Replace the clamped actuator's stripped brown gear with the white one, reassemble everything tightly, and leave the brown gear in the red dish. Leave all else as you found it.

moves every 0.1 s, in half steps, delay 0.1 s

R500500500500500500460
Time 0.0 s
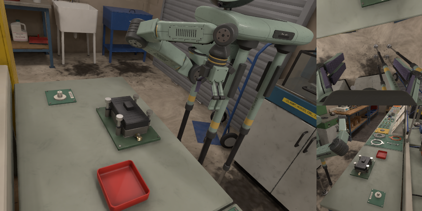C530 R560586424500600500467500594120e488548474

R494500500500514500460
R485500498500536500460
R472500496500562500460
R461502493500588500460e493492536
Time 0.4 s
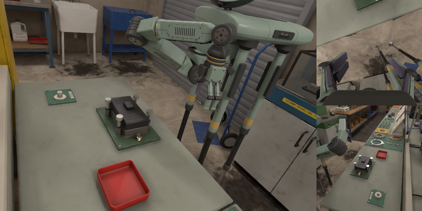C530 R557586424500600500492500600100e488545479

R455502492500602500460e487506531
R452502492500606500460e489504532
R452500492500606500460e489506529
R452500492500606500461e492504529
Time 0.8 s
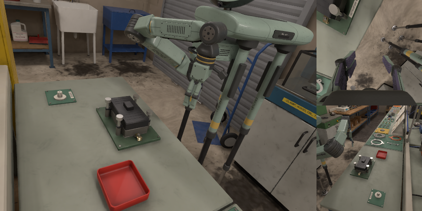C530 R545587422500600500571499570059e485546486

R454502491500604500500e493504528
R454502491500606500500e499494531
R454502494500606500500e497496527
R454500494501606501500e495502521
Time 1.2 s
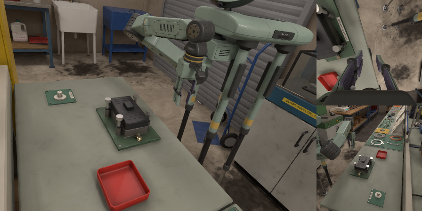C530 R536587420501600500600499508033e484546492

R455502492501606501500e496500520
R454502491499604501500e495506518
R452502492499606501500e500498521
R452502492500608500500e499502517
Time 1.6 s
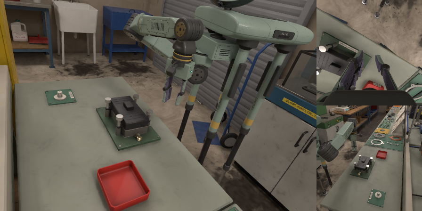C530 R526588419501600500575500434033e484546496

R455502492500604500500e499498514
R452504492500608500500e497506511
R454506494501606501500e499500514
R455512492501606501500e497506508
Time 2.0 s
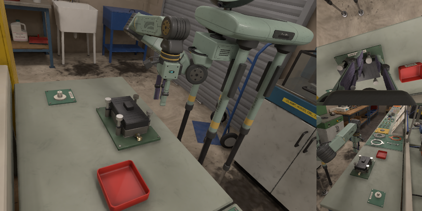C530 R516588417501600500507500400033e483547499

R462516494500588500500e498502507
R473522495499560501500e499500511
R485518498499532501500
R497506500500510500500
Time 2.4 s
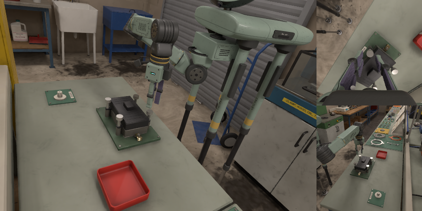C530 R510592416500600500460500408033e483547501

R500500500500502500500
hold
hold
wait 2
R500518497
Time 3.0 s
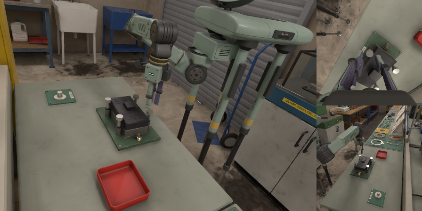C530 R510592416500600500459500409033e483547501

R502534496
R502540496
R501536499
R500522500
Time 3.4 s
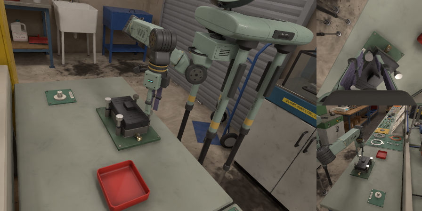C530 R510601416500600500459500409033e482550501

hold
hold
R500500500500500500466
hold
hold
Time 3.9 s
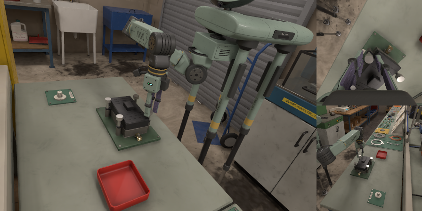C530 R510601416500600500459500409028e482550501

hold
hold
hold
hold
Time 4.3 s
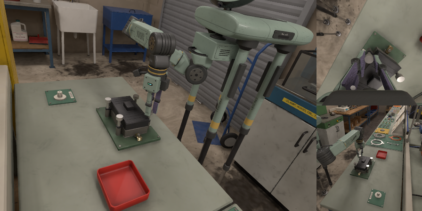C530 R510601416500600500459500409022e482550501

hold
hold
hold
R500500500500454500500
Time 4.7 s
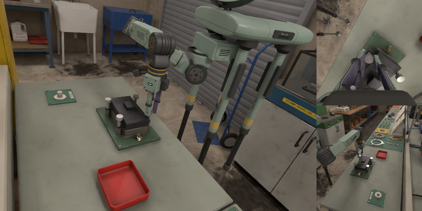C530 R510601416500600500459500409021e482550501

R500500500500408500500
R500500500500388500500e481550482
R500500500500386500500
R500500500500388500500e493520493
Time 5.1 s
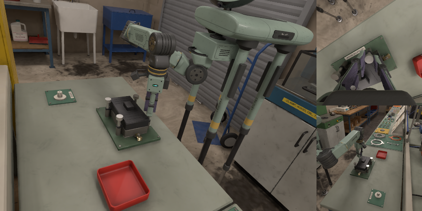C530 R510601415500600500532500405021e478559498

R500500500500388500500e497510497
R500500500500388500500e501496501
R500500500500388500500
R500500500500388500500e500498503
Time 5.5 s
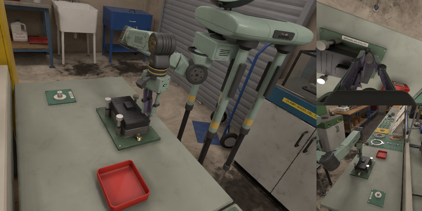C530 R510601416500600500592500461021e478560497

R500500500500390500500e500498503
R500500500500388500500e501494504
R499500501500386500500e497508500
R500500500500388500500e500500503
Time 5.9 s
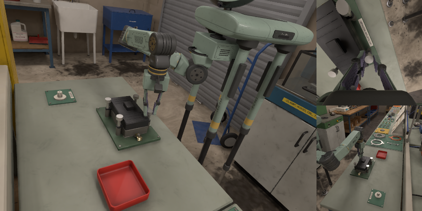C530 R510601416500600500595500531021e478560497

R499500499500386500500e499504499
R499500499500390500500e500496503
R499500499500390500500e499502501
R499500499500386500500e500498503
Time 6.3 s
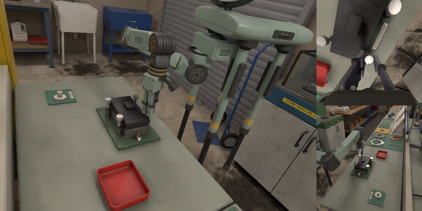C530 R510601416500600500540500592021e478560497

R499500499500388500500e499506499
R499500499500388500500e500498503
R499500499500388500500e499504499
R499500499500388500500e500498503
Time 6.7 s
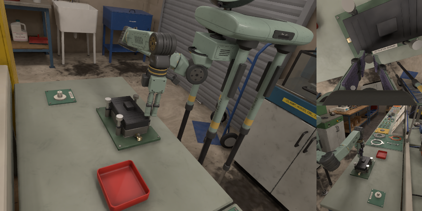C530 R510601416500600500459500591021e478560497

R499500499500386500500e499504499
R500500500500388500500e501496501
R500500500500396500510e500502500
R500500500500434500500
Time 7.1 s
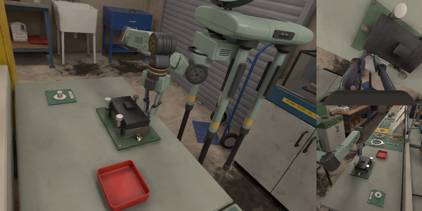C530 R510601416500600500403500524022e478561497

hold
R500500500500496500500
hold
hold
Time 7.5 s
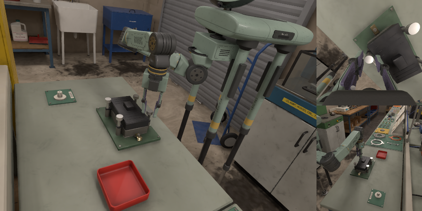C530 R510601416500600500401500512032e477562497

R500500500500548500500
R500500500500594500500
R500500500500610500500e516450515
R500500500500610500500
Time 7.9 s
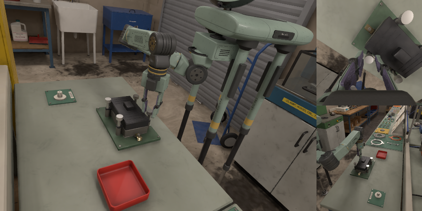C530 R510601416500600500416500554031e479555499

R500500500500612500500e508478506
R500500500499612499500e506490503
R500500500499612499500e500502503
R500500500500612500500e500500500
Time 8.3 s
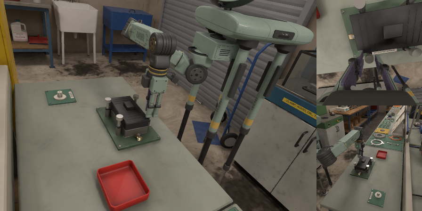C530 R510601416500600500482500598031e481551500

R500500500500612500500e499504499
R500500500500614500500e497506500
R500500500500610500500e500500500
R500500500500614500500e500498500
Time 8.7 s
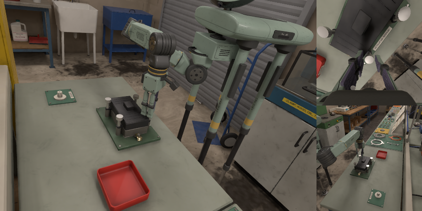C530 R510601416500600500561500579031e481552500

R500500500500612500500e503494500
R500500500500612500500e499504499
R500500500500612500500e500502500
R500500500500612500500e499504501
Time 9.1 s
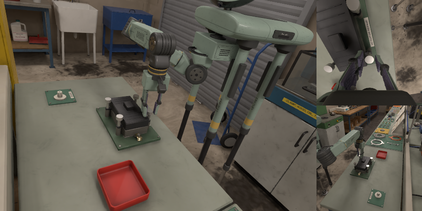C530 R510601416500600500600500508031e481552500

R500500500500612500500e501496501
R500500500500610500500e500498500
R500500500500612500500e499502501
R500500500500614500500e500500500
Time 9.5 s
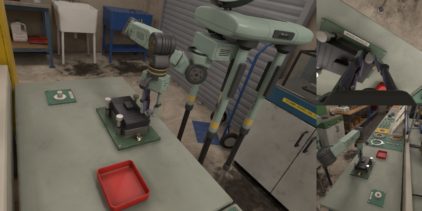C530 R510601416500600500573500431031e481552500

R500500500500612500500e497506500
R500500500500614500500e501496501
R500500500500612500500e500500500
R500500500500604500500e504492502
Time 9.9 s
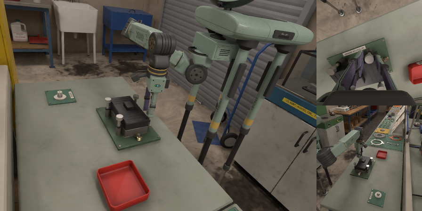C530 R510601416500600500498500400031e481551500

R501500499500566500500
R500500500500526500500
hold
R500500500500500500468
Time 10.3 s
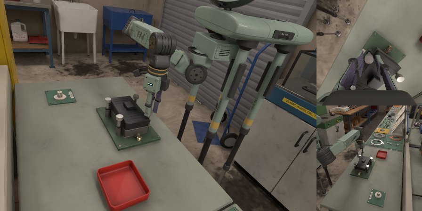C530 R510601416500600500458500409031e482550501

hold
hold
hold
hold
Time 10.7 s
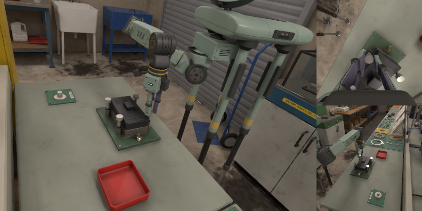C530 R510601416500600500459500409022e482550501

hold
hold
hold
R500500500500492500500
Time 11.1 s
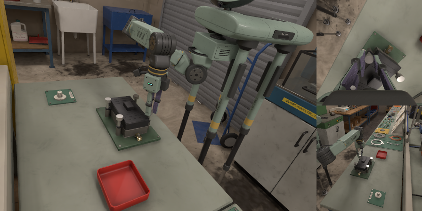C530 R510601416500600500459500409021e482550501

R500500500500454500500
R500500500500412500500
R500500500500392500500e481550485
R500500500500386500500
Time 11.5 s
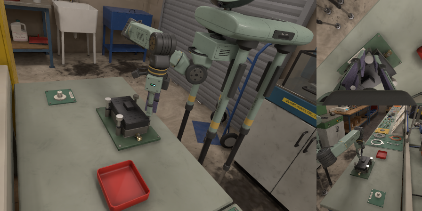C530 R510601416500600500501500400021e479556499

R500500500500386500500e491528490
R500500500500388500500e496512496
R500500500500386500500e500500500
R500500500500388500500e500500500
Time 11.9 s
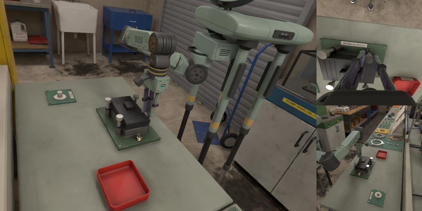C530 R510601416500600500575500434021e478560497

R500500500500388500500e503492503
R499500499500390500500e500500500
R499500499500386500500e501496501
R499500499500388500500e499504499
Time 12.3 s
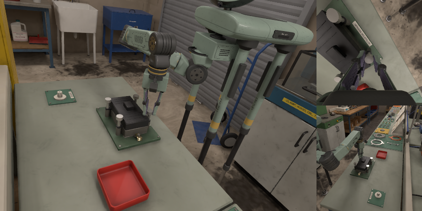C530 R510601416500600500599500511021e478560497

R499502499500388500500e500498503
R499502499500386500500e499504499
R499502499500390500500e500498503
R499502499500388500500e499504499
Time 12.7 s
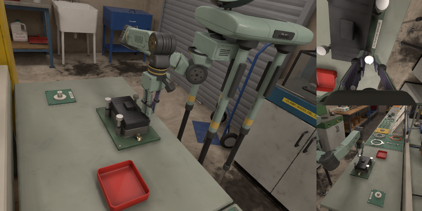C530 R510601416500600500558500581021e478560497

R499502499500388500500e500498503
R499502499500388500500e499506499
R500502500500388500500e501496501
R500502500500388500500e499504499
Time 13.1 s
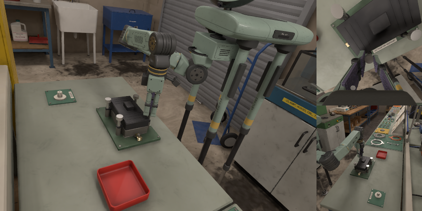C530 R510601416500600500469500595021e478560497

R500502500500388500500e500498503
R500502500500388500500e499506499
R500502500500388500500e501498501
R500502500500396500510e499504501
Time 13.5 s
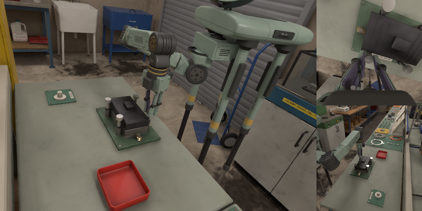C530 R510601416500600500409500540021e478560497

R500502500500434500500
hold
hold
hold
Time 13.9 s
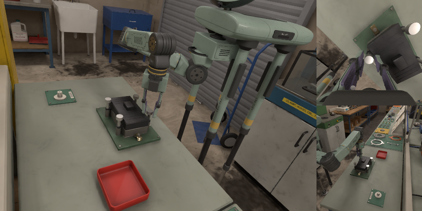C530 R510601416500600500401500512031e478561497

hold
R500500500500546500500
R500500500500592500500
R500498500500612500500
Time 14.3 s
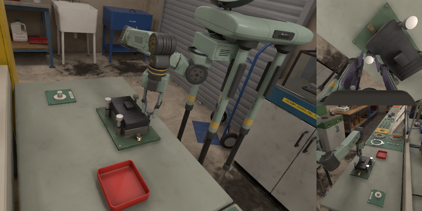C530 R510601416499600500411499545031e479558498

R500500500499610499500
R500500500499614499500e509476510
R500500500500612500500e504490504
R500500500500614500500e500500497
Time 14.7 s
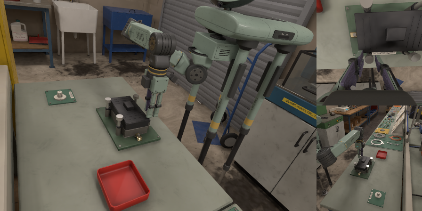C530 R510601416500600500472500596031e481552500

R500500500500612500500e501496501
R500500500500612500500e500498503
R500500500500612500500e499504499
R500500500500612500500e499502501
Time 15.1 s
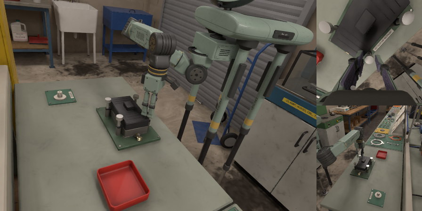C530 R510601416500600500553500585031e481552500

R500500500500610500500e497506500
R500500500500612500500e501496501
R500500500500612500500e500500500
R500500500500612500500e500498503
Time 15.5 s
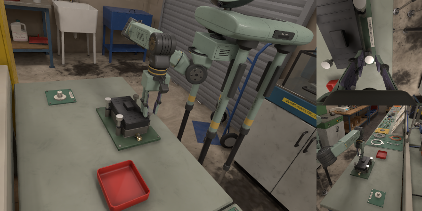C530 R510601416500600500598500518031e481552500

R500500500499614499500e499504501
R500500500500610500500e501496504
R500500500500610500500e501498501
R500500500500610500500e499504499
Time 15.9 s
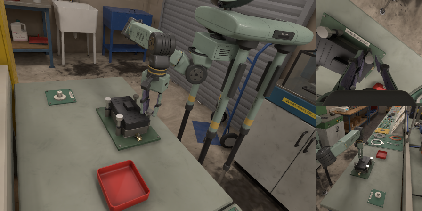C530 R510601416500600500580500440031e481551500

R500500500500614500500e500500500
R500500500500614500500e499504496
R500500500500612500500e503494500
R500500500500612500500e500498500
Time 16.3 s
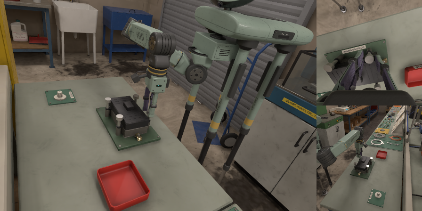C530 R510601416500600500498500400031e481551500

R500500500500604500500e504492502
R501500499500568500500
R500500500
hold
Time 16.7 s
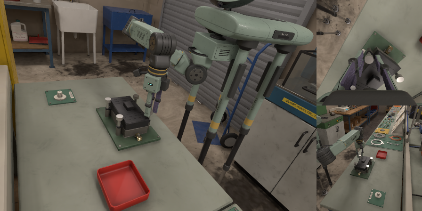C530 R510601416500600500459500409031e482550501

R500500500500500500468
R500500500
hold
hold
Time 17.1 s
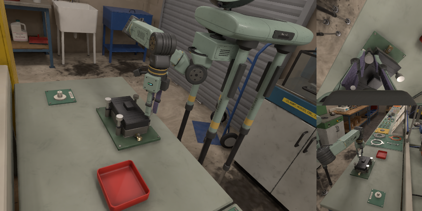C530 R510601416500600500459500409022e482549501

hold
hold
hold
hold
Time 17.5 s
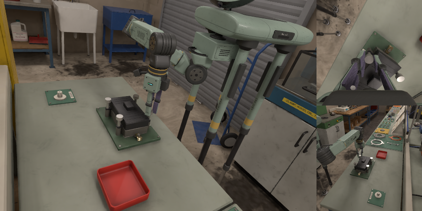C530 R510601416500600500459500409021e482550501

R500500500500492500500
R500500500500454500500
R500500500500412500500
R500500500500394500500e481550482
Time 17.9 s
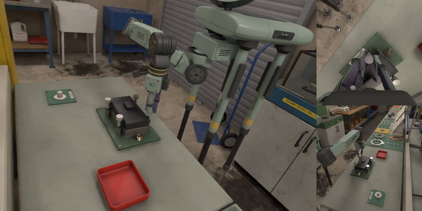C530 R510601416500600500491500400021e480553500

R500500500500388500500
R500500500500386500500e491528490
R500500500500386500500e496512496
R500500500500388500500e500500500
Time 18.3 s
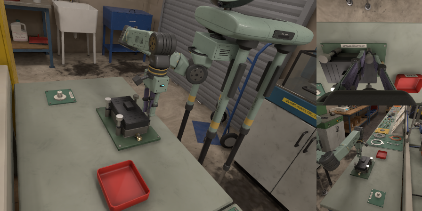C530 R510601416500600500575500434021e478560497

R500500500500388500500e500502500
R500500500500388500500e501498499
R500500500500388500500e500500500
R500500500500390500500e503490503
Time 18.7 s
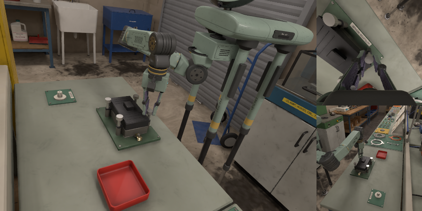C530 R510601416500600500599500511021e478560497

R500500500500390500500e500500500
R500500500500386500500e501496501
R499500499500386500500e499504499
R499502499500388500500e500498500
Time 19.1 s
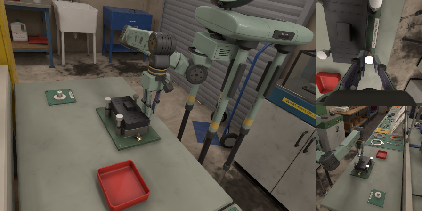C530 R510601416500600500567500574021e478560497

R499502499500386500500e499504499
R500502500500388500500e501498501
R500502500500388500500e499506499
R500502500500390500500e500498503
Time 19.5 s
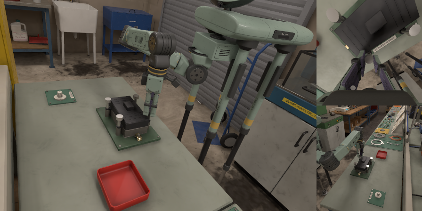C530 R510601416500600500489500599021e478560497

R499502499500388500500e497506500
R500502500500388500500e500498503
R500502500500388500500e497506500
R500502500500388500500e500498503
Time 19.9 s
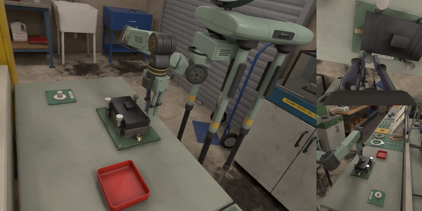C530 R510601416500600500419500559021e478560497

R500502500500396500510e499504501
R500502500500434500500
hold
hold
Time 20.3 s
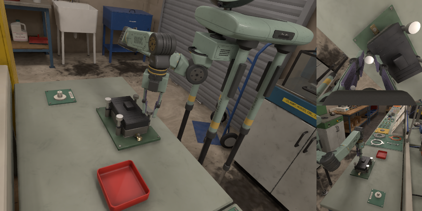C530 R510601416500600500401500513031e478561497

hold
hold
R500500500500546500500
R500500500500592500500
R500498500500608500500
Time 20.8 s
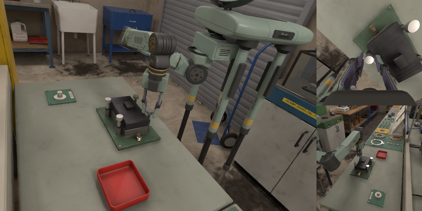C530 R510601416500600500406500535031e479558498

R500500500499612499500
R500500500500612500500e509476510
R500500500500612500500e506488503
R499500499500612500500e500500500
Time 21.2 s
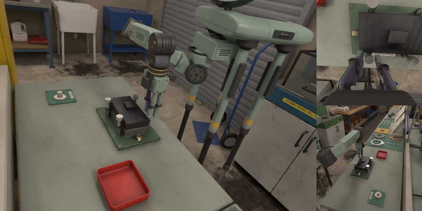C530 R510601416500600501463499593031e481552500

R500500500500612500500e501496501
R500500500500612500500e500500503
R500500500500612500500e497504500
R500500500500610500500e499502501
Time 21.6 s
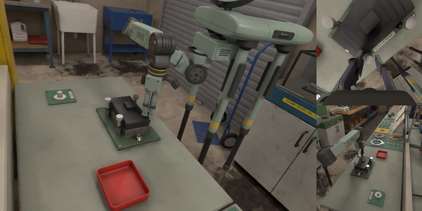C530 R510601416500600500554500584031e481552500

R500500500500610500500e497506500
R500500500500612500500e503496503
R500500500500612500500e501498501
R500500500500612500500e500500500
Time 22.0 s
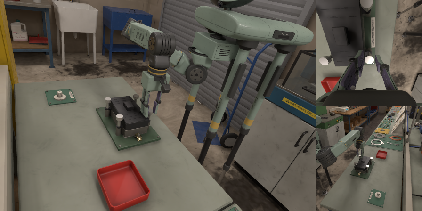C530 R510601415500600500596500528031e481551500

R500500500500610500500e497504500
R500500500500614500500e497506500
R500500500500614500500e500500500
R500500500500612500500e501498501
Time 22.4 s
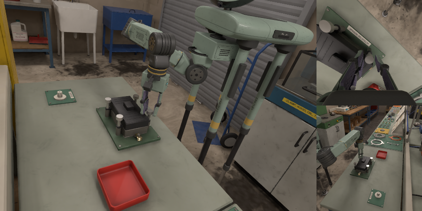C530 R510601416500600500585500448031e481552500

R500500500500612500500e503494503
R500500500500612500500e499504499
R500500500500612500500e499502499
R500500500500614500500e499504499
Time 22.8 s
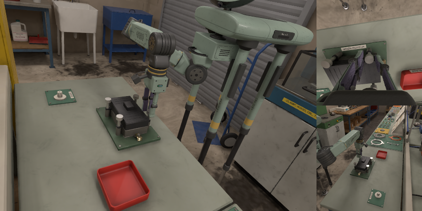C530 R510601416500600500519500402031e481552500

R500500500500606500500
R500500500500564500500
R500500500500526500500
Re497506497
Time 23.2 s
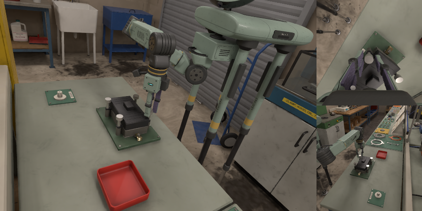C530 R510601416500600500459500409031e482549501

R500500500500500500469
hold
hold
hold
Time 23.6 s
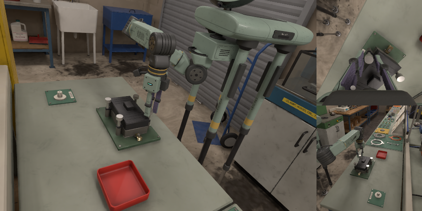C530 R510601416500600500459500409023e482550501

hold
hold
hold
hold
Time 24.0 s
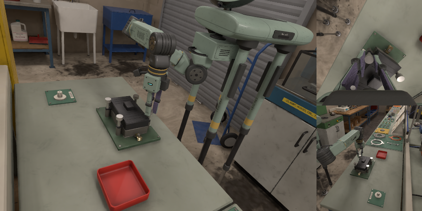C530 R510601416500600500459500409022e482550501

R500500500500492500500
R500500500500452500500
R500500500500412500500
R500500500500392500500
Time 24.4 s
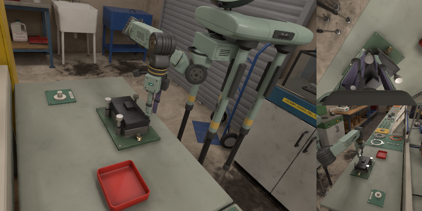C530 R510601416500600500491500400021e480554500

R500500500500388500500e484548482
R500500500500386500500e491528490
R500500500500388500500e496512496
R500500500500388500500e500500500
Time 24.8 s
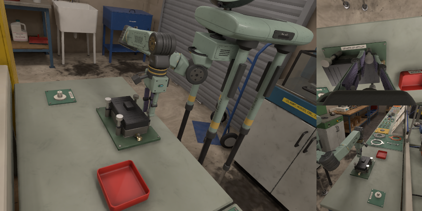C530 R510601416500600500560500420021e478560497

R500500500500390500500e500500500
R500500500500388500500e500498500
R500500500500386500500e499502499
R500500500500390500500e503492503
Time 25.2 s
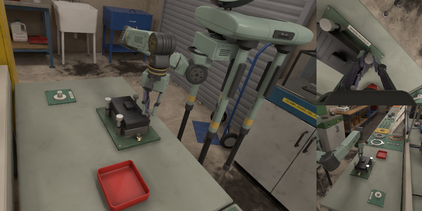C530 R510601416500600500600500491021e478560497

R500500500500388500500e500502500
R500500500500388500500e501496501
R499500499500390500500e497506500
R499500499499388501500e500498503
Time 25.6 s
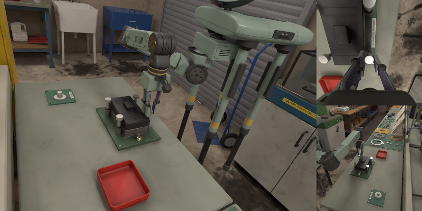C530 R510601416500600501574500568021e478560497

R499500499500388500500e499504501
R499500499500386500500e501494504
R499500499499390499500e499504501
R499500499499388499500e500498503
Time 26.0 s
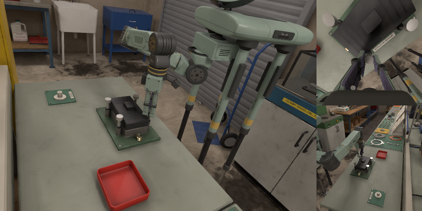C530 R510601416500600501500499600021e478560497

R499500499499388501500e499506499
R500502500499390501500e500500503
R499502499500388500500e499504499
R500502500500386500500e500498503
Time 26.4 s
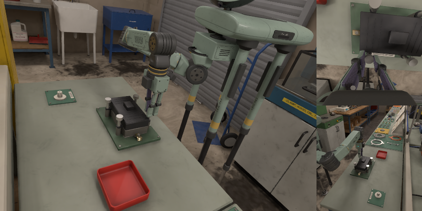C530 R510601416500600500426500567021e478560497

R500500500500396500500e500502500
R500498500500434500500
R500496500500476500500
R500496500
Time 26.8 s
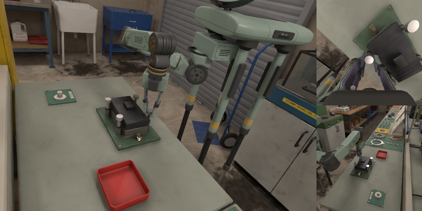C530 R510600416500600500401500513021e478561497

hold
hold
hold
R500502500
R500504500500500500512
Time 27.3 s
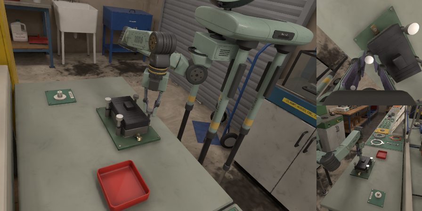C530 R510600416500600500401500512021e478561497

hold
hold
hold
hold
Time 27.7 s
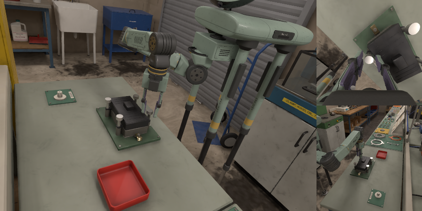C530 R510601416500600500401500512033e478561497

hold
R500488500
R499474499500506500500
R494466497500536500500
R489468494500568500500
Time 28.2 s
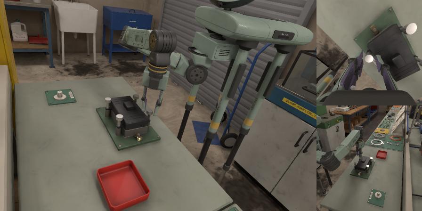C530 R510597415500600500401500517033e479558497

R485478489500590500500
R483490491500600500500e519452512
R482496489500606500500e517460509
R482498489500608500500e506486500
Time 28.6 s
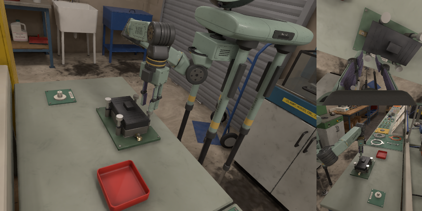C530 R506593413500600501443499582033e482548498

R482500489499604499500e496508496
R482502489500606500500e499504496
R482500489500606500500e499502493
R483498491500604500500e500500494
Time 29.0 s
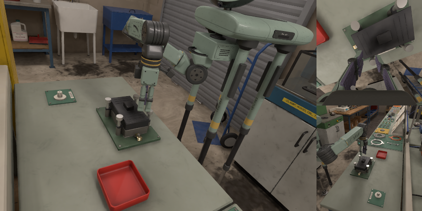C530 R503593411500600501508499600033e482549497

R483500491500606500500e503494497
R482502489500604500500e500500494
R482500489500606500500e502498493
R482500489500604500500e499504493
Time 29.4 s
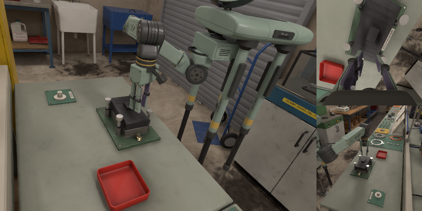C530 R499593409501600500576499565033e482549496

R483500491501604501500e503494494
R483500491501606501500e499504493
R482500489499606501500e502498493
R482500489499606501500e500500494
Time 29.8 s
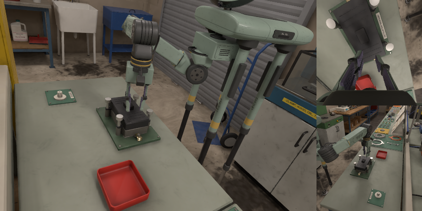C530 R495593407500600501600500492033e483549494

R482500489500608500500e502498493
R482500489500606500500e503496492
R482500489500606500500e500502492
R485500489500604500500e502498493
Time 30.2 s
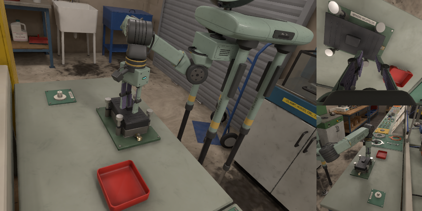C530 R491593405500600500565500424033e483549493

R482500489500608500500e499506490
R482500489500604500500e500502492
R482504489500606500500e503496492
R483506491501604501500e499504490
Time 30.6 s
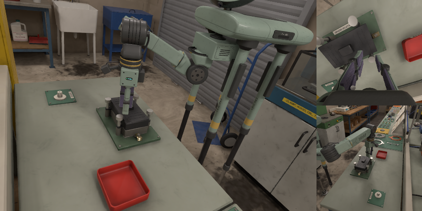C530 R487593402501600500491500400033e483548491

R483518491500596500500e496510493
R486530491500582500500
R492534497500548500500
R499528499500518500500
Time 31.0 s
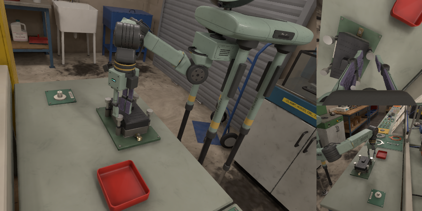C530 R484598400500600500433500426033e483550490

R500518500
hold
hold
hold
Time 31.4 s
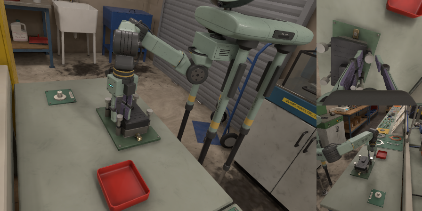C530 R484601400500600500430500429033e482550490

R500500500500498500466
hold
hold
hold
hold
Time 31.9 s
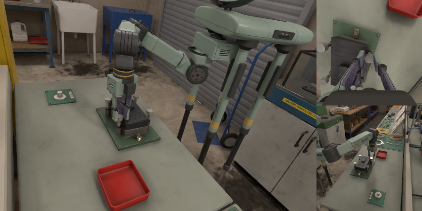C530 R484601400500600500431500428022e482550490

hold
hold
hold
hold
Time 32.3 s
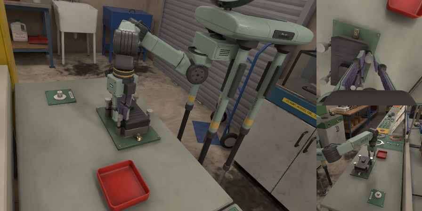C530 R484601400500600500431500428021e482550490

hold
R500500500500454500500
R500500500499408501500
R500500500499390501500
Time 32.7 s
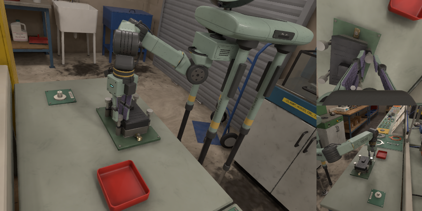C530 R484601400500600500449500414021e481553490

R500500500500388500500
R500500500500388500500
R499500501500388500500
R499500501500386500500e490532492
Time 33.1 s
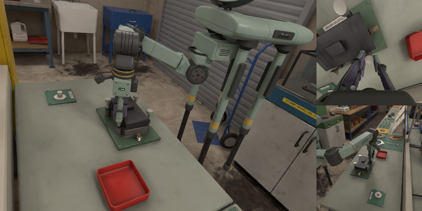C530 R484601400500600500539500408021e480558488

R499500501500390500500
R499500501500390500500e500500500
R499500501500388500500
R499500501500388500500
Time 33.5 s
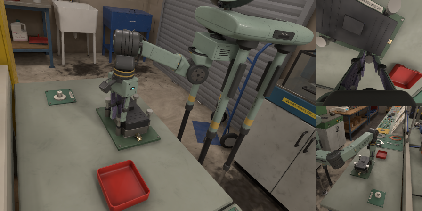C530 R484601400500600500594500466021e479561488

R499500501500386500500e500500503
R499500501500390500500e503488506
R497500503500390500500
R497500503500388500500e500498503
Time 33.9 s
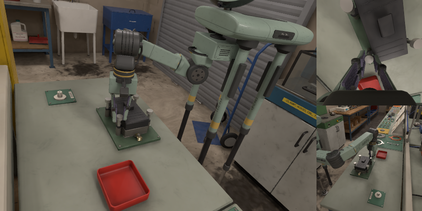C530 R485601400500600500588500548021e479562488

R497500503500390500500e503492503
R497500503500388500500
R496500501500386500500e499506499
R497500500500388500500e501492501
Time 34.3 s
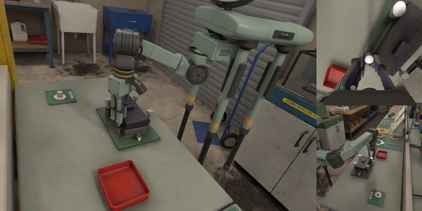C530 R485601400500600500533500594021e479562488

R497500500499390501500
R497500500499388501500e499504501
R497500500499388501500e503492503
R497500500499386501500
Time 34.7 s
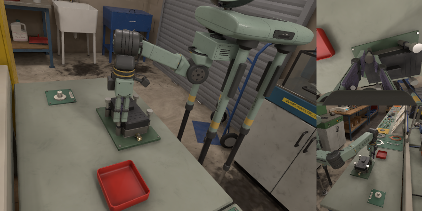C530 R485601400500600500453500588021e479561488

R497500500499396501510
R497500500500434500500
R499500501500476500500
hold
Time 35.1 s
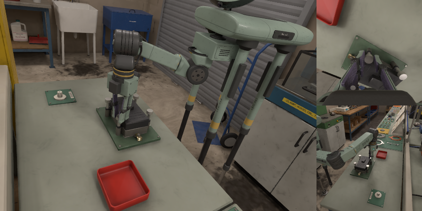C530 R484601400500600500411500546030e478563487

hold
hold
R501502499500546500500
R501500499500592500500
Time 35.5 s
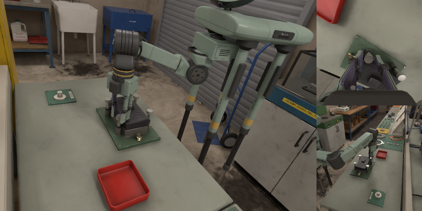C530 R484601400500600500413500549031e478562488

R500500500500610500500
R500500500500612500500
R500500500500612500500
R500498500500614500500e511466509
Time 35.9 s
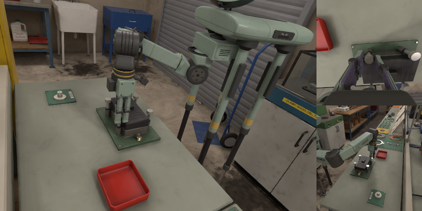C530 R484601400500600500476500597031e480557489

R499500501500612500500
R500500500500614500500
R500500500500612500500e501496501
R500498500500612500500
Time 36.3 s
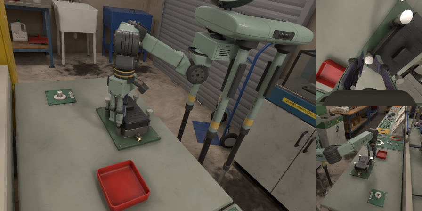C530 R484601400500600500564500577031e482552490

R500500500499612499500e503494503
R500500500500610500500e499504501
R500500500500612500500
R499500499500614500500e497504500
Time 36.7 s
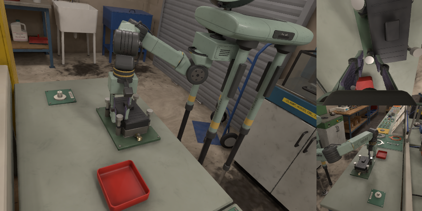C530 R484601400500600500599500515031e482551490

R500500500500614500500
R500502500500612500500e497506500
R500500500500612500500e497508500
R500500500500610500500e500502500
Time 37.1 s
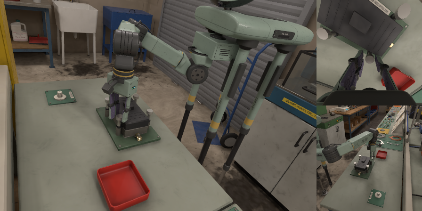C530 R484601400500600500577500436031e482552490

R500500500500612500500e500502500
R500500500500614500500
R500500500500612500500e500498500
R500498500500610500500e499504499
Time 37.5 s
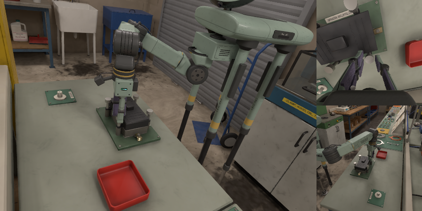C530 R484601400500600500505500400031e482551490

R500500500500612500500e500500500
R500500500500606500500e499504499
R500500500500566500500
R500502500501524499500
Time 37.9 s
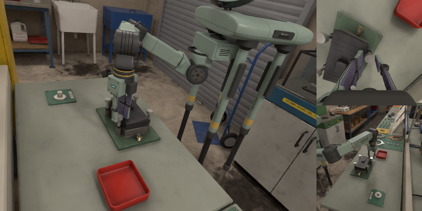C530 R484601400500600500434500425031e482552490

hold
R500500500500500500468
hold
hold
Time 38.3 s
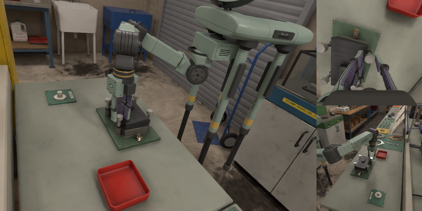C530 R484601400500600500430500428030e482552490

hold
hold
hold
hold
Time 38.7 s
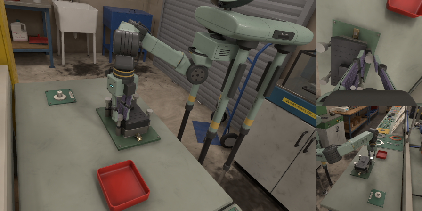C530 R484601400500600500430500428022e482552490

hold
R500500500500492500500
R500500500500454500500
R500500500500412500500
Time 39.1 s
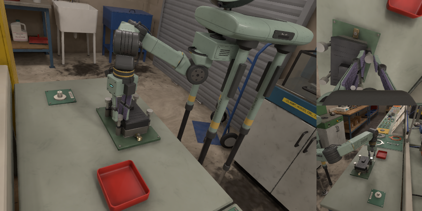C530 R484601400500600500441500419021e481553490

R500500500500392500500e489532494
R500500500500388500500
R501500501500388500500
R501500501500390500500
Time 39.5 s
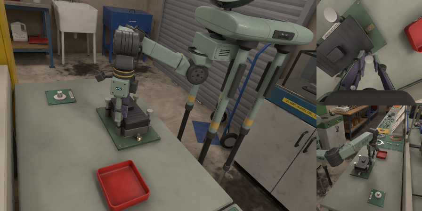C530 R484601400500600500508500400021e479559488

R501500501500386500500
R500500503500390500500e499500501
R500500503500390500500
R500500503500388500500
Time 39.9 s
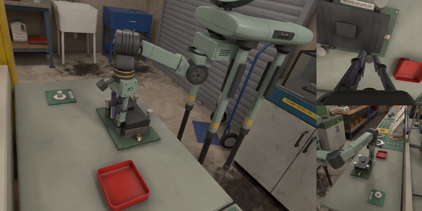C530 R484601400500600500579500439021e479561488

R500500503501388499500e501496501
R498500504501388499500
R498500504500388500500
R497500503500390500500e503492503
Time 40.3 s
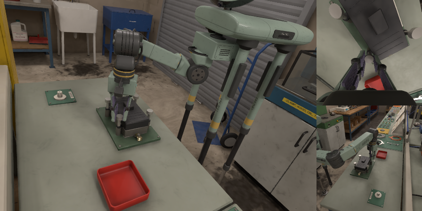C530 R485601400500600500598500519021e478562487

R497500503500390500500
R497500503501386501500
R497500503501388501500e501494499
R496500501500390500500e503488503
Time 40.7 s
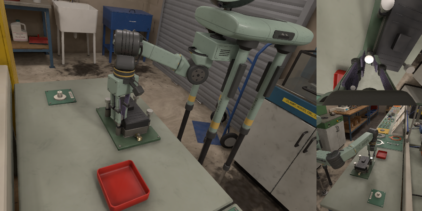C530 R485601400500600500552500585021e479562488

R496500501500388500500
R496500501500390500500e500500503
R496500501499388501500e503488503
R496500501499388501500
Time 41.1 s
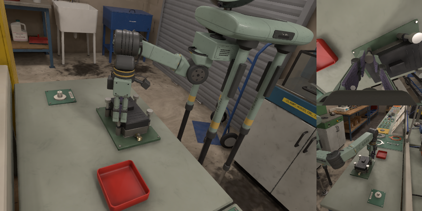C530 R485601400501600500472500596021e479561488

R497500500499390501500e497510500
R497500500499396501510e501494504
R497500500499436501509
R497500500499474501500
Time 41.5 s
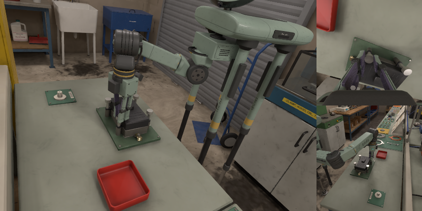C530 R484601400500600500413500550023e479561488

hold
hold
hold
R500500500500548500500
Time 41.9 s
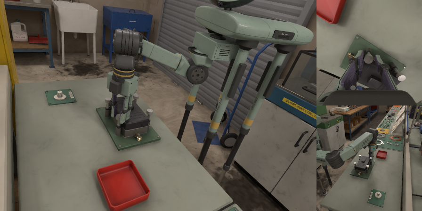C530 R484601400500600500411500545031e479561488

R500500500500594500500e508472503
R500500500500610500500
R500500500500612500500
R500500500500612500500
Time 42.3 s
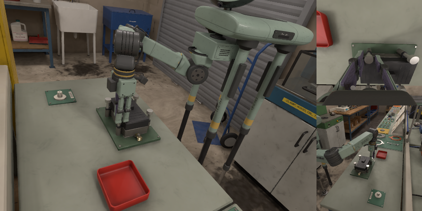C530 R484601400499600500465500594031e480555489

R500500500499614499500
R500500500499612499500e506486503
R500500500500612500500e501496499
R500500500500612500500e501496499
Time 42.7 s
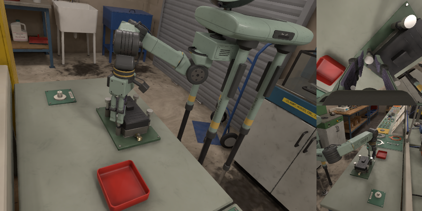C530 R484601400500600500546500589031e482552490

R500500500500614500500e499504499
R500500500500610500500
R499500499500614500500e497506497
R500498500500612500500
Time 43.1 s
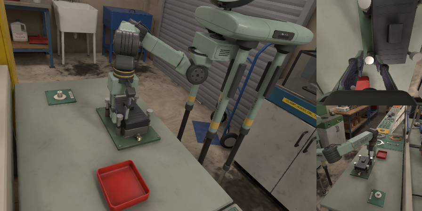C530 R484601400500600500597500524031e482552490

R500500500499610499500e501494501
R500500500500612500500e499504501
R500500500500612500500
R500500500500612500500e499504499
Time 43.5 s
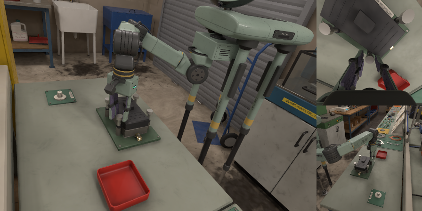C530 R484601400500600500583500445031e482551490

R501498501500612500500
R501502499500612500500e497506500
R500500500500610500500e497506500
R500500500500610500500e500500500
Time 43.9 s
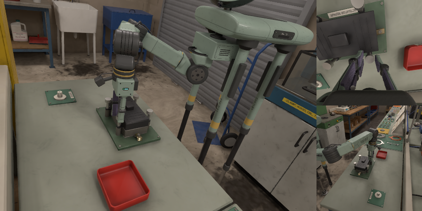C530 R484601400500600500505500400031e482552490

R499500501500610500500e500502500
R500500500500614500500
R500500500500606500500e507484502
R500498500500566500500
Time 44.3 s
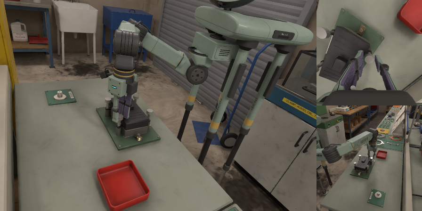C530 R484601400500600500438500421031e483550490

R500500500500524500500
hold
R500500500500500500469
hold
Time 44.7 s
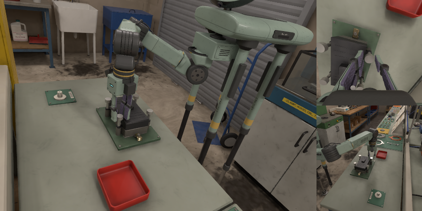C530 R484601400500600500430500429030e483549490

hold
hold
hold
hold
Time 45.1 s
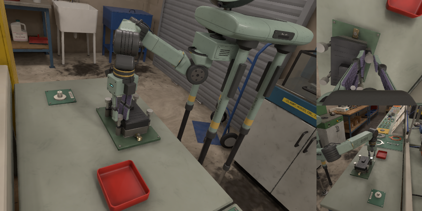C530 R484601400500600500430500428022e483549490

hold
hold
R500500500500492500500
R500500500500454500500
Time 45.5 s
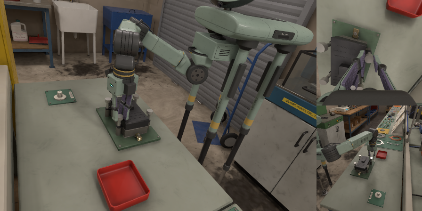C530 R484601400500600500435500424021e483550490

R500500500500412500500
R500500500500392500500
R500500500500388500500
R501500501500386500500
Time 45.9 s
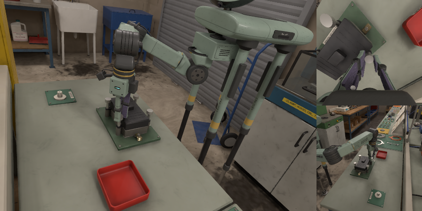C530 R484601400500600500498500400021e481555489

R501500501500388500500
R501500501500388500500
R500500503500388500500
R500500503500388500500
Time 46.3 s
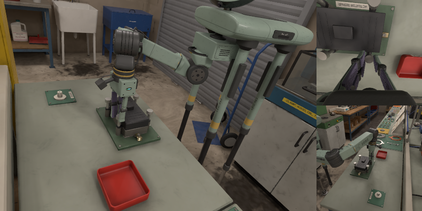C530 R484601400500600500573500431021e479560488

R500500503500388500500e499502499
R500500503500388500500
R498502504500388500500e499504501
R498502504501390501500e503492503
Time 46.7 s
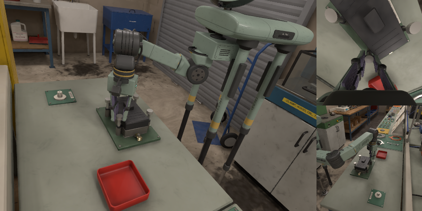C530 R485601400500600499600500507021e479561488

R497502503501386501500
R497502503501388501500
R497502503500388500500e501494501
R497502503500390500500
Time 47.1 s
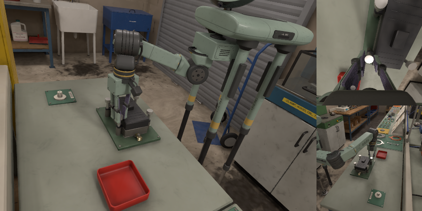C530 R485601400501600500561500579021e479561488

R496502501501388501500
R496502501500388503500e501494504
R496502501499388501500e503488506
R496502501499388501500
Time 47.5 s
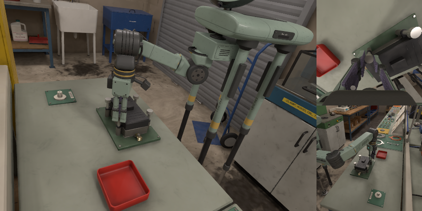C530 R485601400500600500483500598021e479561488

R496502501500388500500e499502501
R497502500500388500500e501494504
R497502500499396501510
R496502498499434501509
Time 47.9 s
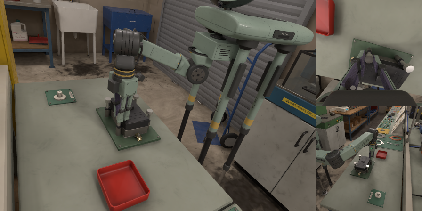C530 R484601400500600500416500554023e479562488

hold
hold
R501500501500500500500
R500500500
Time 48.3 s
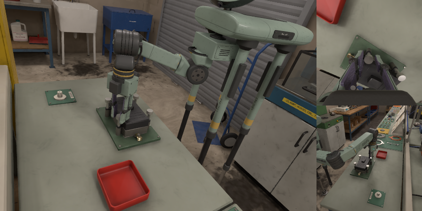C530 R484601400500600500411500545031e478562488

hold
hold
hold
R500500500500546500500
R500500500500594500500
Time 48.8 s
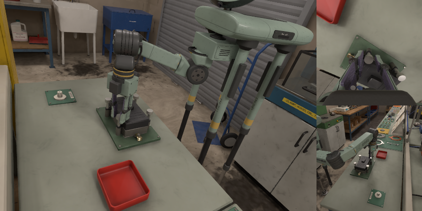C530 R484601400500600500417500556031e479561488

R501500501500612500500
R500500500500612500500
R500500500500612500500
R500500500500614500500
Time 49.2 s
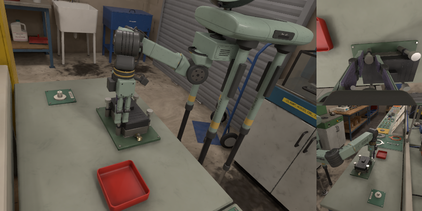C530 R484601400500600500475500597031e480556489

R500500500500614500500e512466508
R500498500499614499500
R500498500499610499500e501496504
R500500500500612500500
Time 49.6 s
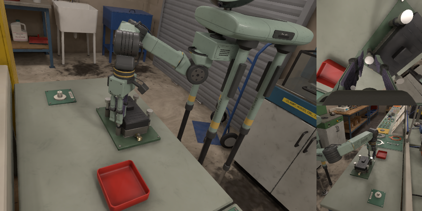C530 R484601400500600500556500583031e482551490

R500502500500612500500e496508498
R500498500500614500500
R500500500499612499500e497506500
R500500500500610500500e499506501
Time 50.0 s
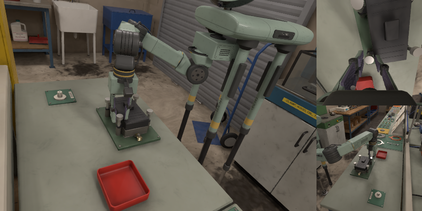C530 R484601400500600500600500505031e482551490

R500502500500614500500
R500500500500614500500e500500500
R501498501500614500500
R500500500501612499500e499504499
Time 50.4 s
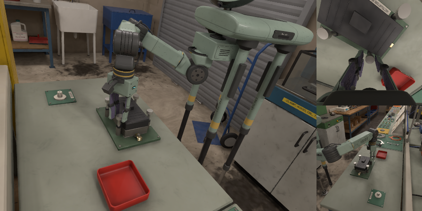C530 R484601400500600500577500436031e482551490

R500500500500610500500e497506497
R500502500500612500500e500500500
R500500500500612500500e499504499
R500498500500612500500
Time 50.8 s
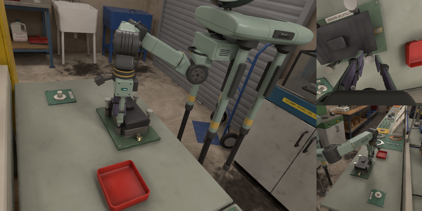C530 R484601400500600500494500400031e482552490

R500500500500612500500e497506497
R500500500500604500500
R500502500500566500500
R500500500500526500500
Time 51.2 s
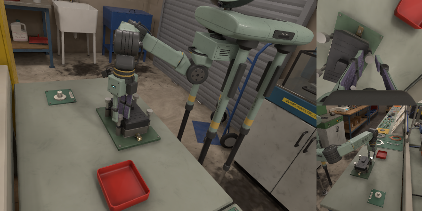C530 R484601400500600500434500425031e482551490

Re497508500
R500500500500498500469
hold
R500500500500500500500
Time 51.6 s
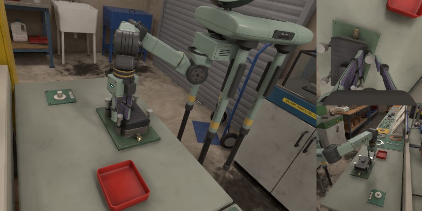C530 R484601400500600500430500428026e482552490

R500500500
hold
hold
hold
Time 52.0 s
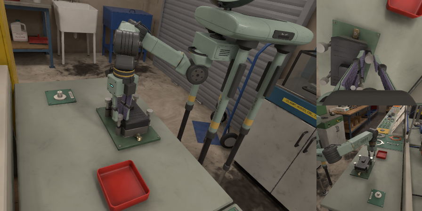C530 R484601400500600500430500428022e482552490

hold
R500500500500492500500
R500500500500454500500
R500500500500412500500
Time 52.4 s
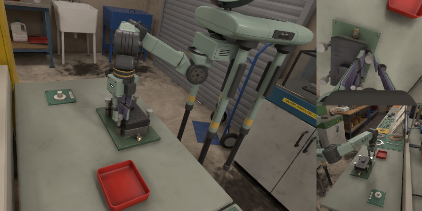C530 R484601400500600500435500424022e481553490

R500500500500392500500
R500500500500390500500
R500500500500388500500
R500500500500388500500
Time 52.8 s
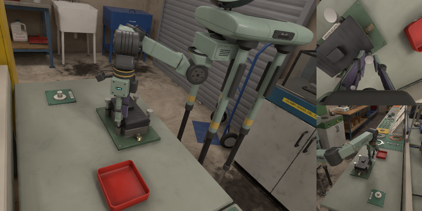C530 R484601400500600500518500402022e480558489

R499500501500386500500
R500500503500388500500e496512498
R500500503500386500500e500500500
R500500503500388500500
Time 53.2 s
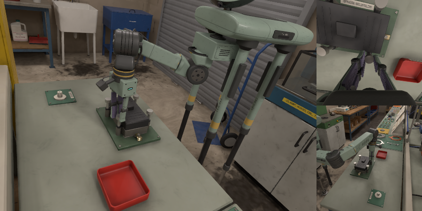C530 R484601400500600500586500448022e479561488

R500500503500388500500e500500500
R499500501500390500500e501492501
R499500501500388500500
R497500503500386500500e497510497
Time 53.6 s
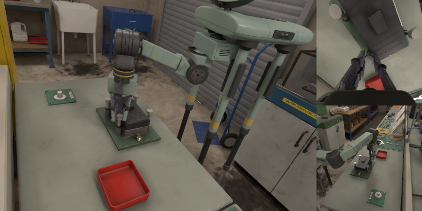C530 R485601400500600500598500518022e479561488

R497500503500386500500e501496504
R497500503500390500500
R497500503500388500500e499504501
R497500503500388500500e503488503
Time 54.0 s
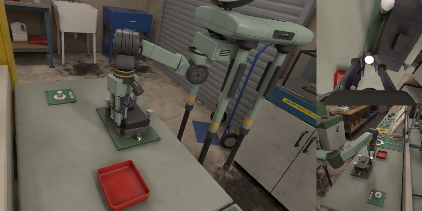C530 R485601400500600500553500585022e479562488

R497500503499388501500
R496500501499390501500
R496500501500390500500e501496501
R497500500499388501500
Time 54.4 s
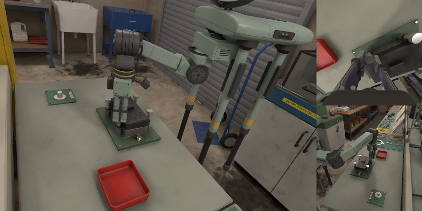C530 R485601400500600500472500596022e479561488

R497500500499386501500
R497500500499394501500
R497498500501436501500
R497496500501476501500
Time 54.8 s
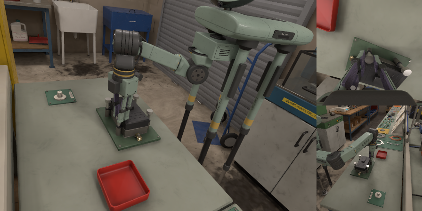C530 R484601400501600500412500547022e478564487

hold
hold
hold
R500502500
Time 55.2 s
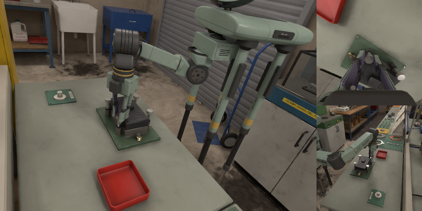C530 R484600400500600500411500545022e478564487

R500504500499502501512
hold
R500500500500500500500
hold
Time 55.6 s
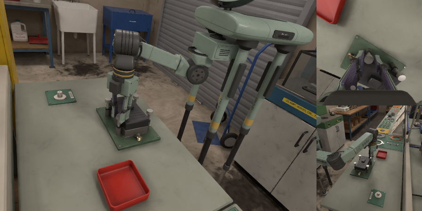C530 R484601400500600500411500546034e478564487

hold
hold
R500488500
R499474501500506500500
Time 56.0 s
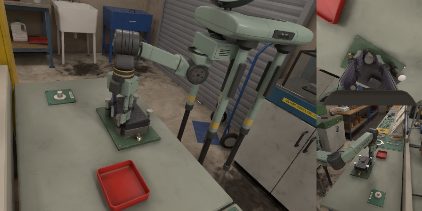C530 R484600400500600500411500545034e478564487

R497466506500534500500
R494468511500564500500
R489478515500586500500e509464519
R491490517500596500500
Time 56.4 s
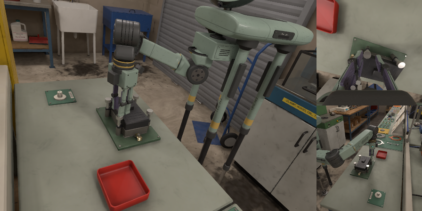C530 R483593402500600500437500578034e480557489

R491496517500602500500
R489498518500604500500
R489500518500600500500
R489498518500600500500
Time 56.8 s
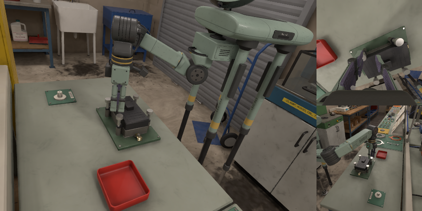C530 R481593406499600500508500600034e481552494

R491500517500600500500
R491500517499602499500e502490520
R489500518499602499500e498500518
R489500518500600500500e501498518
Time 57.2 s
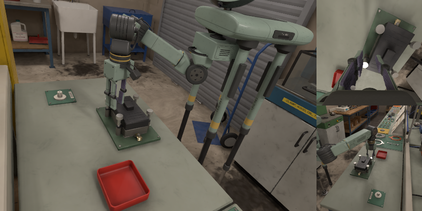C530 R479593410500600500575500566034e482549499

R489500518500600500500e498504515
R489500518501600499500e501496516
R489500518501602499500e501498516
R491500517500602500500e499500517
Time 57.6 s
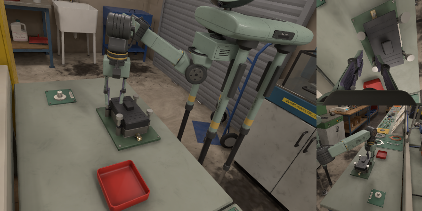C530 R476593414500600500599500487034e482548502

R491500517500600500500e501498518
R489500518500602500500e498504515
R489500518500602500500e502498517
R489500518500602500500e498506515
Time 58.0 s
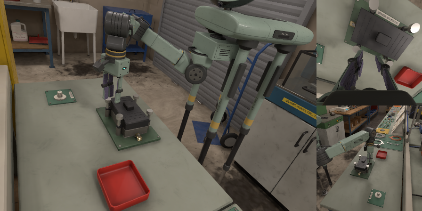C530 R474593418500600500570500429034e482549506

R491498517500602500500e499502514
R491500517500600500500e499502514
R489502518501602499500e501500516
R491502517501600499500e506490516
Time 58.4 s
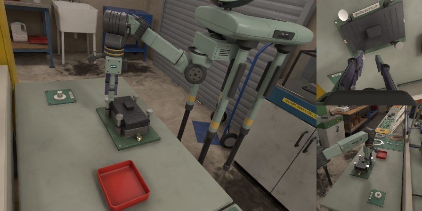C530 R472593421500600500502500400034e482549510

R488504516500602500500e501502516
R488506516500600500500e499506517
R489518515500594500500e502498517
R494528514500578500500e495514515
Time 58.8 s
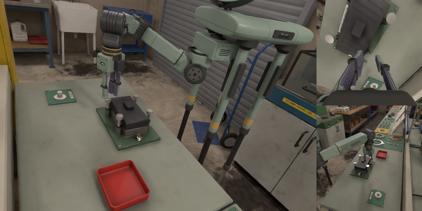C530 R470595425500600500435500424034e483549513

R497532508500546500500e488530511
R497532503500516500500
R500518500
hold
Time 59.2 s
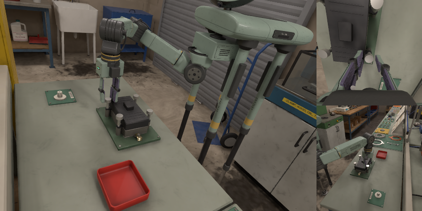C530 R469601426500600500420500439034e481553515

R500500500500500500500
hold
R500500500500500500466
hold
hold
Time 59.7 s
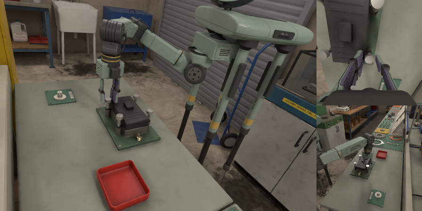C530 R469601426500600500420500440030e481553515

hold
R500500500
hold
hold
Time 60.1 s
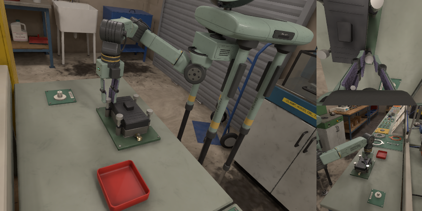C530 R469601426500600500420499440022e481553515

hold
hold
hold
R500500500501454499500
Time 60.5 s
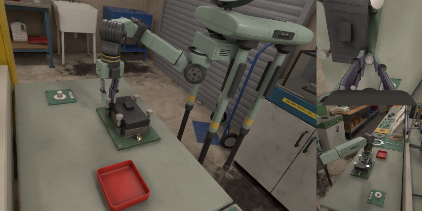C530 R469601426500600500420499440021e481553515

R500500500500408500500
R501500501500390500500
R500500500500388500500
R500500500500390500500
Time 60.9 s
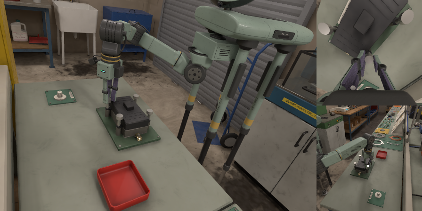C530 R469601426500600500493500400021e479559514

R500500500500388500500e497508497
R500500500500388500500
R500500500500390500500e497508497
R500500500500388500500e501496501
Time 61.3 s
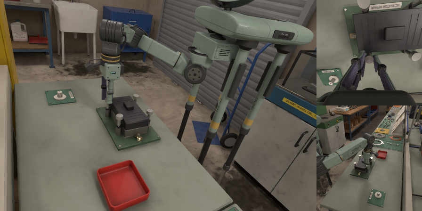C530 R469601426500600500561500421021e478561513

R500500500500386500500
R500500500500386500500e501498501
R500500500499386501500e503494503
R500500500499388501500
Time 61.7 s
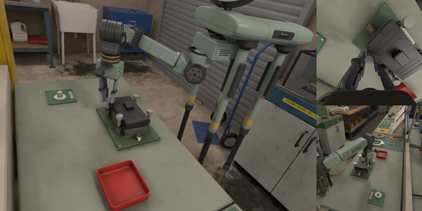C530 R469601426500600500600500492021e478560513

R500500500500386500500e501496501
R500500500500388500500
R500500500500388500500e499504501
R501500499500386500500e501494501
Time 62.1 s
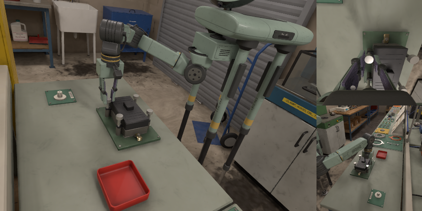C530 R469601426500600500572500569021e478561513

R501500499500388500500
R501500499500386500500e501498501
R501500499500388500500e503494503
R501500499500390500500
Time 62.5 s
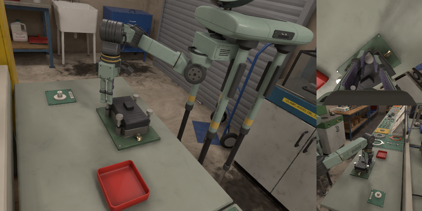C530 R469601426500600500497500600021e478560513

R501500499500388500500e501498501
R501500499500386500500e501498501
R501500499500394500510
R501500499500434500500
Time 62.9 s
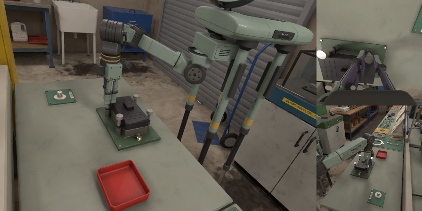C530 R469601426500600500426500567023e478561513

R500502500500476500500
hold
hold
R500500500
hold
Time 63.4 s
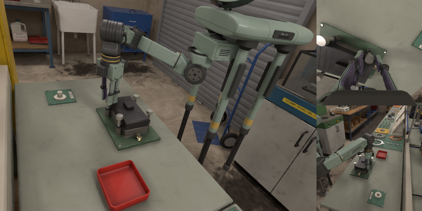C530 R469601426500600500419500558032e478562513

hold
R500500500500546500500
R500500500500592500500
R500498500500610500500
R500498500499612499500
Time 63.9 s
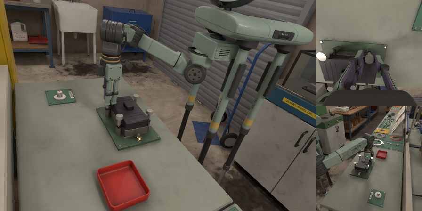C530 R469601426499600500461500592032e479558514

R499500501499612499500e514464506
R500500500500612500500
R503500500500612500500e507482502
R500500500500614500500e501496501
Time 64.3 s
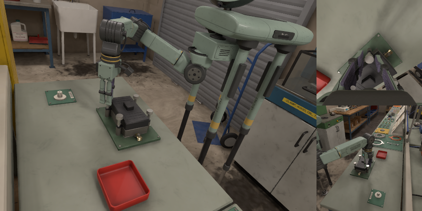C530 R469601426499600500542500591032e481552514

R500500500499610499500e501496501
R500500500499612499500e500502500
R500500500500612500500
R500500500500612500500e499502499
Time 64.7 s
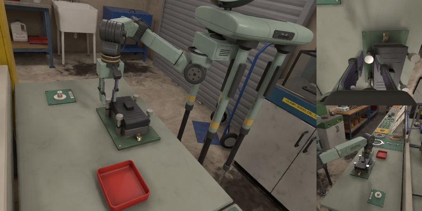C530 R469601426500600500598500520032e482551515

R500498500500610500500e499502501
R500500500500612500500e496510498
R500500500500612500500
R500500500500612500500e500500500
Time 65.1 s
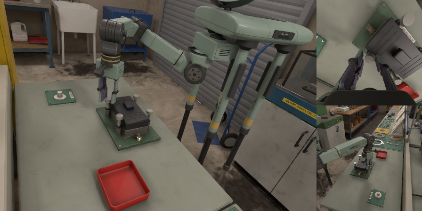C530 R469601426500600500586500450032e482552515

R500500500500612500500e499502501
R500500500500612500500e500498500
R500500500500614500500e500500500
R500500500500614500500e500500500
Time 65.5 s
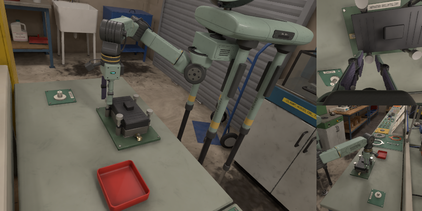C530 R469601426500600500520500402032e482552515

R500500500499612499500e497506500
R500500500500612500500
R500500500500610500500e499502499
R500500500500604500500e499504499
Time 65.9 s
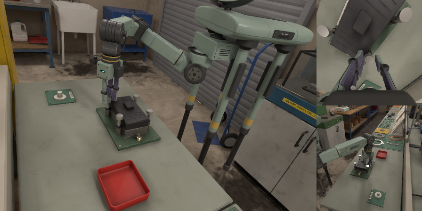C530 R469601426500600500441500419032e482551515

R500502500500564500500
R500500500500524500500
hold
R499500501500500500468
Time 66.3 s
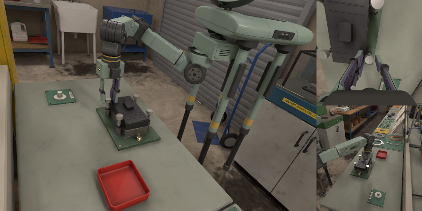C530 R469601426500600500420500439032e482551515

hold
hold
hold
hold
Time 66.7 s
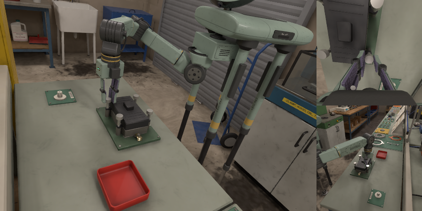C530 R469601426499600500420499439022e482551515

hold
hold
hold
R500500500501492499500
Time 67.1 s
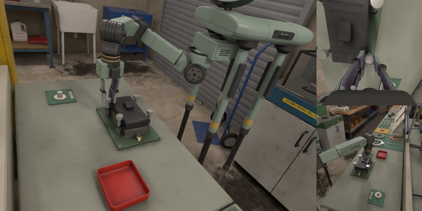C530 R469601426499600500421499439021e482551515

R500500500501454499500
R501500501500412500500
R501500501500392500500
R501500501500388500500
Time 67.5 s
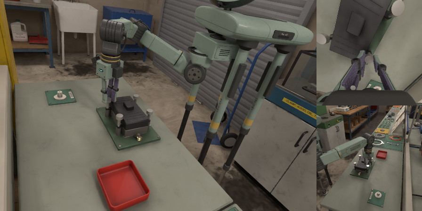C530 R469601426500600500472500404021e480555514

R500500500500388500500e485540492
R500500500500388500500
R500500500500388500500e499504499
R500500500500388500500
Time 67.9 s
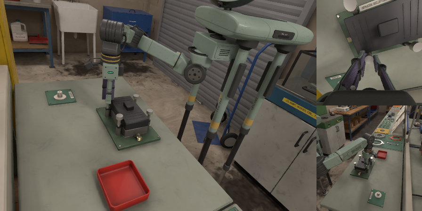C530 R469601426500600500544500410021e478561513

R500500500500390500500e499504499
R500500500500388500500e501494501
R500500500500386500500
R500500500500390500500e500500500
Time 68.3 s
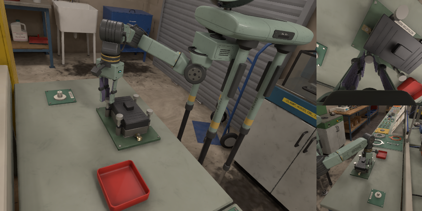C530 R469601426500600500596500472021e478561513

R500500500500388500500e503494500
R500500500500386500500
R500500500500388500500e501498501
R500500500500388500500
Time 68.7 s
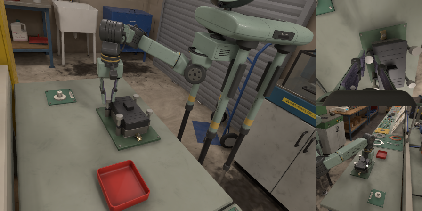C530 R469601426500600500585500552021e478561513

R500500500500388500500e499504501
R500500500500388500500e503492503
R500500500500388500500
R500500500500388500500e500500500
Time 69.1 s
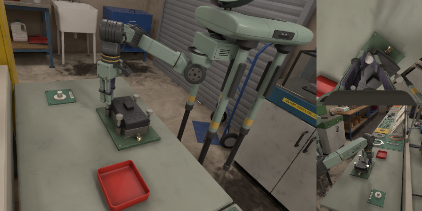C530 R469601426500600501518499598021e478561513

R500500500500388500500e503492503
R501500499499390499500
R501500499499388499500e501498501
R501500499500396500510
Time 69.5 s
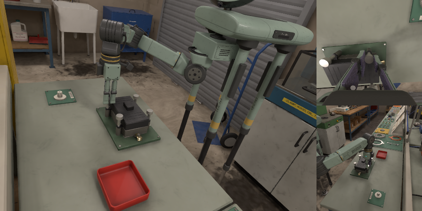C530 R469601426500600500439500579021e478560513

R501500499500436500500e499504501
R500502500499478499500
hold
R500500500500500500500
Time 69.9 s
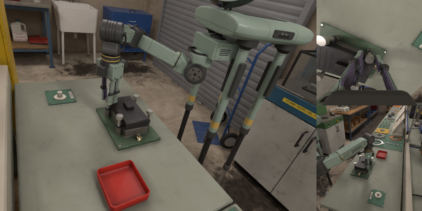C530 R469601426500600500419500558031e478561513

hold
hold
hold
R500500500500546500500
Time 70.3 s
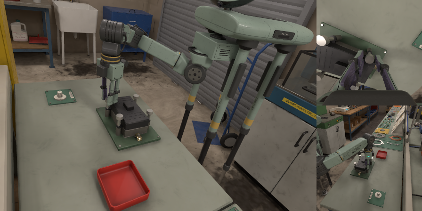C530 R469601426500600500421500562031e478561513

R500500500500592500500
R500500500500610500500
R499500501500612500500
R500500500500612500500e517462506
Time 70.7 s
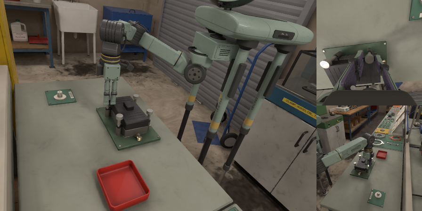C530 R469601426500600500480500598031e480555514

R500500500500612500500e510478505
R500498500500614500500e503494503
R500500500500612500500e501496501
R500500500500612500500e500502500
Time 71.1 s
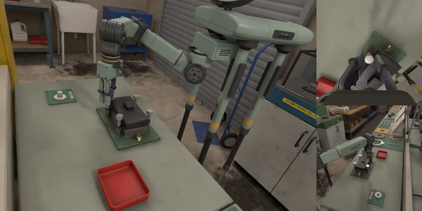C530 R469601426500600501560500580031e481552514

R500500500500612500500
R500500500500612500500e499502501
R500498500500614500500e499500501
R500500500500614500500e496510501
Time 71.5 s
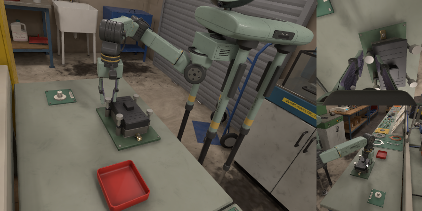C530 R469601426500600500600500509031e481552515

R500500500500610500500
R501500499500610500500e500500500
R500500500500614500500e500502503
R500502500500612500500e501498501
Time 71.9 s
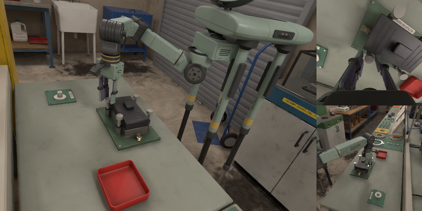C530 R469601426500600500575500433031e481552515

R500500500500614500500e500502500
R500498500500614500500e500500500
R500500500500614500500e497506500
R500500500500612500500
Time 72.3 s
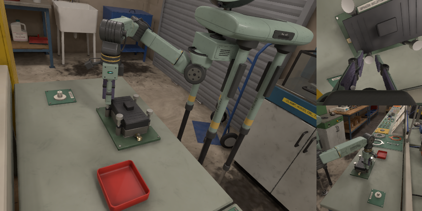C530 R469601426500600500499500400031e481552515

R500500500500610500500e499502499
R500500500500612500500e500500500
R500502500500606500500
R500500500501566499500
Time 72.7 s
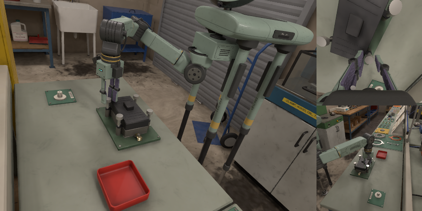C530 R469601426500600500423500436031e482550515

hold
hold
R499500501500500500468
hold
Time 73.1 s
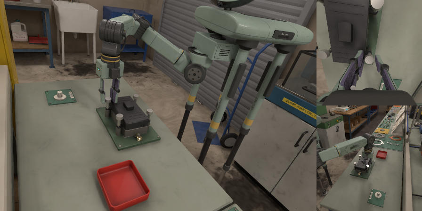C530 R469601426500600500420500440031e483549515

R500500500
hold
hold
hold
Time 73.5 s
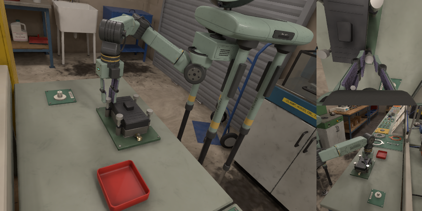C530 R469601426500600500420500440022e483549515

hold
hold
R501500499500492500500
R503500500500454500500
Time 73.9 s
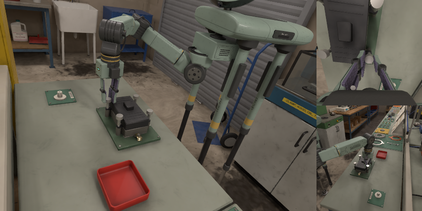C530 R469601426500600500422500438021e483549515

R501500501500412500500
R501500501500392500500
R500500500500388500500e483540496
R500500500500386500500
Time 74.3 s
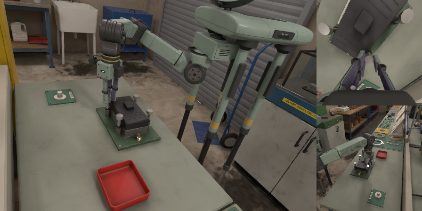C530 R469601426500600500483500401021e480556514

R500500500500388500500
R500500500499388499500
R500500500499388499500e499508501
R500500500500386500500
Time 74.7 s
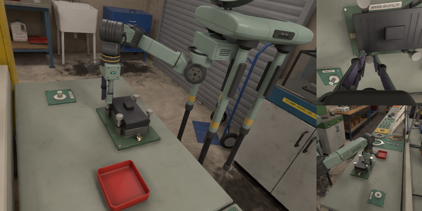C530 R469601426500600500561500421021e478560513

R500500500500386500500e499506501
R500500500500388500500e503494506
R500500500500390500500
R500500500499390499500e500500503
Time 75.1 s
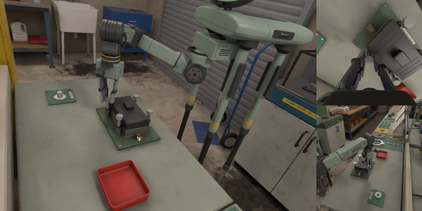C530 R469601426500600500600500492021e478561513

R500500500499386499500e501496501
R500500500500386500500
R500500500500386500500e501498501
R500500500500388500500
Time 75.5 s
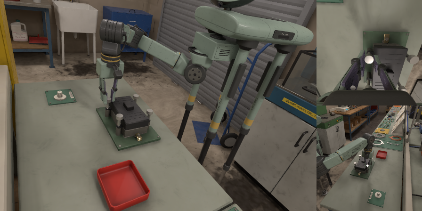C530 R469601426500600500572500569021e478560513

R500502500500390500500e499504499
R500502500500388500500e503492503
R500502500500388500500
R500502500500388500500e500500500
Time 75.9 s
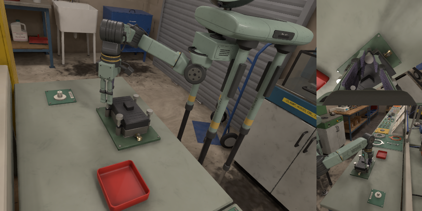C530 R469601426500600500498500600021e478561513

R500502500500388500500e501496501
R500502500500386500500
R500502500500394500510
R501502499500432500500
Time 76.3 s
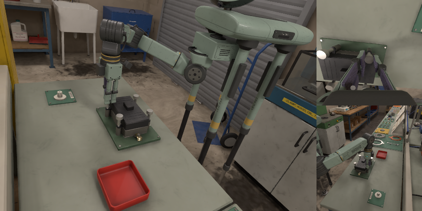C530 R469601426500600500426500567022e477562513

hold
hold
hold
hold
R500498500500546500500
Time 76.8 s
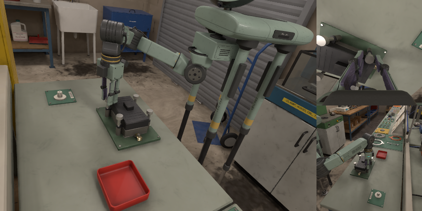C530 R469601426500600500419500558031e477563513

R500498500500592500500
R499500501500610500500
R499500501500612500500
R500500500500612500500
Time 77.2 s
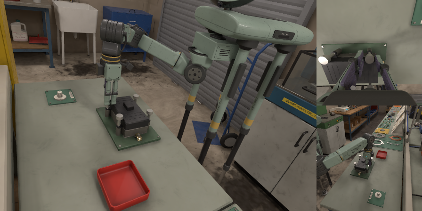C530 R469601426500600500480500598031e479558514

R500500500500612500500e514464506
R500500500499614499500
R500500500499612499500e508482503
R500500500500612500500e503494500
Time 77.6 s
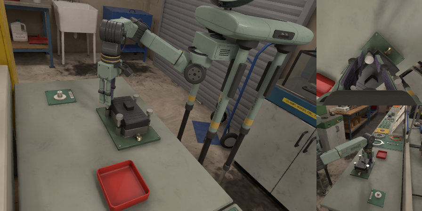C530 R469601426500600500551500586031e481552515

R500500500500610500500e499504499
R501500499500612500500e499504501
R500500500500614500500e501496501
R500500500500614500500e500500500
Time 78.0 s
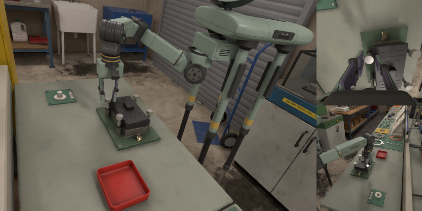C530 R469601426500600500598500520031e482552515

R500500500500612500500
R500500500500612500500e499504501
R500498500500612500500e499502501
R500502500500612500500e496510498
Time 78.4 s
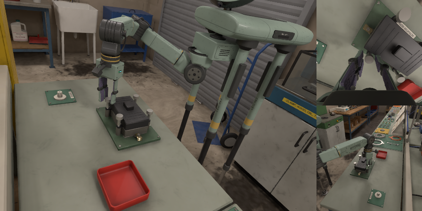C530 R469601426500600500580500441031e482552515

R500500500500610500500e500500500
R500500500500612500500e500500500
R500500500500612500500e500498500
R500500500500614500500e497506497
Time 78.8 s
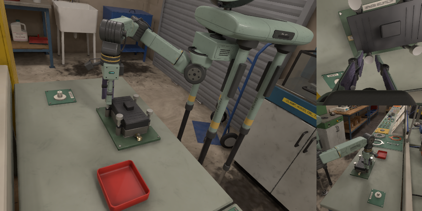C530 R469601426500600500500500400031e481552515

R500500500500612500500e499502499
R500500500500610500500e503494500
R500500500500602500500e499502499
R500500500500566500500
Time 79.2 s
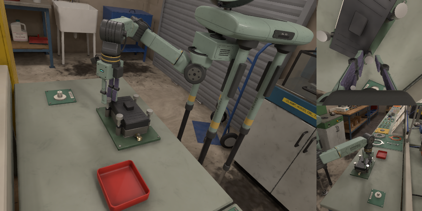C530 R469601426500600500434500425031e481552515

R500500500500524500500
hold
R500500500500500500468
hold
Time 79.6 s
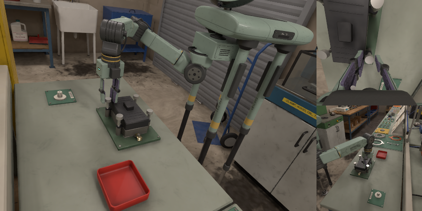C530 R469601426499600500420500440031e481552515

hold
hold
hold
hold
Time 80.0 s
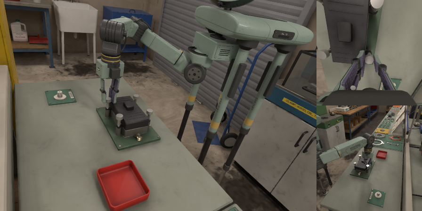C530 R469601426499600500420500440022e481552515

hold
hold
R500500500500492500500
R500500500500454500500
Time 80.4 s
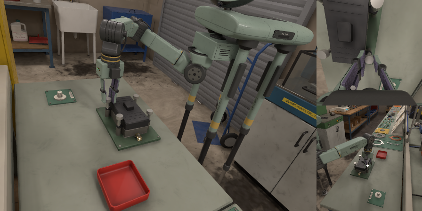C530 R469601426499600500421500439021e481552515

R500500500500412500500
R500500500500392500500e485540495
R500500500500388500500
R500500500500388500500
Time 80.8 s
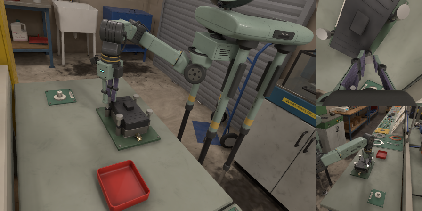C530 R469601426500600500473500404021e479559514

R500500500500388500500e496512498
R500500500500388500500e500500500
R500500500500388500500
R500500500500386500500e501496501
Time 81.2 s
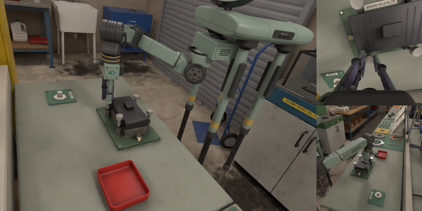C530 R469601426500600500552500415021e478561513

R500500500500386500500
R500500500500388500500e499504499
R500500500500388500500e503492500
R500500500500386500500
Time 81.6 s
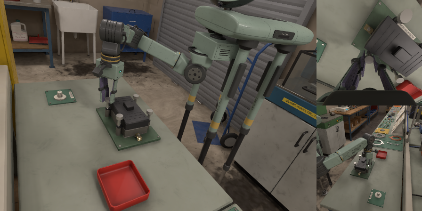C530 R469601426500600500598500482021e478561513

R500500500500386500500e500500500
R500500500500386500500e501496501
R500500500500390500500
R500500500500386500500e501496501
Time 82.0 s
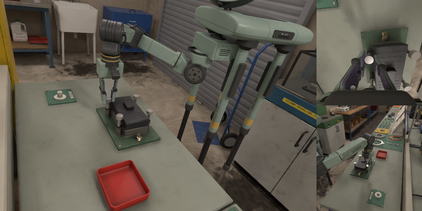C530 R469601426500600500579500561021e478561513

R500500500500388500500
R500500500500388500500e500502500
R500500500500388500500e503492503
R500500500500386500500
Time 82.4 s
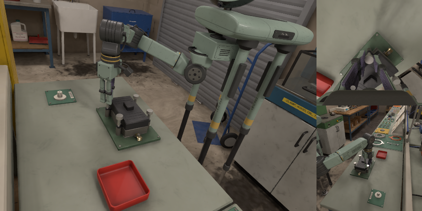C530 R469601426500600500507500600021e478560513

R501500499500388500500e500500500
R501500499499386499500e503496503
R500500500500396500500
R500498500500436500500
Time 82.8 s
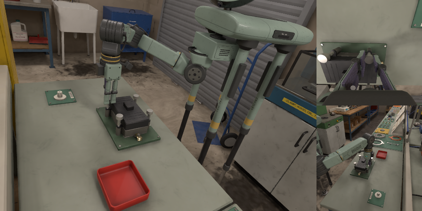C530 R469601426500600500431500573021e478561513

R500496500
hold
R500498500500500500500
hold
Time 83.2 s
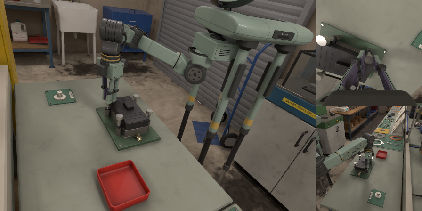C530 R469600426500600500419500558021e478561513

hold
R500502500
R500504500500500500512
hold
hold
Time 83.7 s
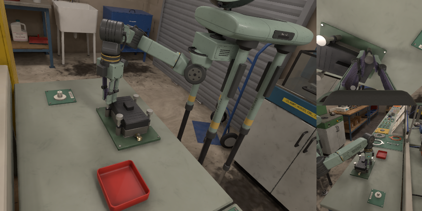C530 R469601426500600500419500558030e478562513

hold
hold
hold
R500486500
R501474501500506500500
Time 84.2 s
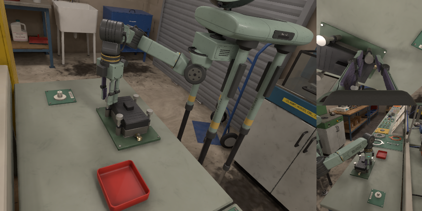C530 R469600426500600500419500558033e478561513

R508466503500534500500
R514468506500564500500
R517478509500586500500
R518488511500598500500
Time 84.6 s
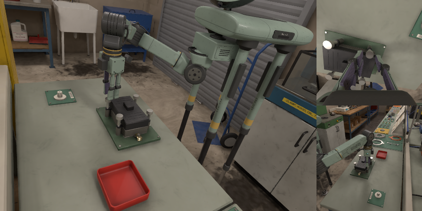C530 R471594427500600500442500581033e480555514

R518496511500602500500e520458519
R519498512500604500500e519464521
R519500512499602499500e506490516
R518500511499600499500e504498513
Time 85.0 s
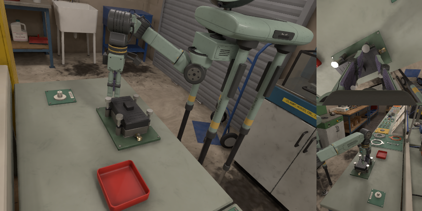C530 R475593429499600500514500599033e483549518

R516500512501602499500e502502511
R519500512501602499500e505496512
R521500511500600500500e502500514
R519500512500602500500e498506513
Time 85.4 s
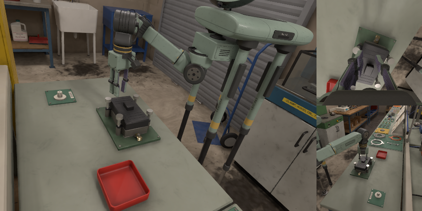C530 R480593432500600500583500555033e484548521

R519500512500604500500e501502513
R518500511500602500500e504498513
R518500511500602500500e506496513
R518500511499602499500e502504511
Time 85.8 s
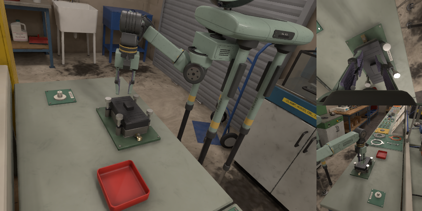C530 R484593435499600500598501482033e485548524

R519500512499602499500e502502511
R519500512501602499500e501502510
R521500511501604499500e500504508
R518500511500602500500e504498510
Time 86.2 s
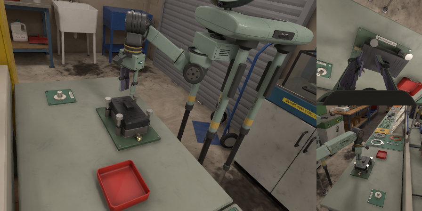C530 R488593437500600500566500425033e485549526

R518500511500602500500e502502511
R519500512500604500500e505498512
R518504511500602500500e504500510
R518508511500600500500e501504510
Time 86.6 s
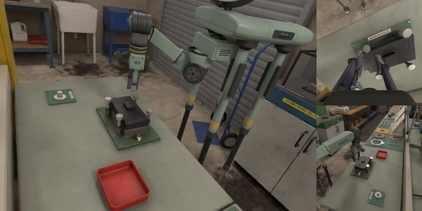C530 R492593440499600500486500401033e486548528

R518518511499592499500e501506513
R515528508499578499500e506496513
R510532505501546499500e504496507
R504530502
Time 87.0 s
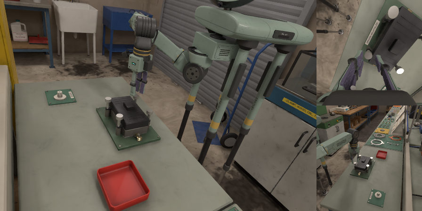C530 R495597441500600500438499421033e487548531

R500520500
hold
R499500501500500500500
hold
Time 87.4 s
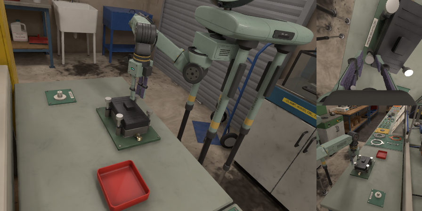C530 R495601441500600500436500423033e487549531

hold
hold
R500500500500500500466
hold
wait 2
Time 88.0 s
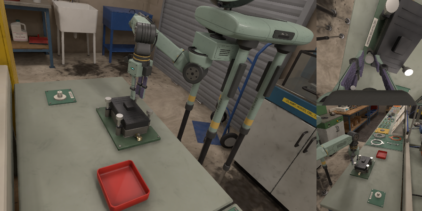C530 R495601441500600500436500423022e487549531

hold
hold
hold
hold
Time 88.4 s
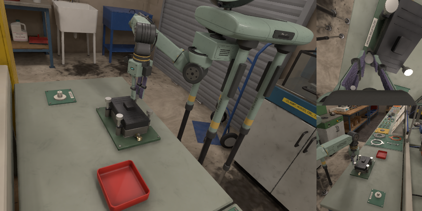C530 R495601441500600500436500423021e487549531

hold
hold
R500500500500454500500
R500500500500408500500
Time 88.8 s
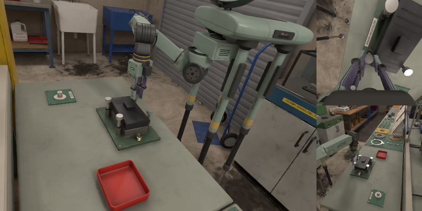C530 R495601441500600500446500416021e486551530

R500500500500388500500
R500500500500386500500
R500500500500388500500e489526494
R500500500500390500500e500502500
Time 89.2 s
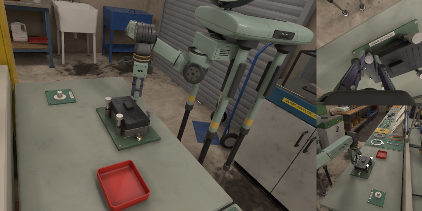C530 R495601441500600500526500404021e482560528

R500500500500388500500e500500500
R500500500500388500500e501496501
R500500500500388500500e496508498
R500500500500386500500e499504499
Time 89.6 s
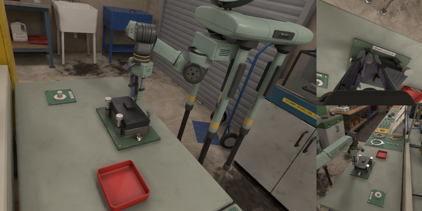C530 R495601441500600500593500464021e481560528

R500500500500388500500e499504499
R500500500500386500500e500500500
R501500499500386500500e501496501
R501500499500388500500e500500500
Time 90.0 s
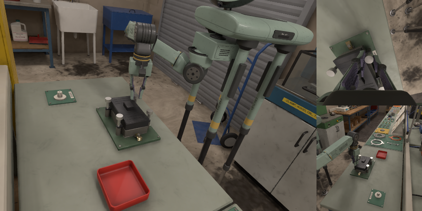C530 R495601441500600500593500536021e481560528

R501500499500390500500e501496501
R501500499500386500500e500500500
R501500499500388500500e500500500
R501500499500388500500e501496501
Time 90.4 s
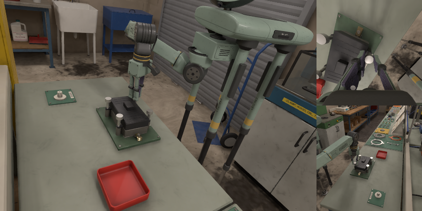C530 R495601441500600500536500593021e482560528

R501500499500388500500e499502499
R501500499500388500500e500498500
R501500499500390500500e500500500
R501500499500388500500e500500500
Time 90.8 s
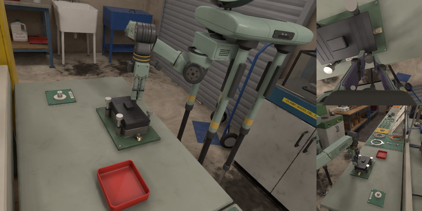C530 R495601441500600500456500590021e482560528

R501500499500386500500e497508497
R503500500500392500510e500500500
R503500500500434500500
hold
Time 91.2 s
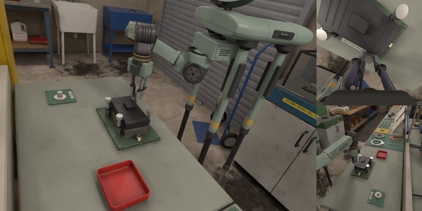C530 R495601441500600500408500540026e481560528

hold
hold
R500500500500500500500
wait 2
R500500500500546500500e511474506
R500500500500592500500
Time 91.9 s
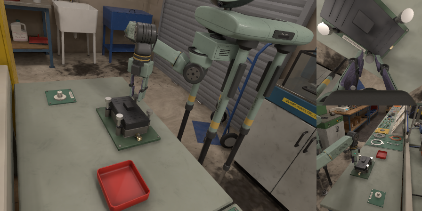C530 R495601441500600500409500542031e482558529

R500500500500610500500
R500500500500614500500e514472506
R500500500500612500500e508484503
R500500500499612499500e503496503
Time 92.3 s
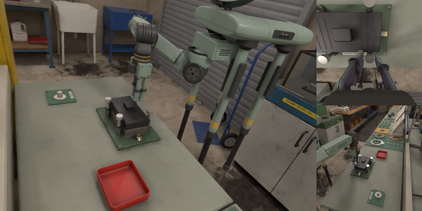C530 R495601441499600500469499595031e486551530

R499500501499610499500e494512500
R499500501500614500500e497506500
R500500500500612500500e501500499
R501498499500610500500e500500500
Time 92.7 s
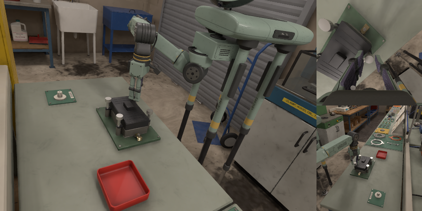C530 R495601441500600500549500587031e485552530

R500500500500612500500e503494503
R500500500500610500500e500500500
R500500500500612500500e501498501
R500500500500614500500e500500503
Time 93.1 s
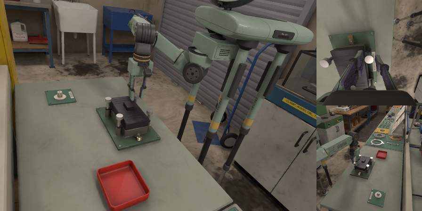C530 R495601441500600500598500522031e486551530

R500500500500612500500e496508498
R500500500500612500500e499504501
R500500500500614500500e501498501
R500500500500612500500e500500500
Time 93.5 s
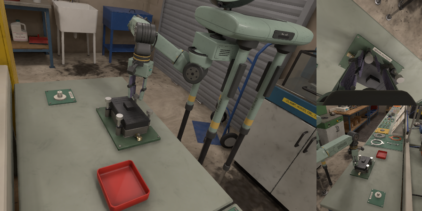C530 R495601441500600500582500443031e486551530

R500500500500614500500e501496501
R500500500500612500500e500500500
R500500500500610500500e496508498
R500500500500610500500e500500500
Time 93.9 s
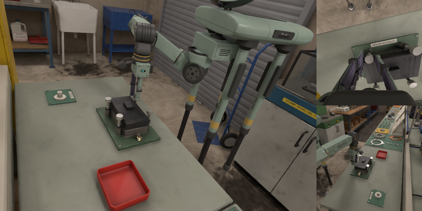C530 R495601441500600500503500400031e485552530

R500500500500614500500e500500500
R500500500500604500500e504492502
R500500500500564500500
R500500500500524500500
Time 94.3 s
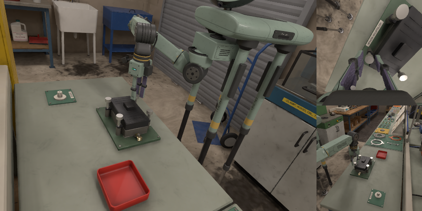C530 R495601441500600500437500422031e486550531

hold
R500500500500500500468
hold
R500500500
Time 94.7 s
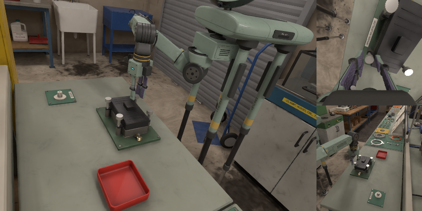C530 R495601441500600500436500423027e486550531

hold
hold
hold
hold
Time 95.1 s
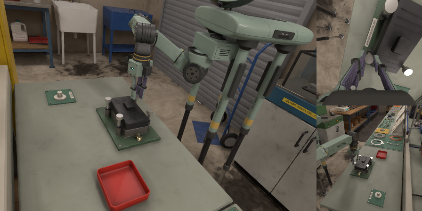C530 R495601441500600500436500423022e486550531

hold
R500500500500492500500
R500500500500452500500
R500500500500412500500
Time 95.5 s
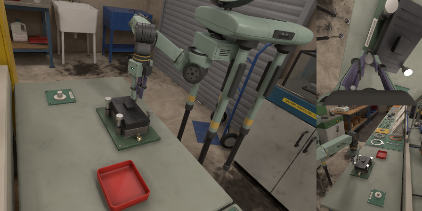C530 R495601441500600500441500419021e485552530

R500500500500392500500e474556486
R500500500500386500500
R500500500500390500500e490522495
R500500500500390500500e501494501
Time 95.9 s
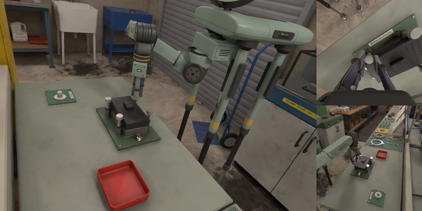C530 R495601441500600500516500401021e481561528

R500500500500388500500e500498500
R500500500500388500500e501496501
R499500499500388500500e500500500
R499500499500386500500e500500500
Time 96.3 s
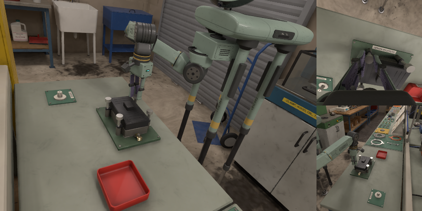C530 R495601442500600500584500445021e481560528

R499500499500386500500e501496499
R500500497500386500500e500498500
R500500497500390500500e501496501
R500500497500388500500e500498500
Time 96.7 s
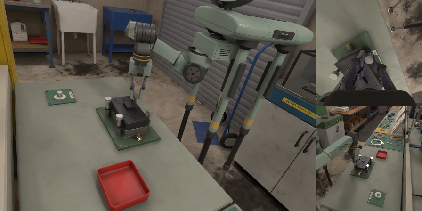C530 R495601442500600501593500536021e482559528

R501502499500388500500e500500500
R501502499499388499500e501498501
R501502499499390499500e499504501
R501502499500390500500e500500500
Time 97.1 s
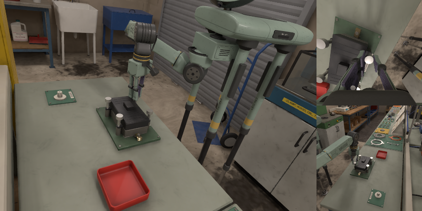C530 R495601442500600500546500589021e482559528

R501502499500386500500e496510498
R501502499499388499500e499504499
R503502500499386499500e499506499
R503502500500386500500e500502500
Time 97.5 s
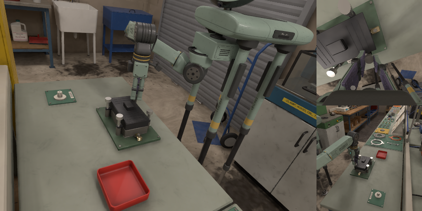C530 R495601441500600500465500594021e481560528

R503502500500388500500e501498501
R503502500500394500510e500500500
R503502500501432499500
hold
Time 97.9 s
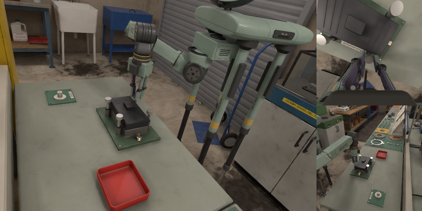C530 R495601441500600500409500542026e481561528

R500500500500496500500
hold
hold
hold
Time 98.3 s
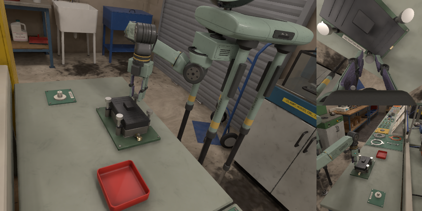C530 R495601441500600500408500538032e481561528

R500500500500548500500
R500500500500594500500e521454514
R500498500500608500500
R500498500500610500500e518464511
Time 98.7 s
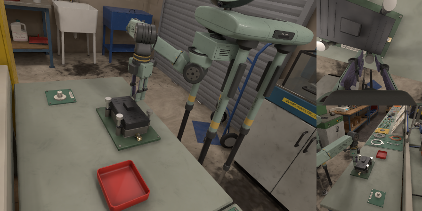C530 R495601441500600500440500580032e484553530

R500500500500612500500e507486505
R500500500500612500500e499502501
R500500500500614500500e497506503
R500500500500612500500e503496503
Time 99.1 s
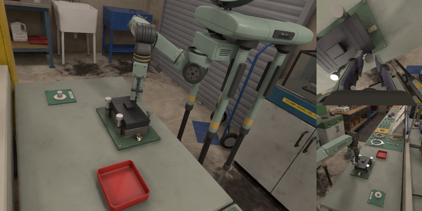C530 R495601441500600500520500598032e485552530

R500500500500612500500e501498501
R500500500500612500500e501498504
R500500500500610500500e500502503
R500500500500610500500e494510500
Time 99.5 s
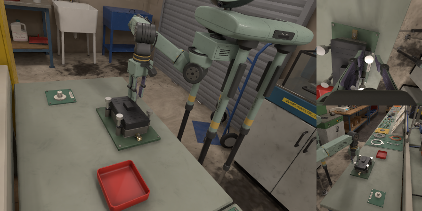C530 R495601441500600500586500551032e486551530

R500500500500612500500e499504501
R500500500500614500500e501498501
R500500500500614500500e501500501
R500500500500612500500e503494503
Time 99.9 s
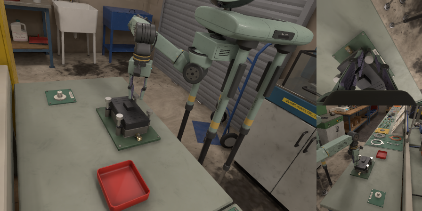C530 R495601441500600500595500470032e485552530

R500500500500610500500e500500500
R500500500500610500500e501498501
R500500500500612500500e501498501
R500500500500612500500e496508498
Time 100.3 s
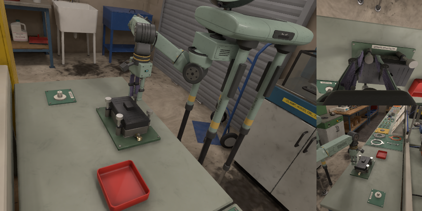C530 R495601441500600500533500406032e486551531

R500500500500610500500e499504499
R500500500500614500500e500500500
R500500500500614500500e500498500
R500500500500604500500e501496499
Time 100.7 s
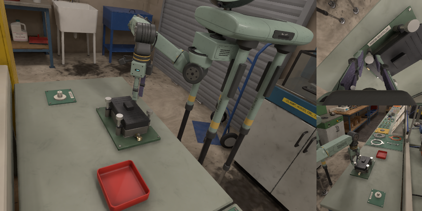C530 R495601441500600500453500412032e485551531

R500500500500566500500
R500500500500526500500
hold
R500500500500500500468
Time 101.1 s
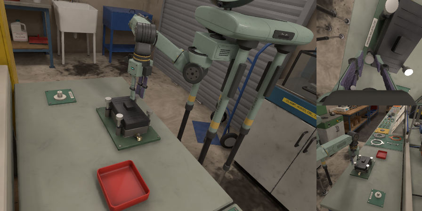C530 R495601441500600500436500423032e486550531

hold
hold
R500500500
hold
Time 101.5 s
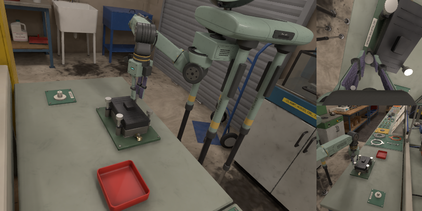C530 R495601441500600500436500423022e486550531

hold
hold
hold
R500500500500492500500
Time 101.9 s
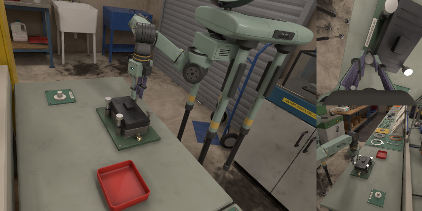C530 R495601441500600500436499423021e486550531

R500500500500452500500
R500500500500412500500e476548489
R500500500500392500500
R500500500500388500500e483536491
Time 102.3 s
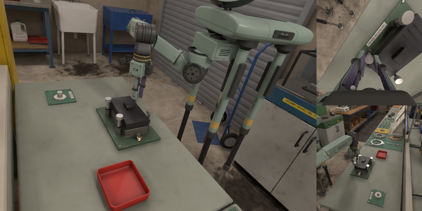C530 R495601441500600500485500401021e482558529

R500500500500388500500e492518494
R500500500500388500500e500498500
R500500500500388500500e500498500
R500500500500386500500e500500500
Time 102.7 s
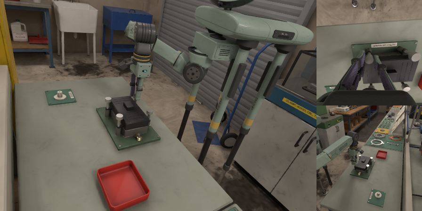C530 R495601441500600500563500422021e481560529

R500500500500388500500e503496500
R500500500500390500500e500500500
R499500499500388500500e500498500
R499500499499386501500e500500500
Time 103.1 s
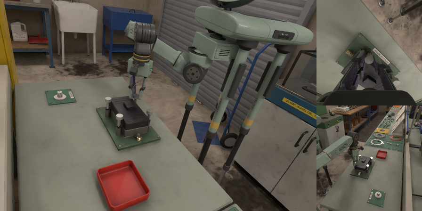C530 R495601442500600500600500495021e482560528

R500500497499388501500e500500500
R501500499500388500500e496508496
R501500499500388500500e499502499
R501500499500386500500e501496501
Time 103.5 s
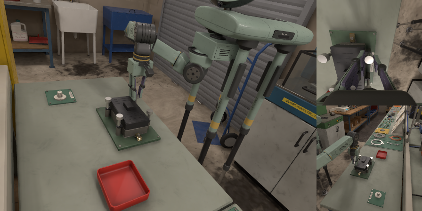C530 R495601442500600501571500571021e481560528

R501500499500388500500e499502499
R501500499499386499500e501498501
R501500499499386499500e501498501
R501500499500388500500e500500503
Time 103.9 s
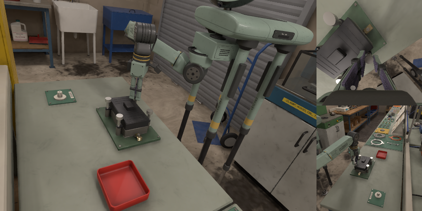C530 R495601441500600500486500599021e481560528

R501500499500386500500e501498501
R503502500500386500500e499504499
R503502500500388500500e501498501
R503502500500394500510e497506500
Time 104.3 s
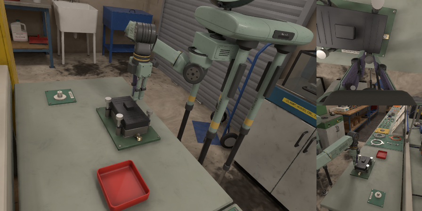C530 R495601441499600500423499564021e482560528

R503502500500432500500
hold
R500500500500496500500
hold
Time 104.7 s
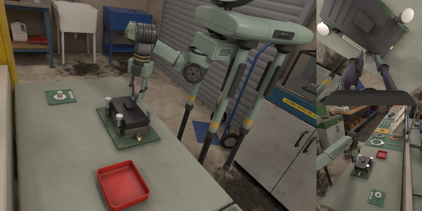C530 R495601441499600500408500538032e481561528

hold
hold
R500500500500546500500
R500500500500594500500
R500500500500612500500e526442514
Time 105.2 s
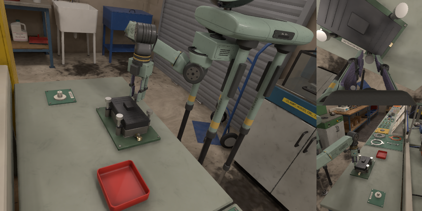C530 R495601441499600500425499567032e483557529

R500498500499612499500e519462509
R500498500499610499500e511482506
R500500500500610500500e501498501
R500500500500612500500e501496501
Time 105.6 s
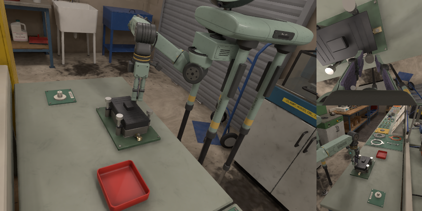C530 R495601441500600500499500600032e485552530

R500500500500612500500e501498501
R500500500500614500500e500500500
R500500500499610499500e499504501
R500500500499612499500e497506500
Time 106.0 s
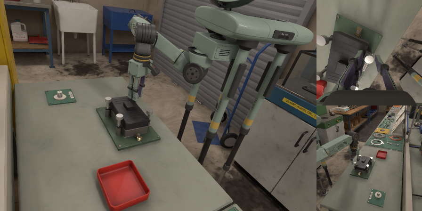C530 R495601441500600500573500568032e485551530

R500500500500614500500e497506500
R500500500500614500500e503496500
R500500500500612500500e501498501
R501500501500612500500e501496501
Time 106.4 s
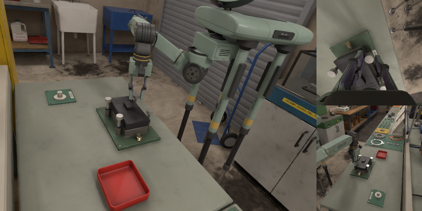C530 R495601441500600500600500491032e486551530

R500500500500612500500e500500500
R500500500500612500500e496508498
R500500500500612500500e499504499
R500500500500612500500e500498500
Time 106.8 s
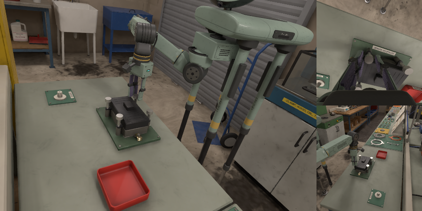C530 R495601441500600500561500420032e485552530

R500500500500614500500e500500500
R500500500500612500500e504492502
R500500500500612500500e500500500
R500500500500614500500e496508498
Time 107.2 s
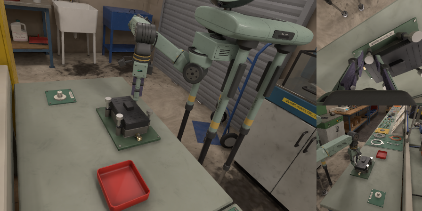C530 R495601441500600500481500402032e486551530

R500502500499604499500e499504499
R500500500500568500500
hold
R500500500
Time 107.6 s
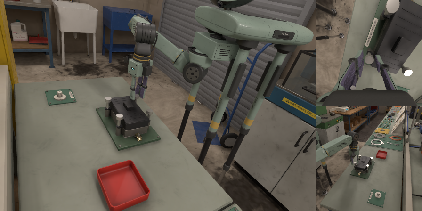C530 R495601441500600500436500423032e486550531

R500502500500500500468
R500500500
hold
hold
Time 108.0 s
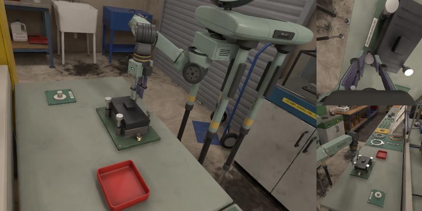C530 R495601441499600500436500423022e486550531

hold
hold
hold
hold
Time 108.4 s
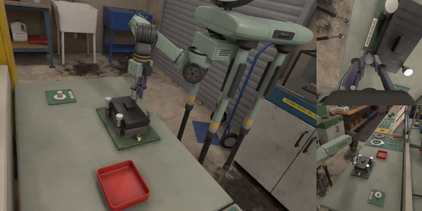C530 R495601441499600500436500423021e486550531

R500500500500492500500
R500500500500452500500e485530495
R500500500500412500500
R500500500500394500500
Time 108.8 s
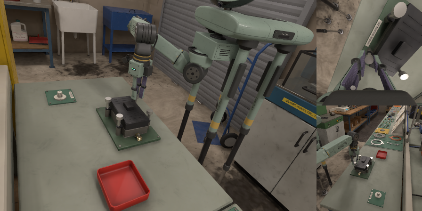C530 R495601441500600500466500406021e483556529

R500500500500390500500e489526494
R500500500500388500500e494514497
R500500500500386500500e499502499
R500500500500386500500e503494500
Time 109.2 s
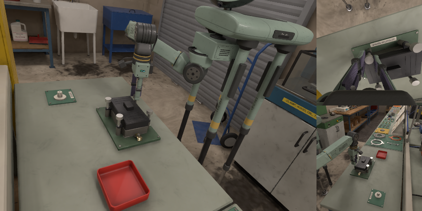C530 R495601441500600500546500411021e481560529

R500500500500390500500e500500497
R499500499500388500500e501496499
R499500499500388500500e496508496
R499500499500388500500e499504499
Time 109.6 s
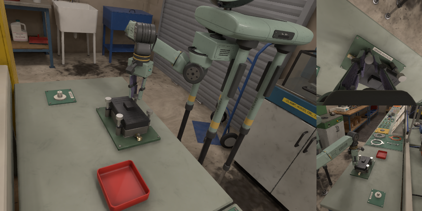C530 R495601442500600500597500474021e481560528

R500500497500388500500e499502499
R501500499499388501500e500500500
R501500499499388501500e501496501
R501500499500386500500e500500500
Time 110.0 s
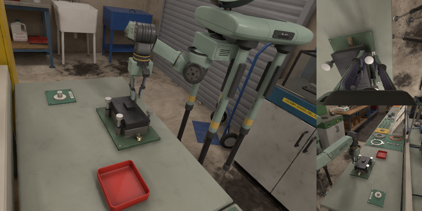C530 R495601442500600500584500554021e481560528

R501500499500388500500e501496501
R501500499499388499500e500500500
R501500499500388500500e500498500
R501500499500388500500e503494500
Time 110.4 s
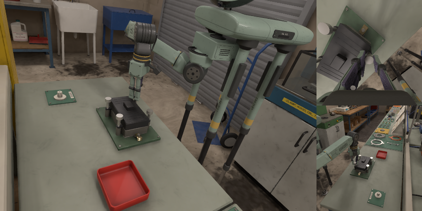C530 R495601441500600500517500599021e481560528

R501500499500386500500e500502500
R503500500500388500500e501498501
R503500500501390499500e500500500
R503500500501388499500e500498500
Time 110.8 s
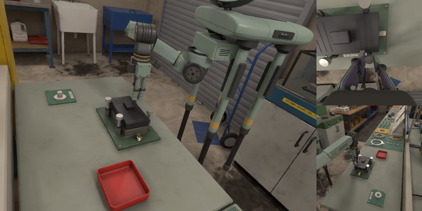C530 R495601441499600500437500578021e482559528

R501500499501396499500
R501498501500432500500
R501496501
hold
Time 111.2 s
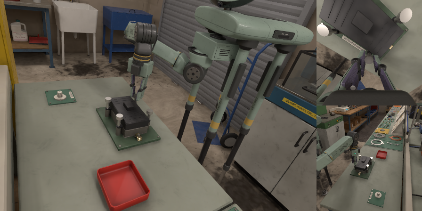C530 R495600441499600500408499538021e480562528

hold
hold
R500502500
R500504500501500499512
hold
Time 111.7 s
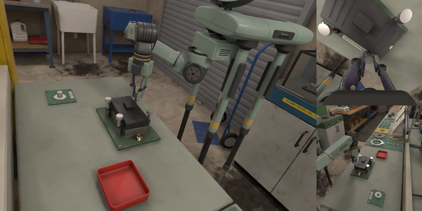C530 R495601441499600500408499538022e480562527

hold
hold
hold
hold
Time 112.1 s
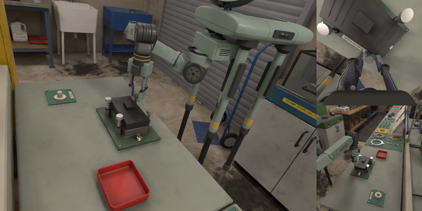C530 R495601441500600500408500538033e480562527

hold
hold
R500486500e504488502
R499472499500504500500e506480500
R498466491500526500500e509468495
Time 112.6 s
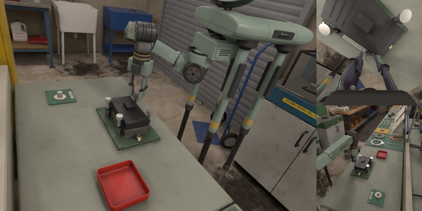C530 R495598441500600500408500540033e481560527

R497468481500554500508e513456491
R495478474500574500500e516450488
R494490473500586500500e518450487
R493498471500590500500e511464482
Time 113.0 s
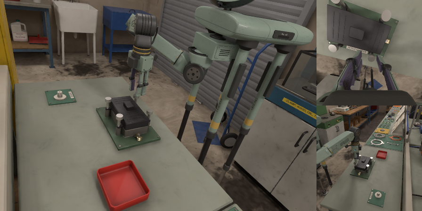C530 R494593436500600501439500579041e484550524

R491500470500590500500e500486476
R491500470499590501500e490508471
R491500470499592501500e494502473
R493500471500592500500e494502473
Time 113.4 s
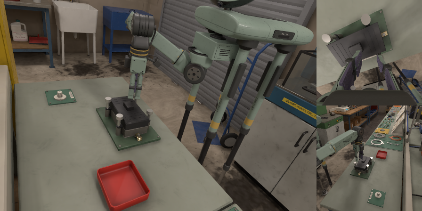C530 R492593429500600501512499599041e484548518

R493500471500592500500e498496474
R493502471499590501500e495502474
R493502471499590501500e497500476
R494510473500582500500e494506476
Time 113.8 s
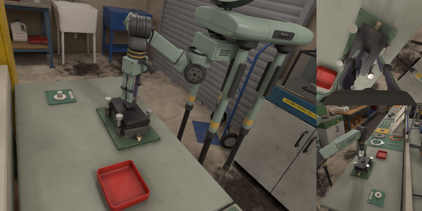C530 R490593423500600500571500570041e483548512

R495518477500568500500e490516480
R496526487500540500500e491518490
R499530496
R500526500
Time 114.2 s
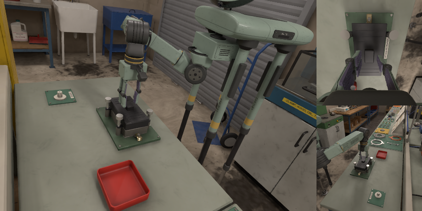C530 R490598421500600501586499550041e481551509

R501520501499500501460
R501512501499500501460
R500504500499498499460
hold
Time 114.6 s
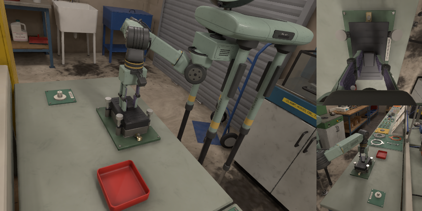C530 R490601421500600500586500551029e481553510

R500500500500500500500
hold
hold
hold
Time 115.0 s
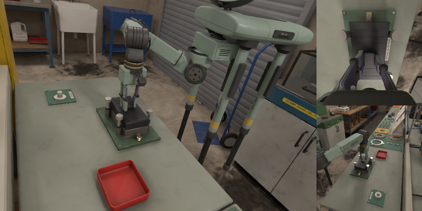C530 R490601421500600500586500551027e481553510

hold
hold
R500492500
R500484500
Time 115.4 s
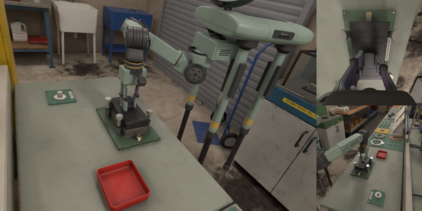C530 R490600421500600500586500551027e481553510

R500474500
R499464501
R490456504500496500500
R477456510500490500500
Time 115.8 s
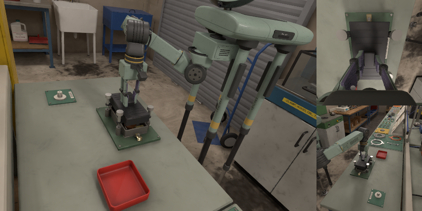C530 R489594421500600500586500552027e482550509

R455472522499480499500
R435488530499472499500
R422496536500468500500
R418498537500466500500
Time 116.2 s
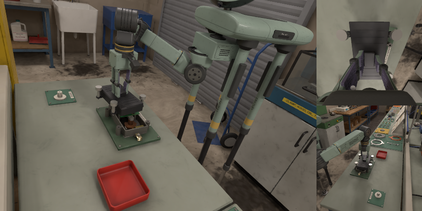C530 R476590427501600500574499567027e481553514

R416498539499466501500
R416498539499466501500
R418498537500466500500e502504517
R422502536500466500500e506490513
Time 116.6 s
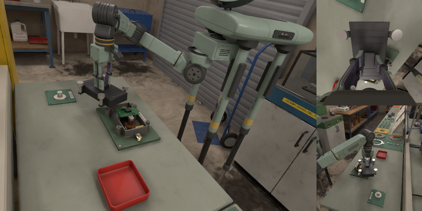C530 R458590435502600499554500584027e480557518

R428514534500468500500e502500511
R439530528500474500500
R460550518500484500500
R478562509499490501500
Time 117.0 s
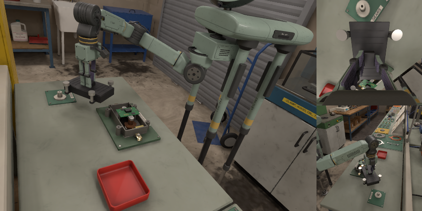C530 R445598441503600499537500593027e479560521

R490556504
R497540503
R500530500
R501524499
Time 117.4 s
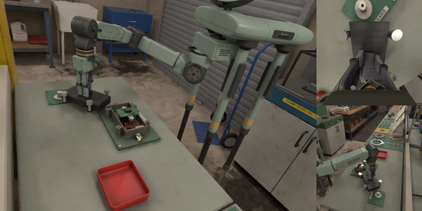C530 R444608442503600499536500593027e478566523

R501520499
R500516500
hold
R500502500
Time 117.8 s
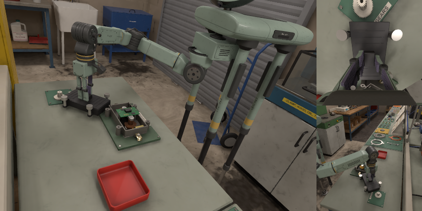C530 R444610442503600499536500593027e478567523

hold
R500502500500500500500
hold
hold
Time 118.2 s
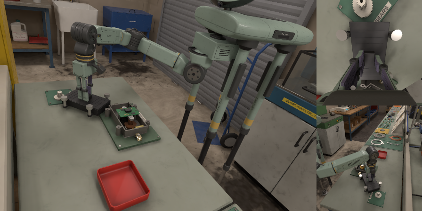C530 R444610442503600499536500593027e478567523

R500502500500500500514
hold
hold
hold
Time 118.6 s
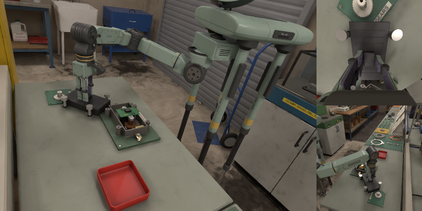C530 R444611442503600499536499593040e478568523

hold
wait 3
R500494500
R500486500
R500474500
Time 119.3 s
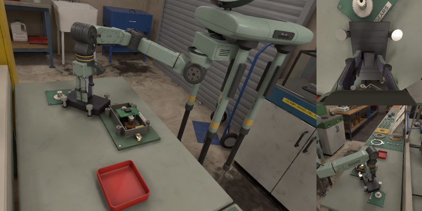C530 R444610442503600499536500593041e478567523

R503466500500500503500
R516452494500506503500
R533446486501514501492
R561460472501524501500
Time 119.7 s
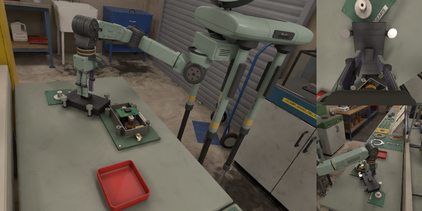C530 R447600440502600499540500592041e479561522

R585480460501536501500
R595494456500540500500
R595498456500540500500
R597500455501542499500
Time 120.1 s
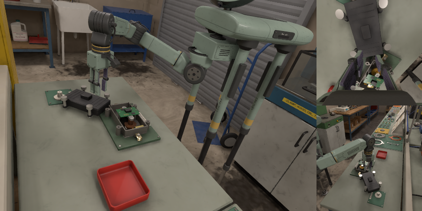C530 R464597433500600499561500579033e481556519

R595502456501542499500
R590504459500538500500
R581508464500534500500e500490467
R556516476500524500500e490516471
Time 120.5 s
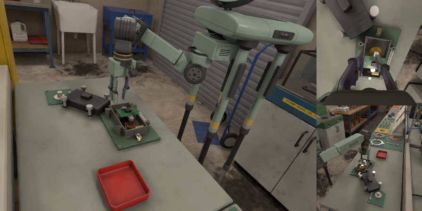C530 R484597423499600500581501558033e482550512

R529520487500512497500e488524484
R509514495500504497500e495512494
R503504497e499504499
hold
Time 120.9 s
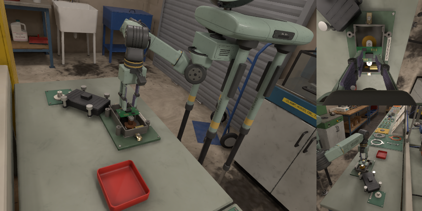C530 R490601421500600500586500551033e480553509

R500500500
hold
hold
R500508500
R500518500
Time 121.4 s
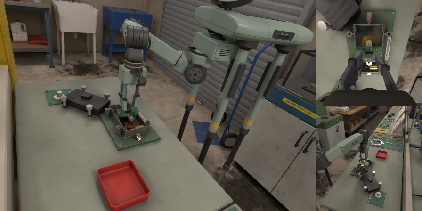C530 R490601421500600500586500551033e480554509

R500522500
R500520500
R500512500
hold
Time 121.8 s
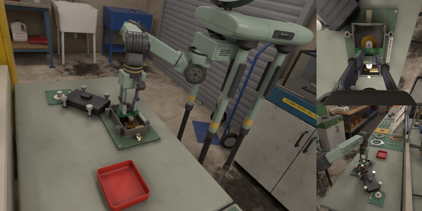C530 R490605421500600500586500551033e480555509

hold
R500500500500500500466
hold
hold
hold
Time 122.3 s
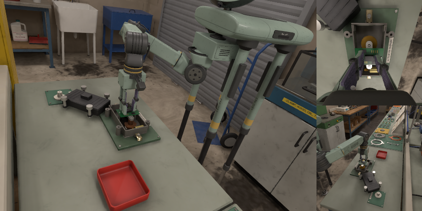C530 R490605421500600500586500551024e479555509

hold
hold
hold
hold
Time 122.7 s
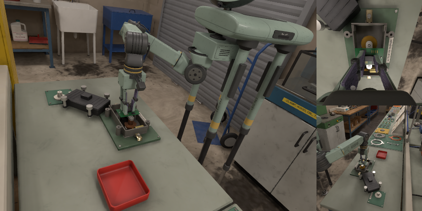C530 R490605421500600500586500551023e480555509

hold
hold
R500490500
R503482497
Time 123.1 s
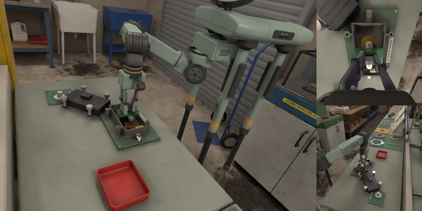C530 R490604421500600500586500551023e480555509

R522478485
R542478469
R566486453
R580496443
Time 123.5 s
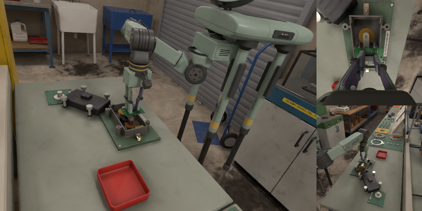C530 R501600413500600501586500551023e481552502

R586500437e504504418
R588500436e504518410
R589504437e512510413
R586514440
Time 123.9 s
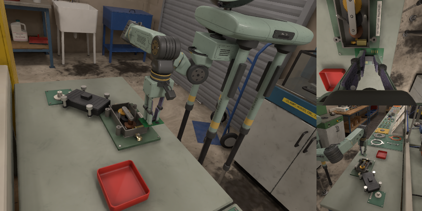C530 R517601401500600501586500551023e483553483

R570542449
R553572463
R528580480
R512570492
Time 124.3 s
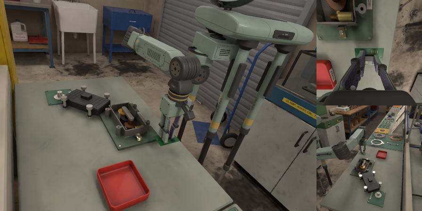C530 R529615392500600501586500551023e485556471

R503548500
R500528500
hold
hold
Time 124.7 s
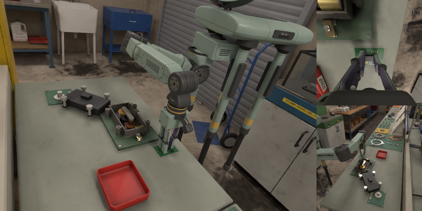C530 R529620392500600500586500551023e484559470

hold
R499502501500500500517
hold
hold
hold
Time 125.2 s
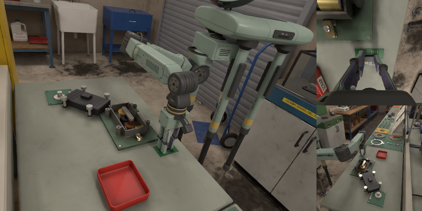C530 R529620392500600500586500551038e484560471

hold
hold
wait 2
R500490500
R500476500
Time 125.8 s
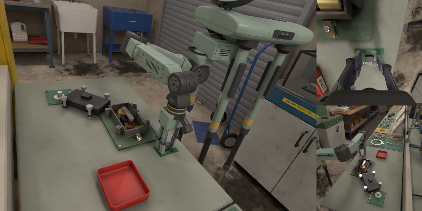C530 R529620392500600500586500551040e484559471

R497450503
R490430507
R471420519
R450428535500500500487
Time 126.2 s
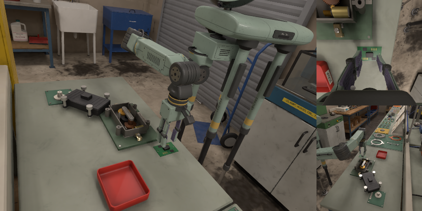C530 R528608393500600500586500551040e485554474

R430454551
R418482559
R415498561
R414502560
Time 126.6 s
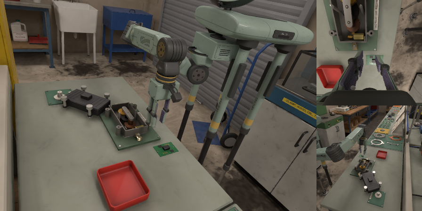C530 R512600404500600500586500551027e481553491

R412500561
R415504561
R433518548
R450534535
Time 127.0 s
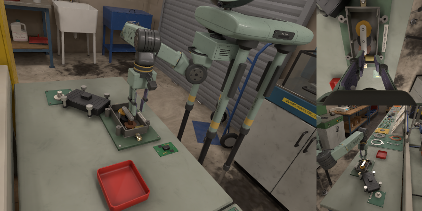C530 R494601417500600500586500551027e479557506

R475538517
R493534507
R500520500
hold
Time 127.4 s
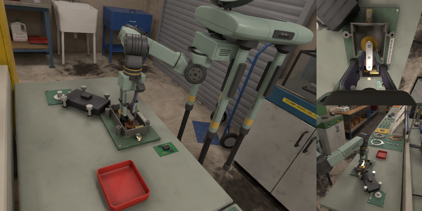C530 R490608421500600500586500551027e478561509

hold
R500500500500500500473
R500500500
hold
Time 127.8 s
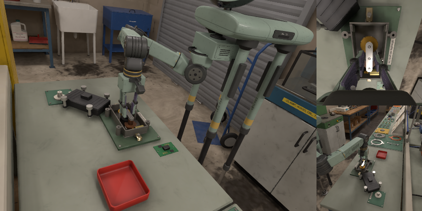C530 R490609421500600500586500551022e478561509

hold
hold
hold
hold
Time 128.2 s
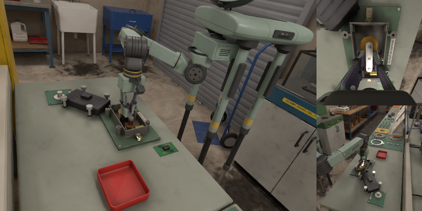C530 R490609421500600500586500551017e478561509

hold
hold
hold
R500488500
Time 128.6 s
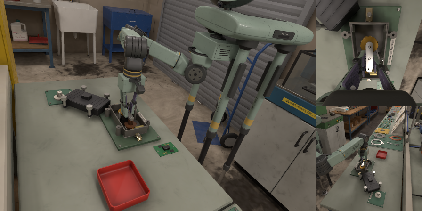C530 R490608421500600500586500551017e478561509

R502478496
R511468479
R522468458
R534478434
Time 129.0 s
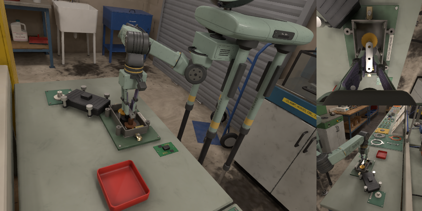C530 R492603416500600500586500551017e478558504

R542492413
R545500404
R550502403
R548504404
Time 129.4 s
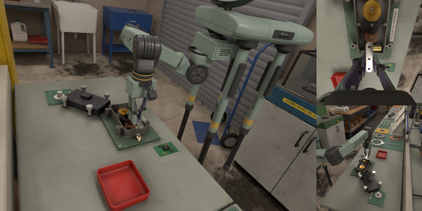C530 R502602397500600501586499551017e482555483

R545512407
R537542425
R528572445
R516582467
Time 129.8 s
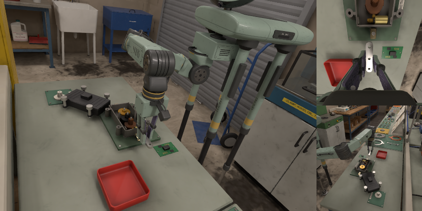C530 R510610380500600501586499551017e486559466

R506570486
R500546497
R499528501
R499512501
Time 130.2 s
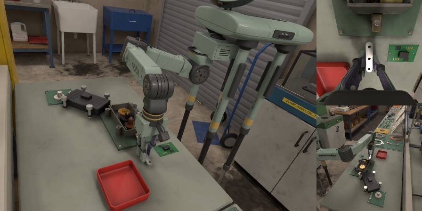C530 R511621378500600500586500551017e485564465

hold
hold
R500502500500500500516
hold
hold
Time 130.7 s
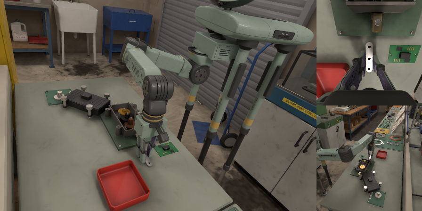C530 R511621378500600500586500551018e485564465

hold
hold
hold
hold
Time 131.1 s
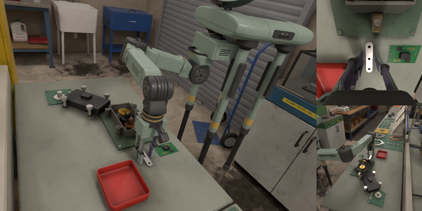C530 R511621378500600500586500551033e485564465

hold
R500490500
R500476500
R497454503e504486502
R497434508
R488424525
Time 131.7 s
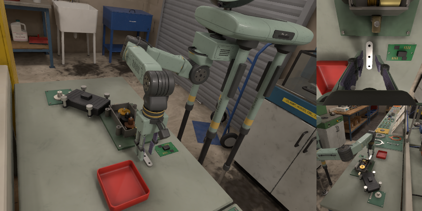C530 R510614379500600500586500551033e486561466

R477422543500500500494
R467448565
R460476580
R454494589
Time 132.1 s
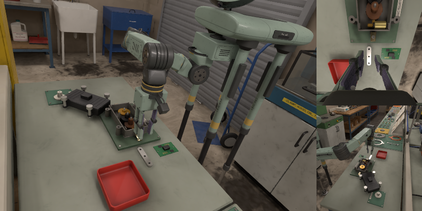C530 R505601390500600499586500551027e483555479

R453500591
R455502593
R453502591
R453502591
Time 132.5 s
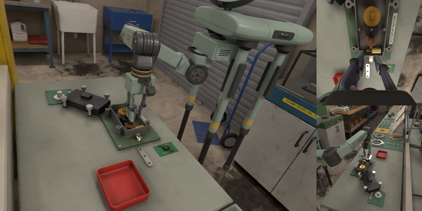C530 R495600409500600499586501551027e479556500

R457504586
R464518571
R475532550
R488538525
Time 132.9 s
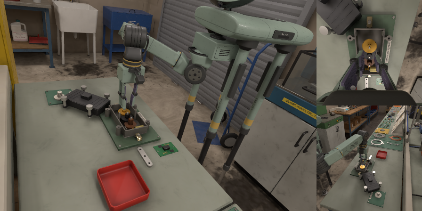C530 R487603426500600499586500551027e479560516

R495536507
R499528501
R500518500
R500508500
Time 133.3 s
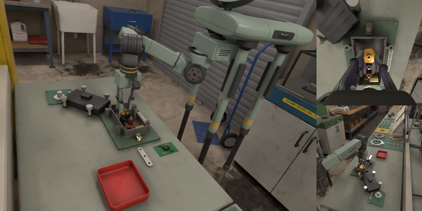C530 R486610428500600500586500551027e478563517

hold
hold
R500500500500500500473
hold
hold
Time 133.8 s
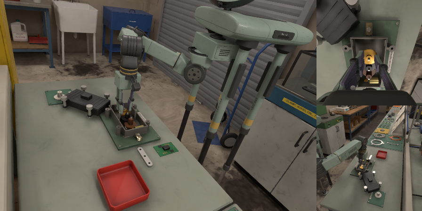C530 R486610428500600500586500551022e478563517

hold
hold
hold
hold
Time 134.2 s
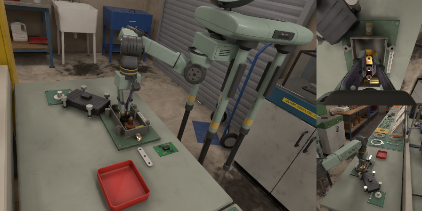C530 R486610428500600500586500551015e478563517

hold
hold
hold
R500492500
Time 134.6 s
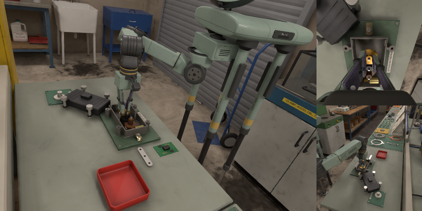C530 R486610428500600500586500551015e478563517

R500480500
R500470500
R499466496
R492462483
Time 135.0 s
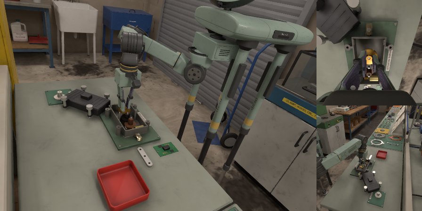C530 R486606428500600500586500551015e479561516

R485464465
R474476439
R465492421
R459500410
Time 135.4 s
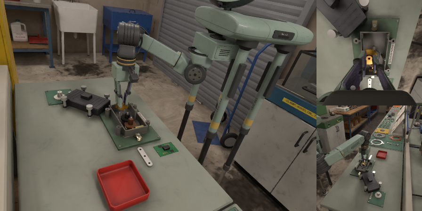C530 R481600418501600500586499551015e478558504

R457502409
R459508410
R461522416
R469548433
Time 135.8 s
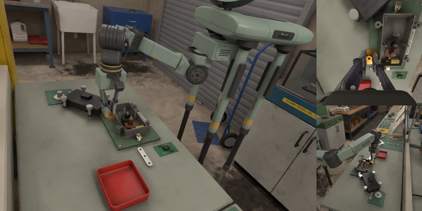C530 R473601399501600501586499551015e480559485

R478572452
R488576475
R495564491
R499544499
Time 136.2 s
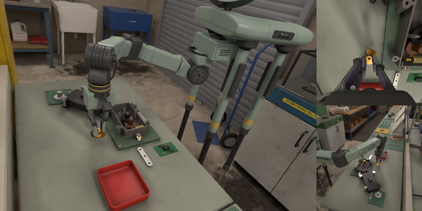C530 R468616391500600500586500551015e479567480

R500526500
hold
hold
R500502500
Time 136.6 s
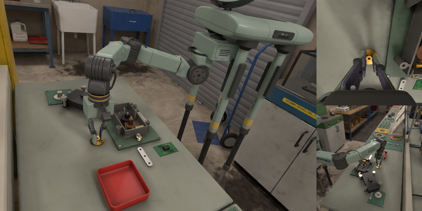C530 R469619391500600500586500551015e479568480

hold
R500502500500500500518
hold
hold
hold
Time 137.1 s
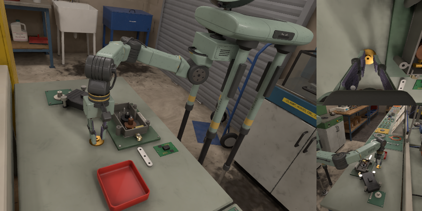C530 R469619391500600500586500551033e479568480

hold
hold
hold
hold
R500490500
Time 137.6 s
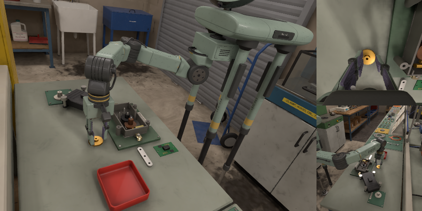C530 R469619391500600500586500551033e479568480

R500478500
R503454503
R507434510
R521426529
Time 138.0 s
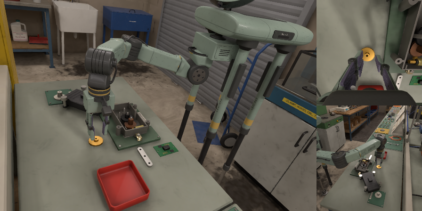C530 R470608392500600500586500551033e480564480

R535432550500500500493
R546456569
R556482579e489494577
R560496586
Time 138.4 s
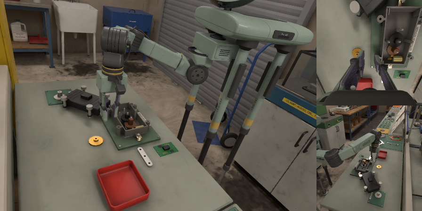C530 R479600405499600499586501551026e479558494

R557504583
R549518569
R536534548
R519544526
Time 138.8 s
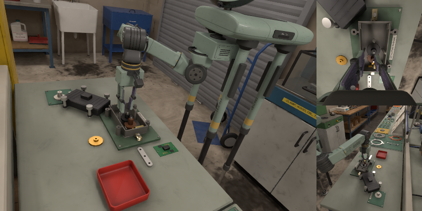C530 R489604420499600499586501551026e478560508

R507544510
R501534501
R500524500
R500512500
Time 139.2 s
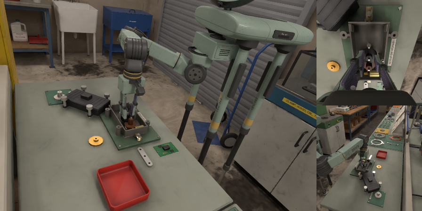C530 R490611421500600500586500551026e477563510

hold
hold
R500500500500500500474
hold
hold
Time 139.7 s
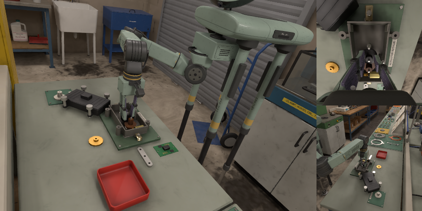C530 R490612421500600500586500551020e477563510

hold
hold
hold
hold
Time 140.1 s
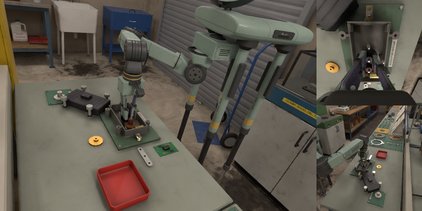C530 R490612421500600500586500551015e477563510

hold
hold
hold
R500486500
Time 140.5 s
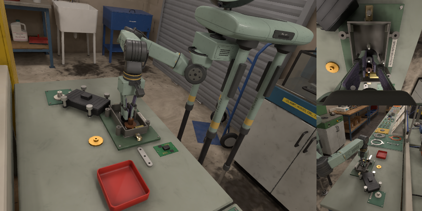C530 R490611421500600500586500551014e477563510

R500472500
R500462500
R497460497
R482458489
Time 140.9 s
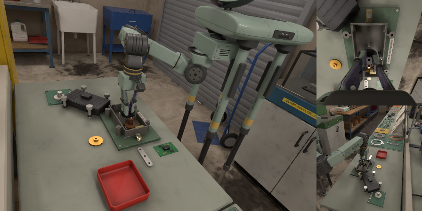C530 R490604421500600500586500551014e478560509

R460462480
R433478472
R414494462
R404506458
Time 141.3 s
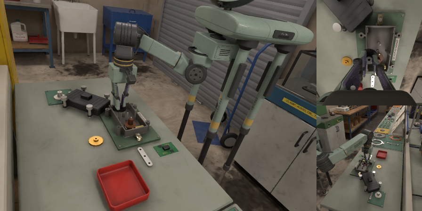C530 R477599415501600500586499551014e478559503

R410516458
R426544467
R444572475
R468580486
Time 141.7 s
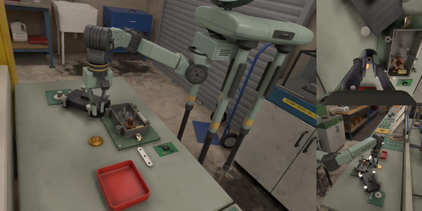C530 R461608408501600500586499551014e477564494

R486568494
R497546500
R500528500
hold
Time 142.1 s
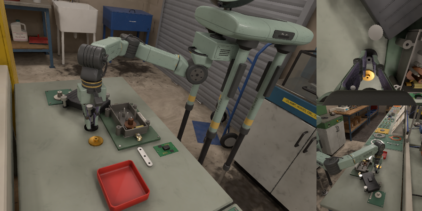C530 R459619407500600500586500551014e476569495

R500504500
R500502500
hold
R500502500500500500517
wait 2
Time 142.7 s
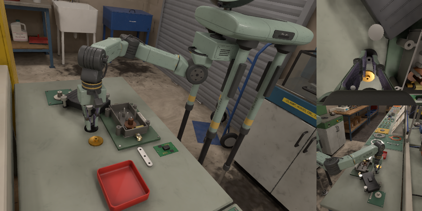C530 R459619407500600500586500551016e476569495

hold
hold
R500502500
hold
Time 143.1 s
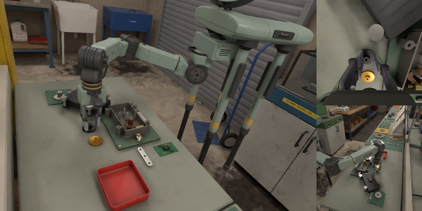C530 R459619407500600500586500551031e476569495

hold
hold
R500486500
R500468500
R507444502
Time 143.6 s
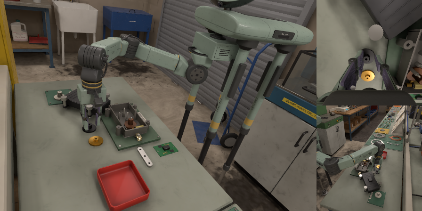C530 R459616407500600500586500551031e476568495

R517428504
R539430507
R565444511500500500497
R583468516
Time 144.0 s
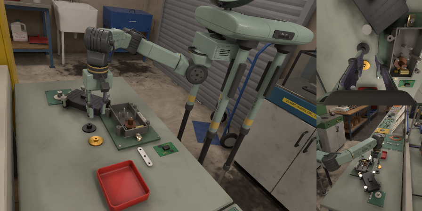C530 R467602408499600499586501551031e478560496

R594488520
R594498520
R594504520
R576518515
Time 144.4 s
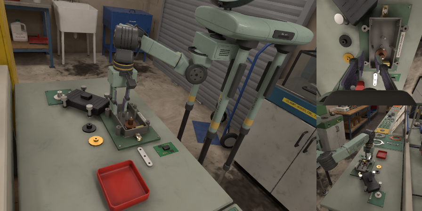C530 R487600412499600499586501551028e479557501

R552534509
R525542504
R508542500
R501534501
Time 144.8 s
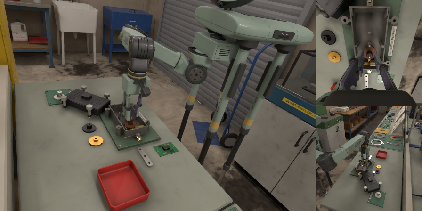C530 R494608414500600500586500551028e478560502

R500524500
R500512500
R500504500
hold
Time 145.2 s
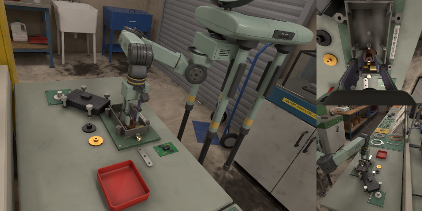C530 R494612414500600500586500551028e477562502

R500500500500500500471
hold
hold
hold
hold
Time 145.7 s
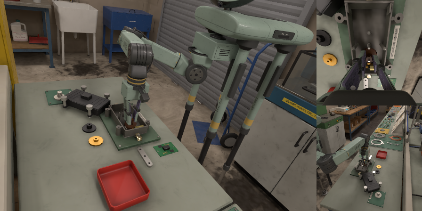C530 R494612414500600500586500551015e477562502

hold
hold
hold
hold
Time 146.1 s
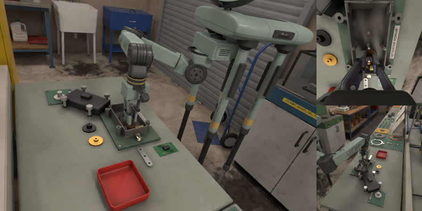C530 R494612414500600500586500551014e477562502

hold
R500490500
R500480500
R500470500
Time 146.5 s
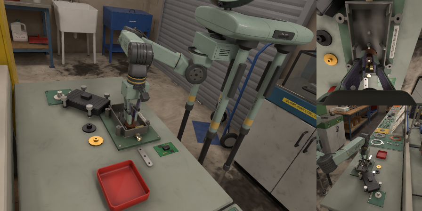C530 R494609414500600500586500551014e477561502

R500468500
R500466500e503490494
R500464497
R502462482
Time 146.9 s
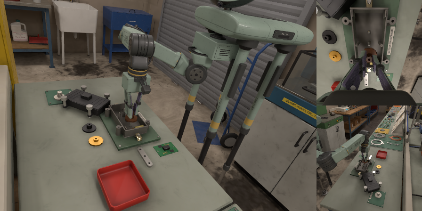C530 R494602414500600500586500551014e478558501

R503464462
R503478435
R504492412
R504502404
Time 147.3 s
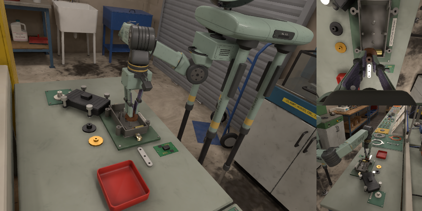C530 R495597398501600500586499551014e481555488

R507502401
R506502403
R506502403499500501500
R504502401
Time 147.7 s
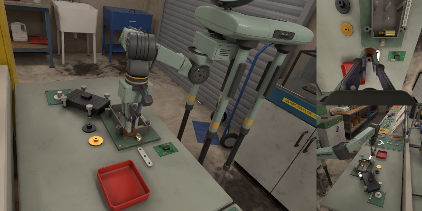C530 R496597380501600501586499551014e487556467

R504504401
R504510401
R504516404
R505524414
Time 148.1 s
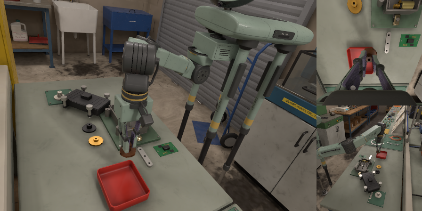C530 R497599358501600501586499551014e500558446

R503532429
R502534455
R500530479
R497518494
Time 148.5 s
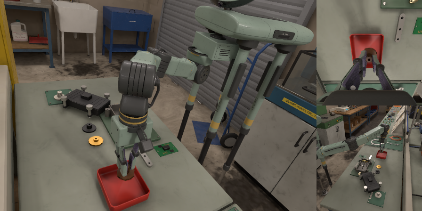C530 R498605348500600500586500551014e509563436

hold
hold
R500500500
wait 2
R500512500
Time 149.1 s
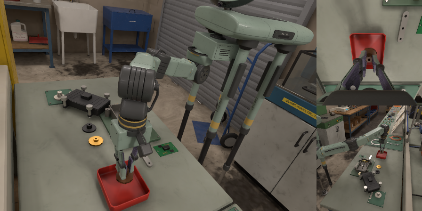C530 R497606348500600500586500551014e509563436

R500524500
R500536500
R500540500
R500534500
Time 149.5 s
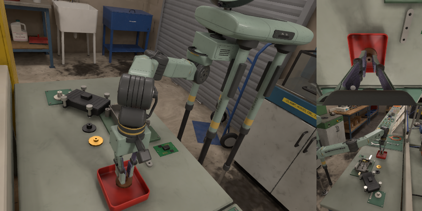C530 R498614348500600500586500551014e506566437

R500522500
R500510500
hold
hold
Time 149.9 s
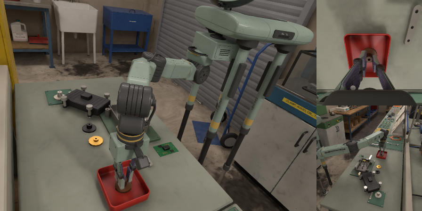C530 R497616348500600500586500551014e505567437

R500502500500500500519
hold
hold
hold
hold
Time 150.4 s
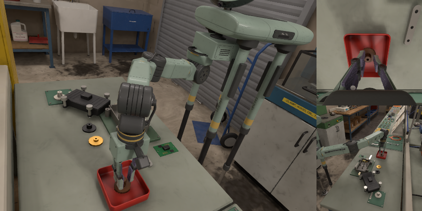C530 R497616348500600500586500551031e505568437

hold
hold
hold
R500486500
R499470501
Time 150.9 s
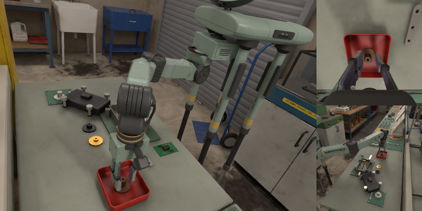C530 R497616348500600500586500551033e505567437

R495444507
R486428518500498500500
R467442541500492500500
R446472563500488500500
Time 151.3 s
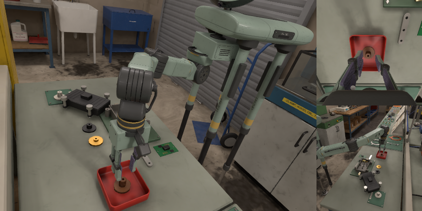C530 R495603351500600499585500552033e505561440

R433492578501486499500
R430498583501484499500
R428500585500484500500
R427500586500484500500
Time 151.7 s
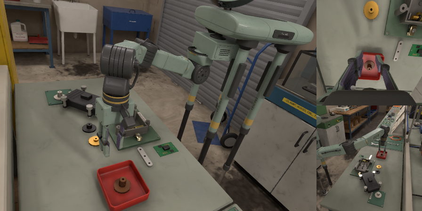C530 R481601367500600500579500561033e491560457

R428500587501484499500
R431500585501484499500
R428500585503484500500
R427500586503484500500
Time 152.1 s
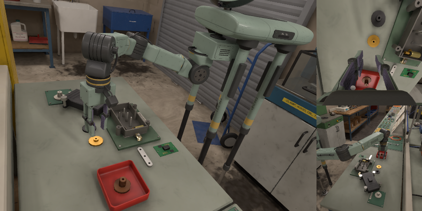C530 R466601386500600499571501570033e483560475

R428500585500486500500
R428500585500486500500
R430500583501484499500
R430500583501484499500
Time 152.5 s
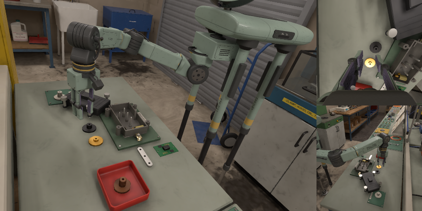C530 R450601404500600500563500578033e479561489

R430500583500484500500
R430500586501484501500
R428500587501484501500
R430500583500486500500
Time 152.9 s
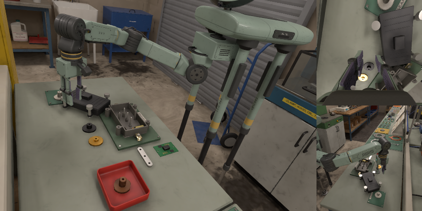C530 R435601423500600500552500585033e477562501

R428502585500486500500
R430504583501484501500
R437514576501486501500
R445526567500488500500
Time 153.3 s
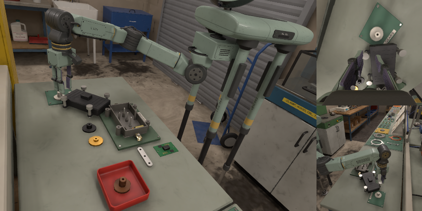C530 R419602443500600500541500591033e477563508

R463536545500492500500
R484534518
R497520503
R500506500501500501500
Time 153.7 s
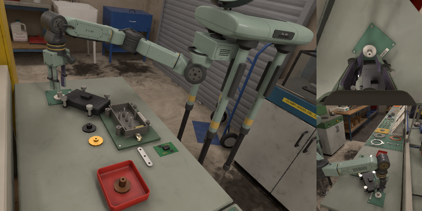C530 R413609449501600500538500592033e476567511

hold
hold
hold
R500512500
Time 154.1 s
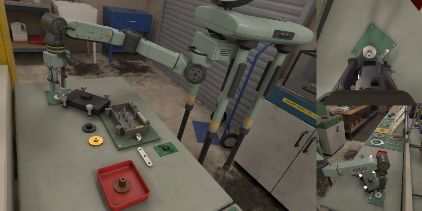C530 R414609449500600500538500593033e476567511

R500524503
R498530504
R499526501
R501516499
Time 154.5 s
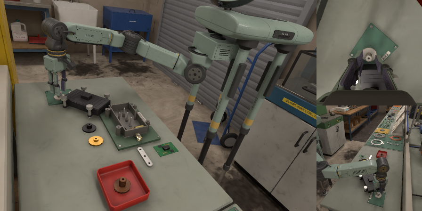C530 R413615449500600500538500592033e476569513

hold
hold
R500500500500500500466
hold
hold
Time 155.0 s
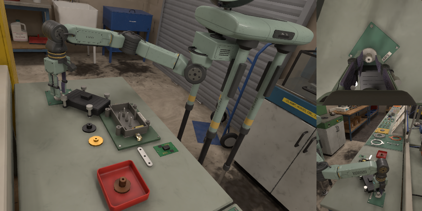C530 R414615449500600500538500592031e476570513

hold
hold
hold
hold
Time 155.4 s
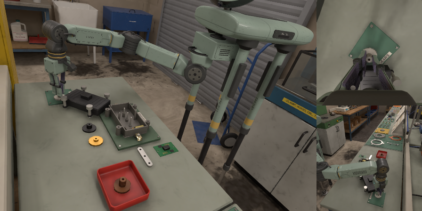C530 R414615449500600500538500592015e476570513

hold
hold
hold
R500494500
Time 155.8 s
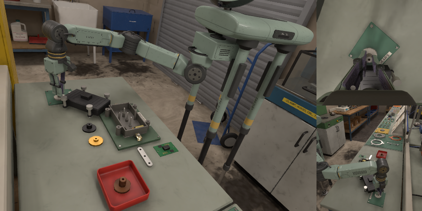C530 R414615449500600500538500592014e476570513

R500486500
R500476500
R500468500
R504454499
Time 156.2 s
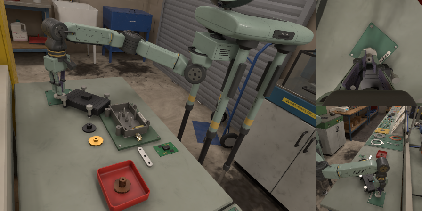C530 R413612449500600500538500592014e476567512

R513440494500502500500
R539440483500510500500
R566446472500516500500
R582470465500518500500
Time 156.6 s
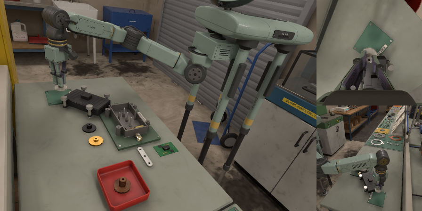C530 R419600447499600500542500591014e478561513

R592490459500520497500
R597500458500522497500
R595500459500522497500
R595500459500522497500
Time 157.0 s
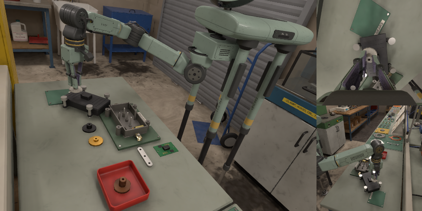C530 R439597438499600500555500583014e479558516

R597500458499524499500
R597500458499524499500
R597500458500522497500
R595502456500522497500
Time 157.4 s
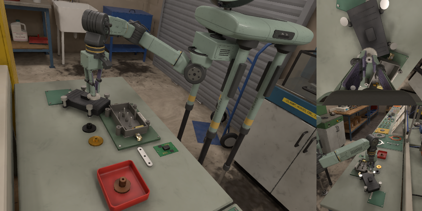C530 R459597429499600500569500573014e480555514

R597502458500522500500
R597500458500522500500
R592500459499522499500
R591504460499520499500
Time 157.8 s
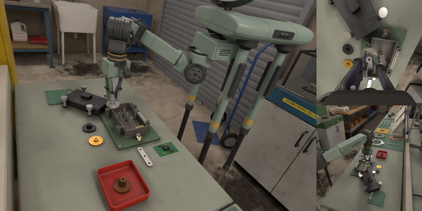C530 R480597420499600501580500560014e481551508

R577508465499518499500
R551516478500512497500
R523522490
R506516497
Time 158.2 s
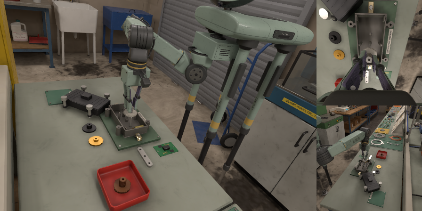C530 R494600414500600501586500551014e482549502

hold
hold
hold
R499502499
R499506499
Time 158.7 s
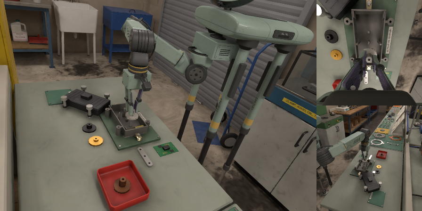C530 R494601414500600500586499551014e482550502

R500510500
R501512501
R500508500
R500504500
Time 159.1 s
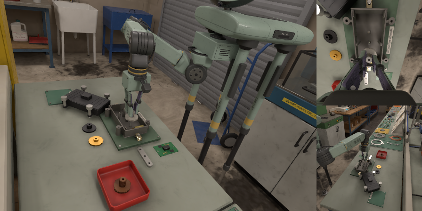C530 R494603414500600500586500551014e481551502

hold
hold
R500512500
R500526500
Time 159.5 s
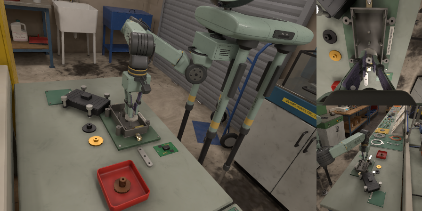C530 R494605414500600500586500551014e481551502

R500536500
R500534500
R500524500499502501500
R500516500
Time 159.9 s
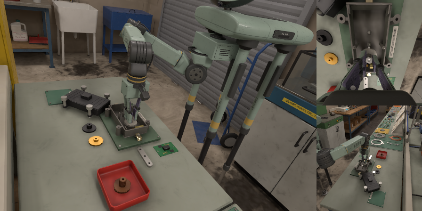C530 R494611414500600500586500550014e480554503

hold
hold
hold
R501500499500500500514
hold
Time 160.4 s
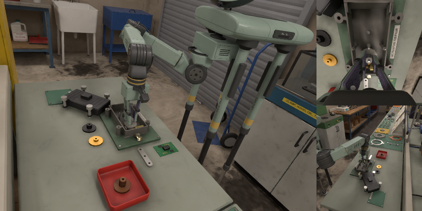C530 R494612414500600500586500550014e480554503

hold
hold
hold
hold
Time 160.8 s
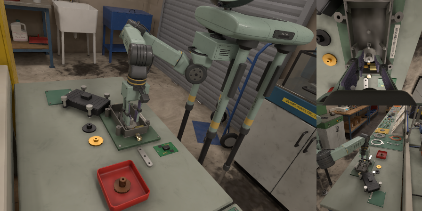C530 R494612414500600500586500550028e480554503

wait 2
R499492501
R500484500
R500472500
R496462498
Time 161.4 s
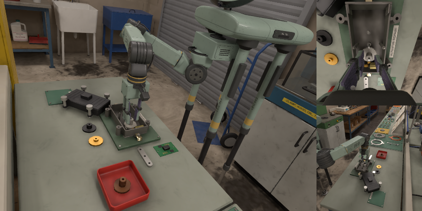C530 R494609414500600500586500550028e480553503

R473460495
R448464488500500500504
R422480482
R403494480
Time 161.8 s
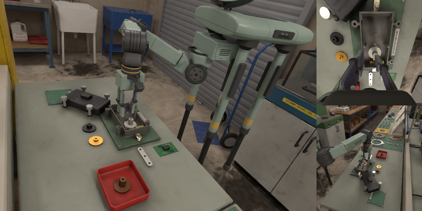C530 R484601411500600500586500551032e481552501

R393504478
R396512478
R409530480
R430548486
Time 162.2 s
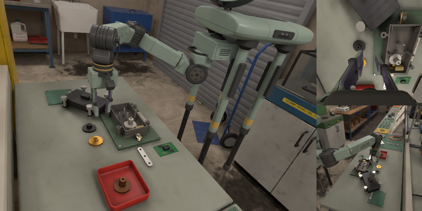C530 R463604407501600500586499550032e479556495

R459552491
R483540496
R497522497
hold
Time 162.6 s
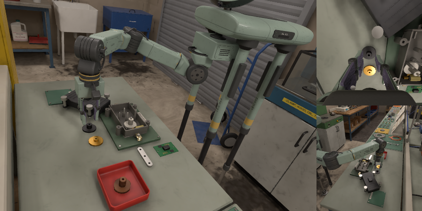C530 R457612406500600500586500551032e478561493

R500502500
hold
R500500500
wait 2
R500512500
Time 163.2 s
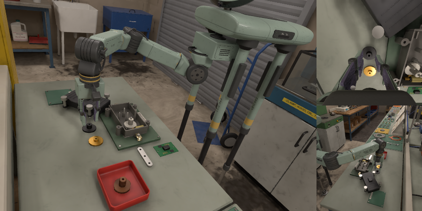C530 R457612406500600500586500551032e478561493

R500524500
R500530500
R500528500
R500518500
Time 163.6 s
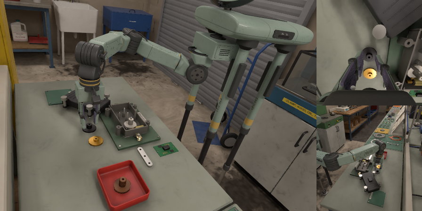C530 R457617406500600500586500551032e477563494

hold
hold
R500498500500500500468
hold
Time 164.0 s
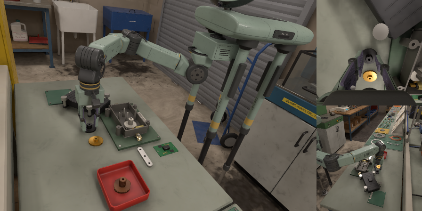C530 R457619406500600500586500551032e477564494

hold
hold
hold
hold
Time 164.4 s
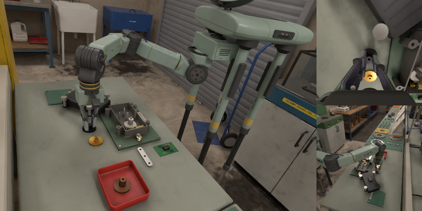C530 R457619406500600500586500551015e477564494

hold
hold
hold
hold
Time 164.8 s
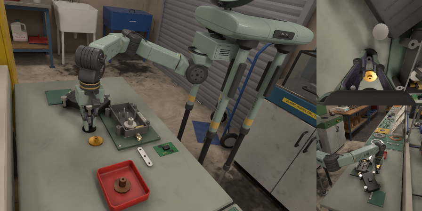C530 R457619406500600500586500551014e477564494

R500492500
R500482500
R501462501
R506442503
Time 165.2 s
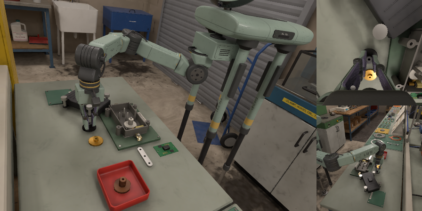C530 R457614406500600500586500551014e478562494

R521428511
R539426519
R561446528
R578472535
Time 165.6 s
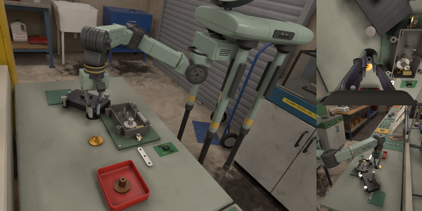C530 R463601409499600499586501550014e480554498

R586492541
R589500541
R583506538
R569510531
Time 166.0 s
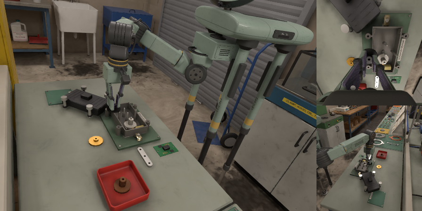C530 R484599418499600499586501551014e481550508

R546518520
R522522509
R506516503
hold
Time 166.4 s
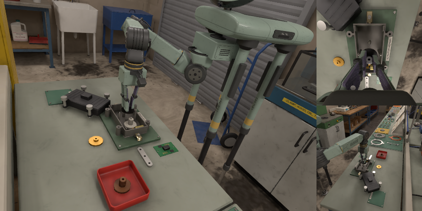C530 R490603421500600500586500550014e481551510

hold
hold
R500502500
R500506500
R500510500
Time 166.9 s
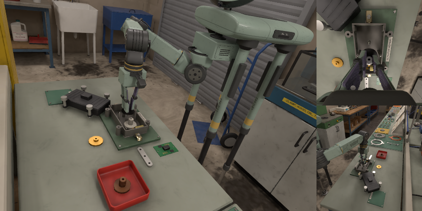C530 R490603421500600500586500550014e481551510

R500512500
R500508500
hold
hold
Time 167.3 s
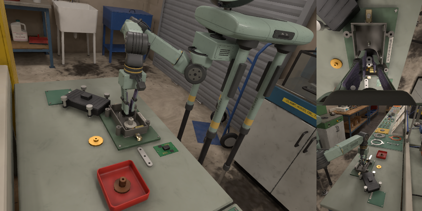C530 R490605421500600500586500550014e481552510

R500510500
R500518500
R499524499
R500526500
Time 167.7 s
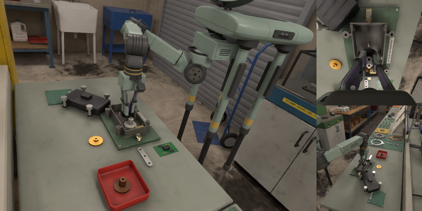C530 R490608421500600500586500550014e480554510

R500522500
R500514500
hold
hold
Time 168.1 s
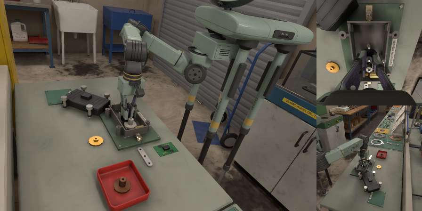C530 R490612421500600500586500551014e480555511

hold
hold
R500502500500500500511
hold
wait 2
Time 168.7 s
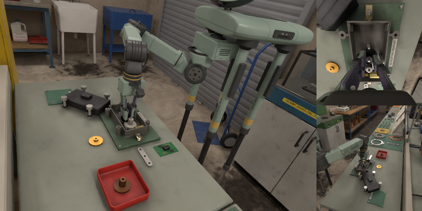C530 R490612421500600500586500551024e480555511

hold
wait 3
R500492500
R500484500
R500472500
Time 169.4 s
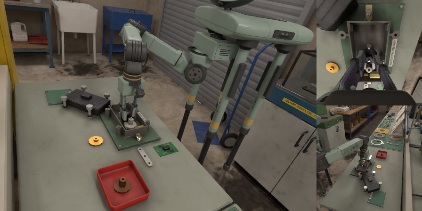C530 R490611421500600500586500551025e480554511

R497462497
R488460484
R477464466501500499507
R463478447
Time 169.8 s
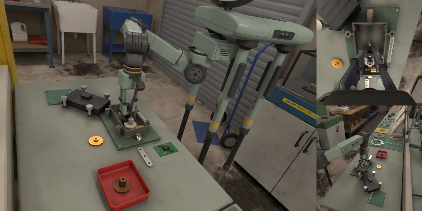C530 R488603418500600500586500550026e481551507

R451494431
R445502425
R444504424
R447514427
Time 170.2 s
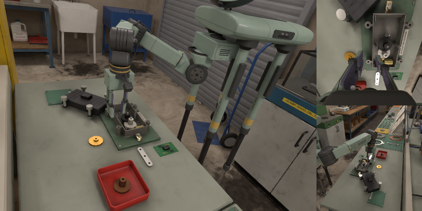C530 R478601404501600501586499550033e481553491

R451528431
R464546449
R475558466
R487550485
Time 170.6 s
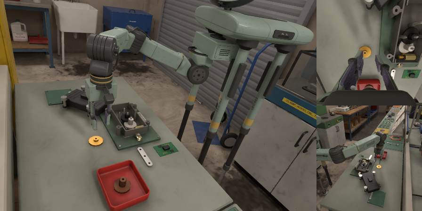C530 R468610391501600501586499550033e481559479

R495534494
hold
R500504500
hold
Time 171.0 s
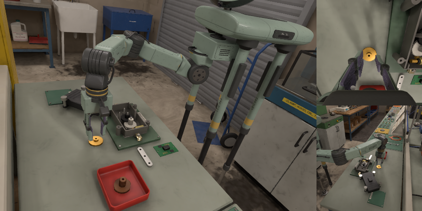C530 R467614390500600500586499550033e481561479

hold
hold
R500510500
R500520500
R500524500
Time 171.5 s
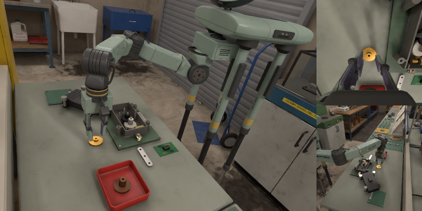C530 R467616390500600500586500550033e480562479

R500520500
R500512500
R500504500
hold
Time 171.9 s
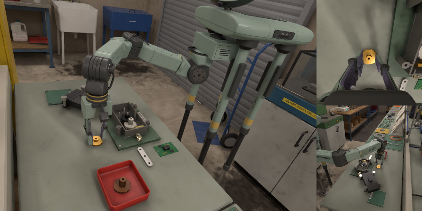C530 R467619390500600500586500551032e480564479

R501500499500500500467
hold
hold
hold
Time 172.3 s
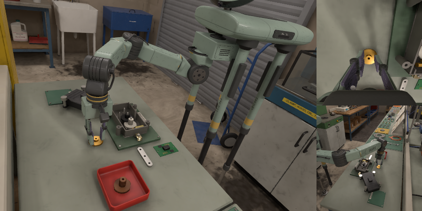C530 R468619390500600500586499551019e480564479

hold
hold
hold
hold
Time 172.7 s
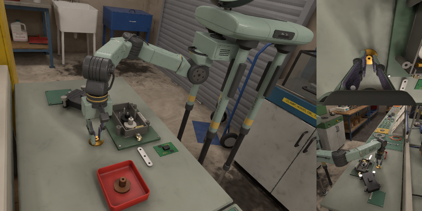C530 R468619390500600500586499551015e480564479

hold
hold
R500492500
R499480501
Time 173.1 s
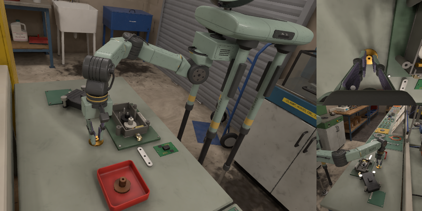C530 R468619390500600500586499550015e480563479

R500456503
R505434509
R514422528
R523424549
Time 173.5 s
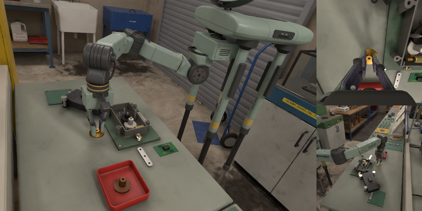C530 R469606393500600500586500551015e481557481

R534452572500500500500
R541480590
R545496597
R547500598
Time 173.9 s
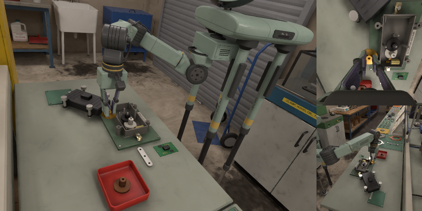C530 R479600413499600499586501551015e481552500

R543502591
R539508581
R526518555
R513524526
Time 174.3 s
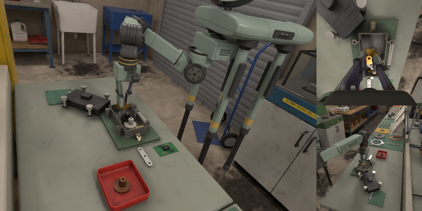C530 R485601427499600499586501550015e482551517

R505518509
hold
R500500500
hold
hold
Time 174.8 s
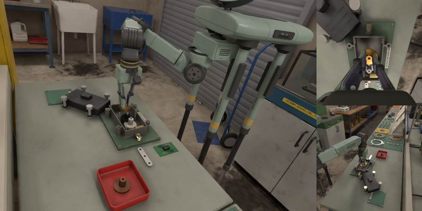C530 R486604428500600500586500551015e482552517

R500502500
R500504500
R500510500
R500512500
R500508500
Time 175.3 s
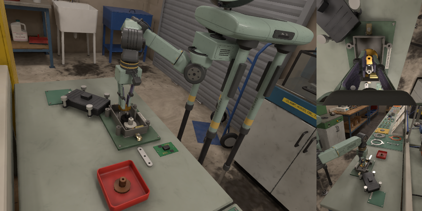C530 R486606428500600500586500551015e481553517

hold
hold
R500512500
R500524500
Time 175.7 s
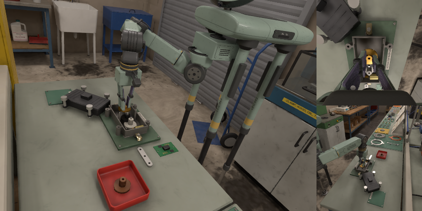C530 R486606428500600500586500551015e481554518

R500524500
R500512500
R500506500
hold
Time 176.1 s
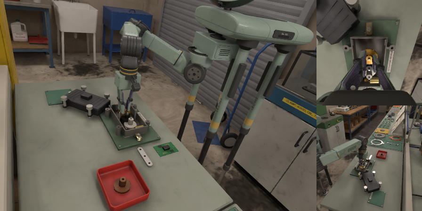C530 R486610428500600500586500551015e481555518

hold
R500502500500500500512
hold
hold
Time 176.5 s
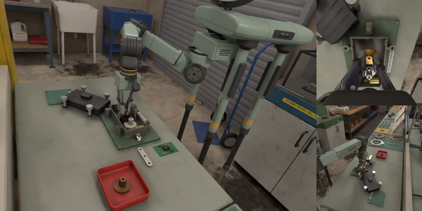C530 R486611428500600500586500551026e481555518

hold
hold
hold
R500480500
R502460496
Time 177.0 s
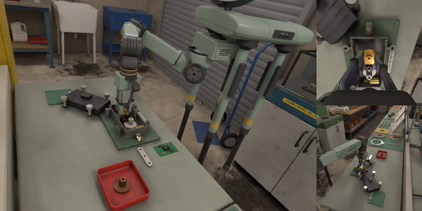C530 R486608428500600500586500551027e481555518

R511454479
R523462457500500500506
R536480432e498490426
R543494414e489518405
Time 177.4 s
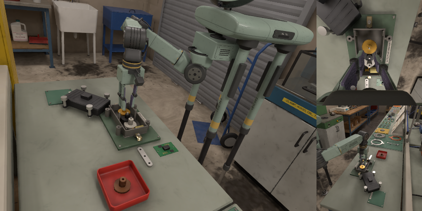C530 R490601419500600500586500551032e481551508

R547500406e492524396
R547502406
R547500409
R548502407
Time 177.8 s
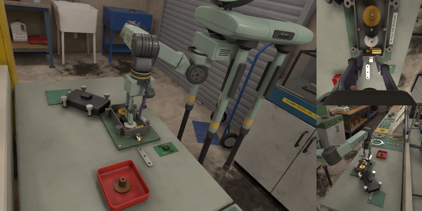C530 R500601399500600501586499551033e482553486

R546512411
R543524414
R534546434
R523564454
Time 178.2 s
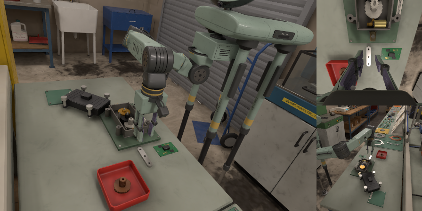C530 R510607381500600501586499551033e487556468

R508558479
R503540492
R500520500
hold
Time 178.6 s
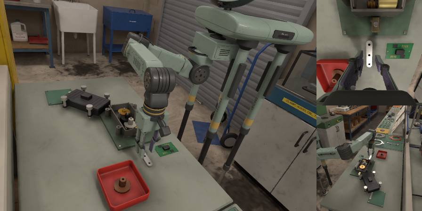C530 R511616379500600500586500551033e487560465

R499500501
hold
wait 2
R500510500
R500520500
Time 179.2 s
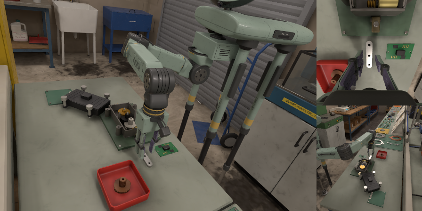C530 R511616379500600500586500551033e486560466

R500524500
R499522501
R500514500
hold
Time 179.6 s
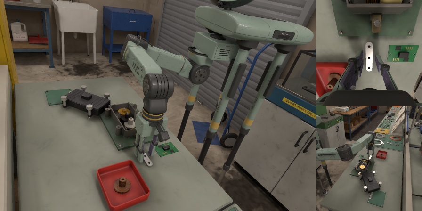C530 R511621379500600500586500551033e486562466

R500500500
R500500500500500500467
hold
R500500500
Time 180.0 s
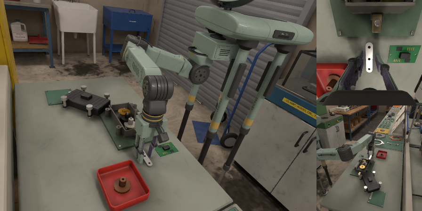C530 R511621379500600500586500551028e486562465

hold
hold
hold
hold
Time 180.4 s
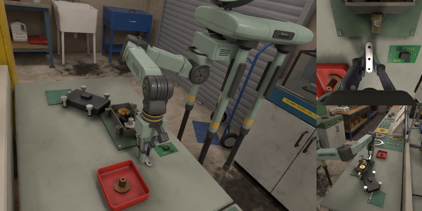C530 R511621379500600500586500551017e486562466

hold
hold
hold
R500492500
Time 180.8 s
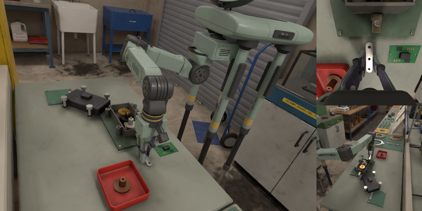C530 R511621379500600500586500551017e486562466

R500480500
R499460501
R495442507
R488428522
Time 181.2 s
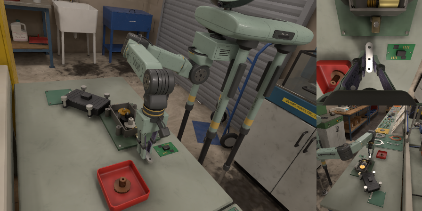C530 R510613379500600500586500550017e486558466

R481424539
R470446562
R463476578
R455494587
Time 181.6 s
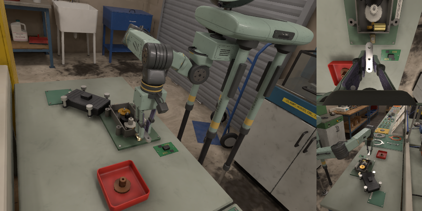C530 R504602391500600499586501550017e484553479

R455498590
R455500590
R457502586
R461506579
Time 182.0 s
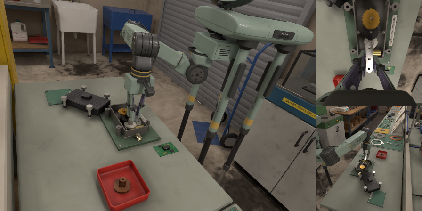C530 R495601411500600499586500550017e480554499

R467512568
R477518546
R489522521
R498516504
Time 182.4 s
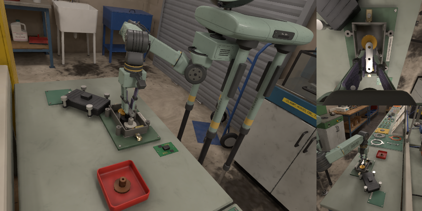C530 R490605421500600500586500551017e479556510

R500506500
hold
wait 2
R500504500
R500508500
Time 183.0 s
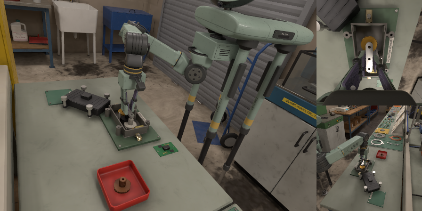C530 R490606421500600500586500551017e479557510

R500512500
R500512500
R500512500
hold
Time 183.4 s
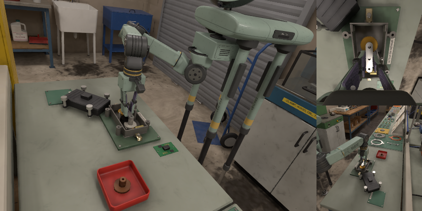C530 R490608421500600500586500550017e479558510

hold
hold
R500502500500500500510
hold
hold
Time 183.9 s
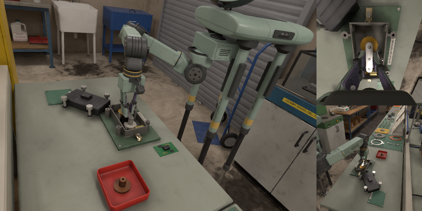C530 R490609421500600500586500550019e479558510

hold
hold
hold
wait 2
R500486500
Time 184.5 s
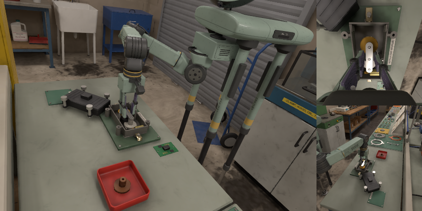C530 R490609421500600500586500550027e479558510

R503472497
R522466485
R542466469500500500513
R567478452
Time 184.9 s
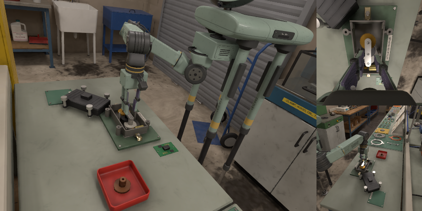C530 R494602418500600500586500550028e480554506

R583492440
R591500436
R592502435e511504406
R589506437e508522406
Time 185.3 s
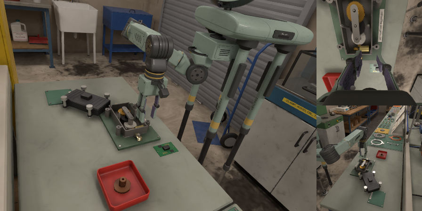C530 R513601404500600500586500551040e482551489

R586516437e514520409
R570538449
R551558464
R528558480
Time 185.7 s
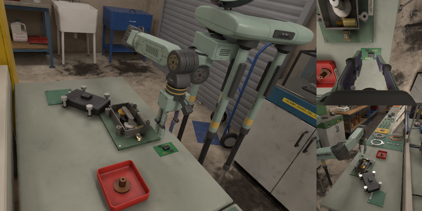C530 R528609393500600500586500550040e485556472

R510542493
R500522500
hold
hold
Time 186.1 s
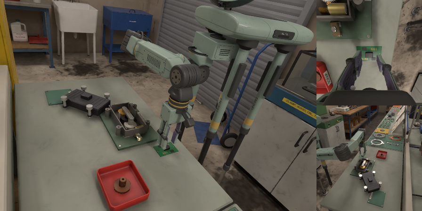C530 R529615392500600500586500551040e485558471

R500500500
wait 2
R500510500
R500520500
R500524500
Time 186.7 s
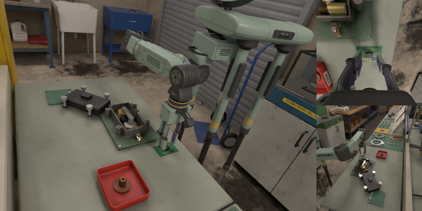C530 R529617392500600500586500550040e484559471

R500522500
R500514500
hold
hold
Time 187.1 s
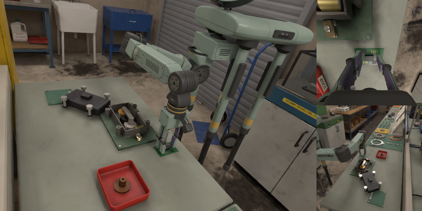C530 R529620392500600500586500550040e484560471

R500500500500500500460
hold
hold
hold
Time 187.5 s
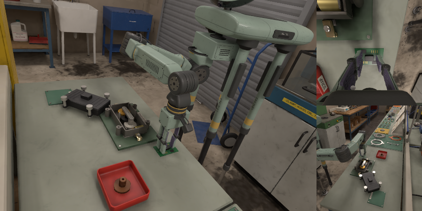C530 R529620392500600500586500551025e484560471

hold
hold
hold
hold
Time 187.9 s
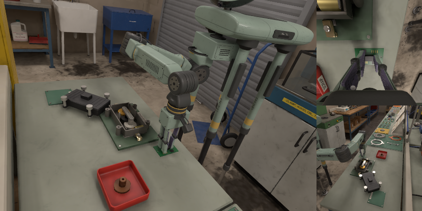C530 R529620392500600500586500550023e484560471

hold
hold
R500492500
R500480500
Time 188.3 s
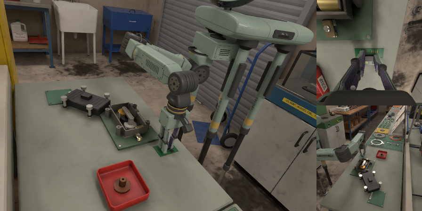C530 R529620392500600500586500551023e484560471

R497460503
R494440505
R482422513
R466420523
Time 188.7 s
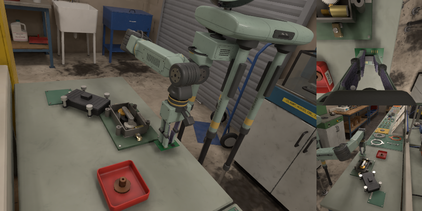C530 R528610393500600500586500550023e485555473

R446442539
R430472551
R418492559
R415498559
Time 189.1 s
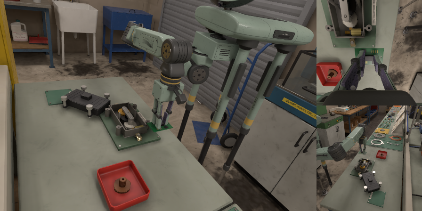C530 R516599402500600499586500550023e481553487

R415500559
R418500559
R424504556
R433506548
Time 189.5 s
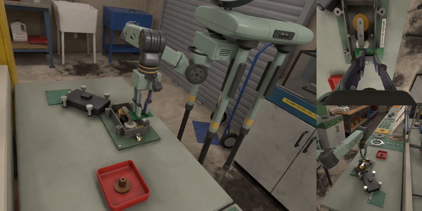C530 R496599416500600500586500551023e479557503

R453514532
R478518515
R493514504
hold
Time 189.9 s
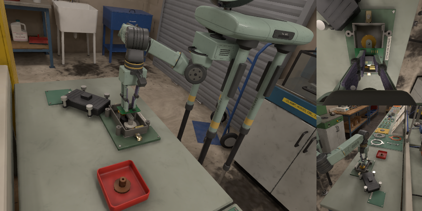C530 R490602421500600500586500550023e478559508

hold
hold
R500502500
R500504500
R500508500
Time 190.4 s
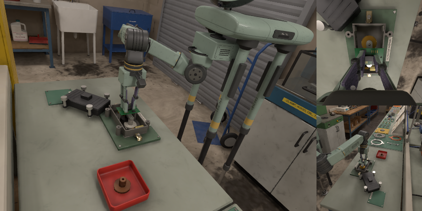C530 R490603421500600500586500550023e478560509

R500510500
R500510500
R500508500
R500506500
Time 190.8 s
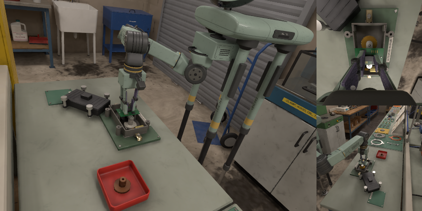C530 R490605421500600500586500551023e478561509

hold
hold
R500502500500500500511
hold
hold
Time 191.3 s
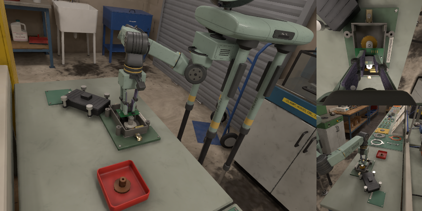C530 R490605421500600500586500551027e478561509

hold
hold
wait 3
R500490500
R497478503500498500500
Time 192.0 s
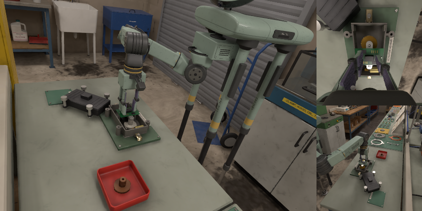C530 R490605421500600500586500550034e478560509

R481466509500492500500
R461462517499484499514
R435474530499472499500e504498531
R415492540499464499500e505500541
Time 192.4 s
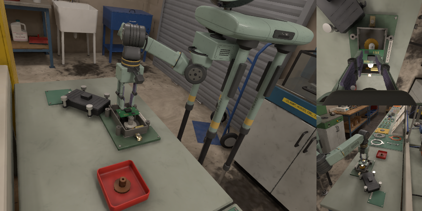C530 R484598423501600499582500558035e478559512

R403500545499460499500e503508538
R402500544499460499500e501512531
R403502542500460500500e506496527
R406502543499458501500e506494522
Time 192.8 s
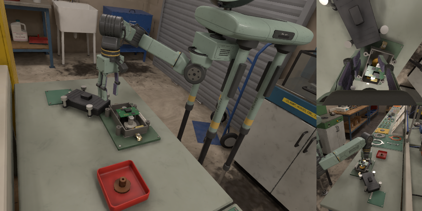C530 R464598433503600499561499579048e479560519

R412506540499462501500
R422512536500468500500
R445520523500478500500
R473522512500488503500e500502506
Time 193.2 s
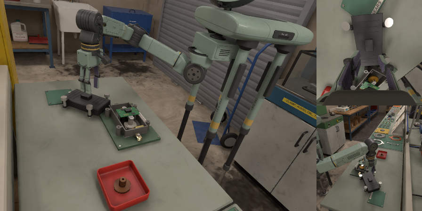C530 R445600441504600499538500593048e479563521

R490514504e503492506
hold
R501500499500500500500
hold
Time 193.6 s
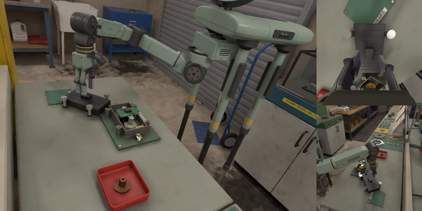C530 R444602442503600499536500593048e479562522

hold
hold
R500516500
R499532501
R499540501
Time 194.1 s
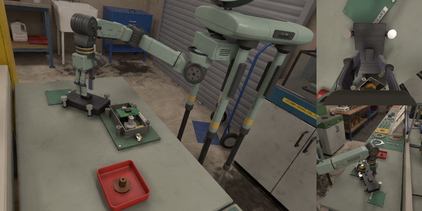C530 R444605442503600499536500593048e479564523

R500536500
R500522500
hold
hold
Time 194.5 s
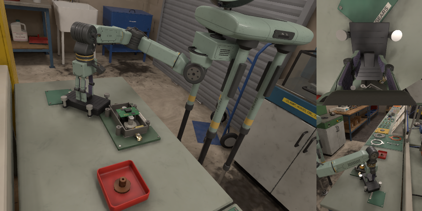C530 R444610442503600499536500593048e478566523

R501498499500500500460
R501500499500500500460
R500500500500500500460
R500500500500500500460
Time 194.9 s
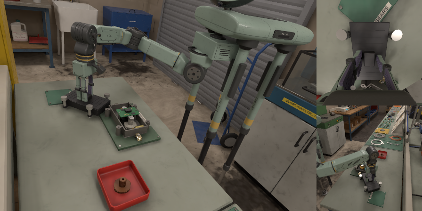C530 R444610442503600499536500593028e478566523

hold
hold
hold
hold
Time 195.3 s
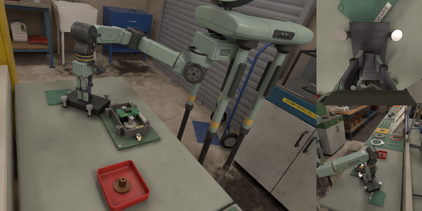C530 R444610442503600499536500593027e478566523

hold
hold
R500494500
R500486500
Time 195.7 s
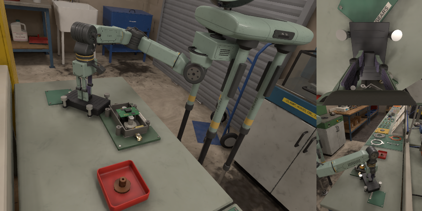C530 R444610442503600499536500593027e478566523

R500476500
R501466501
R501452501
R504442499501502501500
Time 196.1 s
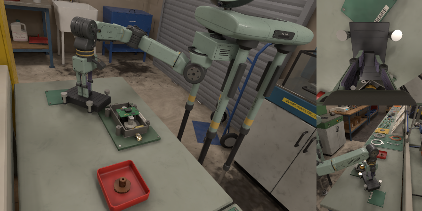C530 R444603442503600499536500593027e479563522

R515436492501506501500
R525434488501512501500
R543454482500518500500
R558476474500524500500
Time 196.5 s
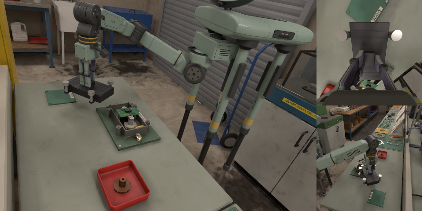C530 R449591439502600499544500590027e481555520

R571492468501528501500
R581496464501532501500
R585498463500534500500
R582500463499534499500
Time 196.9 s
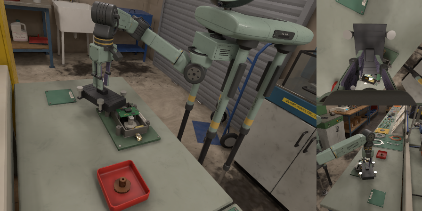C530 R468590431500600500566500575026e483551518

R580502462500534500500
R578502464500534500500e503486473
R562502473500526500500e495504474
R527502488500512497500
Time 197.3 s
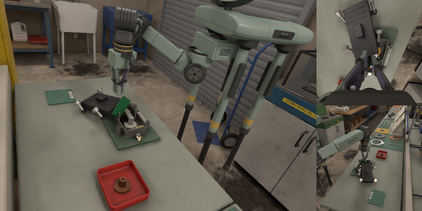C530 R483590424499600500580501560000e483548513

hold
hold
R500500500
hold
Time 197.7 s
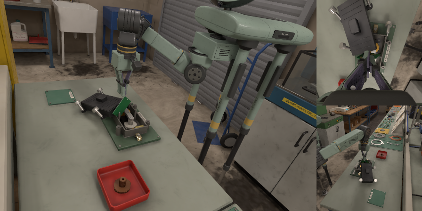C530 R483590424501600500580500559000e483548513

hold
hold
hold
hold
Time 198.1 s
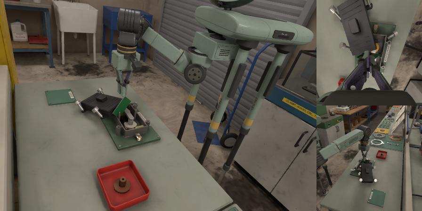C530 R483590424501600500580500560000e483548513

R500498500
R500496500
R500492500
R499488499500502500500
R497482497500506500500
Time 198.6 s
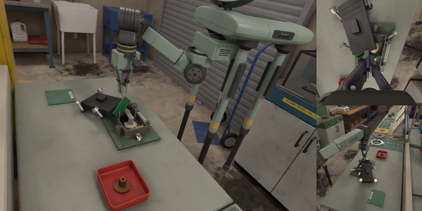C530 R482589424501600500581500559000e483548512

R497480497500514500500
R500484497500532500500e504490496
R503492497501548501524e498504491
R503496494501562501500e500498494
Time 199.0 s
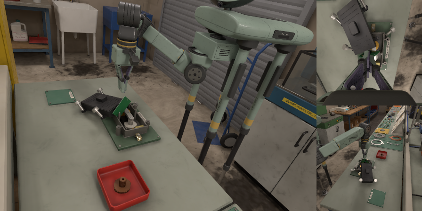C530 R483585423500600500594500535000e484546511

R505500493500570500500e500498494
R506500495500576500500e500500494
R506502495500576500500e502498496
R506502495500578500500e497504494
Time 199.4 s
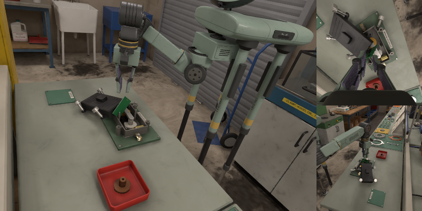C530 R483585422500600500599500486024e484546510

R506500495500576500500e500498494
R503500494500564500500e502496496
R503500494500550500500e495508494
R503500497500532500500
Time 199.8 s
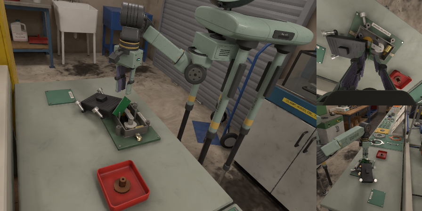C530 R484585421500600500582500442024e483546509

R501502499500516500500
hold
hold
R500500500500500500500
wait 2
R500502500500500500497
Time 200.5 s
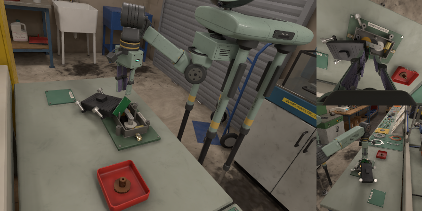C530 R485586421500600500577500436024e483546509

R500504500500500500497
R500512500
R500518500
R500526500
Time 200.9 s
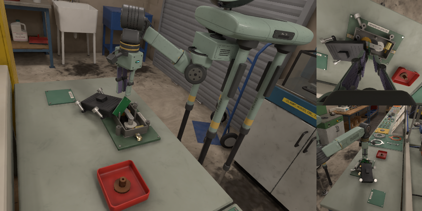C530 R485588421500600500577500436021e483547509

R500530500
R500526500
R500520500
R499514501
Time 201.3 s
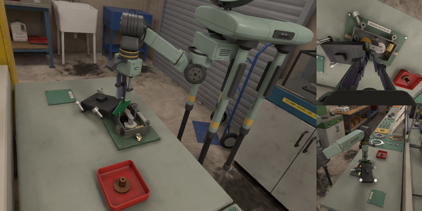C530 R485593421500600500577500436021e482550509

R499508501
hold
hold
R500500500500500500479
hold
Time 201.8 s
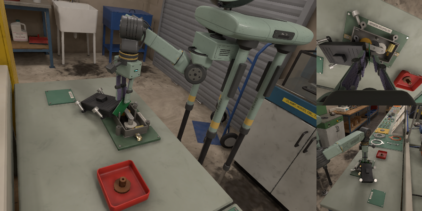C530 R485594421500600500577500436021e482550510

hold
hold
hold
hold
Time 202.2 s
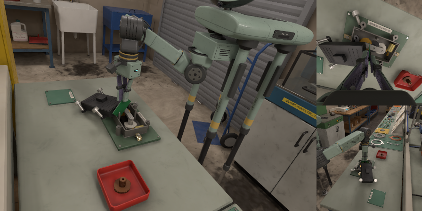C530 R485595421500600500577500436002e482550510

hold
hold
hold
hold
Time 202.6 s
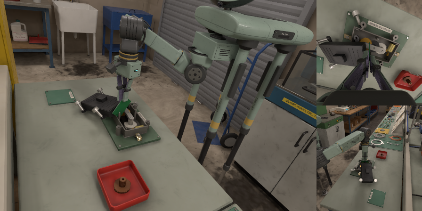C530 R484595421500600500577500436001e482550510

R501498499
R501494499
R500486500
R500478500
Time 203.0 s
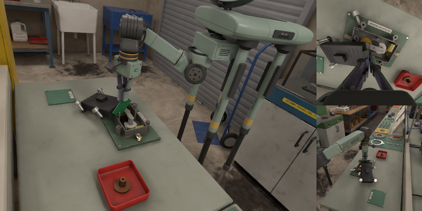C530 R485593421500600500577501436001e482549509

R500470500
R501466499e503494494
R501464499
R500464500
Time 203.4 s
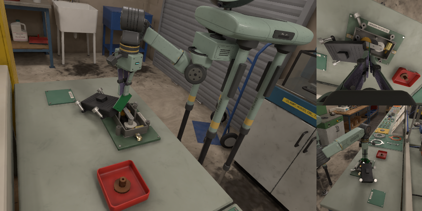C530 R485586421500600500577500436001e483548508

R503466497501496501500
R507472493500492506500
R516484482499482511500
R525496471498470518500
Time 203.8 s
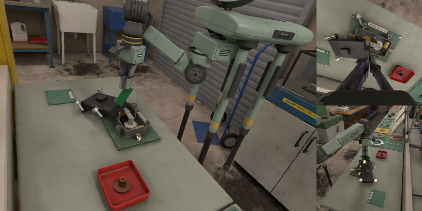C530 R486580419496600500581503441001e484544506

R536506459498458524500
R540510452496452528500
R542512451497450530500e493514457
R542512454497452530500e489524456
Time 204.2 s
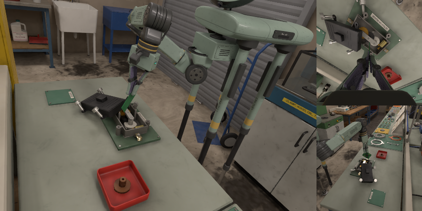C530 R494582410477597494594520471001e485544498

R543514452496450528500
R543512452496452528500
R546512450496450531500e506500465
R543512450496450531500e495524456
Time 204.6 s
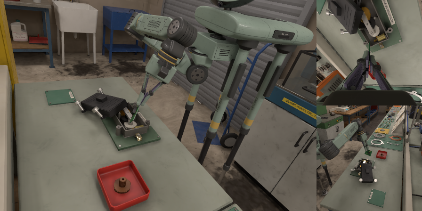C530 R504585399461590480591541505001e485545490

R543514450496448528500e493530457
R545514451496450528500e502512466
R546512453497452530500e503510468
R545510454496452528500e496532463
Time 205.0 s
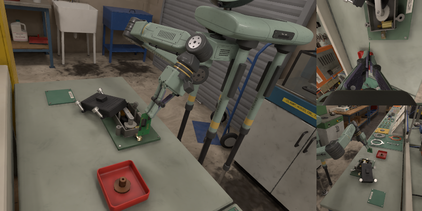C530 R515588387453578460569562538001e485549481

R540516455496454525500e494532470
R536522459498458524500e500516479
R528530472498470518500e501510486
R516538482498482510500
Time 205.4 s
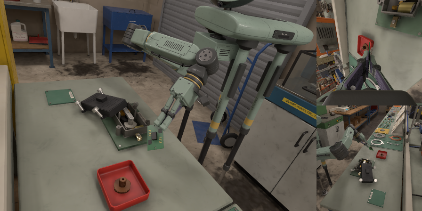C530 R522593380454570446546571553001e485553476

R508548490498490504500
R503552497
R501548501
R500544500
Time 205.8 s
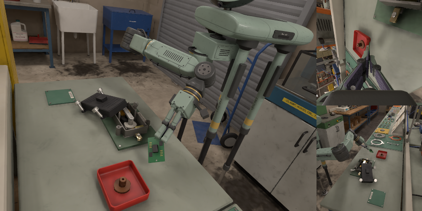C530 R522603379454569444544572553001e484558474

R500538500
R500528500
R499518501
R499514501
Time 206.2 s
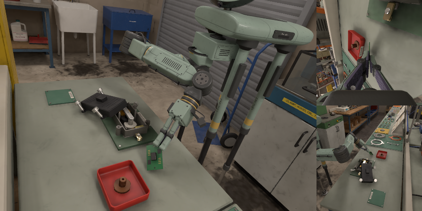C530 R522609379455569444544572554001e483560473

hold
R500506500
R499506499
hold
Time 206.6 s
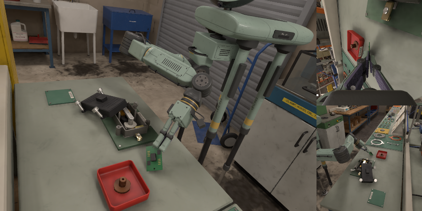C530 R522610379454569443544573553001e483560473

hold
R497504500503500500540
R499504499503500500540
R499504499501500499540
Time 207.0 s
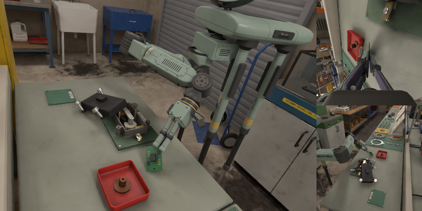C530 R522610379454569444543573553008e483560473

R500500500501500499540
R499498501501500499540
R500498500500500500535
R500500500
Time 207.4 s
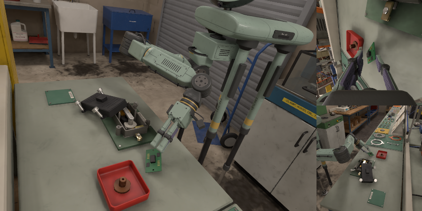C530 R522610379455569444544572554043e483561473

hold
hold
hold
hold
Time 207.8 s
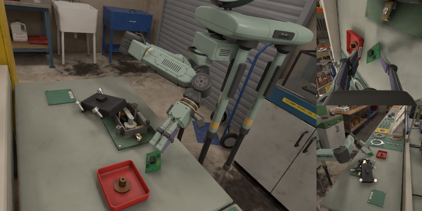C530 R522610379454569444544572554060e483561473

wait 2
R501502501
R501504501501500499500
R503508503503500497500
R504510504503500497500
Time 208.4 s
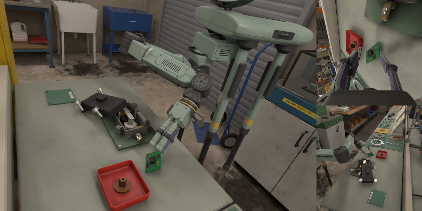C530 R522611379455570445544571554060e483561473

R505512506504500496500
R508512509509500492500
R508510509515500489500
R508508512518500487500
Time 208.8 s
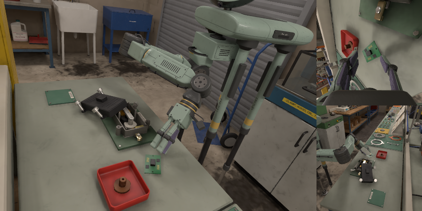C530 R524614381460577451549563560060e483562473

R511508515519500485500
R508506512518500487500
R508504509513500488500
R505502506509500492500
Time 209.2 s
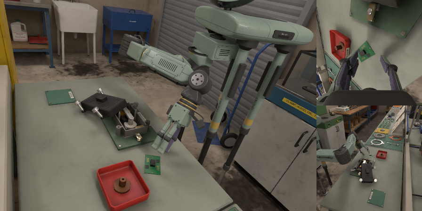C530 R526615383467585459554552566060e482563472

hold
R501500499501500499500
hold
R500500500
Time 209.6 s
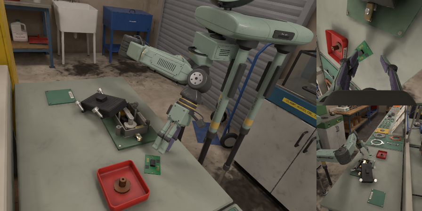C530 R526615384468587461555550567060e482563472

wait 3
R500496500
R499488499501500499500
R496470498506500495500
R496452498510500493500
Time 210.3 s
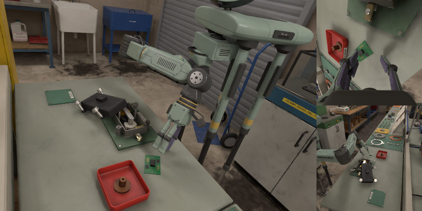C530 R526613384469587462555549568060e483562472

R496434498513500491500e509482492
R493422498515500487500
R486424505516500485500
R474436513515500487486
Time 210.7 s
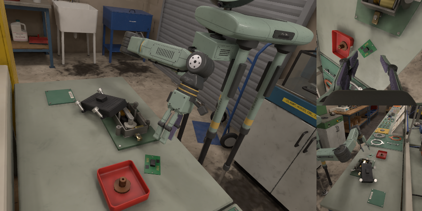C530 R524597384478594472559535572060e484558472

R458456528512498486500
R442478540509498486500
R430492548508498485500
R424498556509496483500
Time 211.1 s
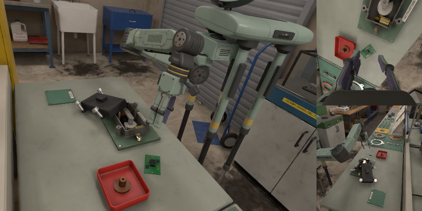C530 R513590391489597479561523576046e481560481

R422500557509496483500e481510574
R424500556508498485500e488500570
R425500555508498485500e490508560
R425500555508496485500e496496561
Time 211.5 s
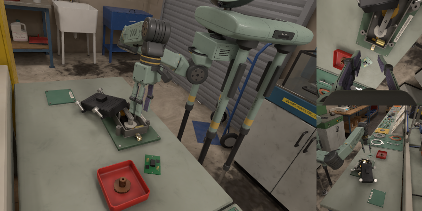C530 R498590403500599484561512578046e477562496

R425500555508496485500e499494552
R424498556508498485500e502490550
R424500556508498485500e505488541
R421500559508496485500e504492534
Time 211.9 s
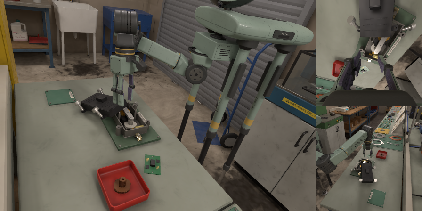C530 R482590414513599489560501580046e478560507

R425500558508496485500e506486524
R424500556508498485500e505488517
R428502552508498485500e500500506
R437508547508496488500e500498500
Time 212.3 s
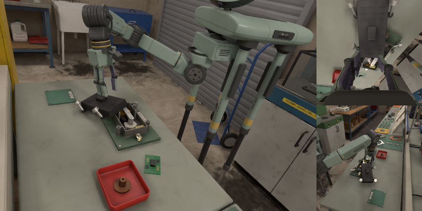C530 R465590427525597495558490581046e478559511

R459520535506498492500e503494506
R481528523504500496500e501498510
R497534511e498508510
R504532502e497512508
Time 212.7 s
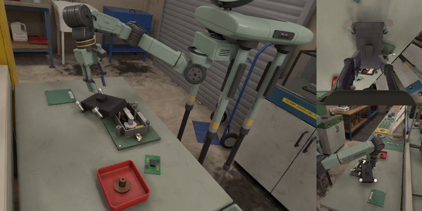C530 R458594434531595499556483581046e478560513

R506522500500500500500e497510506
R504510499e500504506
R503504500
hold
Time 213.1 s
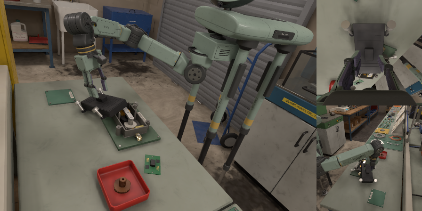C530 R459599434531595499556483581046e478561514

hold
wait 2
R500502500500500500497
R500504500
R503508500
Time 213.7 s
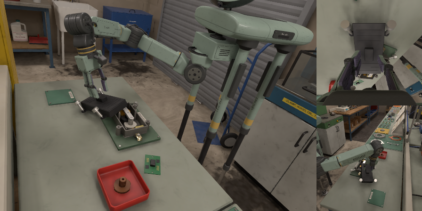C530 R459599434531595499556483581043e478561514

R504514499
R506520500
R506522500
R506520500
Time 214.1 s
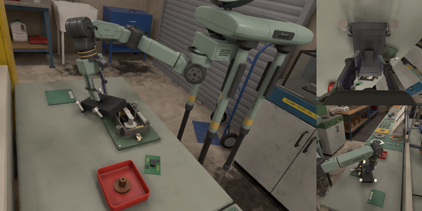C530 R460603434531595499556483581043e478563515

R506516500
R503510500
R503506500
hold
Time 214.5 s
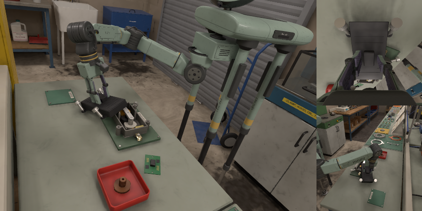C530 R461605434531595499556483581043e477564516

R500500500501500499460
R499500501501500499460
R500500500500500500460
R500500500500500500460
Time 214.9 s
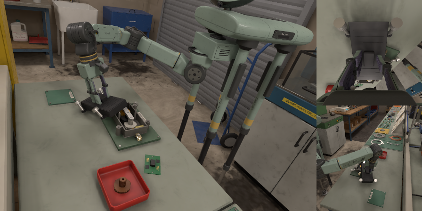C530 R461605434531595499556482581033e477564515

hold
hold
hold
hold
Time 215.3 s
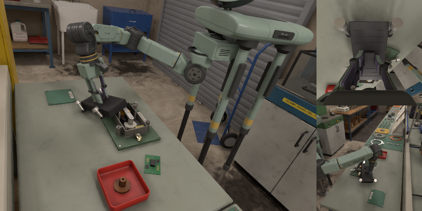C530 R461605434531595499556482581027e477564515

hold
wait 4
R500498500
R500494500
R500488500
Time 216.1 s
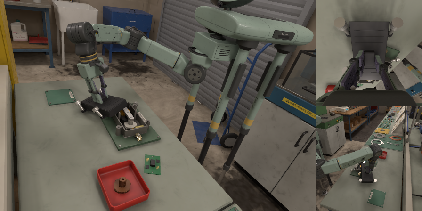C530 R461605434531595499556482581027e477564515

R500482500
R500480500
R500476500
R500474500
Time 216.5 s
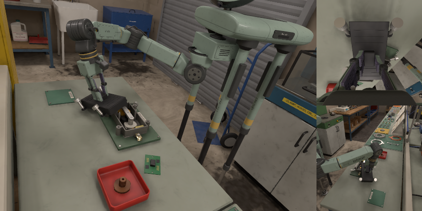C530 R461602434531595499556482581027e478562515

R496478501500498503500
R493482504498496504500
R485486508498494507500
R478492512498490510500
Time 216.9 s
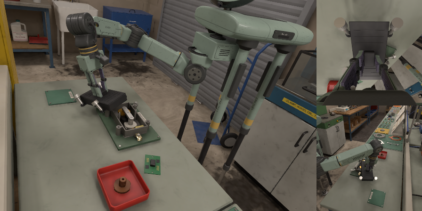C530 R459598434529596499554484582027e478560515

R471498513498488513500
R468500516497488514500
R467500517498488515500
R467500517498486515500
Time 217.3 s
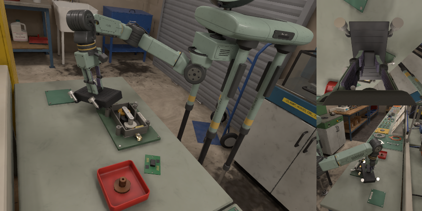C530 R453597437520598500548490587027e479559517

R465500515498486515500
R465500515498486515500
R470504514497488514500
R474508513498490513500
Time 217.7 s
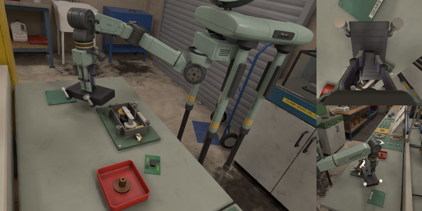C530 R446598441509600500540497592027e480559520

R483516511500494508500
R491522505500496506500
R494528503
R499530501499498501500
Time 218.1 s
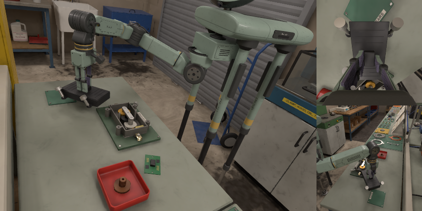C530 R443602442503600499535499594027e479561522

R500530500
R500524500
R500516500
R500512500
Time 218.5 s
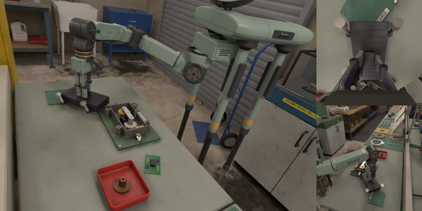C530 R442608443503600499535500594027e479564523

R500510500
R500506500
R500502500
hold
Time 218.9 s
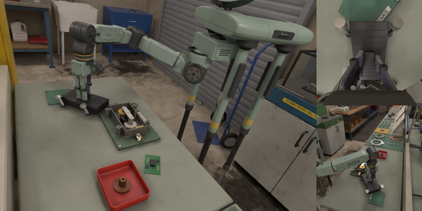C530 R442610443503600499535500594027e479565524

hold
R500502500499500499516
hold
hold
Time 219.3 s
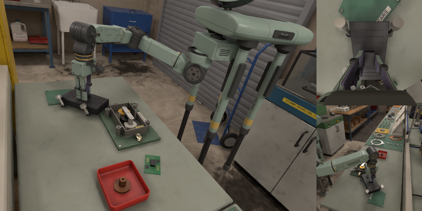C530 R442610442503600499535500594033e479565524

hold
hold
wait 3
R500498500
R500494500
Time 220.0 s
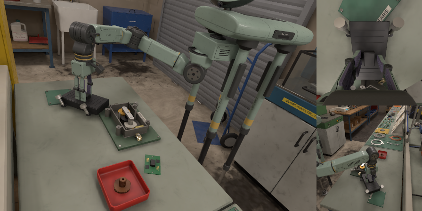C530 R442610442503600499535500594043e479565524

R500482500
R501472499500502500500
R503468494500510500500
R503468489500520500493
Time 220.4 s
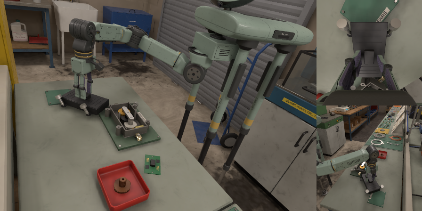C530 R442606442503600499536500593043e479562523

R504474478503538500500
R506482468503556500500
R507492461501568499500
R509496459501576499500
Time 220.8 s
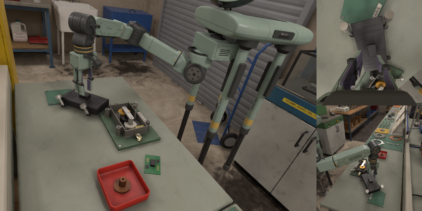C530 R443601437503600499564499577036e479558517

R510500455501580499500
R510500455501578499500
R507504461503570500500
R506508468503558500500
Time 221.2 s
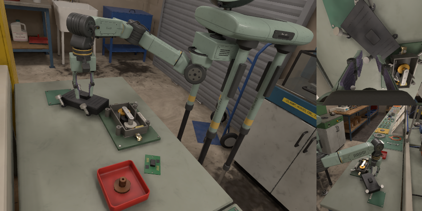C530 R446601427503600499597497524036e480555509

R507514478501540499500
R503516489500522500500
R502514496500510500500
R501508499
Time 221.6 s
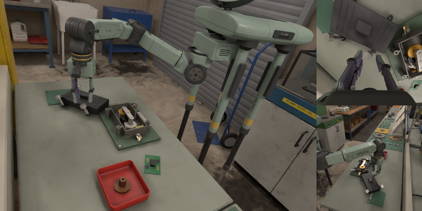C530 R446604424503600499600497503036e480555506

hold
hold
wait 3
R500502500
R499506499
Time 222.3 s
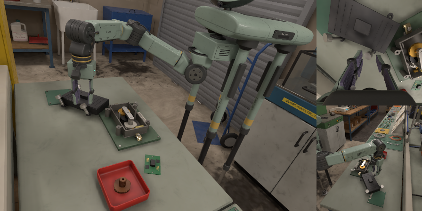C530 R447605424503600499600497503036e479555507

R499512499
R500518500
R501520501
R500520500
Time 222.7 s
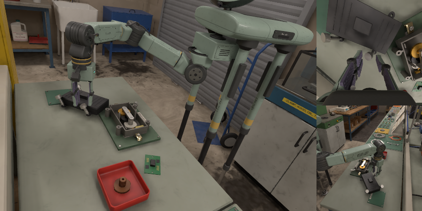C530 R446608423503600499600497504036e479557507

R500514500
hold
R503500500
R503498500499500501490
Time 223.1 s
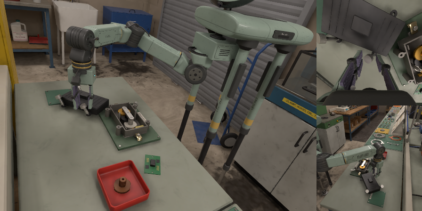C530 R447610423503600499600497504036e479557507

R503498500
R504498502
R506498500
R507498499
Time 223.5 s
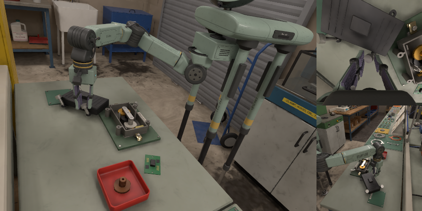C530 R448610423503600499600498504026e479557508

R508498500
R508498500
R506498500
R506498500
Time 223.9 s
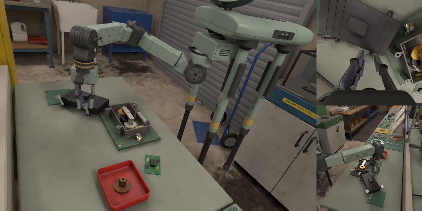C530 R449609423502600499600498504026e479557509

R507498502
R507498499
R504498499
R503500500
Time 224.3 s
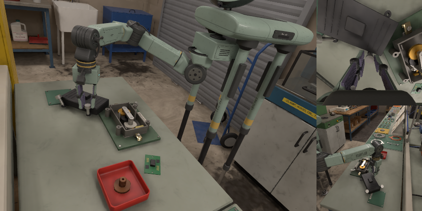C530 R450609423503600499600498504026e479556509

hold
hold
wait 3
R500500500501500499510
hold
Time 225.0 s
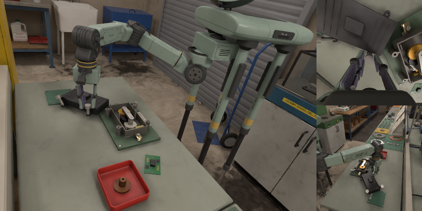C530 R451609424503600499600497504026e479556509

hold
hold
R500496500
R500492500
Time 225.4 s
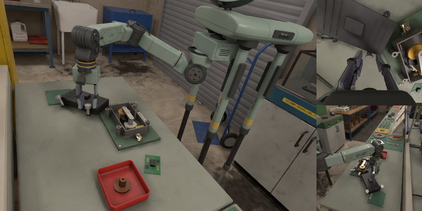C530 R451609424503600499600497504036e479556509

R497484500
R494476500499502501500
R483472505500506500500
R467478514500512500500
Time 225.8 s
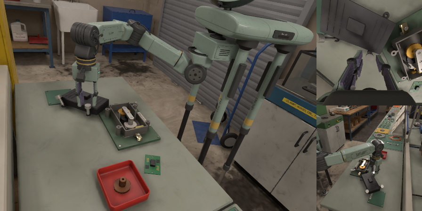C530 R450605424503600499600497503036e480554508

R450486519500516500500
R434494525500520500500
R427500526501522499500
R422502528503524500500
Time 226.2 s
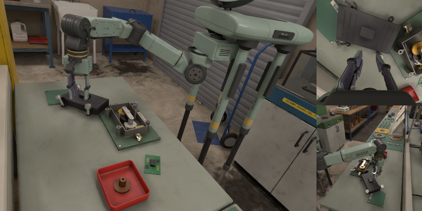C530 R438602428503600499599497490036e479555506

R425504525501524501500
R431506525501522501500
R444510522501518501500
R461514514501512501500
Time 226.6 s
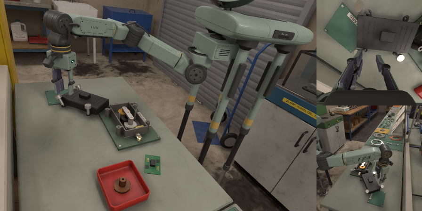C530 R423603434504600499596496473036e478558501

R478516506499506501500
R491510502
R499504501
hold
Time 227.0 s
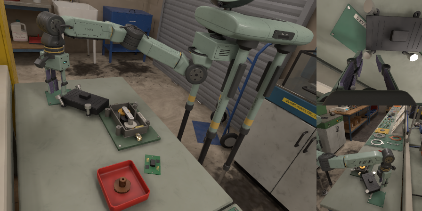C530 R419606435503600498595496469036e478559501

hold
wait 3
R500502500
R500506500
R497512500500502500500
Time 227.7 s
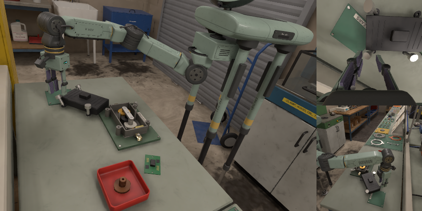C530 R419606435503600499595497469036e478559501

R497518500
R500520500
R500520500
R499516501
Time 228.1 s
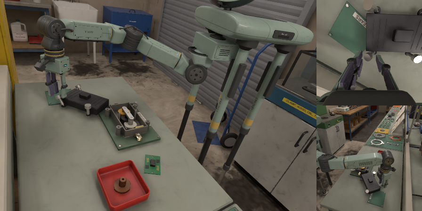C530 R419609435503600498595497468036e477561502

R499510501
hold
R503500500500500500490
R504498499
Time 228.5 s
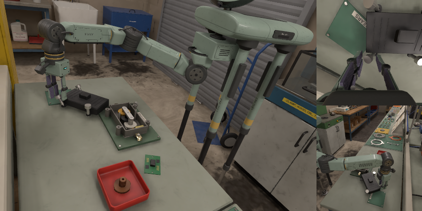C530 R418611435503600499595497468036e477562502

R504498499
R504498499
R506498497
R507496496
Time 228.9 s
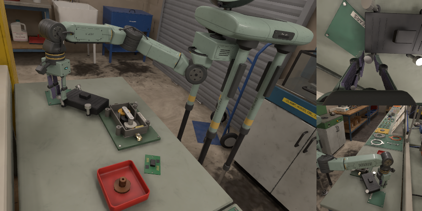C530 R420611435503600499595497468026e477561503

R507496499
R507498499
R506498497
R506498497
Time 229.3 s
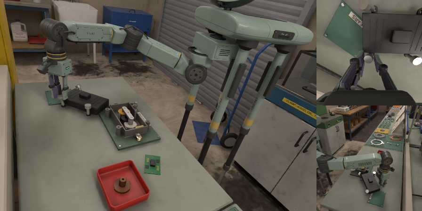C530 R421610434503600499595497468026e478561503

R506498497
R506498497
R506498497
hold
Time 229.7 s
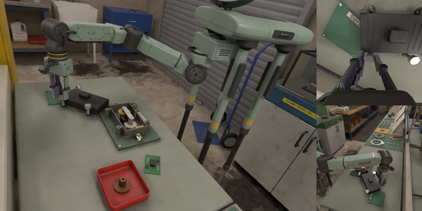C530 R422610434503600499595497468026e478560504

hold
R501500499
hold
hold
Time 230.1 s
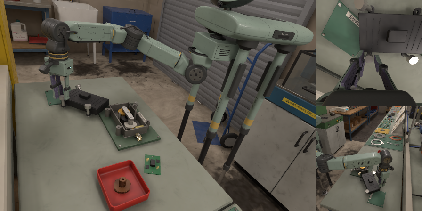C530 R423610434503600499595497468026e478560504

hold
hold
R500500500500500500510
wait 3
R500498500
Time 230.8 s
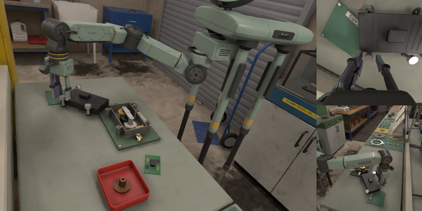C530 R423610434503600499595497468036e478560504

R500494500
R500486503
R501478504
R502474514
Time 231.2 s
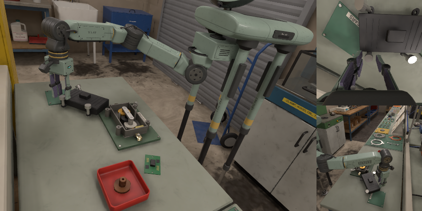C530 R423608434503600498595497468036e478559504

R506474527
R506482546500498500500
R510490561
R512496573500498500500e514484571
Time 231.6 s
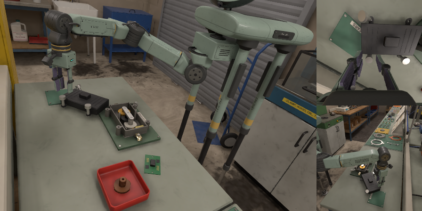C530 R424603441503600498595497469036e480556513

R514498577501498499500
R512500573501498499500
R511504566
R510508553500498500500
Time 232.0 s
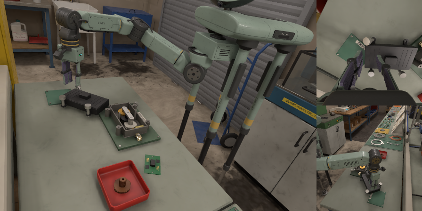C530 R427603457503600499596497470036e483554528

R507512534
R504514516
R501510507
R501506501
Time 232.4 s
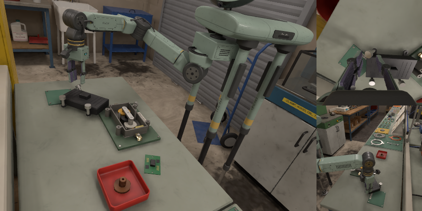C530 R428605463503600499596497471036e485555532

R500502500
hold
hold
hold
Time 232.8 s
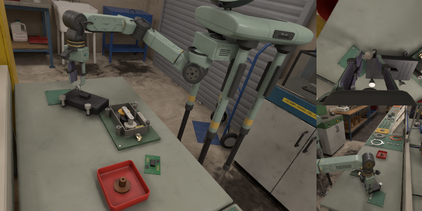C530 R428606463503600499596497471036e485555532

hold
R500502500
R500506500
R500512500
R500518500
R500520500
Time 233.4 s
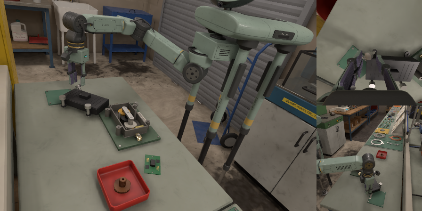C530 R428608463503600499596497471036e484556533

R501520499
R503514500
R503508500
hold
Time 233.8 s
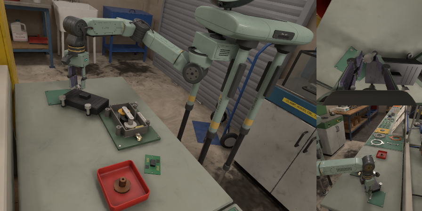C530 R428611463503600499596497471036e484557533

R501500499500498500490
R503498500
R504498499
R506498497
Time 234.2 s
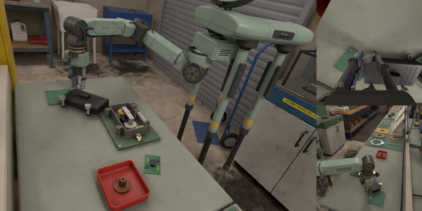C530 R429611463503600499596497472026e484557534

R509498498
R509496498
R507496499
R506498497
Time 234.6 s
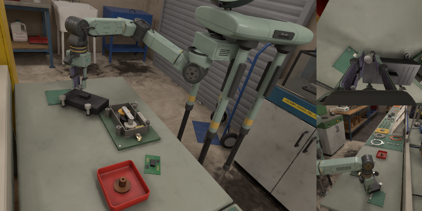C530 R431610463503600499596497472026e485556534

R506498497
R506498497
R507498499
R507498499
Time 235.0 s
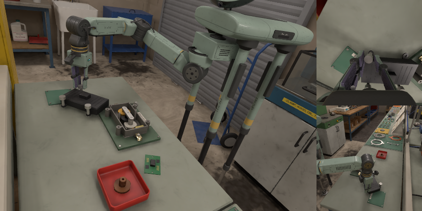C530 R432610462503600499596497472026e485556535

R506498497
hold
hold
R500500500
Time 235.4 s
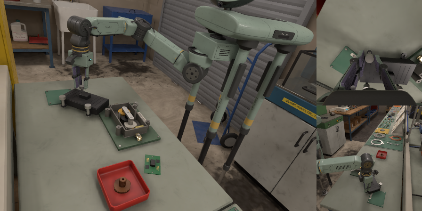C530 R433610462503600499596497472026e485556535

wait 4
R500500500500500500510
hold
hold
hold
R500496500
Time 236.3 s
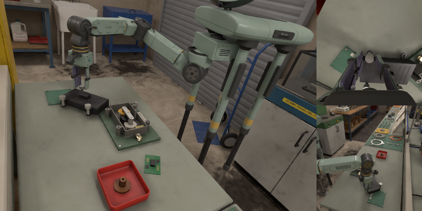C530 R433610462503600499596497472036e485556535

R500492500
R500480500
R501466499
R509458492500496500500
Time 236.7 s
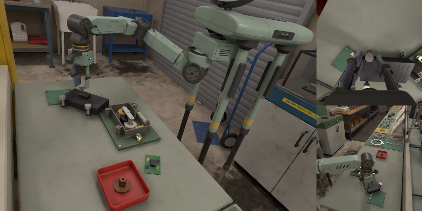C530 R433606462503600499596497472036e486554534

R519458480500488500500
R536466465500478500503
R552480447500468500500
R565492432500460500500
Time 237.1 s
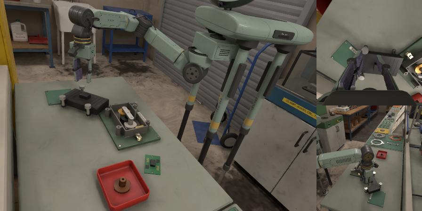C530 R440598455503600499599497487039e486550531

R574498424500454500500
R576500423500452500500
R580500419500450500500
R579500420499452501500
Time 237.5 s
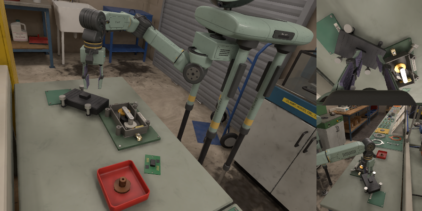C530 R454598440502600500598498518039e484550522

R579500420497452500500
R577500421499452499500
R577500419500452500500
R576500420499452501500
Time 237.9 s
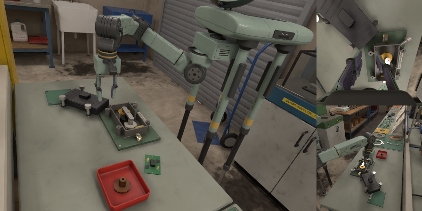C530 R471598423502600500585498552039e481551509

R577498421499452501500
R577498421499452501500
R577500421500452500500
R577500421499452499500
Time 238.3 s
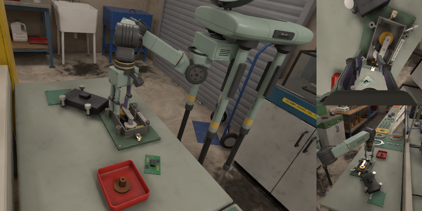C530 R488598405500600501561499579039e482551491

R574500421497454500500
R573502423499454501500
R570508428499456501500
R564520431497460500500
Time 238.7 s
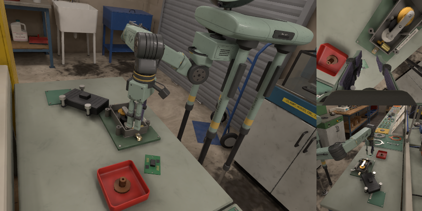C530 R504598388500600501530499595039e486553473

R558532436497464500500
R546544444500470500500
R537550455500474500500
R524550470497484500500
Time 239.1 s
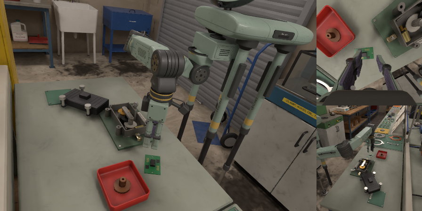C530 R516606375500600501505499600039e490558459

R513546485497492500500
R504534496
R501518499
R500508500
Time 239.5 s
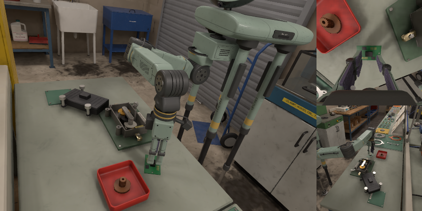C530 R518614372500600500499500600039e490562458

hold
hold
hold
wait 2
R499510499
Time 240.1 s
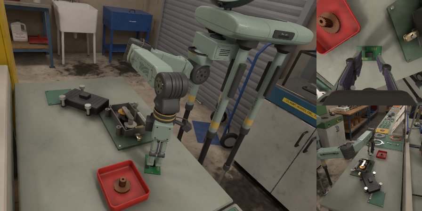C530 R518615372500600500500500600039e490562458

R499520499
R499524499
R499522501
R500514500
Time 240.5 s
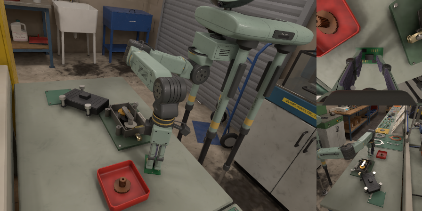C530 R518619372500600500499500600039e489564458

R500506500
hold
R500500500500500500460
hold
hold
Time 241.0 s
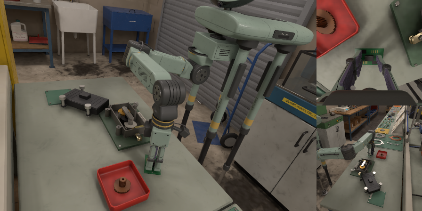C530 R518620372500600500500500600037e489565458

hold
hold
hold
hold
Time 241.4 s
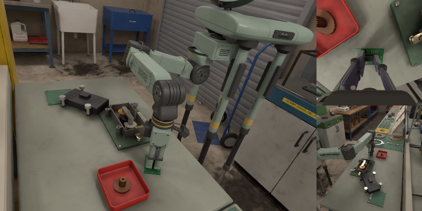C530 R518620372500600500500500600023e489565458

hold
hold
hold
R500492500
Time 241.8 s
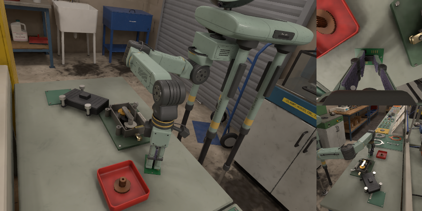C530 R518620372500600500500500600023e489565458

R500480500
R499460501500502500500
R497442506500504500500
R489426518500510500500
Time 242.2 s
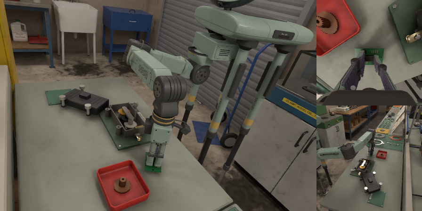C530 R517612373500600500501500600023e490561458

R482422533500518500500
R468442554500532500500
R460466572503544500500
R454488580501550499500e476474584
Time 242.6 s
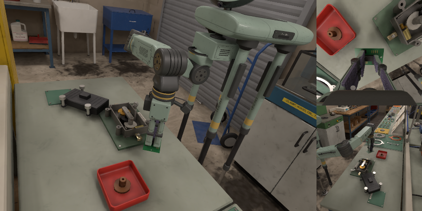C530 R511600383500600499523501597023e487554469

R450496584501552499500
R449500587501554499500
R451502586501554499500e478504588
R452502584503552500500e476520584
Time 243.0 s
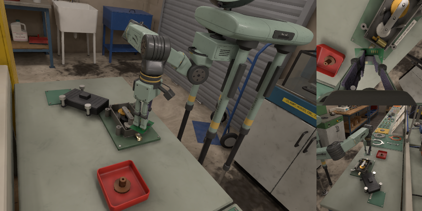C530 R501599402500600499559501581023e482551490

R451502583503550500500e485514584
R454502577500548500500
R463506563500540500500
R474514543503526500500
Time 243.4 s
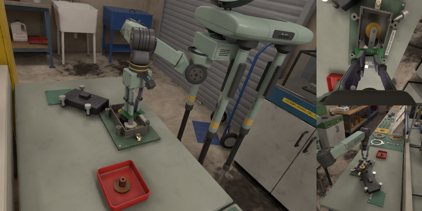C530 R491600418500600499583501556023e481552507

R489520521501512499500
R497514506
R499504501500502500500
hold
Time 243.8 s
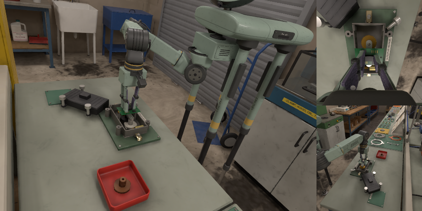C530 R490603421500600500586500551023e480553510

R500500500
hold
R500502500
R499504501
R499508501
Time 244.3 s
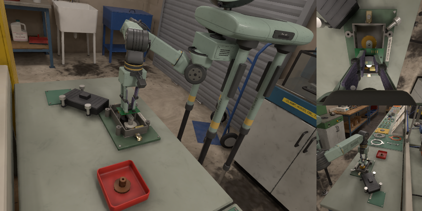C530 R490603421500600500586500551023e480553510

R500510500
R500510500
R500510500
hold
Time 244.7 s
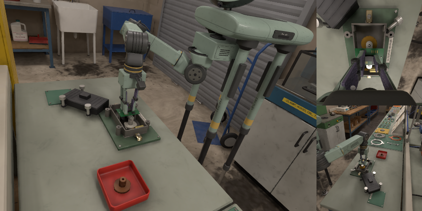C530 R490605421500600500586500551023e480554510

hold
R500502500500500500511
hold
hold
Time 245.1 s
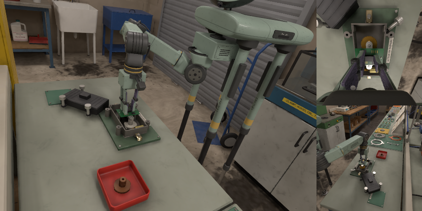C530 R490605421500600500586500551028e480554510

hold
hold
hold
R500490500
R497478500500498500500
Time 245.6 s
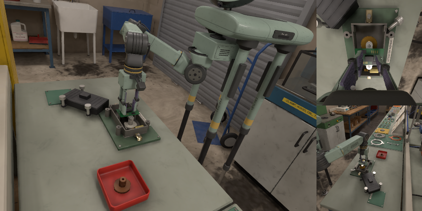C530 R490605421500600500586500551034e480554510

R480466508500492500500
R460462518500484500514
R431474531499472499500
R412490540499464499500
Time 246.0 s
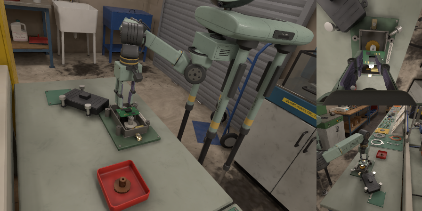C530 R479598426501600499577500564043e480554514

R403500545499462499500
R403502545499460499500
R405502544500460500500
R403502542500460500500e502504517
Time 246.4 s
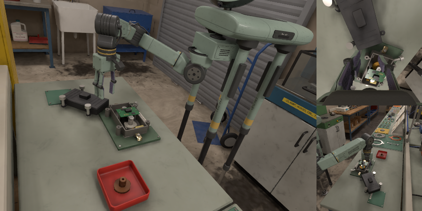C530 R460598434503600498558500581048e479561520

R408506541500462500500e506492516
R418512537499466501500e502500509
R445520523499476501500
R471522513501488501500
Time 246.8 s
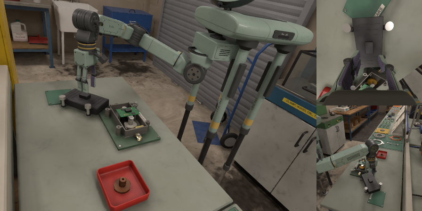C530 R443600442504600498537500593048e479562522

R490514504
hold
R501500499499500501500
R500500500
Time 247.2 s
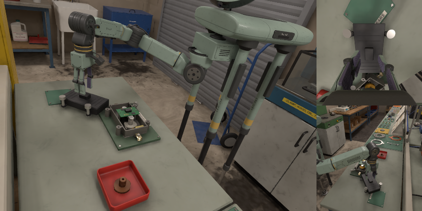C530 R442602443503600499535500594048e479562522

hold
hold
R500516500
R497530500
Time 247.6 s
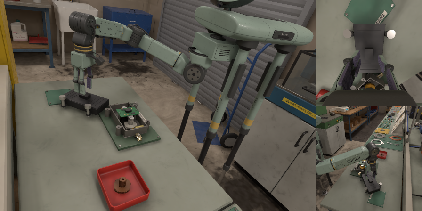C530 R442604443503600499535500594048e479563522

R496538501
R499536501
R500522500
hold
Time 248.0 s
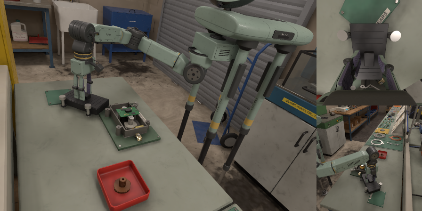C530 R441610443503600499535500594048e478566524

hold
R500500500500500500460
R500500500500500500460
R500500500500500500460
R500500500500500500460
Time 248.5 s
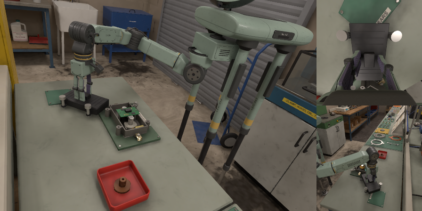C530 R441610443503600499535500594036e478566523

R500500500500500500464
hold
hold
hold
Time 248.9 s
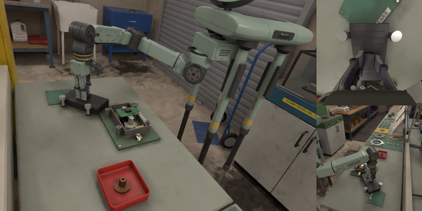C530 R441610443503600499535500594027e478566523

hold
hold
R500494500
R500486500
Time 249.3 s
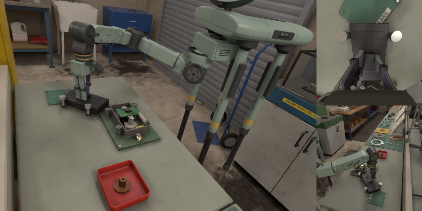C530 R441610443503600499535500594027e478566523

R501476499
R503466500
R503452500
R504442499501502501500
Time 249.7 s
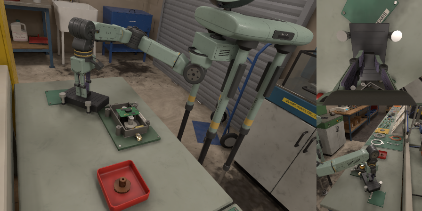C530 R442605443503600499535500594027e479563522

R513436494501506501500
R526434487501510501500
R545452481500518500500
R562476473500524500500
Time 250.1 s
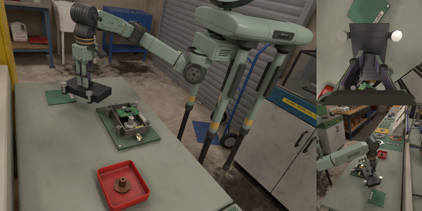C530 R446591441502600499540500592027e481556520

R575492467501530501500
R582496463501534501500
R588498460500534500500
R585498460500534500500
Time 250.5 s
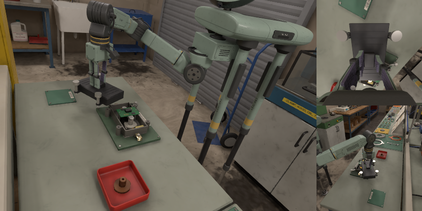C530 R462590433500600500560500580027e483551518

R587498461500536500500
R584498464500534500500e501486475
R577500465500530500500e493504469
R566504469500526500500
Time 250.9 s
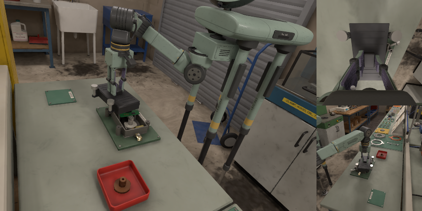C530 R483590424499600500580501560027e483548513

R546512479500518500500
R527518488500512500500
R512522495
R503522497
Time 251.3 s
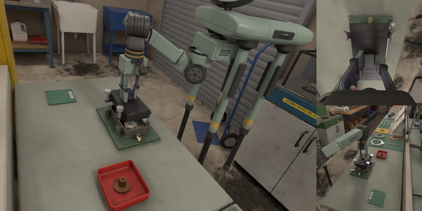C530 R490593421499600500586501551027e483548510

R500520500
R500516500
R500508500
R500502500
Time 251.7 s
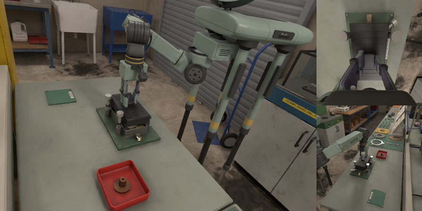C530 R490598421499600500586500551027e482549510

hold
hold
R499502501
R499506501500502500500
R499506501
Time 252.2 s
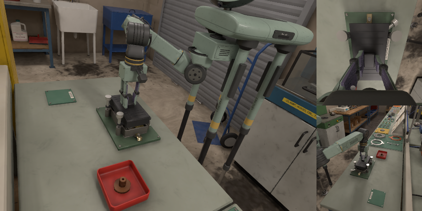C530 R490599421500600500586500551027e482550510

R500504500
R501504501
R501504501
hold
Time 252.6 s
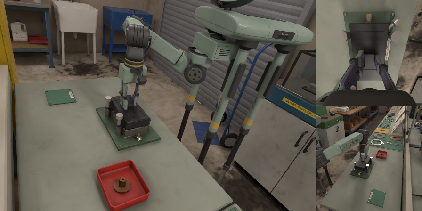C530 R490600421499600500586501551027e482550510

hold
hold
R500502500
R500504500
R497508500
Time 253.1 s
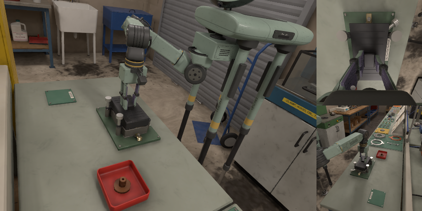C530 R490600421499600500586501551027e482550510

R497508500
hold
hold
hold
R501500501
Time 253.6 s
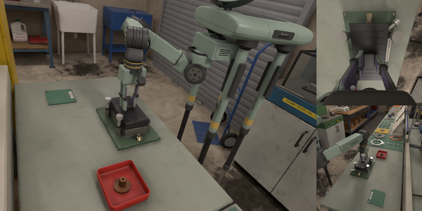C530 R489601421500600500586500551027e482551511

R501500501500500500514
hold
hold
hold
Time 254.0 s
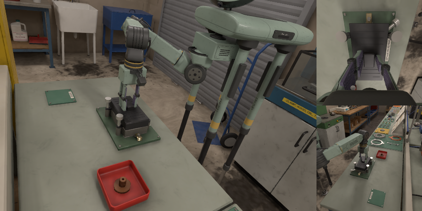C530 R489601421500600500586500551042e482551511

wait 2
R501498499
R500494500
R500484500
R500474503500502500500
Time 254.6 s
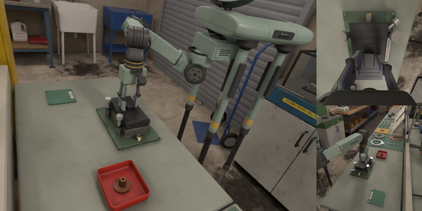C530 R490600421500600500586500551041e482550511

R498468513497508500500
R496468525494516500500
R494476546490528498500e500518557
R490486563487540498500e501532581
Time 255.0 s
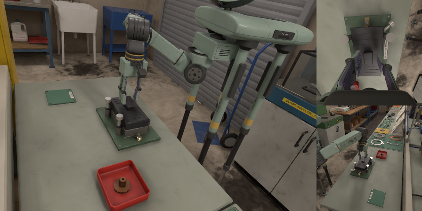C530 R489593425499600497590502543041e483549518

R488494576485550498500e515524600
R492498578485552498500
R502502577485550498500
R510508573486548499500
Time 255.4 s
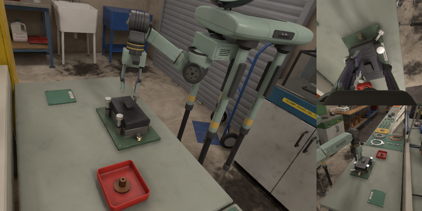C530 R487592441497599486600504508041e489554541

R523514566487548498500
R531520561487546498500
R533526551487538498500
R529528538490530498500
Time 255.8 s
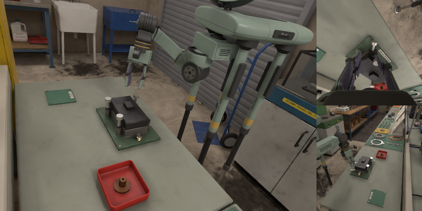C530 R493596455491597477596502473041e500557559

R520534519496518498500
R511538503499508499500
R506540495
R503538492
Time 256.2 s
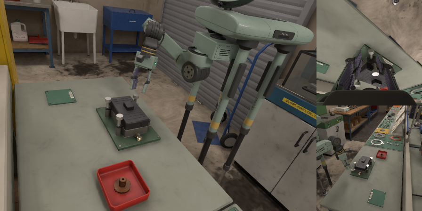C530 R496603458489596475592500462041e502559563

R503534492500500500500
R503526492
R502516496
R500508497
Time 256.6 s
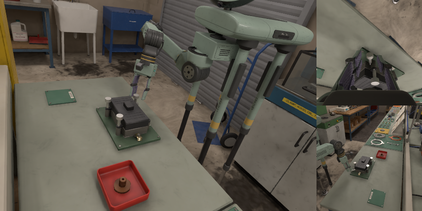C530 R497610457489596475592500462041e501560562

hold
hold
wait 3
R500502500500500500497
hold
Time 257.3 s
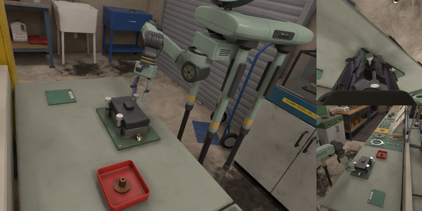C530 R497610457489596475592500462041e501560562

R499504499
R499508499500498500500
R499514496
R499516496500496500500
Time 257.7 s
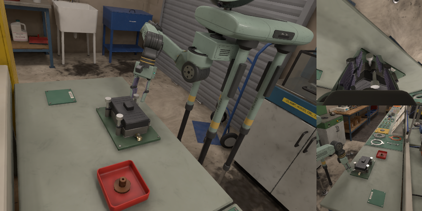C530 R497612456489596475593500462038e500561562

R499516496
R496518496500496500500
R497514497
R497510497500498500500
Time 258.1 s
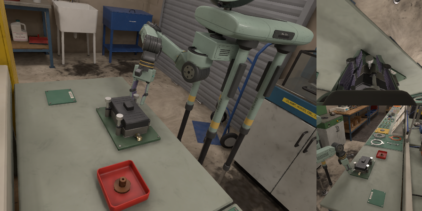C530 R496616455490596474594500465038e499563561

R499506499
hold
hold
R500500500500500500461
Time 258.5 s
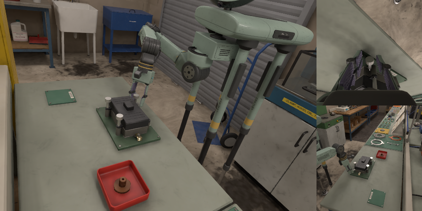C530 R496617455490596474594500465038e499563561

hold
hold
hold
hold
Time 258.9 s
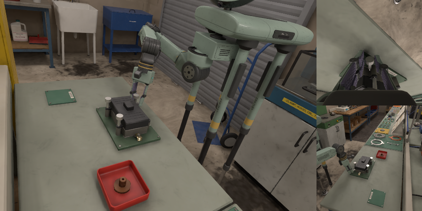C530 R496617455490596474594500465023e499563561

hold
hold
hold
hold
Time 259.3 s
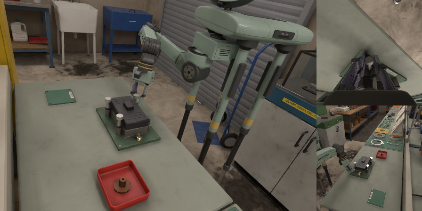C530 R496617455490596474594500465022e499563561

hold
hold
R501498501
R500494506
R501490510
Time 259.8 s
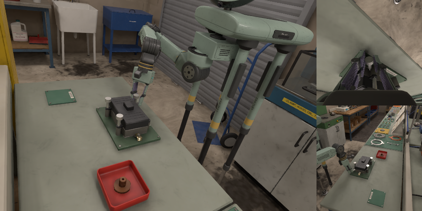C530 R496616456490596474594500465022e499563561

R501482513
R501476513
R499466511
R497456511
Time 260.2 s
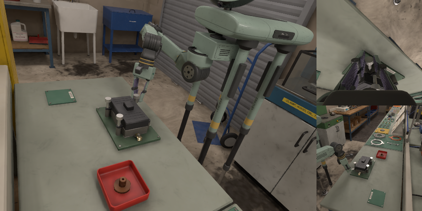C530 R496610459490596474594500465022e502562564

R497446508
R495440507
R495438507
R497440506500502497500
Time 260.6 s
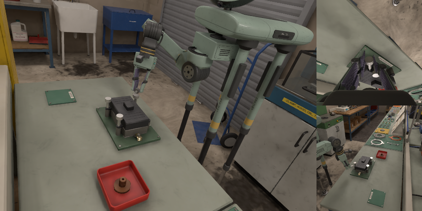C530 R495599460490596474594500465022e504558564

R499448501499508493500
R502460493499514487500
R506474486498524480500
R509486478497532473500
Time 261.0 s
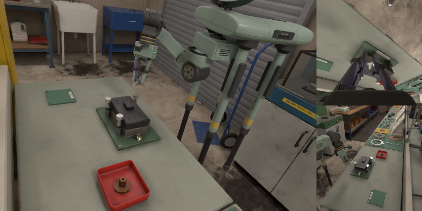C530 R496589458498597474587489452022e504554562

R510492475499536469500
R510496472497540467500e478504476
R511496471496542466500e470524479
R511496471496540466500e478518485
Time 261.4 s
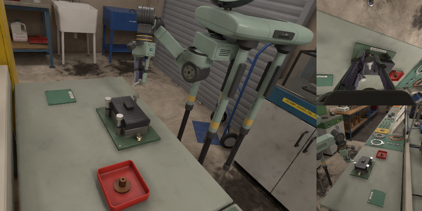C530 R498588452514595470564469430022e500554557

R511496471496540466500
R513496472497538467500
R511496471497540467500
R510496472497540467500
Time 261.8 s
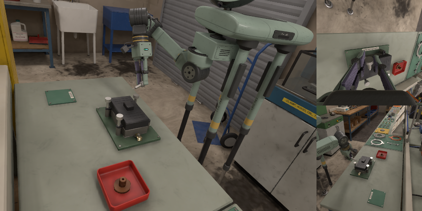C530 R501587447525590464536457417022e499553556

R510494472496540466500
R511494471496540466500
R510494469496542466500
R510496469497542467500
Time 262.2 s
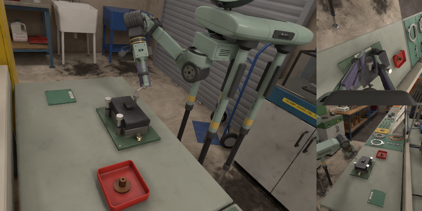C530 R503586440534581453498450413022e499553556

R510496472496540466500
R511496474497538467500
R510494472497538467500e505506512
R508494471497540467500e499518511
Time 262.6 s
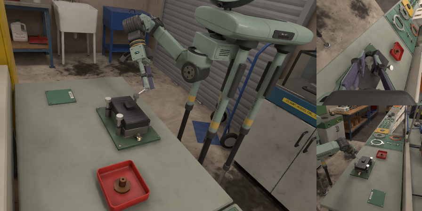C530 R505585434537571440460454421022e501553558

R508496471496540466500e504516513
R508494471496542466500e512500513
R510494472497540467500
R508494473496538469500
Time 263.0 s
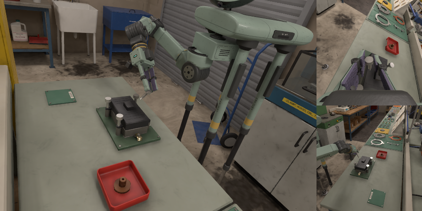C530 R507584427533559426425469441022e503553560

R508496473497540467500e514490509
R510496472497540467500e513488505
R508496471497540467500
R508498473497538467500
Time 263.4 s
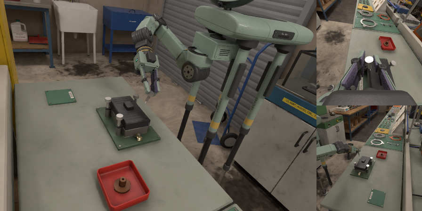C530 R509583421524551418408486464022e506548561

R507506480497530476500
R503514486498522483500
R502524493499512490500
R502532496
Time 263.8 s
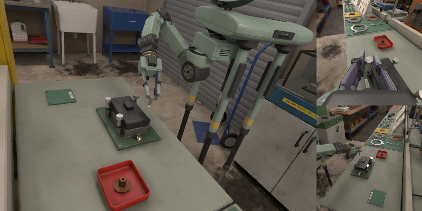C530 R510586418517547414402500481022e510542560

R500534497
R500534500500500500500
R501530501
R500524500
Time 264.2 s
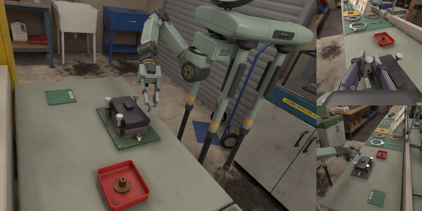C530 R510594418517547413402500481022e507544559

R500516500
R500508500
hold
hold
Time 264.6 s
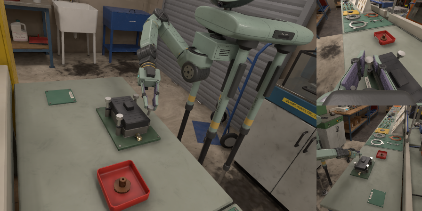C530 R510596418517547413402500481022e507544558

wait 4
R500502500499500499500
R500502500497500497500
R500504500493500495500
R500504500492500494500
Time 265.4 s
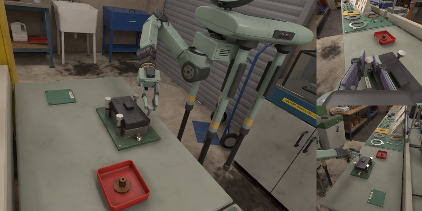C530 R510596418517546413402501481022e505547559

R501504501492500494500
R501504501492500494500
R500504500493500495500
R500502500494500497500
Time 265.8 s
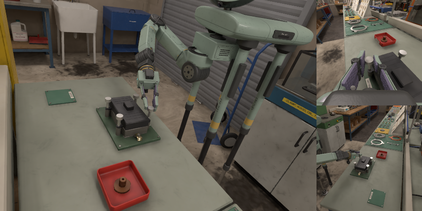C530 R510597418519539410402504481022e503554561

R500502500
hold
hold
hold
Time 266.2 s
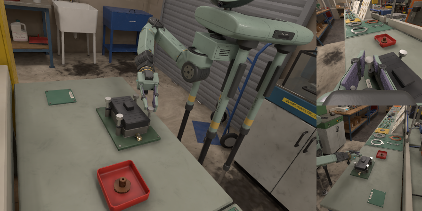C530 R510597418520537409402505481022e503556562

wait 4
R500502500
R500504500
R500506500
R500508500
R500508500
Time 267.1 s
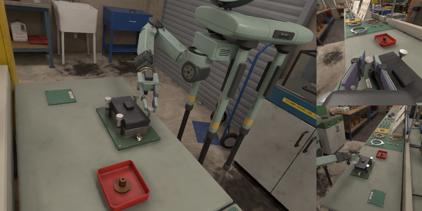C530 R510599418520537409402505481022e502556562

R500508500
R500508500
R500506500
hold
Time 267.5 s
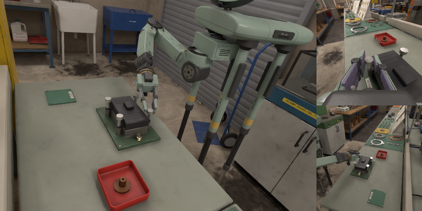C530 R510600418520537409402505481022e502557561

hold
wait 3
R500500500500500500510
R500500500500500500506
hold
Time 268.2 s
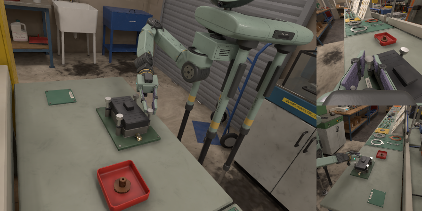C530 R510600418520537409402505481025e502557561

hold
R500500500
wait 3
R500500500500500500507
hold
hold
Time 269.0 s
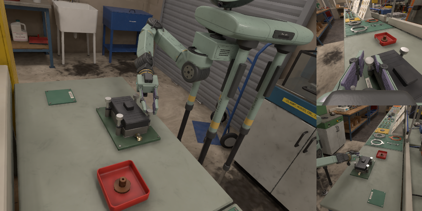C530 R510600418520537409402505481032e502557561

hold
R500498500
R500494500
R500486500
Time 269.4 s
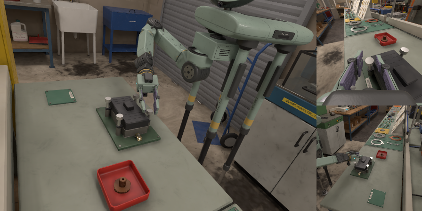C530 R510600418520537409402505481035e502557561

R500474500
R500466503
R500464503500496503500e508500509
R497468506500488508500e497520508
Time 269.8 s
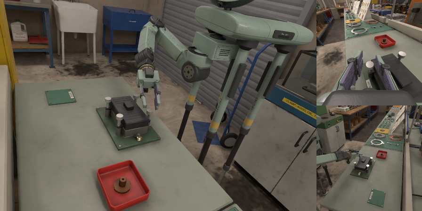C530 R510593418520538410402504480035e504555563

R495476510499478514500
R494486511499464523500
R492496515499452531500
R491500517498446537500
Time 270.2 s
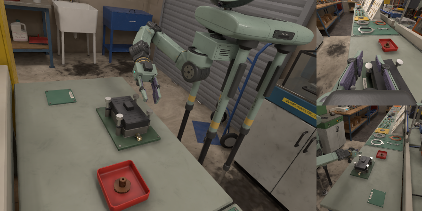C530 R508590421538543418414485452035e498566562

R491502519498444540500
R491502519498444540500
R489502518498442540500
R491502517500444538500
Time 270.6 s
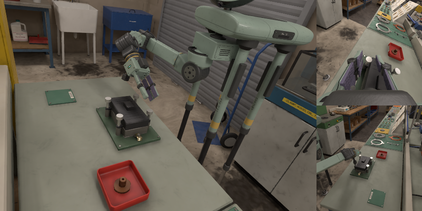C530 R506590425553554434443465426035e490574553

R491502519500442538500
R491502519500442541500
R488502519500442541500
R489502518501442540500
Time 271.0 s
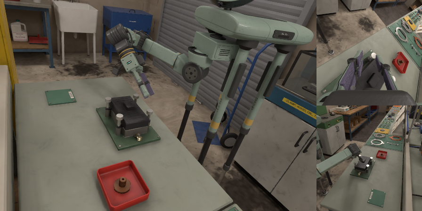C530 R504590429558570458490455411035e483571541

R489502518501442540500
R488502519500444538500
R486502521498444540500
R486502518498442540500
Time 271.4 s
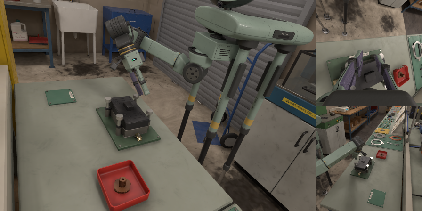C530 R501591434548585480540459418035e481566532

R486502518500442541500
R486502518500444541500
R486502518500446538500e506468486
R486500518498446537500e513458496
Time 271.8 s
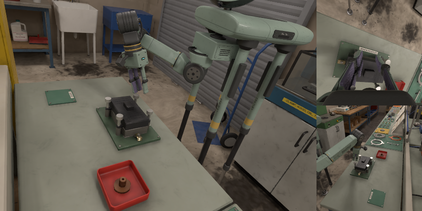C530 R498591438526596495580476445035e481561526

R486500518498444537500e511468501
R487500515498442534500
R488502511499438525500
R494500505498436515500e501498501
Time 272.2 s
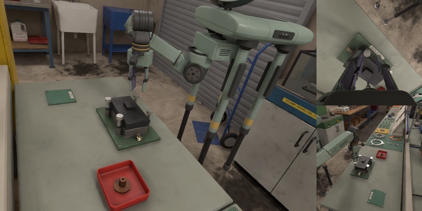C530 R495591441502600500600498491035e482557526

R499502501498436507500e510482508
R501500501500434503500
R500502503500432500500e501500501
R499504501500432500500e503496503
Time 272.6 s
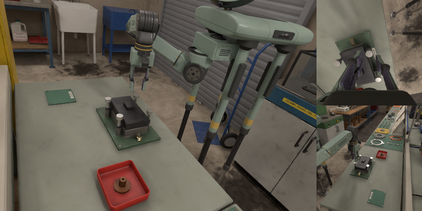C530 R495591441500600500594500534035e482556527

R500502500500430500500e499502499
R501502499500432500500e500500500
R500502500500432500500e499504499
R500502500500434500500e500500500
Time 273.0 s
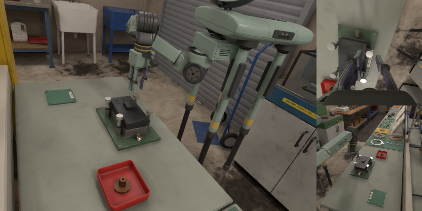C530 R495592441499600500565501576035e482556527

R500502500500432500500e501498501
R500502500500432500500e499504499
R500502500500432500500e501498501
R500502500500432500500
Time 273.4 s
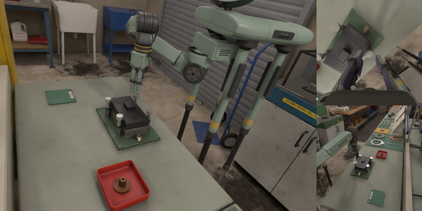C530 R495592441500600500513500599035e482556527

R500500500500432500500e500500500
R500502500500432500500e504492502
R499502501501434501500
R500502500500430500500e500500500
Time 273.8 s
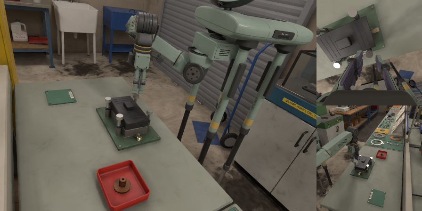C530 R495592441500600500470500595035e482557527

R499502499500430500500e500500500
R500500500500438500500e500500500
R500502500500446500500e504492504
R500502500500464500500
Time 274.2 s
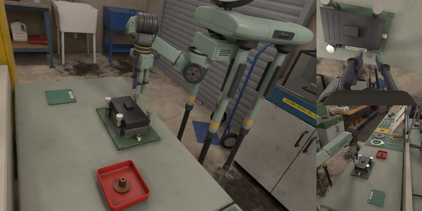C530 R495593441500600500430500571035e482556527

R501500501500478500500
R500500500500490500500
hold
hold
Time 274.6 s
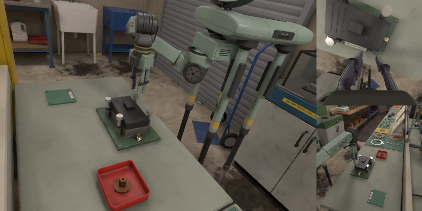C530 R495593441500600500423500563035e482557527

R500500500500500500500
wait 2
R500500500500472500500e499504499
R500502500500444500500e503494503
R500514500500432500500
R500528500500438500500e489530497
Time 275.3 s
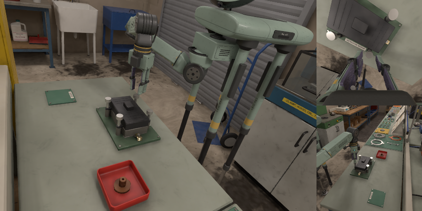C530 R495593441500600500409500541035e482558527

R500536500500460500500
R500534500
R500522500
hold
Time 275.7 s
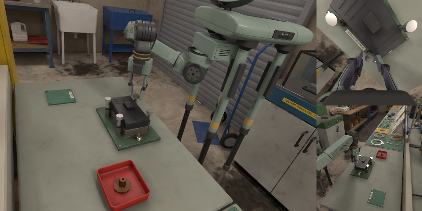C530 R495600441500600500402500518035e480563527

R500500500
hold
R500500500500500500465
R500500500
hold
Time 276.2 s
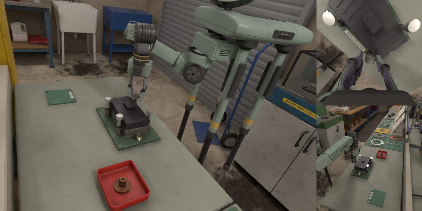C530 R495601441500600500402500518030e480563527

hold
hold
hold
hold
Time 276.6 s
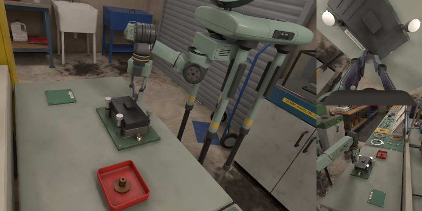C530 R495601441500600500402500518022e480563527

hold
hold
hold
R501500499500546500500
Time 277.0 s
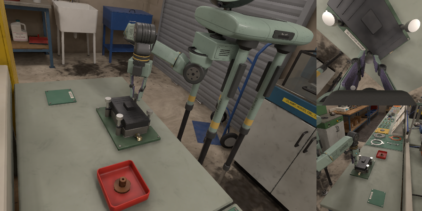C530 R495601441500600500402500522021e480563527

R501500499500592500500
R500500500500610500500
R500500500500610500500e528444515
R500500500500612500500e517468509
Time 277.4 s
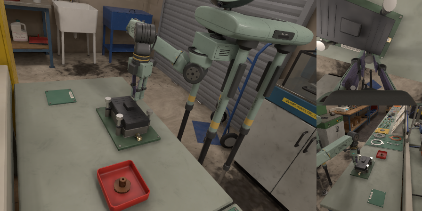C530 R495601441500600500440500580021e485553530

R501500499500614500500e507486502
R501500499500610500500e500498500
R501500499500612500500e500500500
R500500500500610500500e503494500
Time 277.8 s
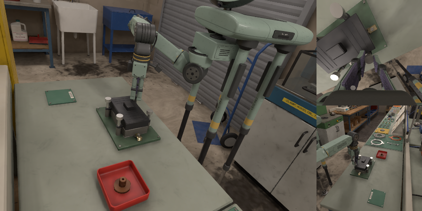C530 R495601441500600500520500598021e485552531

R500500500500610500500e500498500
R500498500500612500500e494508497
R500498500500612500500e500500497
R500498500500614500500e500500497
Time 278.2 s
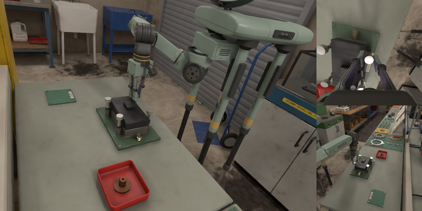C530 R495601441500600500586500552021e485552531

R500498500500612500500e501496499
R500498500500612500500e501496499
R500498500500612500500e500500500
R500498500500612500500e499502499
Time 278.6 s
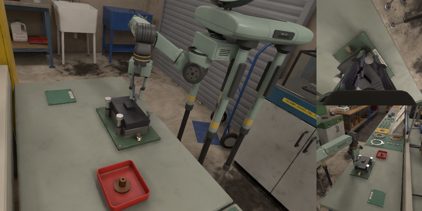C530 R495601441500600500592500461021e486551530

R500498500500614500500e499502499
R500498500500612500500e499502499
R500498500500610500500e501496501
R500498500500610500500e500500500
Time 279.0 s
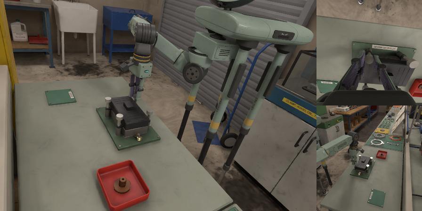C530 R495601441500600500534500406021e485551530

R500498500500614500500e503496503
R500498500500614500500e501498504
R500498500500612500500e496508501
R501498501500612500500e504494504
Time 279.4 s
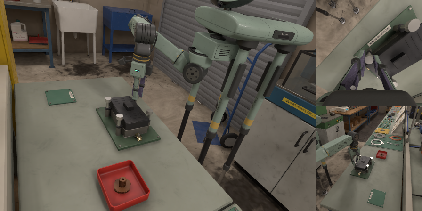C530 R495601441500600500452500412021e485552530

R501498501500606500510e511480506
R501498501500566500500
R500498500500524500500e500500503
hold
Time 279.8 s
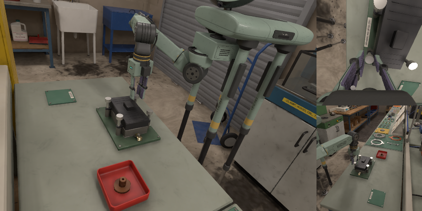C530 R495601441500600500422500438032e487549531

hold
hold
hold
R500500500500454500500
R500500500500408500500
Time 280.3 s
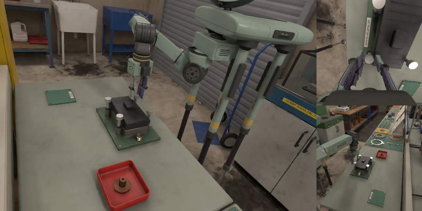C530 R495601441500600500431500428031e486551530

R500502500500390500500
R500502500500388500500
R500500500500388500500e489524494
R500500500500390500500e500500500
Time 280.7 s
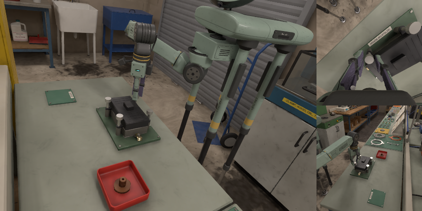C530 R495601441500600500506500400031e481560528

R500500500500388500500e500500500
R500500500500388500500e501496501
R500500500500390500500e500500500
R501500501500388500500e500500500
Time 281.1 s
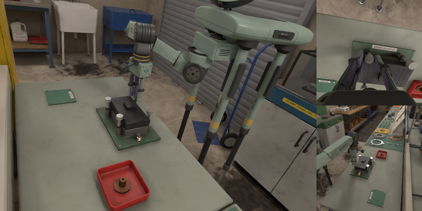C530 R495601441500600500584500446031e482559528

R500500500500386500500e501498501
R500500500499388501500e500502500
R500500500500388500500e497506500
R500500500500390500500e497506497
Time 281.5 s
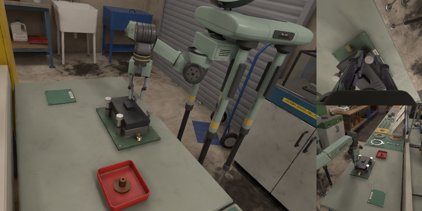C530 R495601441500600500599500517031e481560528

R500500500500390500500e501496501
R500500500500388500500e500500500
R500500500500388500500e500500500
R500500500500388500500e501498501
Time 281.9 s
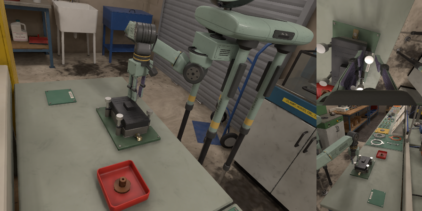C530 R495601441500600500555500584031e481560528

R500500500500386500500e500500500
R500500500500390500500e501496501
R500500500500390500500e500500500
R500500500500388500500e501498501
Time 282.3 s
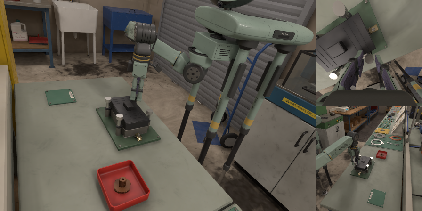C530 R495601441500600500474500597031e481560529

R500500500500390500500e501496501
R500500500500396500500e500500500
R500500500500432500500
hold
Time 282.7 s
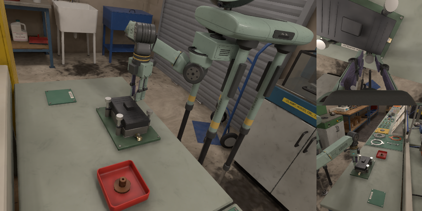C530 R495601441500600500418500558031e481560528

hold
R500500500500500500468
hold
hold
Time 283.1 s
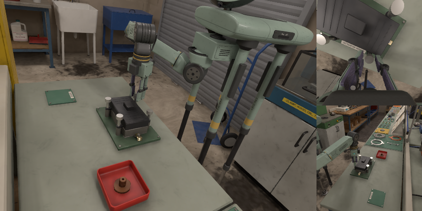C530 R495601441500600500417500556025e481561528

hold
hold
hold
hold
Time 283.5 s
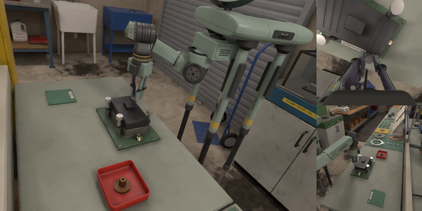C530 R495601441500600500417500556022e481561528

hold
R501500499500508500500
R501500499500546500500
R501500499500588500500
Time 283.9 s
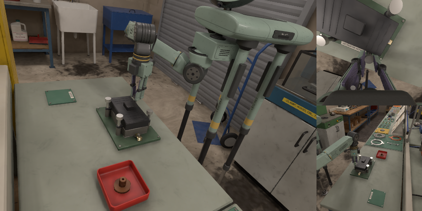C530 R495601441500600500426500567021e482559529

R500500500500608500500e526444514
R500500500500610500500e515468508
R500500500500614500500e508484503
R501500499500612500500e503496500
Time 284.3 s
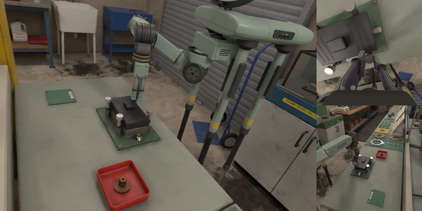C530 R495601441500600500498500600021e485552531

R501500499500614500500e500500497
R500498500500612500500e499502499
R500498500500612500500e497504497
R500498500500614500500e497504497
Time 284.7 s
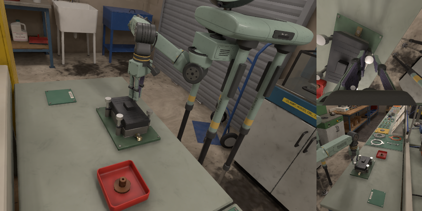C530 R495601441500600500574500568021e485552531

R500498500500610500500e501496499
R500498500500610500500e500498497
R500498500500612500500e501496499
R500498500500614500500e501496499
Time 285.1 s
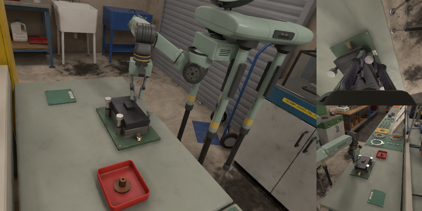C530 R495601441499600500600501491021e485552530

R500498500500612500500e500498500
R500498500500614500500e500500500
R500498500499610499500e499504499
R500498500499612499500e497506500
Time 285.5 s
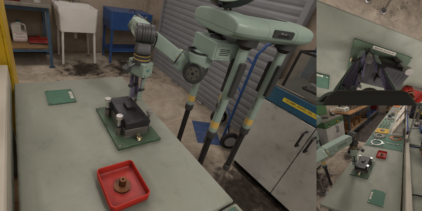C530 R495601441500600500561500421021e485552530

R500498500500614500500e501496501
R500498500500610500500e501498501
R500498500499612499500e503498503
R500498500500614500500e501498504
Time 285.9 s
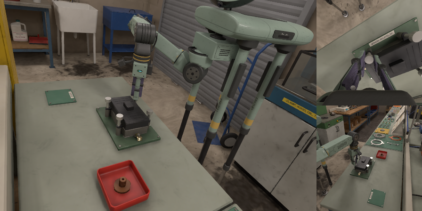C530 R495601441500600500481500402021e486551530

R501498501500612500500e501500501
R501498501500604500510e503496503
R501498501500566500500
hold
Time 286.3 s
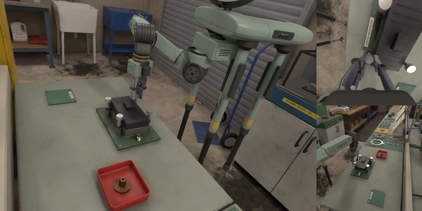C530 R495601441500600500423500437025e486550531

hold
R499502499500500500500
hold
hold
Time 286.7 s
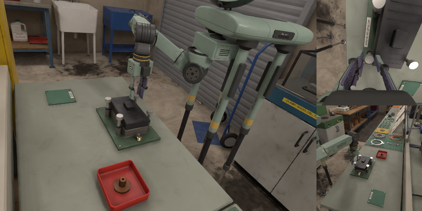C530 R495601441500600500422500438031e486550531

hold
R500500500500454500500
R500498500500408500500e475550490
R500500500500390500500
R500500500500386500500e483536491
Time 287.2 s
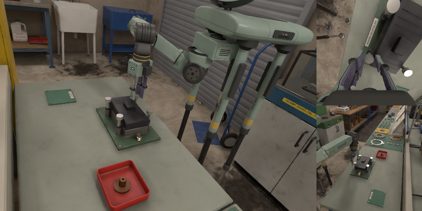C530 R495601441500600500456500410031e482558529

R500500500500388500500e493514495
R500500500500390500500e500498500
R500502500500388500500e500500500
R500500500500386500500e500500500
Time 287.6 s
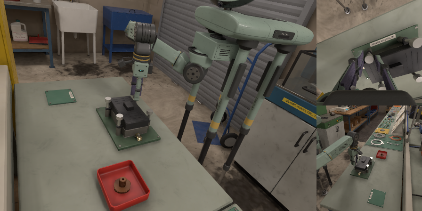C530 R495601441500600500537500407031e482559528

R500500500500388500500e497506497
R500500500500386500500e499504499
R500500500500390500500e501498501
R500500500499390501500e500502500
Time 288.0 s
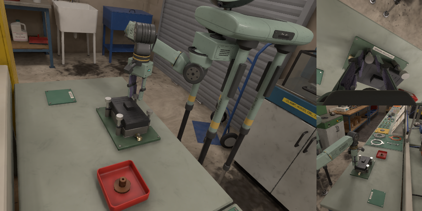C530 R495601441500600500594500465031e481560528

R500500500499388501500e501496501
R500500500500388500500e500500500
R500500500500388500500e500500500
R500500500500386500500e501498501
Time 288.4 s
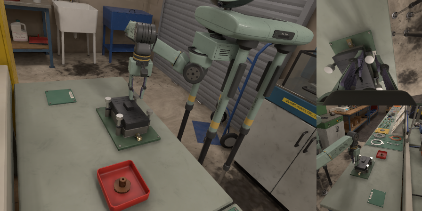C530 R495601441500600500584500555031e481560528

R500500500500388500500e500500500
R501500501500388500500e501498501
R500500500500390500500e500500500
R500500500500390500500e500498500
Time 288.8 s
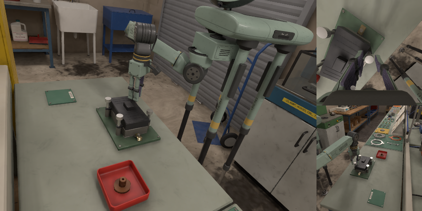C530 R495601441500600500516500599031e482560529

R500500500500388500500e501496499
R500500500500390500500e499502499
R500500500500386500500e499504499
R500500500499396501500e499504499
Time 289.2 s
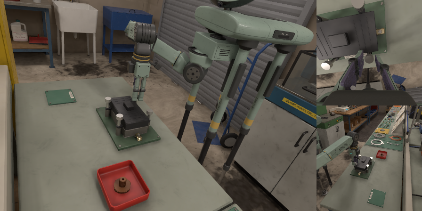C530 R495601441501600500446500584031e481560528

R500500500499434501500
R500500500500476500500
hold
R500500500500500500469
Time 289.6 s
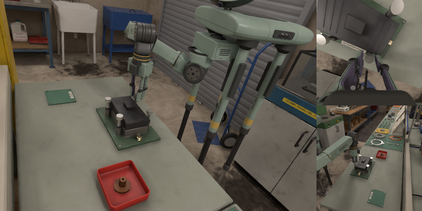C530 R495601441500600500417500556031e481561528

hold
hold
hold
hold
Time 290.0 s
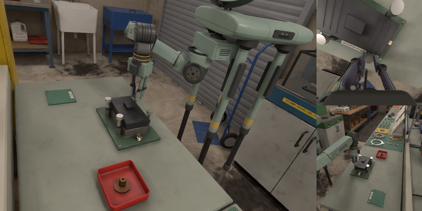C530 R495601442500600500417500556022e481561528

hold
hold
hold
R501500499500508500500
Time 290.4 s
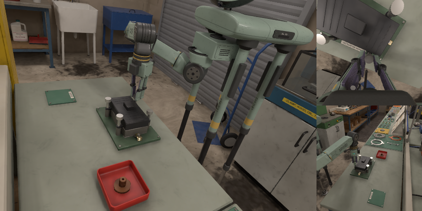C530 R495601442500600500417500556021e481561528

R501500499500548500500
R501500499500588500500
R501500499500608500500e526444511
R500500500500614500500e521458508
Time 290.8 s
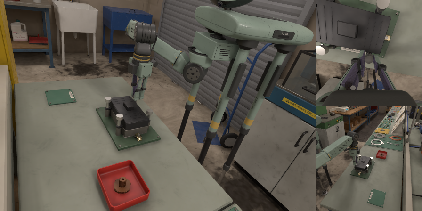C530 R495601442500600500448500586021e484554530

R500500500500612500500e511478503
R500500500500612500500e501496499
R500500500500612500500e496508496
R499500499500614500500e499502499
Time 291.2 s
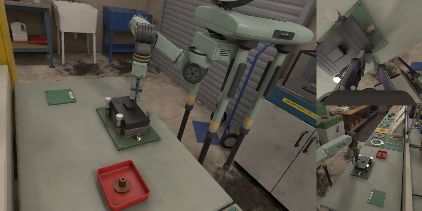C530 R495601441499600500539500592021e485552530

R500500500500614500500e499502499
R500500500500614500500e501496499
R500500500500612500500e501496501
R500500500499612499500e501498499
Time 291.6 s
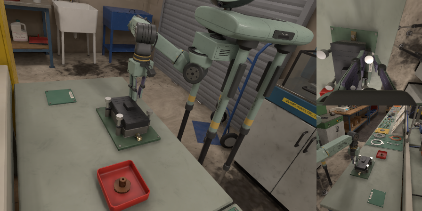C530 R495601441499600500591500542021e485551530

R500498500499612499500e504494502
R500498500500614500500e500500500
R500498500500614500500e494510497
R500498500500612500500e500500500
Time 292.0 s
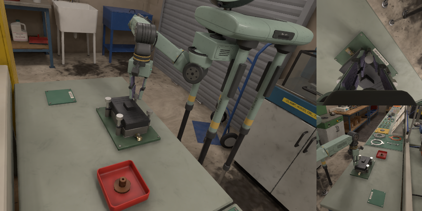C530 R495601441500600500592500461021e485552530

R500498500500612500500e500500500
R501498501500612500500e501498501
R501498501500614500500e501498501
R501498501500612500500e500500503
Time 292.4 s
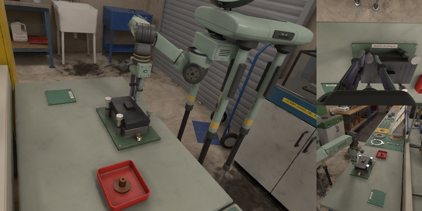C530 R495601441500600500534500406021e486551530

R501498501500614500500e499502501
R501498501500612500500e499502501
R501498501500610500500e506490503
R501498501500602500510e503496503
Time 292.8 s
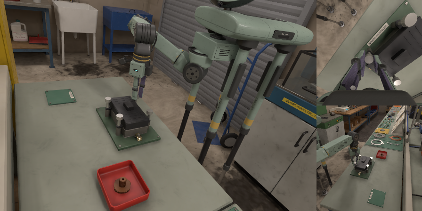C530 R495601441500600500452500412021e486551530

R503498500500564500500
R500498500500526500500
R500500500
hold
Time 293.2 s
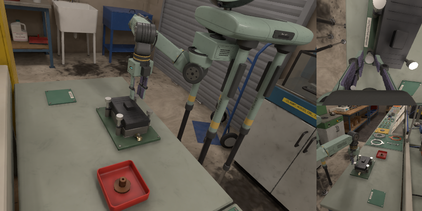C530 R495601441500600500422500438031e486550530

hold
hold
R500500500500454500500
R500500500500406500500e475550490
R500502500500390500500
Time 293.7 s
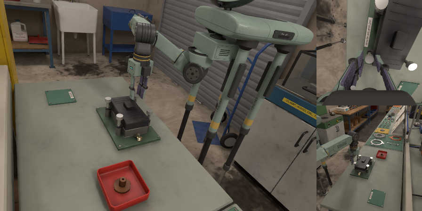C530 R495601441500600500438500422031e484555530

R500502500500388500500e483536491
R500500500500388500500e492518494
R500500500500388500500e500500500
R500500500500388500500e500500500
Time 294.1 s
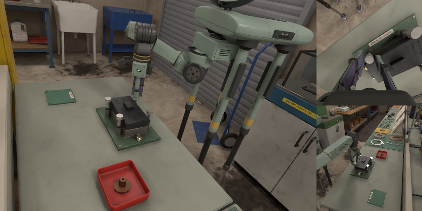C530 R495601441500600500527500404031e481560528

R500500500500388500500e500500500
R500500500500388500500e503494503
R500500500500388500500e500500500
R500500500500388500500e501496501
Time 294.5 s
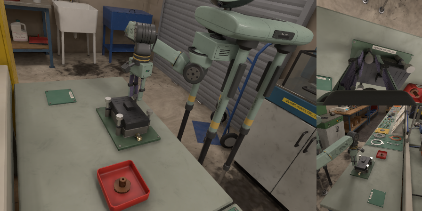C530 R495601441500600500584500445031e481560528

R500500500500386500500e500500500
R500500500500386500500e501498501
R500500500500386500500e501498501
R499500501500388500500e499504501
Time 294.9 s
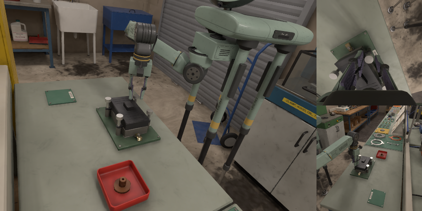C530 R495601441500600500596500527031e482559528

R500500500500390500500e501496501
R500500500500388500500e497506497
R500500500500388500500e499504501
R500500500500388500500e499504499
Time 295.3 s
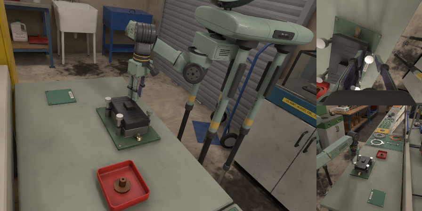C530 R495601441500600500545500589031e481560528

R500500500500388500500e500500500
R500500500500388500500e501496501
R500500500500388500500e500500500
R500500500500388500500e501496501
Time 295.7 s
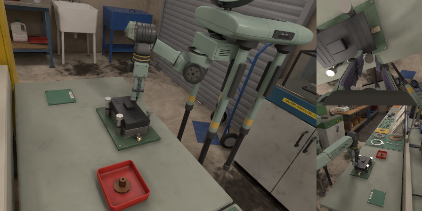C530 R495601441500600500464500593031e481560528

R500500500500386500500e500500500
R500500500500386500500e500500500
R500500500500396500500e494514497
R500500500500434500500
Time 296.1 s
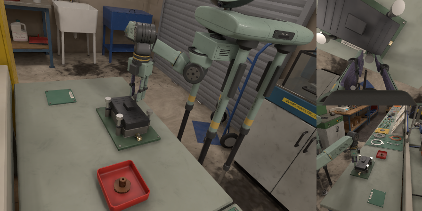C530 R495601442500600500404500528031e481561528

R500500500500476500500
R500500500
R500500500500500500468
hold
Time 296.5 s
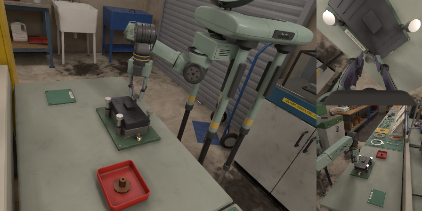C530 R495601441500600500402500518031e480562528

hold
hold
hold
hold
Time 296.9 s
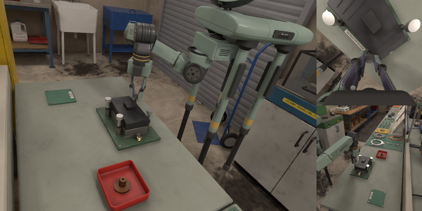C530 R495601441500600500402500518022e480562528

hold
hold
R501498499500508500500
R501498499500546500500
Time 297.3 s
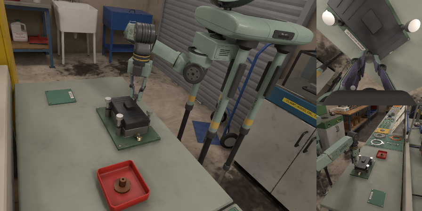C530 R495601441500600500402500518021e481562528

R501498499500588500500
R501498499500610500500e525444515
R501498499500612500500
R501498499500610500500e513476505
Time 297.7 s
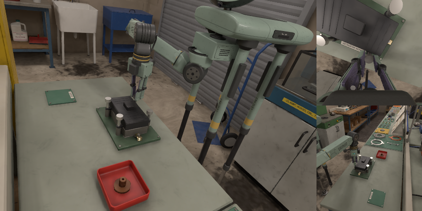C530 R495601442500600500433500574021e485552531

R501498499500610500500e500500500
R501498499500612500500e501496499
R501498499500612500500e499500499
R500498500500610500500e501498499
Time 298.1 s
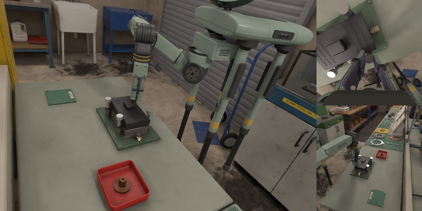C530 R495601441500600500510500600021e485552531

R500498500500610500500e501496499
R500498500500612500500e499500499
R500498500500612500500e499502499
R500498500500614500500e499502499
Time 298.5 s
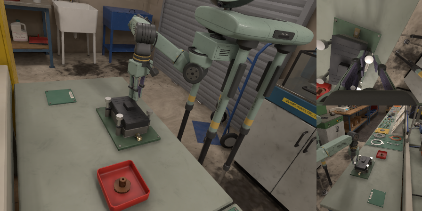C530 R495601441500600500586500551021e485551531

R500498500500610500500e499504499
R500498500500612500500e503494500
R500498500500612500500e500498500
R500498500500614500500e501496501
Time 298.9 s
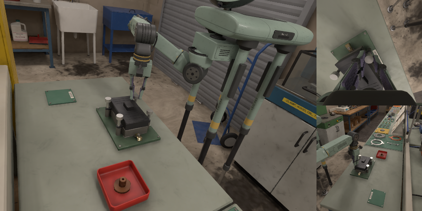C530 R495601441500600500598500482021e485551530

R500498500500612500500e501498501
R500498500500612500500e496508498
R500498500500612500500e499502501
R501498501500614500500e501498501
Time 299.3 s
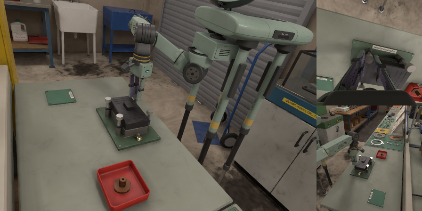C530 R495601441500600500552500414021e485551530

R501498501500610500500e500500503
R501498501500612500500e503494503
R500498500500616500500e501498501
R500498500500616500500e507488502
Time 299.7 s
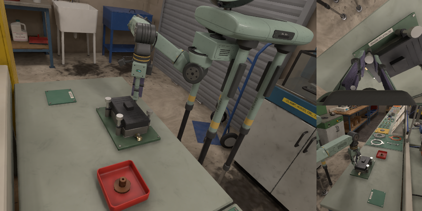C530 R495601441500600500473500404022e486551530

R500498500500610500500e503494500
R501498501500572500500e499504501
hold
hold
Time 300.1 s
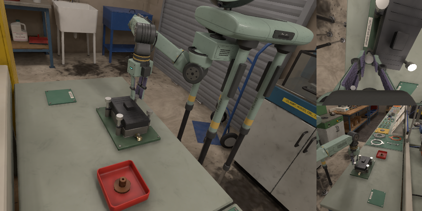C530 R495601441500600500423500437021e486551530

hold
R501498501500502500512
hold
hold
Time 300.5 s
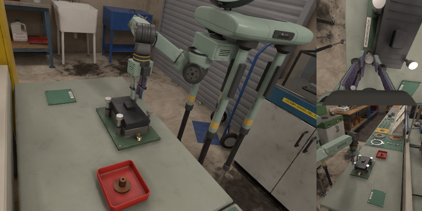C530 R495601441500600500422500437027e486551531

hold
hold
hold
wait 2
R500490500
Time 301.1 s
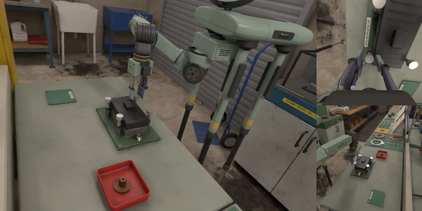C530 R495601441500600500422500438033e486551531

R500476497500494500500
R498466491500468500500
R495464483500438500500
R494476476500414500500
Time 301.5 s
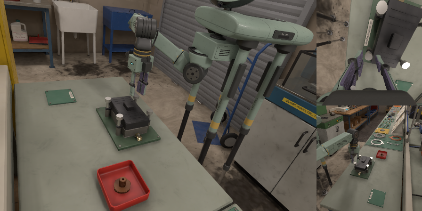C530 R495594440500600500438500421034e485551528

R493488471500400500500e469544455
R493498471500394500500e478530458
R493500471500394500500e487512465
R494500473501396501500e496496471
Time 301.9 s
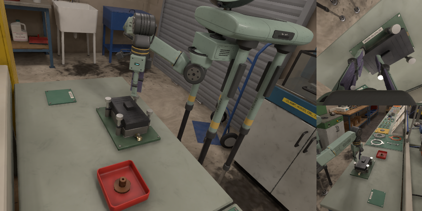C530 R493593434501600500509500400033e480557519

R493500471500394500500e496500471
R493500471499396501500e495502474
R493502471499394501500e495502474
R494500473500396500500e498496474
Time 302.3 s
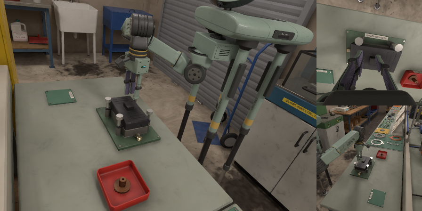C530 R491593427500600500583500445033e479557513

R491500473500396500500e498498474
R493500471499396501500e497504473
R493500471499394501500e498500474
R494500473500394500500e497506473
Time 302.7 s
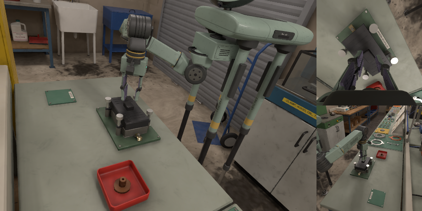C530 R490593421500600500599500510033e479557507

R494500473500396500500e500498476
R493500471500396500500e498504474
R493500471499396501500e501498475
R493502471500392500500e502496476
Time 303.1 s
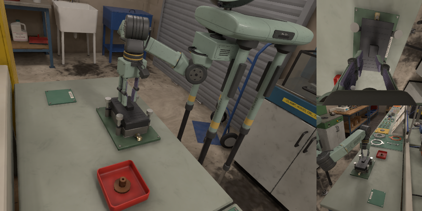C530 R488593414500600500555500583033e479557501

R494500473500394500500e498506472
R494498473500396500500e501500475
R493500471497394500500e502500476
R493500471499396501500e501504475
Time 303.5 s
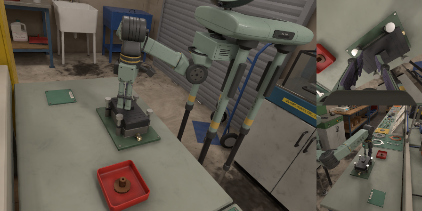C530 R487593409500600500490500600033e479557495

R493500471500396500500e504496475
R494502473500396500500e504500475
R494504473499396501500
R493516474499406501500
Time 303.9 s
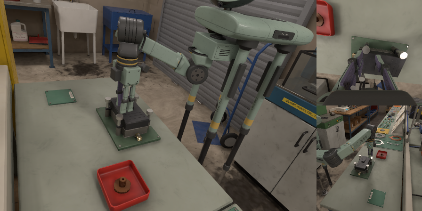C530 R486593403500600500423500564033e479559489

R494528478500420500500e501504486
R498536489500452500500e501494499
R499532496499482501500e497504506
R500520500
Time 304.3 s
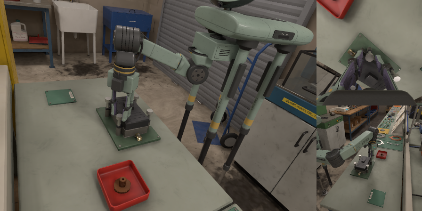C530 R485600400500600500405500530034e479560488

hold
R500500500
R500500500
R500500500500500500466
hold
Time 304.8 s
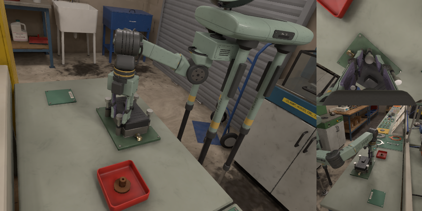C530 R485601400500600500405500530033e479561488

hold
R500500500
hold
hold
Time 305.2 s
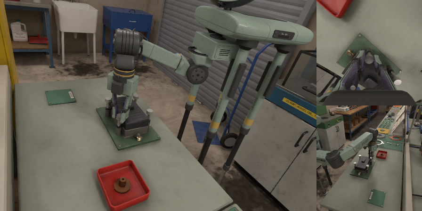C530 R484601400500600500405500530022e479561488

hold
hold
hold
hold
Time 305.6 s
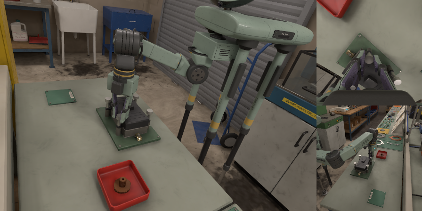C530 R484601400500600500405500530021e479561488

R501500499500548500500
R501500499501594499500
R501500499500612500500
R501500499500612500500
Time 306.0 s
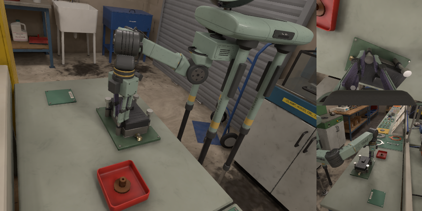C530 R484601400500600500434500575021e480557489

R501500499500612500500
R501500499500612500500
R501500499500614500500
R501500499500616500500e503494503
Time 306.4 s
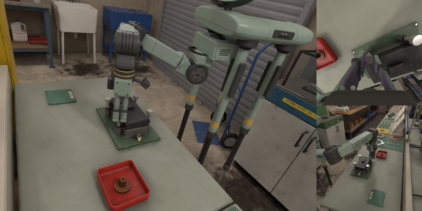C530 R485601400500600500511500599021e482552490

R501500499500614500500
R501500499500612500500e501498501
R501500499500612500500e500502500
R500500500500614500500e500500500
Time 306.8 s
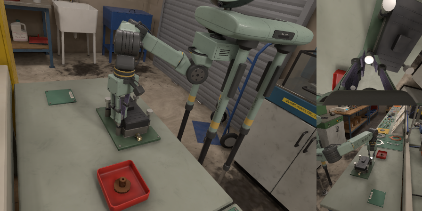C530 R485601400500600500581500559021e482552490

R500500500500614500500e499502499
R500500500500612500500
R500500500500612500500e499504499
R500500500500610500500
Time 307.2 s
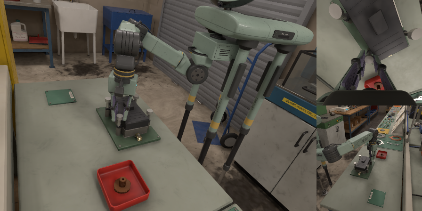C530 R485601400500600500598500479021e482552489

R500500500500612500500e497506500
R500500500500612500500e497506500
R501500501500612500500
R501500501500612500500e500500500
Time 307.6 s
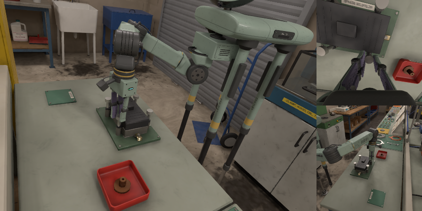C530 R484601400500600500550500413021e482551490

R501500501500612500500
R501500501500612500500e499504499
R501500501500612500500e497508500
R503498500500612500500
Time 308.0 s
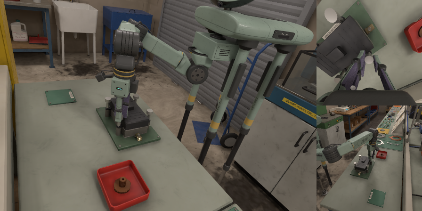C530 R484601400500600500459500409021e482552490

R503498500500614500500e500500500
R503498500499604499510
R503498500499564499500
R501500501500526500500
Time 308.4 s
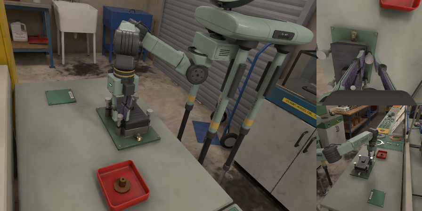C530 R485601400500600500415500447028e482550490

hold
hold
hold
hold
R499500499500452500500e492520494
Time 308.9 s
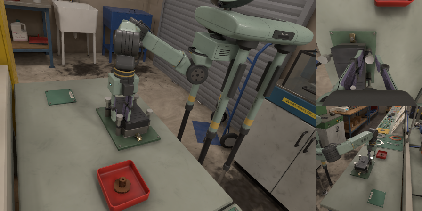C530 R485601400500600500414500449031e483550490

R499500499500406500500
R500500500500390500500
R501500501500388500500
R500500500500388500500
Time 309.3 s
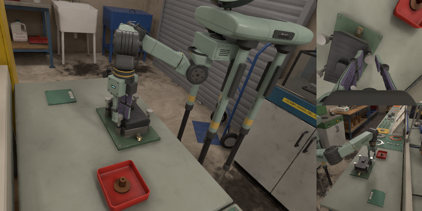C530 R485601400500600500462500408031e480556489

R500500500500386500500
R500500500500388500500
R500500500500386500500
R500500500499386501500e499504499
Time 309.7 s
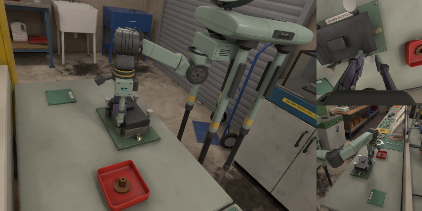C530 R485601400500600500543500410031e479561488

R500500500499388501500
R500500500500388500500e500502500
R500502500500386500500e503492500
R500500500500388500500
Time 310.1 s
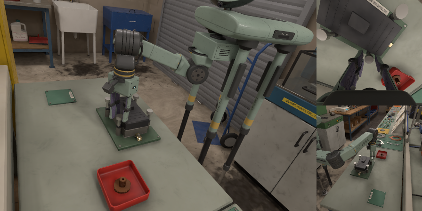C530 R485601400500600500596500472031e479561488

R500498500500390500500
R500500500500386500500e500496500
R500502500500386500500
R501500501500388500500
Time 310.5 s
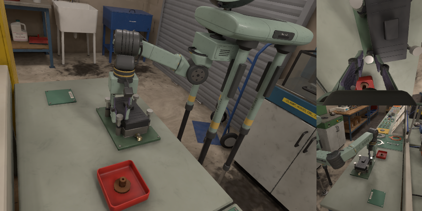C530 R485601400500600500579500562031e479561488

R500500500500390500500e503492503
R499500499499388501500
R500498500500388500500
R500500500500390500500e500500500
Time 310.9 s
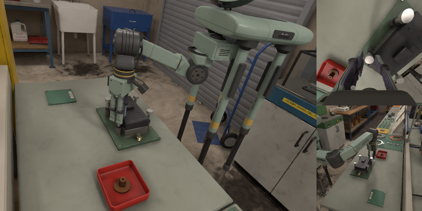C530 R485601400500600500518500598031e478562488

R500502500500388500500e503488506
R501500501500390500500
R500500500500396500500e499504499
R499500499500432500500
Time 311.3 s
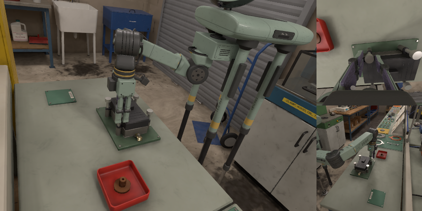C530 R485601400500600500441500580031e479562488

hold
hold
R500500500500500500468
hold
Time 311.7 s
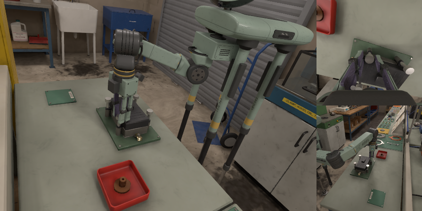C530 R485601400500600500426500567031e479561488

hold
hold
hold
hold
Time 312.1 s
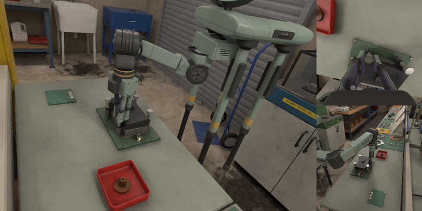C530 R484601400500600500425500567022e479561488

hold
hold
R501500499500508500500
R501500499500546500500
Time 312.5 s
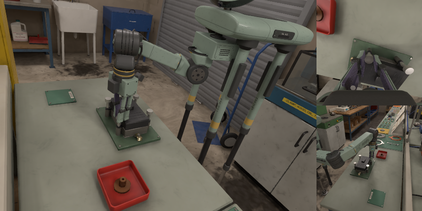C530 R484601400500600500427500568021e479561488

R501500499500588500500
R501500499500608500500
R501500499500612500500
R501500499500612500500e512466508
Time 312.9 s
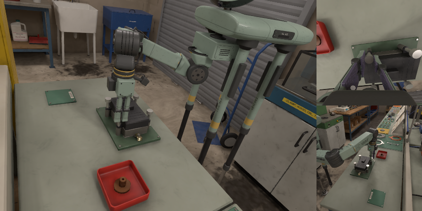C530 R485601400500600500480500598021e480557489

R501500499500614500500
R501500499500614500500
R501500499500614500500e503494500
R501500499500612500500
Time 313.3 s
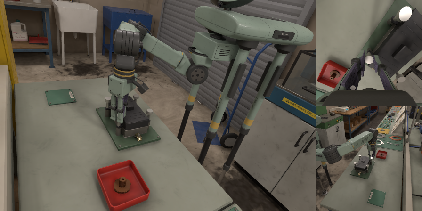C530 R485601400500600500559500580021e482552490

R501500499500614500500e499502499
R500500500500614500500e497506500
R500500500500610500500e500500500
R500500500500612500500e499504499
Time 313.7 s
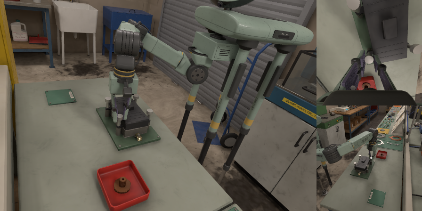C530 R485601400500600500600500510021e482552490

R500500500500612500500
R500500500500610500500e500500500
R500500500500612500500e500502500
R500500500500614500500e501496501
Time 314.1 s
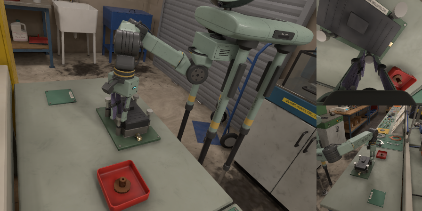C530 R485601400500600500574500433021e482552489

R501500501500612500500e499502501
R501500501500614500500
R501500501500614500500e497506500
R501500501500612500500
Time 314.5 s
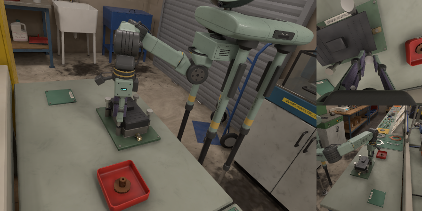C530 R484601400500600500490500401021e482551490

R501500501499614499500e497506500
R501500501499612499500e497508500
R503500500500604500510
R503500500500566500500
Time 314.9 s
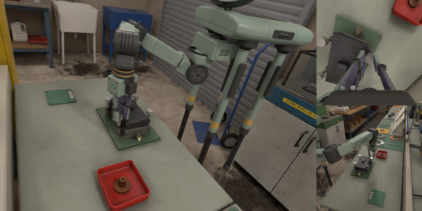C530 R484601400500600500420500440023e482551490

hold
hold
hold
hold
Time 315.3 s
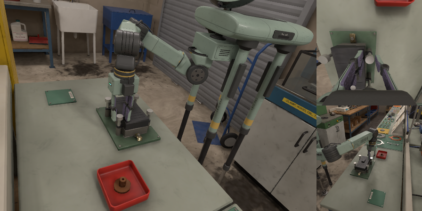C530 R485601400500600500414500448031e483550490

R500498500500454500500
R500500500500408500500
R500500500500390500500
R500500500500388500500e488534492
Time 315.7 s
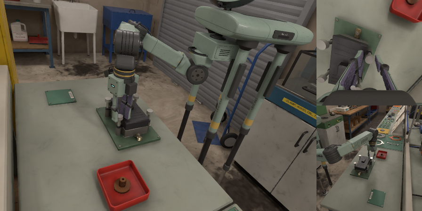C530 R485601400500600500454500411031e481554489

R500500500500390500500
R499502499500390500500
R500500500500388500500
R500500500500386500500
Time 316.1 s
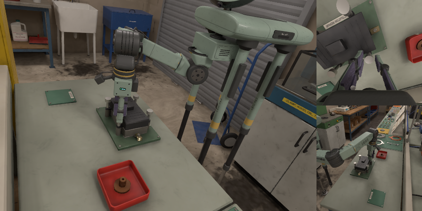C530 R485601400500600500543500410031e479560488

R500500500500390500500e500500500
R500500500500388500500
R500500500500388500500
R500502500500386500500e501494501
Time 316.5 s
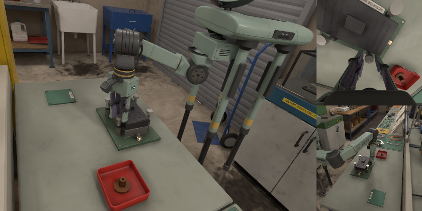C530 R485601400500600500592500462031e479562487

R500500500500388500500
R501498501499386501500
R500500500500386500500e500502503
R499500499500388500500e503490503
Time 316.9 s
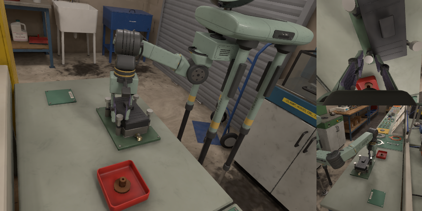C530 R485601400500600500590500543031e479561488

R500500500500388500500
R500500500500388500500e500500503
R500502500500386500500e503492503
R500498500500388500500
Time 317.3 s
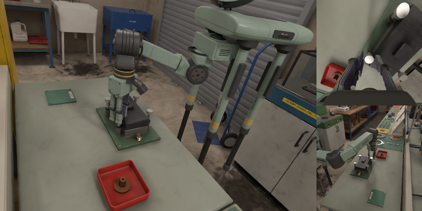C530 R485601400500600500528500596031e479560488

R500500500500388500500e497510497
R500502500500388500500e501494501
R500500500500390500500
R500498500500396500500
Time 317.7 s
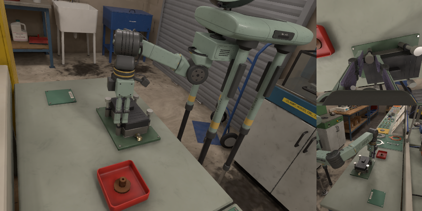C530 R485601400500600500440500580031e479561488

R500500500500434500500
hold
hold
R500500500500500500468
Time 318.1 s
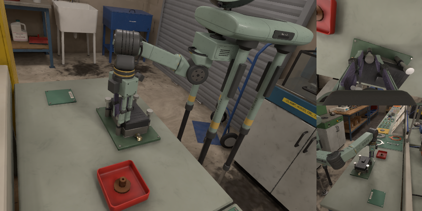C530 R485601400500600500426500567031e478563487

hold
hold
hold
hold
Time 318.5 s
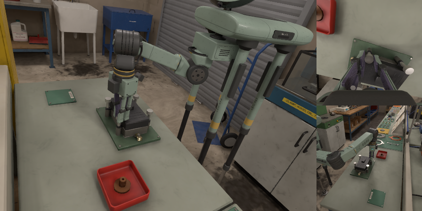C530 R485601400500600500425500567022e478563487

hold
hold
hold
R501500499500508500500
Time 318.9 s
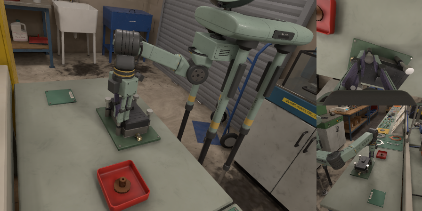C530 R485601400500600500425500567021e478563487

R501500499500546500500
R501500499500588500500
R501500499500610500500
R501500499500610500500
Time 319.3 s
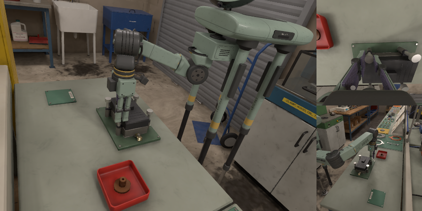C530 R485601400500600500481500598021e479560488

R501500499500610500500
R500500500500612500500
R500500500500612500500
R500500500500612500500
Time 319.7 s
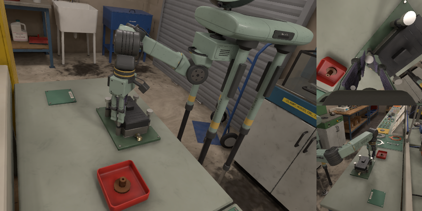C530 R485601400500600500551500586021e481554489

R500500500500614500500e507482502
R500500500500614500500e503492500
R500500500500614500500e503494500
R500500500500610500500e499504499
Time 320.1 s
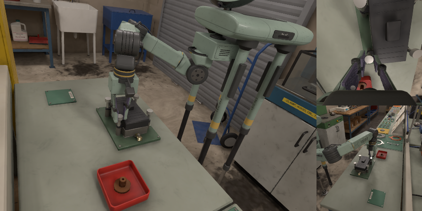C530 R485601400500600500598500520021e482551490

R500500500500612500500
R500500500500612500500e499504499
R501500501500610500500
R501500501500612500500e501494501
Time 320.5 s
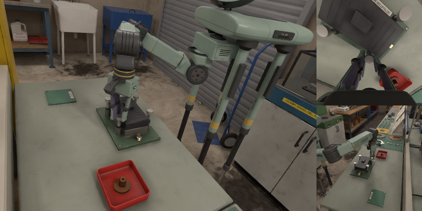C530 R484601400499600500580501440021e482551490

R501500501500610500500e497506500
R501500501499610499500
R501500501499614499500e497504500
R503500500500612500500e499502499
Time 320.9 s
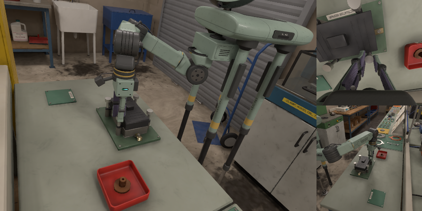C530 R484601400500600500499500400021e482551490

R503500500501610499500e499504499
R503500500499612499500e499504501
R503498500499612499500
R503498500499606499510
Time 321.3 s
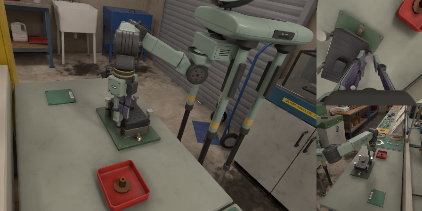C530 R484601400500600500433500426021e482551490

R503498500500564500500
R501498499500524500500
hold
hold
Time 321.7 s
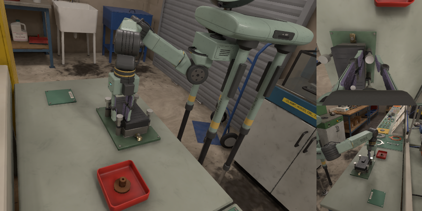C530 R485601400500600500414500448031e484548490

R500500500500500500500
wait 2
R500500500500454500500
R500500500500408500500
R500502500500388500500e485538495
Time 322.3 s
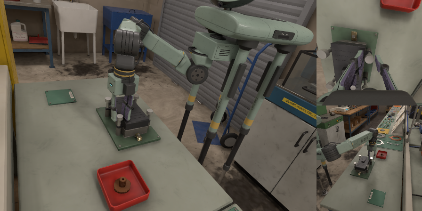C530 R485601400500600500435500424031e482550490

R500500500500386500500
R500500500500386500500
R499500501500386500500
R499502501500388500500
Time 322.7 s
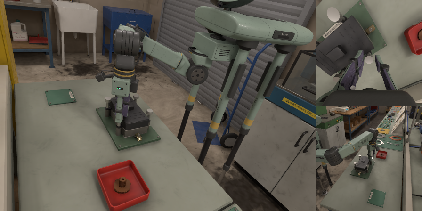C530 R485601400500600500515500401031e480557489

R500502500500390500500
R501500499500388500500
R501500499500388500500e499504499
R500500500499388501500
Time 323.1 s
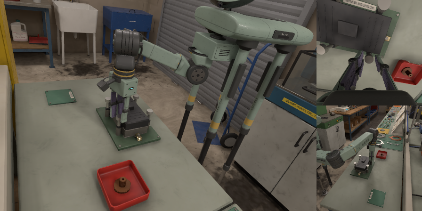C530 R485601400500600500583500444031e479561488

R499498501499390501500
R500500500500388500500e501496499
R500502500500386500500e504486502
R500500500500386500500
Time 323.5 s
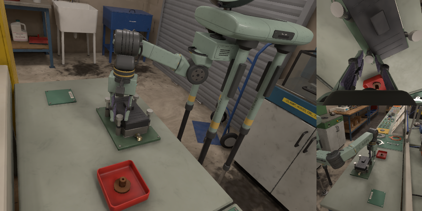C530 R485601400500600500594500534031e479561488

R500500500500386500500e500500500
R500500500500388500500e501494501
R501498501500388500500
R500500500500388500500e497510497
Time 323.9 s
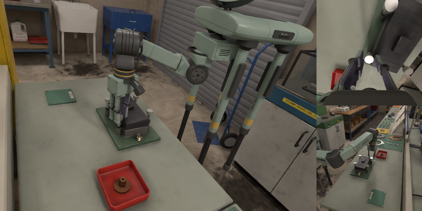C530 R485600400500600500547500588031e479561488

R499502499500390500500e501494501
R500500500499390501500
R501498501499388501500e499504501
R500500500500388500500e501494501
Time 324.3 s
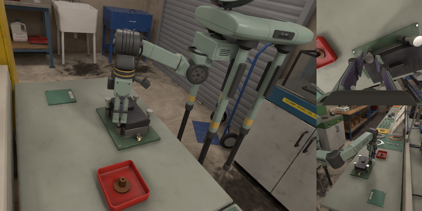C530 R485601400500600499467501594031e479562488

R500500500500388500500
R500500500500388500500
R500502500500396500500
R499502499500434500500
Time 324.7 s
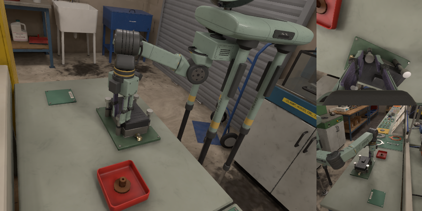C530 R485601400500600500409501541031e478564487

R500500500500476500500
hold
R500500500500500500468
hold
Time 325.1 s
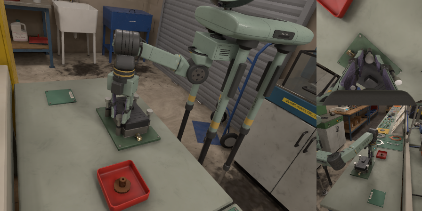C530 R485601400500600500405501530030e478564487

hold
hold
hold
hold
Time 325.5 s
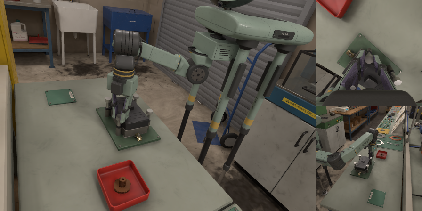C530 R484601400500600500405500531022e478564487

hold
hold
R503498500500508500500
R503498500500546500500
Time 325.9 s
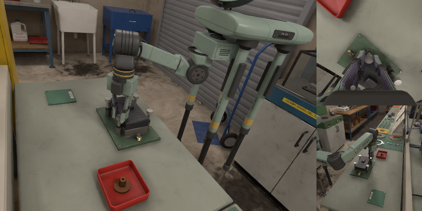C530 R484601400500600500405500533021e478564487

R503498500500588500500
R503498500500610500500
R501498499500614500500
R501498499501614499500e511468506
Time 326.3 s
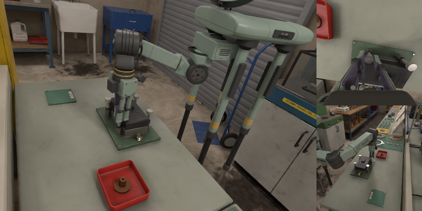C530 R484601400500600499451500587021e479560488

R501498499501612499500
R501498499500614500500
R501498499500614500500
R501498499500612500500
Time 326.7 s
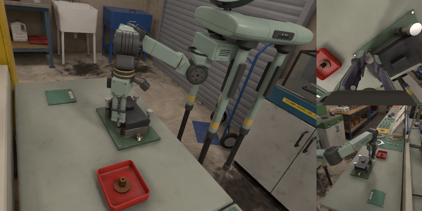C530 R484601400500600500532500595021e481554490

R501498499500612500500e503492500
R501498499500616500500
R501498499500614500500e503492497
R501498499500612500500e499504496
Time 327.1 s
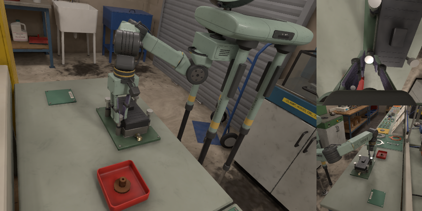C530 R485601400500600500592501540021e482551490

R501498499501612499500
R501498499501610499500e499504496
R501498499500612500500
R500498500500614500500e499504501
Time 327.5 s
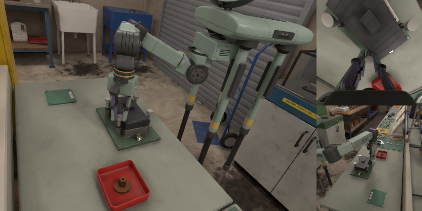C530 R485601400500600500592500460021e482551490

R500498500500614500500e497506500
R500498500500612500500
R500498500500614500500e500500500
R500498500500612500500
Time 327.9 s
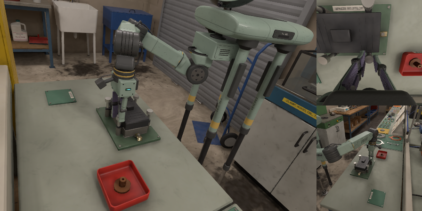C530 R485601400500600500521500402021e482551490

R500498500500612500500e500502500
R501498501500616500500e497506500
R501498501500614500500e500500500
R503498500500616500500e500502500
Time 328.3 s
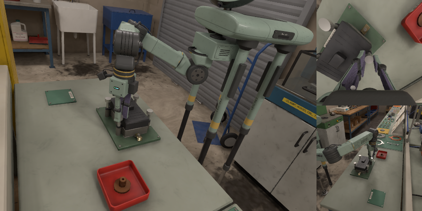C530 R484601400500600500451500413021e482552490

R503498500500606500500
R501498501501568499500
hold
hold
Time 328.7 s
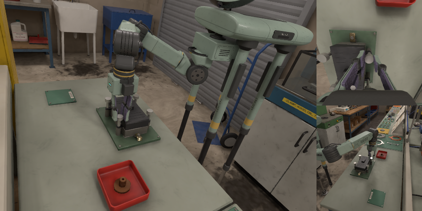C530 R484601400500600500415500447021e482551490

R503498500500502500500
hold
R503498500500502500512
hold
hold
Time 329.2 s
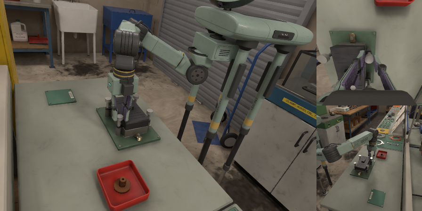C530 R485601400500600500414500448029e483550490

hold
hold
hold
R500488500
R500476500500494500500
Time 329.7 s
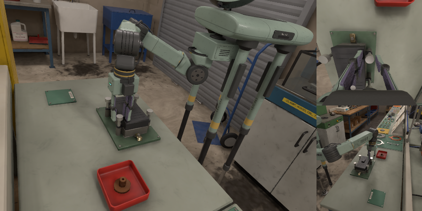C530 R485600400500600500414500448033e483550490

R506468503500466500500
R511468506500434500500
R514476509500410500500e492518500
R515488511500400500500
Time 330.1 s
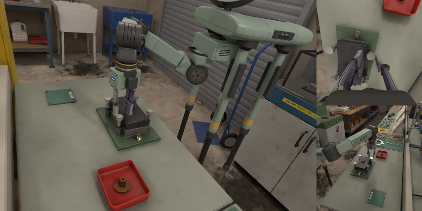C530 R486594401500600500436500423033e482551490

R515498511500398500500
R517498509500394500500
R517498509500396500500
R517500509500396500500
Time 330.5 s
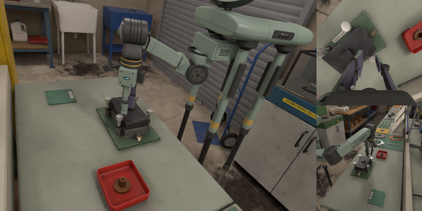C530 R490593403500600500508500400033e480556490

R514502509500396500500e497506503
R515500508500398500500e498500504
R517500509500396500500e497506503
R518500511500394500500e500498506
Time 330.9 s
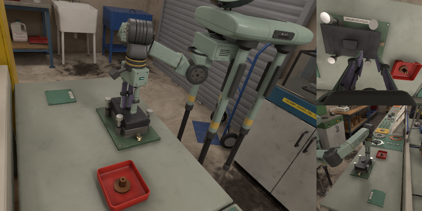C530 R493593405500600500576500435033e479558491

R515500511500398500500e498502504
R517498509500396500500e500498506
R515500508500396500500e500498506
R515500511501394501500e500500506
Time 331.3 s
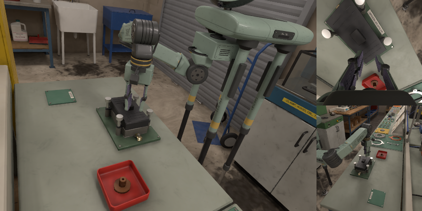C530 R497593407500600500600500507033e479557492

R516500512500396500500e501496507
R517502509500394500500e498504504
R517500509500394500500e501496507
R517500509500394500500e500500503
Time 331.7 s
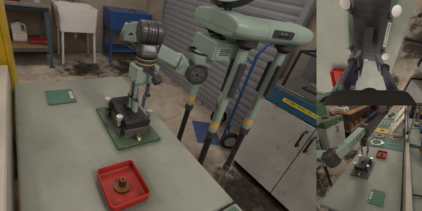C530 R500593409500600500566501575033e479557494

R517500509500396500500e500498506
R517500509500396500500e498502504
R515500511500396500500e499506501
R515500511500396500500e500500503
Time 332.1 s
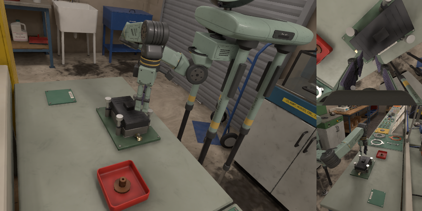C530 R504593412500600499485501599033e479558495

R515500511501394501500e500498503
R517500509501394501500e501494504
R517504509501394499500e500502503
R517506509501398499500e500498506
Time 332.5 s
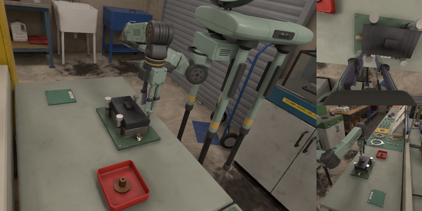C530 R507593414500600500425500567033e479557496

R515516508500404500500e494514503
R512524508500420500500e489534497
R507534505500450500500e490534498
R501534501
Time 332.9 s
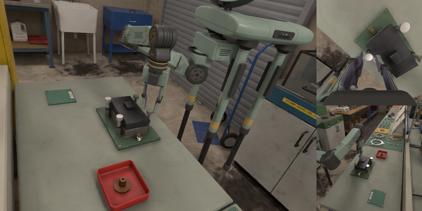C530 R510597415500600500400500508033e477562496

R500520500
R500506500
hold
hold
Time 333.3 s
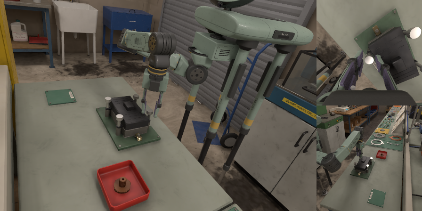C530 R510601415500600500400500505033e477563496

R500500500500500500466
hold
hold
hold
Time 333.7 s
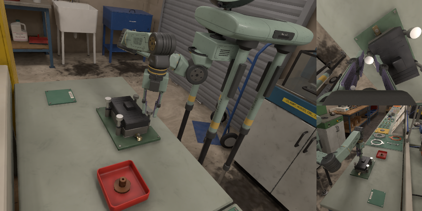C530 R510601415500600500400500505023e477563496

hold
hold
hold
hold
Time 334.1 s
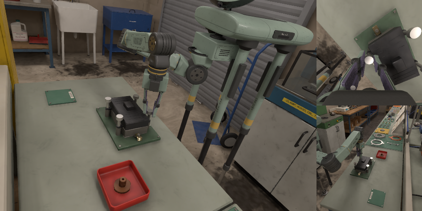C530 R510601415500600500400500505022e477563496

hold
hold
R500500500500546500500
R500500500500592500500
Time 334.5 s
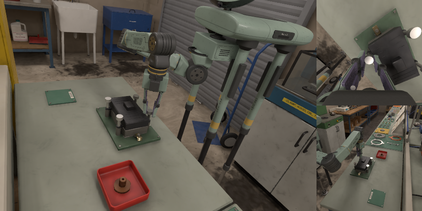C530 R510601415500600500402500518021e477562497

R501500499500612500500
R501500499500612500500
R501500499500614500500
R501500499500612500500e510474508
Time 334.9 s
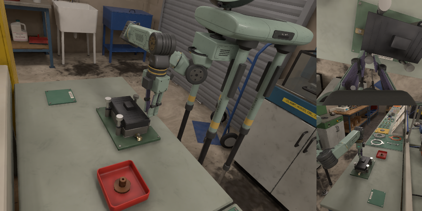C530 R510601416500600500447500585021e480553500

R501500499500612500500e503490503
R501500499500614500500e499502499
R501500499500612500500e503496500
R503500497500610500500e501498499
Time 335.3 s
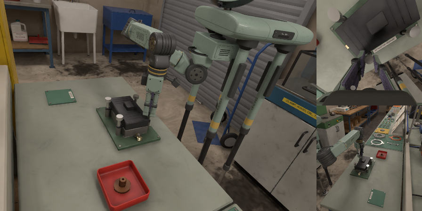C530 R510601416500600500537500593021e481551500

R502500496500614500500e497504497
R502498496500612500500e499502499
R500498497500612500500e497506497
R500498497499612499500e501496501
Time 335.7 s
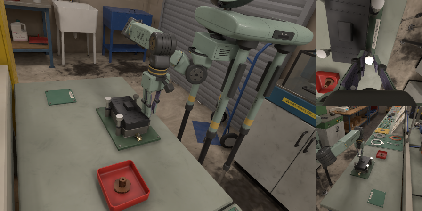C530 R510601416500600501589500545021e481552500

R500498497499612499500e500500500
R500498497500612500500e499502499
R500498497500610500500e499504496
R500498497499612501500e503494500
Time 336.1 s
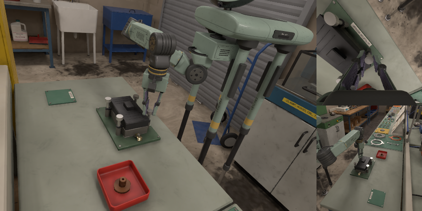C530 R510601416500600501593500464021e481552500

R500498497499614501500e501498499
R499498499500612500500e499504499
R499498499500612500500e500500500
R499498499500612500500e497506497
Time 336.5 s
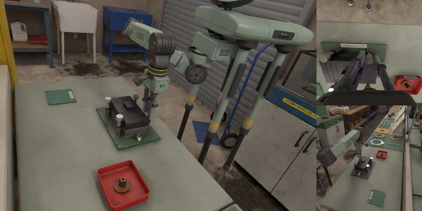C530 R510601416500600500536500407021e481551500

R499498499500612500500e503494500
R499498499500610500500e501498499
R499498499500614500500e504490502
R499498499500606500510
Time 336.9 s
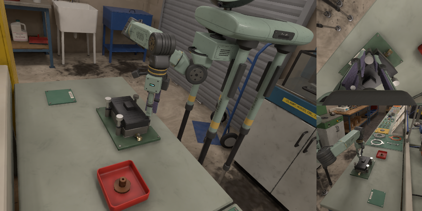C530 R510601415501600500446500416021e481551500

R500498500501564501500
R500498500501524501500
R500500500500504500500
hold
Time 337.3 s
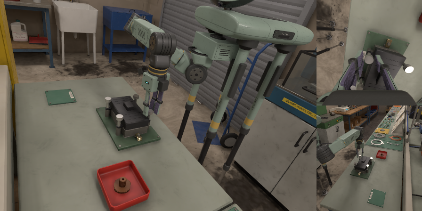C530 R510601415500600500430500428032e483547501

hold
hold
R500500500500454500500
R500500500500408500500e479546486
R499500499500390500500
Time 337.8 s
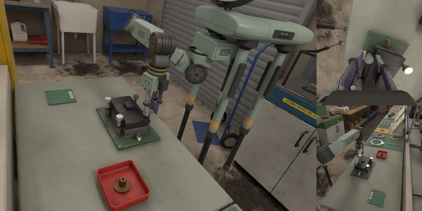C530 R510601416500600500449500414032e481551500

R500502500500388500500
R500500500500386500500
R500500500500388500500e492528488
R500500500500388500500e496516493
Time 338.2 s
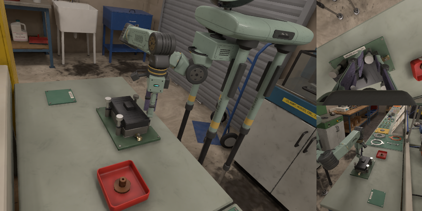C530 R510601415500600500529500404032e478560497

R500500500500388500500e500500500
R500500500499388501500e501496501
R500500500499388501500e503492503
R500500500500390500500e500500500
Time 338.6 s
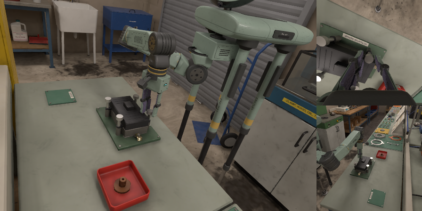C530 R510601415500600500591500458032e478560497

R500500500500390500500e501496501
R500500500500386500500e499504499
R500500500500388500500e501496501
R500500500500390500500
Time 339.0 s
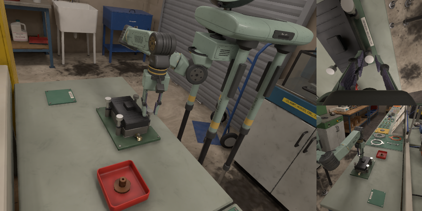C530 R510601415500600500592500539032e478560497

R500500500500390500500e500498503
R500500500500388500500e500500500
R500500500499390501500e501496501
R500502500500388500500e499506499
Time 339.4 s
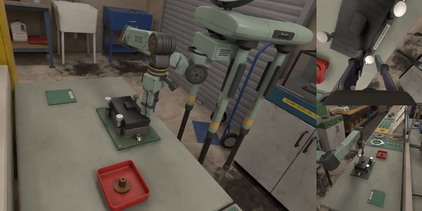C530 R510601415500600500533500594032e478560497

R500500500500388500500e501496501
R500500500500388500500e499504499
R500498500500386500500e500496503
R500500500500386500500e499504499
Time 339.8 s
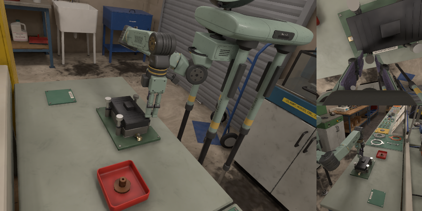C530 R510601415500600500453500588032e478560497

R500500500500394500500e503492503
R500500500500434500500
Re503490503
hold
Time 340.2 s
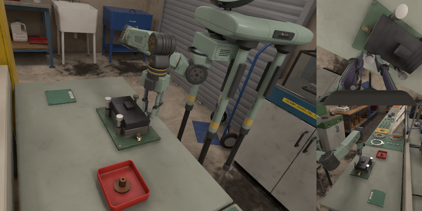C530 R510601415500600500411500545032e478559498

R500502500500500500468
hold
R500500500
hold
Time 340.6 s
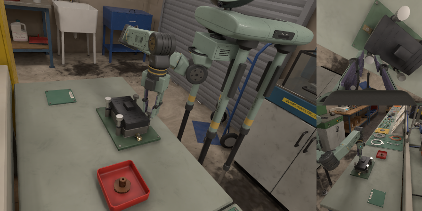C530 R510601415500600500411500545022e478559498

hold
hold
hold
hold
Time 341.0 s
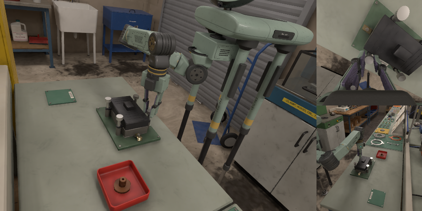C530 R510601415500600500411500545022e478559498

R501498499500508500500
R501498499500546500500
R501498499500588500500
R501498499500610500500
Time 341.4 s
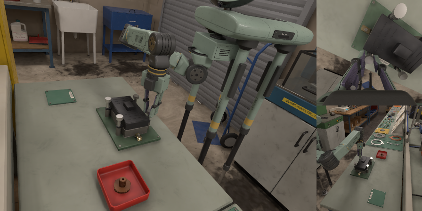C530 R510601415500600500424500565021e479555499

R501498499500612500500e510476508
R501498499500612500500e504490502
R501498499500612500500e500500497
R501498499500612500500e503494500
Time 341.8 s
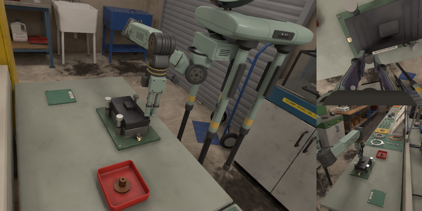C530 R510601416500600500496500600021e481552500

R503498497500612500500e501496499
R503498497500614500500e499504496
R502498496500614500500e500500497
R502498496500612500500e497506494
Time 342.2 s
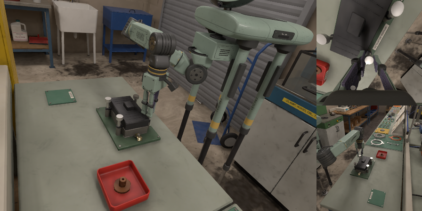C530 R510601416500600500572500570021e481552500

R502498496500612500500e501496499
R500498497499612499500e500500500
R500498497497612500500e500500500
R500498497499614501500e499502499
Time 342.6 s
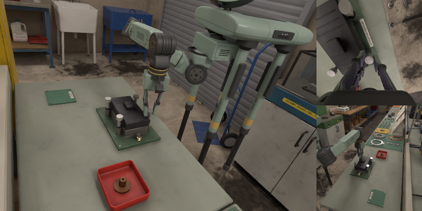C530 R510601416500600501599500485021e481552500

R499498496500614500500e497506497
R499498496500612500500e500500500
R499498496499614501500e501498501
R500498497499612501500e503494503
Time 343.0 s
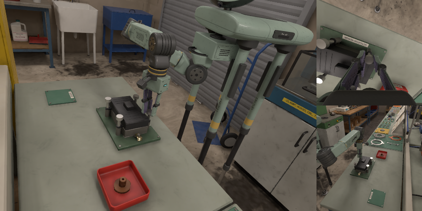C530 R510601416500600501563500422021e481552500

R499498499499614501500e499502499
R499498499499614501500e501494501
R499498499500612500500e501498499
R499498499500610500500e506488503
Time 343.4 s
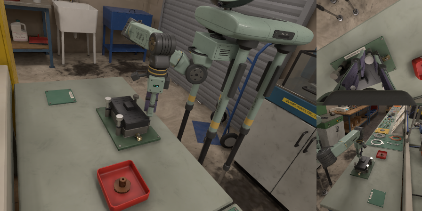C530 R510601416500600500484500401021e481551500

R499498499500604500510
R499498499500566500500
hold
hold
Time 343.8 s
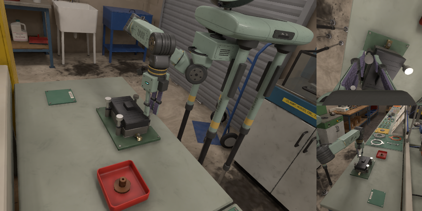C530 R510601415500600500431500428032e483547501

hold
hold
R501500501500454500500e489526491
R500500500500408500500
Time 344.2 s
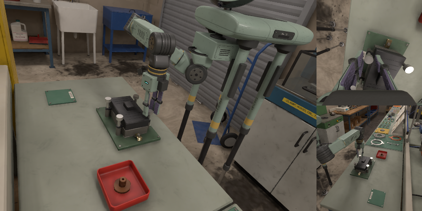C530 R510601415500600500441500419032e482549501

R500500500500390500500
R500500500500388500500
R500500500499388501500e484548482
R500500500499386501500e491530490
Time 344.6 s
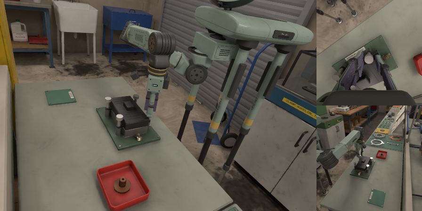C530 R510601415500600500519500402032e478559498

R500502500501388501500e497510494
R500500500501388501500e501496499
R500500500500388500500e500500500
R500500500500388500500e500498503
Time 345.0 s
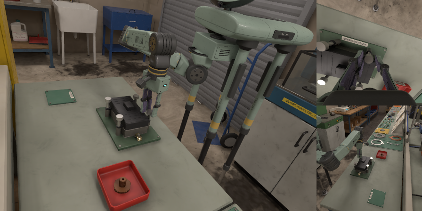C530 R510601415500600500586500448032e478560497

R500500500500388500500e499504499
R500500500500388500500e501492504
R500500500500386500500e500500503
R500500500500388500500e503492503
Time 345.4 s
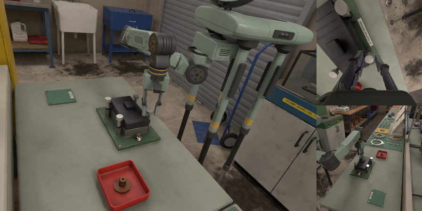C530 R510601415500600500596500530032e478560497

R500500500500390500500
R500498500500388500500e500498503
R500500500500390500500e500502500
R500500500500388500500e501494504
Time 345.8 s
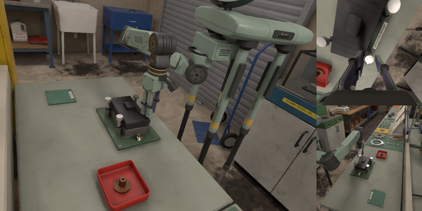C530 R510601415500600500543500590032e478560497

R500502500500388500500e499506499
R500500500500388500500e500498503
R500500500500390500500e499504499
R500498500500390500500e501494501
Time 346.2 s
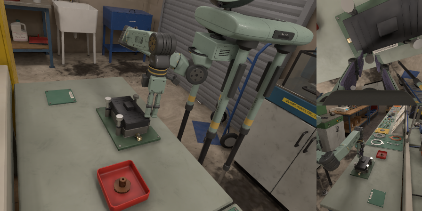C530 R510601415500600500462500592032e478560497

R500500500500388500500e499504499
R500500500500396500500e501494501
R500502500500436500500
R500500500500476500500e504488504
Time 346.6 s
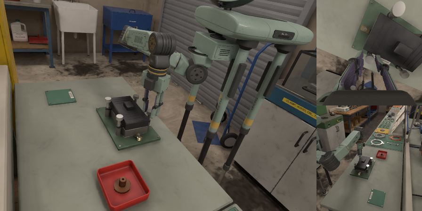C530 R510601415500600500411500545032e478559497

R500500500500496500500
R500500500500502500468
R500500500
R500500500500500500500
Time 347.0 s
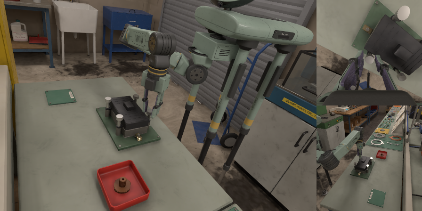C530 R510601415500600500411500545026e478558498

hold
hold
hold
hold
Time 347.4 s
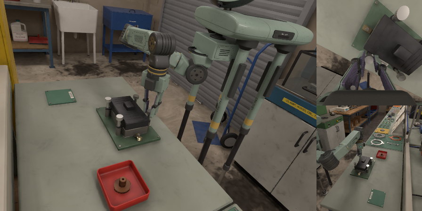C530 R510601415500600500411500545022e478558498

hold
R501500499500508500500
R501500499500546500500
R501500499500588500500
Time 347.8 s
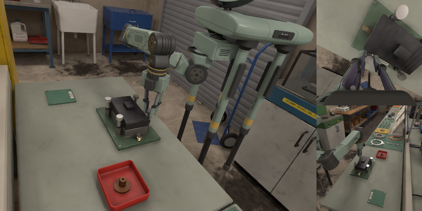C530 R510601415500600500424500565021e479557499

R501500499500606500500
R501500499500610500500e508480503
R501500499500614500500e503494500
R501498499500614500500e499502499
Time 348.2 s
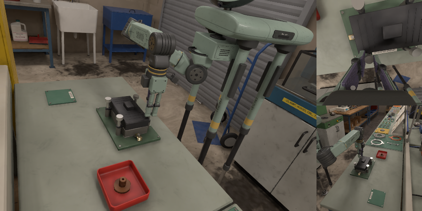C530 R510601416500600500495500600021e481552500

R501498499500612500500e503494500
R501498499500614500500e501496499
R502498496500612500500e499504496
R502498496500612500500e500500497
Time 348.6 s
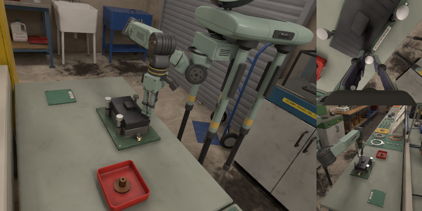C530 R510601416500600500564500577021e481552500

R500498497500612500500e497506497
R500498497500614500500e501496501
R500498497499614501500e500500500
R500498497499612501500e500498500
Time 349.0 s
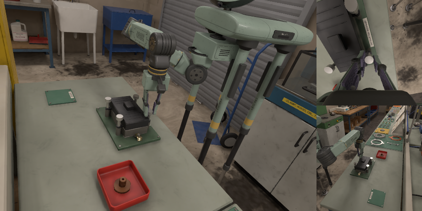C530 R510601416500600501600500504021e481552500

R500498497499612501500e500500500
R500498497499612501500e497506500
R500498497500614500500e500500500
R500498497500612500500e501496501
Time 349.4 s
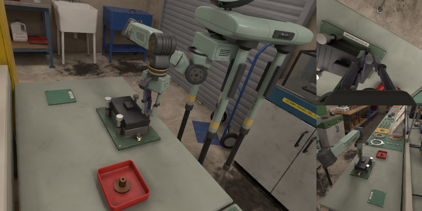C530 R510601416500600501563500422021e481552500

R499498499499612501500e503494500
R499498499499612501500e499504499
R499498499500614500500e499502499
R499498499500614500500e499502499
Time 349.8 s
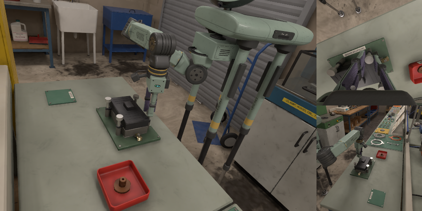C530 R510601416500600500494500400021e481552500

R499498499500610500500
R499498499500604500510e515468508
R500498500500568500500
R501498499500524500500
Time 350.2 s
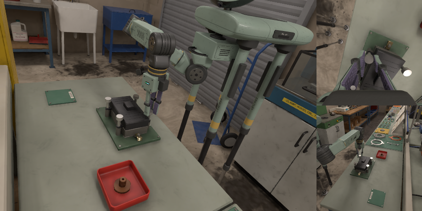C530 R510601415500600500431500428031e483548501

R500500500
hold
hold
hold
R500500500500452500500
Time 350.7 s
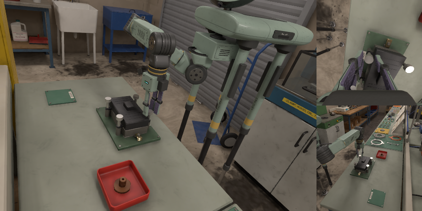C530 R510601415500600500430500428031e483547501

R500500500500406500500
R500500500500388500500e480550484
R500500500500388500500
R499500499499388501500
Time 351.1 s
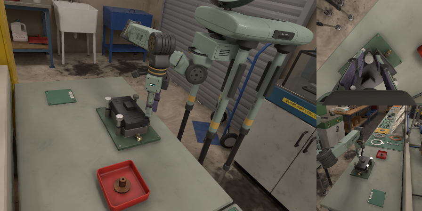C530 R510601415501600500498500400031e479557499

R500500500499388501500e492526488
R500502500501388501500e496512493
R500500500501390501500e500498497
R500500500500390500500e500500500
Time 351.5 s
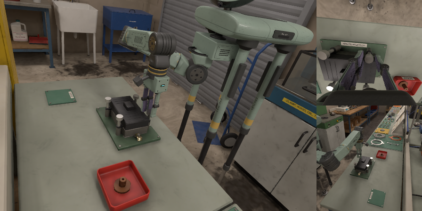C530 R510601415500600500580500440031e478560497

R500500500500388500500e501496501
R500500500500388500500e500502500
R500500500500388500500e500500500
R500500500500390500500e499502501
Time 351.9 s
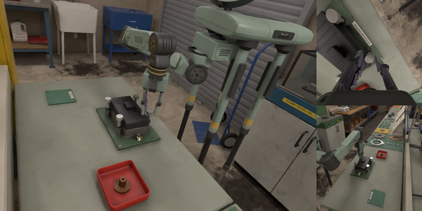C530 R510601415500600500600500508031e478560497

R500500500500386500500e500498503
R500500500500386500500e500502500
R500500500500388500500e503492503
R500500500500388500500e500500500
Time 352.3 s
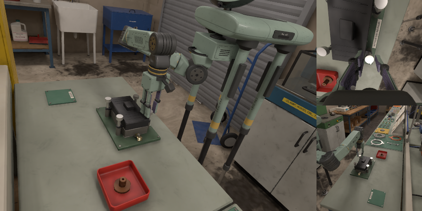C530 R510601415500600500551500586031e478560497

R500500500500388500500e500496503
R500500500500390500500e499506499
R500500500500390500500e501498501
R500500500500388500500e499504499
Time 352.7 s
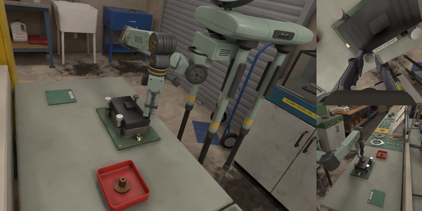C530 R510601415500600500482500598031e478560497

R500498500500388500500e500496503
R500500500500390500500e499504499
R500500500500388500500e501496501
R500502500500388500500e499506499
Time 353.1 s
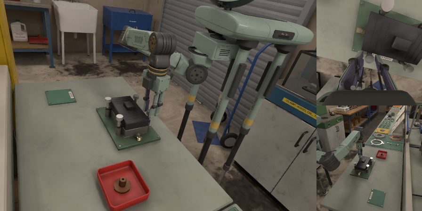C530 R510601415500600500415500552031e478560497

R500500500500396500500
R500500500500432500500
hold
hold
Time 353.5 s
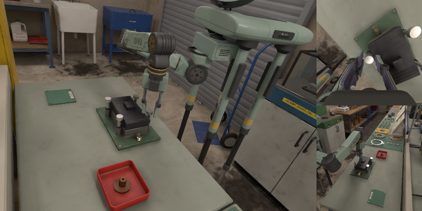C530 R510601415500600500400500505031e477564496

R500500500500500500468
hold
hold
hold
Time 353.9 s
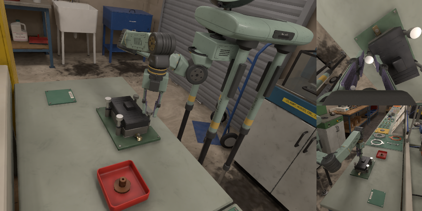C530 R510601415500600500400500505023e477564496

hold
hold
hold
hold
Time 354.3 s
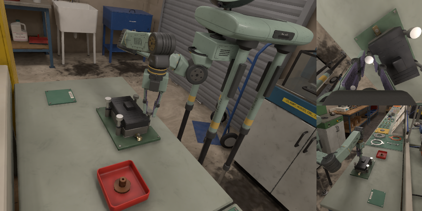C530 R510601415500600500400500505022e477564496

R500500500500508500500
R500500500500546500500
R500500500500588500500
R500500500500608500500
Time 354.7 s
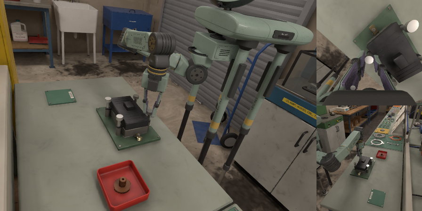C530 R510601415500600500407500538021e478560497

R501500499500610500500e516450518
R501500499500612500500
R501500499500614500500e510476505
R501500499500612500500e503494500
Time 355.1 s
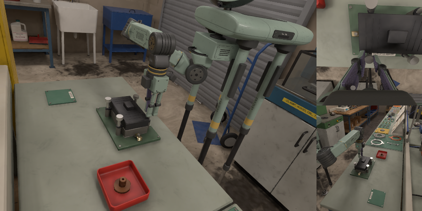C530 R510601416500600500466500594021e481552500

R501500499500610500500e500502497
R501500499500612500500e501496499
R501500499500612500500e500498497
R503500497500612500500e497504497
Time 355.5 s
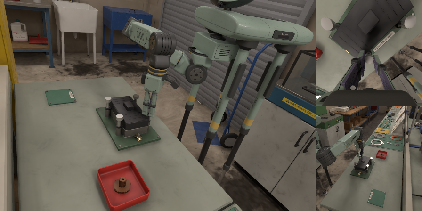C530 R510601416499600500546500589021e481551500

R502500496500614500500e500502497
R502500496499610499500e497508497
R500500497499612499500e501498501
R500500497499614499500e500500497
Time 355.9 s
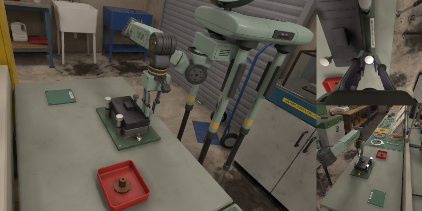C530 R510601416500600500597500525021e481551500

R500500497500612500500e499502499
R500500497500610500500e497506497
R500500497500612500500e497508497
R500500497500612500500e500500500
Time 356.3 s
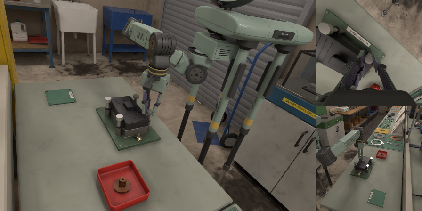C530 R510601416500600501578500437021e481552500

R500500497499612501500e500498500
R500500497499614501500e501496501
R499500499500614500500e499504499
R499498499500614500500e499504499
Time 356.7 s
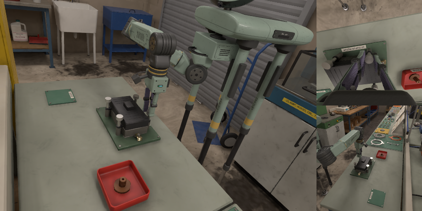C530 R510601416500600500516500401021e481551500

R499498499500614500500e499504499
R501498499500614500500
R501498499500608500500e514468509
R501500499500570500500
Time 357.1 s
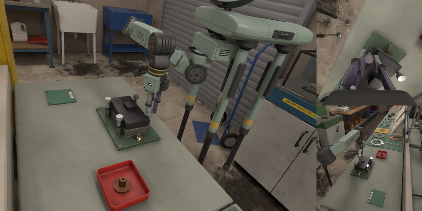C530 R510601415500600500435500424022e482548501

hold
hold
hold
R500498500499502499512
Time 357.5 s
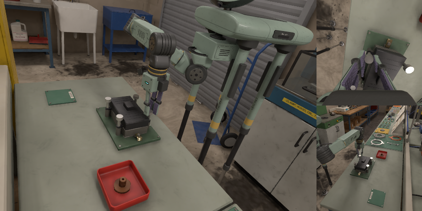C530 R510601415500600500431500428021e483547501

hold
R500500500
hold
hold
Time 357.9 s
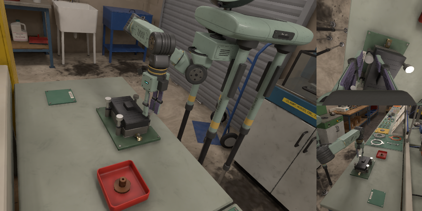C530 R510601415501600500431500428033e483547501

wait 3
R500488500
R500476500500494500500
R491466502500470500500
R481464503501442501500
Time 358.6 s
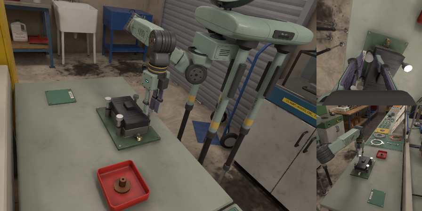C530 R510596416501600500438500422034e483547501

R476476506500420500500
R473488506500406500500e479546495
R471498507500402500500
R473500506500400500500
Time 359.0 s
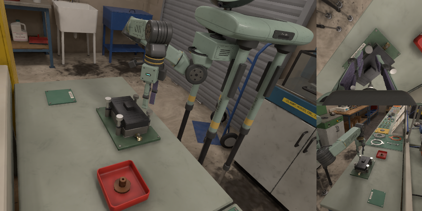C530 R505593417501600500490500401034e479555501

R473502506500402503500e495512507
R471500507500400503500e503490519
R473498509500400500500e501498516
R473500509500402500500e499502514
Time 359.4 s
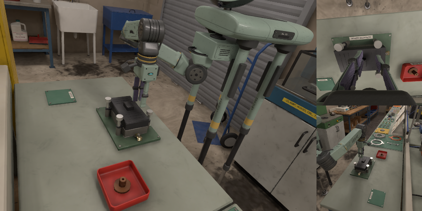C530 R499593418500600500560500420033e479557503

R470502506500400500500e499502514
R471500507500402500500e501498513
R473500509500398500500e499502511
R471500507499400501500e501498513
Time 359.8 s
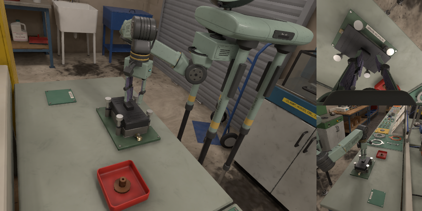C530 R493593420500600500598500481033e479557506

R471500507499400501500e499502511
R473500506500400500500e501498510
R473500506500398500500e501500510
R471500507499400501500e502496511
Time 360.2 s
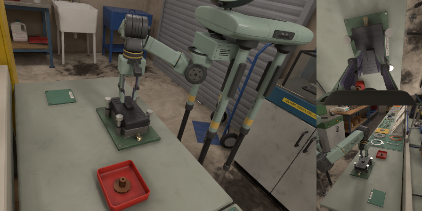C530 R487593421500600500585500553033e479557508

R471500507499402501500e501500510
R471500507501400501500e498506507
R471500507501400501500e501500507
R471500507500400500500e501498507
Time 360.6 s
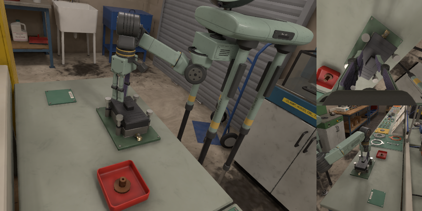C530 R480593423500600500518500598033e479558510

R473500509500398500500e502494509
R473500509500400500500e498506507
R471502507499400501500e502496509
R473506506499402501500e500502506
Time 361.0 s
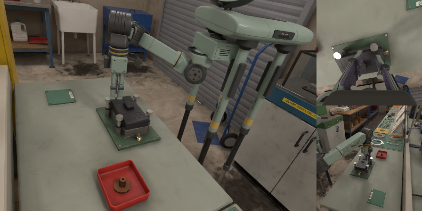C530 R474593425501600500454500589033e479557512

R476514506501410501500e494518503
R480528505500426500500
R487536501500456500500
R496534501500484500500
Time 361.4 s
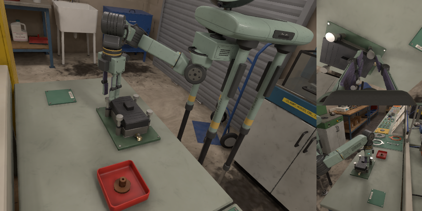C530 R469597426501600500412501547033e477563512

R500520500
hold
hold
hold
R500500500500500500466
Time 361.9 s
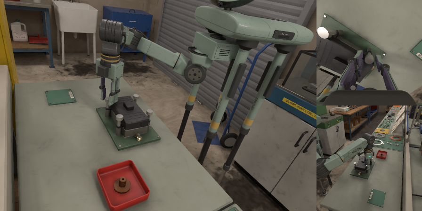C530 R469601426500600500410501544033e477564513

hold
hold
hold
hold
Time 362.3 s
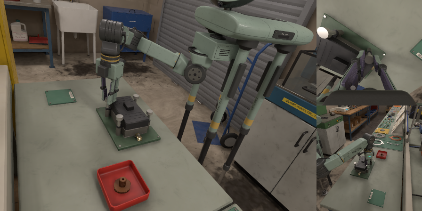C530 R469601426500600500410500544022e477564513

hold
hold
hold
hold
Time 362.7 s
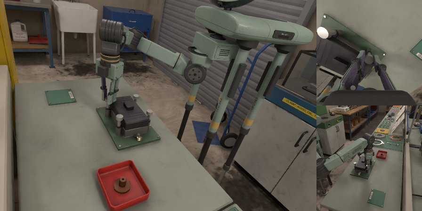C530 R469601426500600500410500544021e477564513

hold
R500500500500546500500
R500500500500592500500
R501500499500610500500
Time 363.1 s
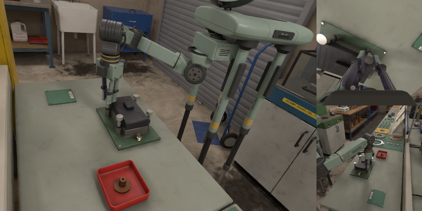C530 R469601426500600500430500571021e478562513

R501500499500612500500
R501500499500612500500
R501500499500612500500
R501500499500614500500
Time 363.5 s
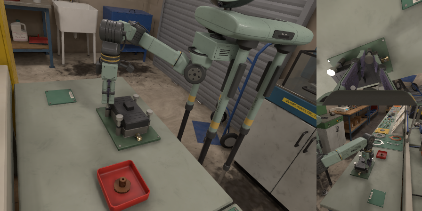C530 R469601426500600500506500600021e480556514

R501500499500612500500
R501500499500614500500e504488499
R501500499500614500500
R501500499500612500500e499502496
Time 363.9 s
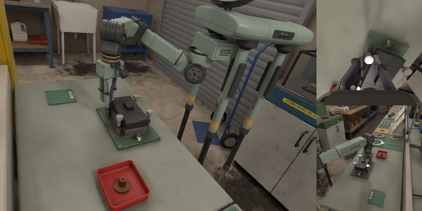C530 R469601426499600500578501562021e482551515

R501500499500610500500
R500500497499612499500e496508498
R499500499499612499500e497504497
R499500499499612499500e499504499
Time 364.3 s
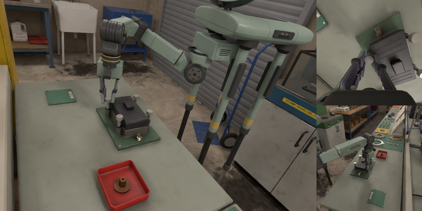C530 R469601426499600500599501484021e481552515

R499500499499612499500e499502499
R499500499499612499500e501496499
R500500500499612499500e499502499
R500500500500612500500
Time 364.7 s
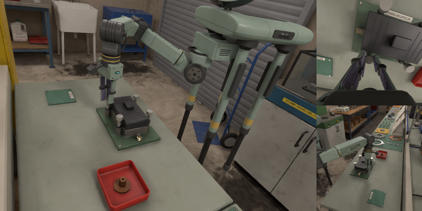C530 R469601426500600501546501411021e482552514

R500500500500612500500e499504501
R500500500500612500500e499506501
R500498500500610500500e496510501
R500498500500612500500
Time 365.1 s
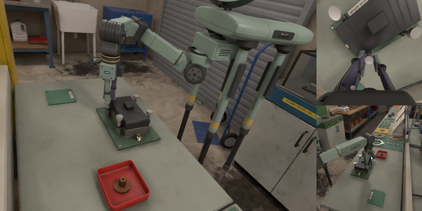C530 R469601426500600501465500406021e481552514

R500498500500612500500e500500500
R500498500500614500500e499504501
R500498500500604500510
R500498500500564500500
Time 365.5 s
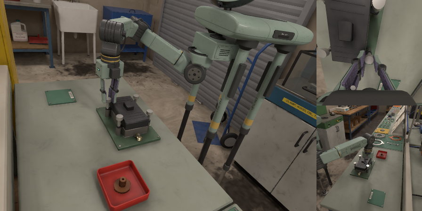C530 R469601426500600500412500452021e482551514

hold
R500502500500504500500
hold
hold
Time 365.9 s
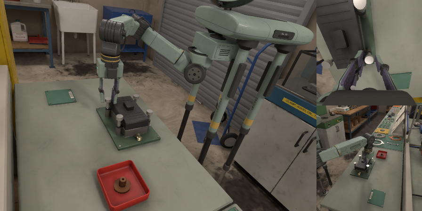C530 R469601426500600500407500462031e482550515

hold
R500500500500452500500
R500500500500406500500
R500500500500390500500
R500500500500390500500e486538497
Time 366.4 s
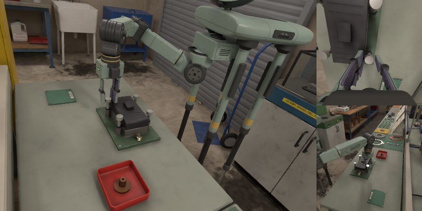C530 R469601426500600500440500420031e481554514

R500500500500386500500
R500500500500388500500
R500500500500390500500
R500500500500386500500e499502501
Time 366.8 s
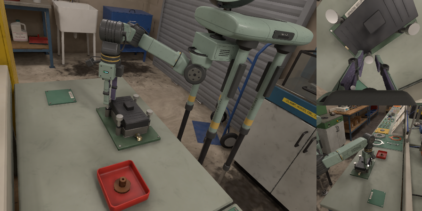C530 R469601426500600500510500400031e478561513

R500500500500390500500
R501500501500390500500e501498501
R500502500500388500500e501498501
R499500501500386500500
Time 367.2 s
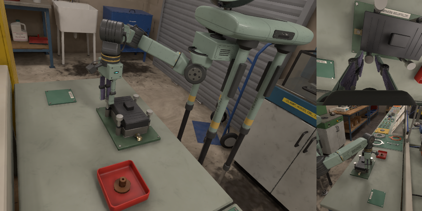C530 R469601426500600500580500440031e478560513

R500500500500386500500e501496501
R500500500500388500500
R500498500500390500500e500500500
R500500500500386500500e503494503
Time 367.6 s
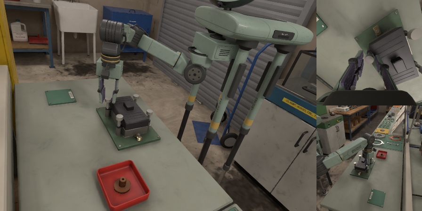C530 R469601426500600500598500519031e478561513

R500500500500388500500
R500500500500388500500e500500503
R500500500500386500500e501496501
R500500500500390500500
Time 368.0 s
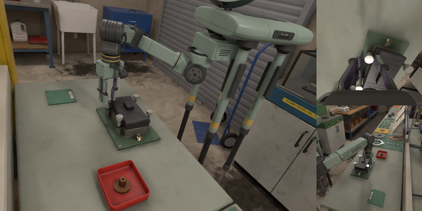C530 R469601426500600500551500586031e478560513

R500500500500388500500e501498501
R500500500500386500500e501494501
R500498500500388500500
R500500500500396500500e500498500
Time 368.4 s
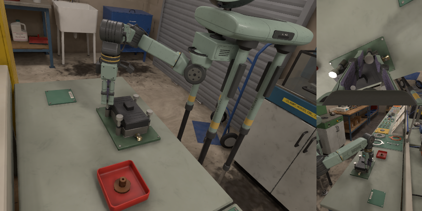C530 R469600426500600500470500596031e478562513

R500502500500436500500e507482505
R500500500
R500500500500496500500
R500500500500500500468
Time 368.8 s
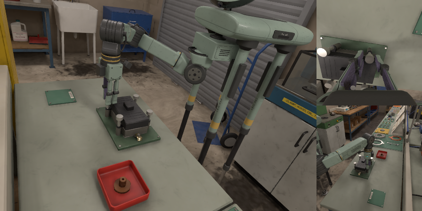C530 R469601426500600500436500577031e479559514

R500500500
hold
hold
hold
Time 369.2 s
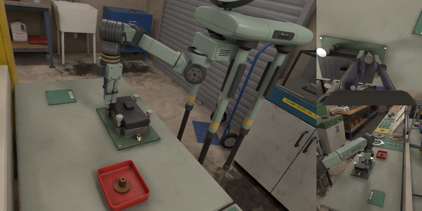C530 R469601426500600500436500577022e479559514

hold
hold
hold
R501500499500508500500
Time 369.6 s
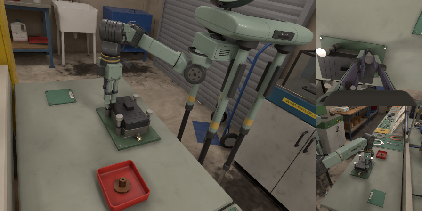C530 R469601426500600500436500577021e479559514

R501500499500546500500
R501500499500588500500
R501500499500610500500
R500500497500610500500
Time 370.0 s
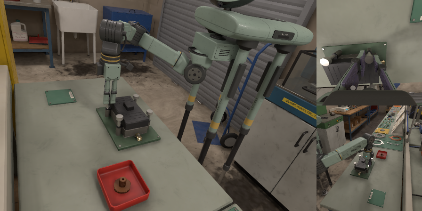C530 R469601426500600500476500597021e480555514

R499500499500610500500
R499500499500612500500e503490500
R499500499500612500500
R499500499500612500500e499504499
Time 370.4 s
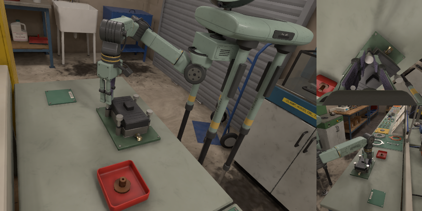C530 R469601426500600500555500584021e482551515

R499500499500612500500
R500500500500610500500e496508498
R500500500500612500500
R500500500500614500500e499502499
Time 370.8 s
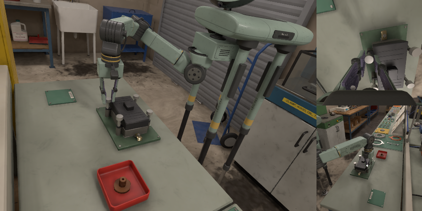C530 R469601426500600500600500505021e482551515

R500500500500612500500e499504499
R500500500500612500500e501498499
R500500500500612500500e500500500
R500500500500612500500
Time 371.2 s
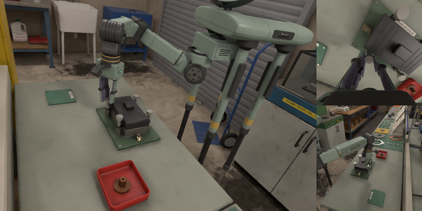C530 R469601426500600500578500438021e481552514

R500500500500614500500e500500500
R500500500500614500500e500502500
R500500500500614500500e494512500
R500500500500612500500
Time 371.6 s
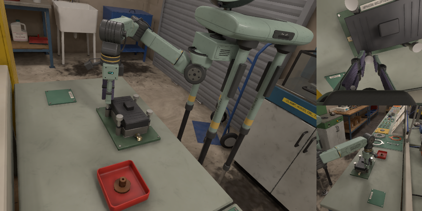C530 R469601426500600500505500400021e481552514

R500500500500610500500e500500500
R501500501500612500500e499504501
R501500499499614499500
R501500499500606500510
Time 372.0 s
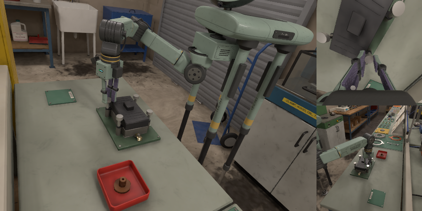C530 R469601426500600500430500428021e482551515

R501498499500566500500
hold
R499500501500504500500
hold
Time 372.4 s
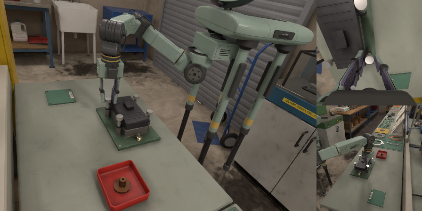C530 R469601426500600500408500461031e483547515

hold
hold
R500500500500454500500
R500500500500408500500
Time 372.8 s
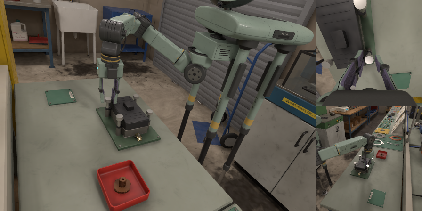C530 R469601426500600500419500441031e483548515

R500502500500388500500e482542498
R500502500500390500500
R500500500500386500500
R500498500500390500500
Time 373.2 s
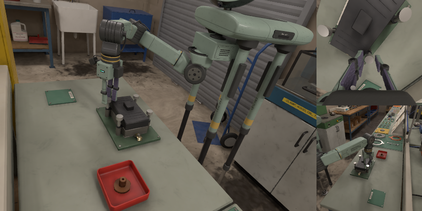C530 R469601426500600500489500401031e480556514

R500500500500390500500
R500500500500388500500
R500502500500386500500e499504499
R500500500500388500500
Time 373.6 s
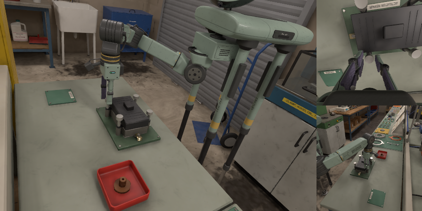C530 R469601426500600500559500419031e478560513

R500498500500390500500e501498501
R500500500500390500500e501496501
R500500500500388500500
R500500500500386500500e501496501
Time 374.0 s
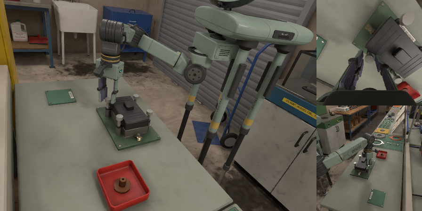C530 R469601426500600500600500499031e478561513

R500502500500388500500
R501500501500388500500e500502503
R500500500500388500500e503494503
R500500500500386500500
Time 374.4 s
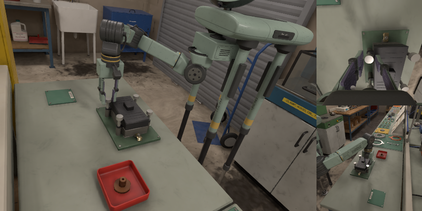C530 R469601426500600500568500573031e478560513

R500500500500390500500e500500500
R500500500500388500500e501494501
R500498500500388500500
R500500500500390500500e501498501
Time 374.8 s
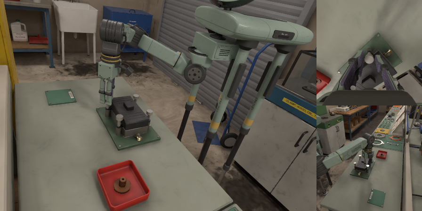C530 R469600426500600500502500600031e478561513

R500502500500388500500e501496501
R500500500500398500500
R500500500500434500500
R500500500500474500500
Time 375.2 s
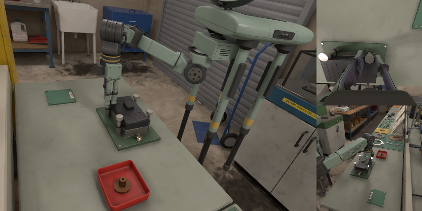C530 R469601426500600500438500578031e478562513

R500500500
R500500500500500500468
hold
hold
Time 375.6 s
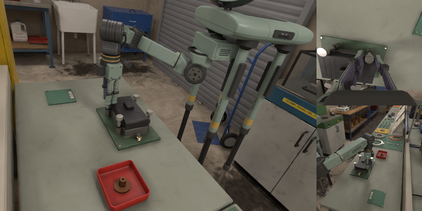C530 R469601426500600500436500577024e477562513

hold
hold
hold
hold
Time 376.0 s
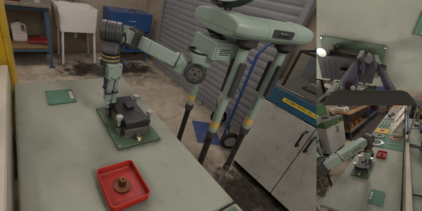C530 R469601426500600500436500577022e477562513

hold
R500500500500508500500
R500500500500548500500
R500500500500588500500
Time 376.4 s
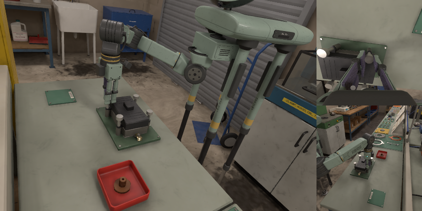C530 R469601426500600500456500590021e478561513

R501500499500610500500
R501500499500610500500
R500500500500610500500
R500500500500610500500
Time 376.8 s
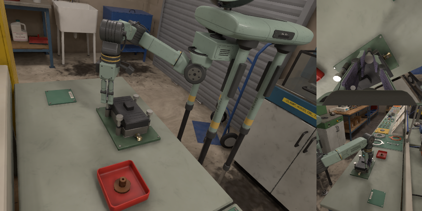C530 R469601426500600500527500596021e480555514

R500500500500612500500e510478502
R500500500500614500500e506488500
R500500500500610500500e503492497
R500500500500612500500e499502499
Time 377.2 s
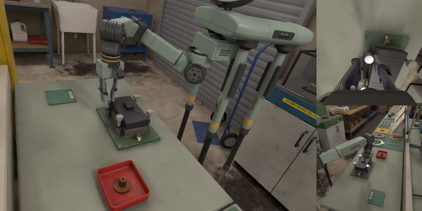C530 R469601426500600500589500546021e482552515

R500500500500614500500
R500500500500612500500e499502499
R500500500500614500500
R500500500500612500500e496508498
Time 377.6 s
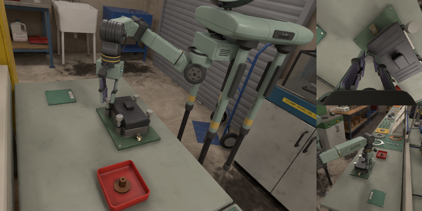C530 R469601426500600500594500465021e482551515

R500500500500614500500
R500500500500612500500e499504499
R500500500500614500500e499504499
R500500500499614499500e501498501
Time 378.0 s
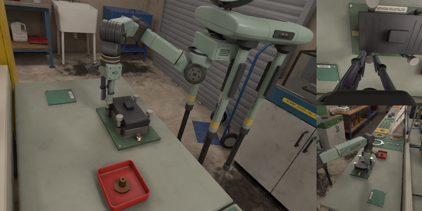C530 R469601426500600500536500407021e481552514

R500500500499612499500e500500500
R500498500500612500500e501496499
R500498500500612500500e499504501
R501498499500614500500e501498501
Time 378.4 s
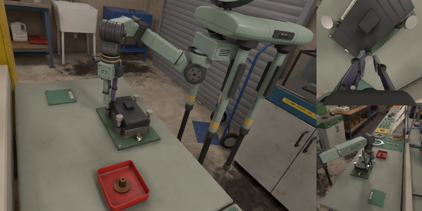C530 R469601426500600500455500411021e482552515

R501498499500612500500e500498500
R501498499500604500510e500500500
R501498499500564500500
R500498500500526500500
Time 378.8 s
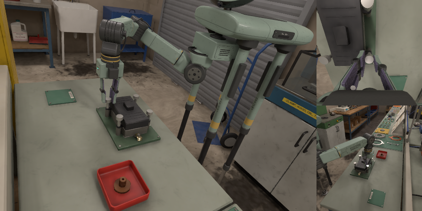C530 R469601426500600500408500460027e482551514

hold
hold
R500502500
hold
hold
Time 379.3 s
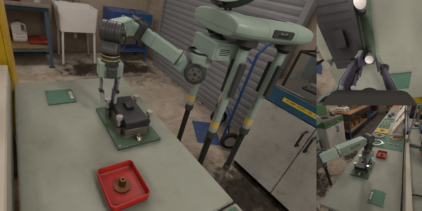C530 R469601426500600500408500462031e482551514

hold
R500500500500454500500
R500500500500406500500
R500500500499388499500
R500500500500388500500
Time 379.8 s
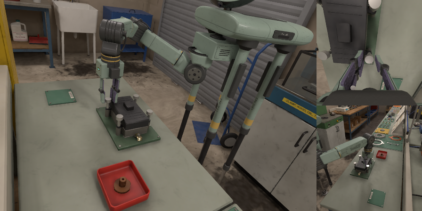C530 R469601426500600500433500426031e480555514

R500500500500388500500e486536494
R500500500500386500500
R500502500500388500500e499504499
R500500500500386500500
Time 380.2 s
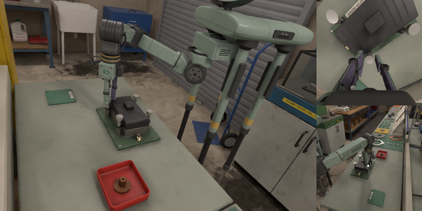C530 R469601426500600500510500400031e478561513

R501498501500388500500e499504499
R500500500500388500500e501496501
R500500500499388501500
R500500500499386501500e501498501
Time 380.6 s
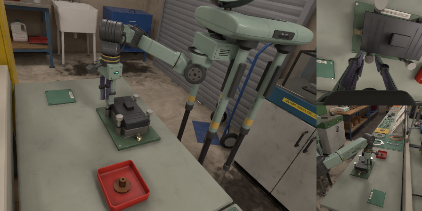C530 R469601426500600500586500448031e478561513

R500502500500386500500e501496501
R500500500500386500500
R500500500500386500500e501496501
R500500500500388500500
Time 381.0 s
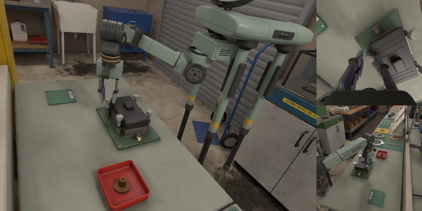C530 R469601426500600500598500520031e478561513

R500498500500390500500e499502499
R500500500500388500500e501494501
R499500501500388500500
R500500500500388500500e501498501
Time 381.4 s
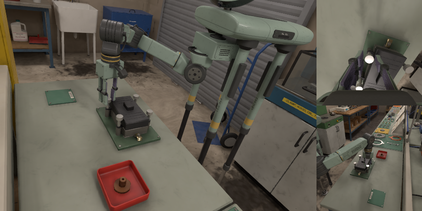C530 R469601426500600500542500591031e478561513

R500502500500388500500e503494500
R500500500500390500500
R500498500500388500500e501498501
R500500500500390500500e501494501
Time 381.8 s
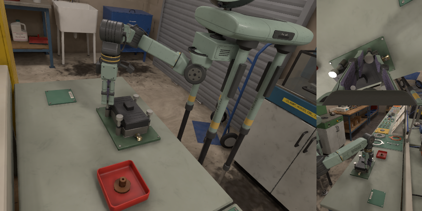C530 R469601426500600500471500596031e478561513

R500500500499388501500
R500500500500394500500
R500500500500432500500
R500500500500474500500
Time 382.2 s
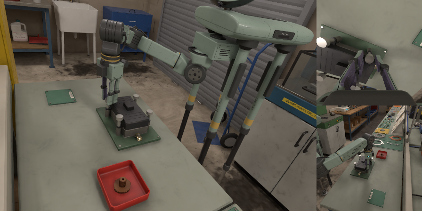C530 R469601426500600500412500548031e477564513

R500500500
R500500500500500500468
hold
hold
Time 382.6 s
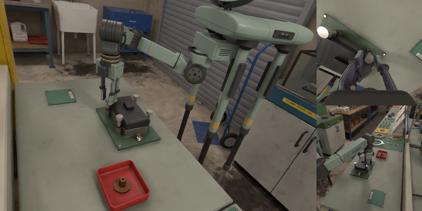C530 R469601426500600500410500544025e477564513

hold
hold
hold
hold
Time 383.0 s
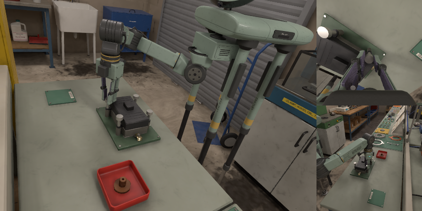C530 R469601426500600500410500544022e477564513

hold
R501500499500508500500
R501500499500546500500
R501500499500588500500
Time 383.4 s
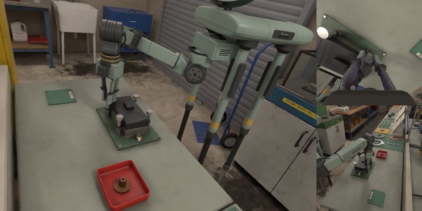C530 R469601426500600500413500550021e477563513

R500500500500610500500
R500500500500610500500
R501500499500612500500
R501500499500612500500e514462503
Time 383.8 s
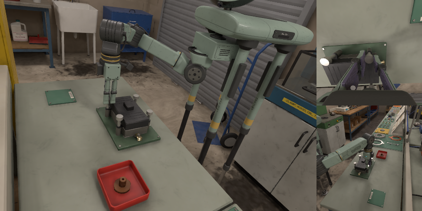C530 R469601426500600500474500597021e479557514

R501500499501612499500
R501500499501612499500e508480500
R500500500500612500500e503494500
R500500500500610500500e503494500
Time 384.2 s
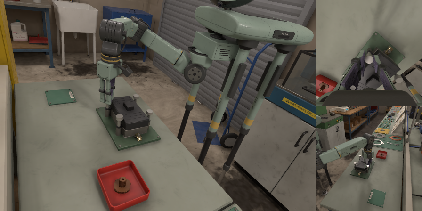C530 R469601426500600500555500584021e481552515

R501500499500612500500e499502496
R501500499500612500500
R500500500500614500500e499502499
R500500500500614500500
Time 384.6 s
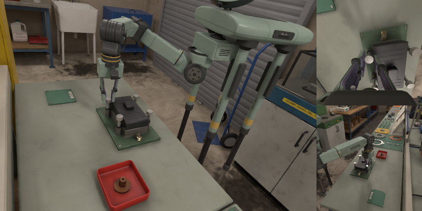C530 R469601426499600500599501515021e482552515

R500500500500610500500e496508498
R500500500500612500500
R500500500500612500500e499504499
R500500500499612499500e499504499
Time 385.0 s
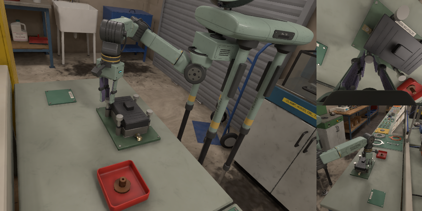C530 R469601426500600500578501437021e481552514

R500500500499612499500e501498501
R500500500500614500500e500500500
R500500500500612500500
R500500500500612500500e499502501
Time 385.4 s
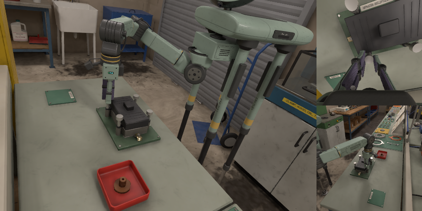C530 R469601426500600500505500400021e482551514

R500500500500612500500e499504501
R500500500499614499500e496510498
R500500500500614500500e501500501
R501500499500606500500
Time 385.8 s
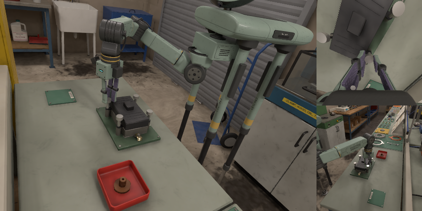C530 R469601426500600500431500428022e481552515

R500500500500570500500
hold
hold
R501500499500504500500
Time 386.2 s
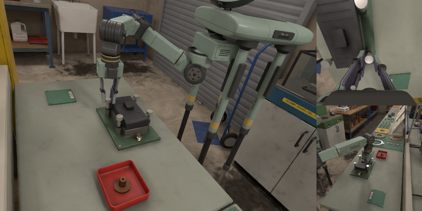C530 R469601426500600500408500460021e483549515

hold
hold
R501498499500502500512
hold
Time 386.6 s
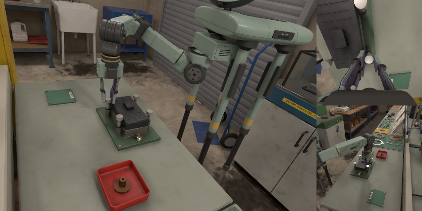C530 R469601426500600500408500461021e483549515

hold
R500500500
hold
hold
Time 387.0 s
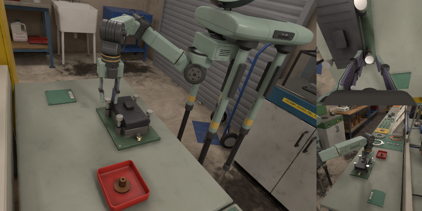C530 R469601426500600500408500462033e483549515

hold
hold
R500486500
R501468501
R506442503
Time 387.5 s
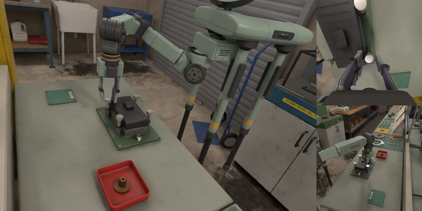C530 R469597426500600500408500462033e483548515

R508424506500500500540
R519416512500500500540
R529422517501500499540e518470508
R526442517501500499540
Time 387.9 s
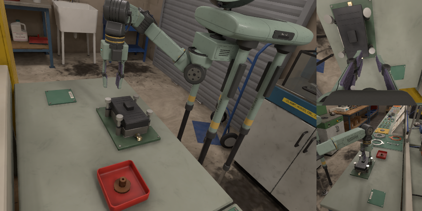C530 R473581428500600500408500462044e487540515

R518462511500500500536
R510484505
hold
hold
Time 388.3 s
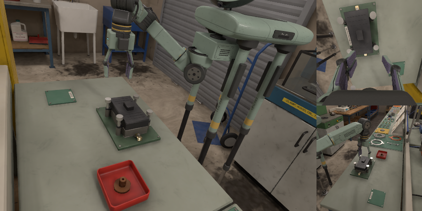C530 R476576430500600500408500462078e489538516

hold
hold
hold
hold
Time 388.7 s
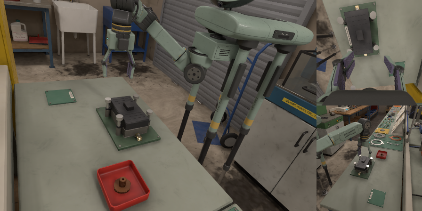C530 R476576430500600500408500462079e489538516

hold
hold
hold
hold
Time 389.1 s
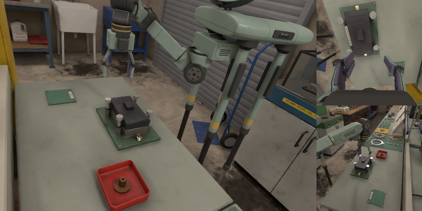C530 R476576430500600500408500462080e489538516

done
